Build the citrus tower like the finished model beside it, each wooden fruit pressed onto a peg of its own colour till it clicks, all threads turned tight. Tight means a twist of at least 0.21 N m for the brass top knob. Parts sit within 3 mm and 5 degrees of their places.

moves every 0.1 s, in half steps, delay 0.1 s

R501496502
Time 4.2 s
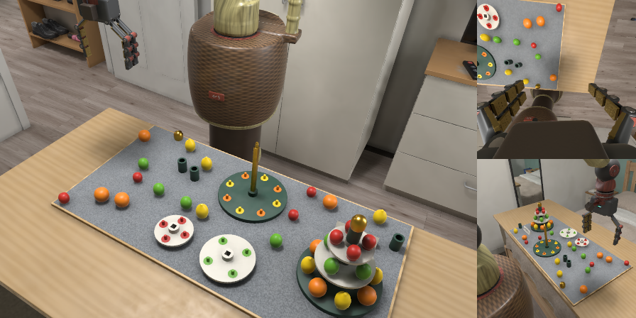C540 R419618489500600500407500538132e476484550

B501502495
B503507482
R503498501 B505514465
B508521448
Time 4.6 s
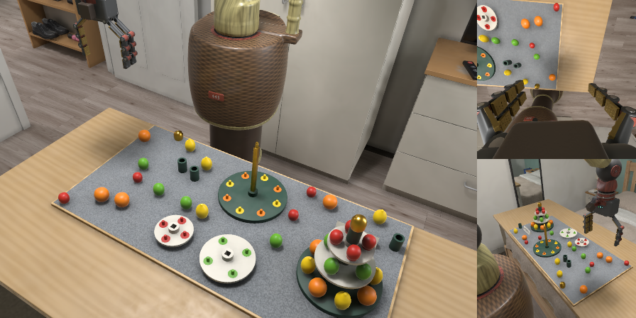C540 R416618492500600500409500542132e476484550

B510526436
B512528430
B511528429
B511526434
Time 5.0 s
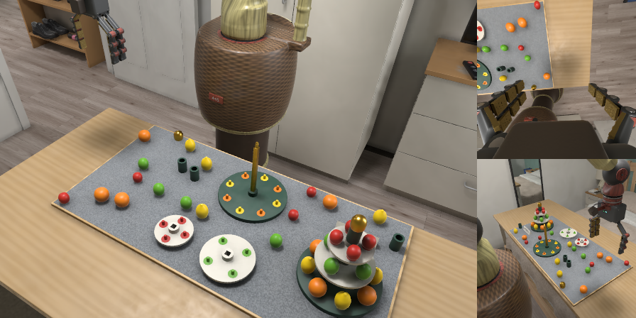C540 R409618502500600500418500558132e477484548

B509522444
B507516459
B503509477
hold
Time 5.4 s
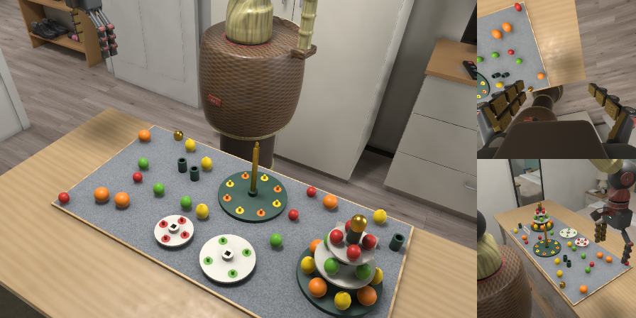C540 R404618509500600500426500568132e478484548

hold
hold
hold
hold
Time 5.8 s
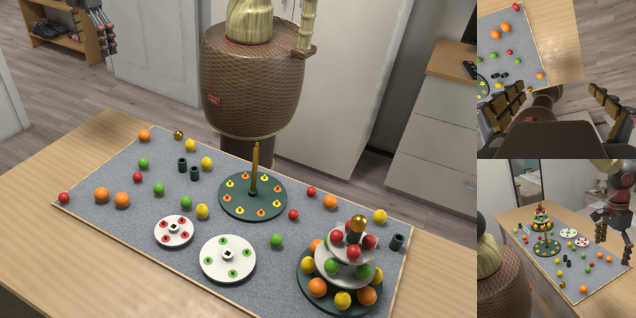C540 R404618510500600500426500568132e478484548

hold
hold
hold
R513512499500500500460
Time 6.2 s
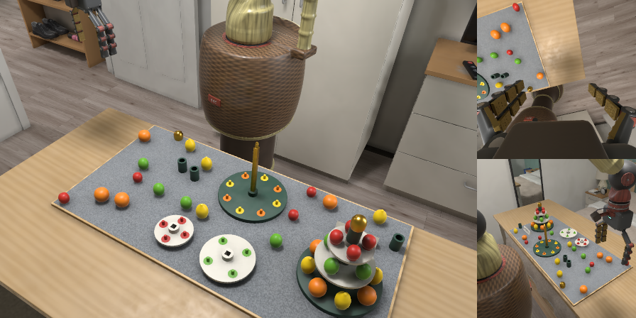C540 R404618510500600500426500568132e478484548

R526532496500500500460
R543568492500500500460
R550596488500502500500
R559622489
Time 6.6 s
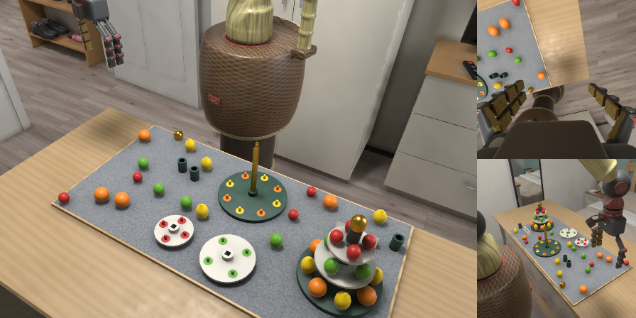C540 R410630508500600500427500568128e475487544

R560632487498502501460
R563634487498502501460
R563632487498502501460
R559622489498502501460
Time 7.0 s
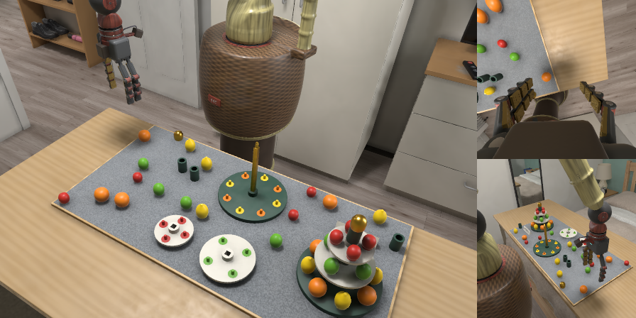C540 R422657505500600501428500569094e467498534

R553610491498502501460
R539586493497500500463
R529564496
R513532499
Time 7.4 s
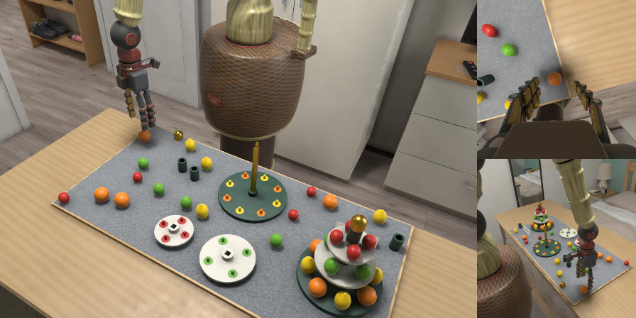C540 R430676503500600501428500570068e461510526

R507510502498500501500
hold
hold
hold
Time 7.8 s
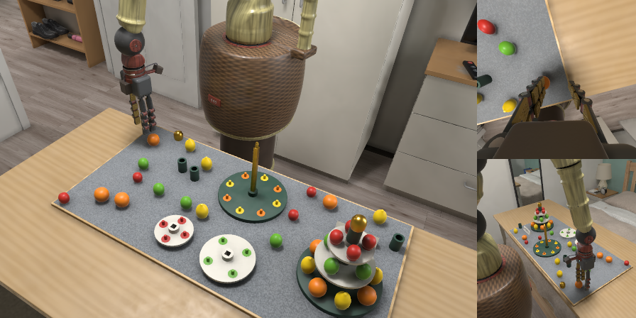C540 R431678503500600500428500570054e461511525

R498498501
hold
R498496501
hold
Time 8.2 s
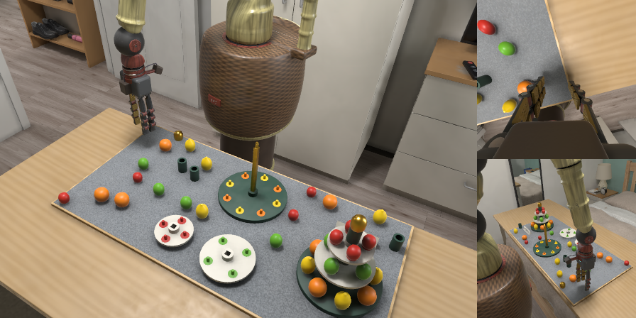C540 R431678503500600500428500570054e460511525

hold
hold
R522486489
R544478475
R572480458
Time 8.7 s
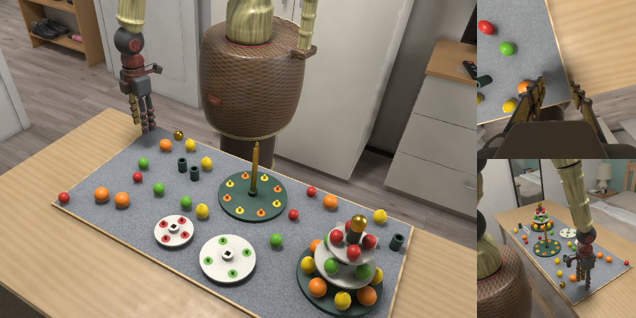C540 R433677502500600500428500570054e464509524

R586492452
R577504454
R555508466
R528506484
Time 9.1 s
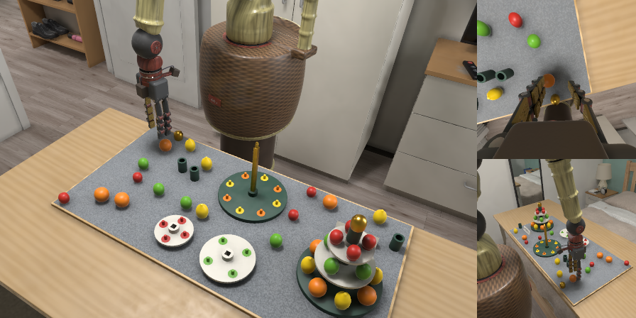C540 R448676493499600500428499570054e472508517

hold
hold
hold
hold
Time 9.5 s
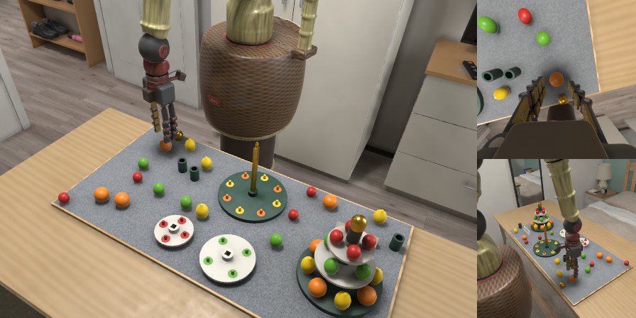C540 R450677491500600500428500570054e473508517

hold
hold
R501498502
hold
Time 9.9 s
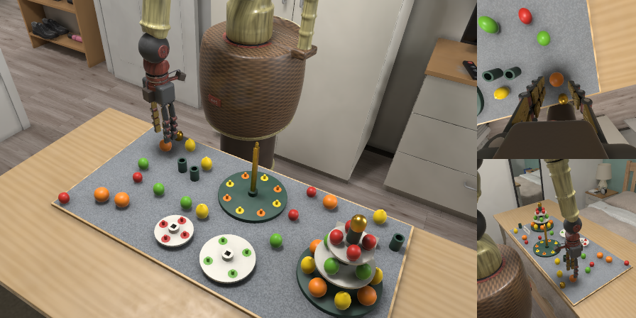C540 R450677491500600500428500570054e473508516

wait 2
R500522503
R501548504502502499500
R501560504
R500548503
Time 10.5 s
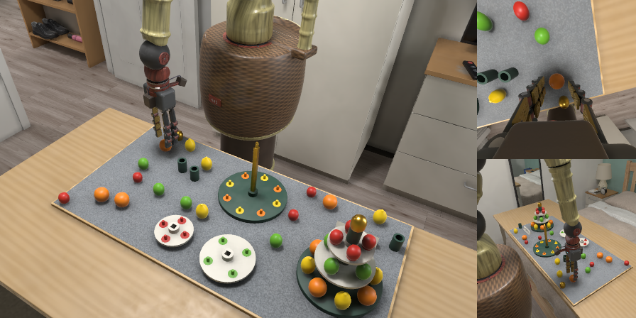C540 R450685491501600501429500570054e469515512

R500524503
R501506504
hold
hold
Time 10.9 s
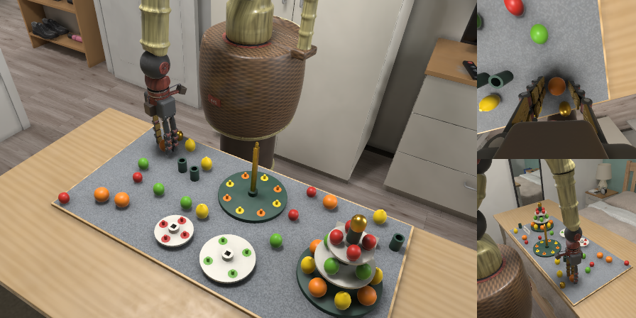C540 R451688491500600501429500570054e468518511

hold
R500498500499500498460
R501498502499500498460
R500496503500500500460
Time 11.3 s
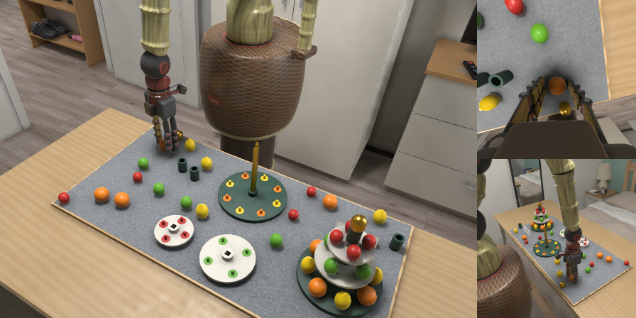C540 R451688491501600500429500570053e468518511

hold
R500496503498500501460
R500498503500500500460
R500498503500500500500
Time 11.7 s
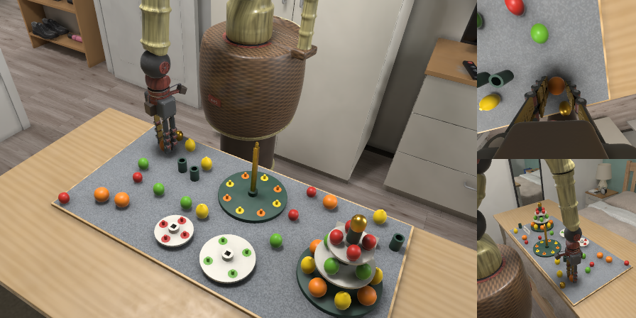C540 R451688491500600500429500570038e468518511

hold
R503484500
R509460498
R532438488
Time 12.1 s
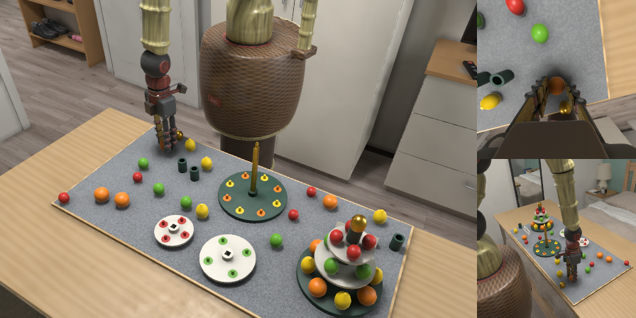C540 R451685491500600500429500570038e470515512

R564430473
R594438458
R613454450
R623468446
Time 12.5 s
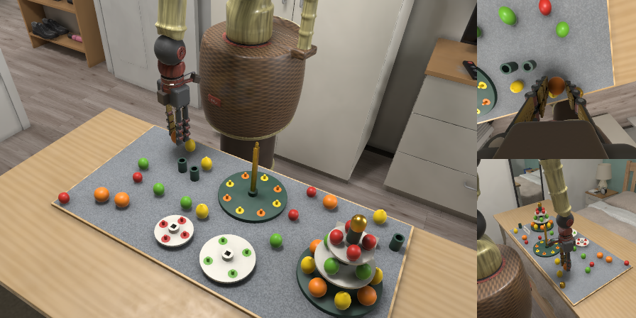C540 R468673483499600500429499570038e485505512

R624472445499498498500
R622474445
R623474446
R622486445
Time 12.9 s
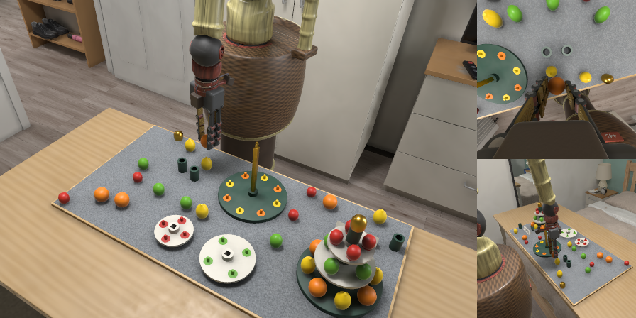C540 R492669472499600500428499570038e503502508

R619502442
R603526445
R576546453
R546554468497500497500
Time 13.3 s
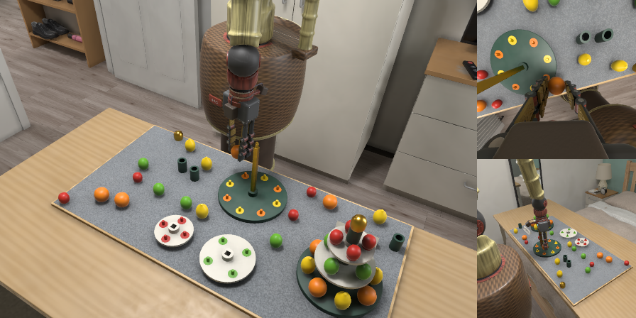C540 R513673461499600501428499570038e515507500

R524548482
R512530495
R503512500
R501502504
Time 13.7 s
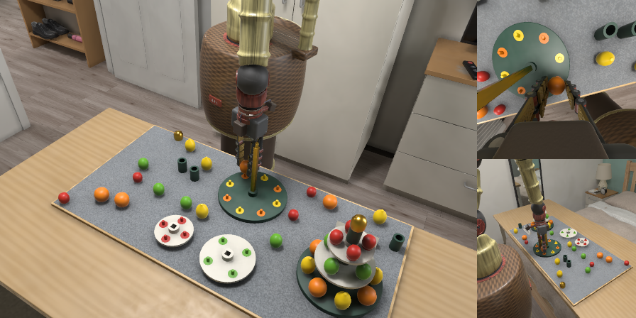C540 R516680458500600500428500570038e517513495

R500498503
hold
hold
hold
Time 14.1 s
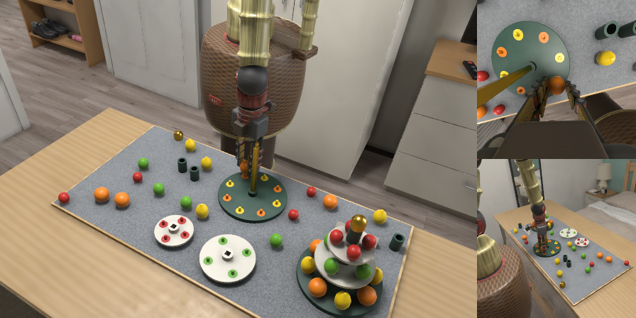C540 R516680458500600500428500570038e517513495

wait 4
R500496503
hold
hold
R497500505
R495502507
hold
R500500503
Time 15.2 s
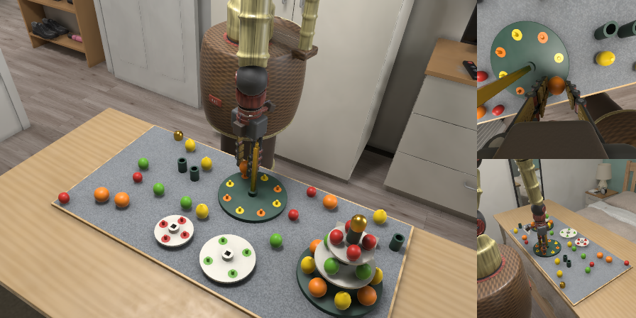C540 R516681458500600500428500570038e516513495

R500502503
R500506503
hold
hold
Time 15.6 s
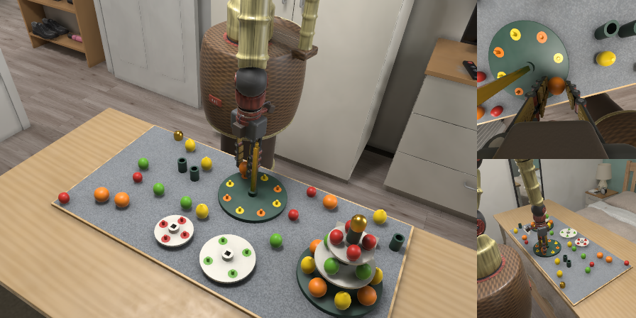C540 R516682458500600499428501570038e516514494

hold
hold
R500504503
R500512503
R500518503
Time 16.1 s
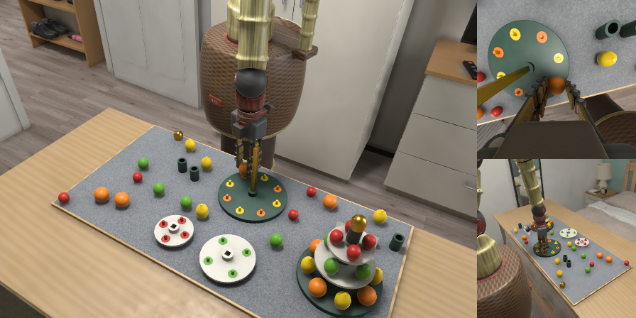C540 R516683458500600499428501570038e516515493

R500518503
R500514503
R498514504
hold
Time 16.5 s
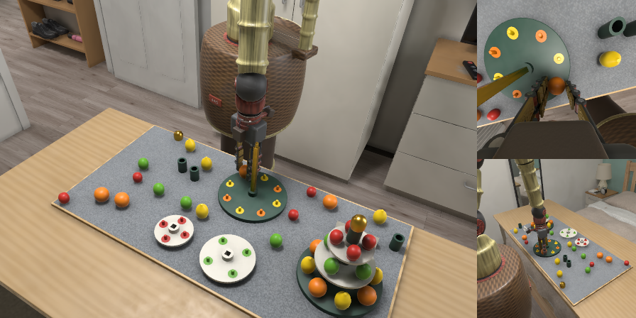C540 R516685458500600499428501570038e516517492

hold
R501506504500500500515
R501498504
hold
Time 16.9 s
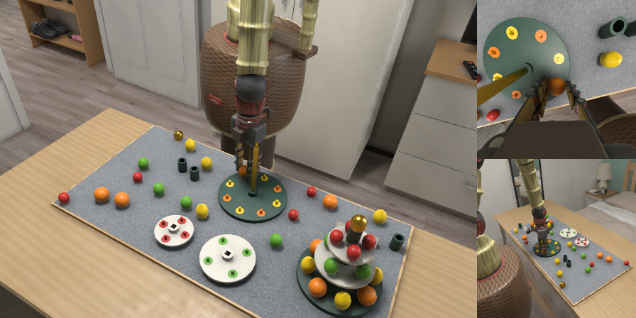C540 R516686458500600499428501570038e516517492

hold
hold
R501492504
R498472504
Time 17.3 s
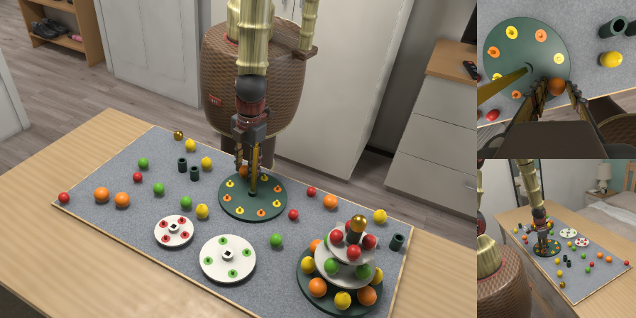C540 R516686458500600499428501570051e517517492

R495446504
R484422512500500500500
R469412525
R443432544
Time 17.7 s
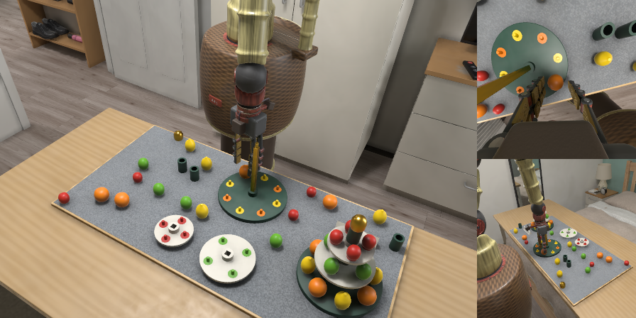C540 R514675460500600499428501570053e515506501

R419464562
R403496574503502500500
R396512575
R395522578
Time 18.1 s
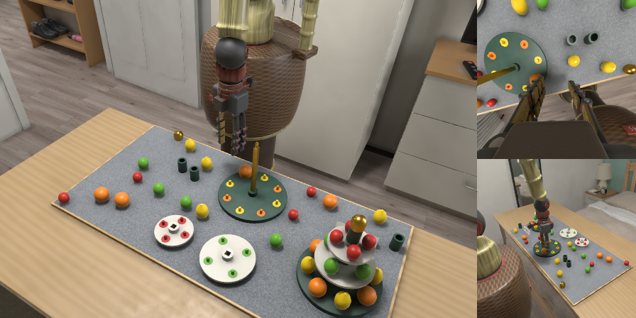C540 R498669472501600499429501570053e503502509

R399522579
R410522573
R422520563
R439520548
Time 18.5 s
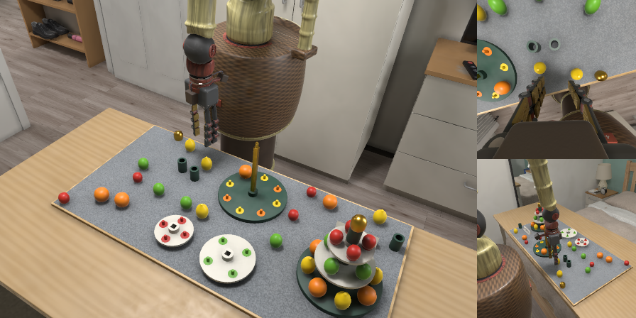C540 R479674486501600499429501570053e489504513

R456518535
R476512521
R492502509501500502500
hold
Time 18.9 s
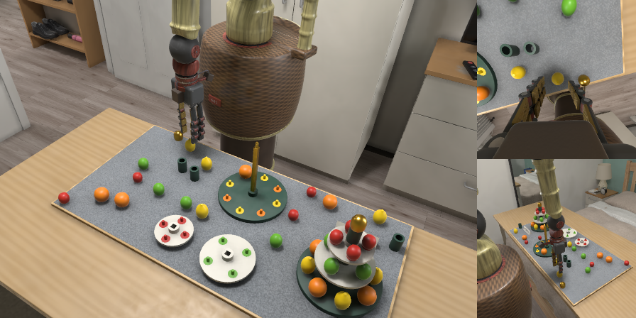C540 R471677492500600500429500570053e484507513

hold
hold
R497524503
R496548501500498500500
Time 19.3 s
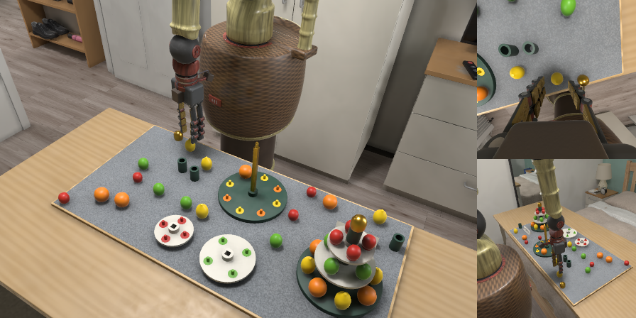C540 R471677492500600500429500570053e484507512

R497558503
R498544501
R501524504
hold
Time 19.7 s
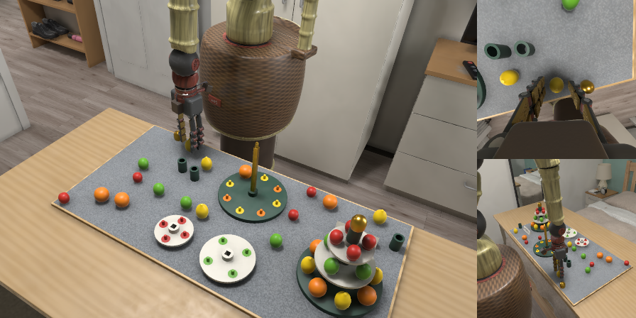C540 R470688491500600501428500570053e480516507

hold
hold
hold
R498498501500500500460
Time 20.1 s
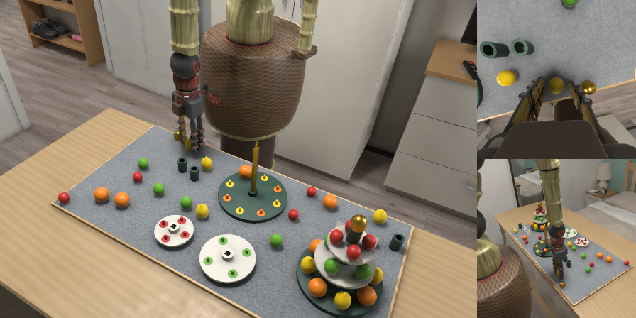C540 R471688492500600500428500570053e480516507

R498498501500500500460
R500496503500500500460
hold
hold
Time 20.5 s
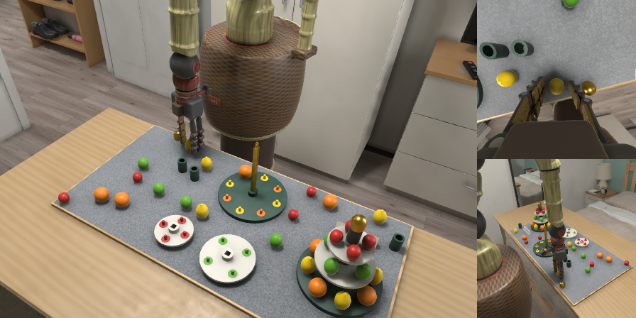C540 R470688491500600501428500569053e480516507

R501498502498500501460
R501498502498500501460
R500498503500500500464
hold
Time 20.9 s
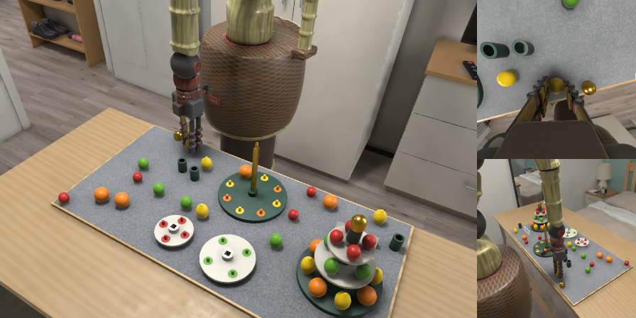C540 R471688491500600500428500569033e481516507

hold
R501484502
R503460500
R511432488
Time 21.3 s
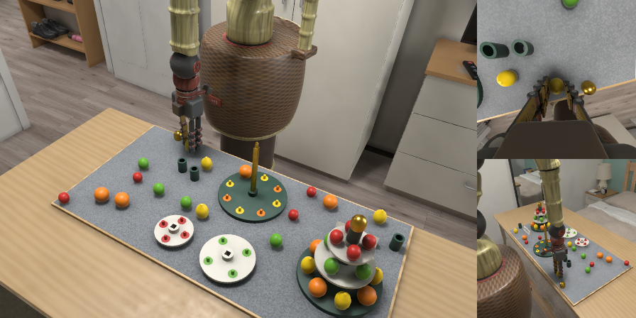C540 R471686491500600500428500570032e482513508

R523412472
R543418446
R564446421
R579476402
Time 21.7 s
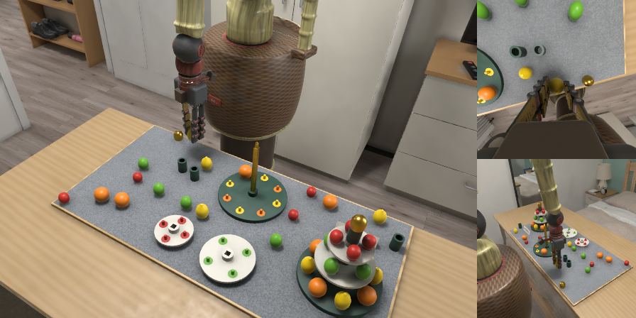C540 R477671484499600500428499570032e493503512

R583492394499502498500
R584502395
R582508399
R573518413
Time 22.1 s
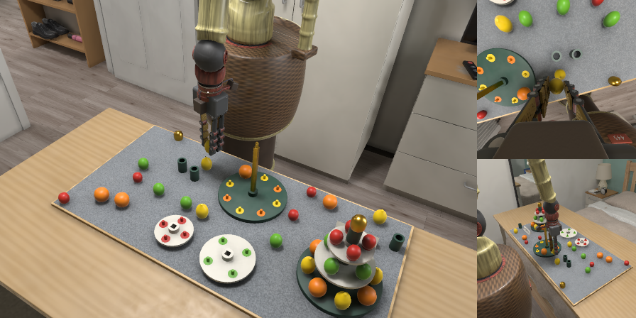C540 R493670463499600501429499570032e505506502

R559532430
R539542453
R520542477
R508530493
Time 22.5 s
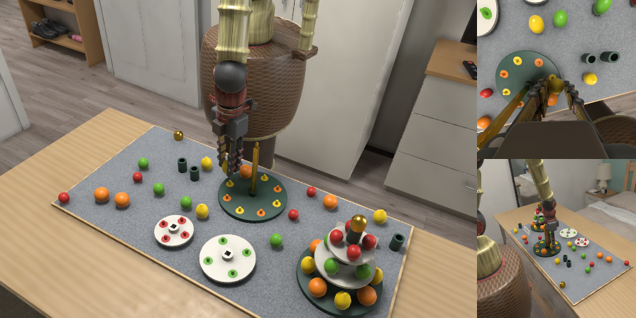C540 R503677450499600501429499570032e509514493

hold
hold
hold
hold
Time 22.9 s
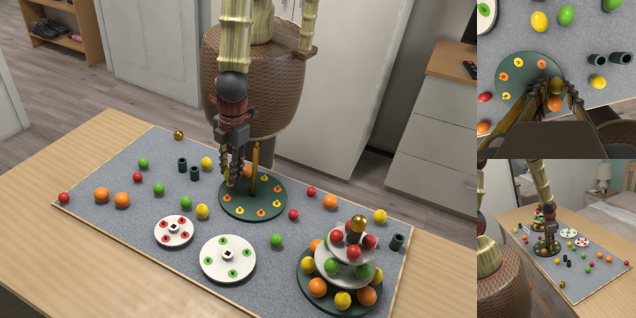C540 R504680449500600500429500570032e509515492

hold
hold
hold
hold
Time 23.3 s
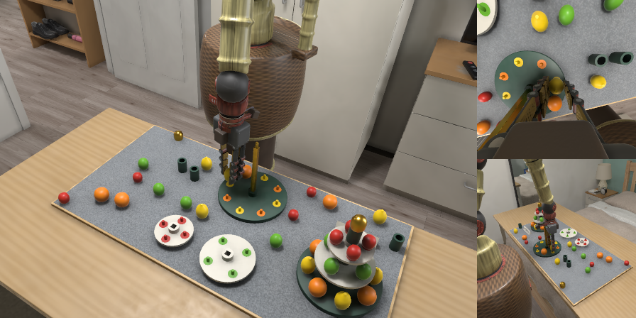C540 R504680449500600500429500570032e509515492

hold
R501500504
R501502504
R501502504
R500500503
R500502503
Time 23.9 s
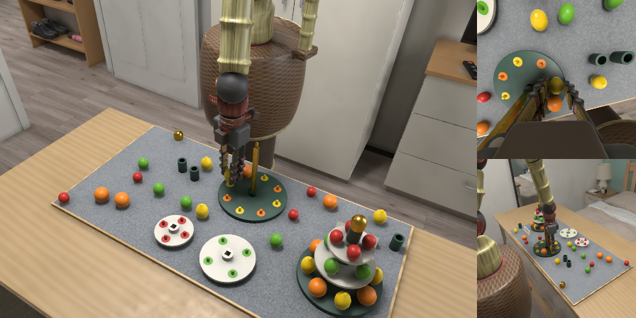C540 R504681449500600500429500570032e509516492

R500506503
hold
hold
hold
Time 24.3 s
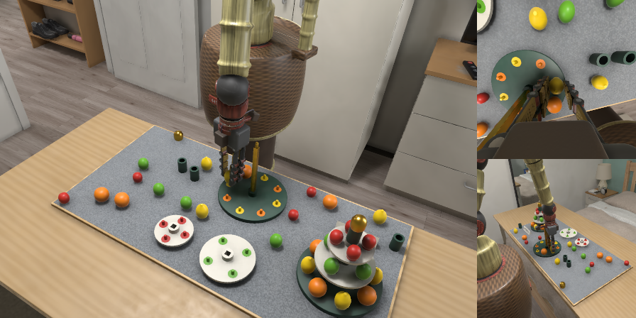C540 R504682449500600500429500570032e509517491

hold
R500504503
R500510503
R500516503
R500516503
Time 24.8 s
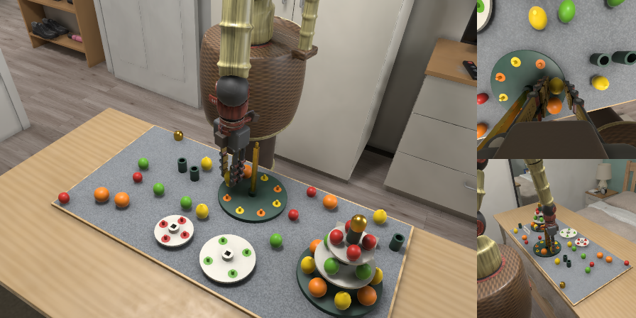C540 R504684449500600500429500570032e509519490

R501514504
R500514503
hold
hold
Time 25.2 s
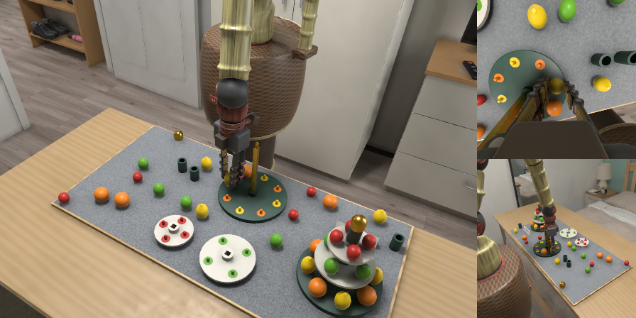C540 R504685449500600500429500570032e509520489

hold
hold
R501504504499500498515
R501498504
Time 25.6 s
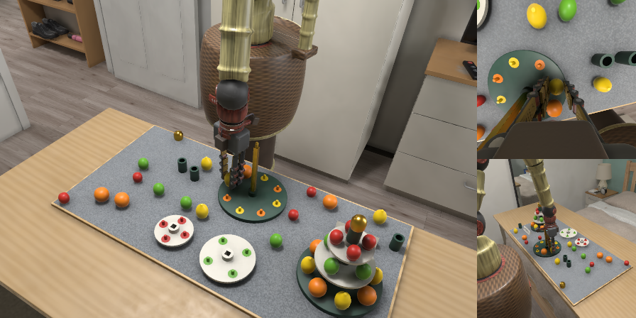C540 R504686449500600500429500570032e509520489

hold
hold
hold
R500490506
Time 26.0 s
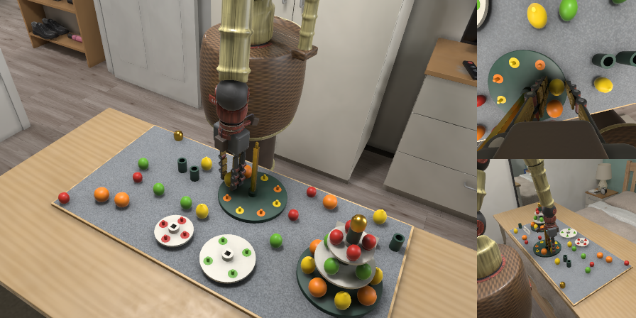C540 R504686449500600500429500570047e509520489

R498470504
R494446502
R483420496
R472408492
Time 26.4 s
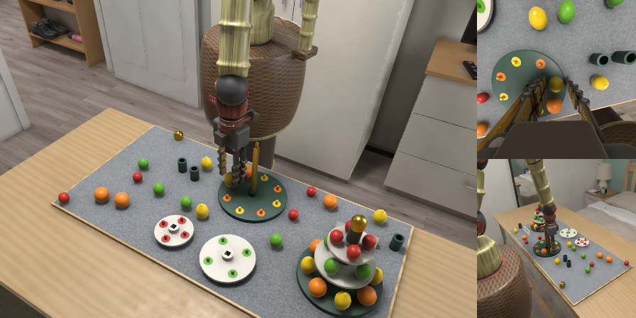C540 R503679449500600499429501570047e509513494

R455420494
R447448506
R446488539
R451518569501498502500
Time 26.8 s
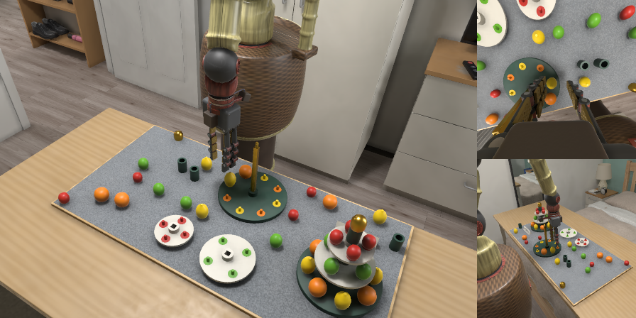C540 R495666449501600499429501570047e504505501

R460536588
R470540584
R479538571500500500500
R487530549
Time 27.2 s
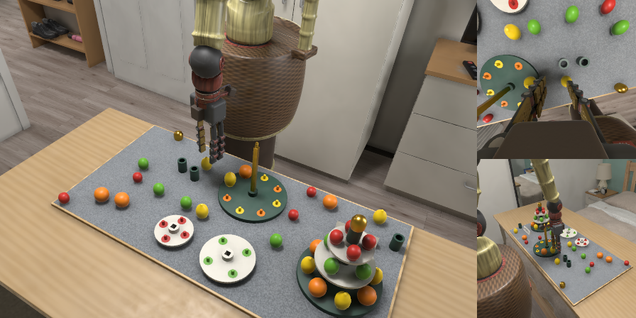C540 R487673465500600499428501570047e498508503

R491516523
hold
hold
hold
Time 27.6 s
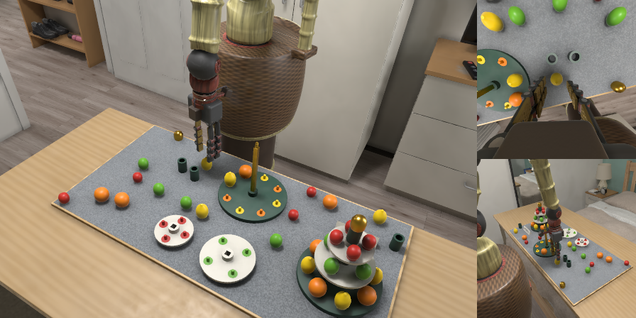C540 R486677469500600500428501570047e497509503

hold
R500522503
R498546501
R500556503501502502500
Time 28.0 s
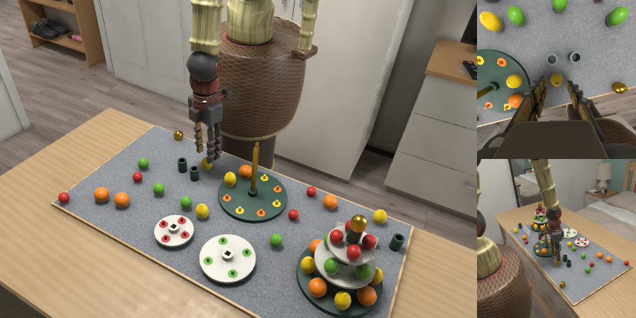C540 R486681469500600500428500570047e496513500

R498544501
R500524503
hold
hold
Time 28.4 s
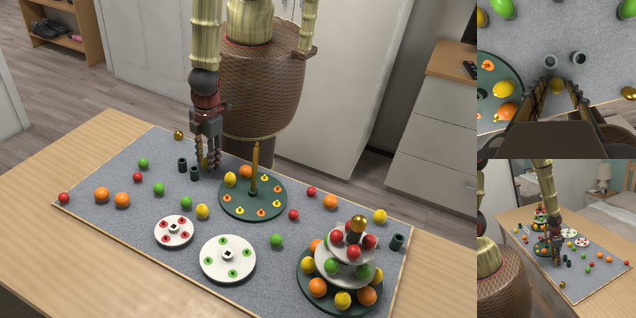C540 R486688469500600500429499570047e495518496

hold
hold
R500498503500500500460
R500498503500500500460
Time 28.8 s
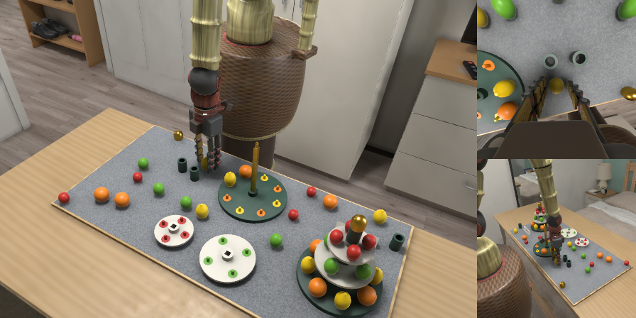C540 R486688469500600500429500570047e495518496

R500496503500500500460
hold
R500496503500500500460
R500498503500500500460
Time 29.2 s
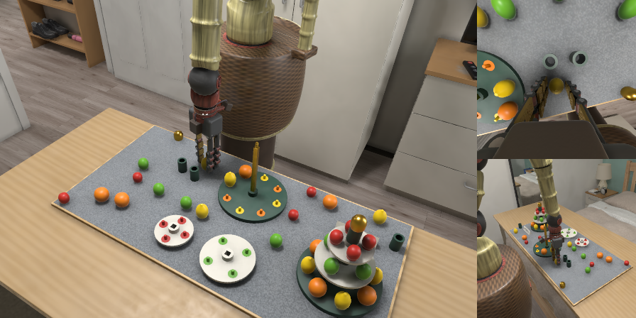C540 R486688469500600500429499570033e495518496

hold
hold
R508486501
R523466496
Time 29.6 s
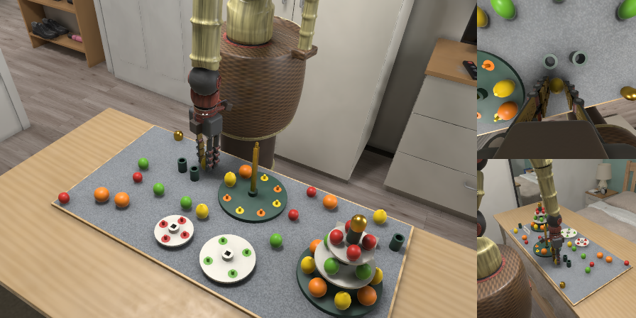C540 R486687469500600501429499570032e495517496

R552444487499502498500
R585434479499506498500
R611434472500508500500
R624438469500510500500
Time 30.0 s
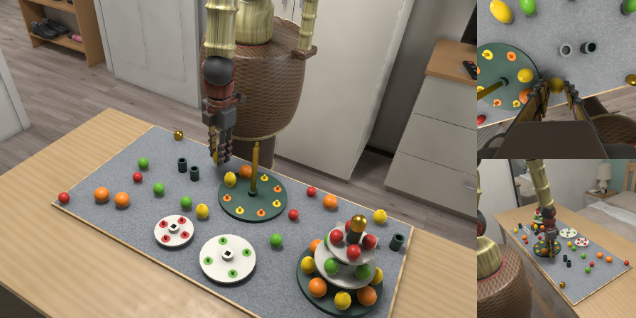C540 R501676465499600500431500573032e508508501

R624450469500510497500
R620466470500510497500
R601496476500508497500
R574534481500506497500
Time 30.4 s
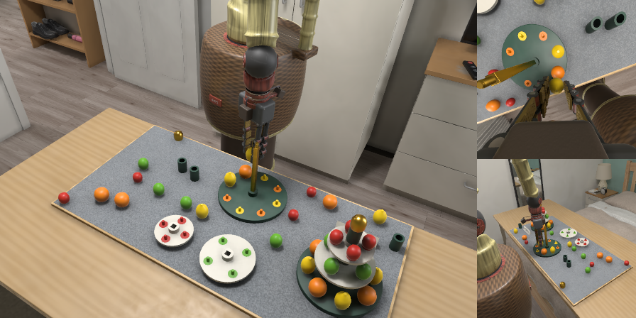C540 R524669458498600500436499577032e523505502

R543556492500506497500
R519554497
R505536503
hold
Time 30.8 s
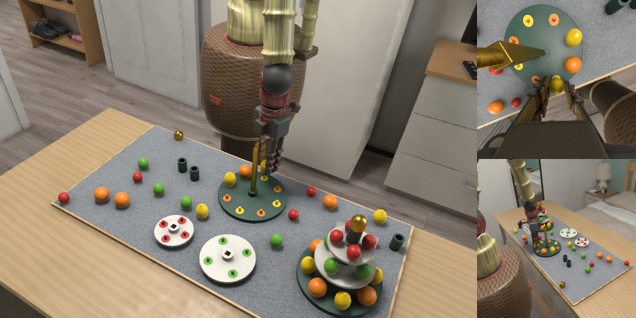C540 R530680456500600500438499579032e526513495

hold
R500496503
hold
hold
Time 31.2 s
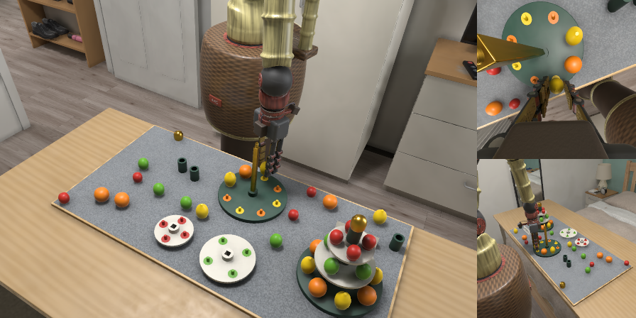C540 R530680457500600500438500579032e526513495

hold
hold
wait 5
R500500500
R499504498
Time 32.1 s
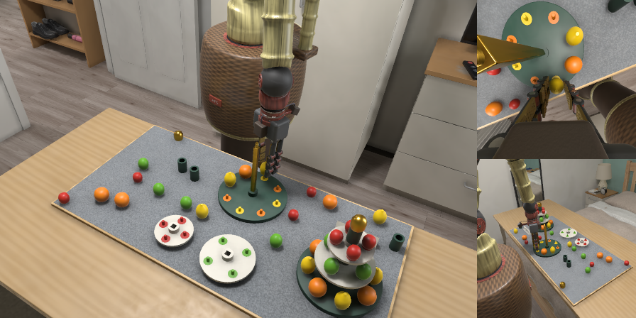C540 R530680457500600500438500579032e526514495

R498506501
R498506501
hold
hold
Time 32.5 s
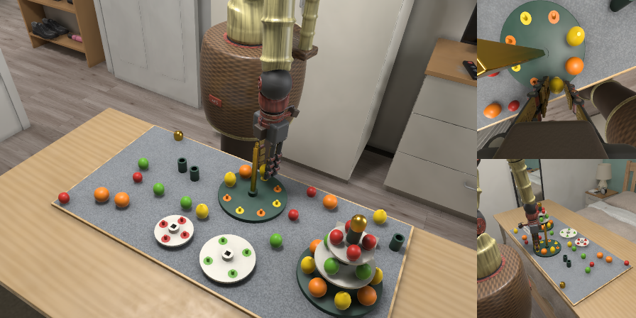C540 R530682456500600500438500579032e526515494

hold
R501504502
R501510502
R501516502
R500518503
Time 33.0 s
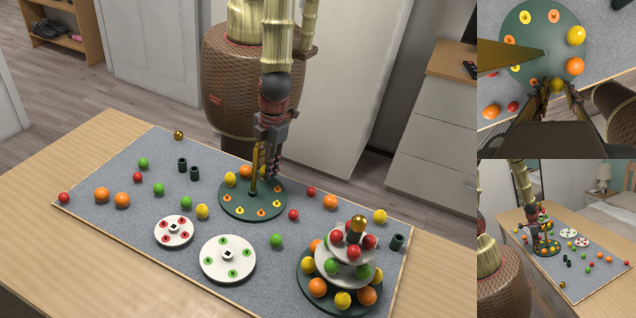C540 R530684456500600500438499579032e527517492

R500514503
R501514502499500498500
hold
hold
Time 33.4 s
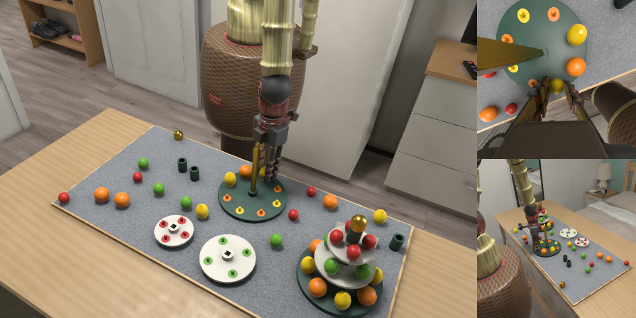C540 R530685456500600500438500579033e527518492

hold
hold
R500504503499500498521
R500498503
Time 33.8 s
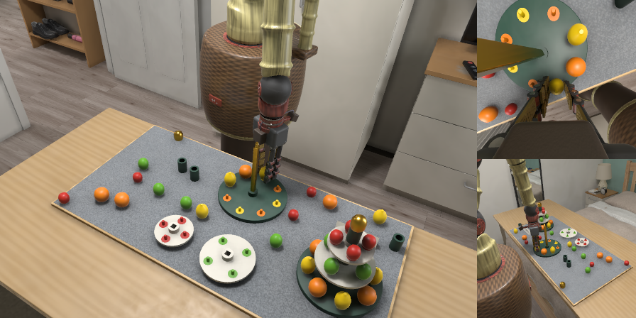C540 R530685456500600500438500578032e527518492

hold
hold
hold
R501494504
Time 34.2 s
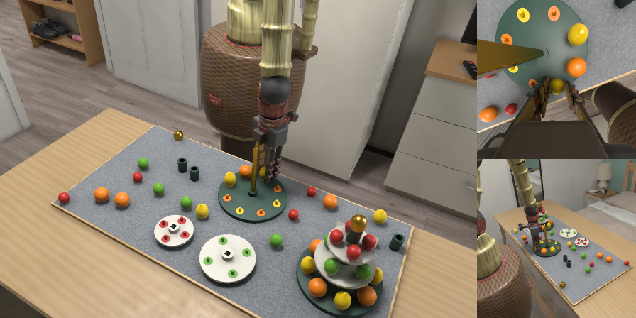C540 R530686456500600500438500578040e526518492

R509472511500496500500
R522452516500490500500
R551450525498482501500
R577464528500472500500
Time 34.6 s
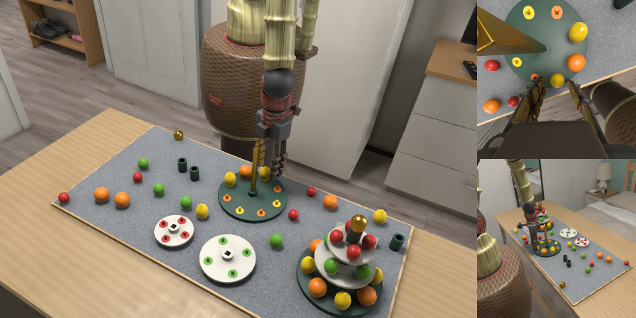C540 R535679459500600499433500574053e529512497

R601480494500460500500
R610486452500452500500
R609492415502446499500
R603492405502446499500
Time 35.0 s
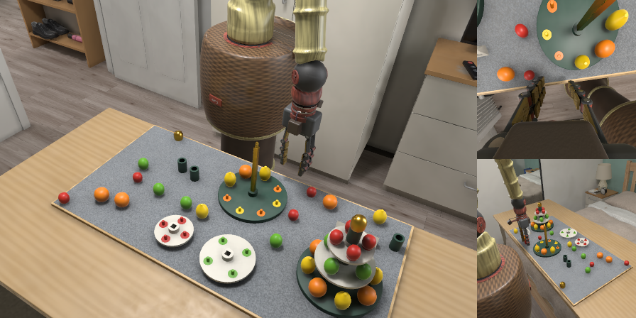C540 R556676452499600500414499550053e542513497

R592494407500454497500
R579494420499464498500
R562498441499478498500
R545502458499488498500
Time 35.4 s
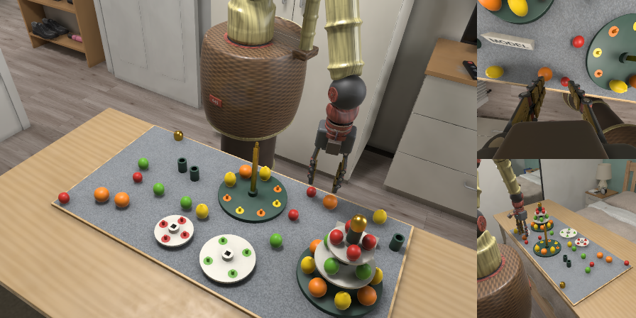C540 R572676435499600500404499526053e550520491

R523502477
hold
R498496501
R500496503
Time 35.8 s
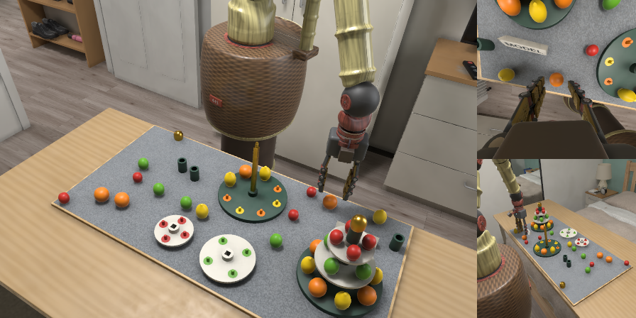C540 R575676432500600500403500524053e551522490

hold
R501512502
R501538502499500498500
R500556503
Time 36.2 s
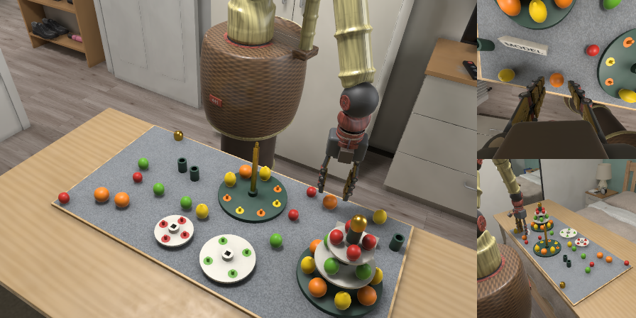C540 R575680432500600500403500525053e552525488

R500554503
R500536503
R498514504
R498500504
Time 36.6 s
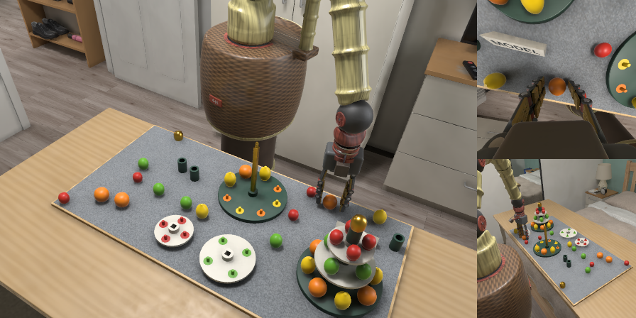C540 R575688432501600500403501525053e553531485

hold
hold
R500496500500500500460
R501496502500500500460
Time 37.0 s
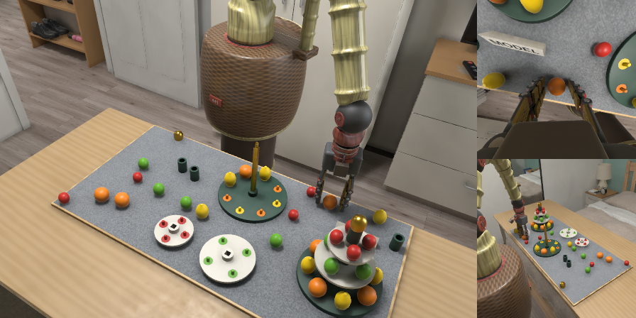C540 R575688432501600500403501525053e553531485

R500496503500500500460
hold
R500496503498500501460
R500496503498500501460
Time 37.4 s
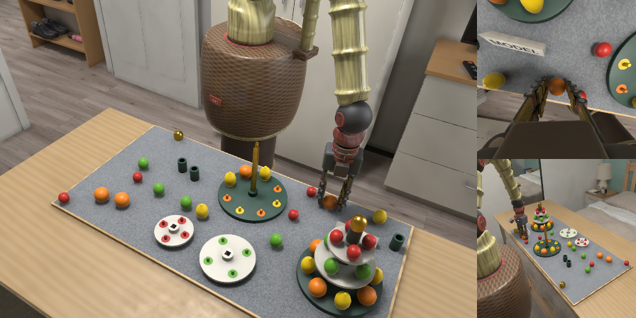C540 R575688432500600499403501525038e553531485

hold
hold
R498492501
R493472504
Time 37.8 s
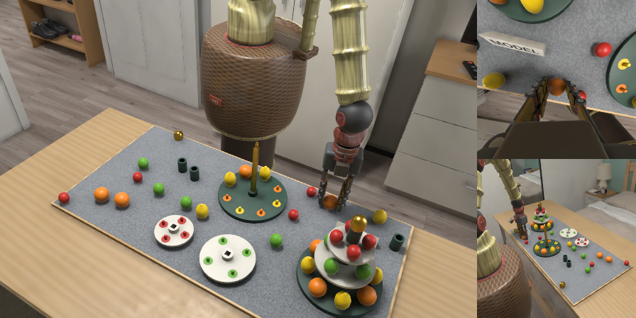C540 R575688432500600499403500525038e553531485

R481450509500498500500
R449438521500494500500
R414446535500490500500
R388468542500488500500
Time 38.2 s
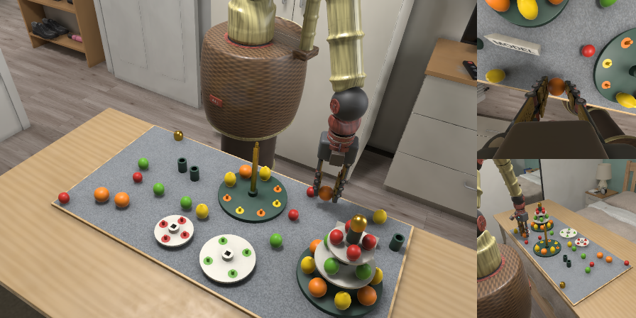C540 R566678435500600499402501521038e546521490

R381486543501486502500
R391502539503488503500
R411508532503490503500
R439514524
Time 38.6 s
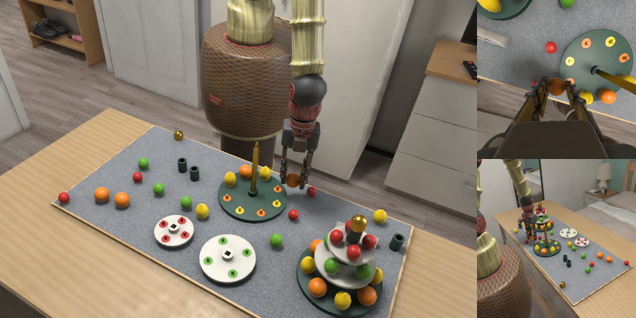C540 R544678442501600500401501513038e534516492

R462516517
R482510510
hold
hold
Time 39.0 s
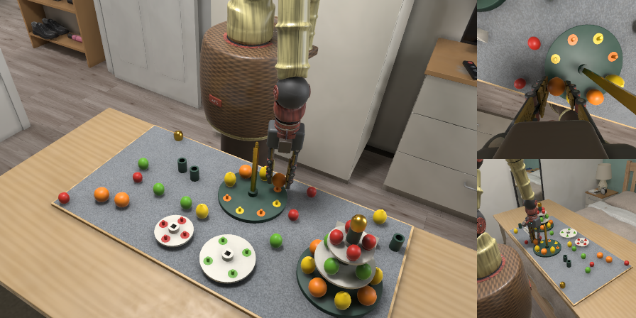C540 R539681444500600500401500512038e531517491

hold
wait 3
R500500503
R500504503
R501508504
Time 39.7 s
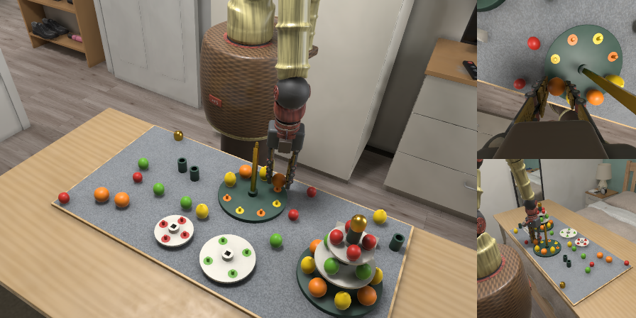C540 R539681444500600500401500512038e531518490

R500508503
hold
hold
hold
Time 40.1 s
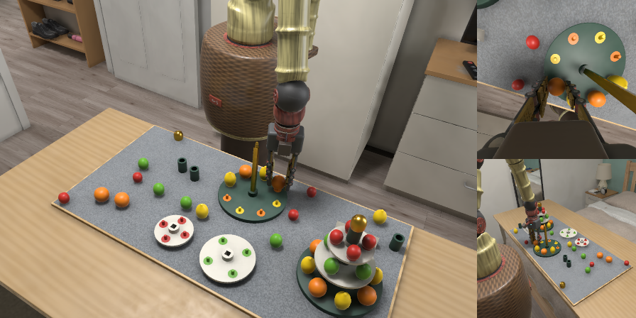C540 R539683445500600500401500512038e532519490

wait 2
R500502503
R500510503
R500516503
R500516503
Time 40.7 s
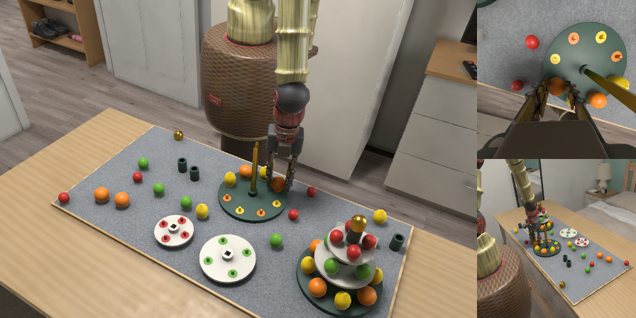C540 R539685445500600500401500512038e532521489

R500512503
R500512503
hold
hold
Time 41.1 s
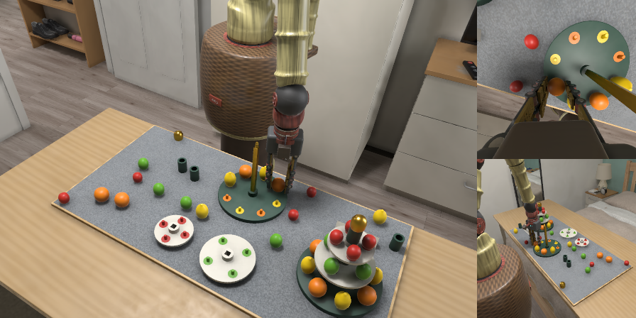C540 R539685445500600500401500512038e532521488

R500506503500500500515
R500502503
R500500503
hold
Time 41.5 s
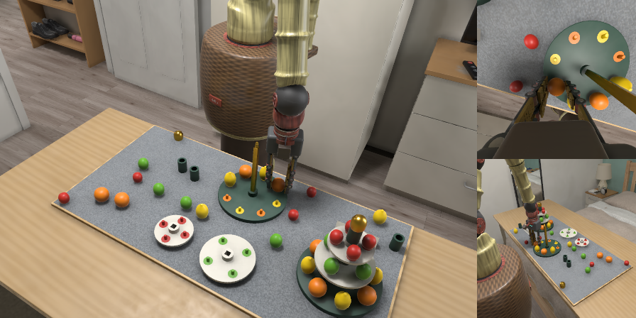C540 R539686444500600500401500512040e532521488

hold
R500492503
R498474489
R495456467
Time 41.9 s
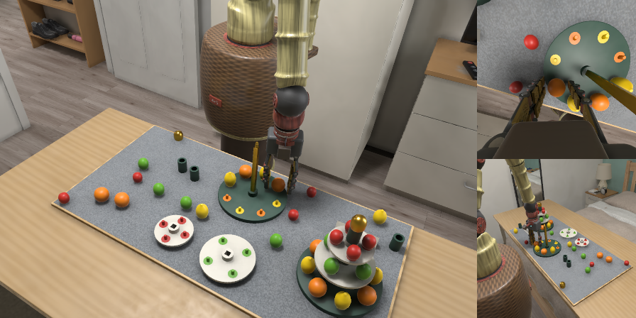C540 R539685444500600500401500512053e532521488

R490454424500496500500
R481466392500494500500
R463480376500492500500
R443486385500492500500
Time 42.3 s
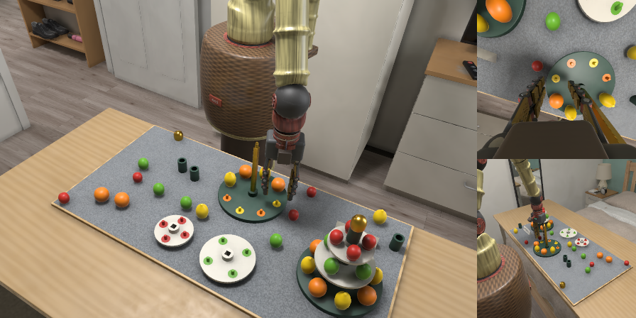C540 R535678424500600500400500508053e528522484

R409490426498492501500
R380488469497492500500
R362488509497492500500
R359488524497492500500
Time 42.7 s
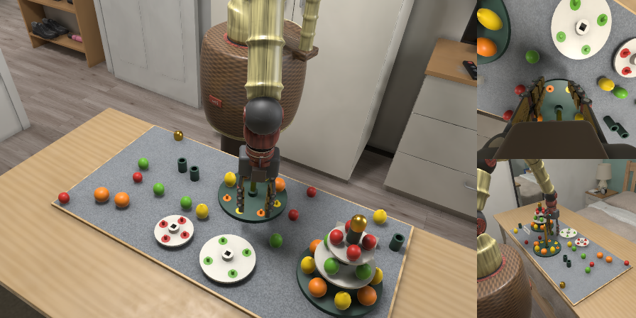C540 R513676415501600500400501503053e515524481

R372492529498494501500
R388498526500496503500
R412502521
R437506515500498503500
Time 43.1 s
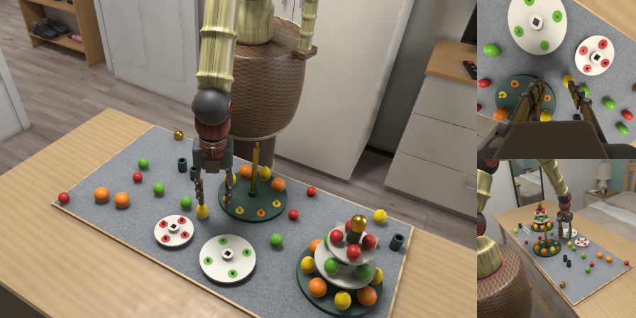C540 R490676419501600500400501500053e502524483

R467504510
hold
hold
hold
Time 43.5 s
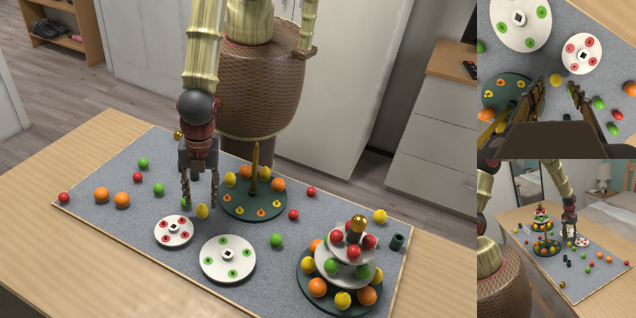C540 R486677420500600500400500499053e500524483

hold
R500520503
R500544503502500499500
R501556504
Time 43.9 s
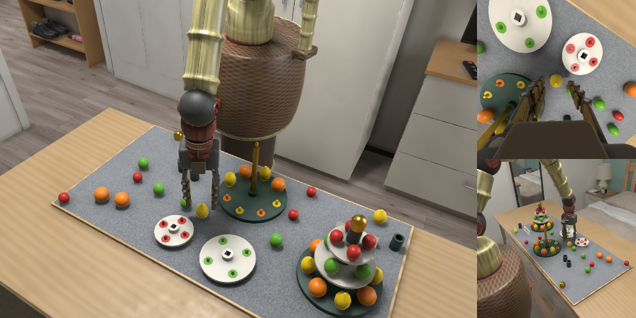C540 R486681420500600500400500499053e499527481

R501542502
R501522504
hold
hold
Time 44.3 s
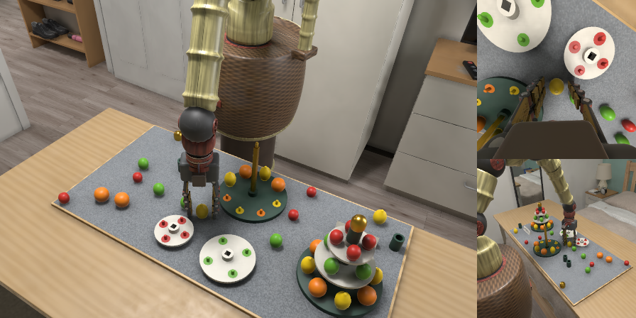C540 R486688420500600501400500499053e499532479

hold
hold
R500498500500500500460
R500496500500500500460
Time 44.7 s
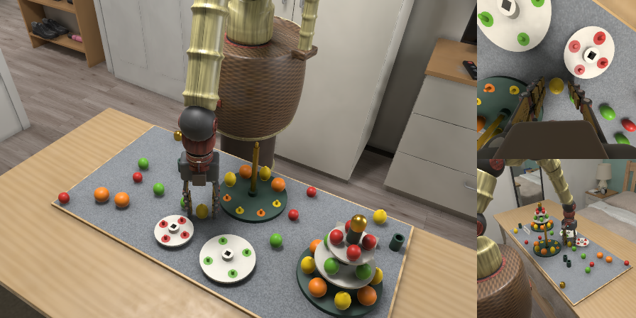C540 R486688420500600500400500499053e499532479

R500496503500500500460
hold
R500496503500500500460
R500496503498500501460
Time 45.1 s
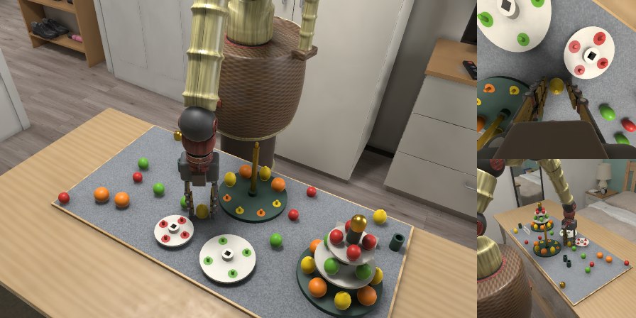C540 R486688420500600501400500499035e499532479

R500496503498500501465
hold
hold
hold
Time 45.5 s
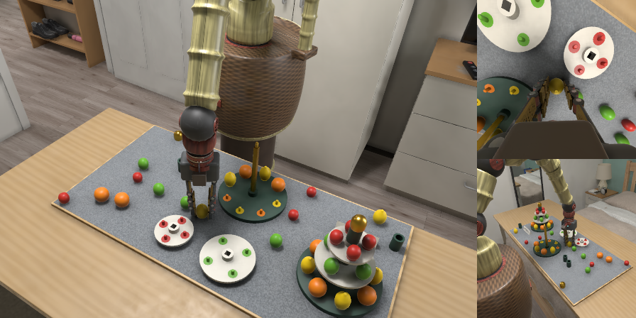C540 R486688420500600500400500499032e499532479

R508486503
R521468506
R548456509
R577454512
R595464515
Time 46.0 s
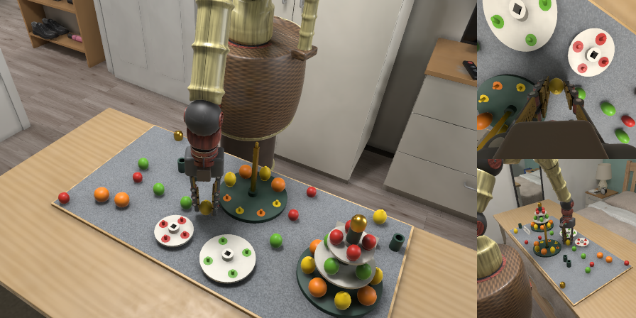C540 R492682421499600500400499499032e505526482

R593476512
R574492512
R546504507
R524508506
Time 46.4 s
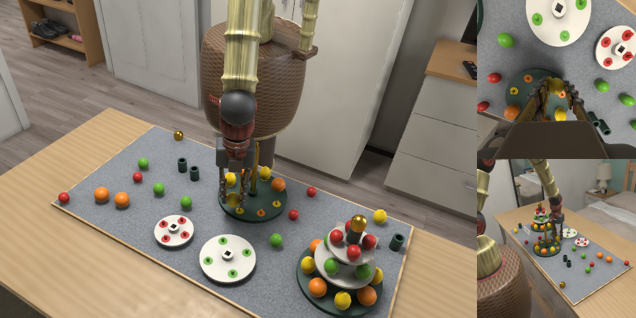C540 R509679423499600500400499499032e514523483

R510504505
R503498503499498498500
hold
hold
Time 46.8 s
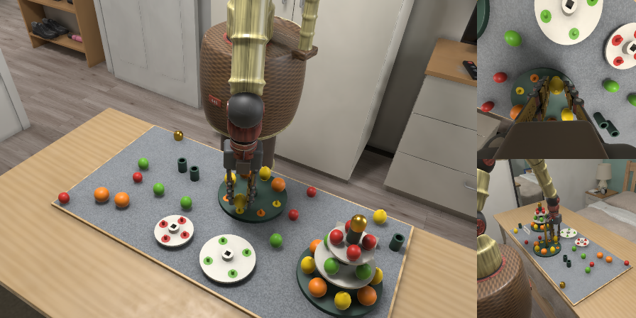C540 R511680423500600500400500498032e514524483

hold
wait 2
R500498503
R501500502
R501504502
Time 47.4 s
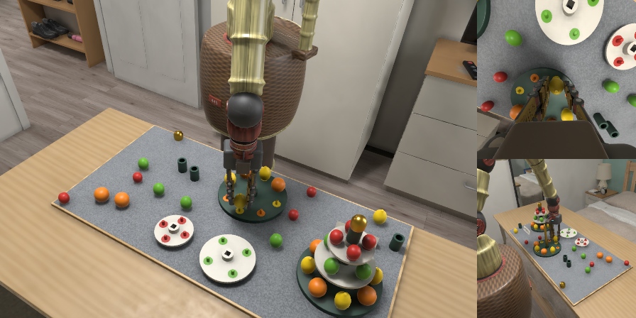C540 R511680423500600500400500498032e514524482

R501506502
hold
hold
hold
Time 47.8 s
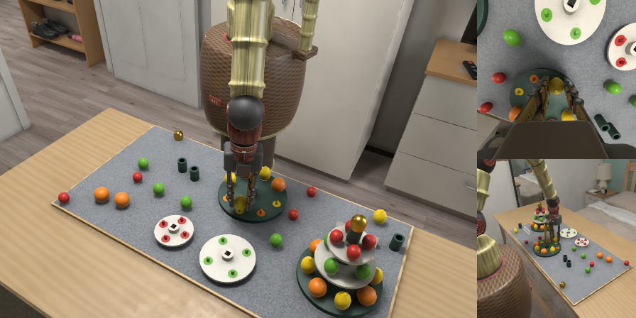C540 R511682423500600500400500498032e514525482

R500502503
R498510504
R498516504
R498516501
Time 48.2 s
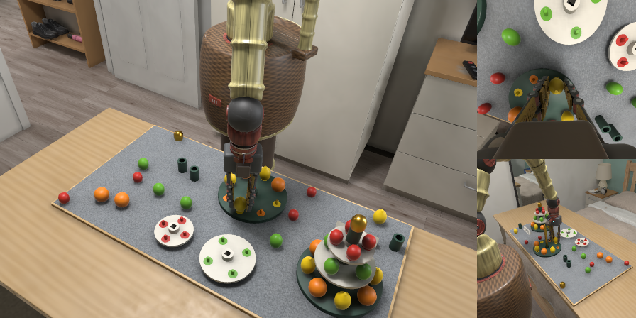C540 R511684423500600500400500498032e514527481

R500514503
R500512503
hold
hold
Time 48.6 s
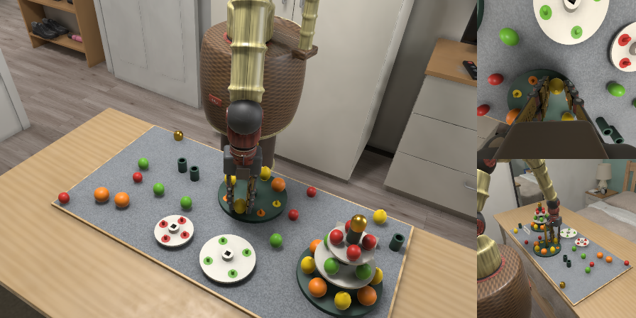C540 R511685423500600500400500498032e514528480

R500506503500500500515
R500502503
hold
hold
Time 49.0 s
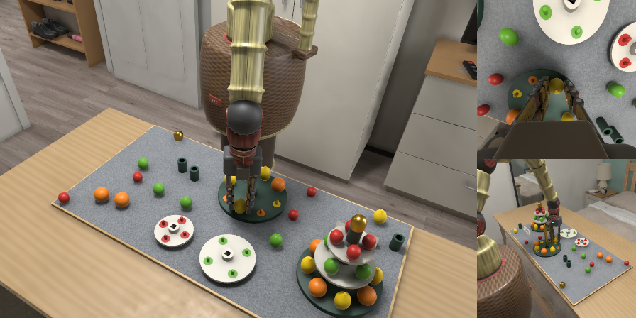C540 R511685423500600500400500498034e514528480

R500498506
R500488506
R500466506
R503442503
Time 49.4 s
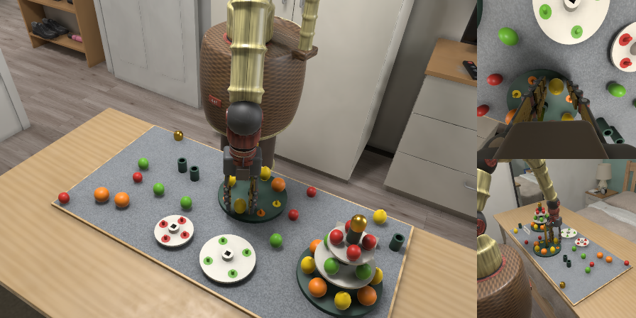C540 R511684424500600500400500498047e514526481

R510416502
R523410502500498500500
R545436500
R571474502501496502500
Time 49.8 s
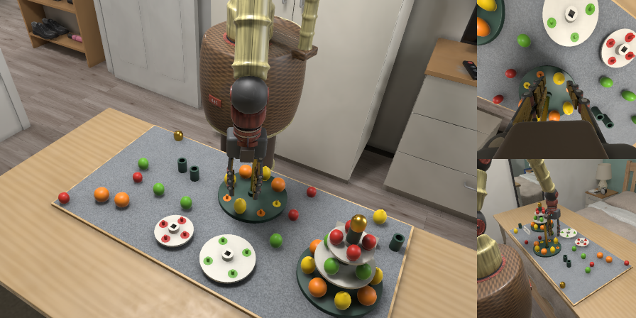C540 R516668423500600499400500497047e517516488

R600506503503496500500
R621514496500494500500
R633516498
R638510497500494500500
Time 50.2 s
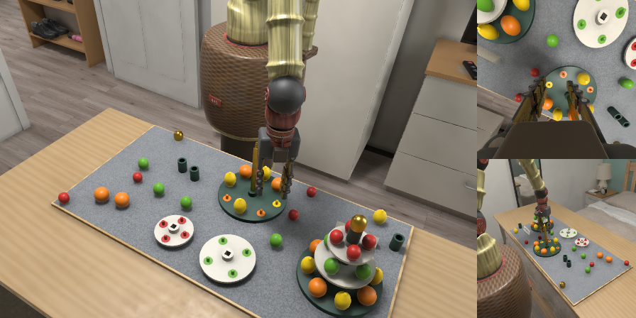C540 R538671423499600500400499494047e530518487

R638506497499494498500
R638506497500494497500
R638506497500494497500
R638508494
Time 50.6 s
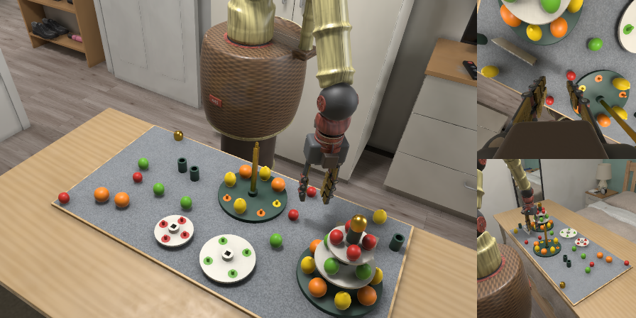C540 R566673421499600500401499490047e546523486

R638508494499496498500
R638506494499496498500
R626506496499496498500
R609506498500496497500
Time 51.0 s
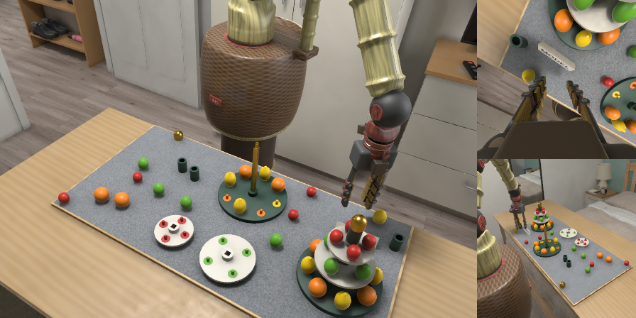C540 R594675420499600500401499487047e561531486

R582510500
R557508498
R530506501499500498500
hold
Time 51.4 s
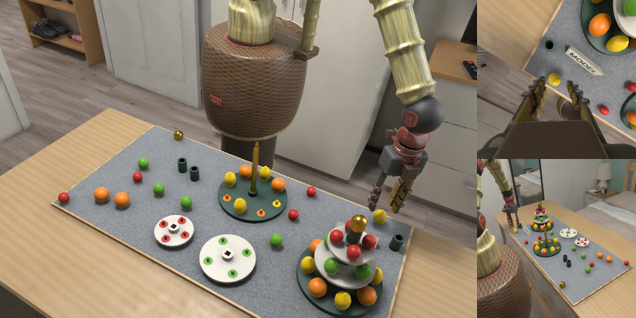C540 R607677419499600501401499486047e567536486

hold
hold
hold
R500520503
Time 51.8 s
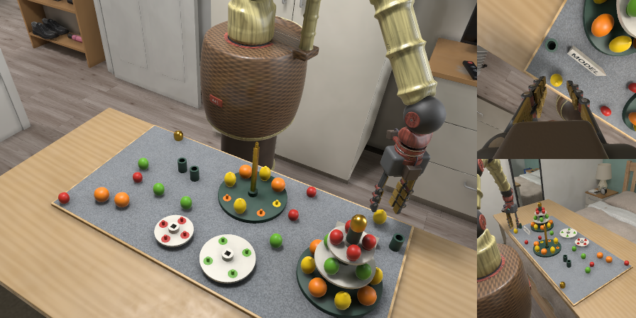C540 R607677419500600500401500486047e567536486

R500544503499500498500
R498554504
R498540501
R500520503
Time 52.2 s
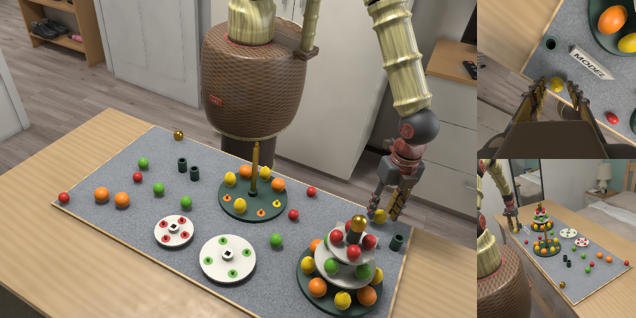C540 R607687419500600500401500486047e569542483

hold
hold
hold
hold
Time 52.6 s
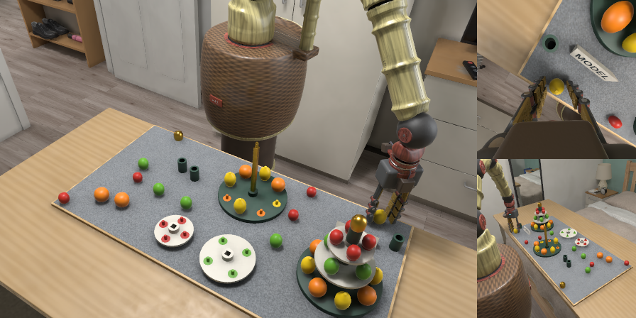C540 R607688419500600500401500486047e569543483

R498498501500498500460
R498496501500498500460
R500496503500500500460
hold
R500496503500500500460
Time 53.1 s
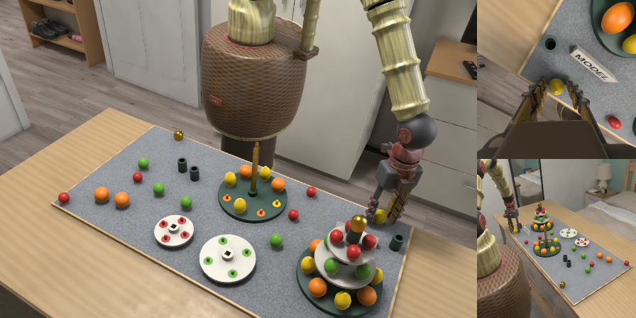C540 R607688419500600500401500486043e569543483

R500496503500500500460
hold
hold
R488488505
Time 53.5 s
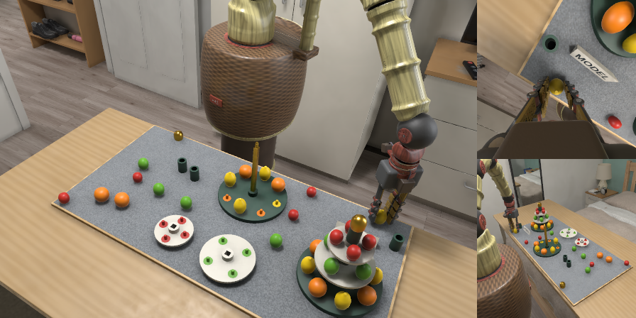C540 R607688419500600500401500486032e569543483

R473472508
R441460511
R405462516
R380472520
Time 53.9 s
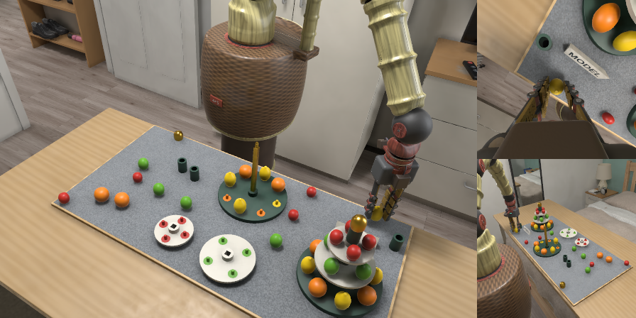C540 R599683420500600500401500486032e562535484

R368480522
R367484523
R365486525
R365486525
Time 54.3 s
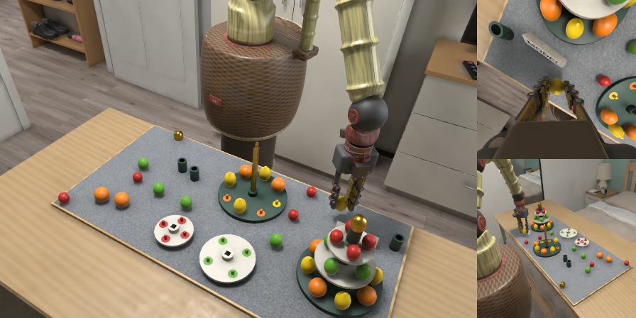C540 R573680424501600500401501486032e547526485

R368484522
R378488521
R394494518
R420504514
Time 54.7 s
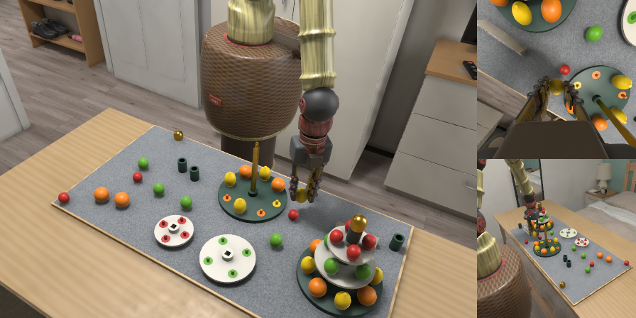C540 R547678428501600500401501486032e533521486

R447512512
R471510506
R489504502
hold
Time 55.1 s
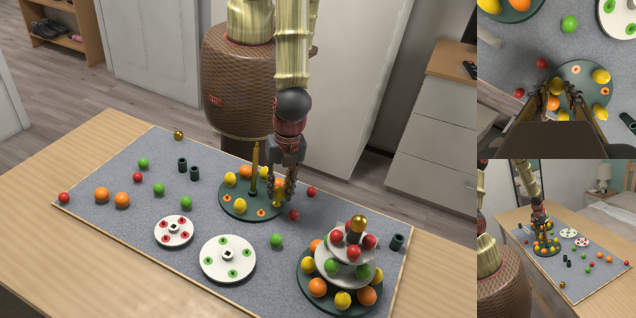C540 R537680430500600500401500486032e529522486

R500496503
hold
hold
hold
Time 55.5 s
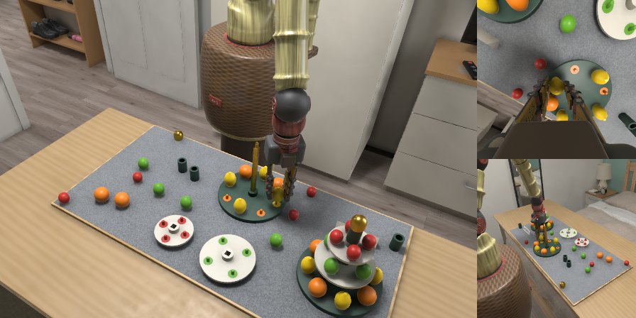C540 R537680430500600500401500486032e529522486

hold
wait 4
R501498504
R504500505
R504502507
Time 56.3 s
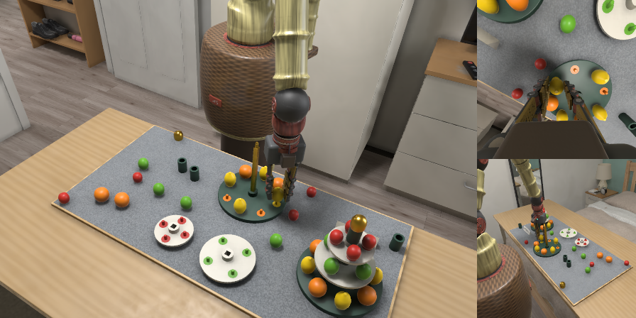C540 R537680430500600500401500486032e530522485

R501500504
R500502503
R500504503
hold
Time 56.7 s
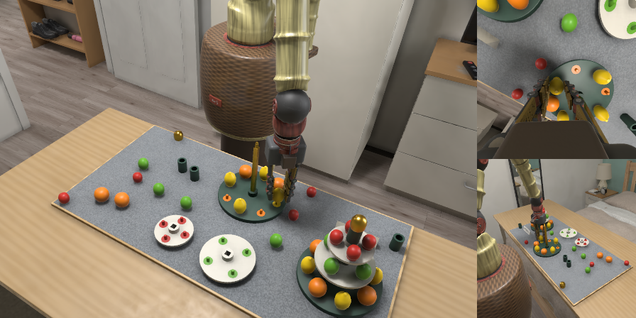C540 R537682430500600500401500486032e530523485

hold
hold
R500504503
R500512503
R500518503
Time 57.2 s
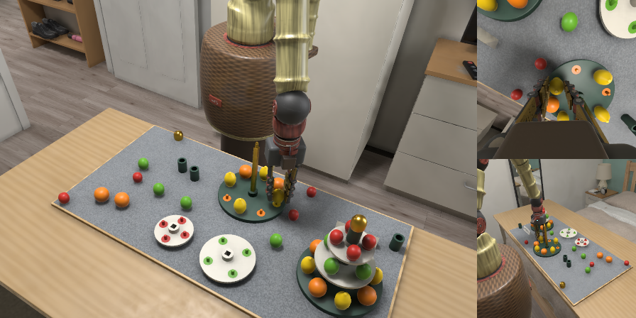C540 R537683430500600500401500486032e530524484

R500516503
R500512503
R500512503
R500514503
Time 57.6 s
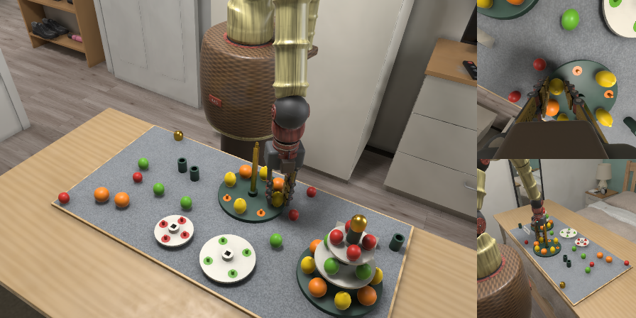C540 R537685430500600500401500486032e530526483

hold
hold
R500506506500498500520
R500498506
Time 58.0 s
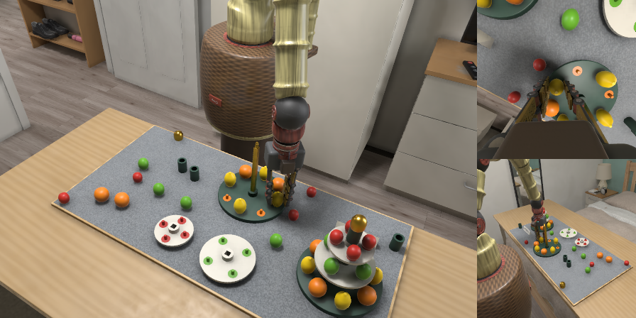C540 R537685430500600500401500486032e530526483

R500496506
hold
hold
R498490504
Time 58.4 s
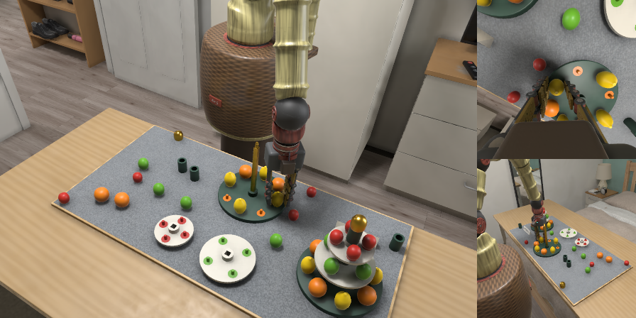C540 R537686430500600500401500485042e530526483

R500470503
R498444501500498500500
R487416498500496500500
R471408494500492500500
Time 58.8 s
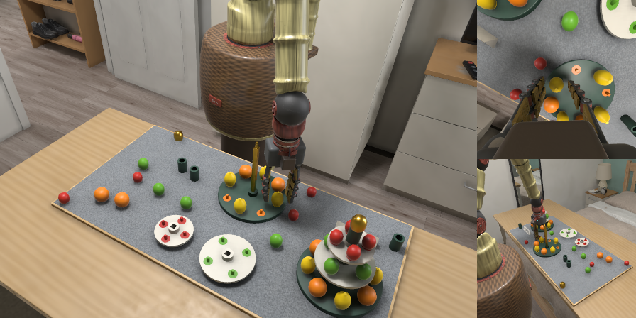C540 R537679430500600500401500484053e529519487

R445432482500490500500
R418472476500490500500
R391504475500488500500
R375514481500486500500
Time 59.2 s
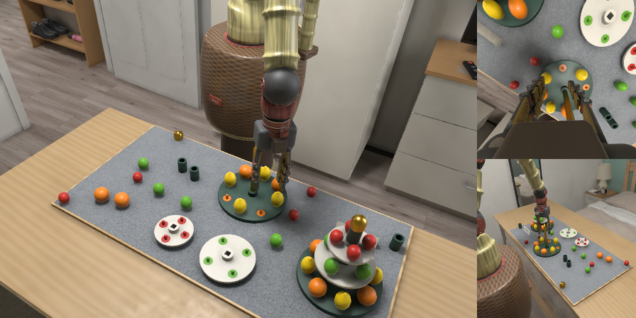C540 R525668427500600500403500478053e520515489

R367514496500484500500
R365508509498482501500
R364504515498482501500
R363504516500482503500
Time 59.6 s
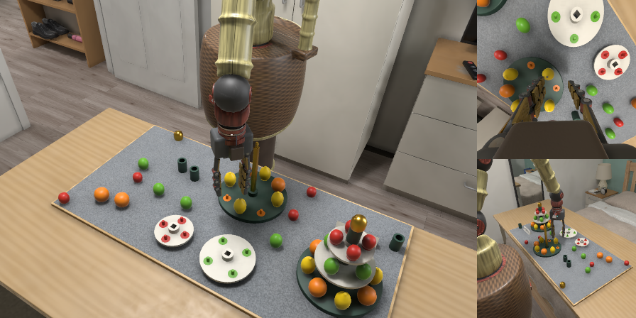C540 R498671425501600500406501466053e504517488

R363504513500482503500
R363504513500482503500
R363504513500482503500
R364506515500482503500
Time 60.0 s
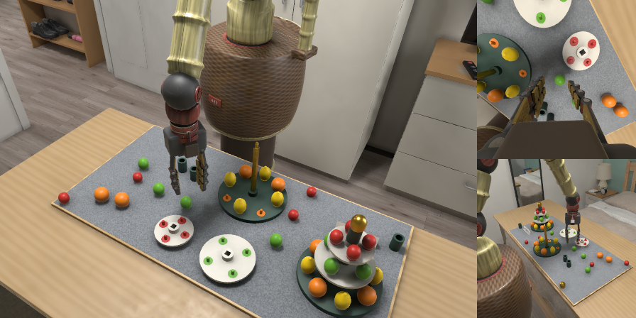C540 R470672428501600500411501455053e489520489

R364504515498482501500
R364504515498484501500
R364504515500484503500
R367506515500486503500
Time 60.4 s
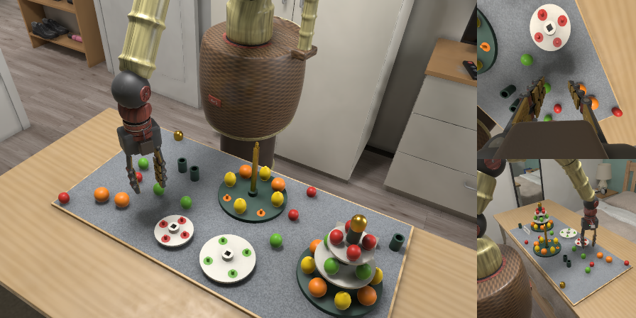C540 R443674430501600500417501445053e474526491

R377504511500488503500
R393506511500492503500
R420508509500494503500
R443508507
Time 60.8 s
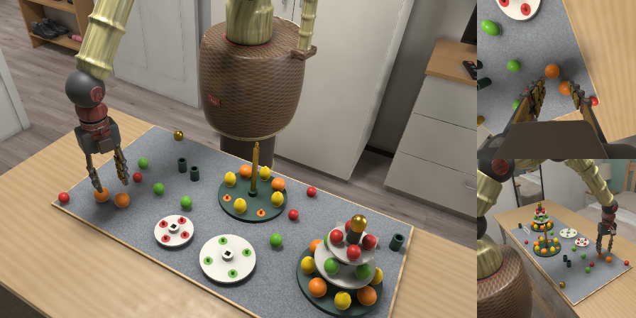C540 R419676432501600500421500439053e462532493

R470504505
hold
hold
hold
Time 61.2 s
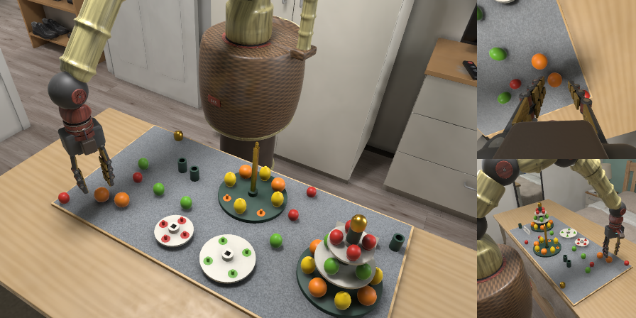C540 R414677433500600500422500438053e460534493

hold
R503522503
R505546506
R507558508
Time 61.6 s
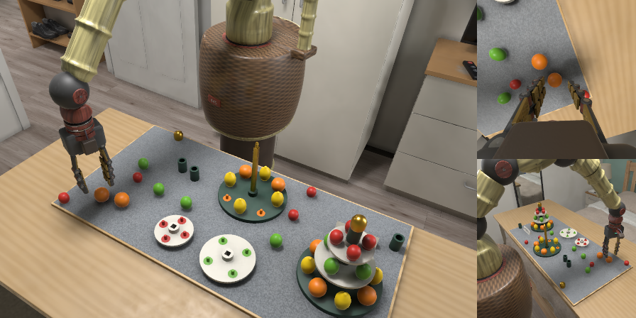C540 R414680433500600500422500438053e460537492

R503544503
R501524504
R501506504
hold
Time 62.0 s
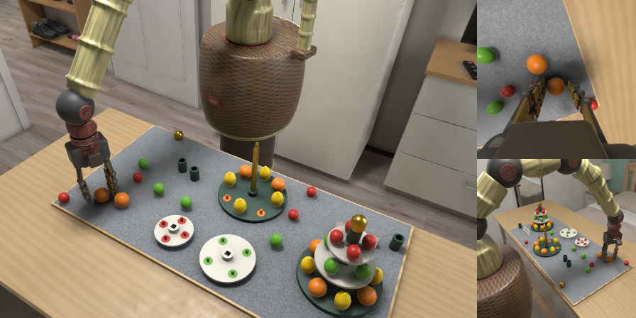C540 R415689433500600500422500438053e459541490

hold
hold
R500498503500500500460
R500498503500500500460
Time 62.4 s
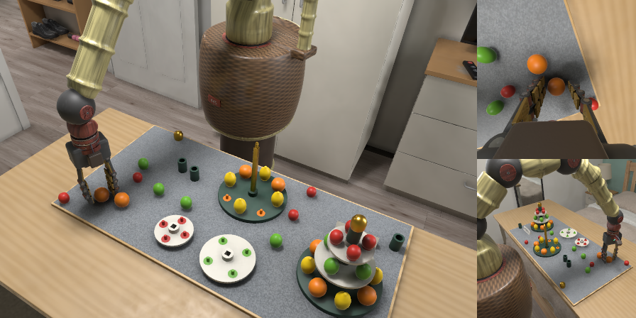C540 R415688433500600500422500438053e459541490

R500496503500500500460
hold
R500496503500500500460
R500496503499500498460
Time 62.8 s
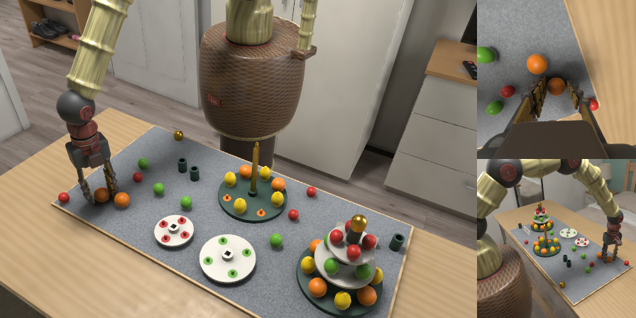C540 R415688433500600500422500438042e459541490

R500496503499500498461
hold
R501482502
R504458502500502500500
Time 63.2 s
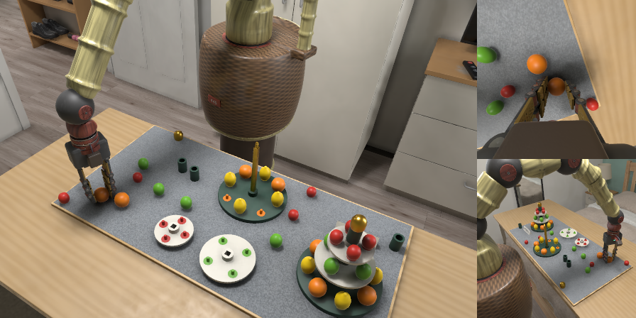C540 R415688433501600500422500438038e458541490

R518430503500504500500
R544412504500506500500
R578422504500508500500
R610452505502510499500
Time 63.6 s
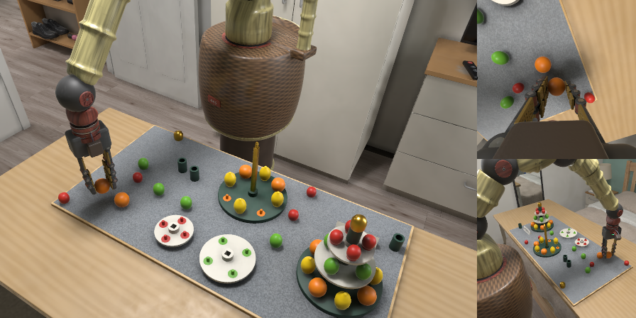C540 R420675433500600499420499440038e466527494

R631486505502512499500
R637502503502512499500
R637508505502512499500
R638508507500512497500
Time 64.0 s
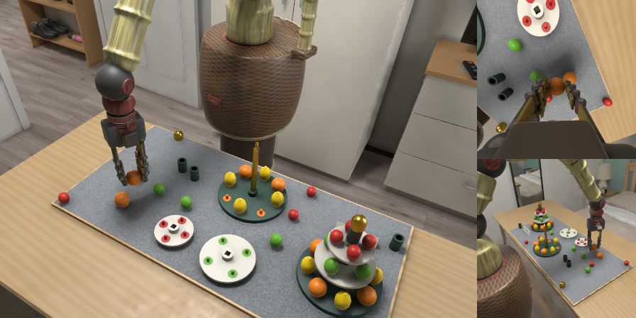C540 R446672433499600500415499447038e480521492

R637508508499514498500
R637508505499514498500
R636510504500512497500
R634510505500510497500
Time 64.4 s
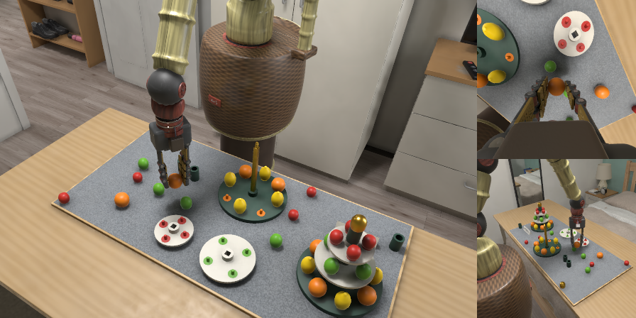C540 R474674434499600500411499455038e495518490

R623510504500508497500
R605512504499506498500
R579516503499504498500
R552520505
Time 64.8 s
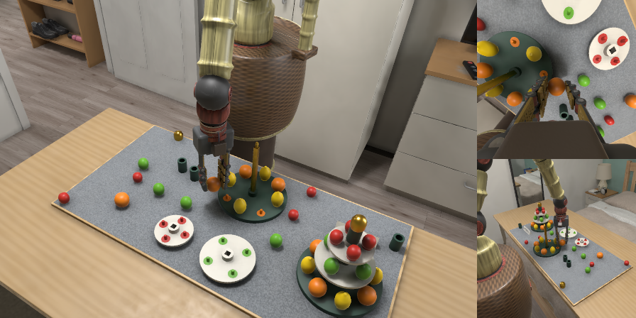C540 R497677434499600500408499460038e507519488

R527516503500502497500
R510506502
hold
hold
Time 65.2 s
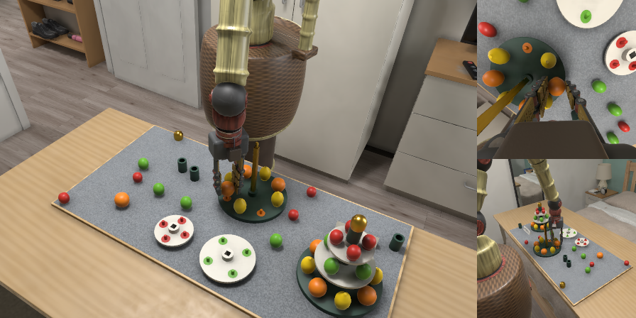C540 R503680434500600500408500461038e509520487

R500496503
hold
hold
hold
hold
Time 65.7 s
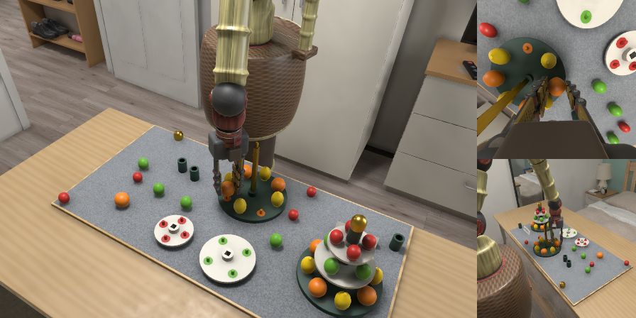C540 R503680434500600500408500461038e509520487

R500500503
R498504504
R498506504
R498506501
hold
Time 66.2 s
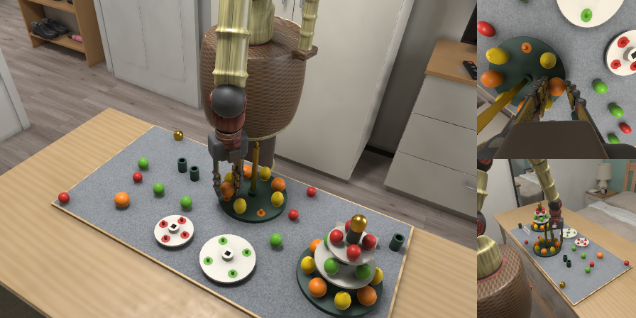C540 R502682434500600500408500461038e508522486

hold
hold
R501504504
R501510504
R501516504
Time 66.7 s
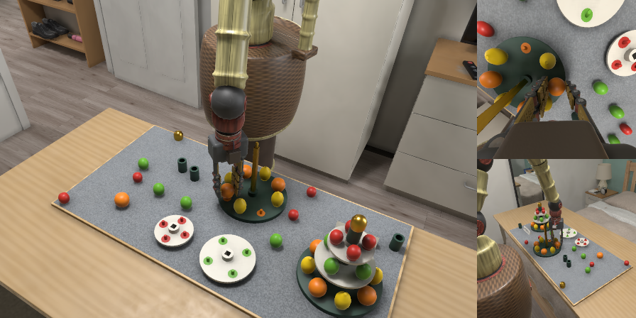C540 R502683435500600500408500461038e508523486

R500516503
R500512503
R500510503
R500512503
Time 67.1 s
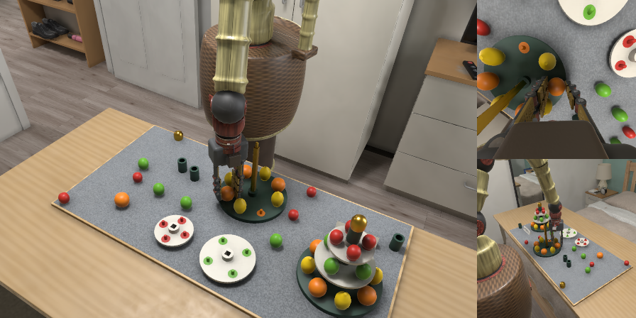C540 R502685434500600500408500461038e508524485

hold
hold
R500506506500500500515
R500500506
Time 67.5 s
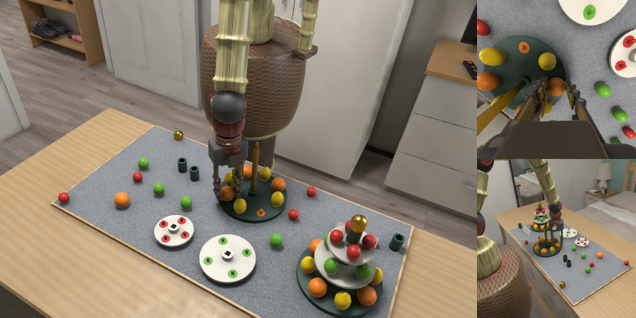C540 R502685434500600500408500461038e508524484

hold
hold
hold
R501492504
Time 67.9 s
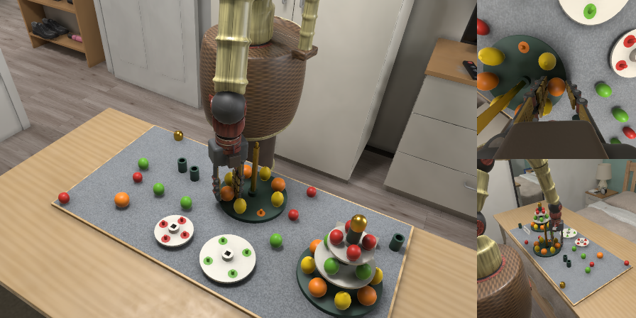C540 R502686435500600500408500461048e508524485

R500468503500502500500
R495444504500504500500
R479418500498512501500
R456410501500520500500
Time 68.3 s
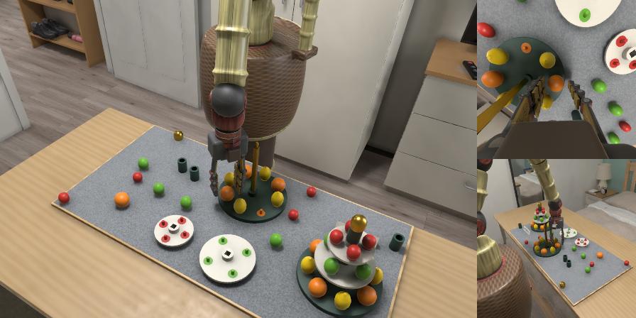C540 R501677435500600500407500465053e508518489

R421430494500526500500
R390464492500530500500
R372496490500534500500
R366508489500536500500
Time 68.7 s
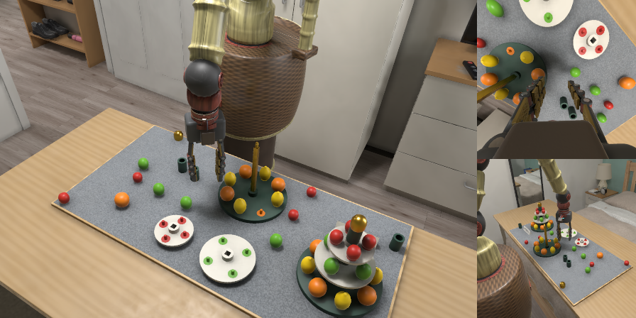C540 R482668433501600499401500484053e497514493

R367516494501536502500
R367516494500536503500
R367516494500534503500
R370516494500532503500
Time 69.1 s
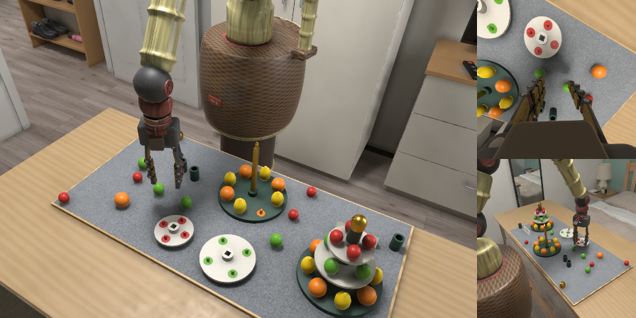C540 R455672431501600500400501509053e482521491

R380516493500528503500
R397516494500522503500
R422516496498512501500
R445514498
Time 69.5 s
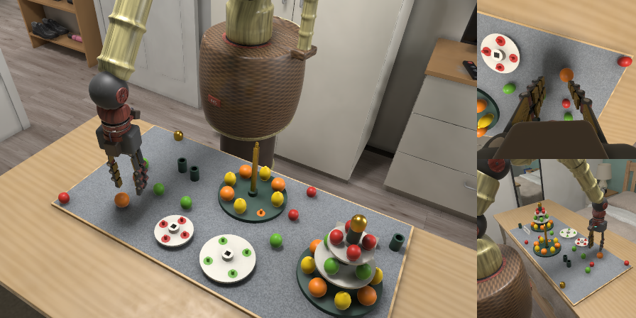C540 R434675429501600500403501524053e471528490

R472508501498502501500
hold
R500496503
hold
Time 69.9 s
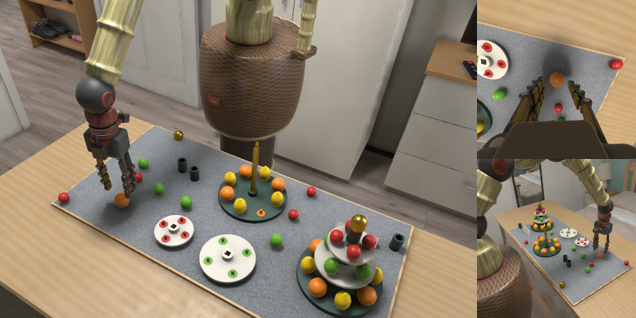C540 R430677429500600500403500525053e469530490

hold
R498524501501500502500
R498548501
R500560503
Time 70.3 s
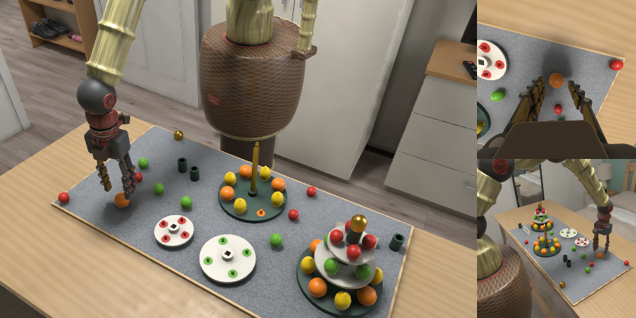C540 R430682429500600500403500525053e468534488

R498544501
R500524503
hold
hold
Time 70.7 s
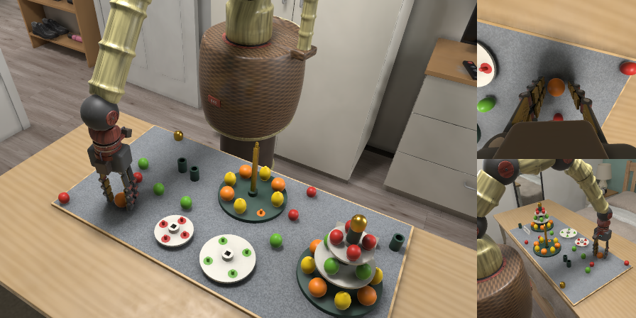C540 R429688429499600500403499525053e467539487

R501496504
hold
R500498503500500500460
R500496503500500500460
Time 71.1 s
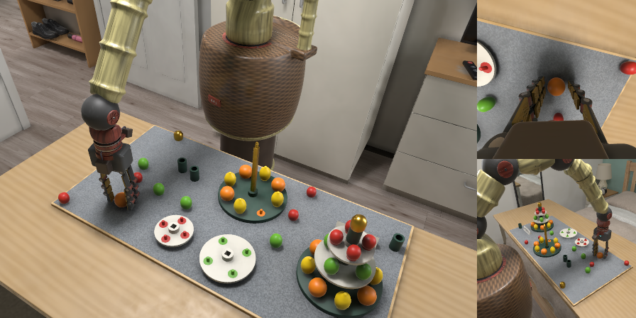C540 R430688429499600500403499525053e467539487

R501496504500500500460
hold
R500496503500500500460
R500496503500500500460
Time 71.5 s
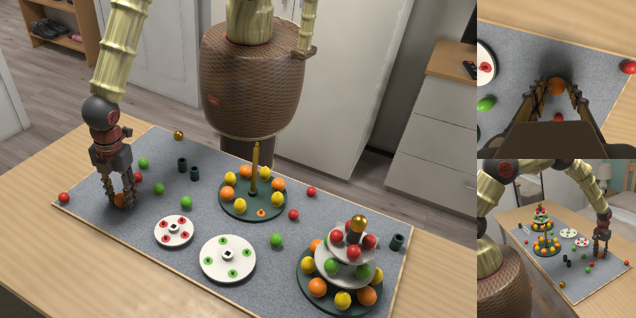C540 R430688429499600500403499525039e467539487

R500496503500500500490
R500496503500500500490
R510486499500500500490
R527468495500502500500
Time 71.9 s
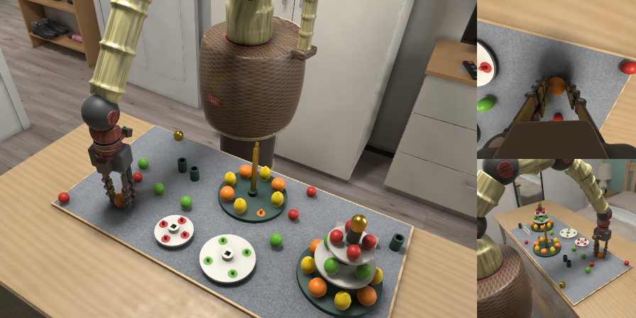C540 R430688429500600501403499525038e467538487

R560456487500506500500
R597454477500512500500
R624462472500516500500
R636468467499520498500
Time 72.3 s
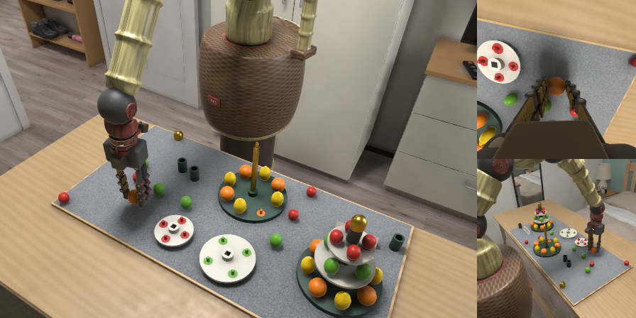C540 R447680425499600501405499532038e478530486

R638470467500522497500
R637472468500526497500
R636470467500526497500
R638472467499526498500
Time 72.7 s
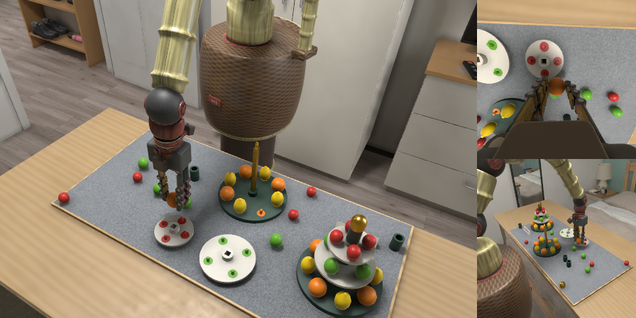C540 R475675417499600501412499547038e494525483

R640472469499526498500
R641474473499524498500
R639482486499524496500
R635498509500522497500
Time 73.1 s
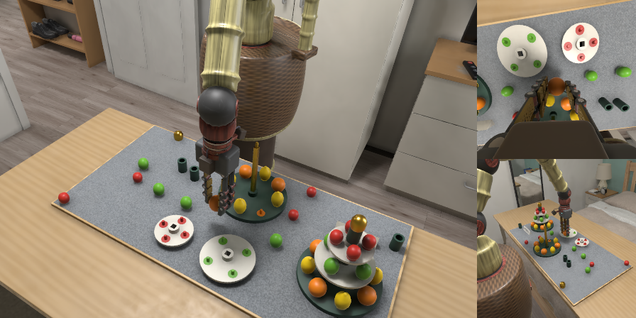C540 R503671412499600500421499561038e510523482

R618516535500518497500
R593530552499514498500
R563538551499510498500
R536536535
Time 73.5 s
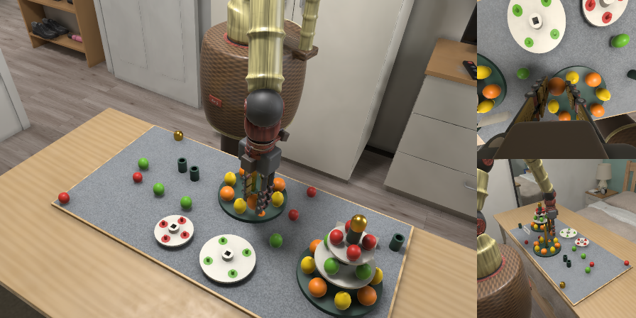C540 R523676419499600500428500569038e521523483

R517526520
hold
hold
R500496503
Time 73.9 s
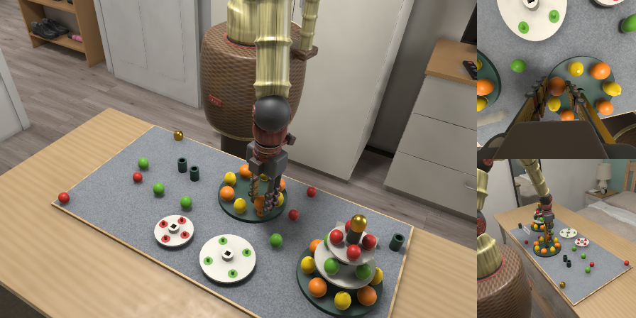C540 R525680421500600500428500570038e523525482

hold
hold
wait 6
R501498504
R501502504
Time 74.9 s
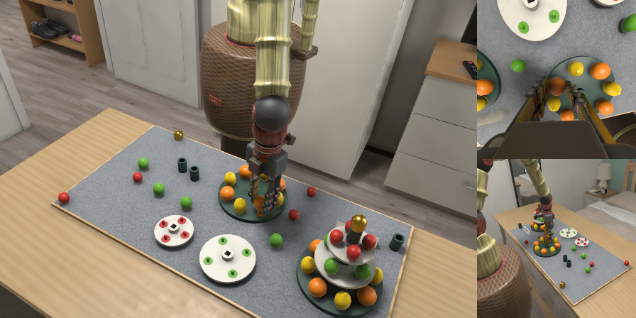C540 R526680421500600500428500570038e523525482

R501506504
R500506503
R500504503
hold
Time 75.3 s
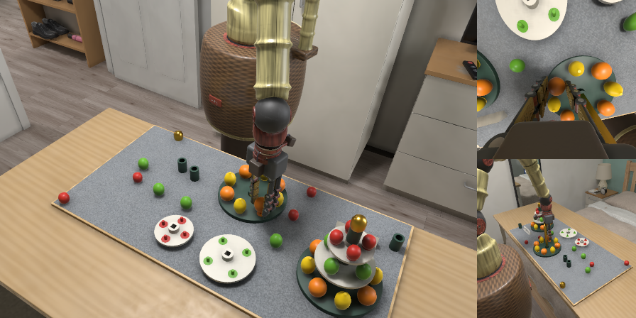C540 R526682422500600500428500570038e523526481

hold
hold
R500502503
R501510502
R503518503
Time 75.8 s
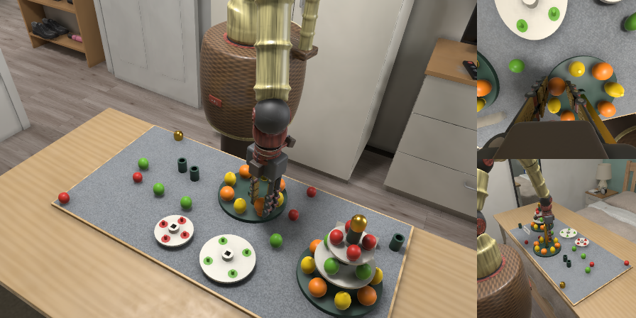C540 R526683422500600500428500570038e523527481

R501518502
R500512503
R501510504
hold
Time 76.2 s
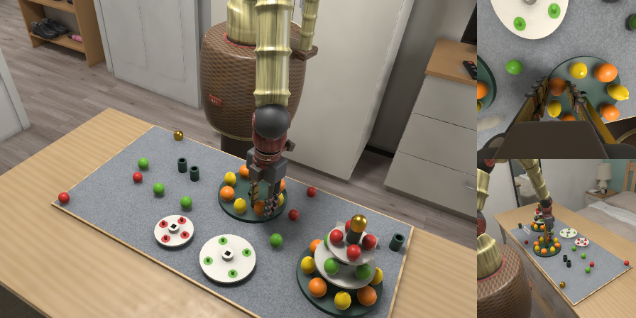C540 R526685421500600501428500570038e523529480

hold
R501506504499500498515
R501502504
hold
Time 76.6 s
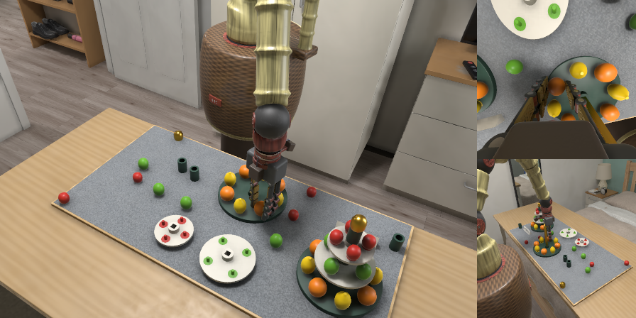C540 R526685421500600500428500570038e523529480

hold
hold
R500494503
R498468504
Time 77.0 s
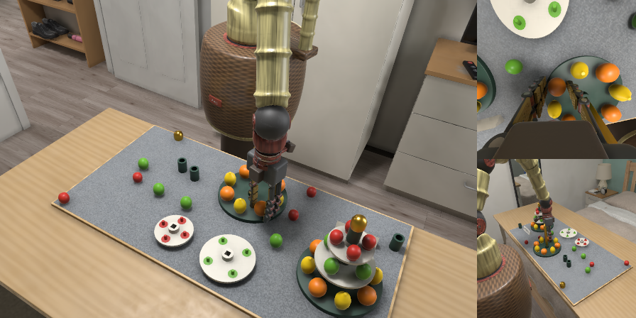C540 R526686421500600500428500570053e523529480

R503442503502500499500
R520414496505500496500
R545406490508500493500
R579426479509500492500
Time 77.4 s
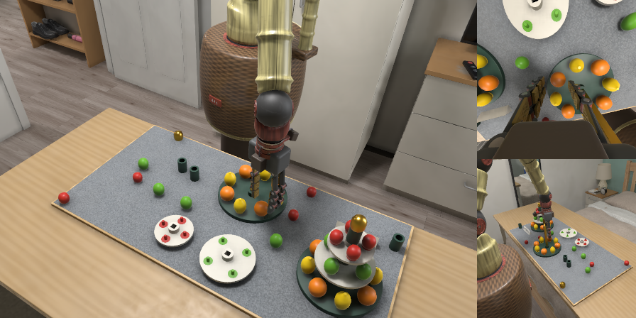C540 R530672421503600502428500570053e524520484

R608460472511500491500
R628490468512500490500
R633504464511502488500
R634510465512502487500
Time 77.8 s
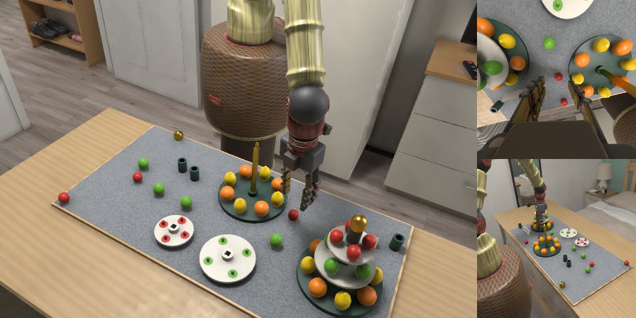C540 R553668414509599510428499570053e534525481

R633510467512500487500
R633510467511500485500
R633510467509500486500
R633512467509500486500
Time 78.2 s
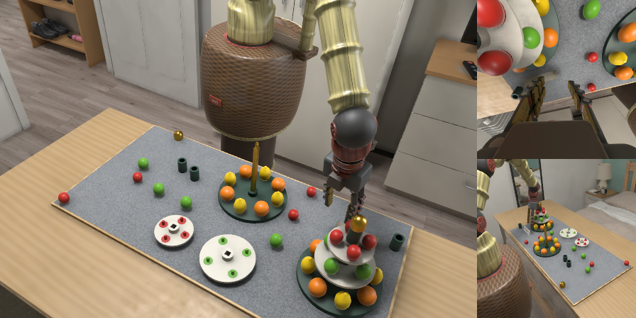C540 R579670406517597518429499570053e545538474

R630512467508500488500
R620512470506502489500
R605510475506502492500
R581512483
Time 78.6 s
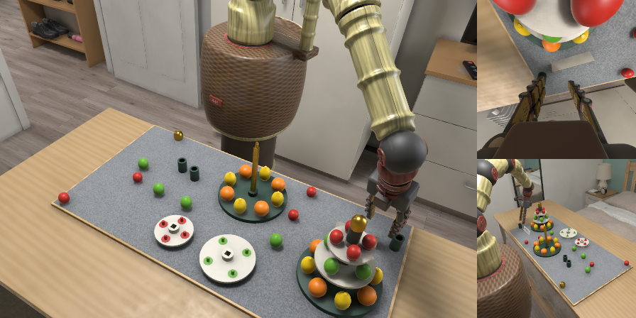C540 R603673399523594524429499570053e555554469

R556512488
R529506496
R511500501
hold
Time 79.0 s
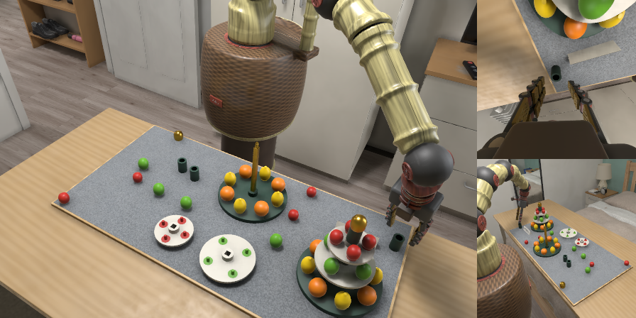C540 R611675397523594524429500570053e559561468

R500496503499500498500
hold
R500512503
R500538503
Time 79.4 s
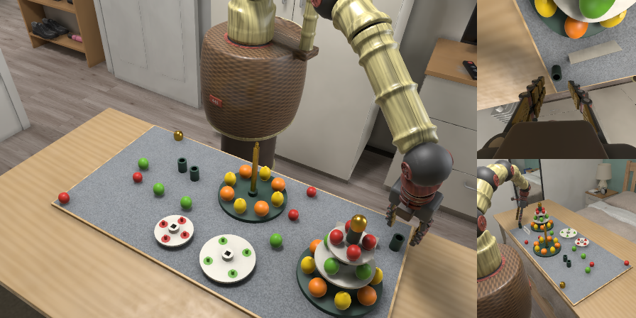C540 R611676397524594524429500570053e559561468

R500558506500498497500
R501558504
R500538503499500498500
R498514504
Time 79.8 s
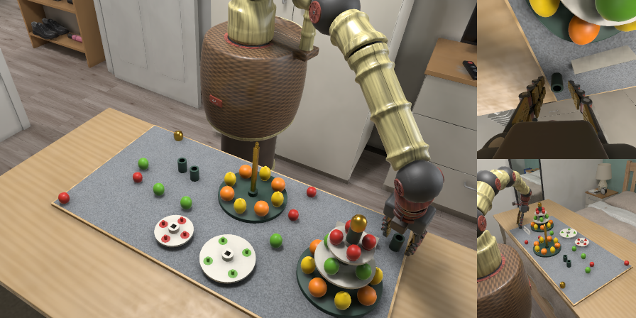C540 R611688397525594525428501570053e559571467

hold
hold
hold
R500498503500500500460
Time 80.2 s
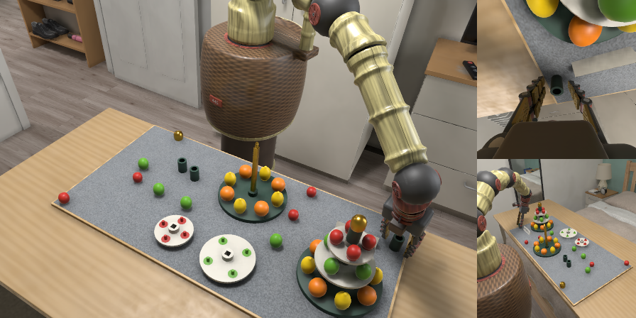C540 R611688397525594524428501570053e559570467

R500496503500500500460
R500496503500500500460
hold
R500496506500500500460
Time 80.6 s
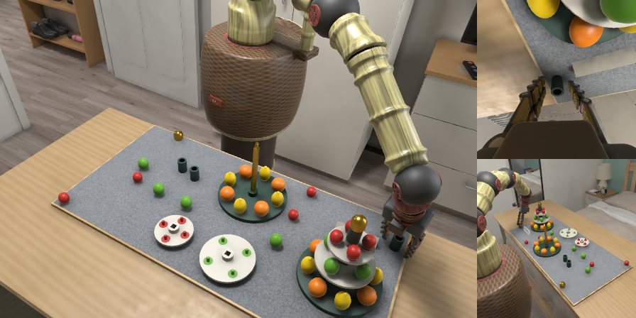C540 R611688397525594524428501570046e559571467

R500494506500500500460
R498494504500500500462
hold
hold
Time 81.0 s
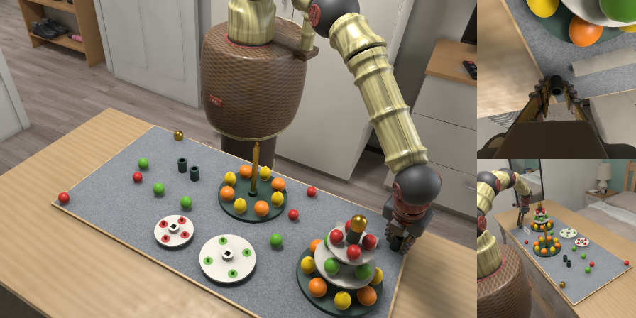C540 R611688397525594525428501570027e559571466

hold
R497492505
R488474510
R472454516
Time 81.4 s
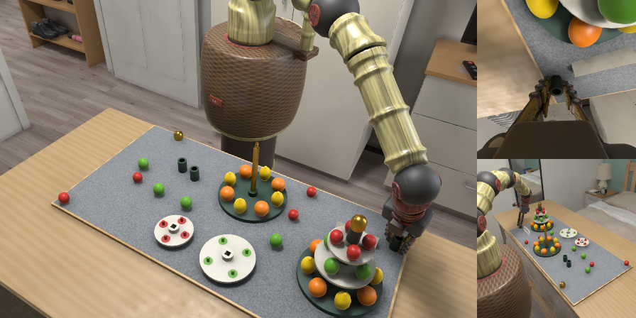C540 R610687398525594525428501570027e559569467

R441436530
R413430544
R396428551
R390432553
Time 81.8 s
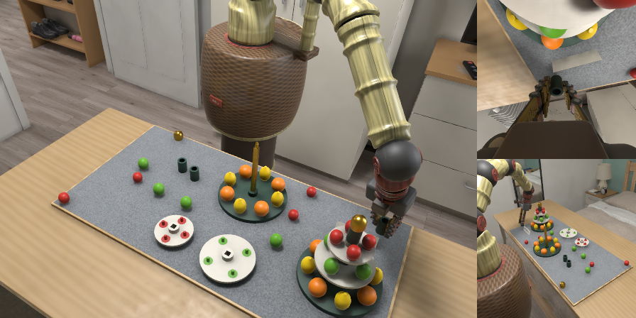C540 R595674405526594523429502570027e550547471

R388436555
R390436553
R390434553
R388434555
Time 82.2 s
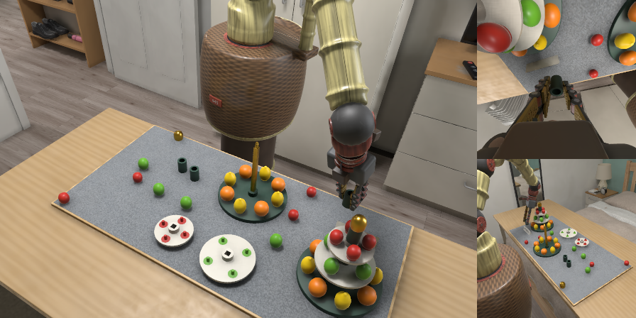C540 R573662415526594523429502570027e538528478

R387436556503500503500
R386436554
R386436554
R387434553
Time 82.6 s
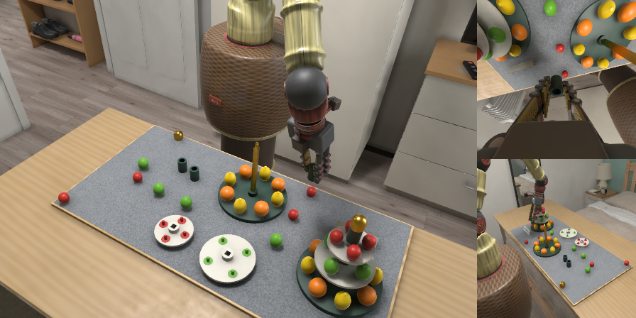C540 R550649426525594523429501570027e526513488

R390436553
R394440552
R405448546
R419460538
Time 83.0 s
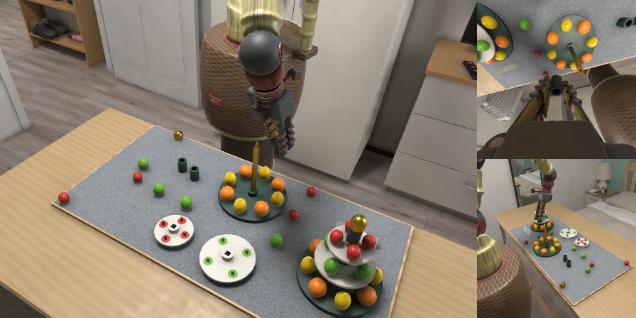C540 R529638436525594523429501570027e515503498

R440480528
R462496520
R479502510
R493500504
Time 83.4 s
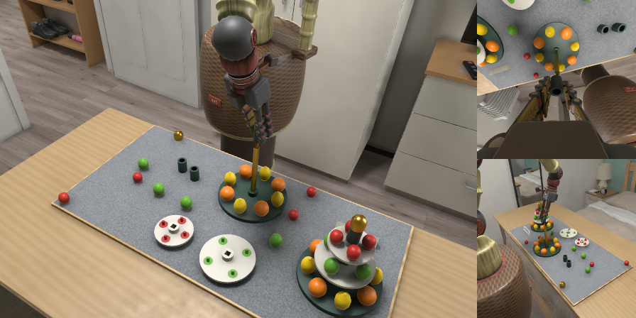C540 R521636440524594524429500570027e511501501

hold
hold
hold
hold
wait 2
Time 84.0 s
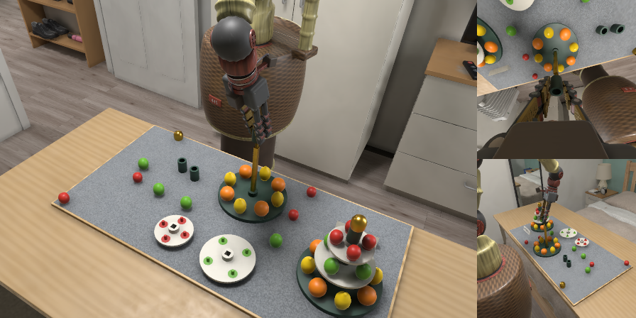C540 R520637440524594525429500570027e511501501

R501510502
R503524503
R501532504
R500524503
R500512503498500501500
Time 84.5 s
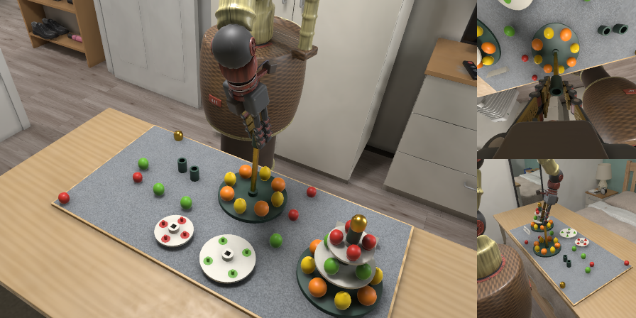C540 R521642440524594525429500570027e511504498

hold
hold
hold
hold
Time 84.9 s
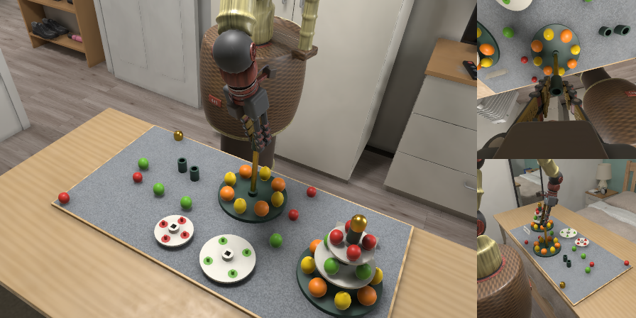C540 R521643440524594524429500570027e511504498

R500518503
R500542503
R500564503
R500570503
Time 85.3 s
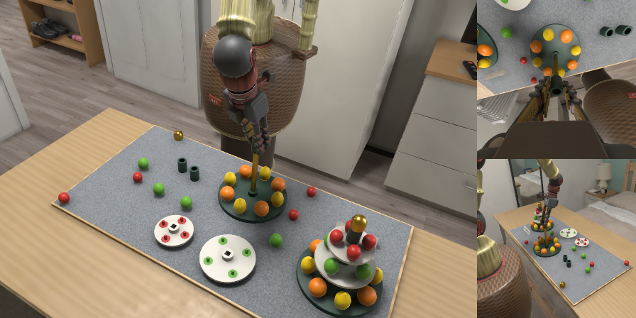C540 R521649440524594525429500570027e511508494

R498572504
R498572504
R500572503
R501572504499500498500
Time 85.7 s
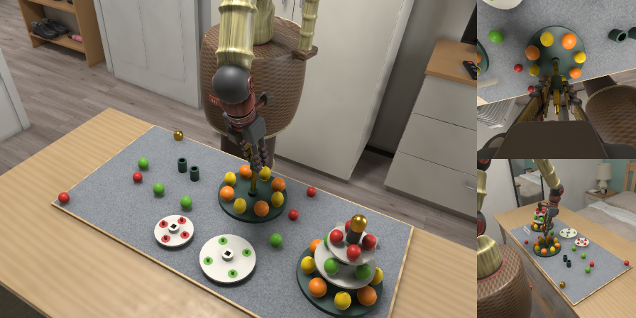C540 R520664440524594525429499570027e510518487

R500568503
R500560506
R500546503
R500532503
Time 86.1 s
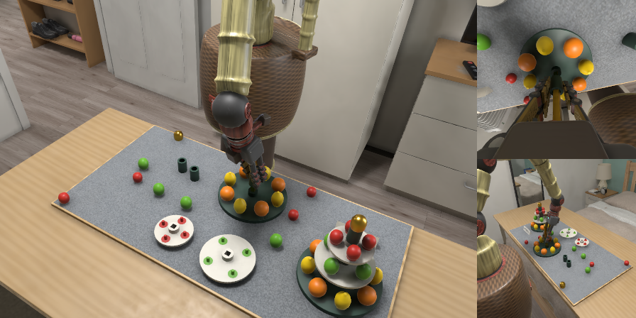C540 R521678440524594525429500570027e510526481

R500516503
hold
hold
hold
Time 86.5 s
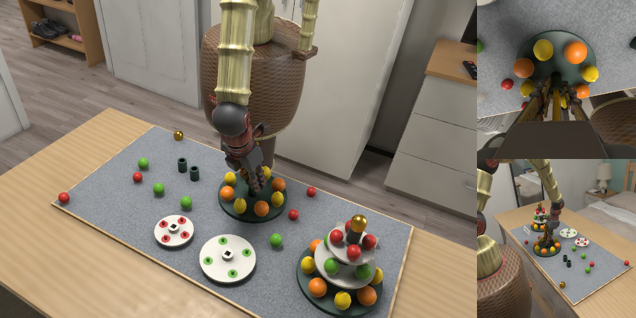C540 R521681440524594524429500570027e509528480

hold
R500496503500500500514
Re500506484
hold
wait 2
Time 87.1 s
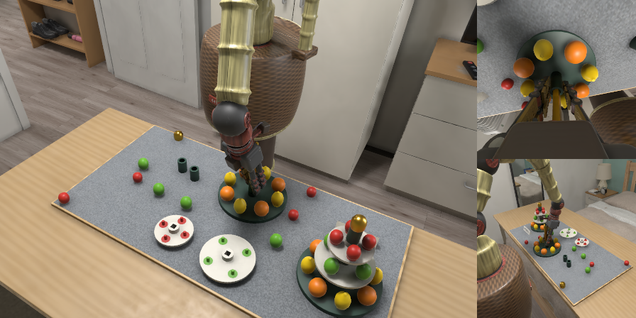C540 R520681439524594525429500570033e509528480

hold
R500482503
R500454503498498501500
R501414502497496503500
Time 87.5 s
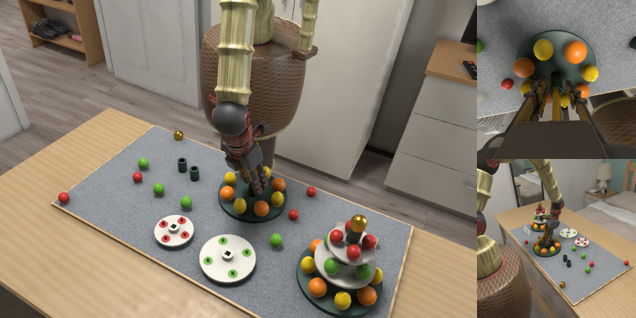C540 R520680440524594525429500570041e510525481

R501380502494494505500
R500360503492492507500
R498352501491490508500
R497360497492490509500
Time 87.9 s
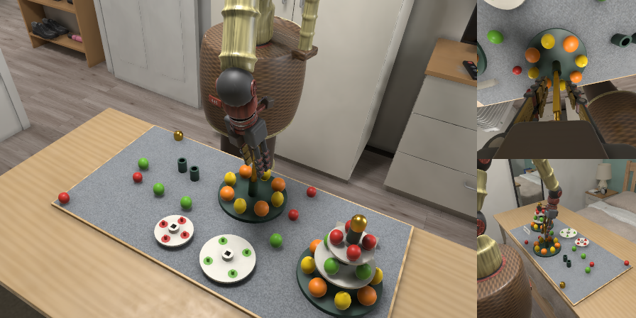C540 R521656440520596521426501567041e513507495

R495376485494490508500
R490416467494492508500
R481468442492492507500
R476524420492492507500
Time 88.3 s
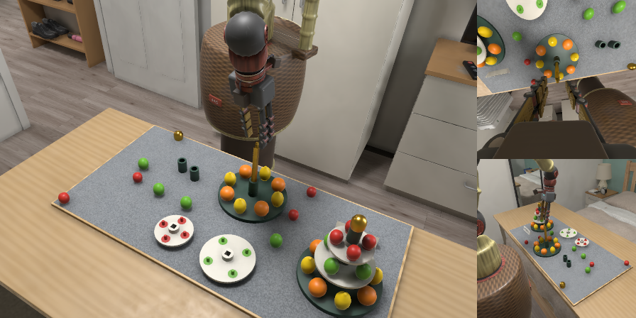C540 R519635435513598516422500562041e514499502

R471566403491490508500
R469588397489488509500
R469596397487488509500
R469596397484488509500
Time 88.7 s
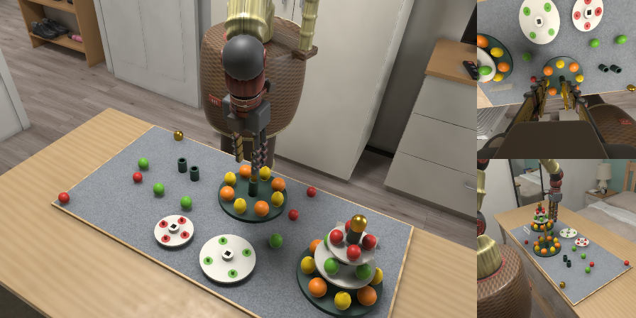C540 R513649415507599512417499556041e513514486

R469594400484490509500
R470590404485490507500
R472584410487492506500
R477574427490494504500
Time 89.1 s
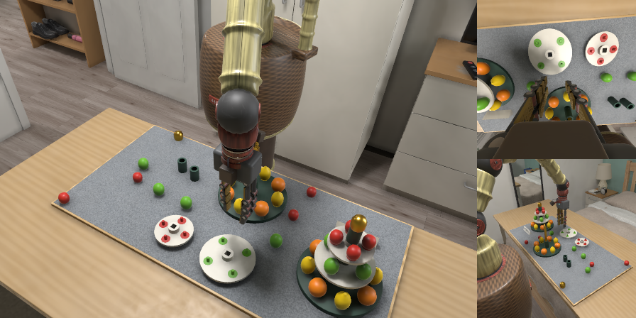C540 R507668395501600504414499550041e512534472

R482558446
R489536469
R495514488496500501500
hold
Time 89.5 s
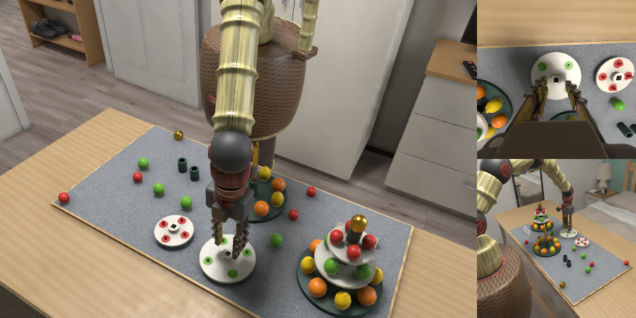C540 R504679385500600501413500549041e510544467

hold
hold
R500514503
R498528501
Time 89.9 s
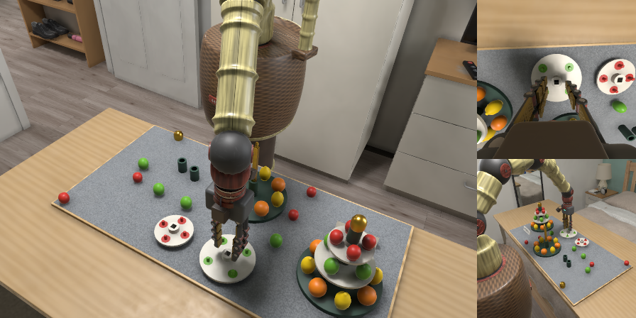C540 R504679385500600500413500549041e511544467

R500532503
R498522501
R501510504
hold
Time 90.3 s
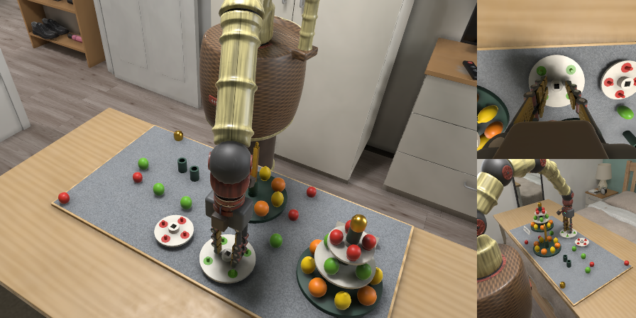C540 R504686384500600500413500549041e510549466

hold
hold
hold
R498496501499500498460
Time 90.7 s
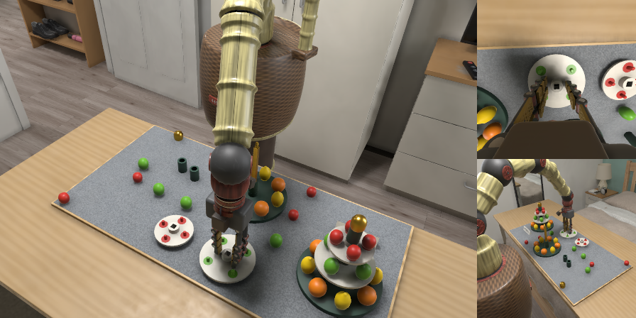C540 R504686385500600500413500549041e510549466

hold
hold
R501496504
hold
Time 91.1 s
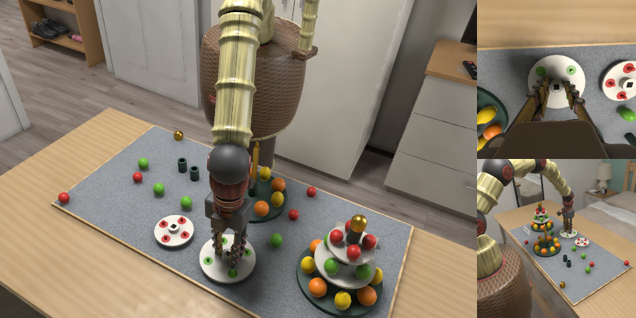C540 R504686385500600500413501549028e510548466

hold
hold
hold
R500482503
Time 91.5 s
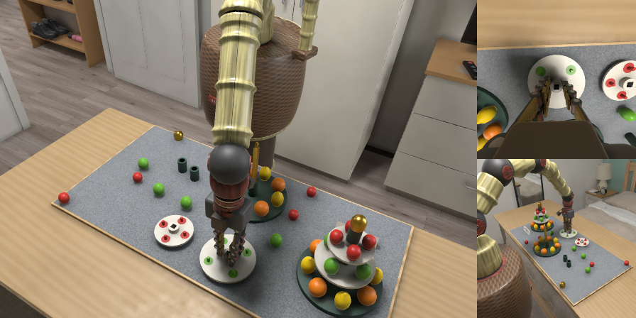C540 R504686385500600500413501549026e510548466

R500458506
R502422511
R507394526
R514382546
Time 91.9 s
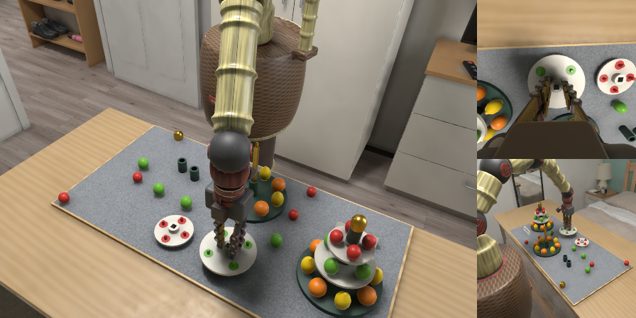C540 R504673386500600499413501549026e511538470

R521384569
R524394588
R527402598
R530408604
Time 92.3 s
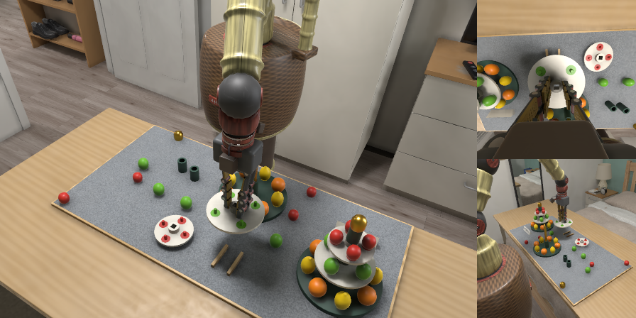C540 R509652402500600498413501549026e513516485

R531412606
R531412606
R531412606
R530422601
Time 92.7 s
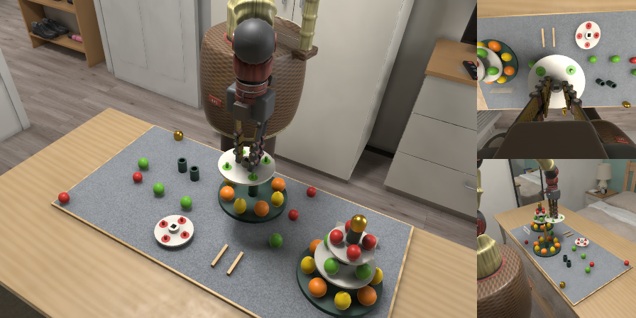C540 R515636422500600498413501549026e517498504

R527442595
R521480579
R516522558
R512550535
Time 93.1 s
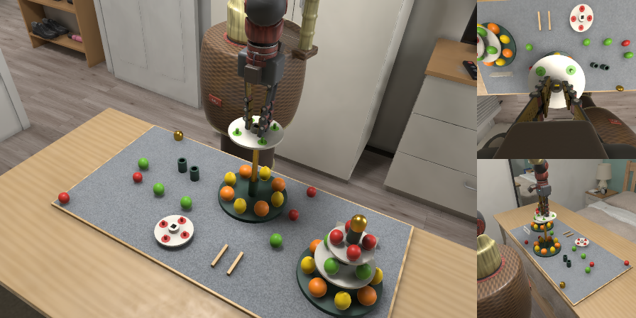C540 R520631438500600499413501549026e519491516

R506550516
R501530507
R500510506
hold
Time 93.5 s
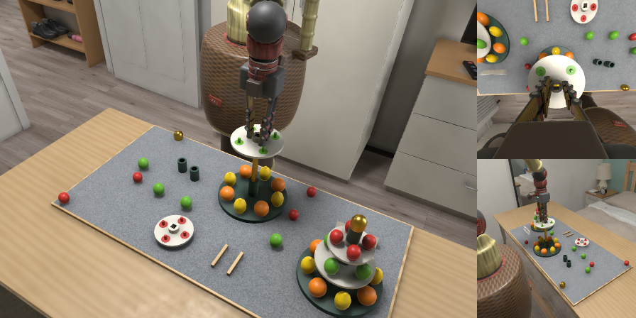C540 R521639440500600500413500549026e519493513

hold
hold
hold
hold
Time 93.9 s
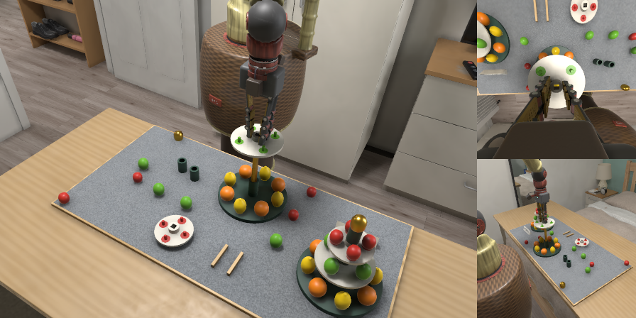C540 R521638440500600500413501549026e519493513

hold
hold
hold
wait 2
R500510503
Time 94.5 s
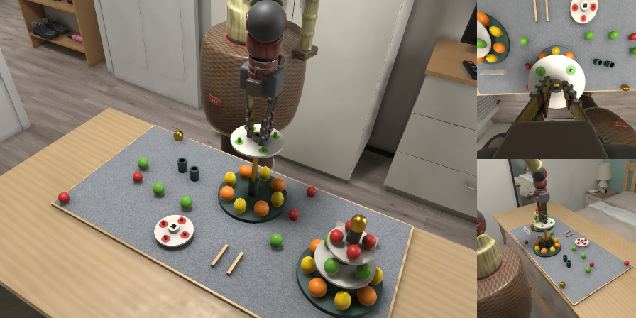C540 R521638440500600500413501549026e519493513

R500522503
R500530503
R500522503
R500512506
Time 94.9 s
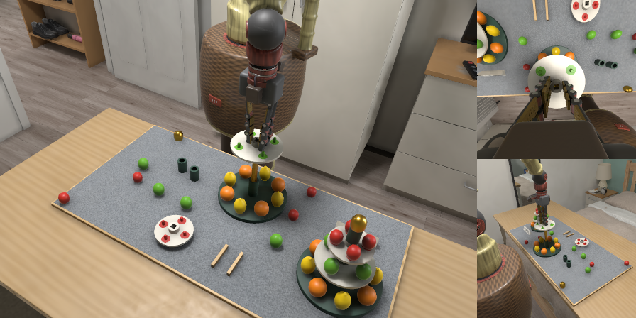C540 R521644440500600500413500549026e519496510

hold
R500496503
hold
hold
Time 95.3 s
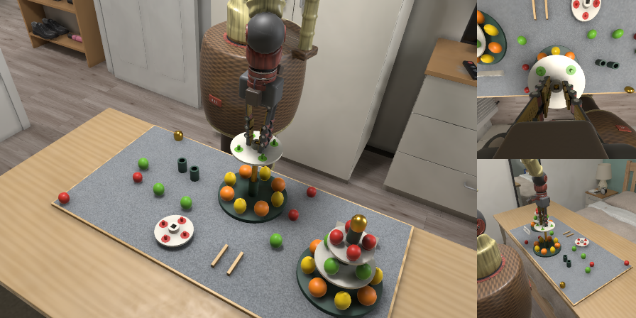C540 R521644440500600500413501549026e519496510

R500518503
R500538503500502500500
R500558503
R500564503
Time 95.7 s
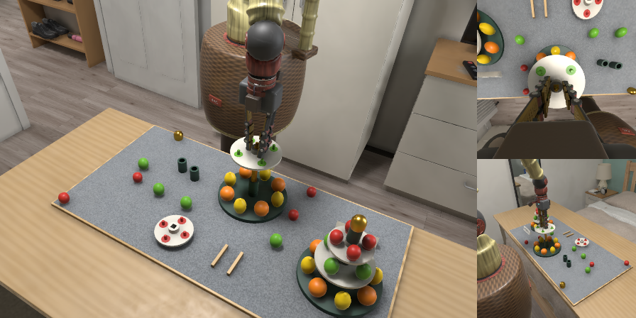C540 R521651440500600500413500550026e519500505

R500568503
R498568504
R498562504
R501554504
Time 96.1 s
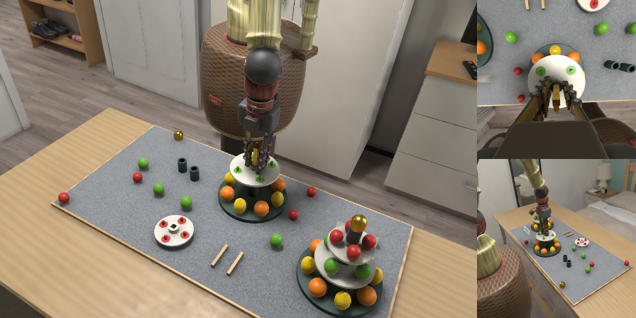C540 R520666440501600500413500550026e519508497

R501540504
R500528503
R498512504
hold
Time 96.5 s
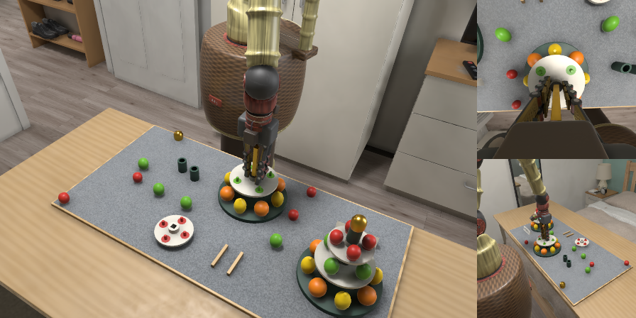C540 R520672440500600500413500550026e519513494

hold
R500500503500500500519
hold
hold
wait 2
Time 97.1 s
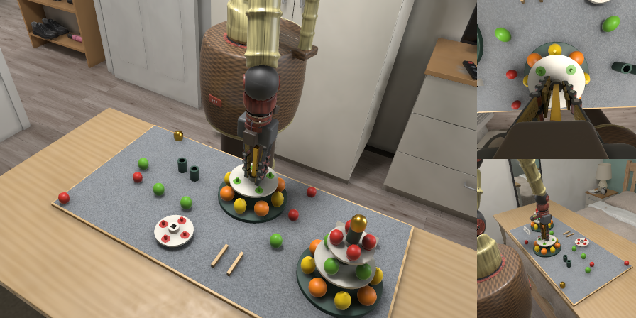C540 R520672440500600500413501550026e519513493

hold
hold
hold
R500494503
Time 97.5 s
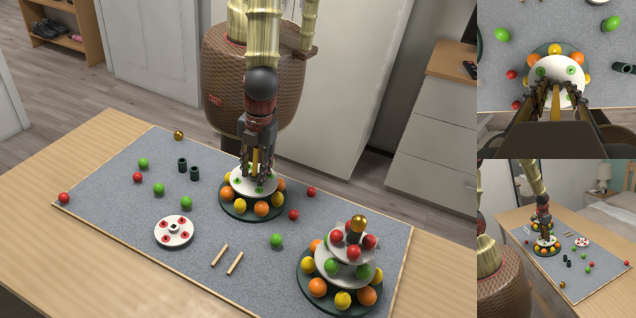C540 R520673440500600500413501550045e519513493

R492476497
R480458483
R462460459
R453480437
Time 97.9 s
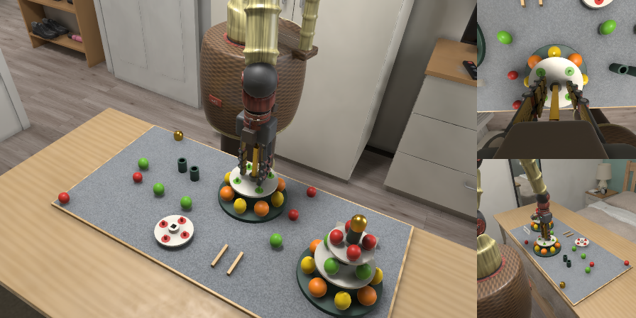C540 R518668437500600500413501550045e517511495

R479500412501500502500
R522506394
R565506388
R585504394
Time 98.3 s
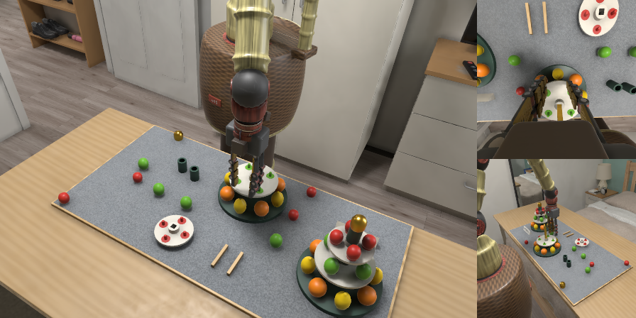C540 R516668418500600501413500550045e519520484

R584512408
R571522423497498500500
R546534449
R526538472
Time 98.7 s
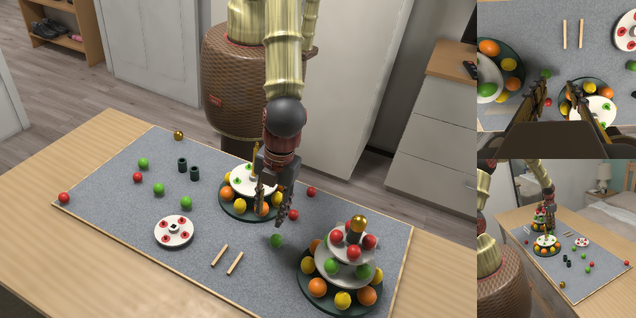C540 R532672400499600501413499549045e526531475

R509526492
hold
hold
hold
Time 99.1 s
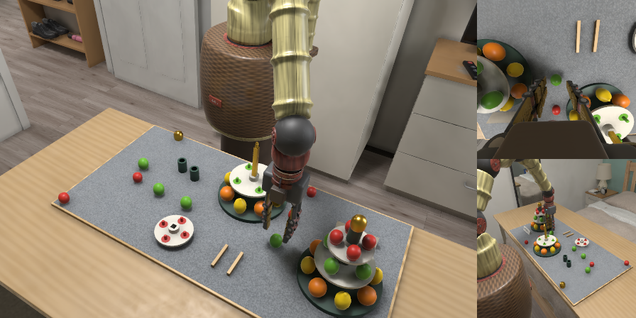C540 R534677398500600500413500549045e527534474

hold
R501524502
R501548502
R501560504
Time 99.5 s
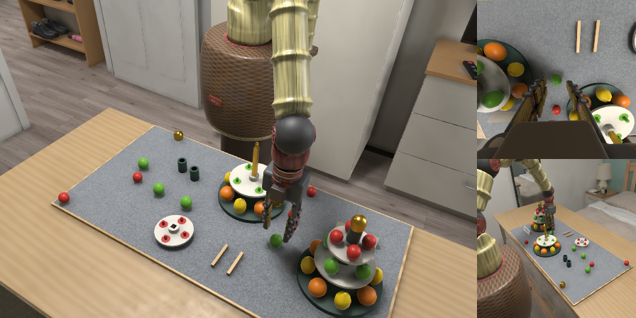C540 R534680397500600500413500549045e527538472

R501546502
R501524504
hold
hold
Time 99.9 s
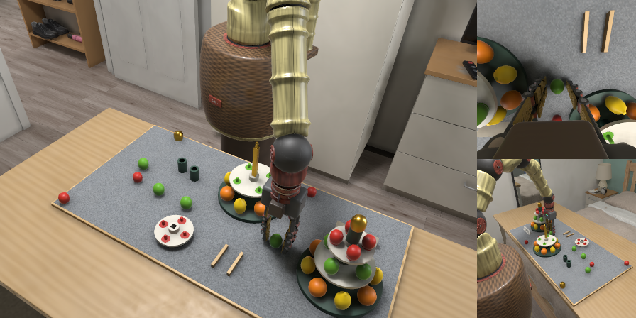C540 R534689397500600500413500549045e528543470

hold
hold
R498498501500502500460
R500498503500502500460
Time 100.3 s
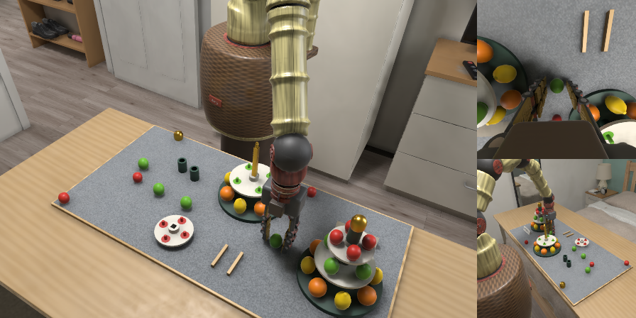C540 R534688397500600500413500549045e528543470

R500496503500500500460
hold
R500494503500500500460
R500496503500500500465
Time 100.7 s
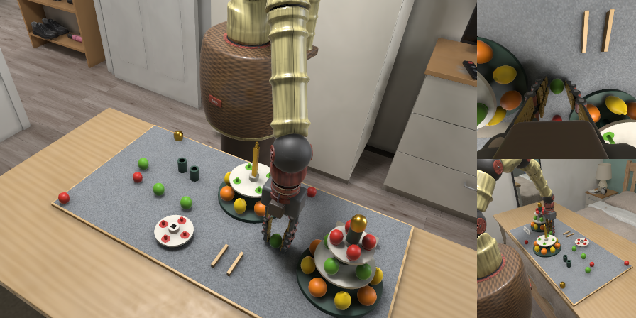C540 R534688397500600500413500549031e528543470

hold
hold
R500484506
R496460511
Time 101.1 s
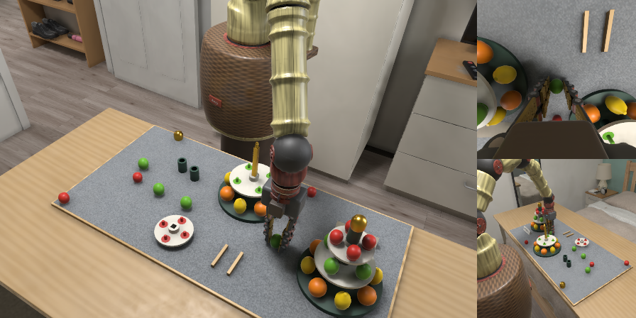C540 R534688397500600500413500549030e528542470

R491432529
R481414554
R473414582
R466424598
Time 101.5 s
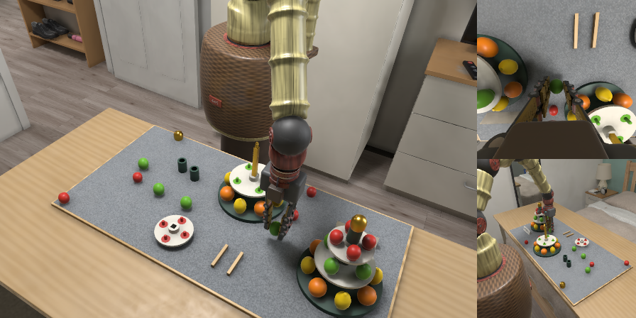C540 R532676404500600499413500549030e525527479

R465444602
R468460591
R475476572
R484492551
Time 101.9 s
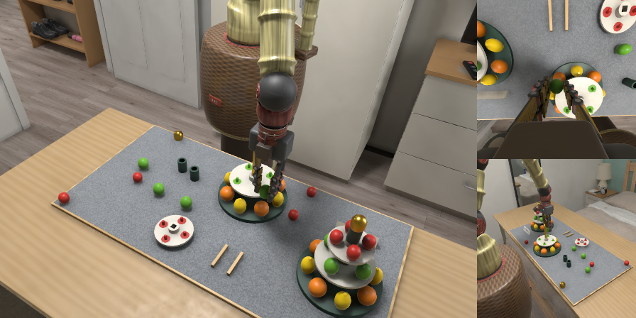C540 R526665423500600499413500549030e522514491

R489500530502500499500
R496502514
hold
hold
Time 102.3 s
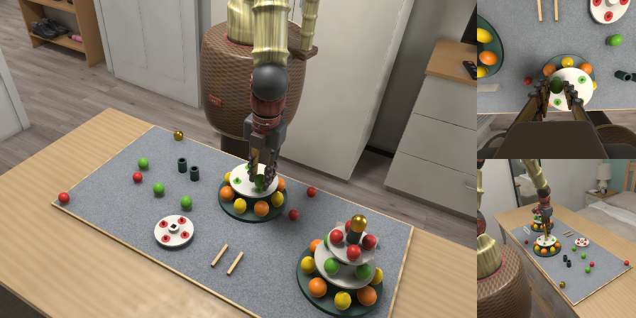C540 R524666428501600500413501549030e521513492

hold
hold
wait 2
R498498504
R498502504
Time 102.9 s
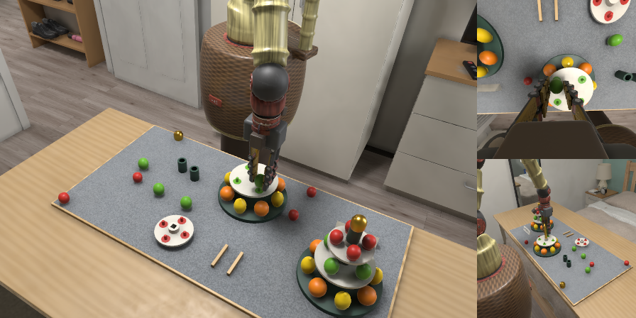C540 R524666428501600500413500549030e521513492

R498508504
R500512503
R500508503
hold
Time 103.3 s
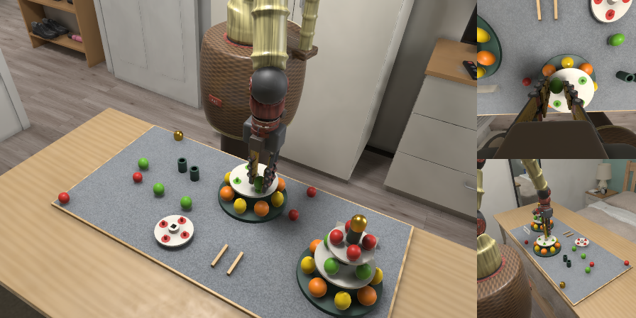C540 R524668428501600500413500549030e521514491

hold
hold
R500500506
R501506504
R501514504
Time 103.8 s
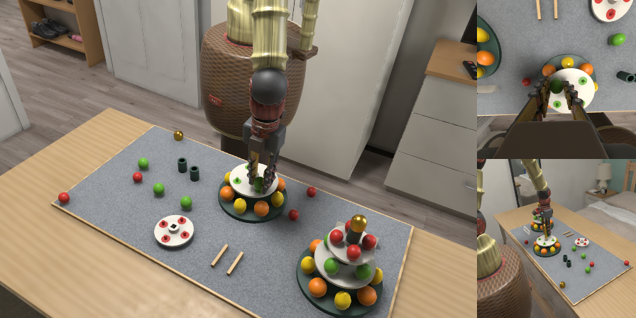C540 R524669429501600500413501549030e521515490

R501518504
R500516503
R500514506
R500514506
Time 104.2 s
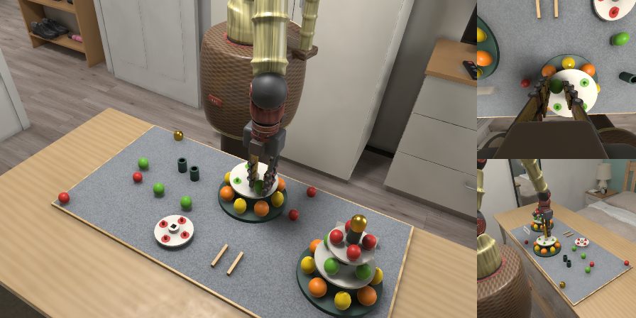C540 R524671428500600500413500549030e521516489

hold
hold
R500506506500500500515
R498502507
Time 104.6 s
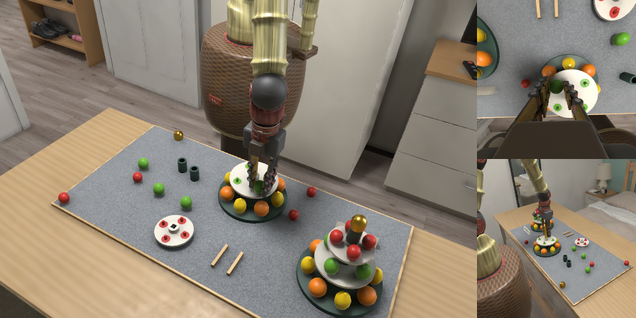C540 R524671428500600500413500549030e521517489

R498500507
hold
hold
R500492503
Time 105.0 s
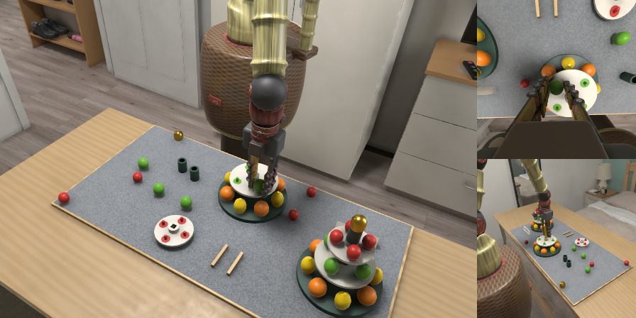C540 R524672429501600500413500549040e521517489

R500468503
R498444501
R488426495
R472426490
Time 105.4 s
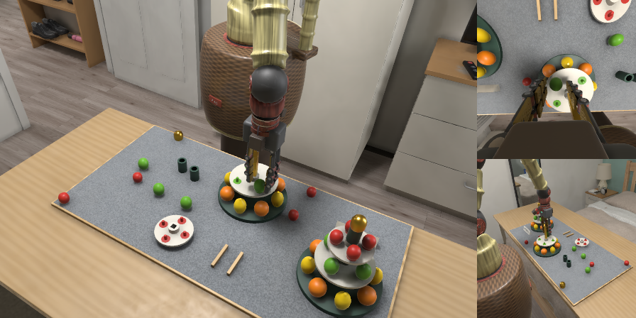C540 R523663428500600499413501549045e521511493

R447454485
R422490486
R398526496
R385542505501502502500
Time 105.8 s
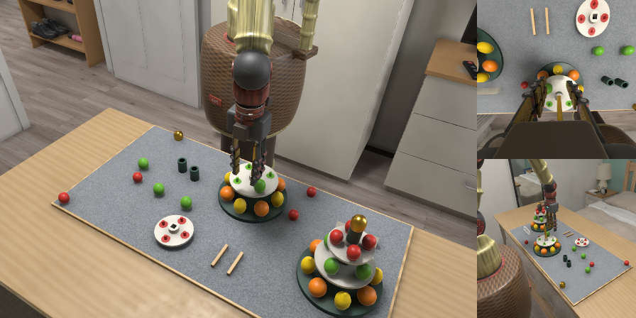C540 R509660425501600500413501549045e513510493

R380550517
R383550517
R393548517
R407544515
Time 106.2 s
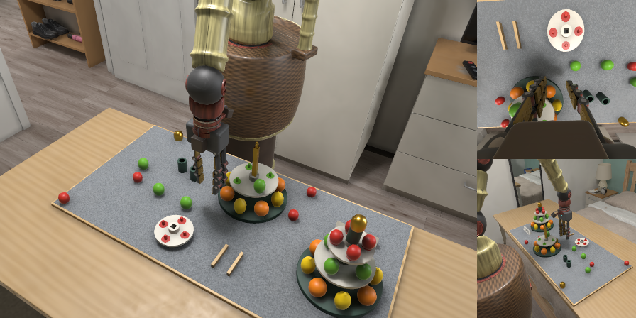C540 R485670428501600501413500550045e500517489

R431536512
R453528509
R477516507
hold
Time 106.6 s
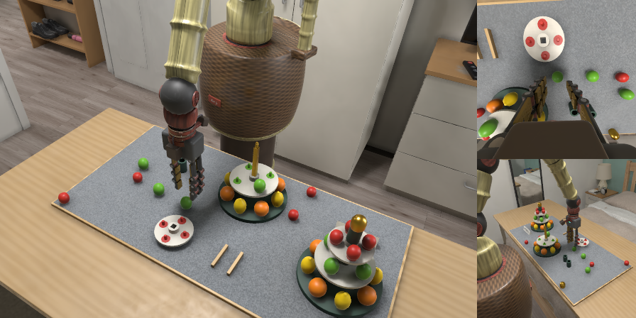C540 R474677429501600501413500550045e493522488

hold
hold
hold
R499522498500498500500
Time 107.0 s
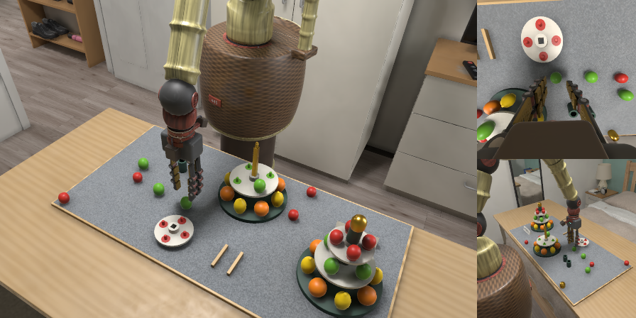C540 R474677429500600500413500550045e493522488

R498546494
R499558498500498500500
R499546498
R501524504
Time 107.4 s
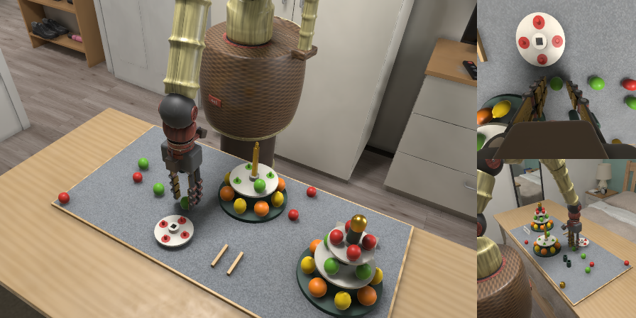C540 R474687428500600501413500549045e492530483

hold
hold
hold
hold
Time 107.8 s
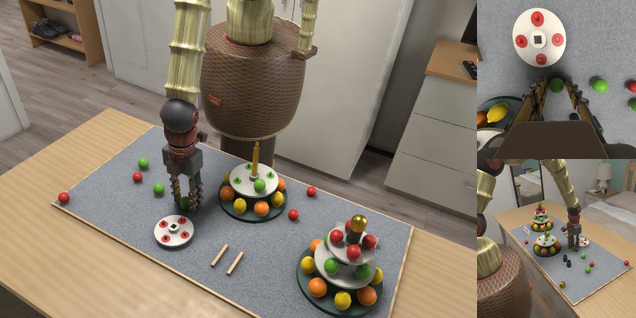C540 R474688428500600500413500549045e492531483

R498498501500500500460
R500496503498500501460
R500496503498500501460
hold
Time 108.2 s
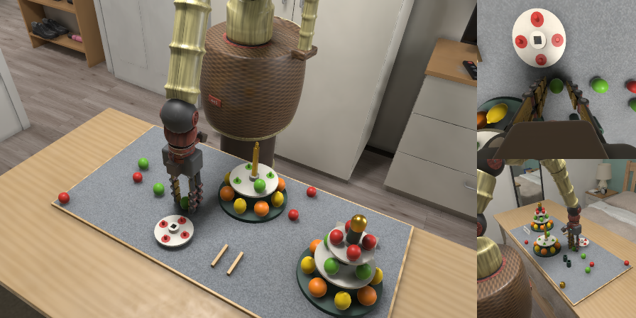C540 R474688428499600500413499549045e492530483

hold
R500496503499500498460
R500496503499500498463
R500496503500500500500
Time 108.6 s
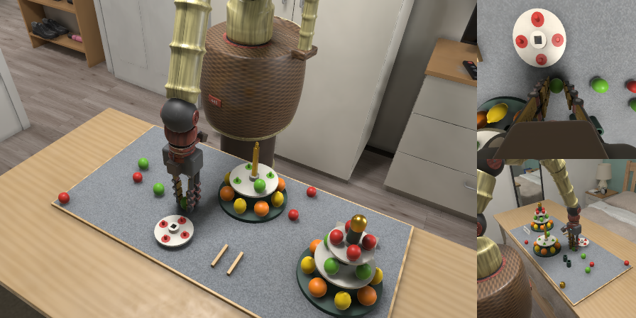C540 R474688428500600499413500549031e491530483

hold
hold
R504484505
R508458509
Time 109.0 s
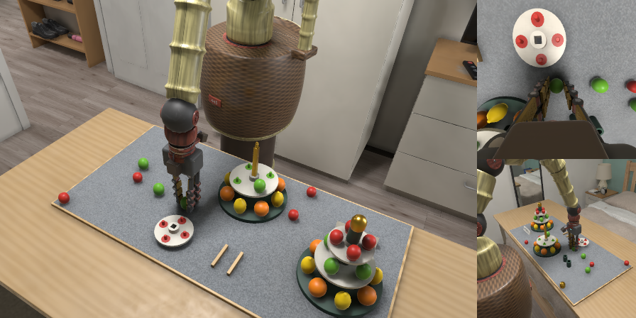C540 R474688428500600500413500549030e492530483

R523432523
R547418544
R572422567
R591434580
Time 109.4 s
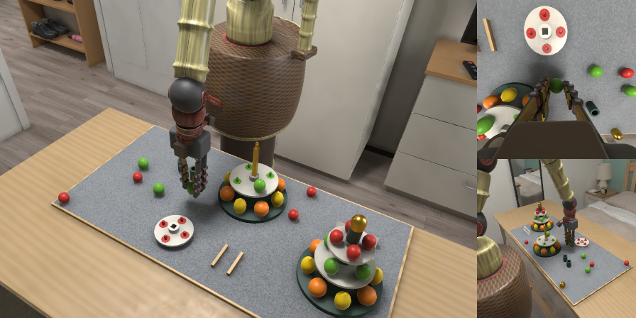C540 R483674436499600499413500549030e498516492

R598446585
R599452586
R602456581
R609458570
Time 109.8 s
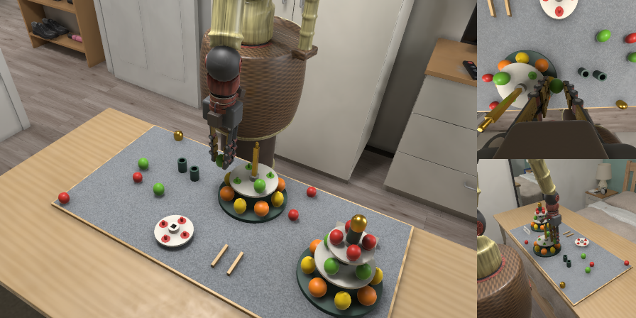C540 R503664452499600499413499549030e510504505

R611468536
R609484488
R594502450
R577516433
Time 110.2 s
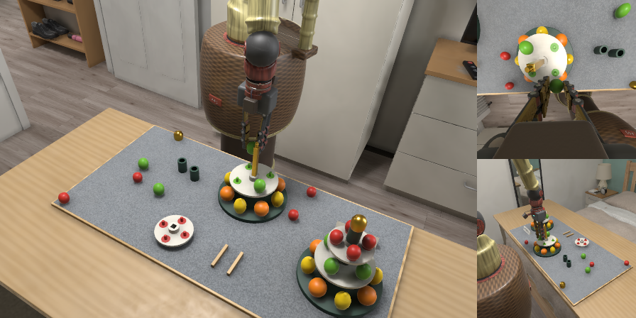C540 R524660452498600500413499549030e522502506

R554522443
R534524463
R518518484497500497500
hold
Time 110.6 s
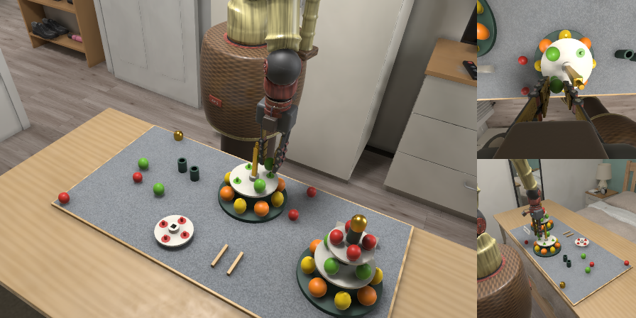C540 R532665443500600500413499549030e526507499

hold
hold
hold
hold
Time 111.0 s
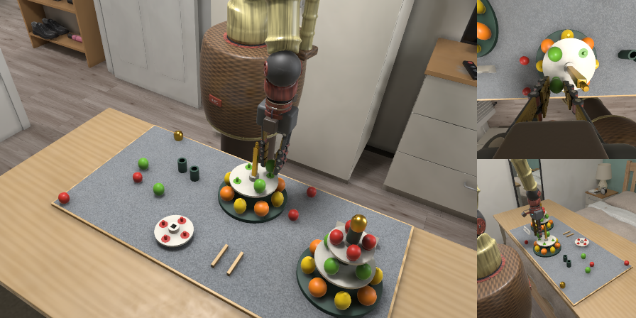C540 R532665443500600500413500549030e526507499

hold
hold
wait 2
R500500503
R501504504
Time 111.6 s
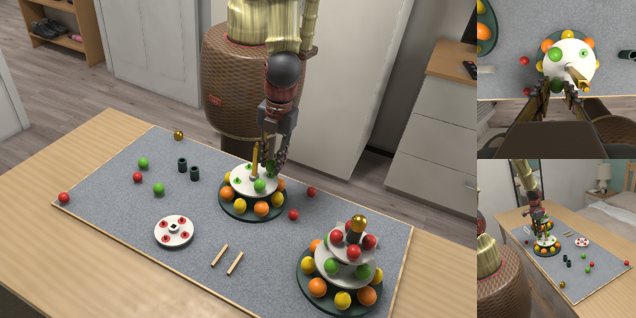C540 R532666443500600500413500549030e526508499

R501510504
R500512503
R500508503
hold
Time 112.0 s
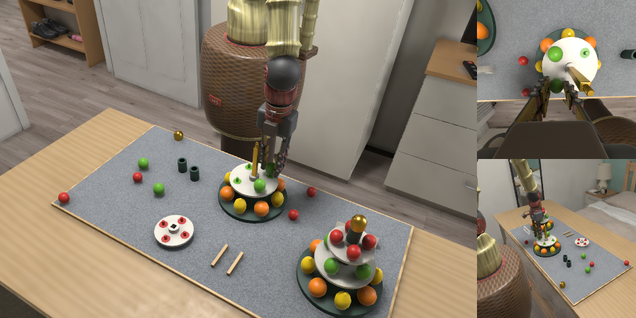C540 R532668443500600500413500549030e526509498

hold
hold
R500498503
R500502503
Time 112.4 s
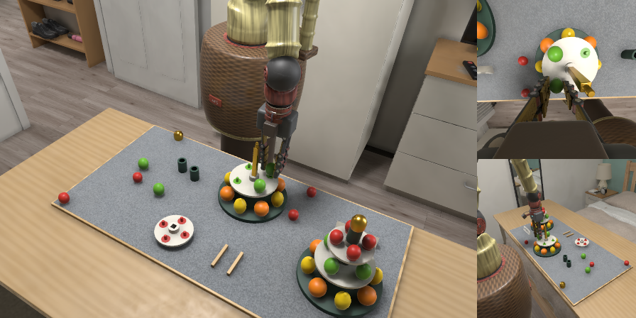C540 R532668443500600500413500549030e526509498

R500512503
R500518503
R500516503
R500514503
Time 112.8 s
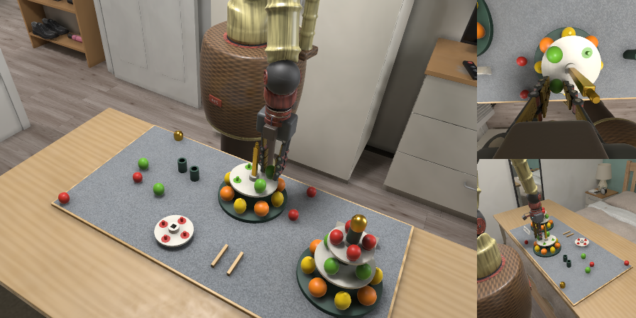C540 R532671443500600500413500549030e526511496

hold
hold
hold
hold
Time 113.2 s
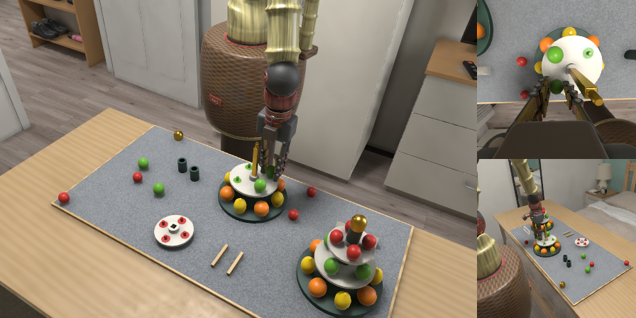C540 R532671443500600500413500549030e526512496

hold
R500504506500500500510
R500500506
hold
R500498506
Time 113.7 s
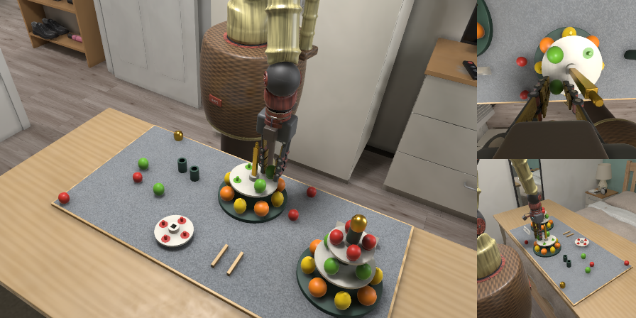C540 R532672443500600500413500549035e526512496

hold
R500490506
R500474506
R500454503
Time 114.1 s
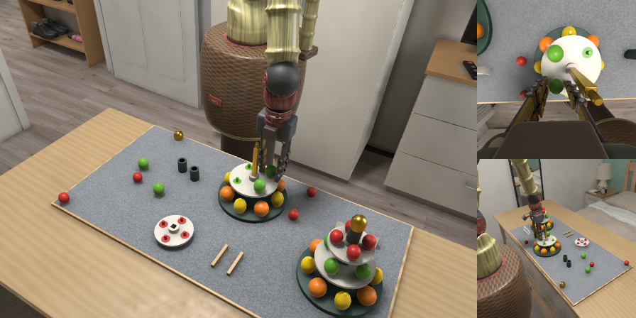C540 R532670444500600500413500549040e526511497

R503446500
R504454502
R505474503
hold
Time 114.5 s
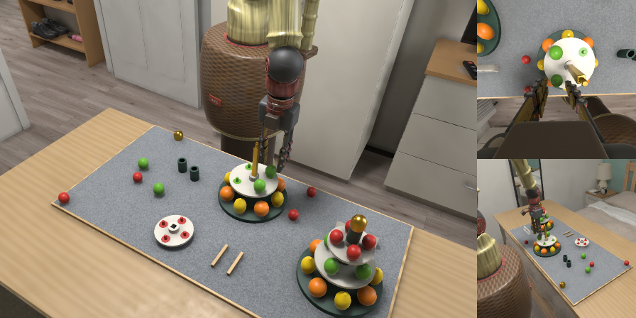C540 R533662443500600499413501549040e526505501

R500498503
hold
hold
R500496503498500501460
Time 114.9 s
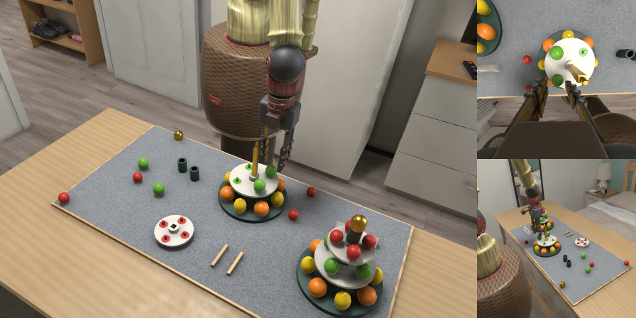C540 R533662443500600500413500549040e526505501

R500498503
R501510502
R500524500
R500530500
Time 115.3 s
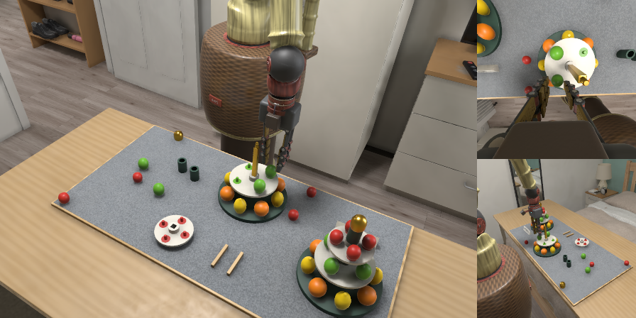C540 R533664443500600500413500549026e527507500

R498524501499500498500
R501516502
hold
hold
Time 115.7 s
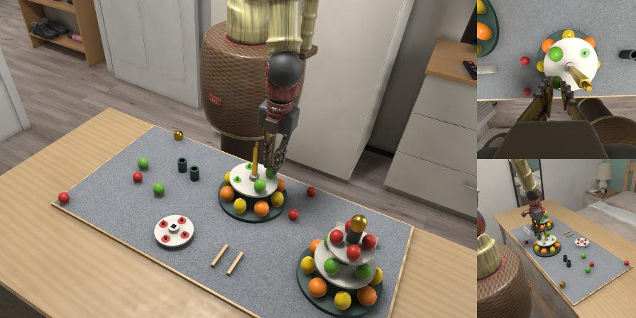C540 R533665443500600499413500549012e526508499

hold
hold
hold
R503510503499500498539
R500500506
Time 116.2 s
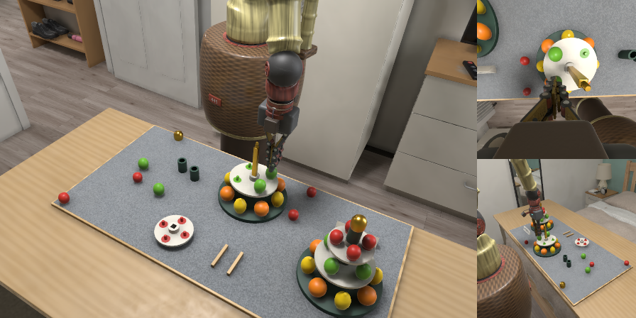C540 R533665443500600499413500549000e526508499

R490484522499502498500
R476466542499504498500
R449452576500508500500
R424452592500512500500
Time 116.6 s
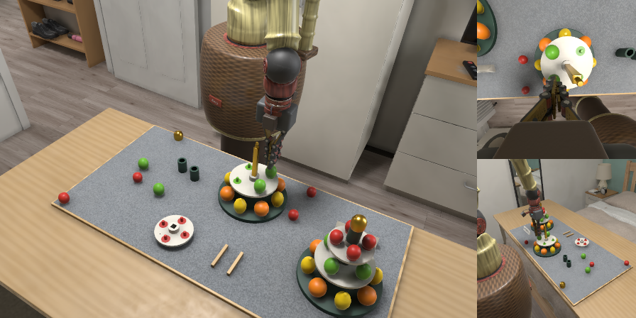C540 R530662447500600499413500550005e523502506

R396472572500516500500
R373494531500520500500
R362514488503522500500
R361526465503522500500
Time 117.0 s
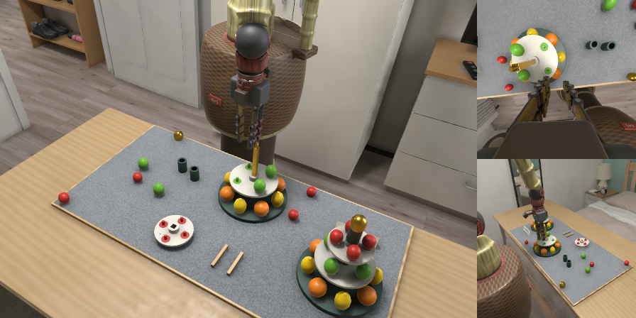C540 R508658459501600498420502560039e511499511

R361528453501520502500
R360528455500520503500
R360526455500520503500
R363530455500520503500
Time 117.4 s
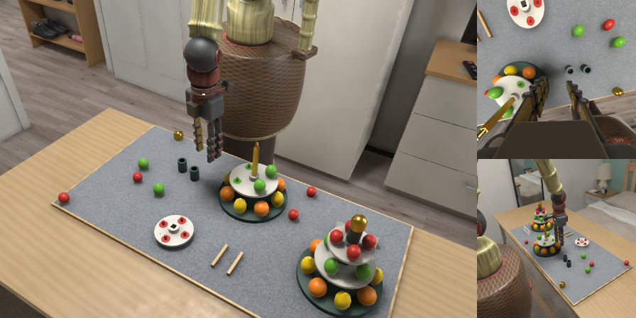C540 R480664450501600500429501571045e495507503

R375536460500518503500
R395544464500514503500
R428548475500508503500
R458548486
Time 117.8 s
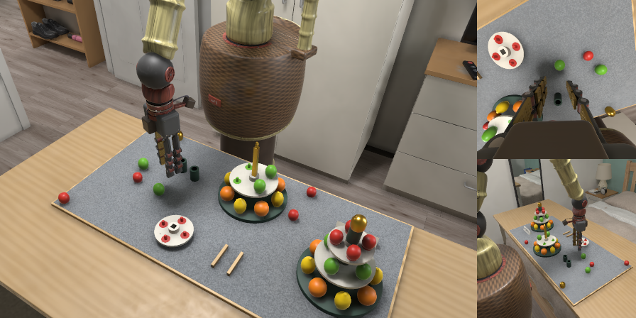C540 R457672442502600501438501578045e482518496

R483530496
hold
R498496501
hold
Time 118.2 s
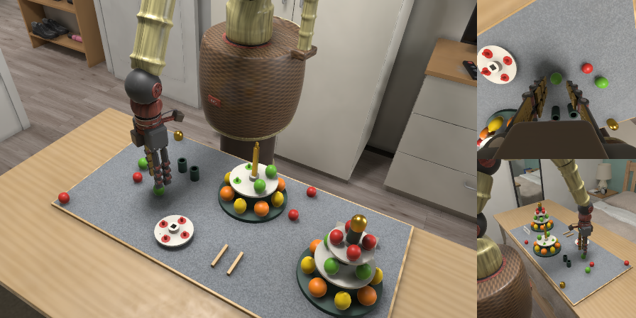C540 R454677441501600500438500578045e480521494

hold
hold
hold
R500498500
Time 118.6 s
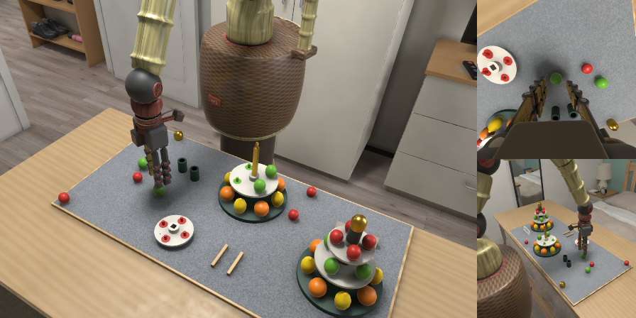C540 R453678441500600500438500578045e480521494

hold
hold
hold
R500520503
R500544503498502501500
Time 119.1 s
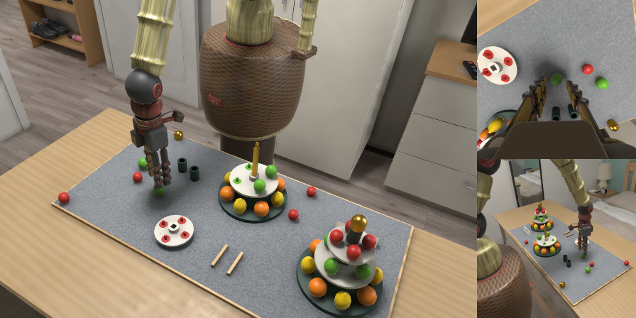C540 R453678441500600500438500578045e480522493

R501554504
R500542500
R501522502
hold
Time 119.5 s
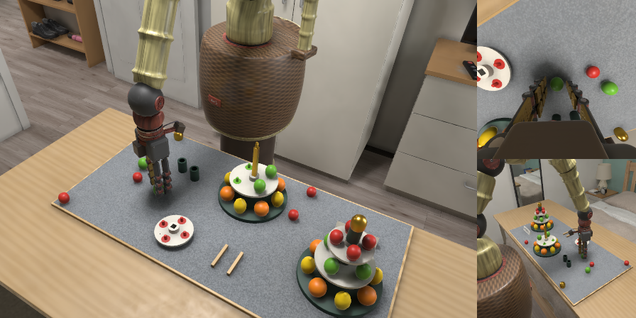C540 R453688440500600500439500579045e479529490

hold
hold
hold
R498496501500500500460
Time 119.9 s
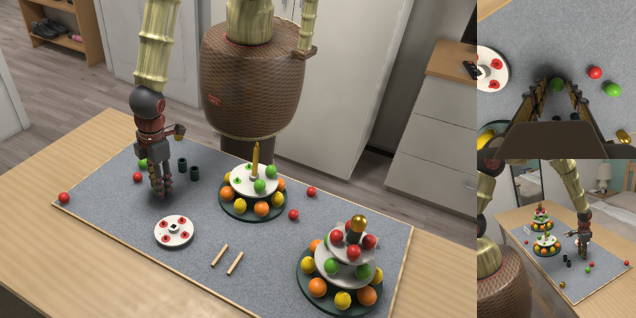C540 R454688441500600500439500579045e479529490

R498496501500500500460
R500496503500500500460
hold
R500496503499500498461
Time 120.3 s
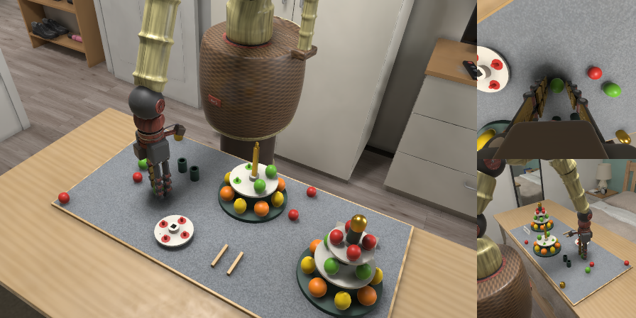C540 R453688441500600500439500579036e479529490

hold
R500496503500500500500
hold
R510486502
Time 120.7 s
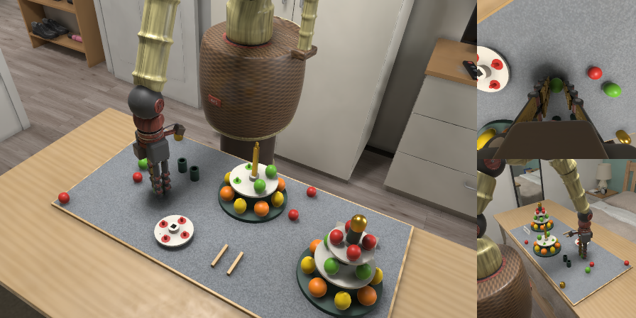C540 R453688441500600500439500579030e479529490

R525466502500504500500
R554446498500510500500
R590438496500518500500
R615440495500524500500
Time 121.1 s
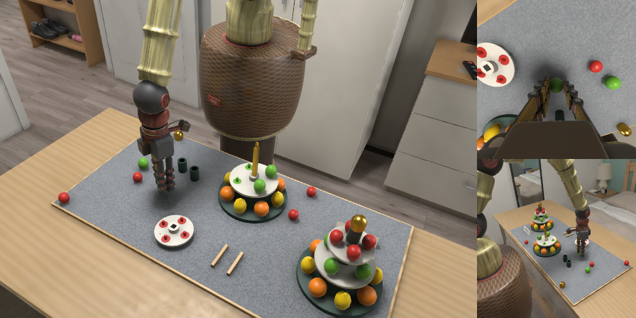C540 R461681440500600500442500582030e486522492

R628444495502528499500
R629446493500532497500
R629446493500532497500
R622452494500528497500
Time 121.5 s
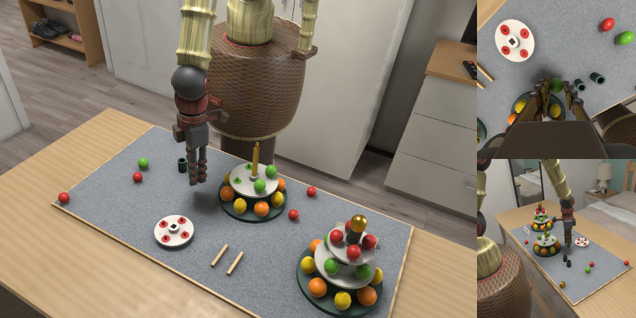C540 R486671438499600500460500592030e502512495

R608460496500522497500
R584478496500514497500
R557494498
R533504501
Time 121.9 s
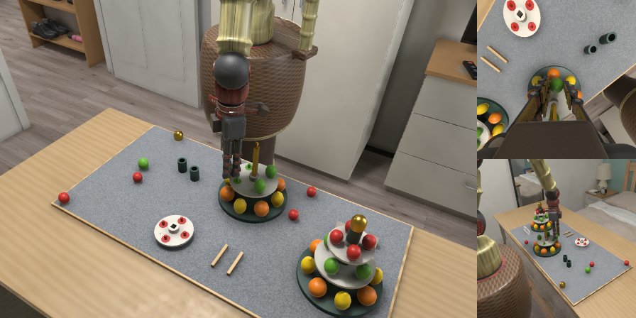C540 R506664437500600500472500596030e512509497

hold
R503498503
R500496503500502500500
hold
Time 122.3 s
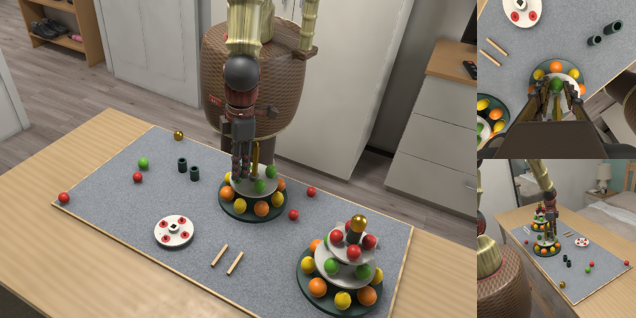C540 R509665437500600500472500596030e513509496

R500496503
hold
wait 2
R500496506
hold
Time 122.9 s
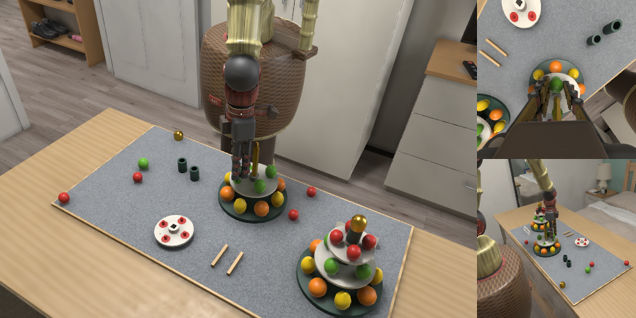C540 R509665437500600500473500596030e513509496

hold
hold
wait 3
R500498500
R502500499
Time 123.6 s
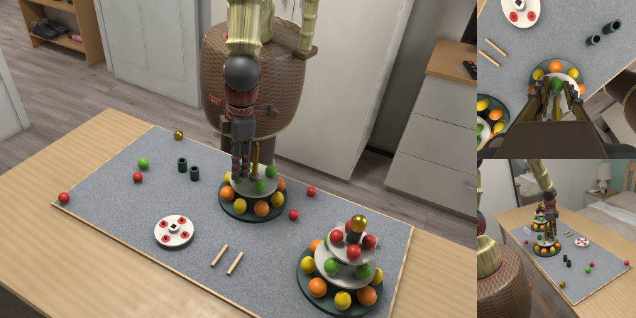C540 R509665437500600500473500596030e513509496

R500502500
R498502501
R500506503
R500510503
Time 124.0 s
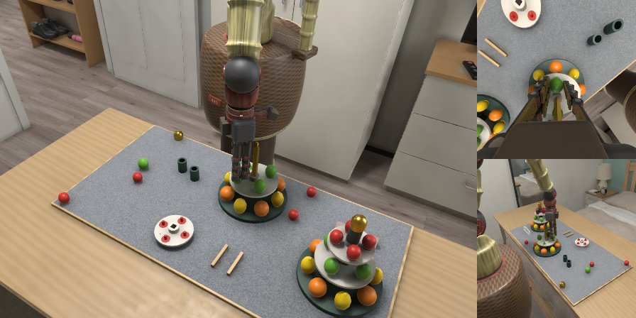C540 R509666437500600500473500596030e513510495

hold
hold
hold
R500496503
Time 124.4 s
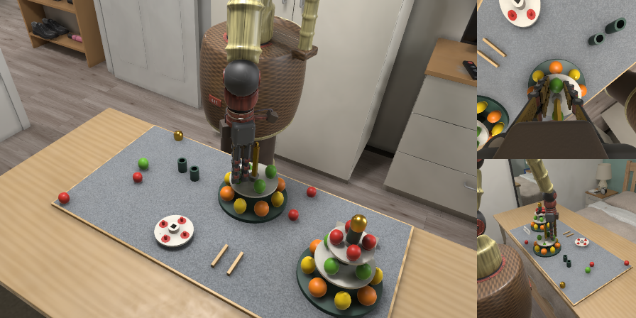C540 R509668437500600500473500596030e513511495

hold
R501500502
R501504502
R500510503
R500516503
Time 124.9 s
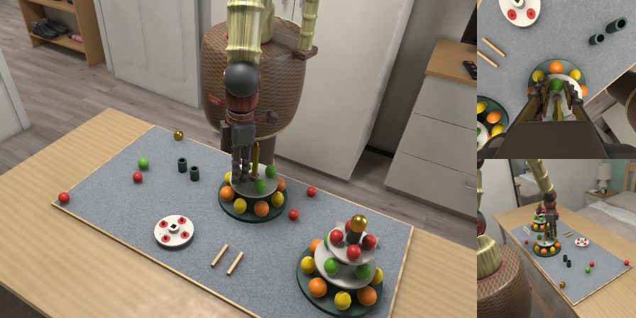C540 R509669437500600500473500596030e513512494

R501518504
R500514503
R500514503
hold
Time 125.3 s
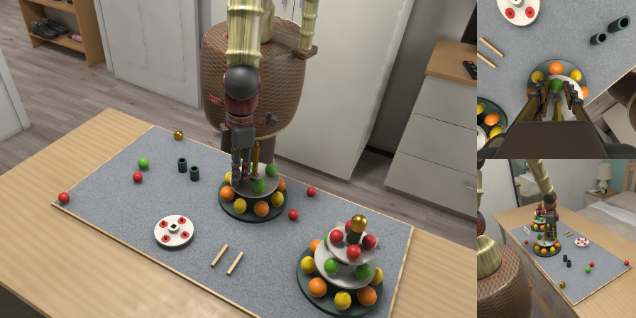C540 R509671437500600500473500596030e513514492

hold
hold
R501506504499500498515
R501502504
R501500504
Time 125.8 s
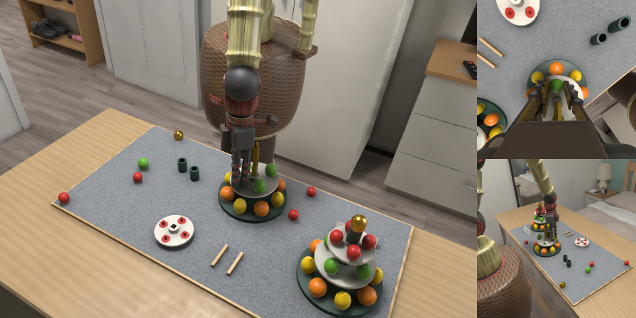C540 R509671437500600500473500596030e513514492

hold
hold
R498488507
R495466504500496500500
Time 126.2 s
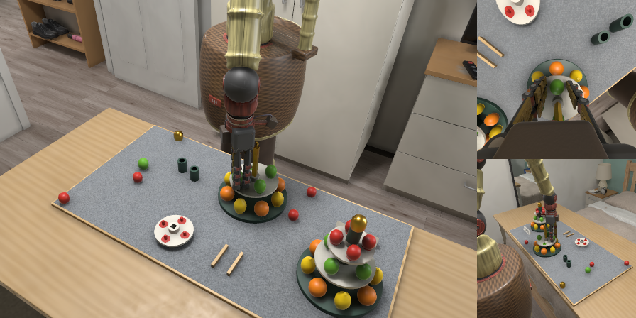C540 R509672437501600500473500596045e513513493

R489442499500492500500
R468442494498488501500
R441460493500484500500
R407492506500474500500
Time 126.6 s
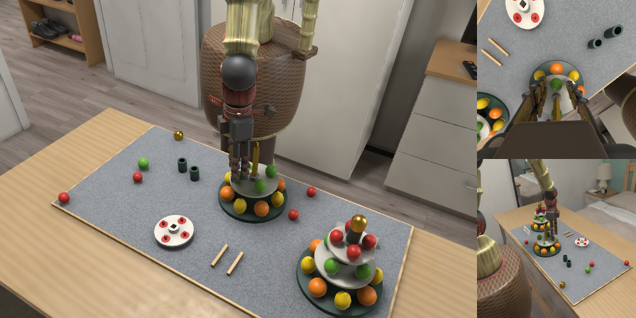C540 R505663436500600499467501594045e510508497

R382512523500466500500
R369522550501460502500
R369516566501458502500
R371510577498454501500
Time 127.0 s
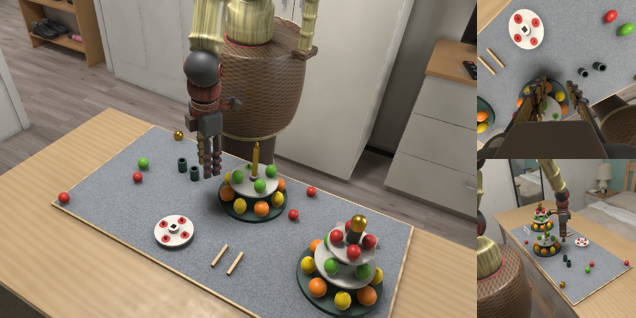C540 R482665441501600500446500584045e496509500

R373508579498454501500
R373510579500456503500
R374512578500460503500
R384520571500464503500
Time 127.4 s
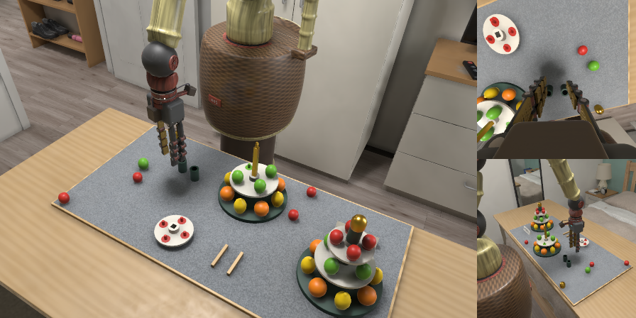C540 R456668457501600499423501564045e481510507

R401530563500472503500
R433540545501482502500
R461542526501492502500
R484528512
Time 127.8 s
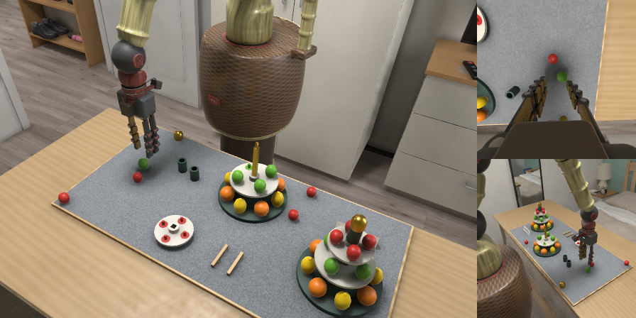C540 R438674467501600499413502549045e470515509

hold
R501498502500500503500
hold
hold
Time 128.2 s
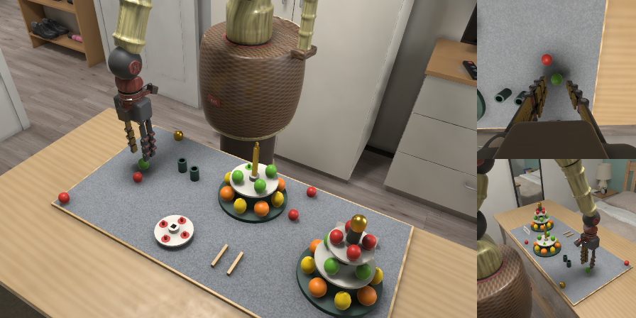C540 R437677468500600500413500549045e470516508

R498522501
R498546501
R500558503
R500544503
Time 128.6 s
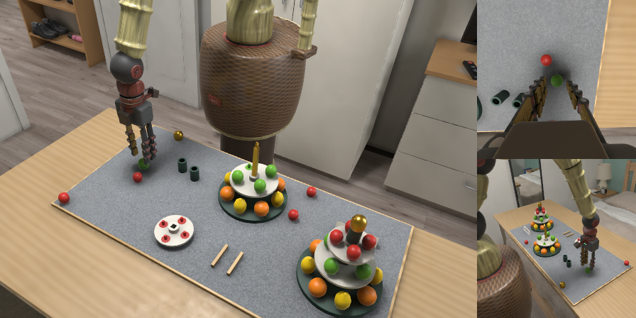C540 R437683468500600500413500549045e467522505

R500522503
R501506504
hold
hold
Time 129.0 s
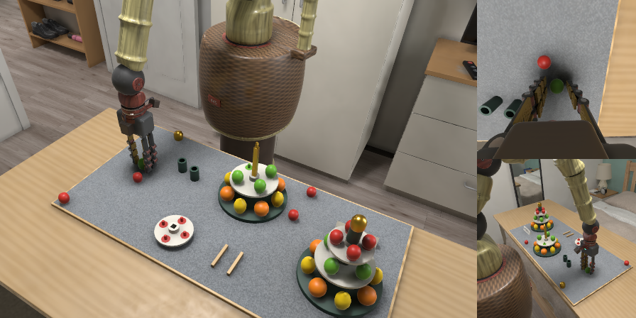C540 R437688468500600500413500549045e466525504

hold
hold
hold
R501496502
hold
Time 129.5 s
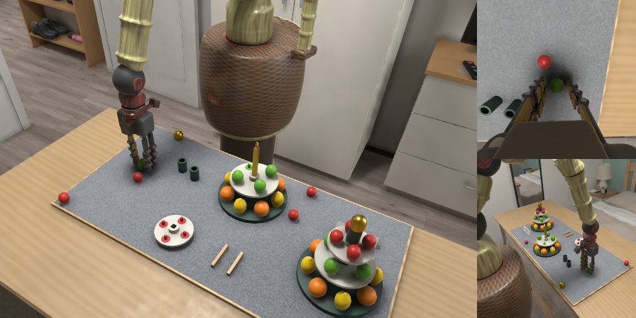C540 R437688468500600500413500549045e466525504

hold
hold
R498496501500498500460
R498496501500498500460
R500498503500500500460
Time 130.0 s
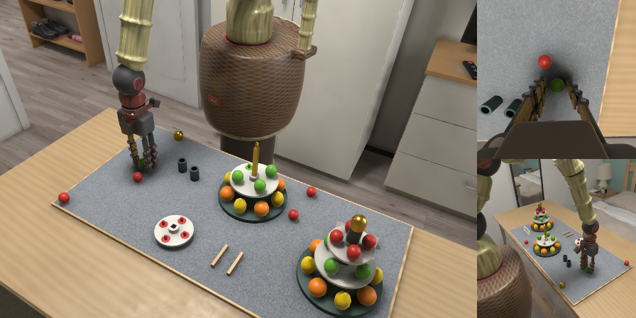C540 R437688468500600500412500548045e466525504

hold
R500498503500500500460
R501496502500500500463
hold
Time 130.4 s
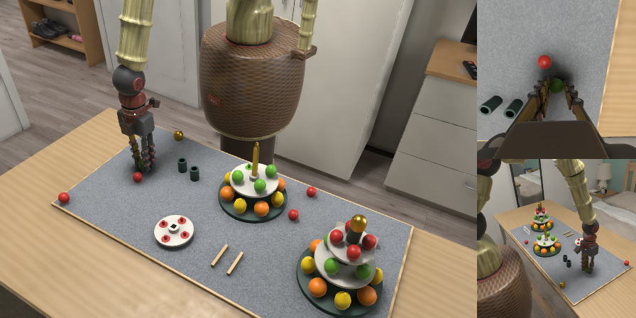C540 R437688468500600500413500549030e466525503

R500496503
R507486502498498501500
R524466500498496501500
R557450495500488500500
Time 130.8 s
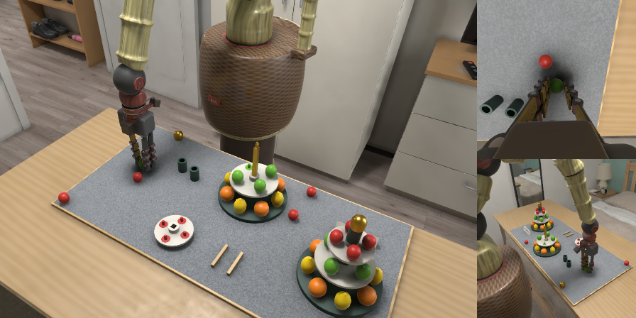C540 R439686467499600500412500548030e468522504

R591444492502480499500
R618448490502470499500
R630452488500462500500
R634456487500458497500
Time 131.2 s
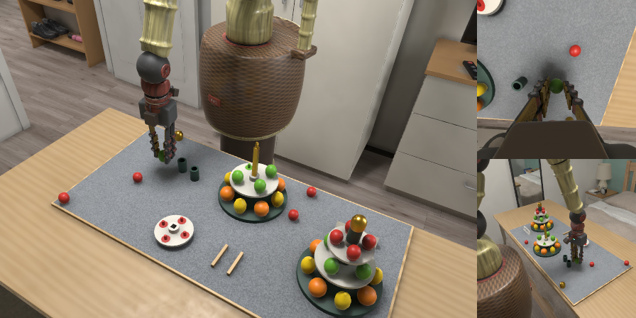C540 R460676465498600500405499530030e483512505

R636458488500456497500
R634456487500456497500
R636456488500456497500
R634458484500456497500
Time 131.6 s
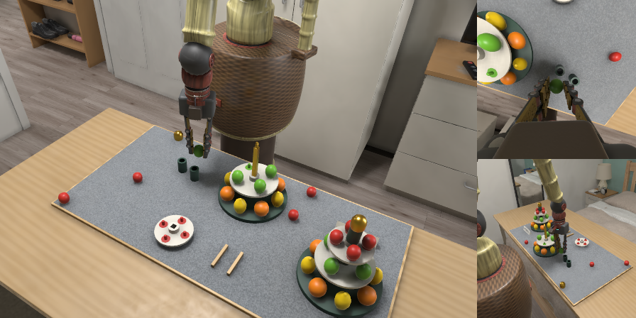C540 R487668462498600500400498501030e501505507

R633464480500458497500
R620474470500466497500
R602488462502474496500
R573504463502482496500
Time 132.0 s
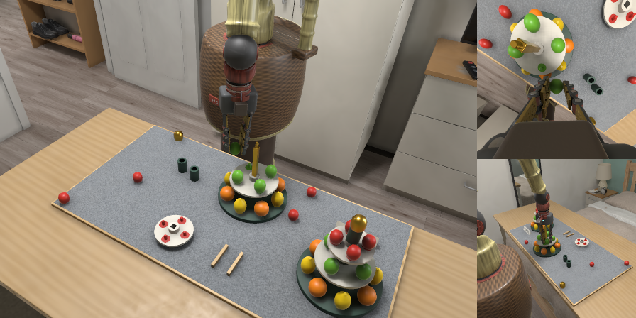C540 R512663456498600500403499477030e515502507

R544518472
R521520487499498498500
R506510498
hold
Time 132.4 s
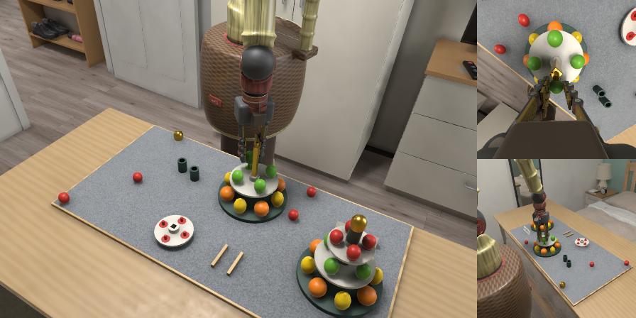C540 R518666452499600501404500473030e518505503

hold
hold
hold
hold
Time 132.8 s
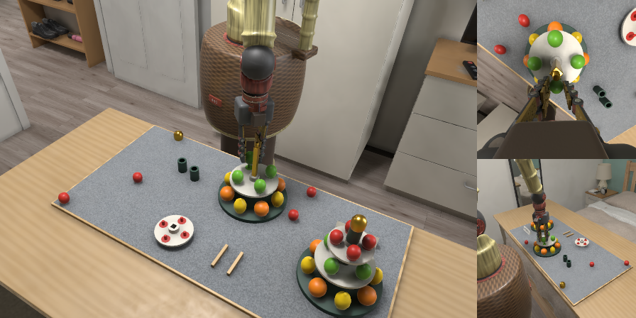C540 R518666452500600500404500473030e518505502

hold
hold
R498496501
R497498500
hold
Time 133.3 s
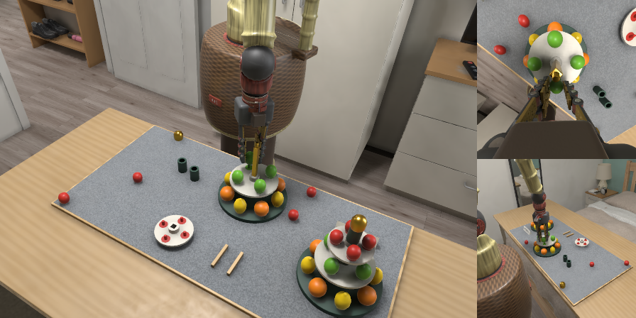C540 R518666451500600500404500473030e518505502

R498500501
R500506503
R500512503
hold
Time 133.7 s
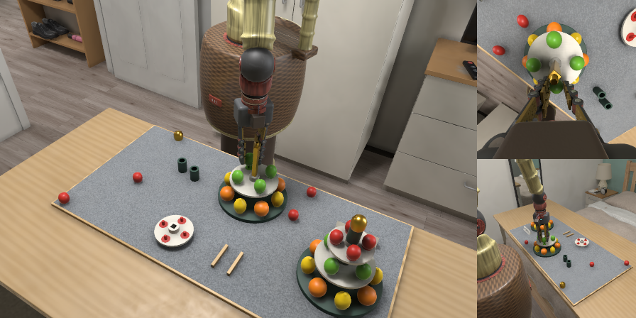C540 R517668451500600501404500473030e518507501

hold
R500496503
hold
hold
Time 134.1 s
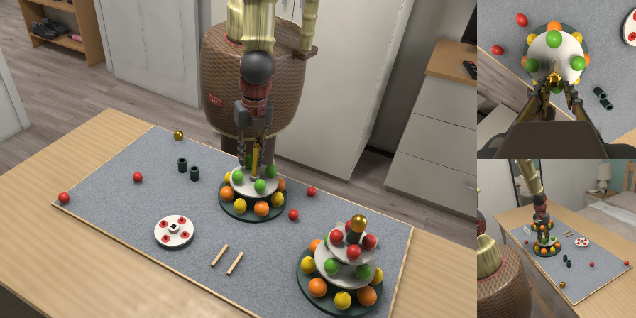C540 R517669451500600500404500473030e518507501

R500500503
R500506503
R501512504
R501518504
R500516503
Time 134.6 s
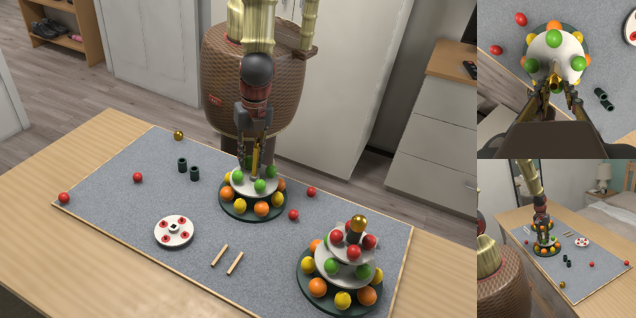C540 R518671451499600500404500473030e518509499

R501514502
R500514500
hold
hold
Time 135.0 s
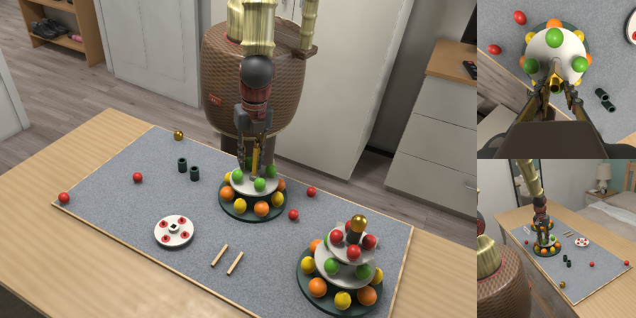C540 R517672451499600500404500473030e518510498

hold
hold
R501504502497500500515
R500498503
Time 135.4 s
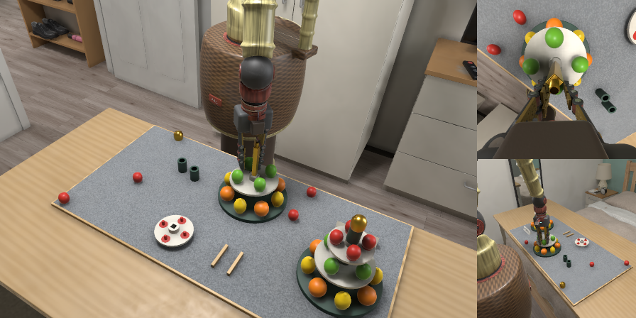C540 R517672451499600501404500473030e518510498

hold
hold
hold
R500494506500500500500
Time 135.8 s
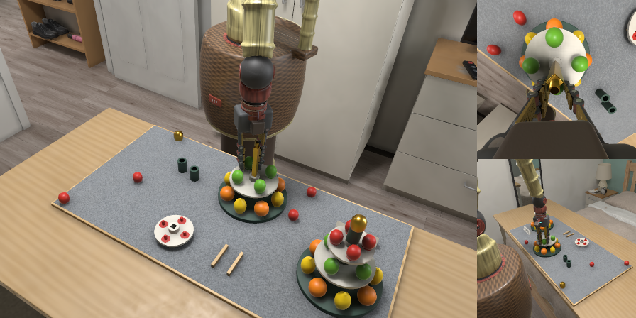C540 R518672451499600500404499473039e518509499

R497476518
R496462535
R491472569
R479496592
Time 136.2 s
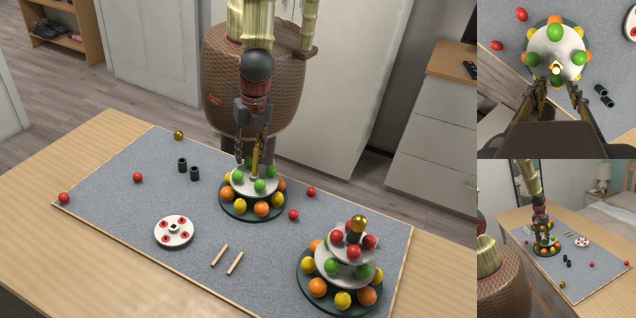C540 R517667457499600500404499473045e518504505

R452516582
R422522544499500498500
R392522498
R377520469
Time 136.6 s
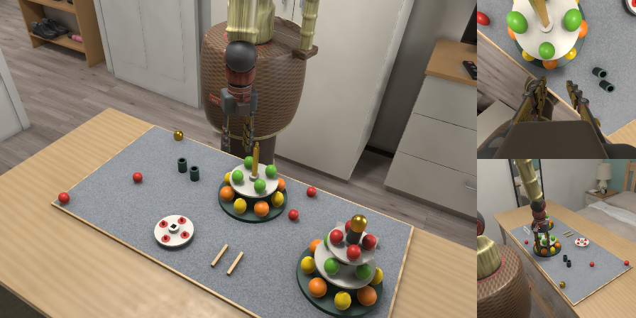C540 R503672468501600499404500473045e508505506

R381514452
R395514456
R420514466
R442512476
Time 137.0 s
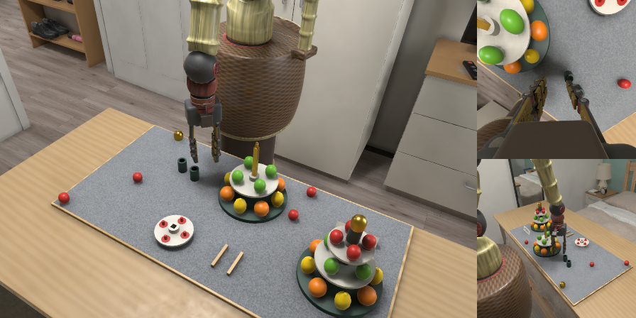C540 R482675459501600500404501473045e495511501

R468506488
hold
hold
hold
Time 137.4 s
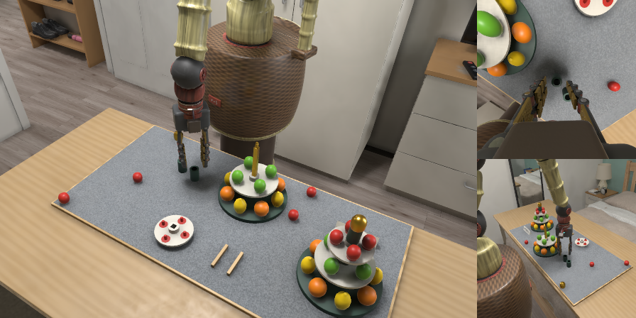C540 R478677458500600500404500473045e493513500

hold
R498516501
R498534501500502500500
R500540503
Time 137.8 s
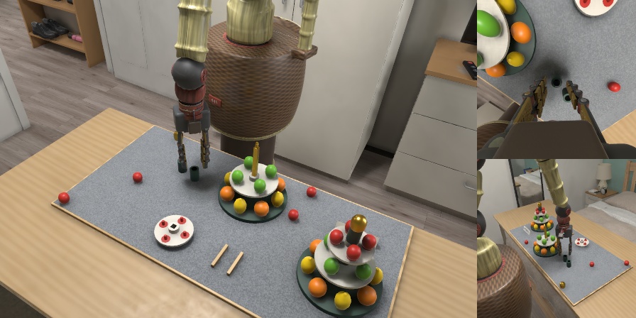C540 R477680458500600500404500473045e492515498

R500530500
R500516503
hold
hold
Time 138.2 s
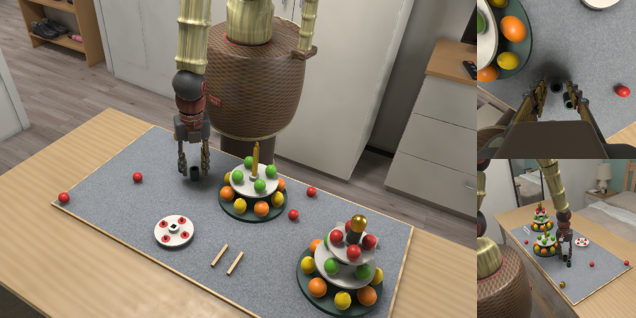C540 R477685457500600500404500473045e492519496

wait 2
R500496503500500500460
R500496503500500500460
R500496503500500500460
hold
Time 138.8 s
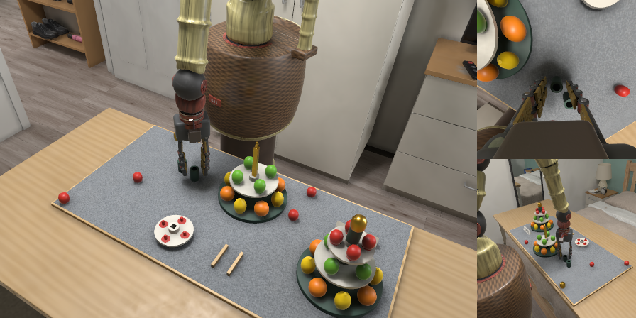C540 R477685457500600500404500473045e492519496

R501496502500500500460
R501496502500500500462
hold
R500498503
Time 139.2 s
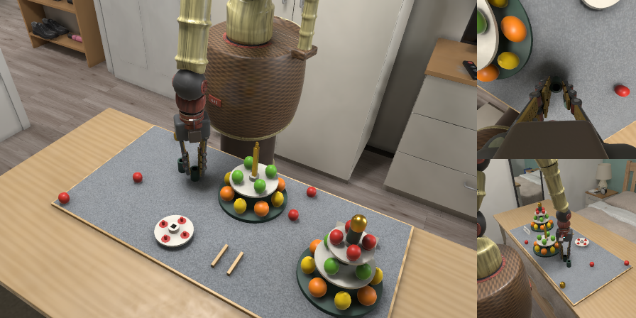C540 R477685457500600500404500473026e492519496

hold
hold
R504482502
R514458498
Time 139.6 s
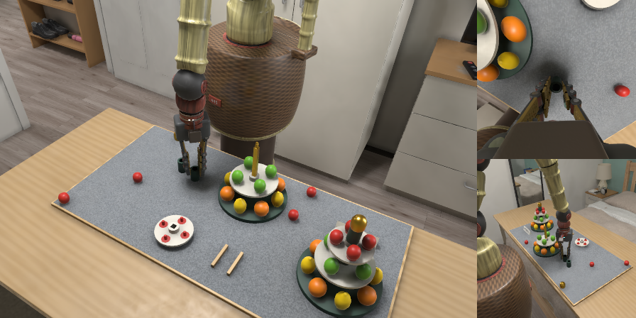C540 R478685457500600500404500473025e492518496

R534424487
R557402480
R576386471
R586384471
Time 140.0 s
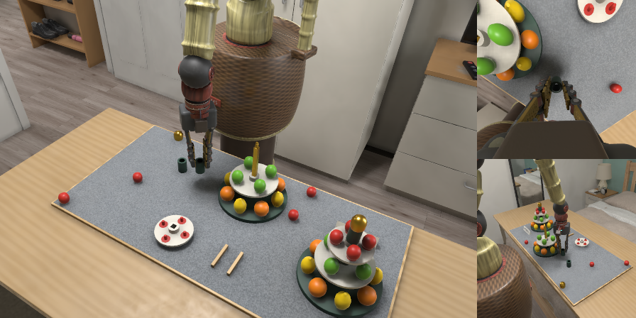C540 R485670454499600499404499474025e501506504

R589382465502498499500
R588384464
R586386465
R583392468
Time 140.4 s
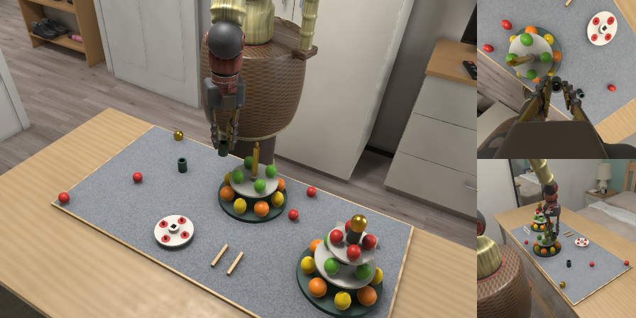C540 R503647447499600500404499473025e512494513

R579408471
R570432474
R552470481
R531506489
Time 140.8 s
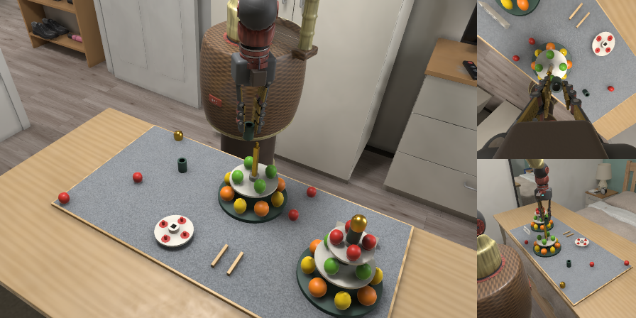C540 R518631441499600500404499473025e518490517

R514522498
R504514502
hold
hold
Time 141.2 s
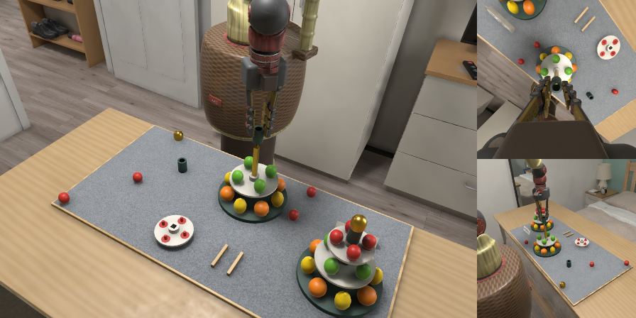C540 R521634439500600500404500473025e519492515

hold
hold
hold
hold
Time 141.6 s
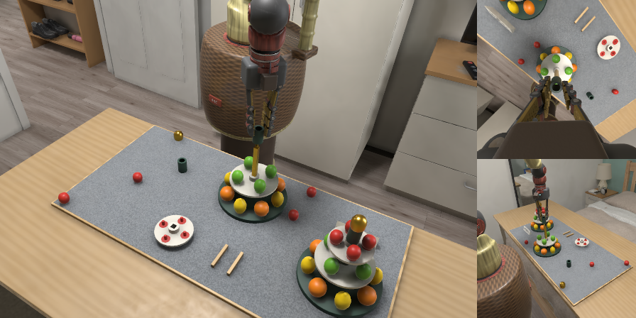C540 R521634440500600500404500473025e519492515

hold
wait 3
R501496504
hold
hold
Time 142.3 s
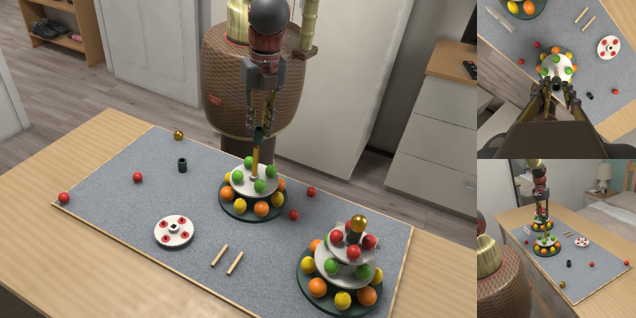C540 R521634440500600500404500473025e519491515

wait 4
R497498503
R497502503
R497512503
R500522503
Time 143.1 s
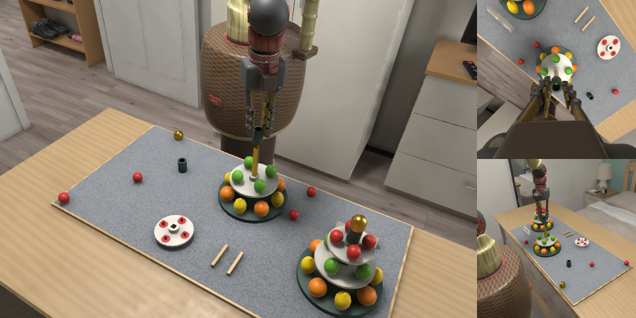C540 R521635440500600500404500473025e519492515

R500526503
R500522503
R500510503
hold
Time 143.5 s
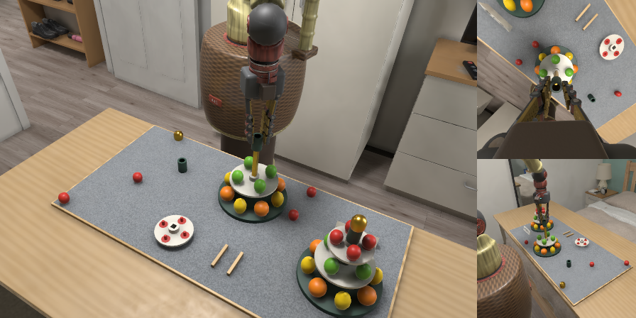C540 R521640439500600500404500473025e519494512

hold
R500520506
R500544503
R500566503
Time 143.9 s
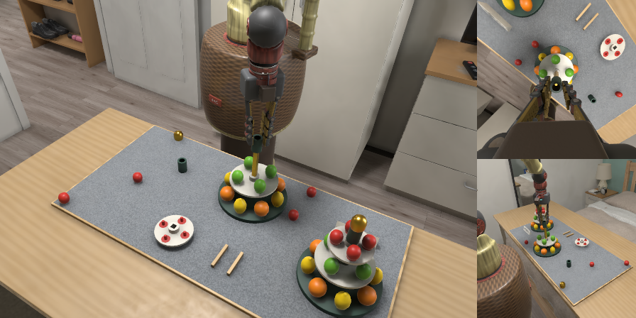C540 R521644440500600501404500473025e519496509

R501570502
R501568504
R500560506
R500546506
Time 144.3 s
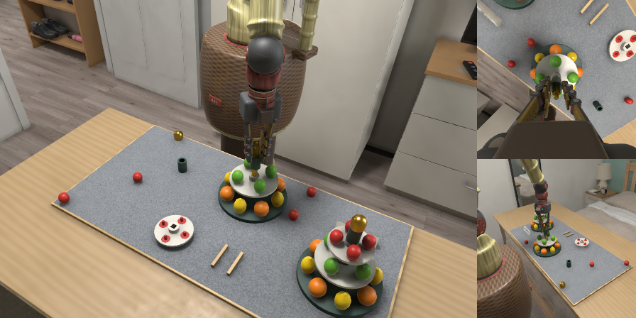C540 R521658440500600501404500473025e520504501

R498534504
R500516503
hold
hold
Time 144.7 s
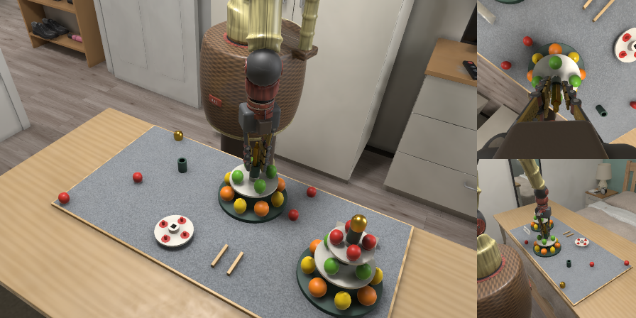C540 R521663440500600500404500473025e520507499

R500500503500500500540
R500502503500500500540
R500500503500500500540
R500498503500500500540
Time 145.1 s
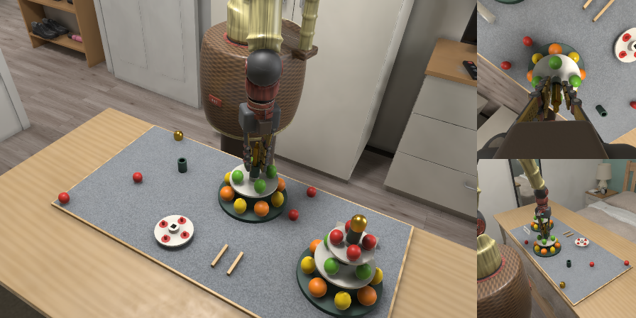C540 R521664440500600500404500473031e520507498

R501494502499500498540
R501490502500500500540
R501472492500500500540
R501456470500500500540
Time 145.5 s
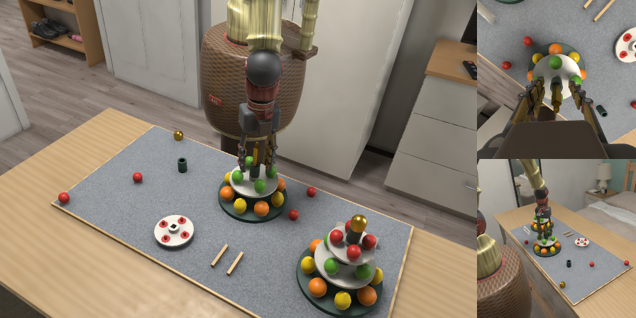C540 R521662439500600500404500473065e520506499

R497464436500500500540
R488490410500500500538
R453518403
R417538416
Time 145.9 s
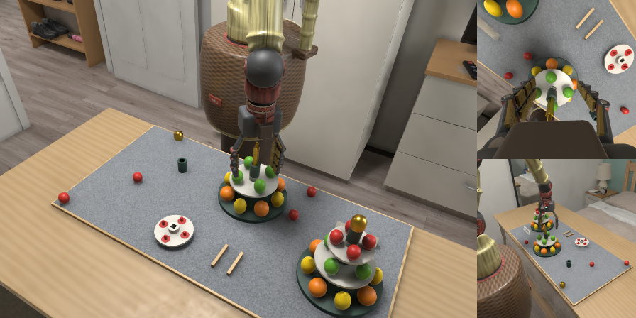C540 R518659423500600501404500473101e518511492

R385550441
R375552457
R370552467
R375552466
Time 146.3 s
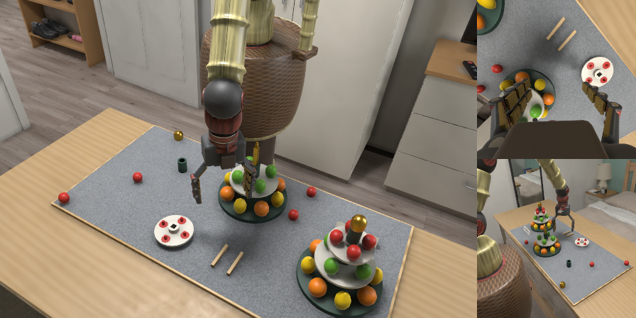C540 R494670412501600501404501473112e505523482

R383550466
R397546470
R419540480
R444530488
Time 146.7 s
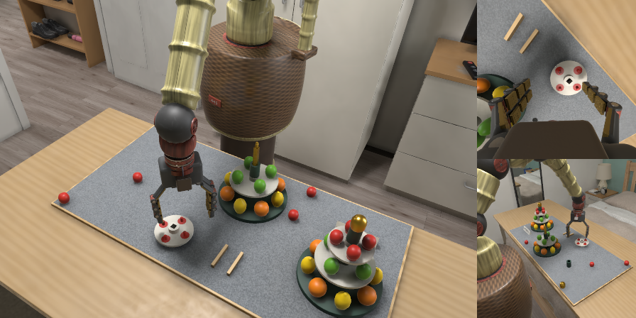C540 R473680405501600501404501473112e493536476

R470514497
R490502501
hold
hold
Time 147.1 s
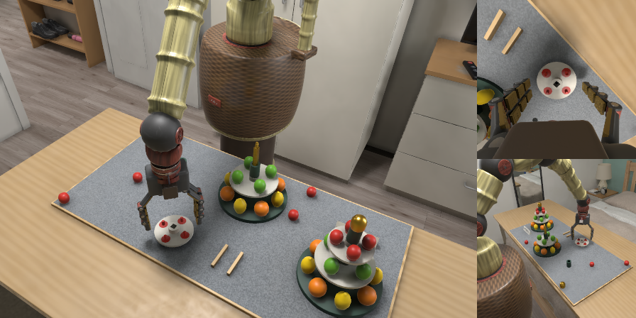C540 R469683405500600500404500473112e491538476

hold
R498516501497502500500
R498534501
R500542503
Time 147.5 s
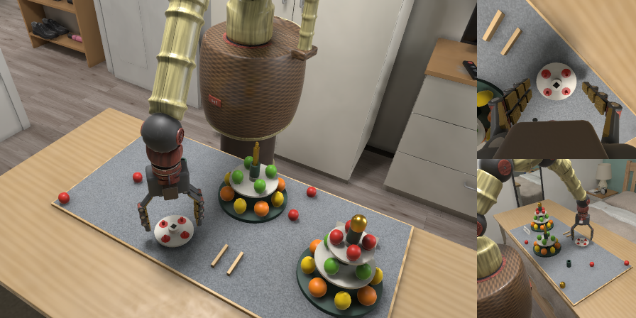C540 R469686405500600499404500473112e490541475

R498532501
R500516503
hold
hold
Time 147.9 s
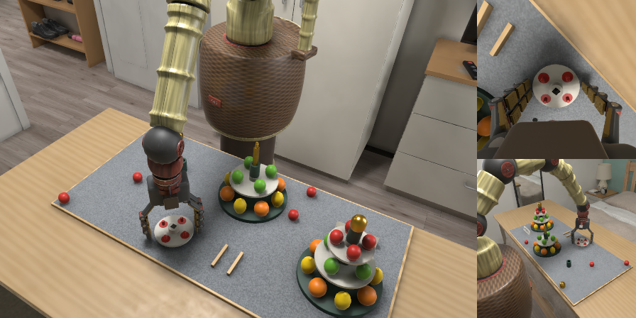C540 R469691404500600499404500473112e490544474

hold
hold
R498496501500500500460
R500496503500500500460
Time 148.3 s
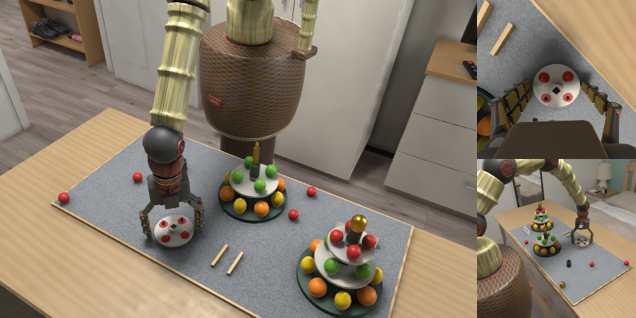C540 R469691404500600499404500473112e490544474

R500496503500500500460
hold
R500496503500500500460
R500496503500500500460
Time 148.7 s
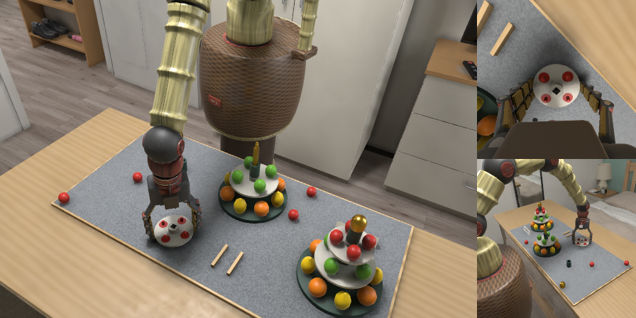C540 R469691404500600499404500473099e490544474

R500496503500500500490
R500496503500500500490
R503482503500500500490
R503456503
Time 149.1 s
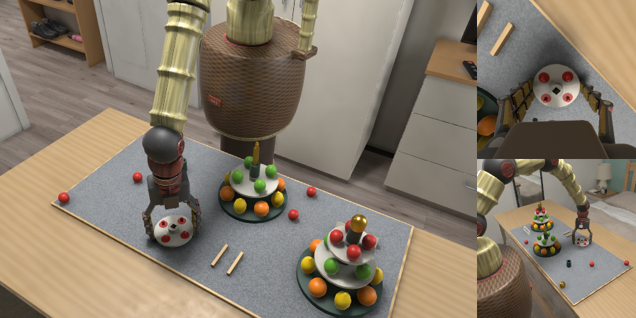C540 R469690405500600500404500473098e490544474

R509422508
R521392519
R543380531
R563384546
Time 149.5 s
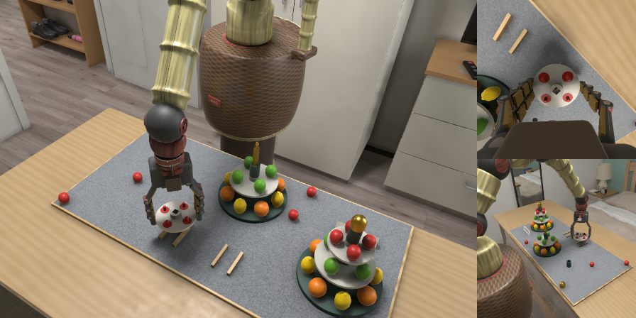C540 R473672407500600499404499473098e494528481

R581396557
R589406563
R593412565
R593414567
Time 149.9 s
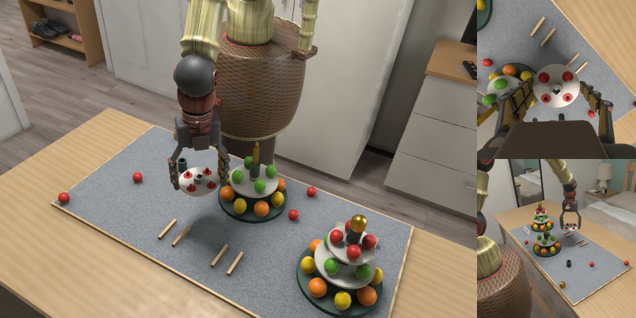C540 R490653419499600498404499473098e504510493

R593414567
R593414567
R592424566
R588440561
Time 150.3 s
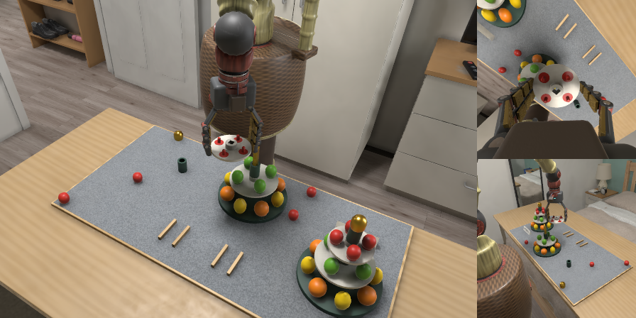C540 R509637431499600498404499473098e514496509

R573478553504500499500
R553522539
R531550523
R515550511
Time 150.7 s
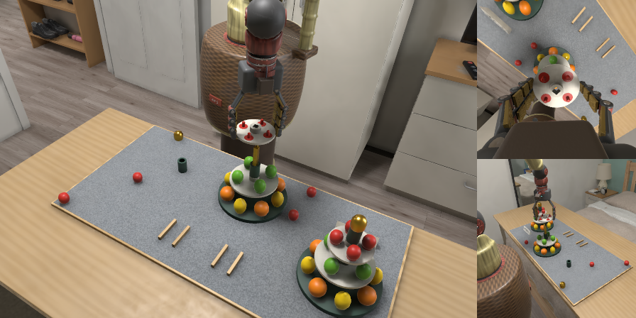C540 R520639439499600501404500473098e519494512

R504530505
R501512507
hold
hold
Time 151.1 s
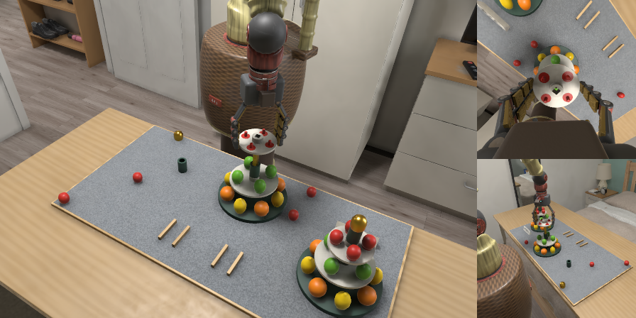C540 R521643439500600500404500473098e519496510

hold
hold
hold
hold
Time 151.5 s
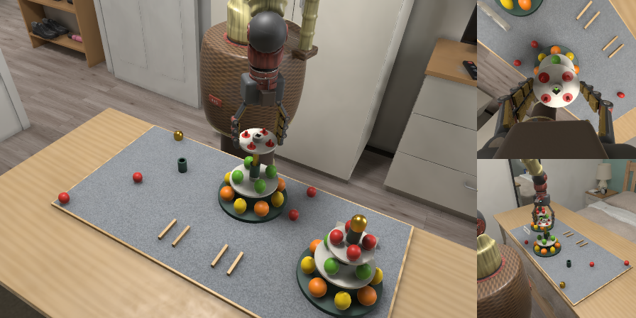C540 R521643439500600500404500473098e519496510

R500496503
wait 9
R500498506
R498502507
R498510507
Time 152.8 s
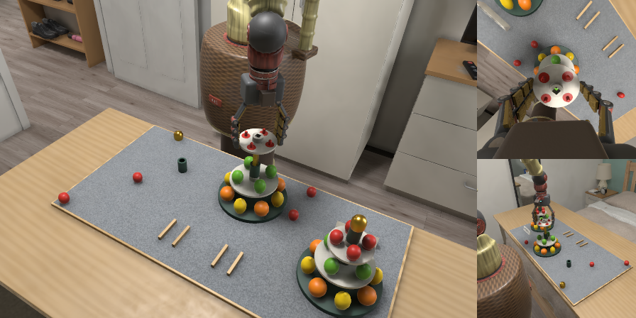C540 R521644440500600500404500473098e519496510

R500518506
R500524503
R500522503
R500512503
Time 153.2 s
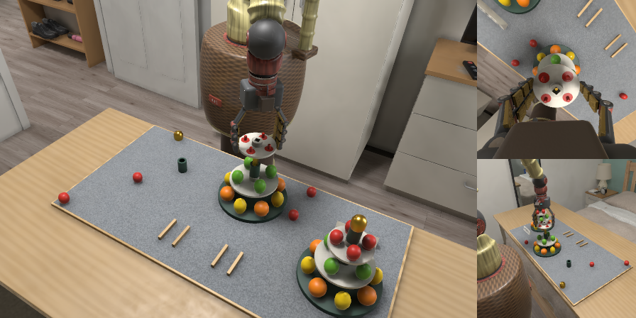C540 R521649440500600501404500473098e519499507

hold
hold
hold
hold
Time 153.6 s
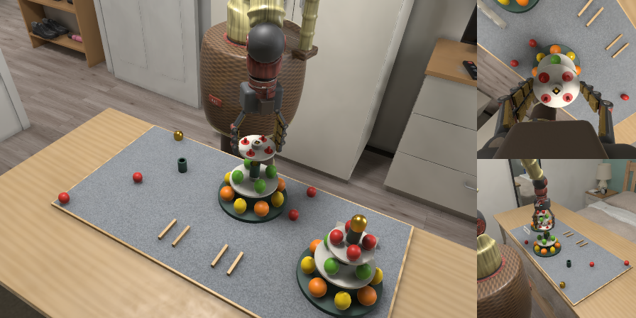C540 R521649440500600500404500473098e519499507

R500518503
R500538503
R498552504
R500548503
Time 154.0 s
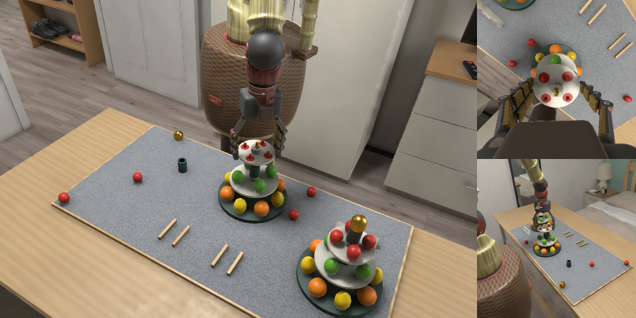C540 R521656440500600501404500473098e519503503

R501540504
R501528504
R500512503
hold
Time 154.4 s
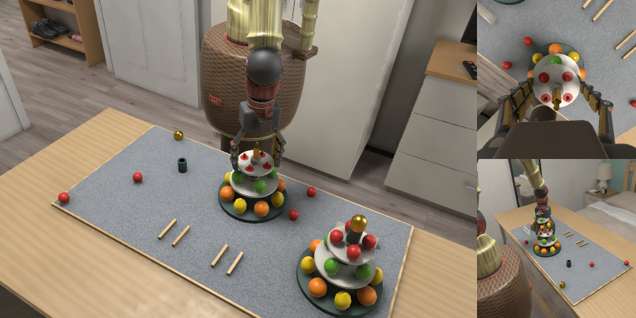C540 R521663440500600500404500473098e520507499

hold
R500500503500500500514
hold
hold
hold
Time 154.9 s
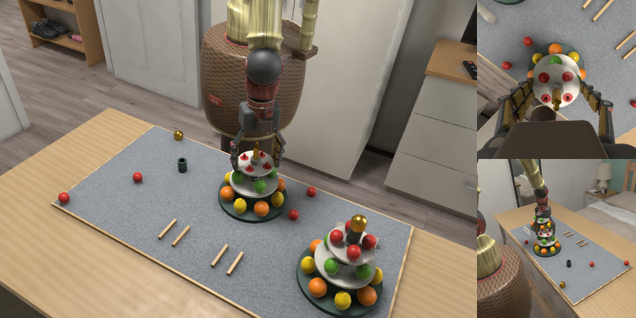C540 R521663440500600500404500473098e520507499

R500498503
hold
hold
hold
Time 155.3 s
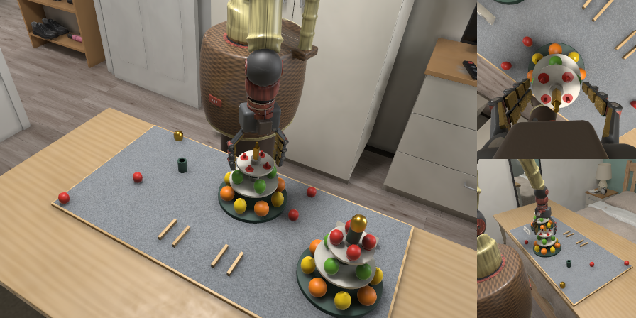C540 R521663440500600500404500473112e520507499

R501482502
R506460498
R524444485500496500500
R551444467500490500500
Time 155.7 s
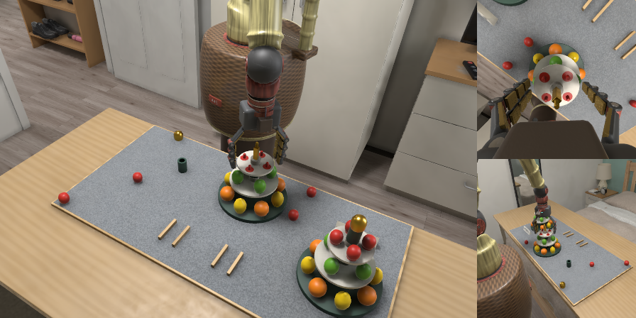C540 R522658439500600500404500473112e520504502

R576466447500484500500
R594496431500480500500
R594534431500478500500
R582566439499478498500
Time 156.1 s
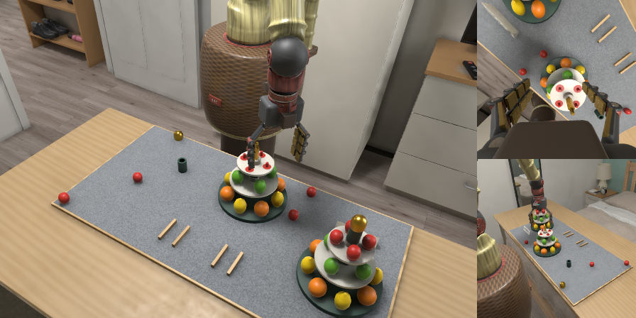C540 R537654428499600500407500462112e529508495

R557588461499480498500
R531594481497484497500
R512584495497488497500
R503568503
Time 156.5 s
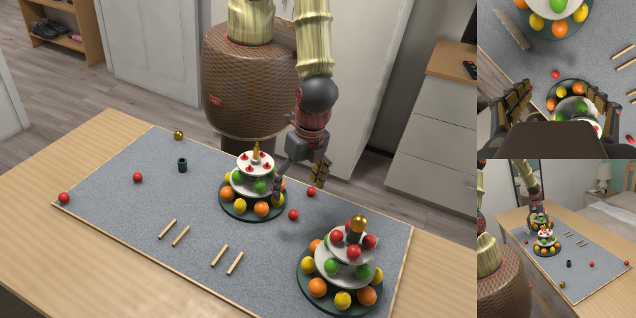C540 R548672419500600501413500451112e535523485

R498544504497498500500
R498518504
hold
R500496503
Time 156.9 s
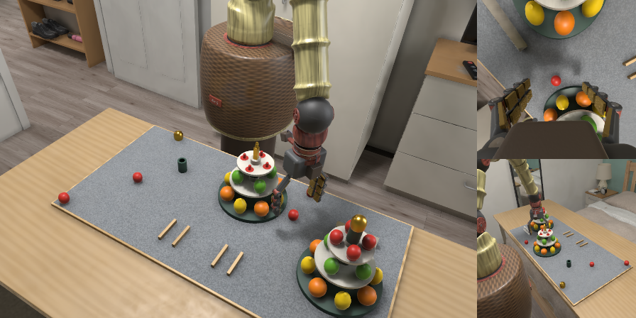C540 R548680420500600500414500449112e535527483

hold
hold
hold
R500518503500500500460
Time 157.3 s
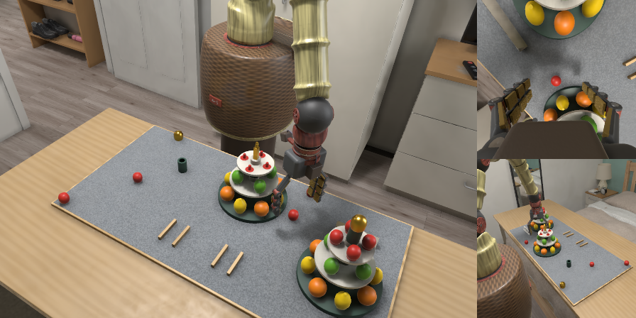C540 R548680420500600500414500449112e535527482

R501538504500498500460
R501546507500498500460
R501534502
R500518503
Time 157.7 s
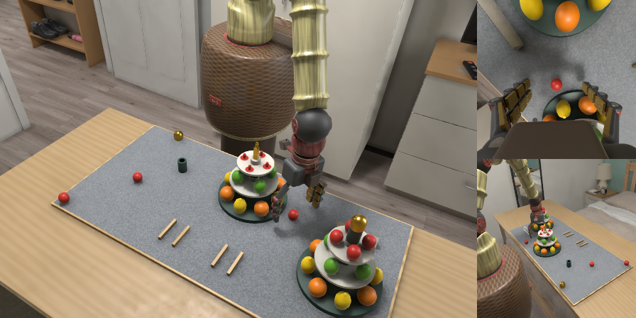C540 R548688420500600500414500449109e536532479

R500506506500500500460
R498496504499500498460
R500494503499500498460
R500496503500500500464
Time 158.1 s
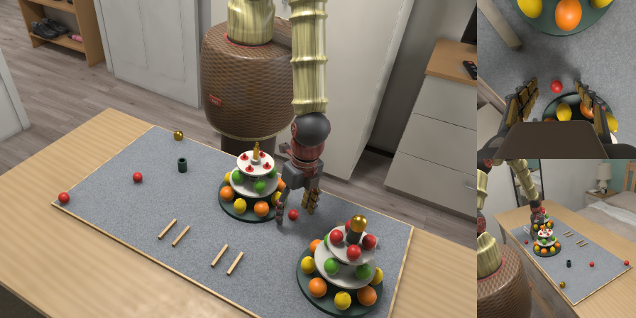C540 R548689420500600500414500449075e536533479

hold
hold
hold
hold
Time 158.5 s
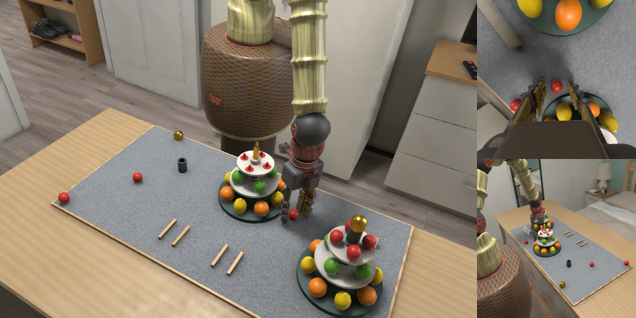C540 R548689420500600500414500449048e536533479

R500496503500500500460
R500496503500500500460
R500496503500500500460
R500496503500500500462
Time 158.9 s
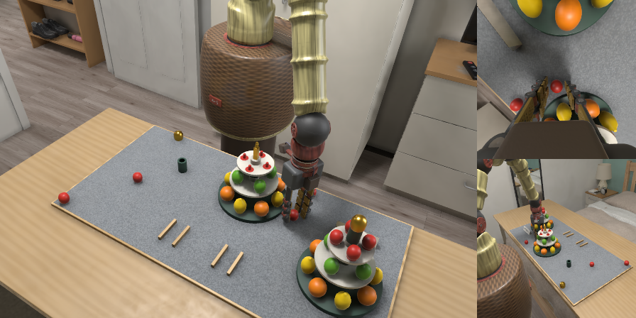C540 R548689420500600500414500449030e536533479

hold
hold
R500490503
R500466503
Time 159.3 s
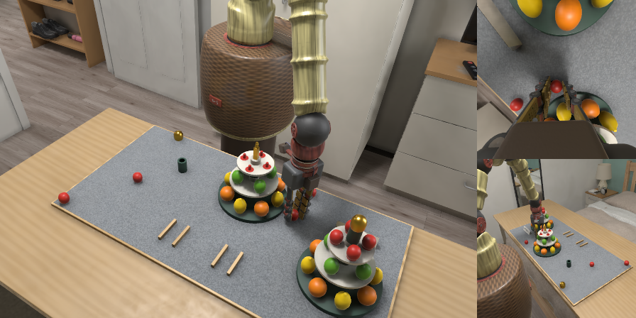C540 R548689420500600500414500449026e536533479

R497432503499498498500
R492392507499494498500
R483368514500490500500
R462364533501488502500
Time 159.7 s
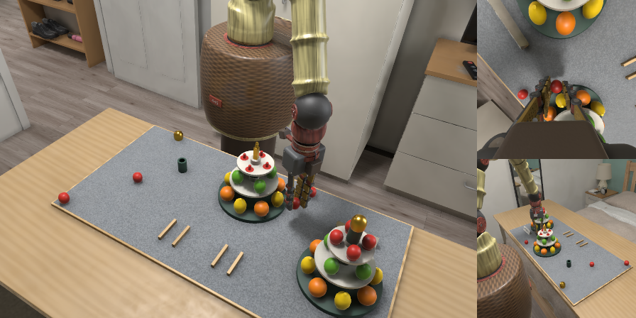C540 R547671421501600499416500446026e534519487

R440380550501486502500
R425408560503488500500
R423438561503492500500
R439470548
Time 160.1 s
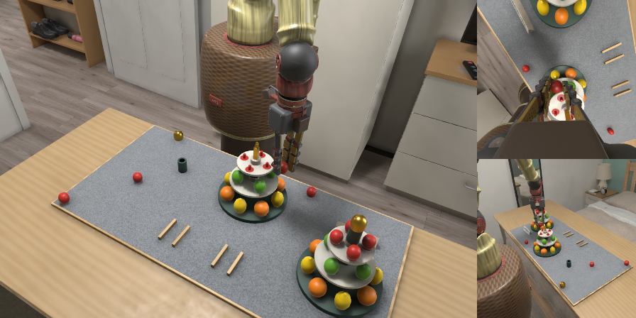C540 R533652432501600499421500439026e525503501

R458492534501498502500
R482502519
R494502508
hold
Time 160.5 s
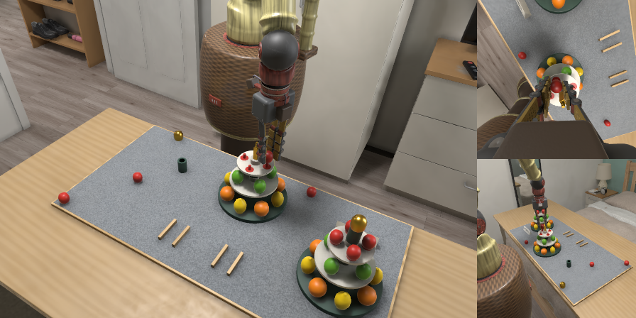C540 R528652436500600500421500438026e523502503

hold
hold
hold
hold
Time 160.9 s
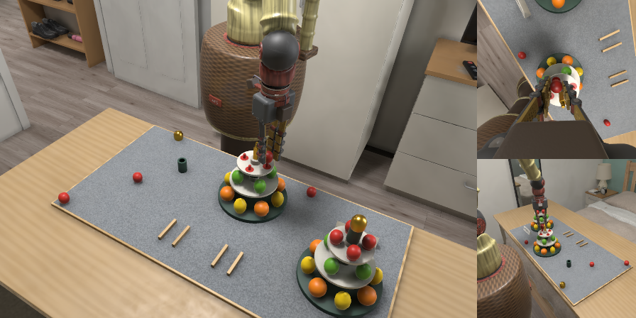C540 R528651436500600500421500438026e523502503

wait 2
R501500504
R501504504
R501508504
R501510502
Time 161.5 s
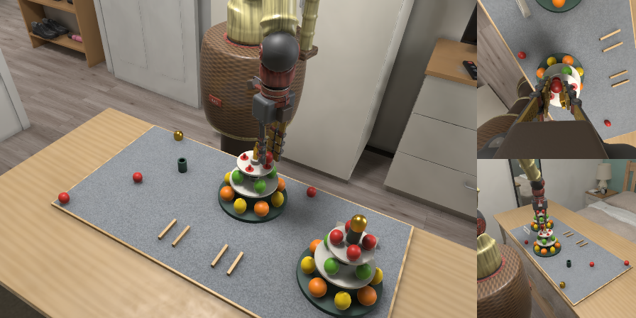C540 R528653436500600500421500438026e523502503

hold
R500502503
hold
hold
R498500504
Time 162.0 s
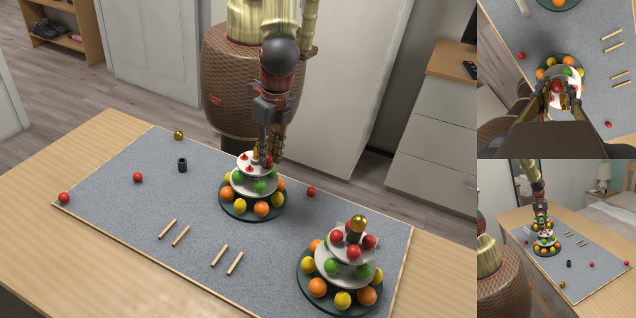C540 R528654436500600500421500438026e523503502

R500506503
R500514503
R500518503
R500516503
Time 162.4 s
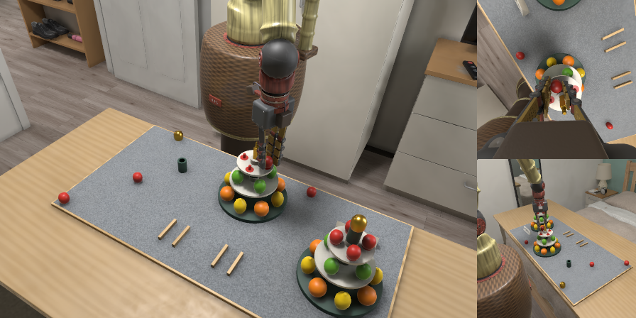C540 R528656436500600500421500439026e523505500

R498516504
hold
hold
hold
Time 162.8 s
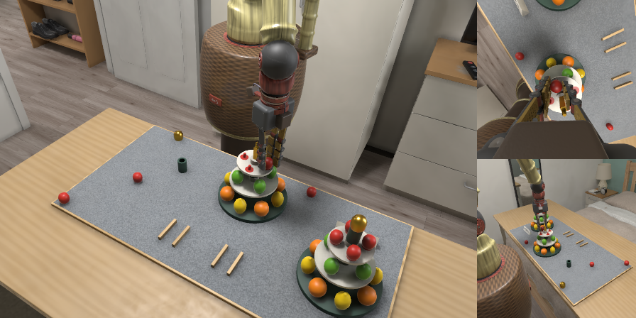C540 R528657435500600500421500439026e523505500

R500508506500500500515
R500502506
hold
hold
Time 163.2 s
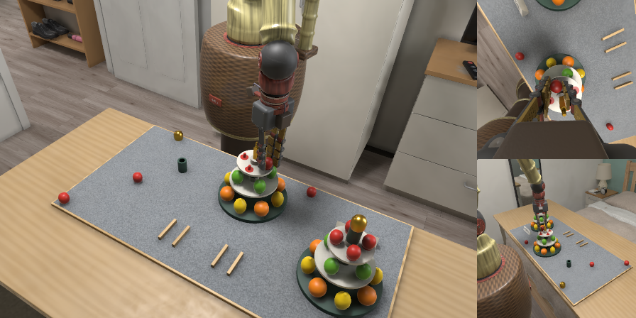C540 R528657435501600500421500439028e523505500

hold
R501490504
R504472499
R512456490500504500500
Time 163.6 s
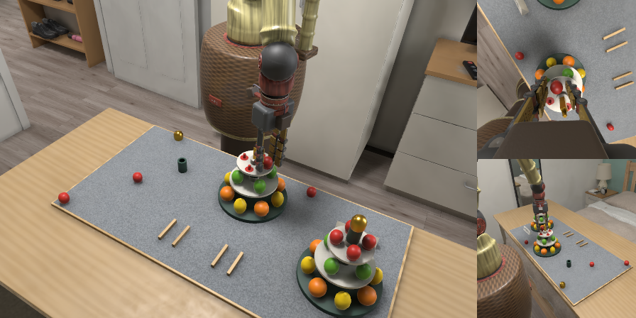C540 R529656436500600500421500439041e523504501

R527464474500510500500
R546492468500516500500
R569530485501522502500
R586552507500528500500
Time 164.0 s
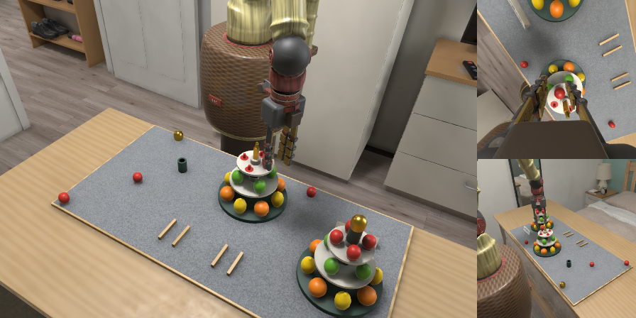C540 R537654430500600500415500447041e528506499

R594568538500532500500
R590570552497534500500
R581570557500530500500
R570562547499524498500
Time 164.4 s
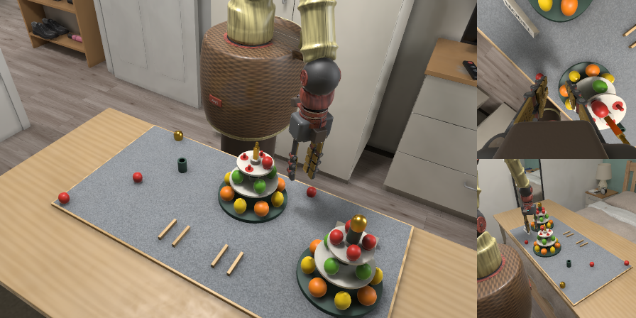C540 R555669438499600501406499467041e539513495

R551550535499514498500
R535538525
R517520514
R505506509
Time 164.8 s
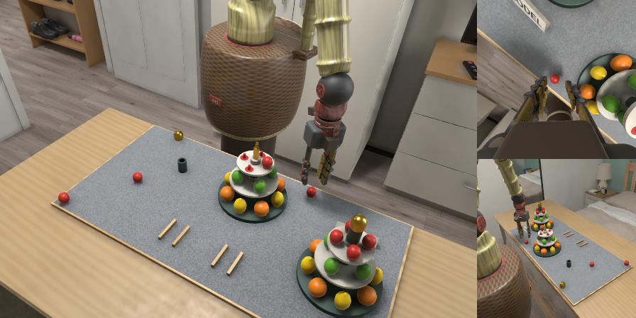C540 R563677442499600500404499473041e545518494

hold
hold
hold
R501524502500502500500
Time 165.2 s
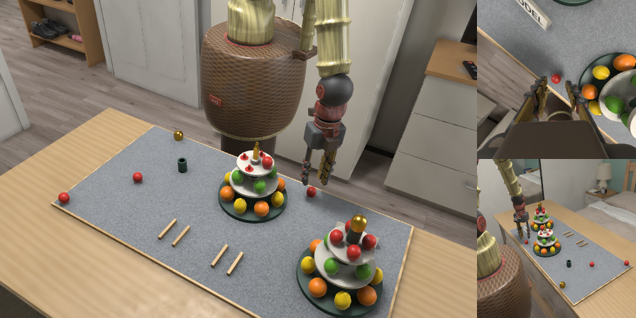C540 R563677443500600500404500472041e545518494

R503550500
R503562503
R501546502499500498500
R498524504
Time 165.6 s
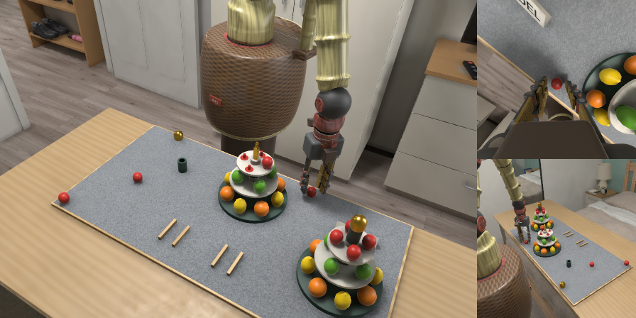C540 R564688442500600501404500473041e547526489

R498506504
hold
hold
hold
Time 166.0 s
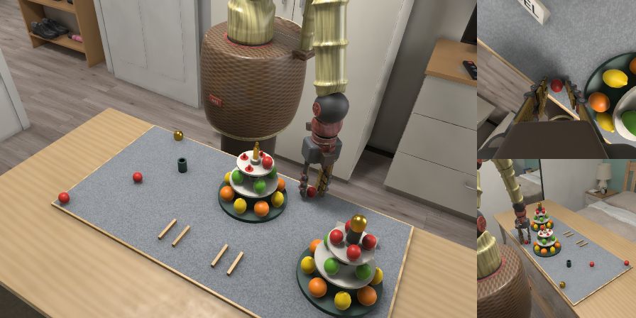C540 R564689443500600500404500473041e547527489

R501498502500500500460
R500496503
hold
hold
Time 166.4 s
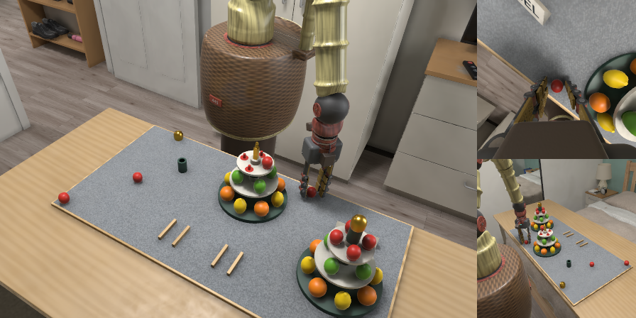C540 R564689443500600500404500473037e547527489

hold
hold
hold
hold
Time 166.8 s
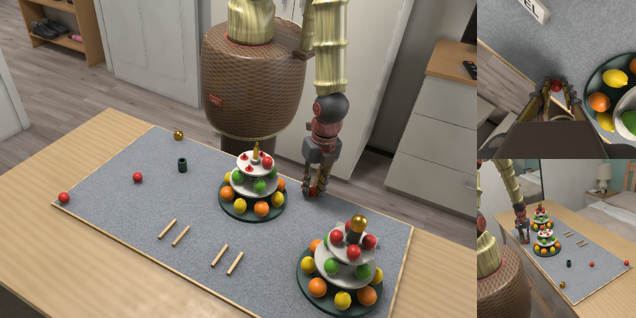C540 R564689443500600500404500473026e547527489

R500482503
R498454501500502500500
R496416501500506500500
R489384502500512500500
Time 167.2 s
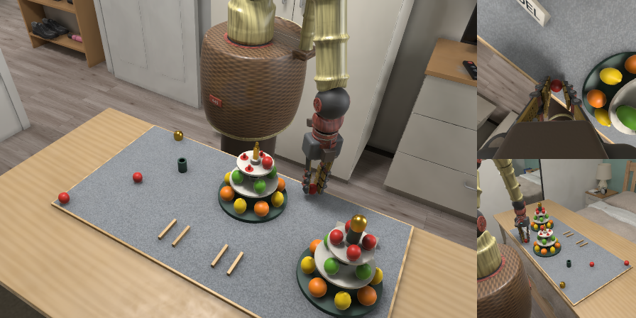C540 R563681443500600500403500475026e545521492

R466374506500516500500
R433380508500520500500
R400402513501522502500
R380424514501522502500
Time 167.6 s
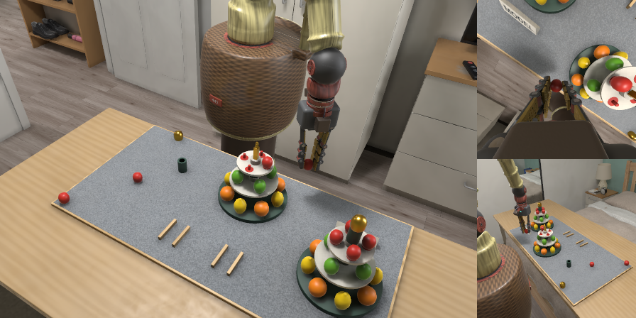C540 R552658444501600499401501488026e535504504

R376446515501518502500
R387462516501514502500
R411478514503510503500
R438496511
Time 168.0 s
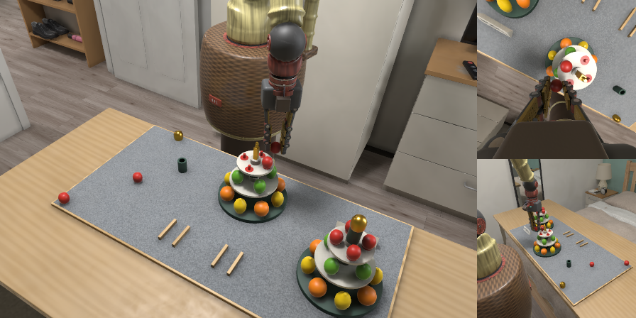C540 R530650447501600500400501498026e523498510

R464504507
R484504503
hold
hold
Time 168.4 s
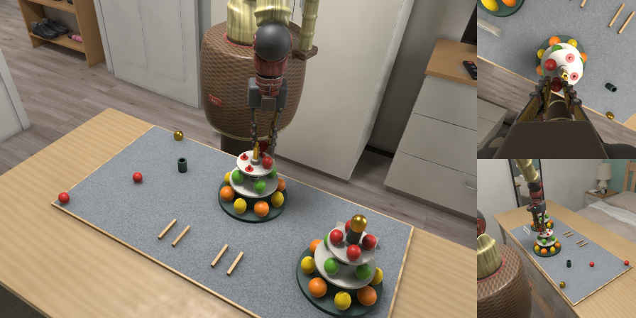C540 R525651447500600501400500498026e521498509

hold
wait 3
R500498506
R498500507
R498502507
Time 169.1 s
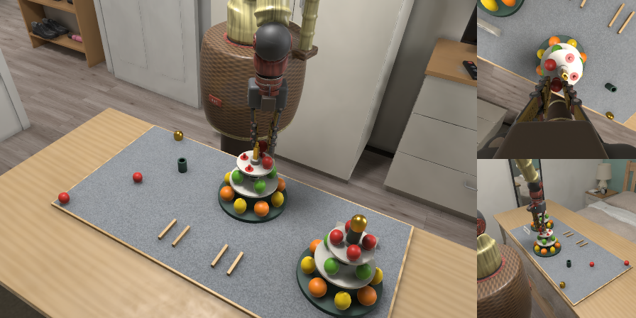C540 R525652447500600501400500499026e521498509

hold
R500504503
R501508502
R500508503
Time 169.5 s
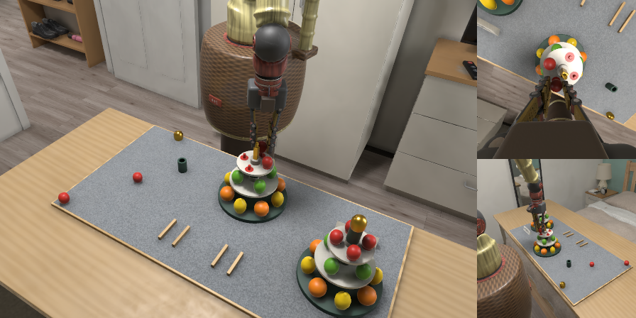C540 R525653448500600501400500499026e521499508

hold
hold
hold
R500500503
R501506502
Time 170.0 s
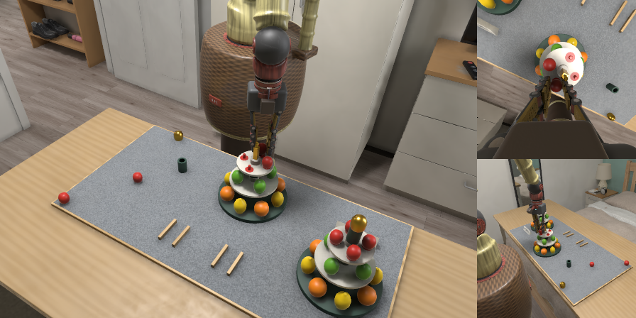C540 R525654448500600500400500499026e521499508

R501514502
R501518502
R501516504
R500516503
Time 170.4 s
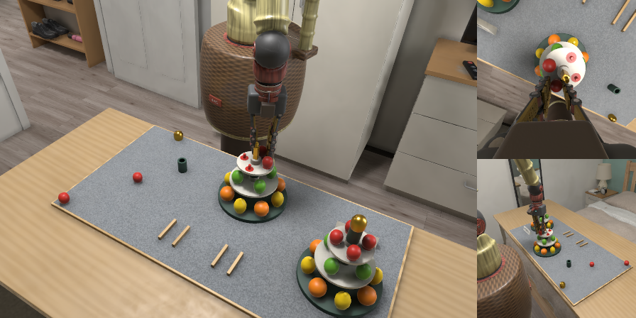C540 R525656447500600500400500499026e522501506

hold
hold
hold
hold
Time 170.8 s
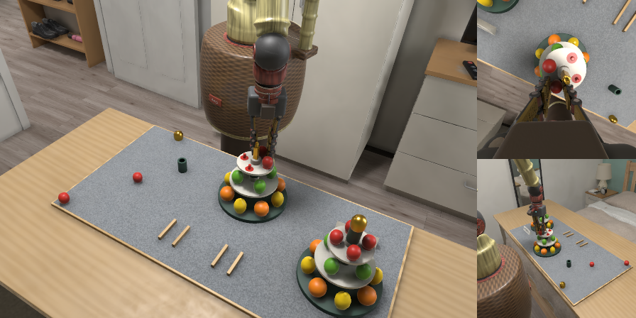C540 R525657447500600501400500498026e522502506

R498502504499500498515
R500500506
R500498506
hold
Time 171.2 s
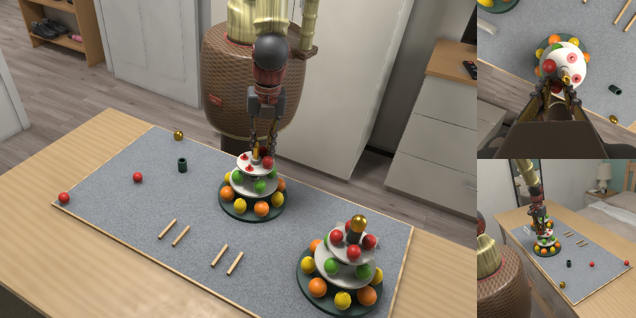C540 R525657447501600500400501498026e521501506

hold
R500494506
R498470504498502501500
R495442504
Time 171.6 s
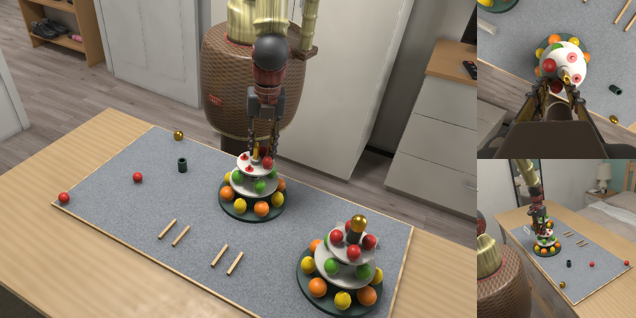C540 R525657448501600500400501499041e521500507

R482416507500504500500
R465412515500508500500
R435444522500510500500
R409486526500510500500
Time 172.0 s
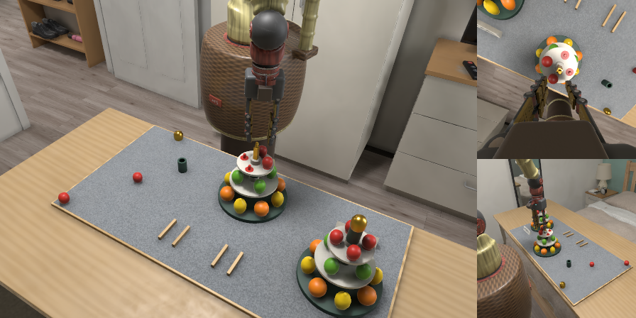C540 R520642449500600499400500502041e518492518

R385522523503512500500
R373534510501514502500
R367538496501514502500
R365536488500514503500
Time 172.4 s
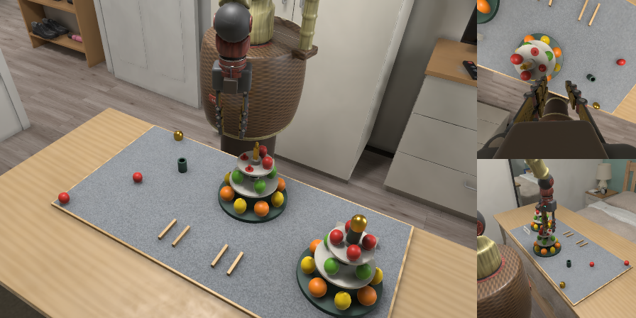C540 R497646452501600500401501511041e507495515

R367534481500516503500
R367534478500518503500
R367534475500516503500
R364534475500516503500
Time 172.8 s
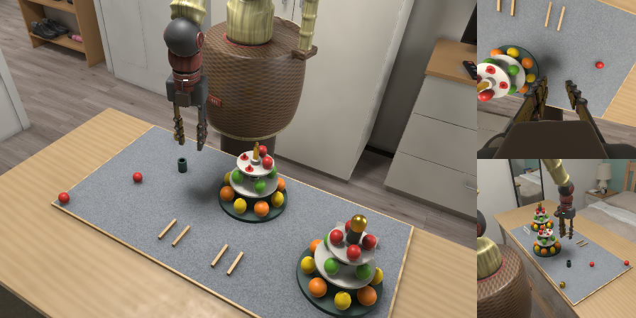C540 R471653448501600500402501522041e492503507

R366534474498516501500
R366534474498518501500
R367534475498516504500
R366534474498516504500
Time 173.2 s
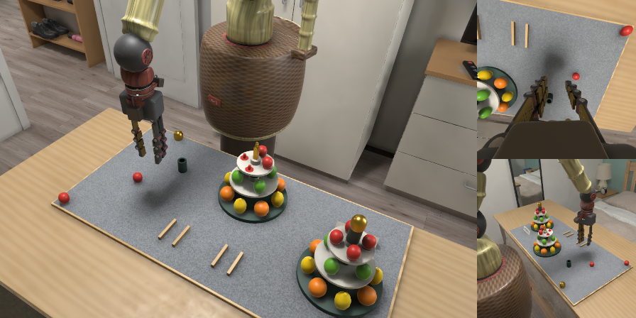C540 R444660442502600500406502533041e477513501

R367534475500516503500
R364534475498516501500
R364534475500514503500
R368534477498512504500
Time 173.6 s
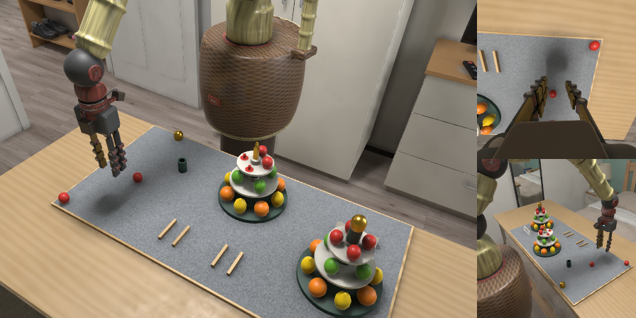C540 R417668437502600500410501543041e461528497

R380532477498510504500
R396530481498508501500
R420526485
R443522489
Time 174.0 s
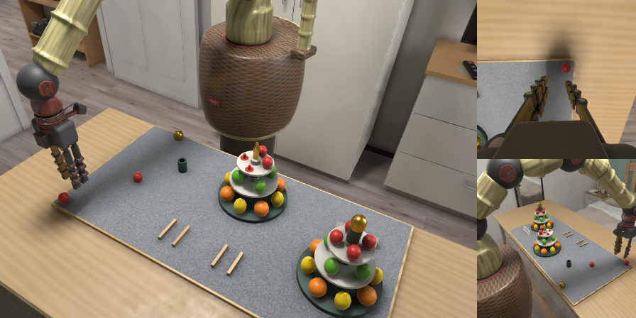C540 R394674432501600500413501549041e450543494

R472512495
R490502501498502504500
hold
R503498503498500501500
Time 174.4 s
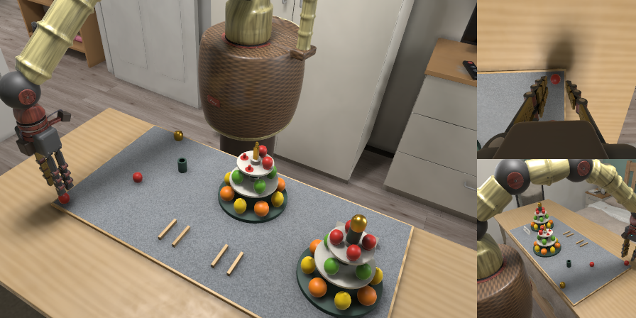C540 R389677431500600500413500549041e448546494

R501498502
hold
hold
hold
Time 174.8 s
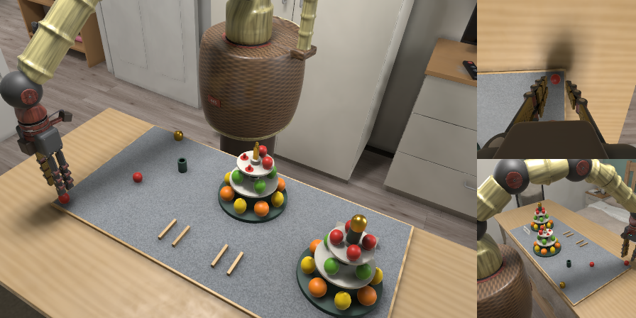C540 R389677431500600500413500549041e448546494

hold
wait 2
R503526500
R506552498
R506564500503500500500
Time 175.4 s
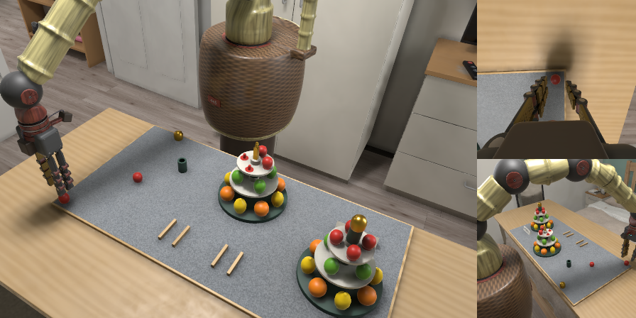C540 R389680431500600500413500549041e447550493

R502548499
R503526503
hold
R501494504
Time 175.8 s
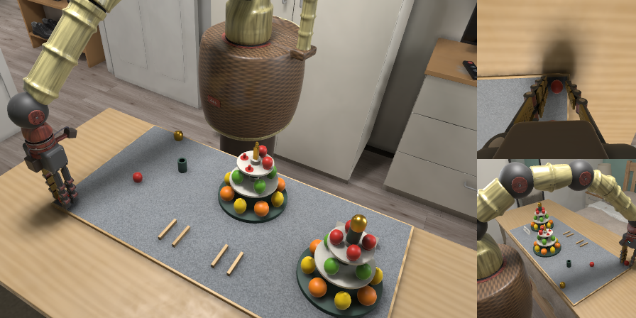C540 R389689430500600501413500549041e447555491

hold
hold
hold
hold
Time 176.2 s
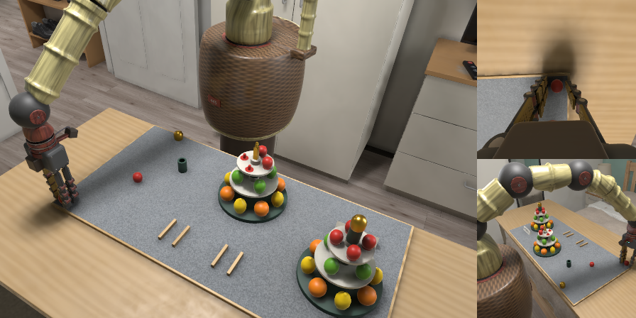C540 R389689430500600501413499549041e447555491

R500498503
hold
hold
R500496503
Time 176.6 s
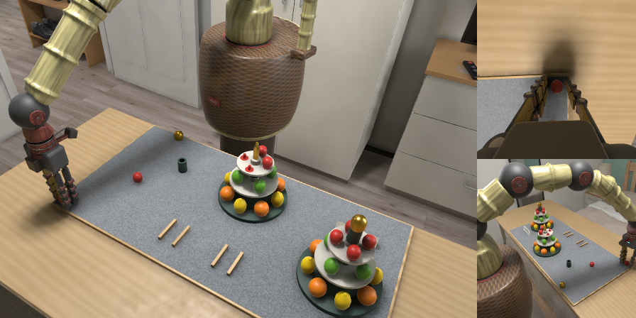C540 R389689430500600501413499549041e447555491

hold
hold
R500496503499500498460
hold
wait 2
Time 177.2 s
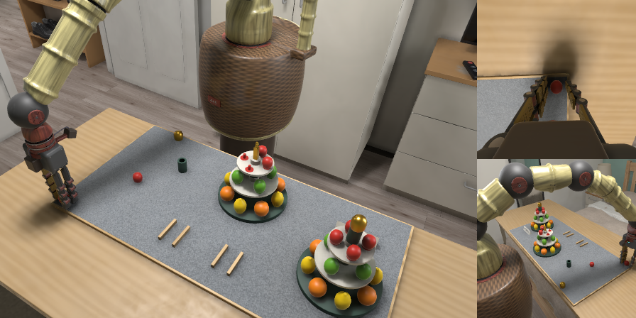C540 R389689430500600500413500549038e446555491

hold
hold
hold
hold
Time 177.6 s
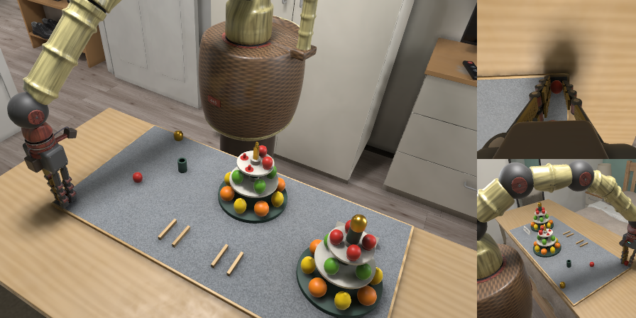C540 R389689430500600500413500549026e446555491

R511486504
R527466503498502501500
R558450503498504501500
R593442504500506500500
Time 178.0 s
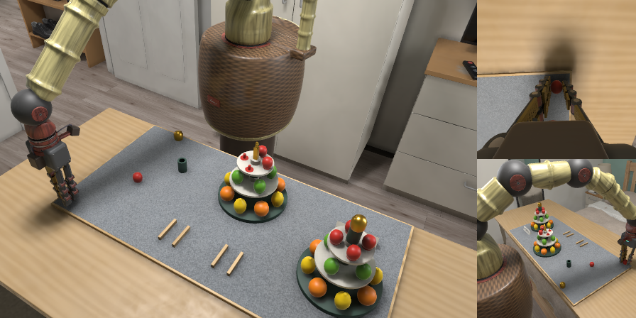C540 R394684430500600499414500550026e450548492

R624450506502508499500
R636452504502510499500
R637456505502512499500
R636458504502514499500
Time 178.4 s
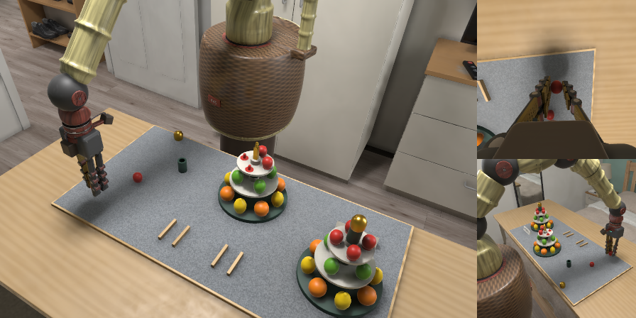C540 R420675431499600500417499556026e464532492

R637458505500514497500
R638458507500514497500
R637456505500514497500
R638458507500516497500
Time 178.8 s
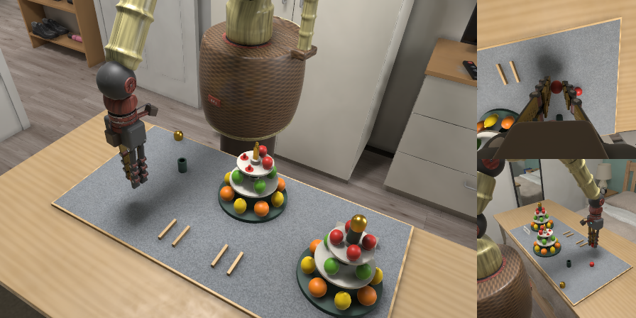C540 R448668432499600500423500564026e480519494

R636458504500516497500
R637458505500516497500
R639456504500514497500
R639456504500514497500
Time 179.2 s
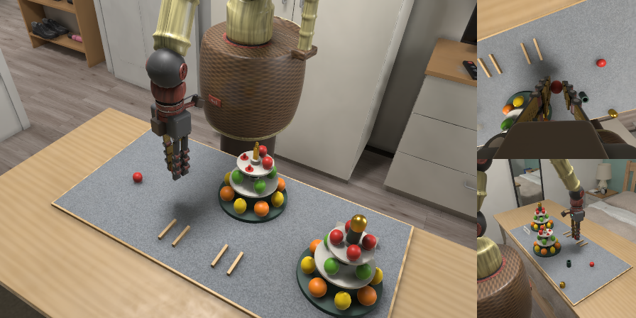C540 R476660432499600499430500572026e496510497

R637458505502512499500
R636458504502512499500
R626464505499510498500
R612470504499508498500
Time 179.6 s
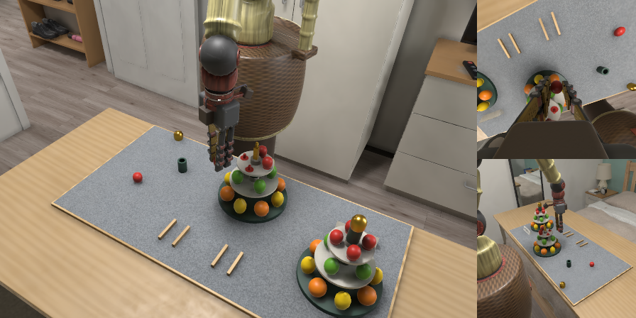C540 R503652432499600499436500577026e511503501

R585484503500506497500
R559498501
R533506501
R514504501
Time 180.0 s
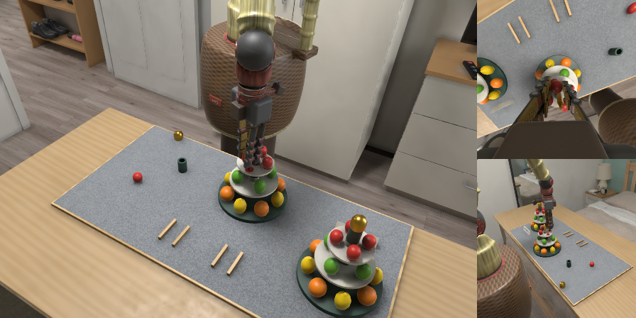C540 R516651433500600500438500579026e517503502

hold
hold
hold
hold
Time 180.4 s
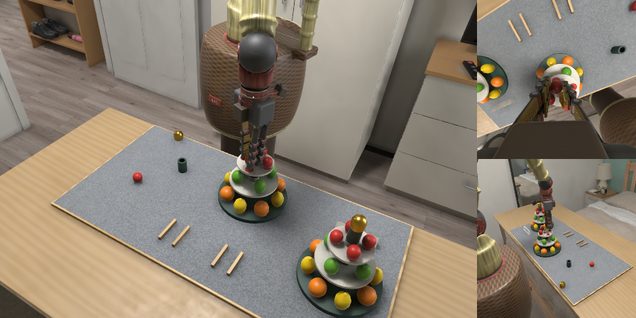C540 R516652433500600500438500579026e517503502

hold
hold
R498500501
R498504501
R500508503
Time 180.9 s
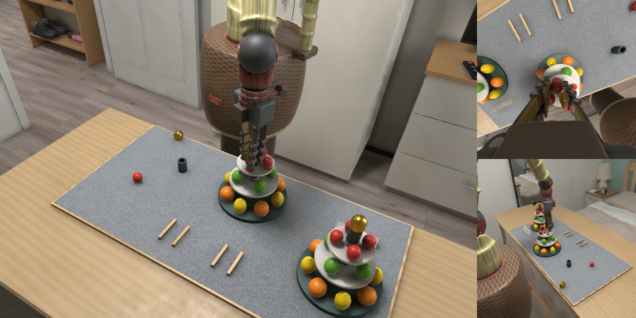C540 R516652432500600500438500579026e517503501

R500510503
hold
R500500503
hold
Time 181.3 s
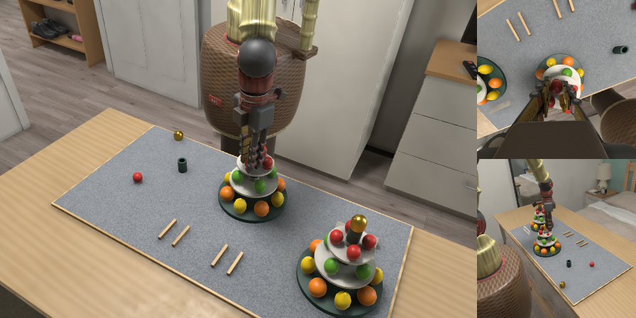C540 R516654432500600500438500579026e517504500

hold
R500502503
R500506503
R500514503
R501516502
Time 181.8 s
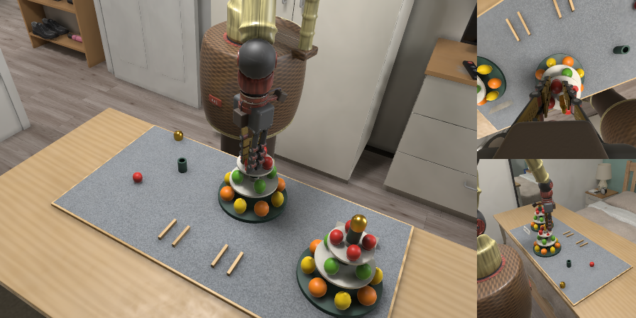C540 R516656432500600500438500579026e517505499

R501516504
R501514504
hold
R500514503
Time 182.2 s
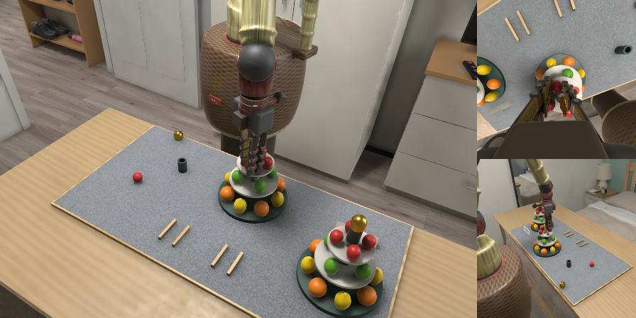C540 R516657432500600499438500579026e517506498

hold
hold
hold
R500506506500500500515
R500500506
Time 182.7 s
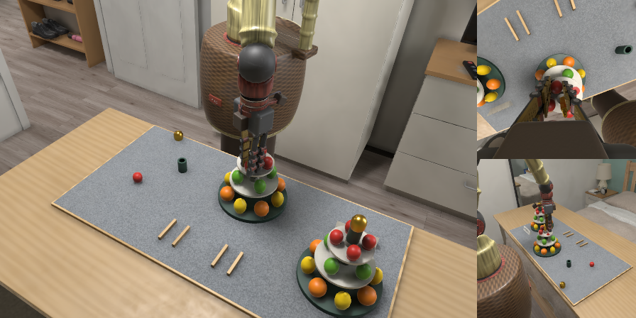C540 R516657432500600500438500579026e517506498

hold
hold
hold
R498492504
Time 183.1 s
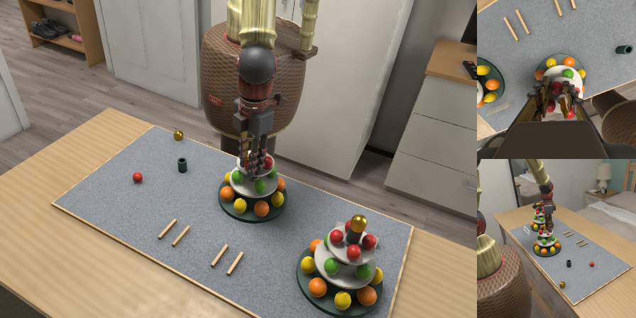C540 R516658432500600500438500579040e517506498

R487480498
R474474485498504501500
R446496468497512500500
R421532460500518500500
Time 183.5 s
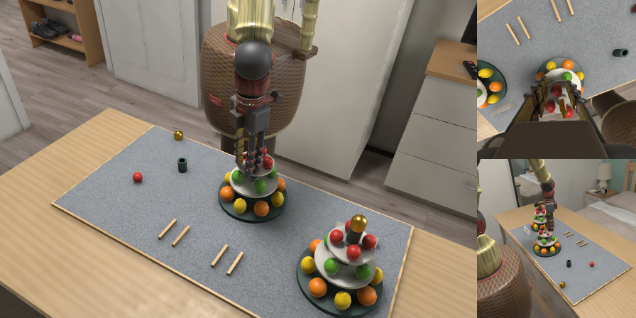C540 R511655429500600499441501581041e515506498

R391550475502524499500
R374550501500530500500
R366538537498534501500
R367526560498536501500
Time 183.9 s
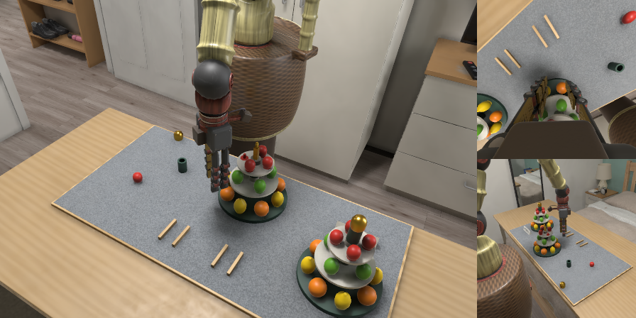C540 R487666427501600500458500591041e501514492

R369520569498536501500
R369522569500536503500
R369524569500536503500
R371524568500534503500
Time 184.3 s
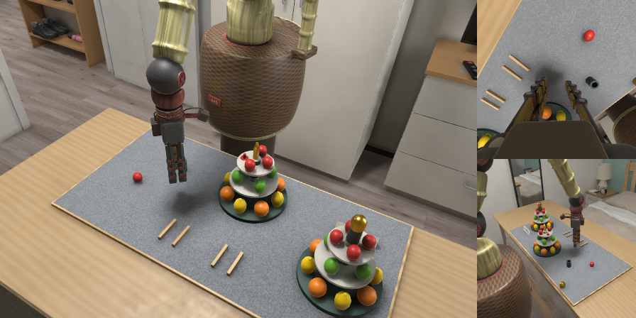C540 R461670441501600500482501598041e486516497

R381522564500528503500
R394520558501522502500
R417518545501514502500
R441516533
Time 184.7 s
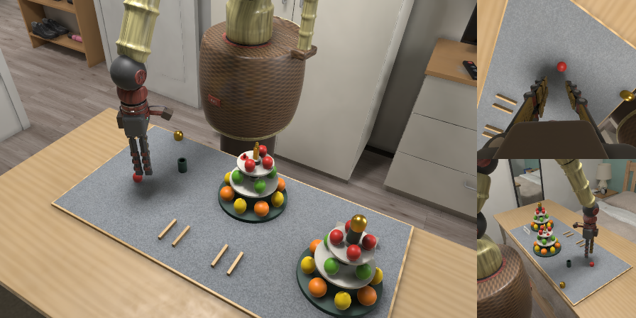C540 R440675452501600500498500600041e472519501

R472510519500502503500
R489502509
hold
hold
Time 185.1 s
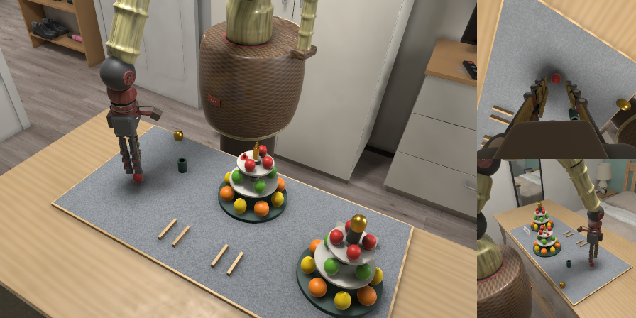C540 R436677454500600500499500600041e470520502

R498524501
R497550500
R498564501
R497548500
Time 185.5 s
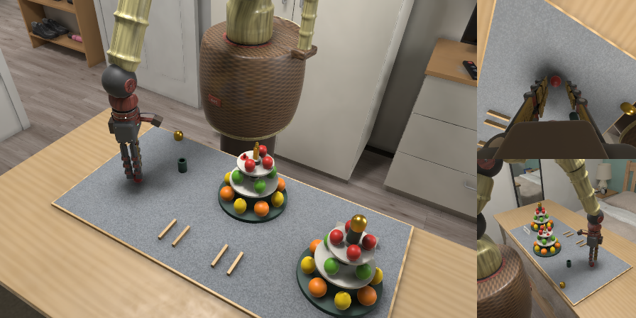C540 R435685453500600500499500600041e468527498

R500526503
hold
hold
R500496503
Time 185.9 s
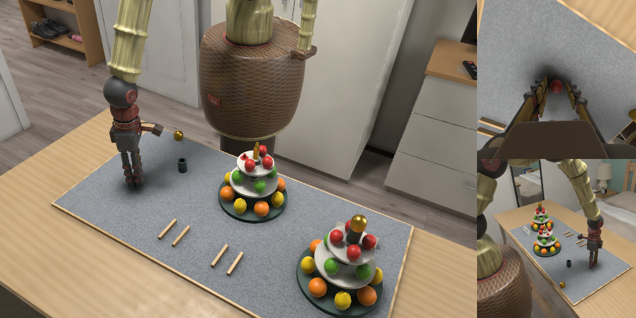C540 R435689453500600500499500600041e467529497

hold
R498498501501500502460
hold
hold
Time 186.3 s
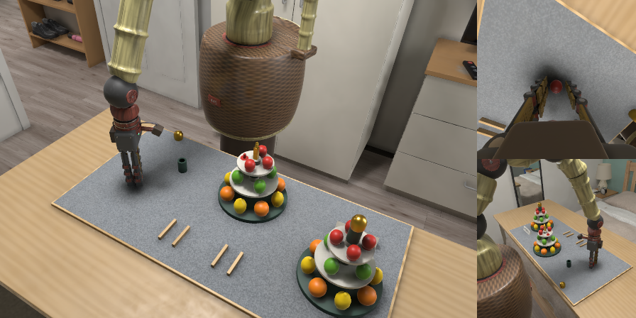C540 R435689453499600500499500600041e467529497

hold
hold
hold
hold
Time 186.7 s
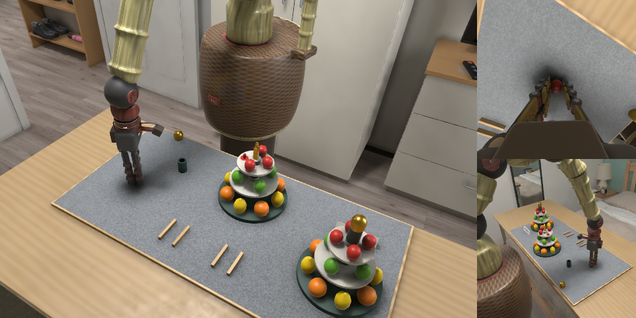C540 R435689453499600500499500600026e467529497

hold
R508486501
R524464500499504498500
R550444496500512500500
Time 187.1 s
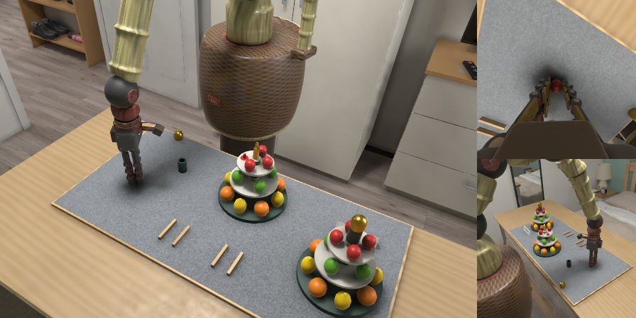C540 R437687453499600500500500600026e469527498

R583434494500522500500
R610434492500530500500
R623436489502536499500
R624438487500540497500
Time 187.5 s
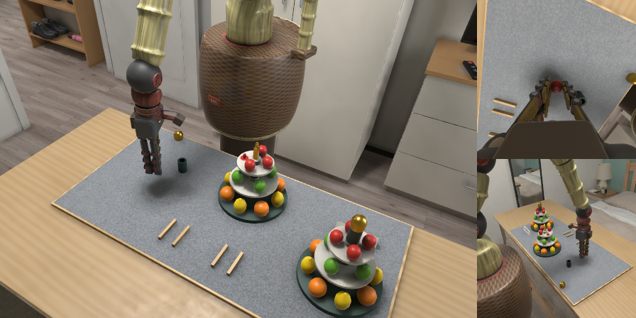C540 R457674451498600500518500598026e483515500

R624440487500544497500
R626440489500546497500
R627438488500546497500
R627438488500544497500
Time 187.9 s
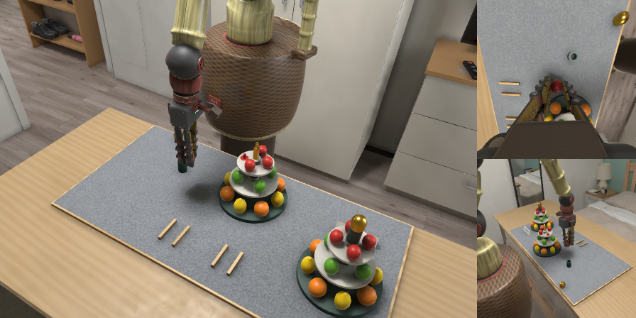C540 R482662448499600500547500588026e499506503

R626440489500540497500
R616446490500534497500
R601456491500526497500
R580472491500518497500
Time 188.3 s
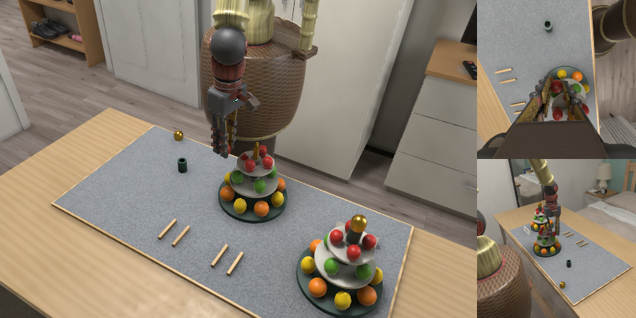C540 R505652446499600500567500575026e512499508

R556490494
R531500497
hold
R503496503
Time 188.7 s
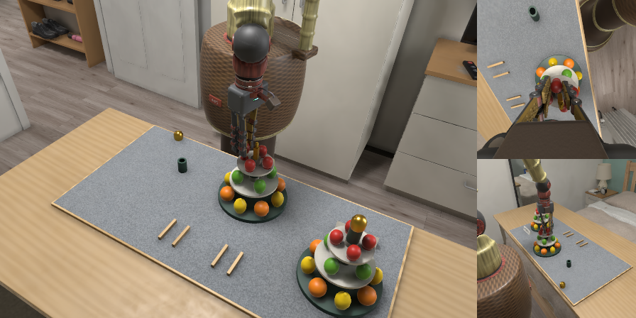C540 R513652444500600501569500572026e516499508

hold
hold
hold
hold
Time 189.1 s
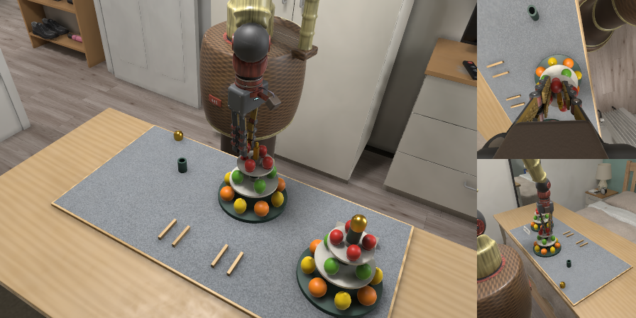C540 R513651445500600501569500572026e516499508

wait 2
R498498501
R500500500
R500500500
R498500501
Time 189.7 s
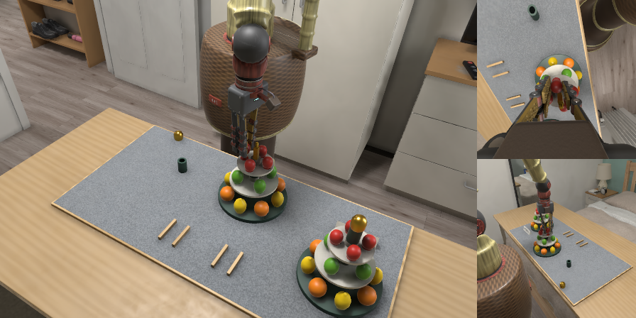C540 R513652444500600501569499572026e516499507

R500504503
R500508503
R500506503
R500504503
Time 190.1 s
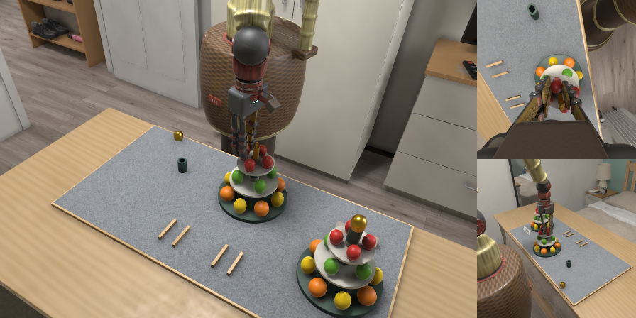C540 R513653444500600501569499572026e516500507

hold
hold
R501496504
R501490504
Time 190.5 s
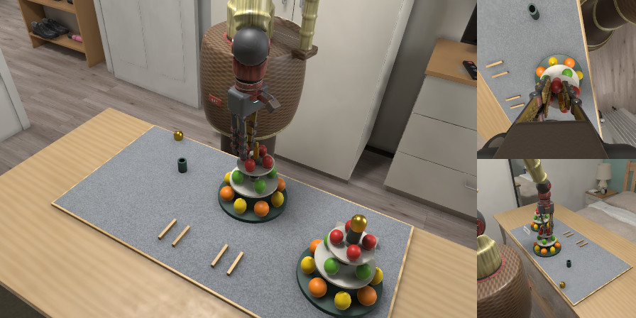C540 R513653444500600501569499572026e516500507

hold
R498492504
hold
hold
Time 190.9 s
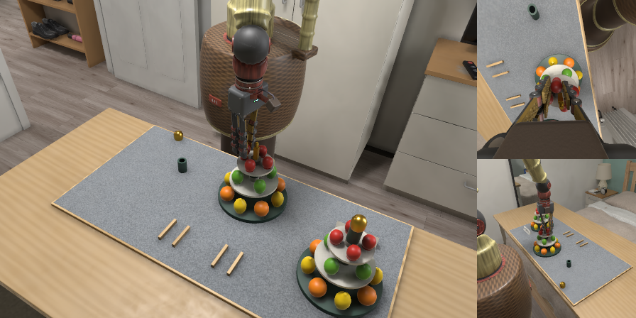C540 R513652444500600501569500572026e516499507

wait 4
R501496504
R501498504
R501504504
R501510504
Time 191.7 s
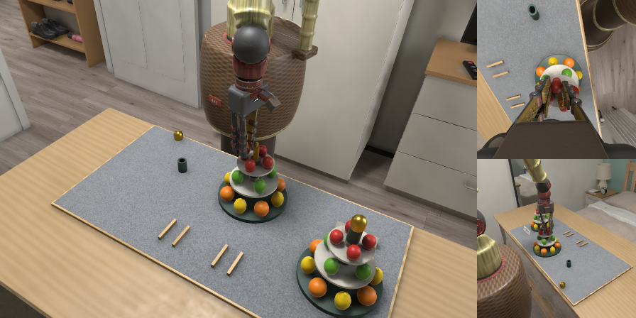C540 R513652444500600501569500572026e516499507

hold
hold
hold
hold
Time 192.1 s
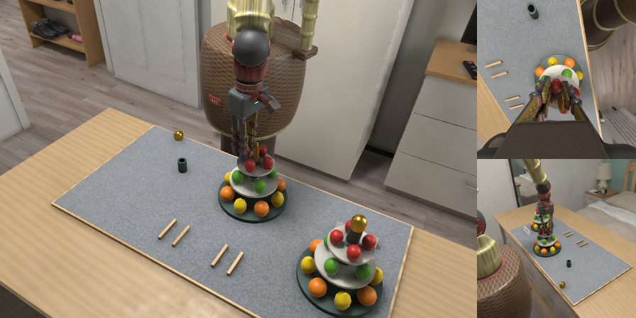C540 R513654444500600501569500572026e516500507

hold
R500502503
R498508501
R497516503
R498518504
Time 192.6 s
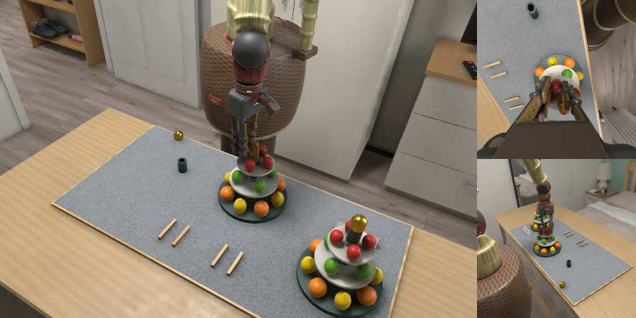C540 R513656444500600501569499572026e516501505

R500516503
R501516504
hold
hold
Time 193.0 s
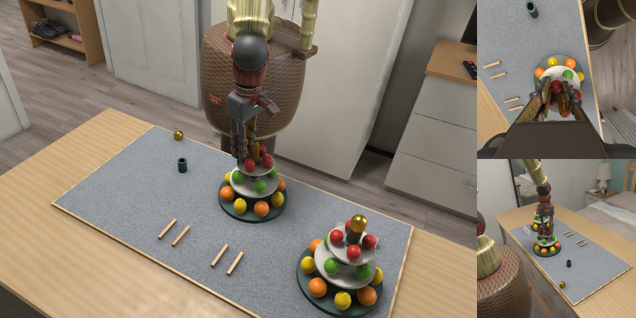C540 R513657444500600500569500572026e516502504

R500512503
hold
hold
R501506504498500501515
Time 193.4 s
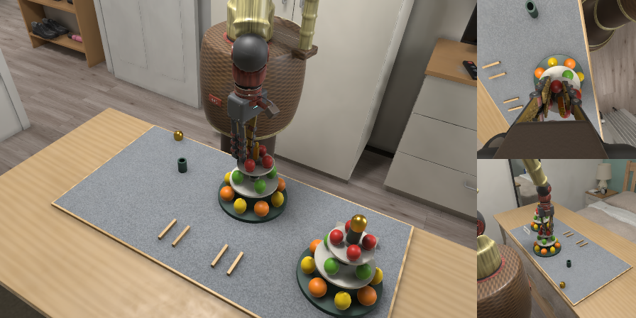C540 R513657444500600501569499572026e516502504

R501500504
hold
hold
R500498506
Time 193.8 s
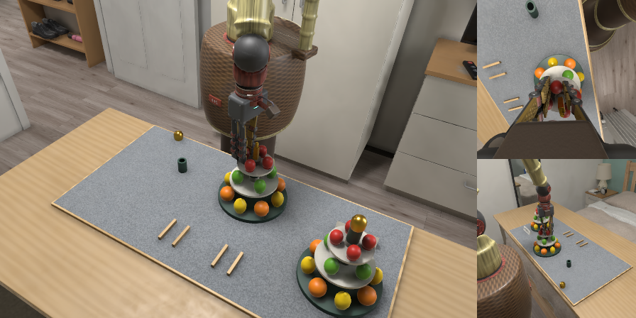C540 R513658444499600501569500572033e516502504

R498488504
R498466504500498500500
R497442505500494500500
R482426510500488500500
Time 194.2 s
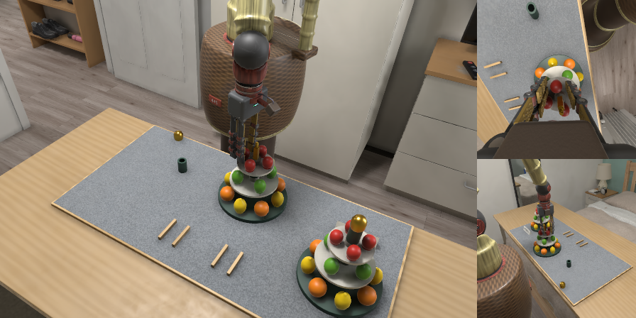C540 R513652444499600500568500573041e516499508

R463434522500480500500
R437476534500472500500
R418524542500466500500
R403562550502462499500
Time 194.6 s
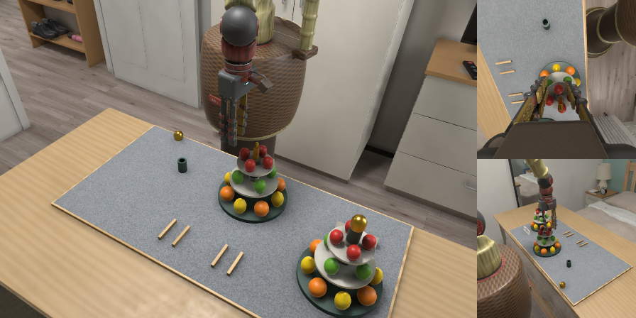C540 R502647450500600500554500584041e511495514

R399578551500456500500
R398584554500454500500
R400584555500456503500
R407578549500464503500
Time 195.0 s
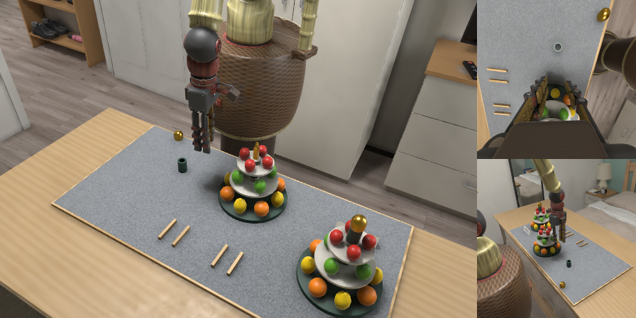C540 R482663460501600500527500596041e498503509

R419570544500472503500
R438556533498482501500
R459544525498490501500
R478524514
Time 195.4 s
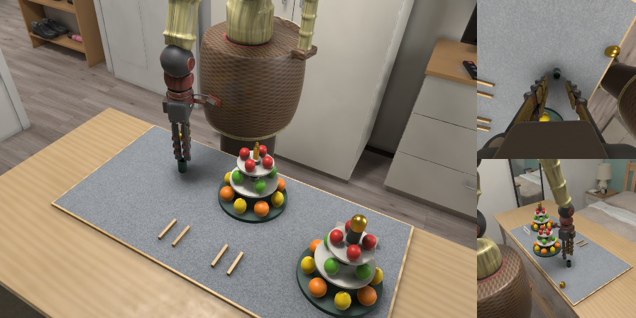C540 R468675466501600500513500599041e487511506

hold
hold
hold
R498516501501500502500
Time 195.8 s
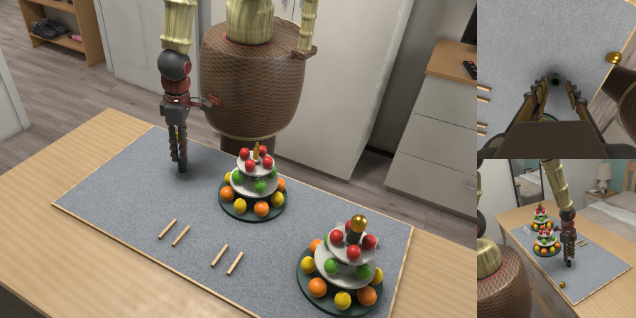C540 R467677467500600500512500599041e486512505

R497532500
R498540501
R500530500
R501516504
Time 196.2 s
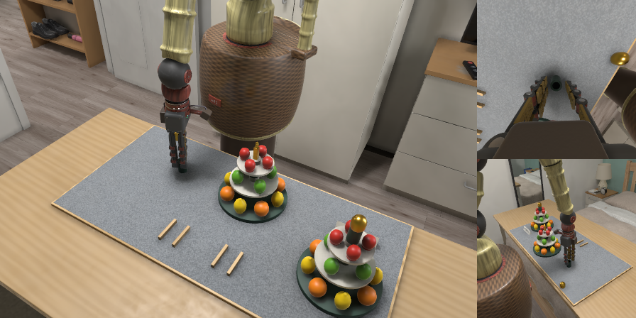C540 R467684467500600501512499599041e485517501

hold
hold
hold
hold
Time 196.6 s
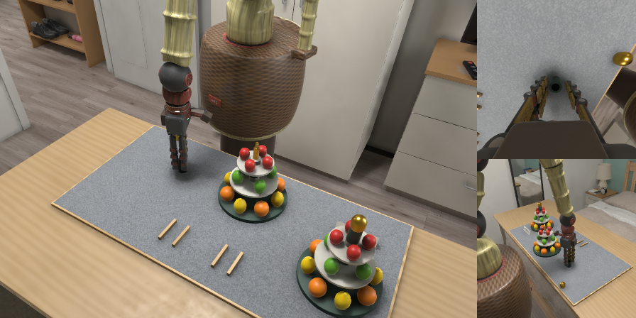C540 R467685467499600500512500599041e485518501

R500496500500500500460
hold
hold
hold
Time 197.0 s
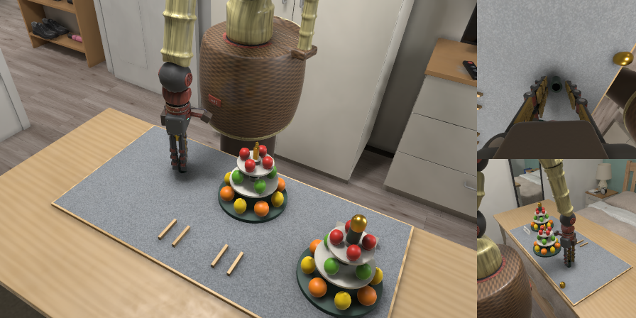C540 R467684467499600501512499599041e485518501

hold
hold
hold
hold
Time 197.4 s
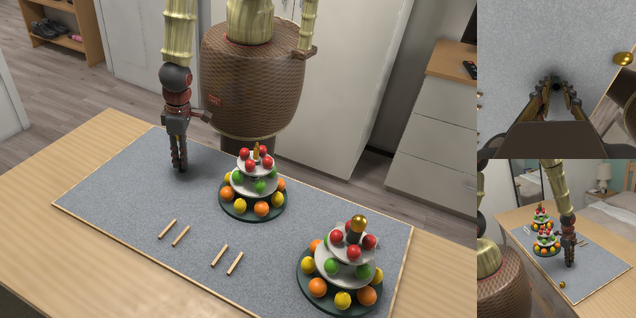C540 R467684467499600501512499599026e485518501

hold
hold
R506484500498498501500
R515462495498496501500
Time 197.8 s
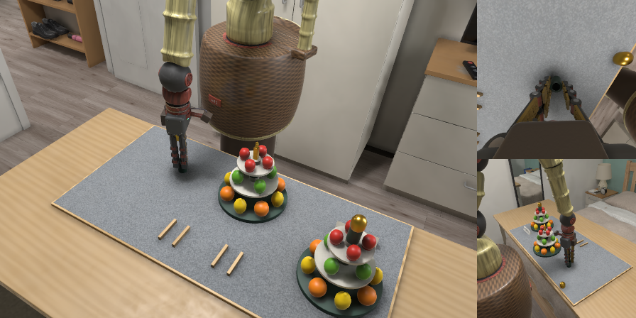C540 R467684467499600500512500599025e485517501

R532434485500490500500
R556414476502482499500
R578404464502474499500
R589402459502468499500
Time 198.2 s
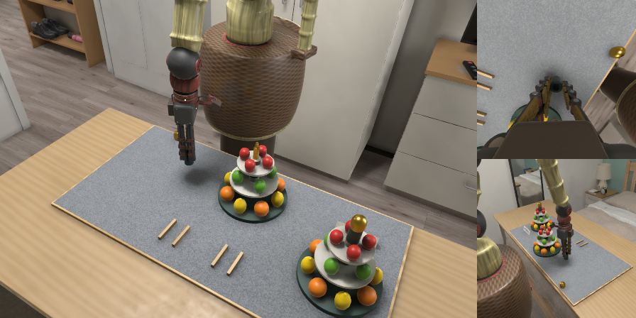C540 R477669462499600500501500600025e495506506

R592402457500464497500
R592402457500460497500
R592402457500460497500
R592402457500462497500
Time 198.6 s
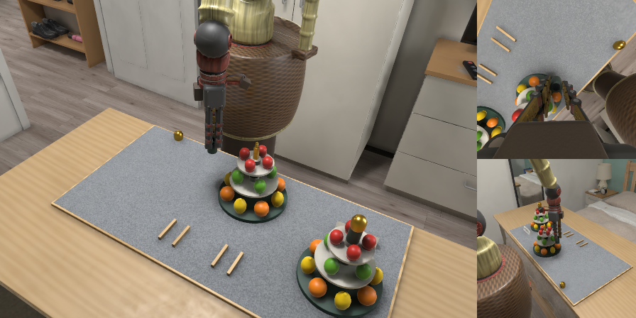C540 R496650452498600500475500597025e508496514

R591404458500464497500
R588408458500466497500
R581426462500472497500
R572452467502480499500
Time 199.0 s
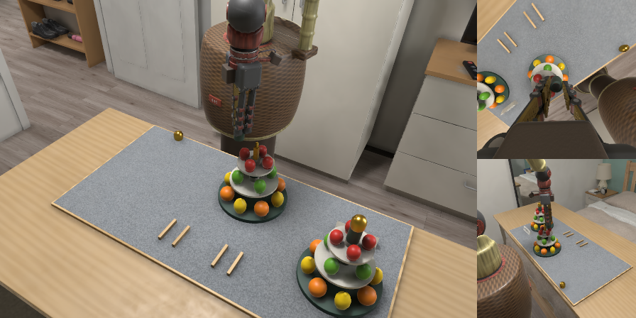C540 R513632444499600499454500589025e516490519

R554486477502488499500
R531512487
R511522498
R503512503
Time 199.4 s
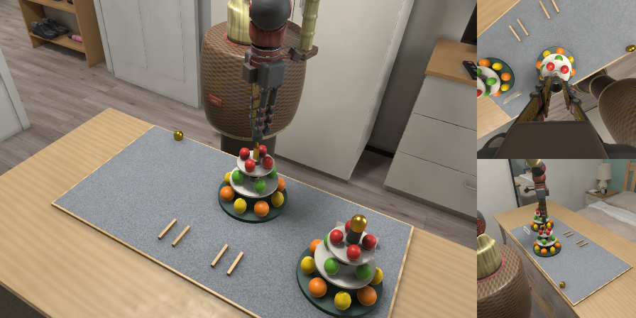C540 R521633440499600500449499586025e519491516

hold
hold
hold
hold
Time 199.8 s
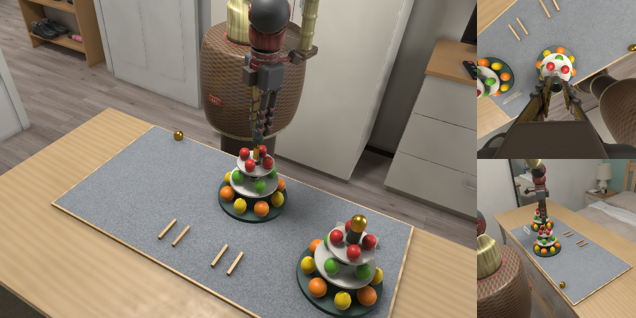C540 R521633440500600500449500586025e519491516

R498498501
hold
hold
hold
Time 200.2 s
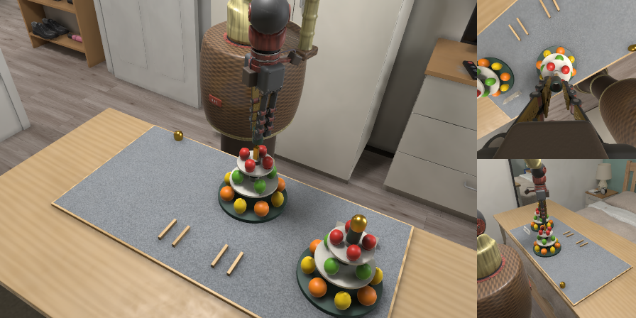C540 R521634440500600500449500586025e519491516

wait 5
R501510504
R500524506
R500530506
R500524503
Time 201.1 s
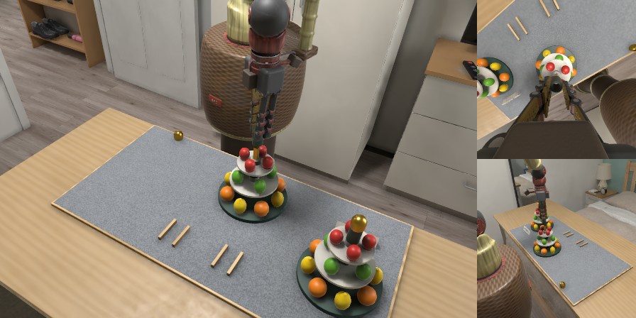C540 R521637440500600500449500586025e519493513

R500512503
hold
hold
hold
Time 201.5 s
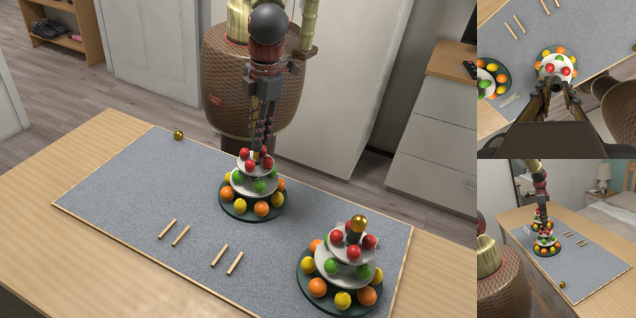C540 R521640440500600500449500586025e519494512

hold
hold
R501518504
R501536504
R498544504
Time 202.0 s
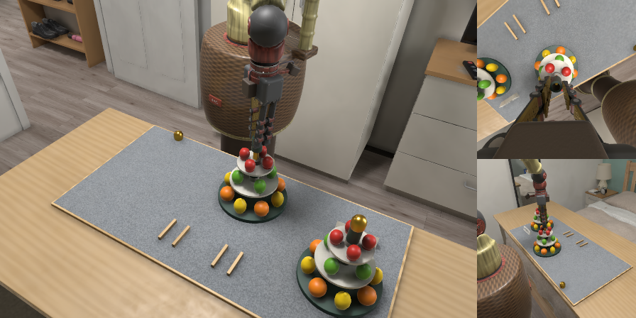C540 R521644440500600500449500586025e520496510

R500532503
R500516503
hold
hold
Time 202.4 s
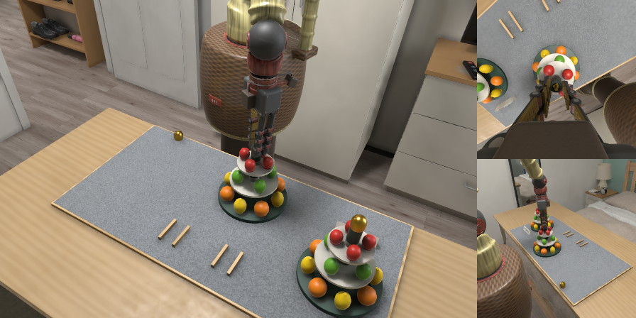C540 R521648440500600500449500586025e520498508

R500500503500500500520
hold
hold
hold
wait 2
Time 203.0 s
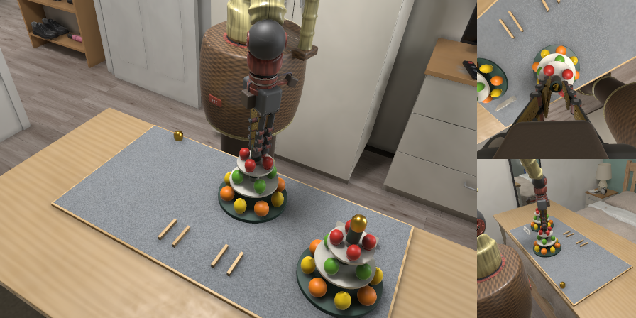C540 R521648440500600500449500586029e519498507

hold
hold
R500482506500496500500
R498458504500492500500
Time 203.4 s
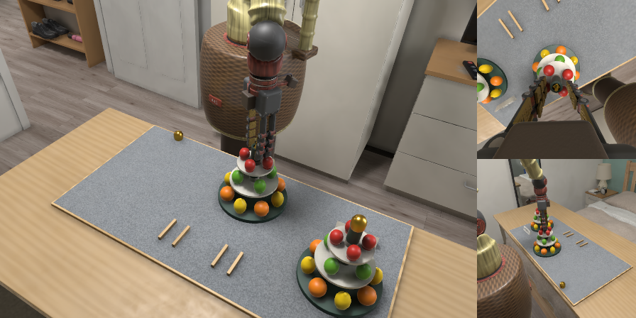C540 R521648440500600500449500586045e519498508

R492432509500486500500
R481420524500476500500
R461438547500464500500
R439478567500454500500
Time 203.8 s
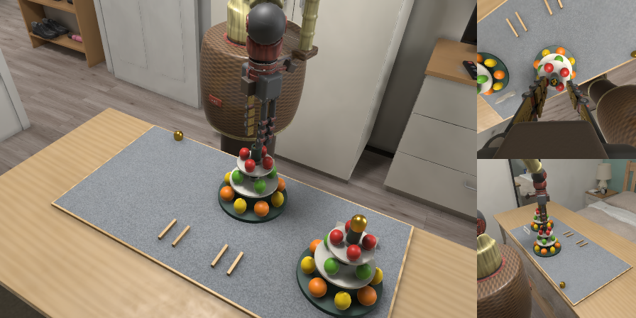C540 R519636443500600499438500579045e518490519

R425522581502446499500
R419548586502438499500
R419560589501432502500
R418562592500426503500
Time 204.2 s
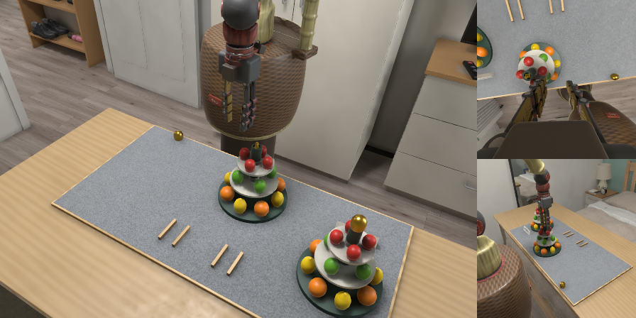C540 R504641458501600499413501549045e511490524

R417562593500424503500
R417560593500424500500
R416560592501426502500
R417562591500428503500
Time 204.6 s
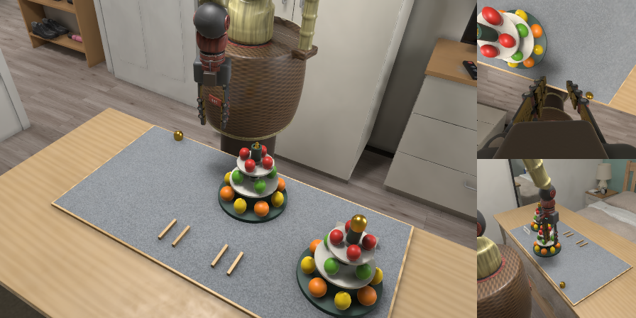C540 R487654476502600499400502499045e501493524

R417562591500432503500
R418562592500436503500
R423558585500444503500
R431554576500454503500
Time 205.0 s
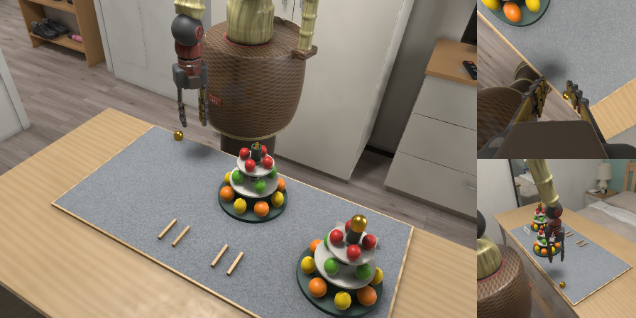C540 R471667494501600499411501455045e487500524

R442546561500468503500
R457538548501482502500
R474524531501492502500
R488512513
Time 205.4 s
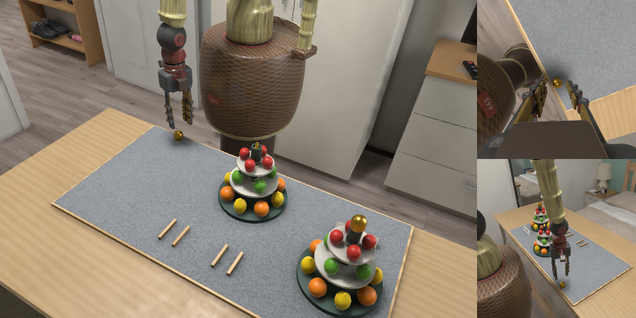C540 R460676505502600500421501438045e477506525

hold
R501498502
hold
R500502503
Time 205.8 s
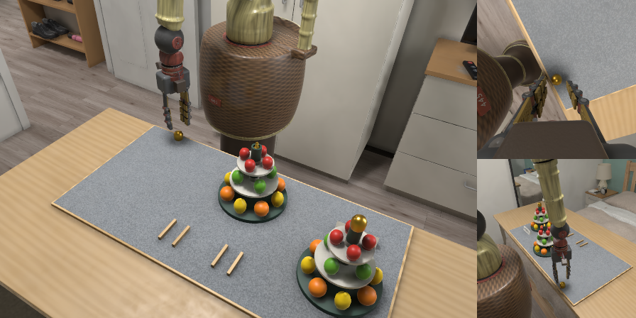C540 R459677506501600500422501438045e477506525

R500526503500502503500
R500552503
R501562504
R498552501
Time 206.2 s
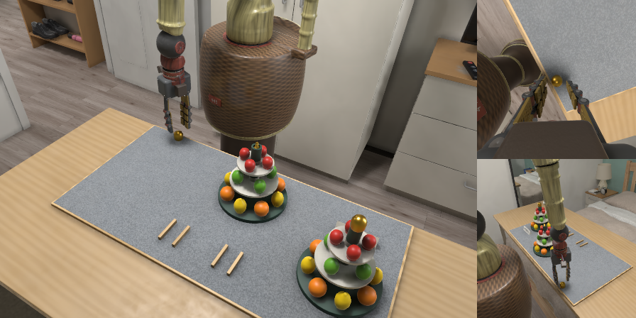C540 R459684506500600500421500438045e473514520

R500528503
R501508504
hold
hold
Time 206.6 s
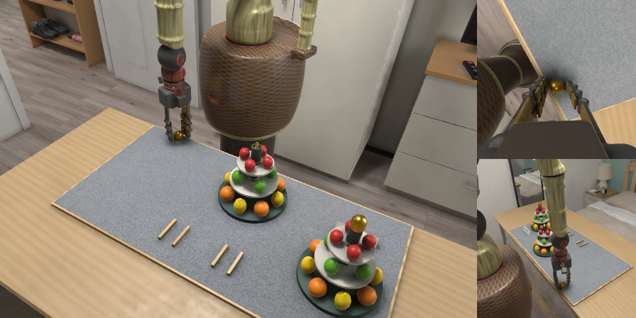C540 R459689506500600500421500438045e471517519

hold
R498498501500500500460
R500498503500500500460
R500498503500500500460
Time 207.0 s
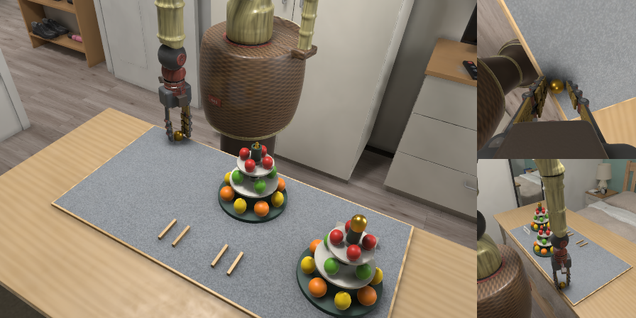C540 R459689506499600500421500438045e471517519

hold
R501496502500500500460
R501496502500500500464
hold
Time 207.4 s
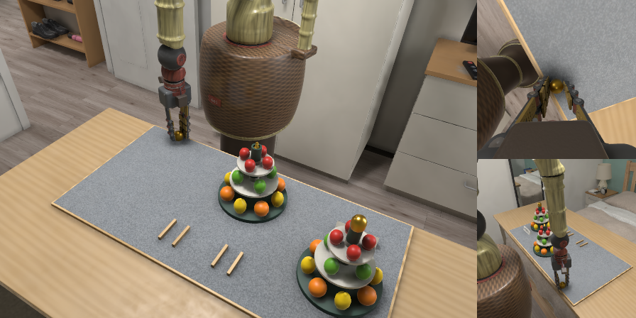C540 R459689506500600500421500439031e471517519

hold
R503482500500496500500
R507456496500492500500
R521428479500478500500
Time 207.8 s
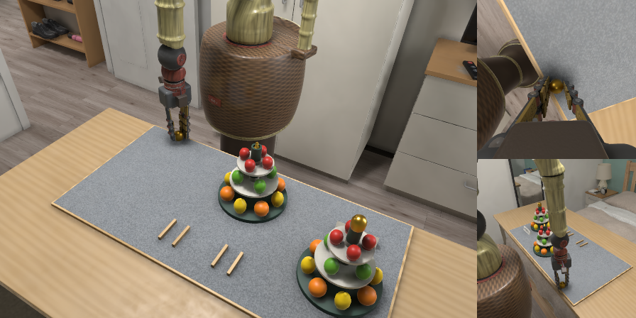C540 R459688506499600500422500437030e473514520

R544410453500460500500
R569410430500440500500
R584420414502428499500
R590430406500420497500
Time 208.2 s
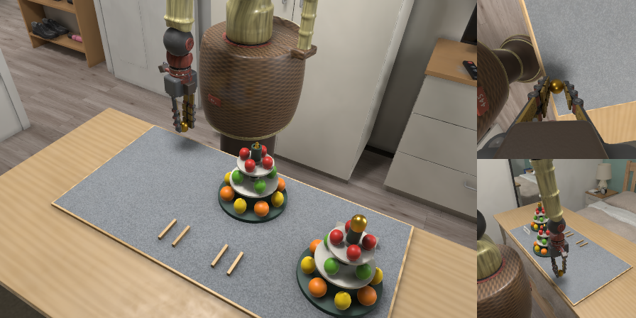C540 R469671496498600500445499417030e489501521

R590434403500416497500
R589434404499412496500
R590436408499410496500
R590436408499412496500
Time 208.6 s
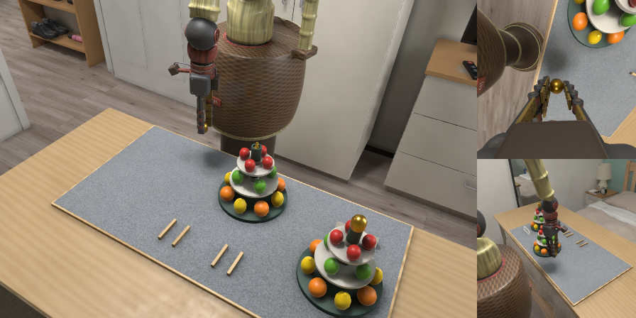C540 R487659476498600501500501400030e504495520

R590434406500412497500
R592434404500416497500
R592434404500422497500
R586440410499434496500
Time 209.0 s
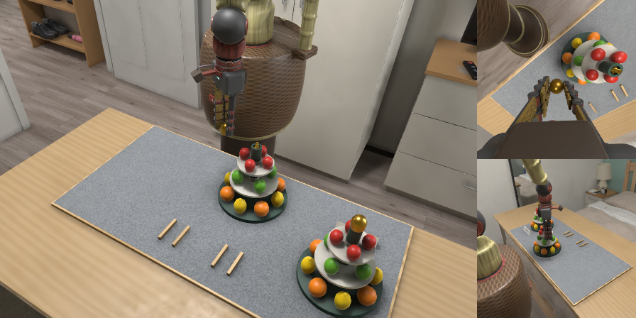C540 R505646457499600501555501417030e514492518

R576450420499448496500
R560468438499464498500
R543486458499482498500
R524498476499494498500
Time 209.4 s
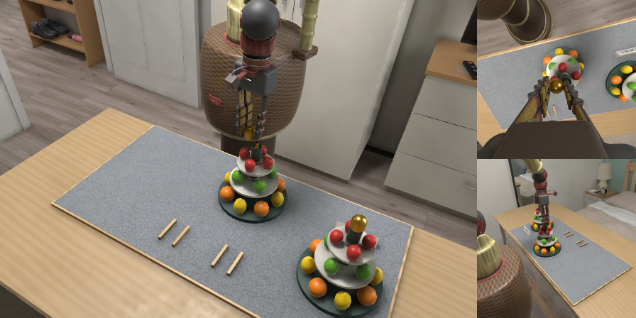C540 R519638442499600501579501439030e519493514

R510500494499498498500
hold
R500494503
hold
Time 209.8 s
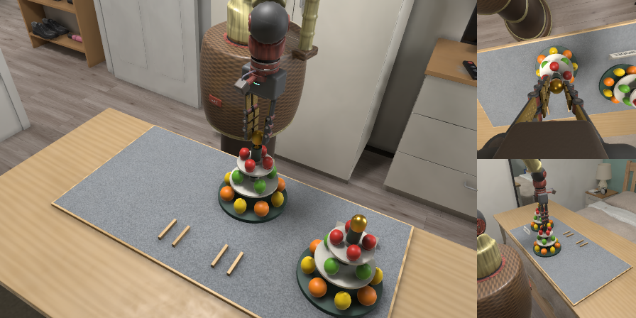C540 R521639440500600500580500440030e519493513

hold
hold
hold
hold
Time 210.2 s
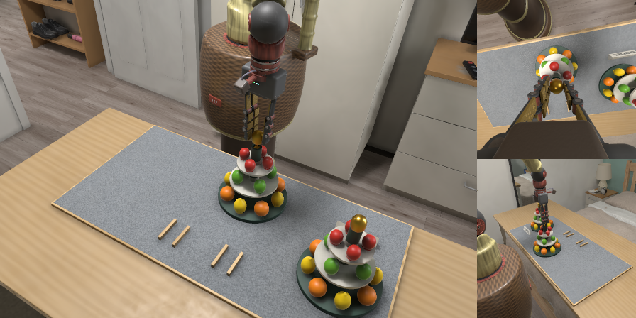C540 R521639440500600500580500440030e519493513

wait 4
R500498506
R500502506
R500504506
R500506503
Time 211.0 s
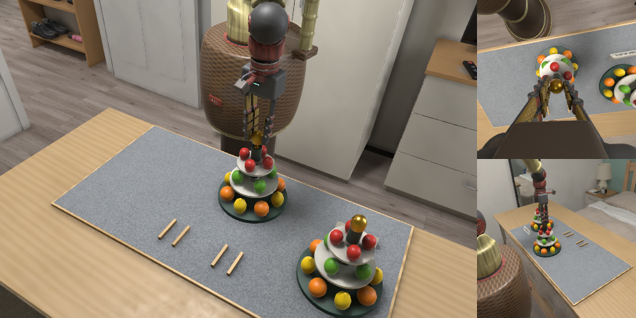C540 R521640440500600500580500440030e519494512

hold
hold
R498498501
R500494503
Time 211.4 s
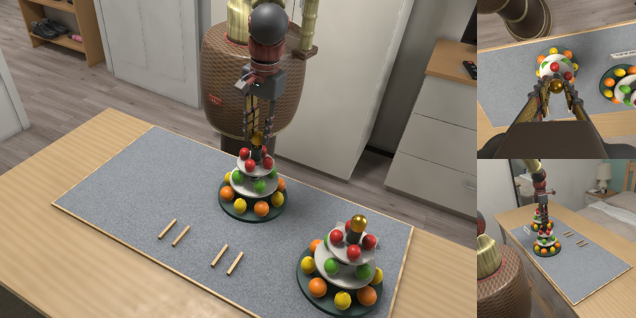C540 R521640440500600500580500440030e519494512

R500492503
hold
hold
hold
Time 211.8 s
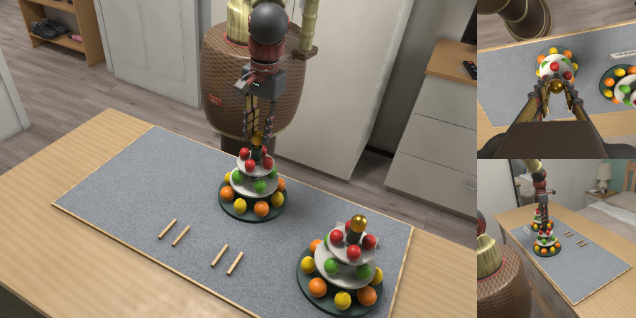C540 R521639440500600500580500440030e519493513

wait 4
R500496503
R498498501
R500502500
R500504503500500497500
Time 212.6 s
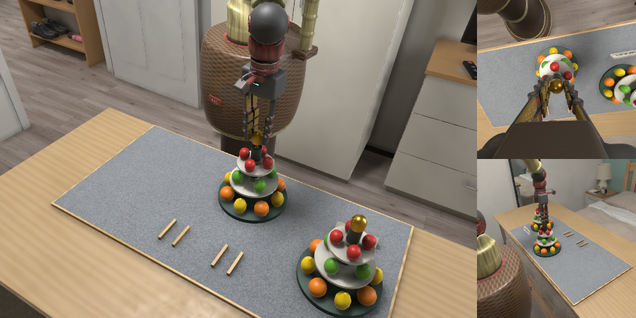C540 R521639440500600500580500440030e519494512

R500502503
hold
R500496503
hold
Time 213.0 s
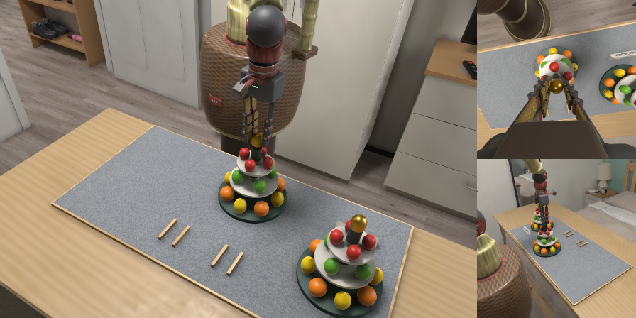C540 R521641440501600500580499440030e519494511

hold
R501500504500500503500
R501502504
R501504504
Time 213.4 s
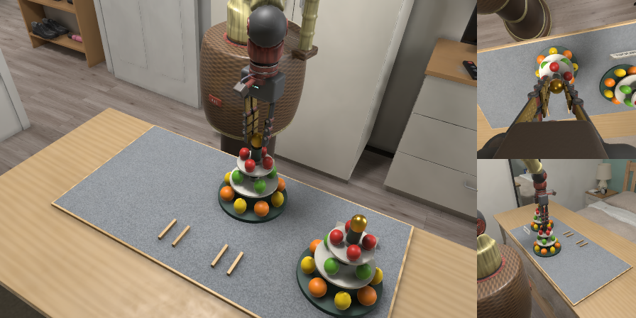C540 R521641440499600500580501440030e520494511

R501502504500500500500
R501502504
hold
hold
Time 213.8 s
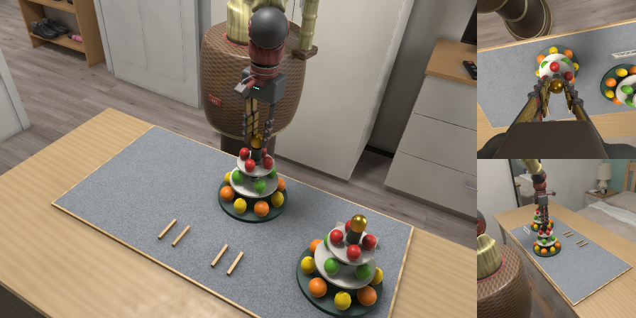C540 R521642440499600500580501440030e520495511

R503502503499550498500
R503502503499600498500
R501502502499628498500
R501502502499630498500
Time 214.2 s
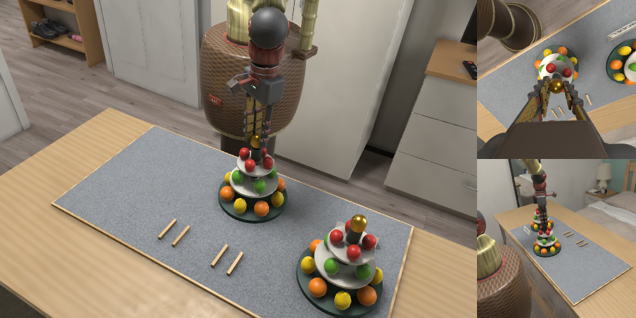C540 R521642440499600500538500408030e520495511

R501502502499630498500
R501500502499630498500
R501500502499632498500
R501500502497632500500
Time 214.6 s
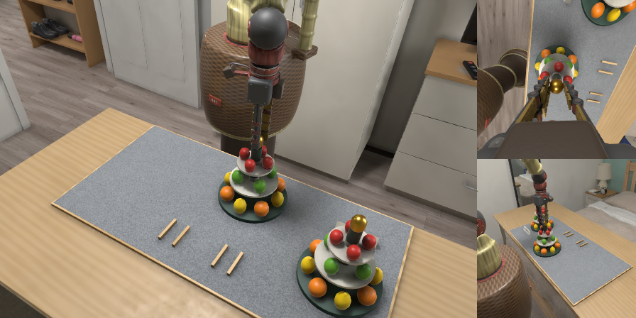C540 R521642440500600501452500412030e519495510

R501500502497632500500
R501500502498630501500
R501500502498630501500
R500500503497630500500
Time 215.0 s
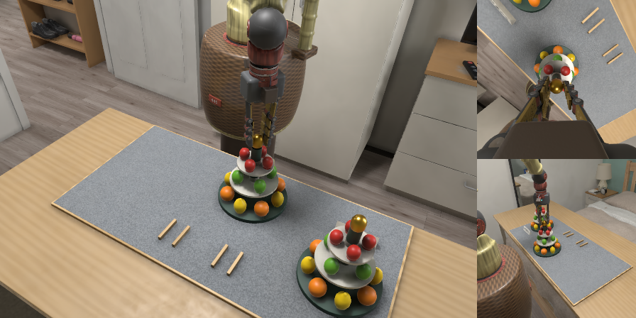C540 R521642440500600501402500483030e519495510

R500500503497632500500
R500500503498632501500
R500500503500632500500
R500500503500630500500
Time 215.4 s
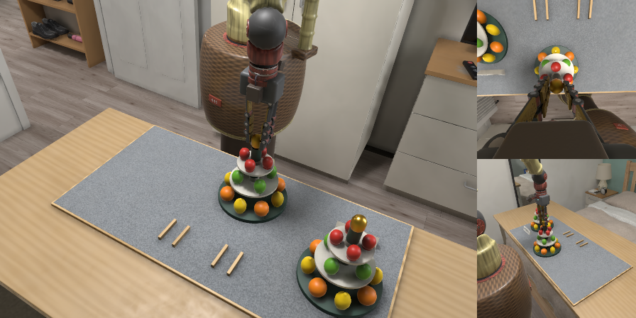C540 R521642440500600500425500566030e519495510

R500500503500630500500
R500500503500632500500
R500500503500632500500
R501500504500630500500
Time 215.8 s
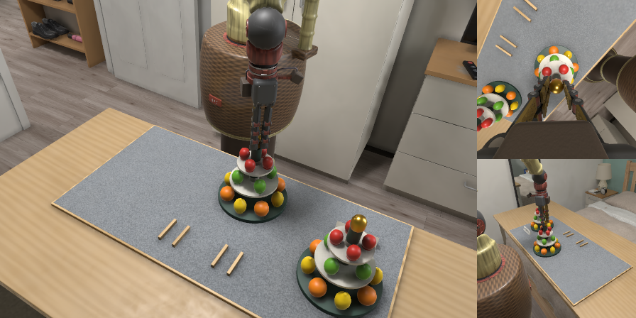C540 R521642440500600500505500600030e519495511

R501500504500630500500
R501500504500630500500
R501498504500624500500
R501498504500612500500
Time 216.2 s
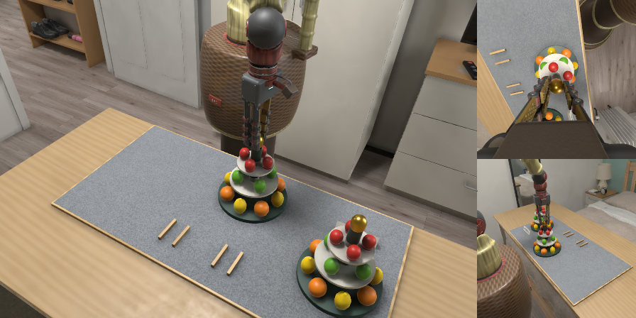C540 R521642440500600500580500560030e519495511

R501498504500572500500
hold
hold
hold
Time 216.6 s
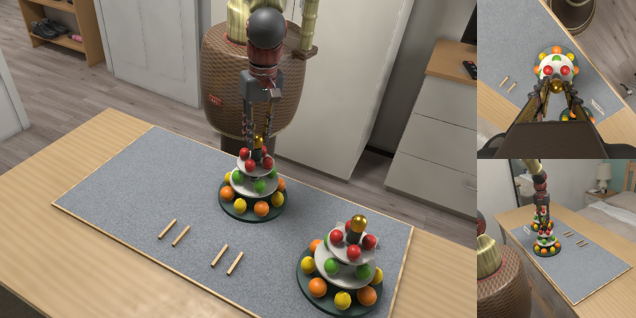C540 R521642440500600500595500532030e519495511

R500500503500500500510
R500500503500500500508
hold
hold
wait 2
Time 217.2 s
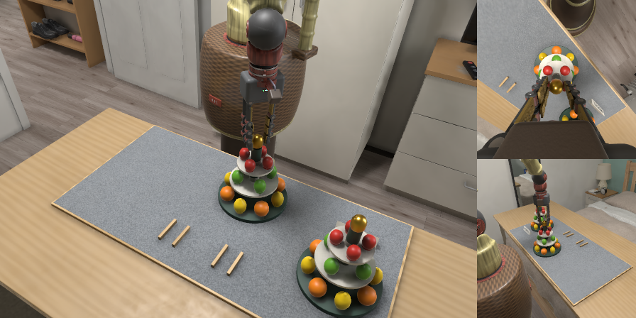C540 R521642440500600500595500532038e519495511

hold
hold
R500496503500474500500
R501496502501428502500
R501496502501390502500
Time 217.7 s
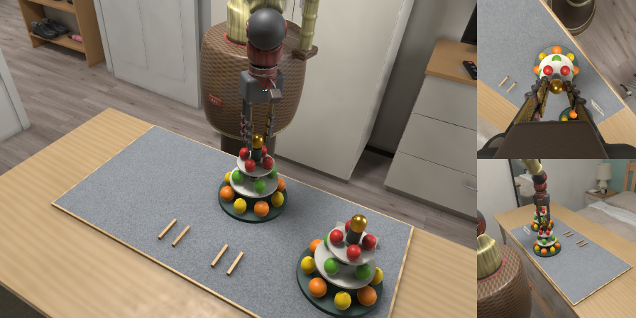C540 R521642440500600500590500543038e519495511

R501496502500376500500
R500496503500374500500
R498496504500374500500
R498496504502372499500
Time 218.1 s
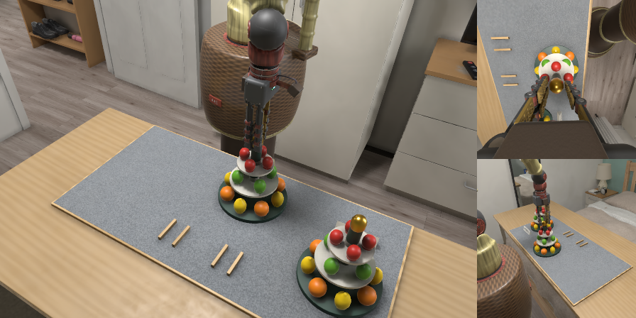C540 R521642440499600500528500596038e519495511

R500498503502372499500
R498498501502374499500
R500496503500374500500
R500496503500374500500
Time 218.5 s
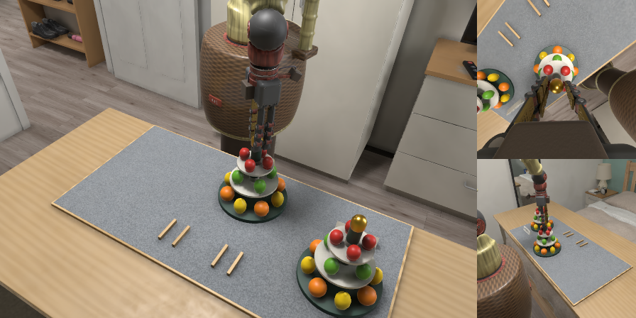C540 R521642440500600501444499583038e519495510

R501496504500374500500
R500496503502374499500
R501496502502374499500
R500496500502374499500
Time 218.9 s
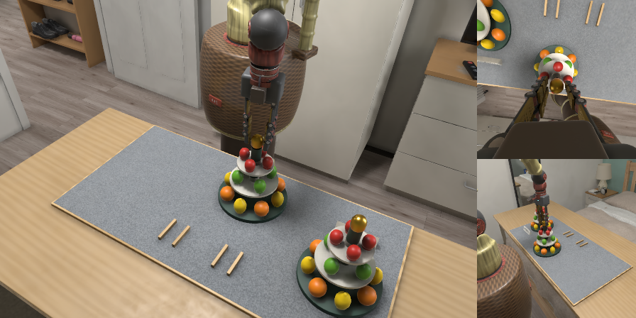C540 R521642440500600501400499510038e519495510

R500498503499374498500
R500496503499374498500
R500496506500372500500
R500496503500372500500
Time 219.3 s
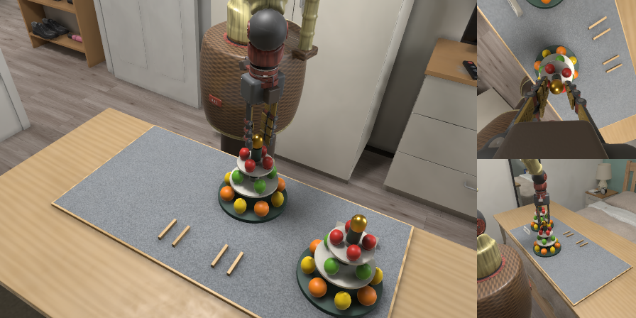C540 R521642440500600500429500430038e519495510

R500496503500374500500
R500498503502374499500
R501496504502374499500
R500496503500374500500
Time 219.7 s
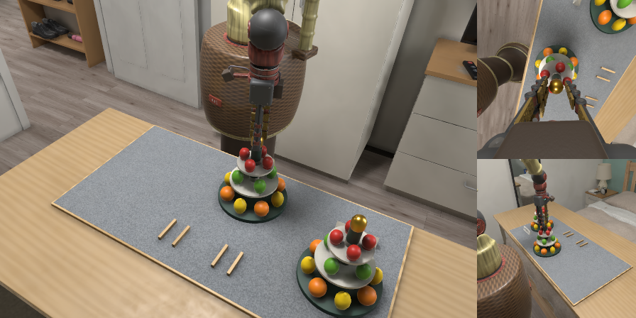C540 R521642440500600501508501400038e519495510

R500496503499374498500
R501496504499374498500
R501496504500374500500
R500496503500400500500
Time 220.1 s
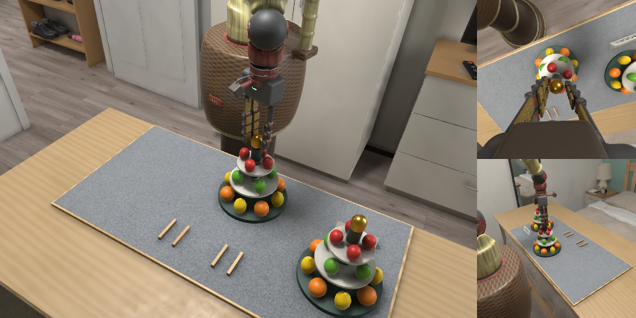C540 R521642440500600500582500442038e519495510

R500498503500446500500
hold
R500496503500498500500
hold
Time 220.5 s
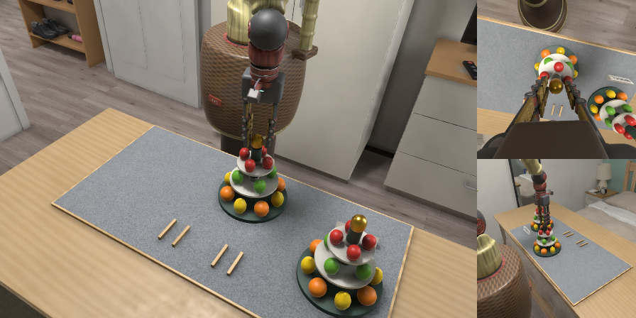C540 R521642440500600500597500474038e519495510

hold
R500498503500500500461
hold
R498496504
hold
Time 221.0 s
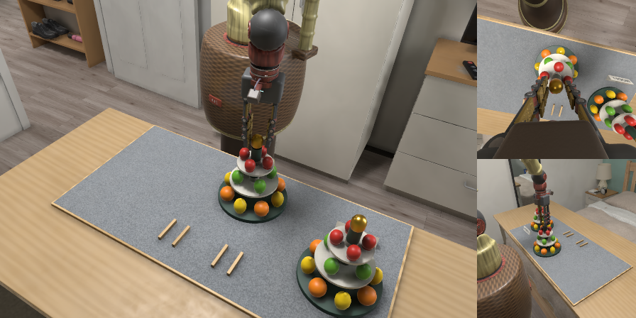C540 R521642440500600500597501474039e519495510

hold
hold
hold
hold
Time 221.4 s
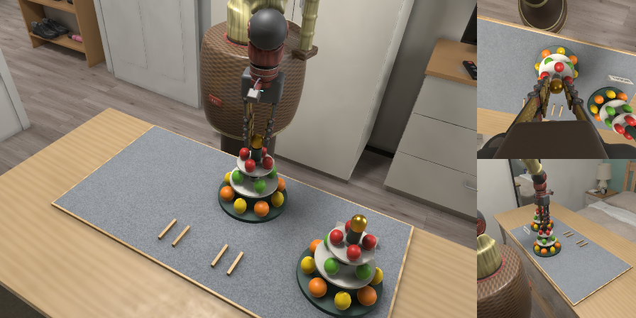C540 R521642440500600500597500474031e519495510

hold
hold
R500498503500508500500
R500498503499550498500
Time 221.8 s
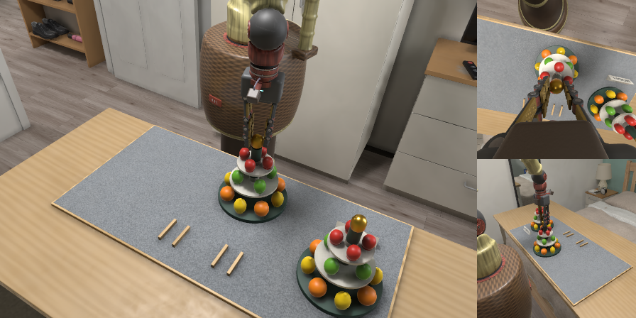C540 R521642440500600500596500473030e519495510

R500498503499596498500
R500498503499624498500
R500498503500630500500
R500498503500630500500
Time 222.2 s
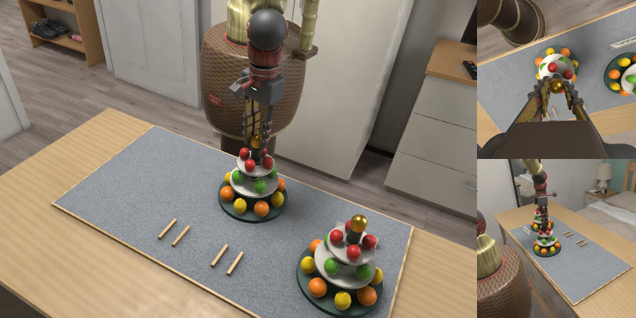C540 R521642440500600500551500414030e519495510

R500498503498630501500
R500498503498630501500
R500498503500628500500
R500498503500628500500
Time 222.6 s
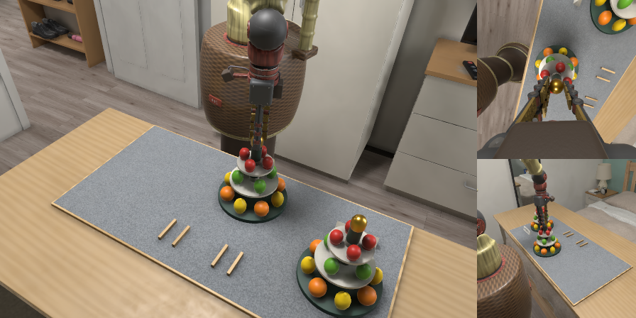C540 R521642440500600500465500406030e519495510

R500498503500630500500
R500498503500630500500
R500498503498630501500
R500498503498630501500
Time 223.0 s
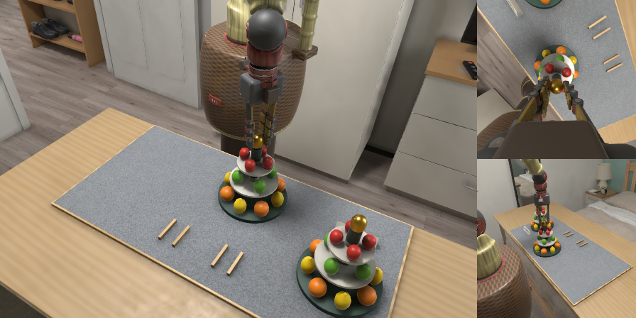C540 R521642440500600500405500468030e519495510

R500498503500630500500
R500498503500630500500
R501498504500630500500
R501498504500628500500
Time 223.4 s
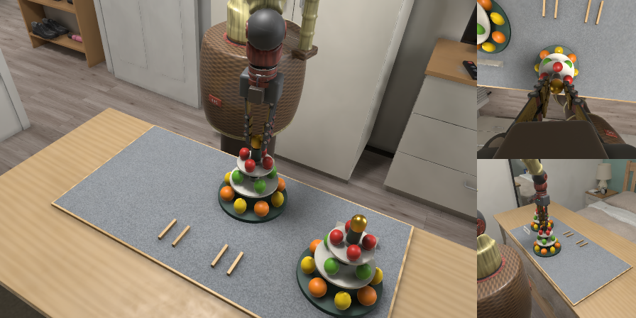C540 R521642440501600500416501555030e519495510

R501498504501628502500
R501498504501630502500
R501498504501630502500
R501498504500630500500
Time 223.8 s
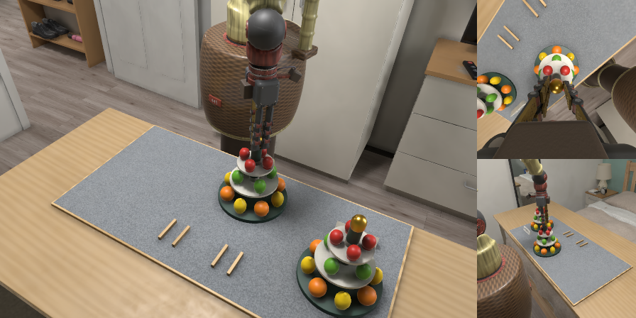C540 R521642440500600500490500600030e519495511

R500498503500630500500
R500498503500630500500
R500498503500626500500
R500498503500616500500
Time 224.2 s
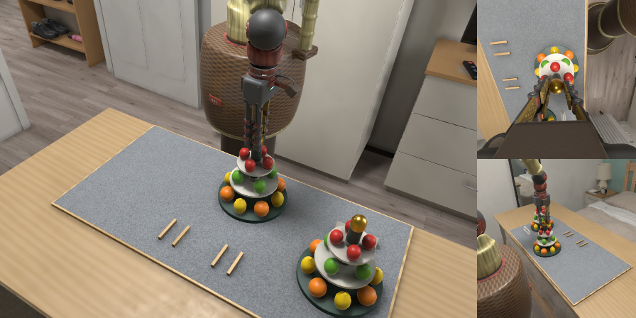C540 R521642440500600499571500570030e519495511

R500498503500598500500
R500496503500560500500
R500496503500526500500
hold
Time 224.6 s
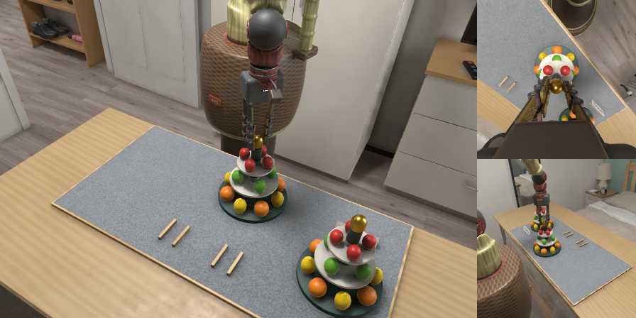C540 R521642440500600500595500531030e519495511

hold
R500496503500498500510
R500496503500498500508
hold
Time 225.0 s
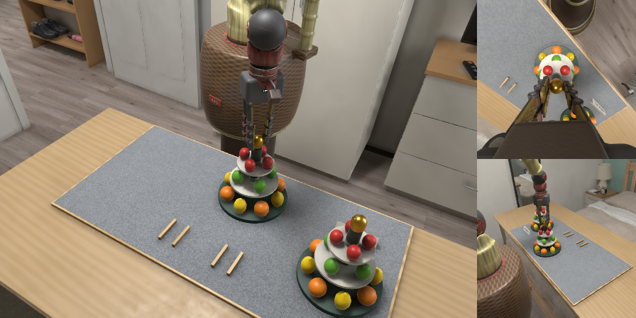C540 R521642440500600500595500531030e519495511

hold
hold
hold
hold
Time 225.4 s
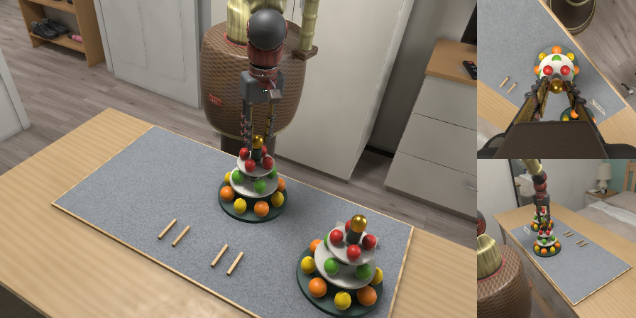C540 R521642440500600500595500531038e519495511

hold
R500498503500492500500
R500498503502452499500
R500496503502406499500
R500496503500380500500
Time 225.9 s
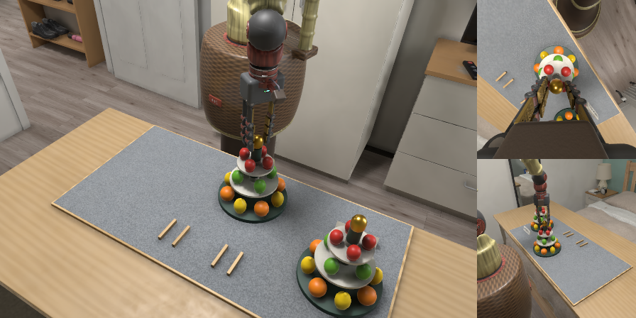C540 R521643440500600500581499559038e519495510

R500496503500374500500
R500496503500372500500
R500496503500372497500
R500496503500374497500
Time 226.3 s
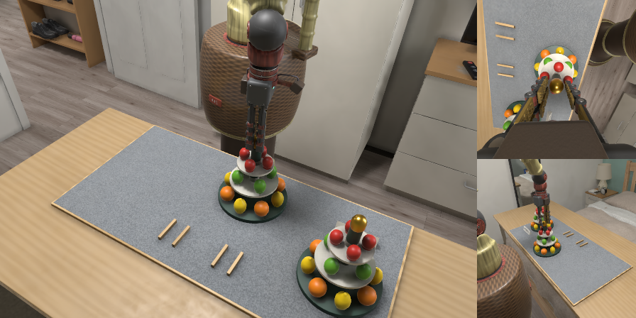C540 R521642440500600501506499600038e519495510

R500496503499374498500
R498496501500372500500
R500498503500372500500
R500498503500374500500
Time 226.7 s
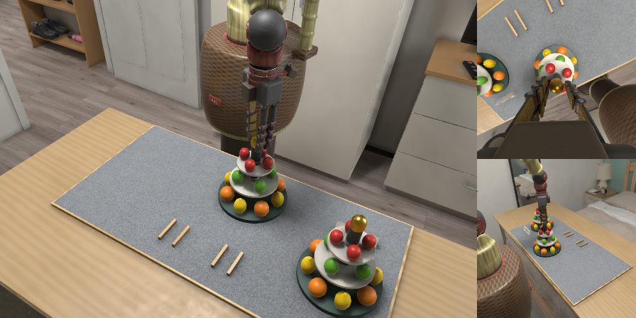C540 R521642440500600501427499568038e519495510

R500496503499374498500
R500496503499374498500
R500496503499372498500
R500496503500372500500
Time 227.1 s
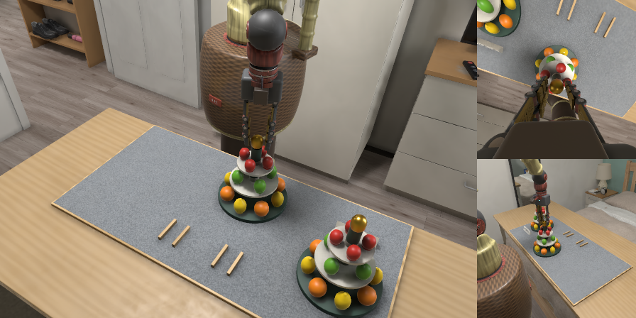C540 R521643440500600500401500488038e519495510

R500496503500374500500
R500496503500374500500
R501498504500374500500
R501496504500372500500
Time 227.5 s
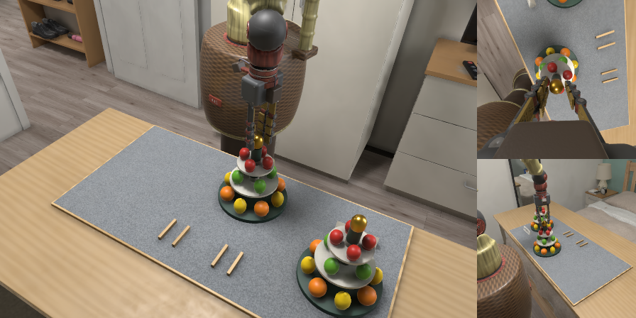C540 R521642440500600500446500416038e519495510

R501496504500372497500
R500496503500372497500
R500498503499374498500
R500498503499374498500
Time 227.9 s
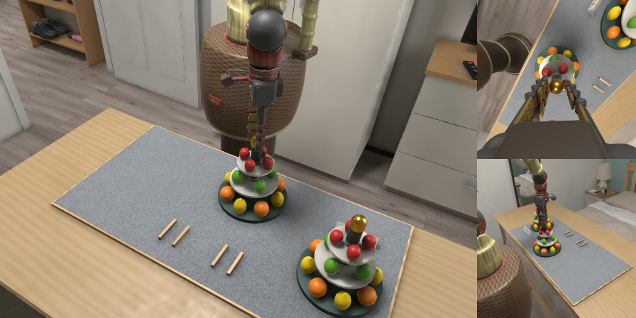C540 R521643440501600501531500405038e519495510

R500496503500374500500
R500496503500372500500
R500496503499380498500
R500496506499422498500
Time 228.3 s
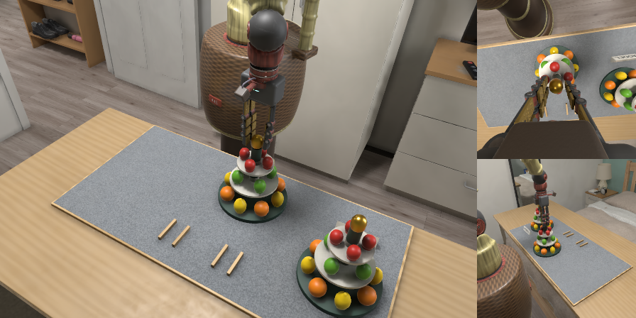C540 R521643440500600501592500462038e519495510

R498496504
R500496503500494500500
hold
hold
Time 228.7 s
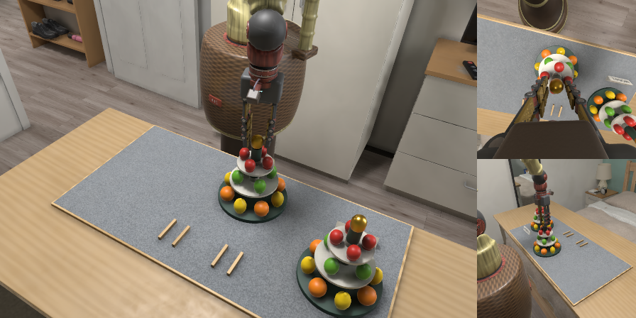C540 R521642440500600501597500476038e519495510

hold
R498496504500502500462
hold
hold
hold
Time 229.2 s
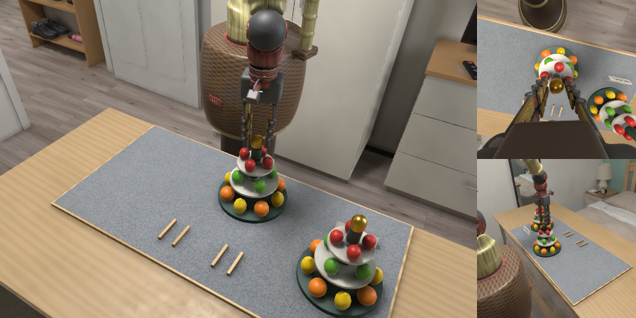C540 R521642440500600501597500475036e519495510

hold
hold
hold
hold
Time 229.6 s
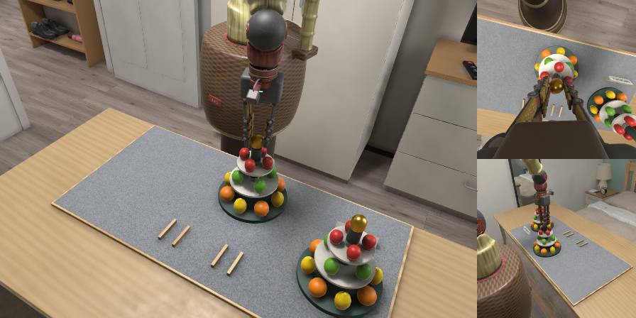C540 R521642440500600501597500475031e519495510

hold
hold
R500498503498526501500
R501498504498574501500
R501498504498612501500
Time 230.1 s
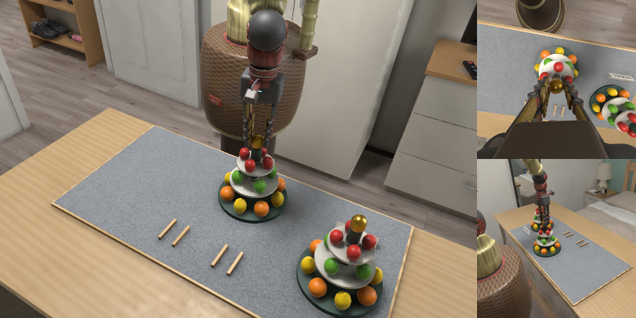C540 R521642440500600500589500455031e519495510

R501498504498626501500
R501498504498628501500
R500498503500630500500
R500498503500630500500
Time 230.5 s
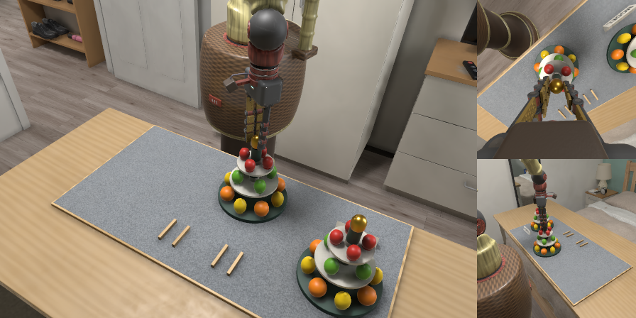C540 R521642440500600500522500402031e519495510

R500498503500630500500
R500498503500630500500
R500498503499630498500
R500498503498630501500
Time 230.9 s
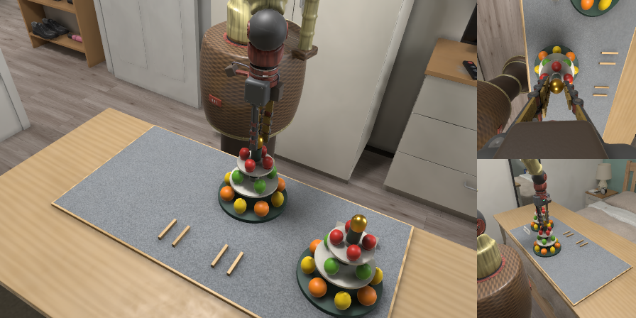C540 R521643440500600500437500422031e519495510

R500498503498630501500
R500498503498630501500
R500498503497630500500
R500498503498630501500
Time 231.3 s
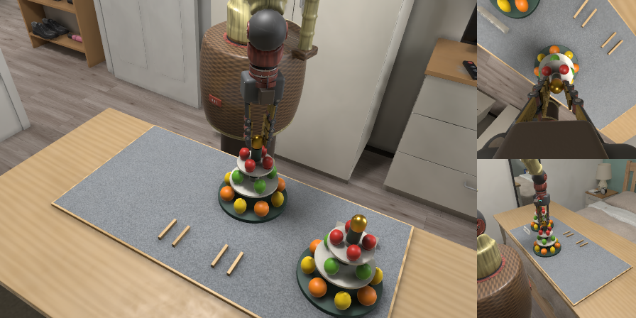C540 R521643440500600500400500501031e519495510

R500498503498628501500
R500498503500628500500
R500498503500630500500
R500498503498630501500
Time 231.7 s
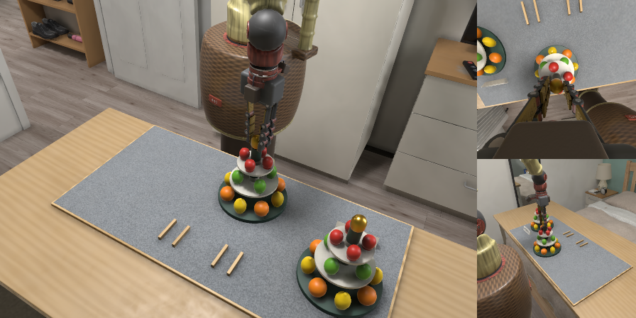C540 R521643440500600500438500578030e519495510

R500498503498630501500
R500498503498630501500
R500498503500630500500
R500498503500630500500
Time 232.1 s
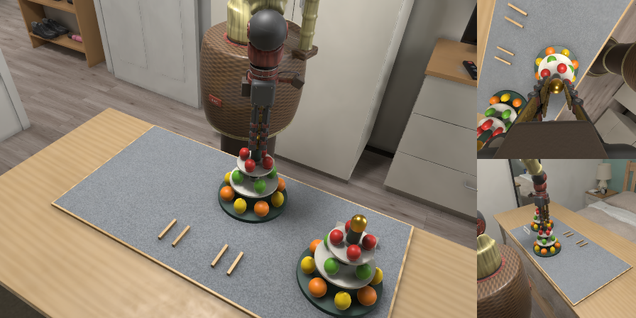C540 R521643440500600500522500597030e519495510

R500498503498630501500
R500498503498624501500
R500498503498614501500
R500498503498586501500
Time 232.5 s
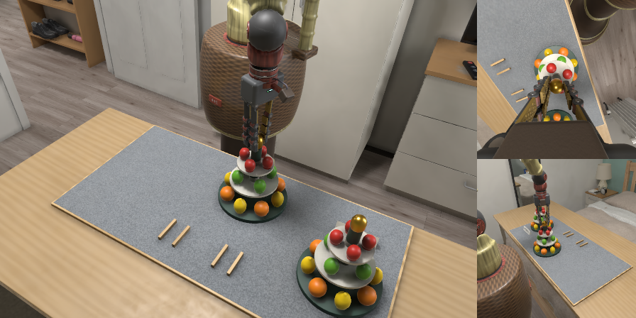C540 R521643440500600500588500547030e519495510

R500498503498544501500
hold
hold
R500496503498500501510
R500496503498500501508
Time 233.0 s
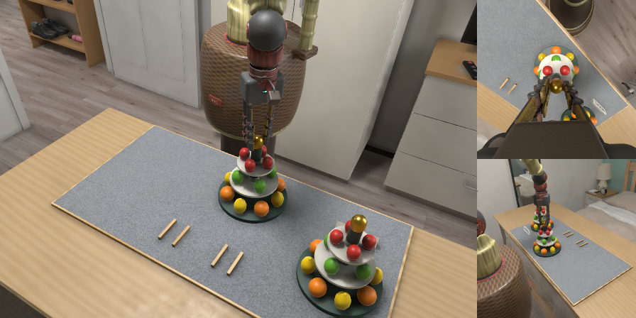C540 R521643440500600500596500529030e519495510

hold
hold
hold
hold
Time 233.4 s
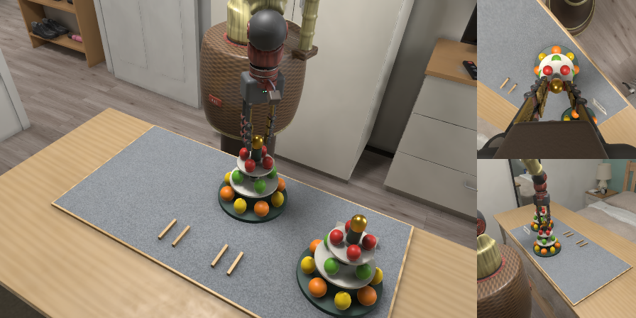C540 R521643440500600500596500529039e519495511

hold
hold
R501498504500492500500
R501498504500452500500
R501498504500406500500
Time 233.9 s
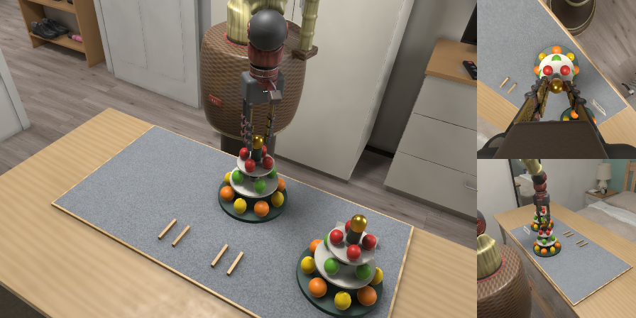C540 R521643440500600500592500540039e519495510

R500496503500378500500
R500496503500374500500
R498496501500372500500
R500496503500372500500
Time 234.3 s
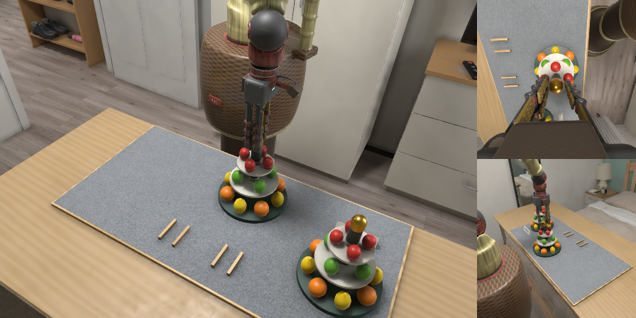C540 R521643440500600500530500595039e519495511

R500496503500372500500
R500496503500374500500
R498496501500374500500
R498496501500374500500
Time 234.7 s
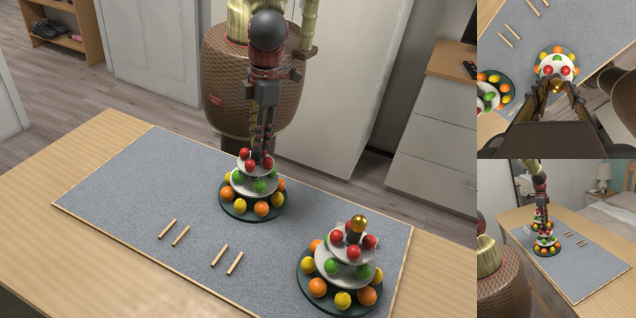C540 R521643440500600499446500584039e519495511

R500496503501372502500
R500498503501372502500
R500498503500372500500
R500496503500374500500
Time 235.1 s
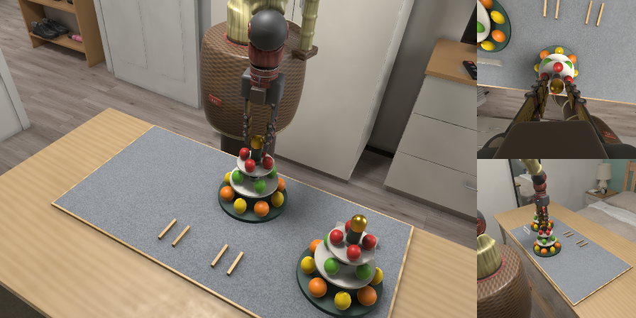C540 R521643440500600500401500511039e519495510

R500496503500374500500
R501496504500372500500
R501498504500372500500
R500496503500372500500
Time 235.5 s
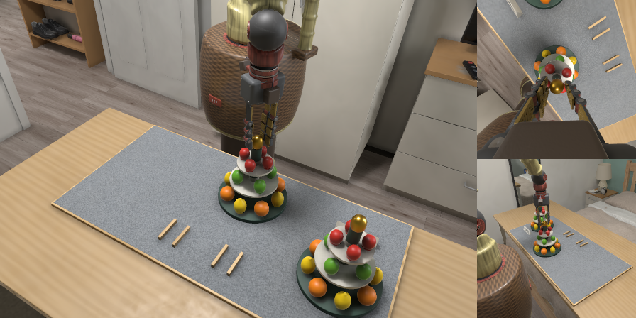C540 R521643440500600499428500430039e519495511

R500496503501374502500
R500496503501374502500
R501496504500374500500
R500496503500372500500
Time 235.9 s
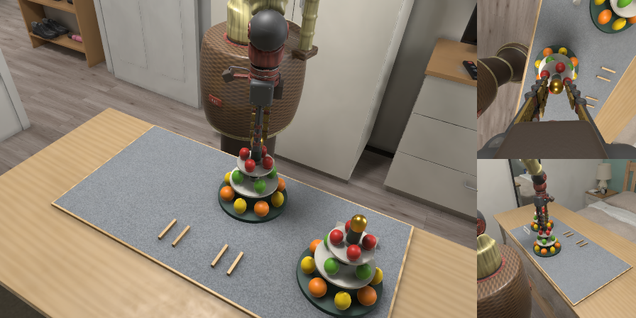C540 R521643440500600500508500400039e519495510

R500496503500372500500
R500498503500372500500
R500496503500374500500
R498496504500382500500
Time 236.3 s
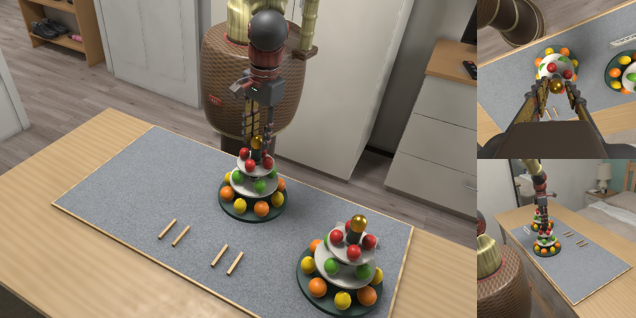C540 R521643440500600500582500443039e519495510

R501496504500422500500
R501496504500466500500
R500496503
hold
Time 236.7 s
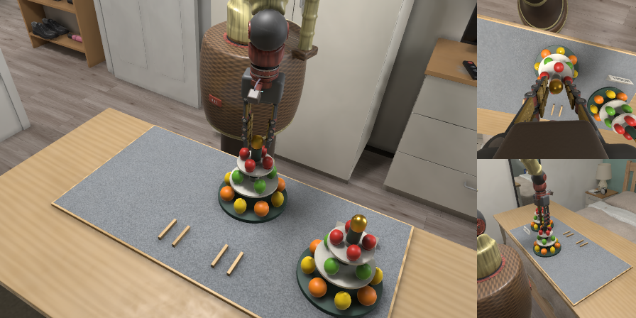C540 R521643440500600500597500475039e520495510

hold
R500498503500500500461
hold
hold
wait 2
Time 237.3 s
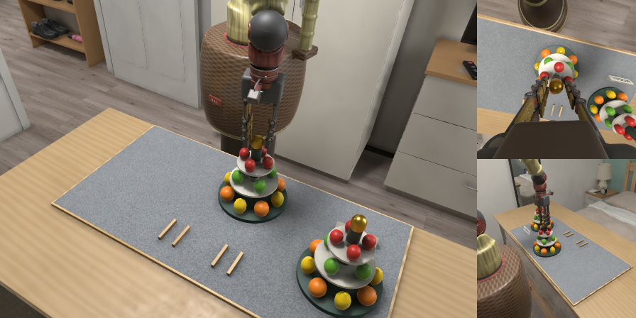C540 R521643440500600500597500475037e520495510

hold
hold
hold
hold
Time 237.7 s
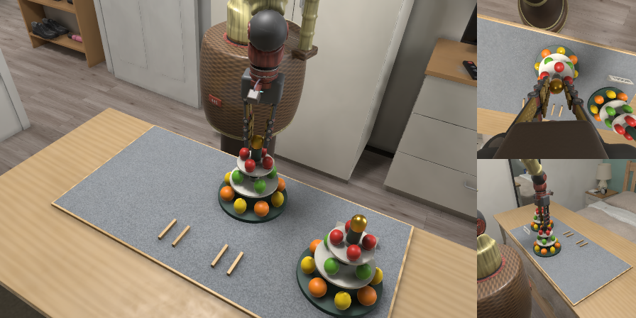C540 R521643440499600500597500474031e519495510

hold
R500496503499528498500
R500496503499574498500
R500496503499612498500
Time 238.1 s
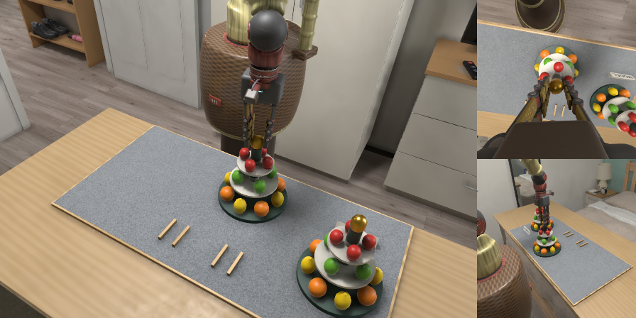C540 R521643440500600500589500454030e519495510

R500496503499628498500
R500496503499630498500
R500496503499630498500
R500496503499630498500
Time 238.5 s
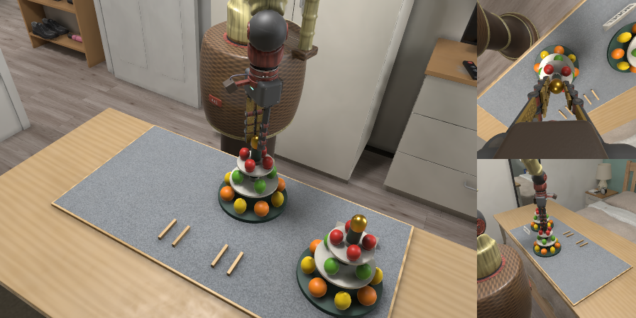C540 R521643440500600500521500402030e519495510

R500496503498630501500
R500496503498630501500
R500496503498630501500
R500496503497630500500
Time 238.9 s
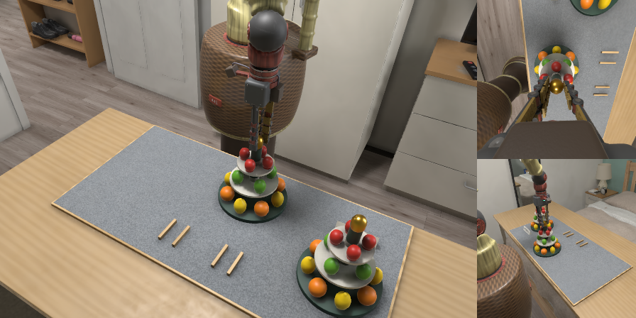C540 R521643440500600500436500423030e519496510

R500496503497628500500
R500496503497628500500
R500496503498630501500
R500496503498630501500
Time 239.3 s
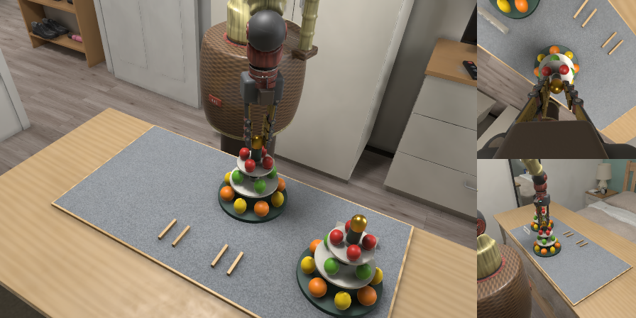C540 R521643440500600500400500501030e519495510

R500496503500630500500
R500496503500630500500
R500496503500630500500
R500496503498630501500
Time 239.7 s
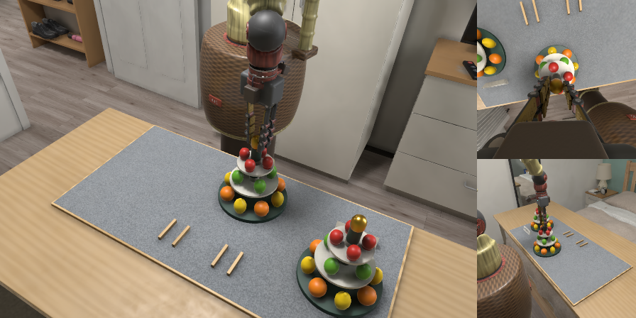C540 R521643440500600500439500579030e519495510

R500496503498628501500
R500496503500628500500
R500496503500630500500
R500496503500630500500
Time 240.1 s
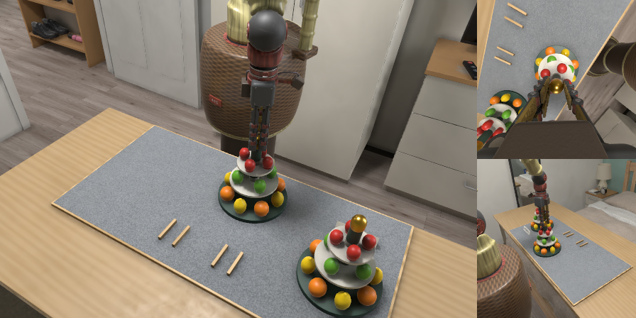C540 R521643440500600500523500597030e519495510

R500496503500630500500
R500496503500622500500
R500496503500610500500
R500496503500580500500
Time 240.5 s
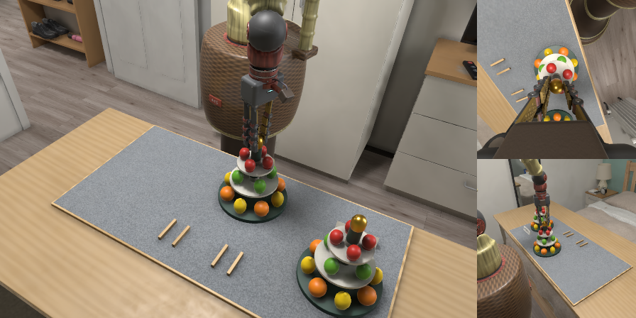C540 R521643440500600500588500548030e519496510

R500496503500542500500
hold
hold
hold
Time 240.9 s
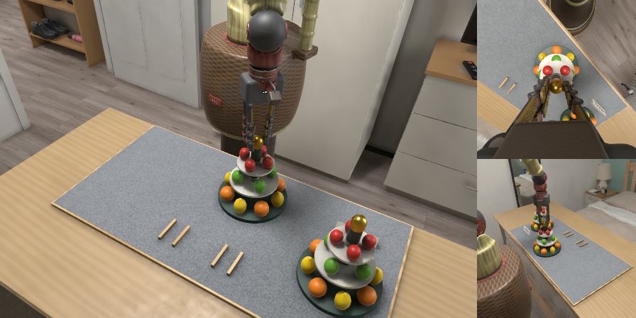C540 R521643440500600500595500531030e519496510

R500496503500500500510
R500496503500500500508
hold
hold
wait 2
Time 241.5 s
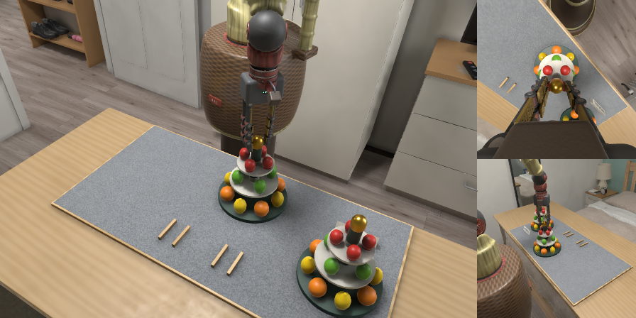C540 R521643440500600500595500531039e519496510

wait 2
R500496503500476500500
R500496503500432500500
R500496503500398500500
R498496504500384500500
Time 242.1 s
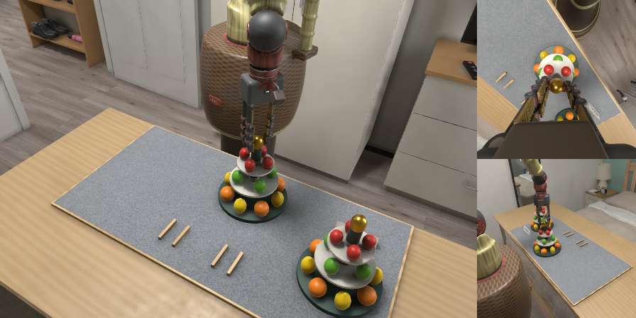C540 R521643440500600500582500557039e519496510

R498496504500384500500
R500496503500384500500
R500496503500382500500
R500496503500382500500
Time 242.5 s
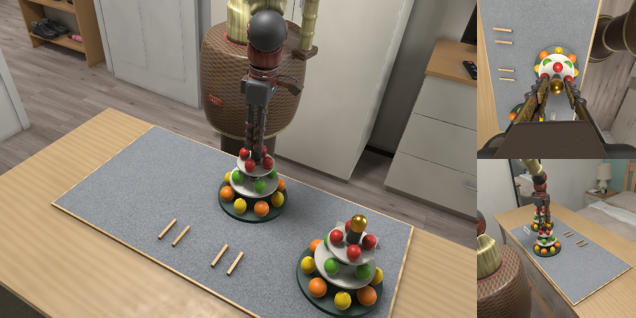C540 R521643440500600500516500599039e519495510

R500498503500382500500
R500498503500384500500
R500498503502384499500
R498496501502382499500
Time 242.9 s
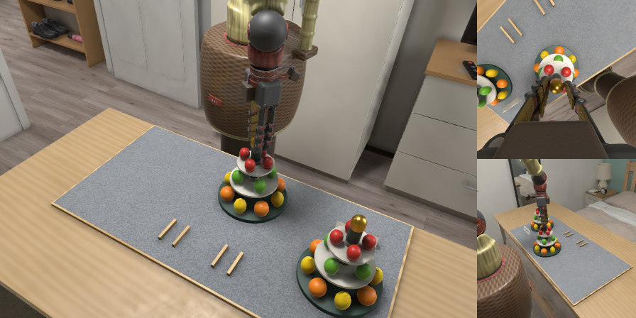C540 R521643440500600500439500579039e519496510

R498496501500382500500
R500496503500382500500
R501496504500384500500
R500496503500384500500
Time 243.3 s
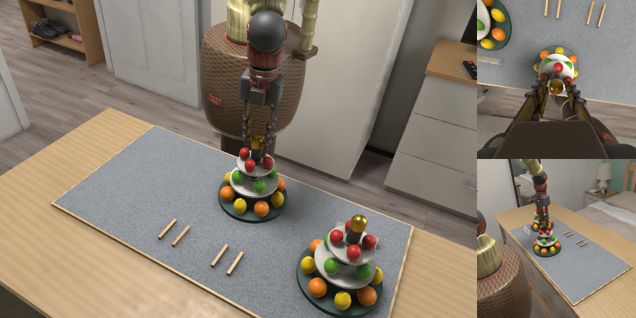C540 R521643440500600500401500510039e519496510

R500496503500384500500
R500496503500382500500
R500496503500382500500
R500496503500382500500
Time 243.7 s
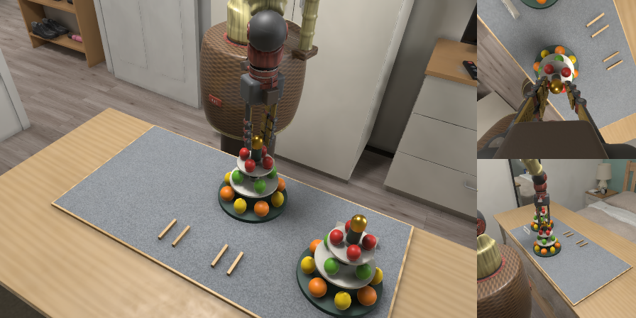C540 R521643440500600500424500435039e519495510

R500496503500408500500
R501496504500450500500
hold
hold
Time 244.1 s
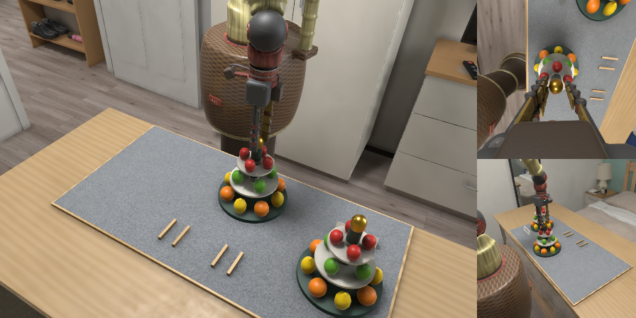C540 R521643440500600500467500406039e519495510

hold
R500498503500500500461
hold
hold
hold
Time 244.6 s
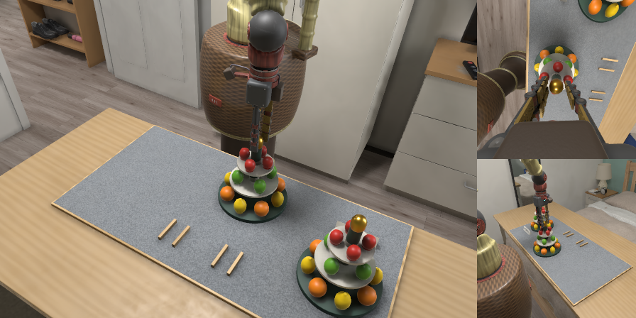C540 R521643440500600500467500405037e519496510

hold
hold
hold
hold
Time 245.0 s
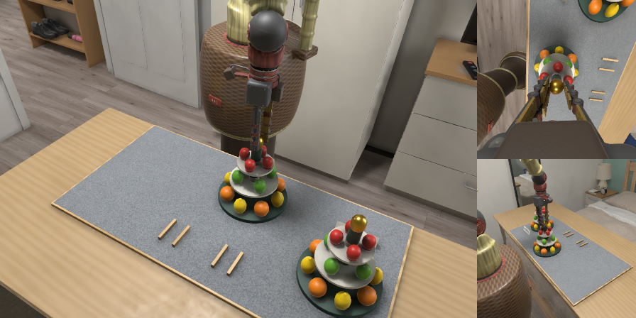C540 R521643440500600500467500406030e519496510

hold
hold
R498496501500528500500
R498496501500574500500
R498496501500612500500
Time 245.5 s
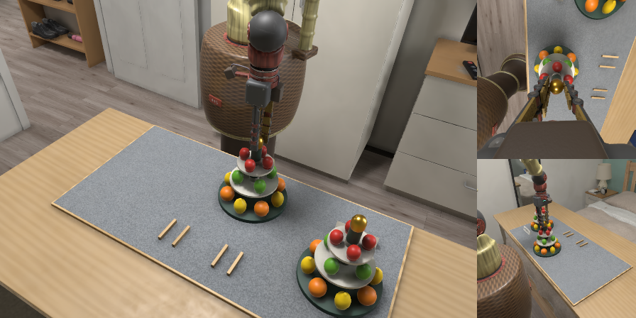C540 R521643440500600500448500415030e519496510

R498496501500628500500
R498496501500630500500
R500496503500630500500
R500496503498630501500
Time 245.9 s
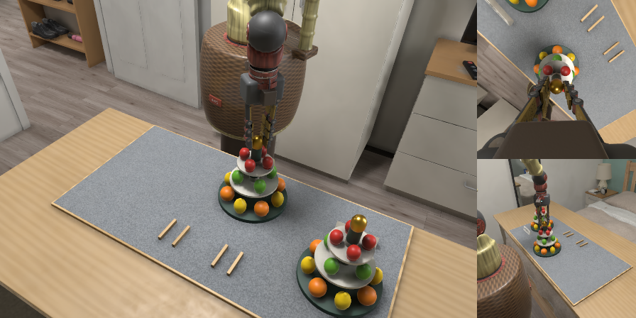C540 R521643440500600501401500486030e519496510

R500496503498630501500
R500496503498626501500
R500496503498618501500
R500496503498598501500
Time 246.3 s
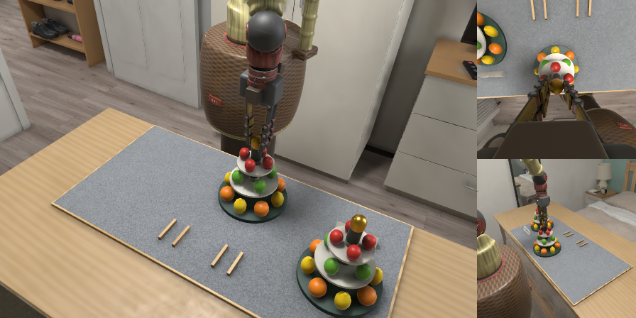C540 R521643440500600500426500567030e519496510

R501496502500570500500
R501496502500550500500
R501496502500542500500
R501496502500540500500
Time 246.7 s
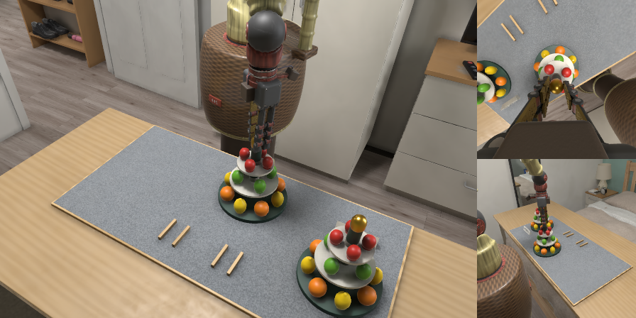C540 R521643440500600500459500591030e519496510

R501496502500540500500
R501496502500540500500
R501496502500540500500
R501496502500534500500
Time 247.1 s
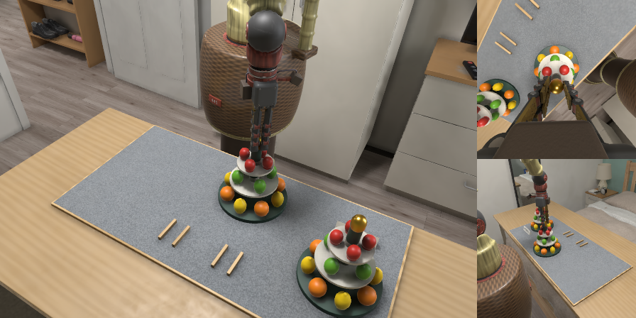C540 R521643440500600500485500599030e519496510

R500496503500496500500
hold
hold
hold
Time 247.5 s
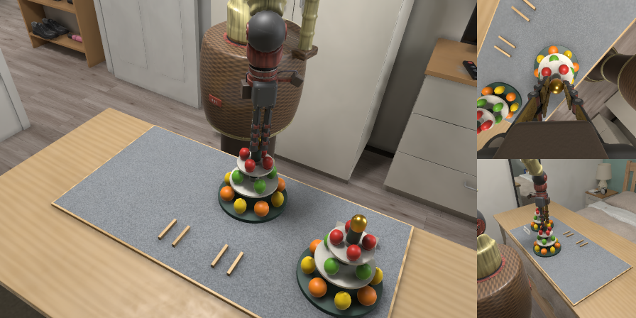C540 R521643440500600500484500599030e519496510

hold
R500496503500506500500
R500496503498514501500
R500496503498520501500
R500496503498522501500
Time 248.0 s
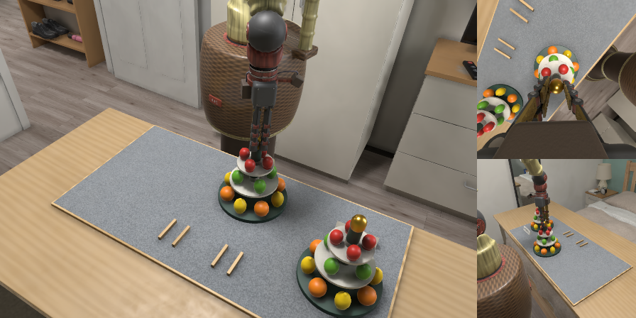C540 R521643440500600500491500600030e519496510

R500496503499516498500
hold
hold
R500496503498502501530
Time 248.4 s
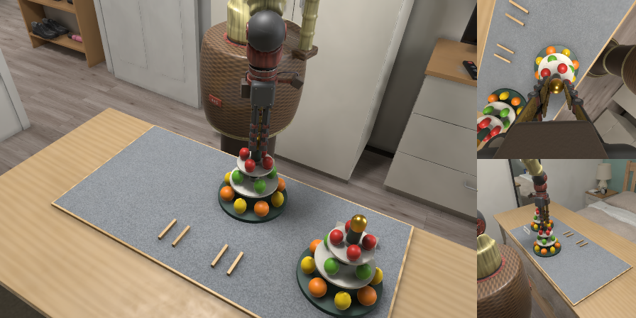C540 R521643440501600500497500600030e519496510

hold
hold
hold
hold
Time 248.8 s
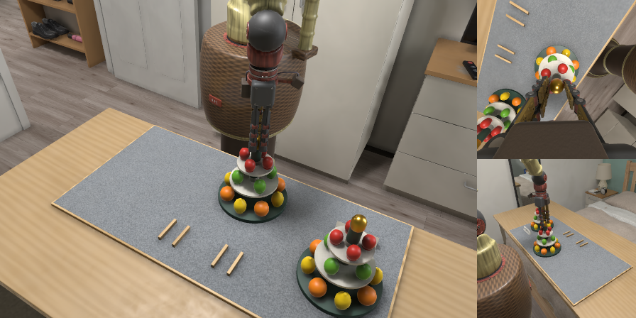C540 R521643440500600499498501600044e519495510

hold
hold
hold
R500494503
R500472503
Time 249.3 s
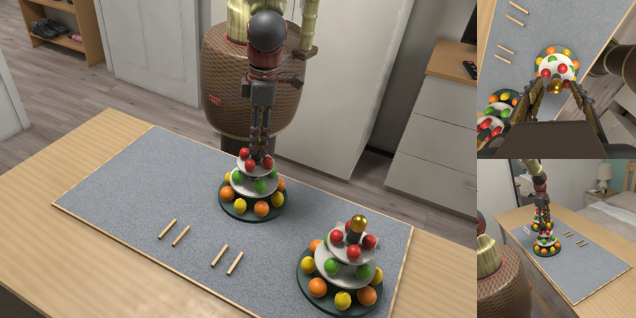C540 R521643440500600499498501600061e519495510

R498444504
R499412511500500500500
R500394527
R502400560
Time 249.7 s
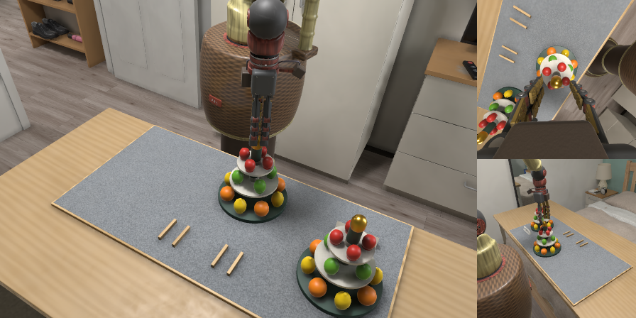C540 R521631441500600499498501600061e519488520

R502420588
R503446604
R502464599
R500478582
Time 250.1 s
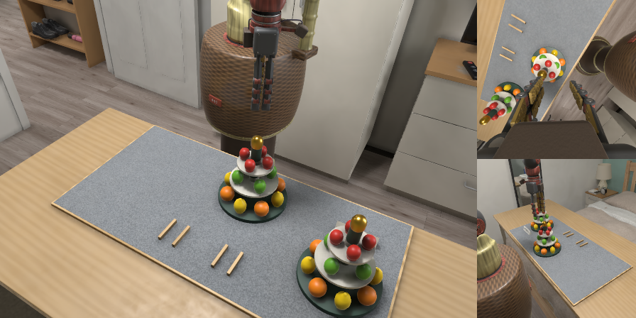C540 R521617458500600498498502600061e519480541

R502484560
R500490534
hold
hold
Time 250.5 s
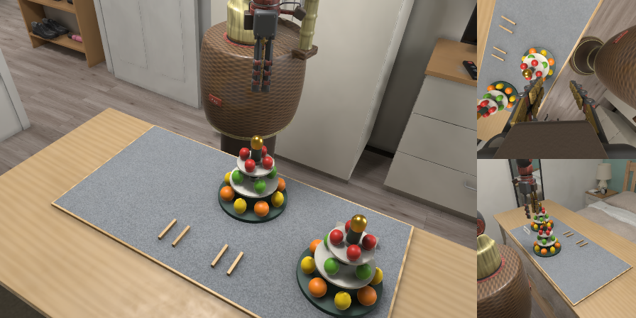C540 R521615468500600499498501600061e518478548

hold
hold
hold
hold
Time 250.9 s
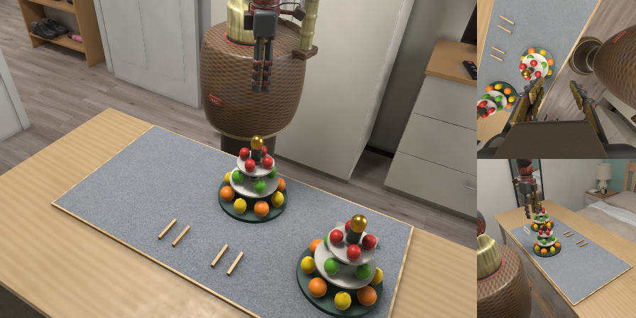C540 R521615467500600500498500600061e518478548

hold
hold
hold
hold
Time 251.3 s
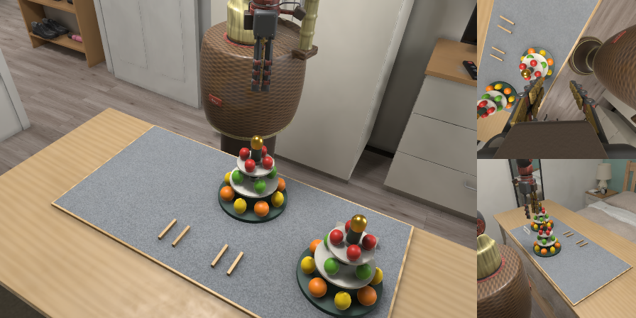C540 R521615468500600500498500600061e518478548

hold
hold
hold
hold
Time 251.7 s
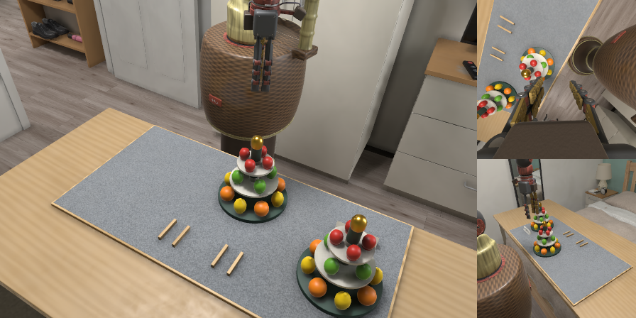C540 R521615468500600500498500600061e518478548

done
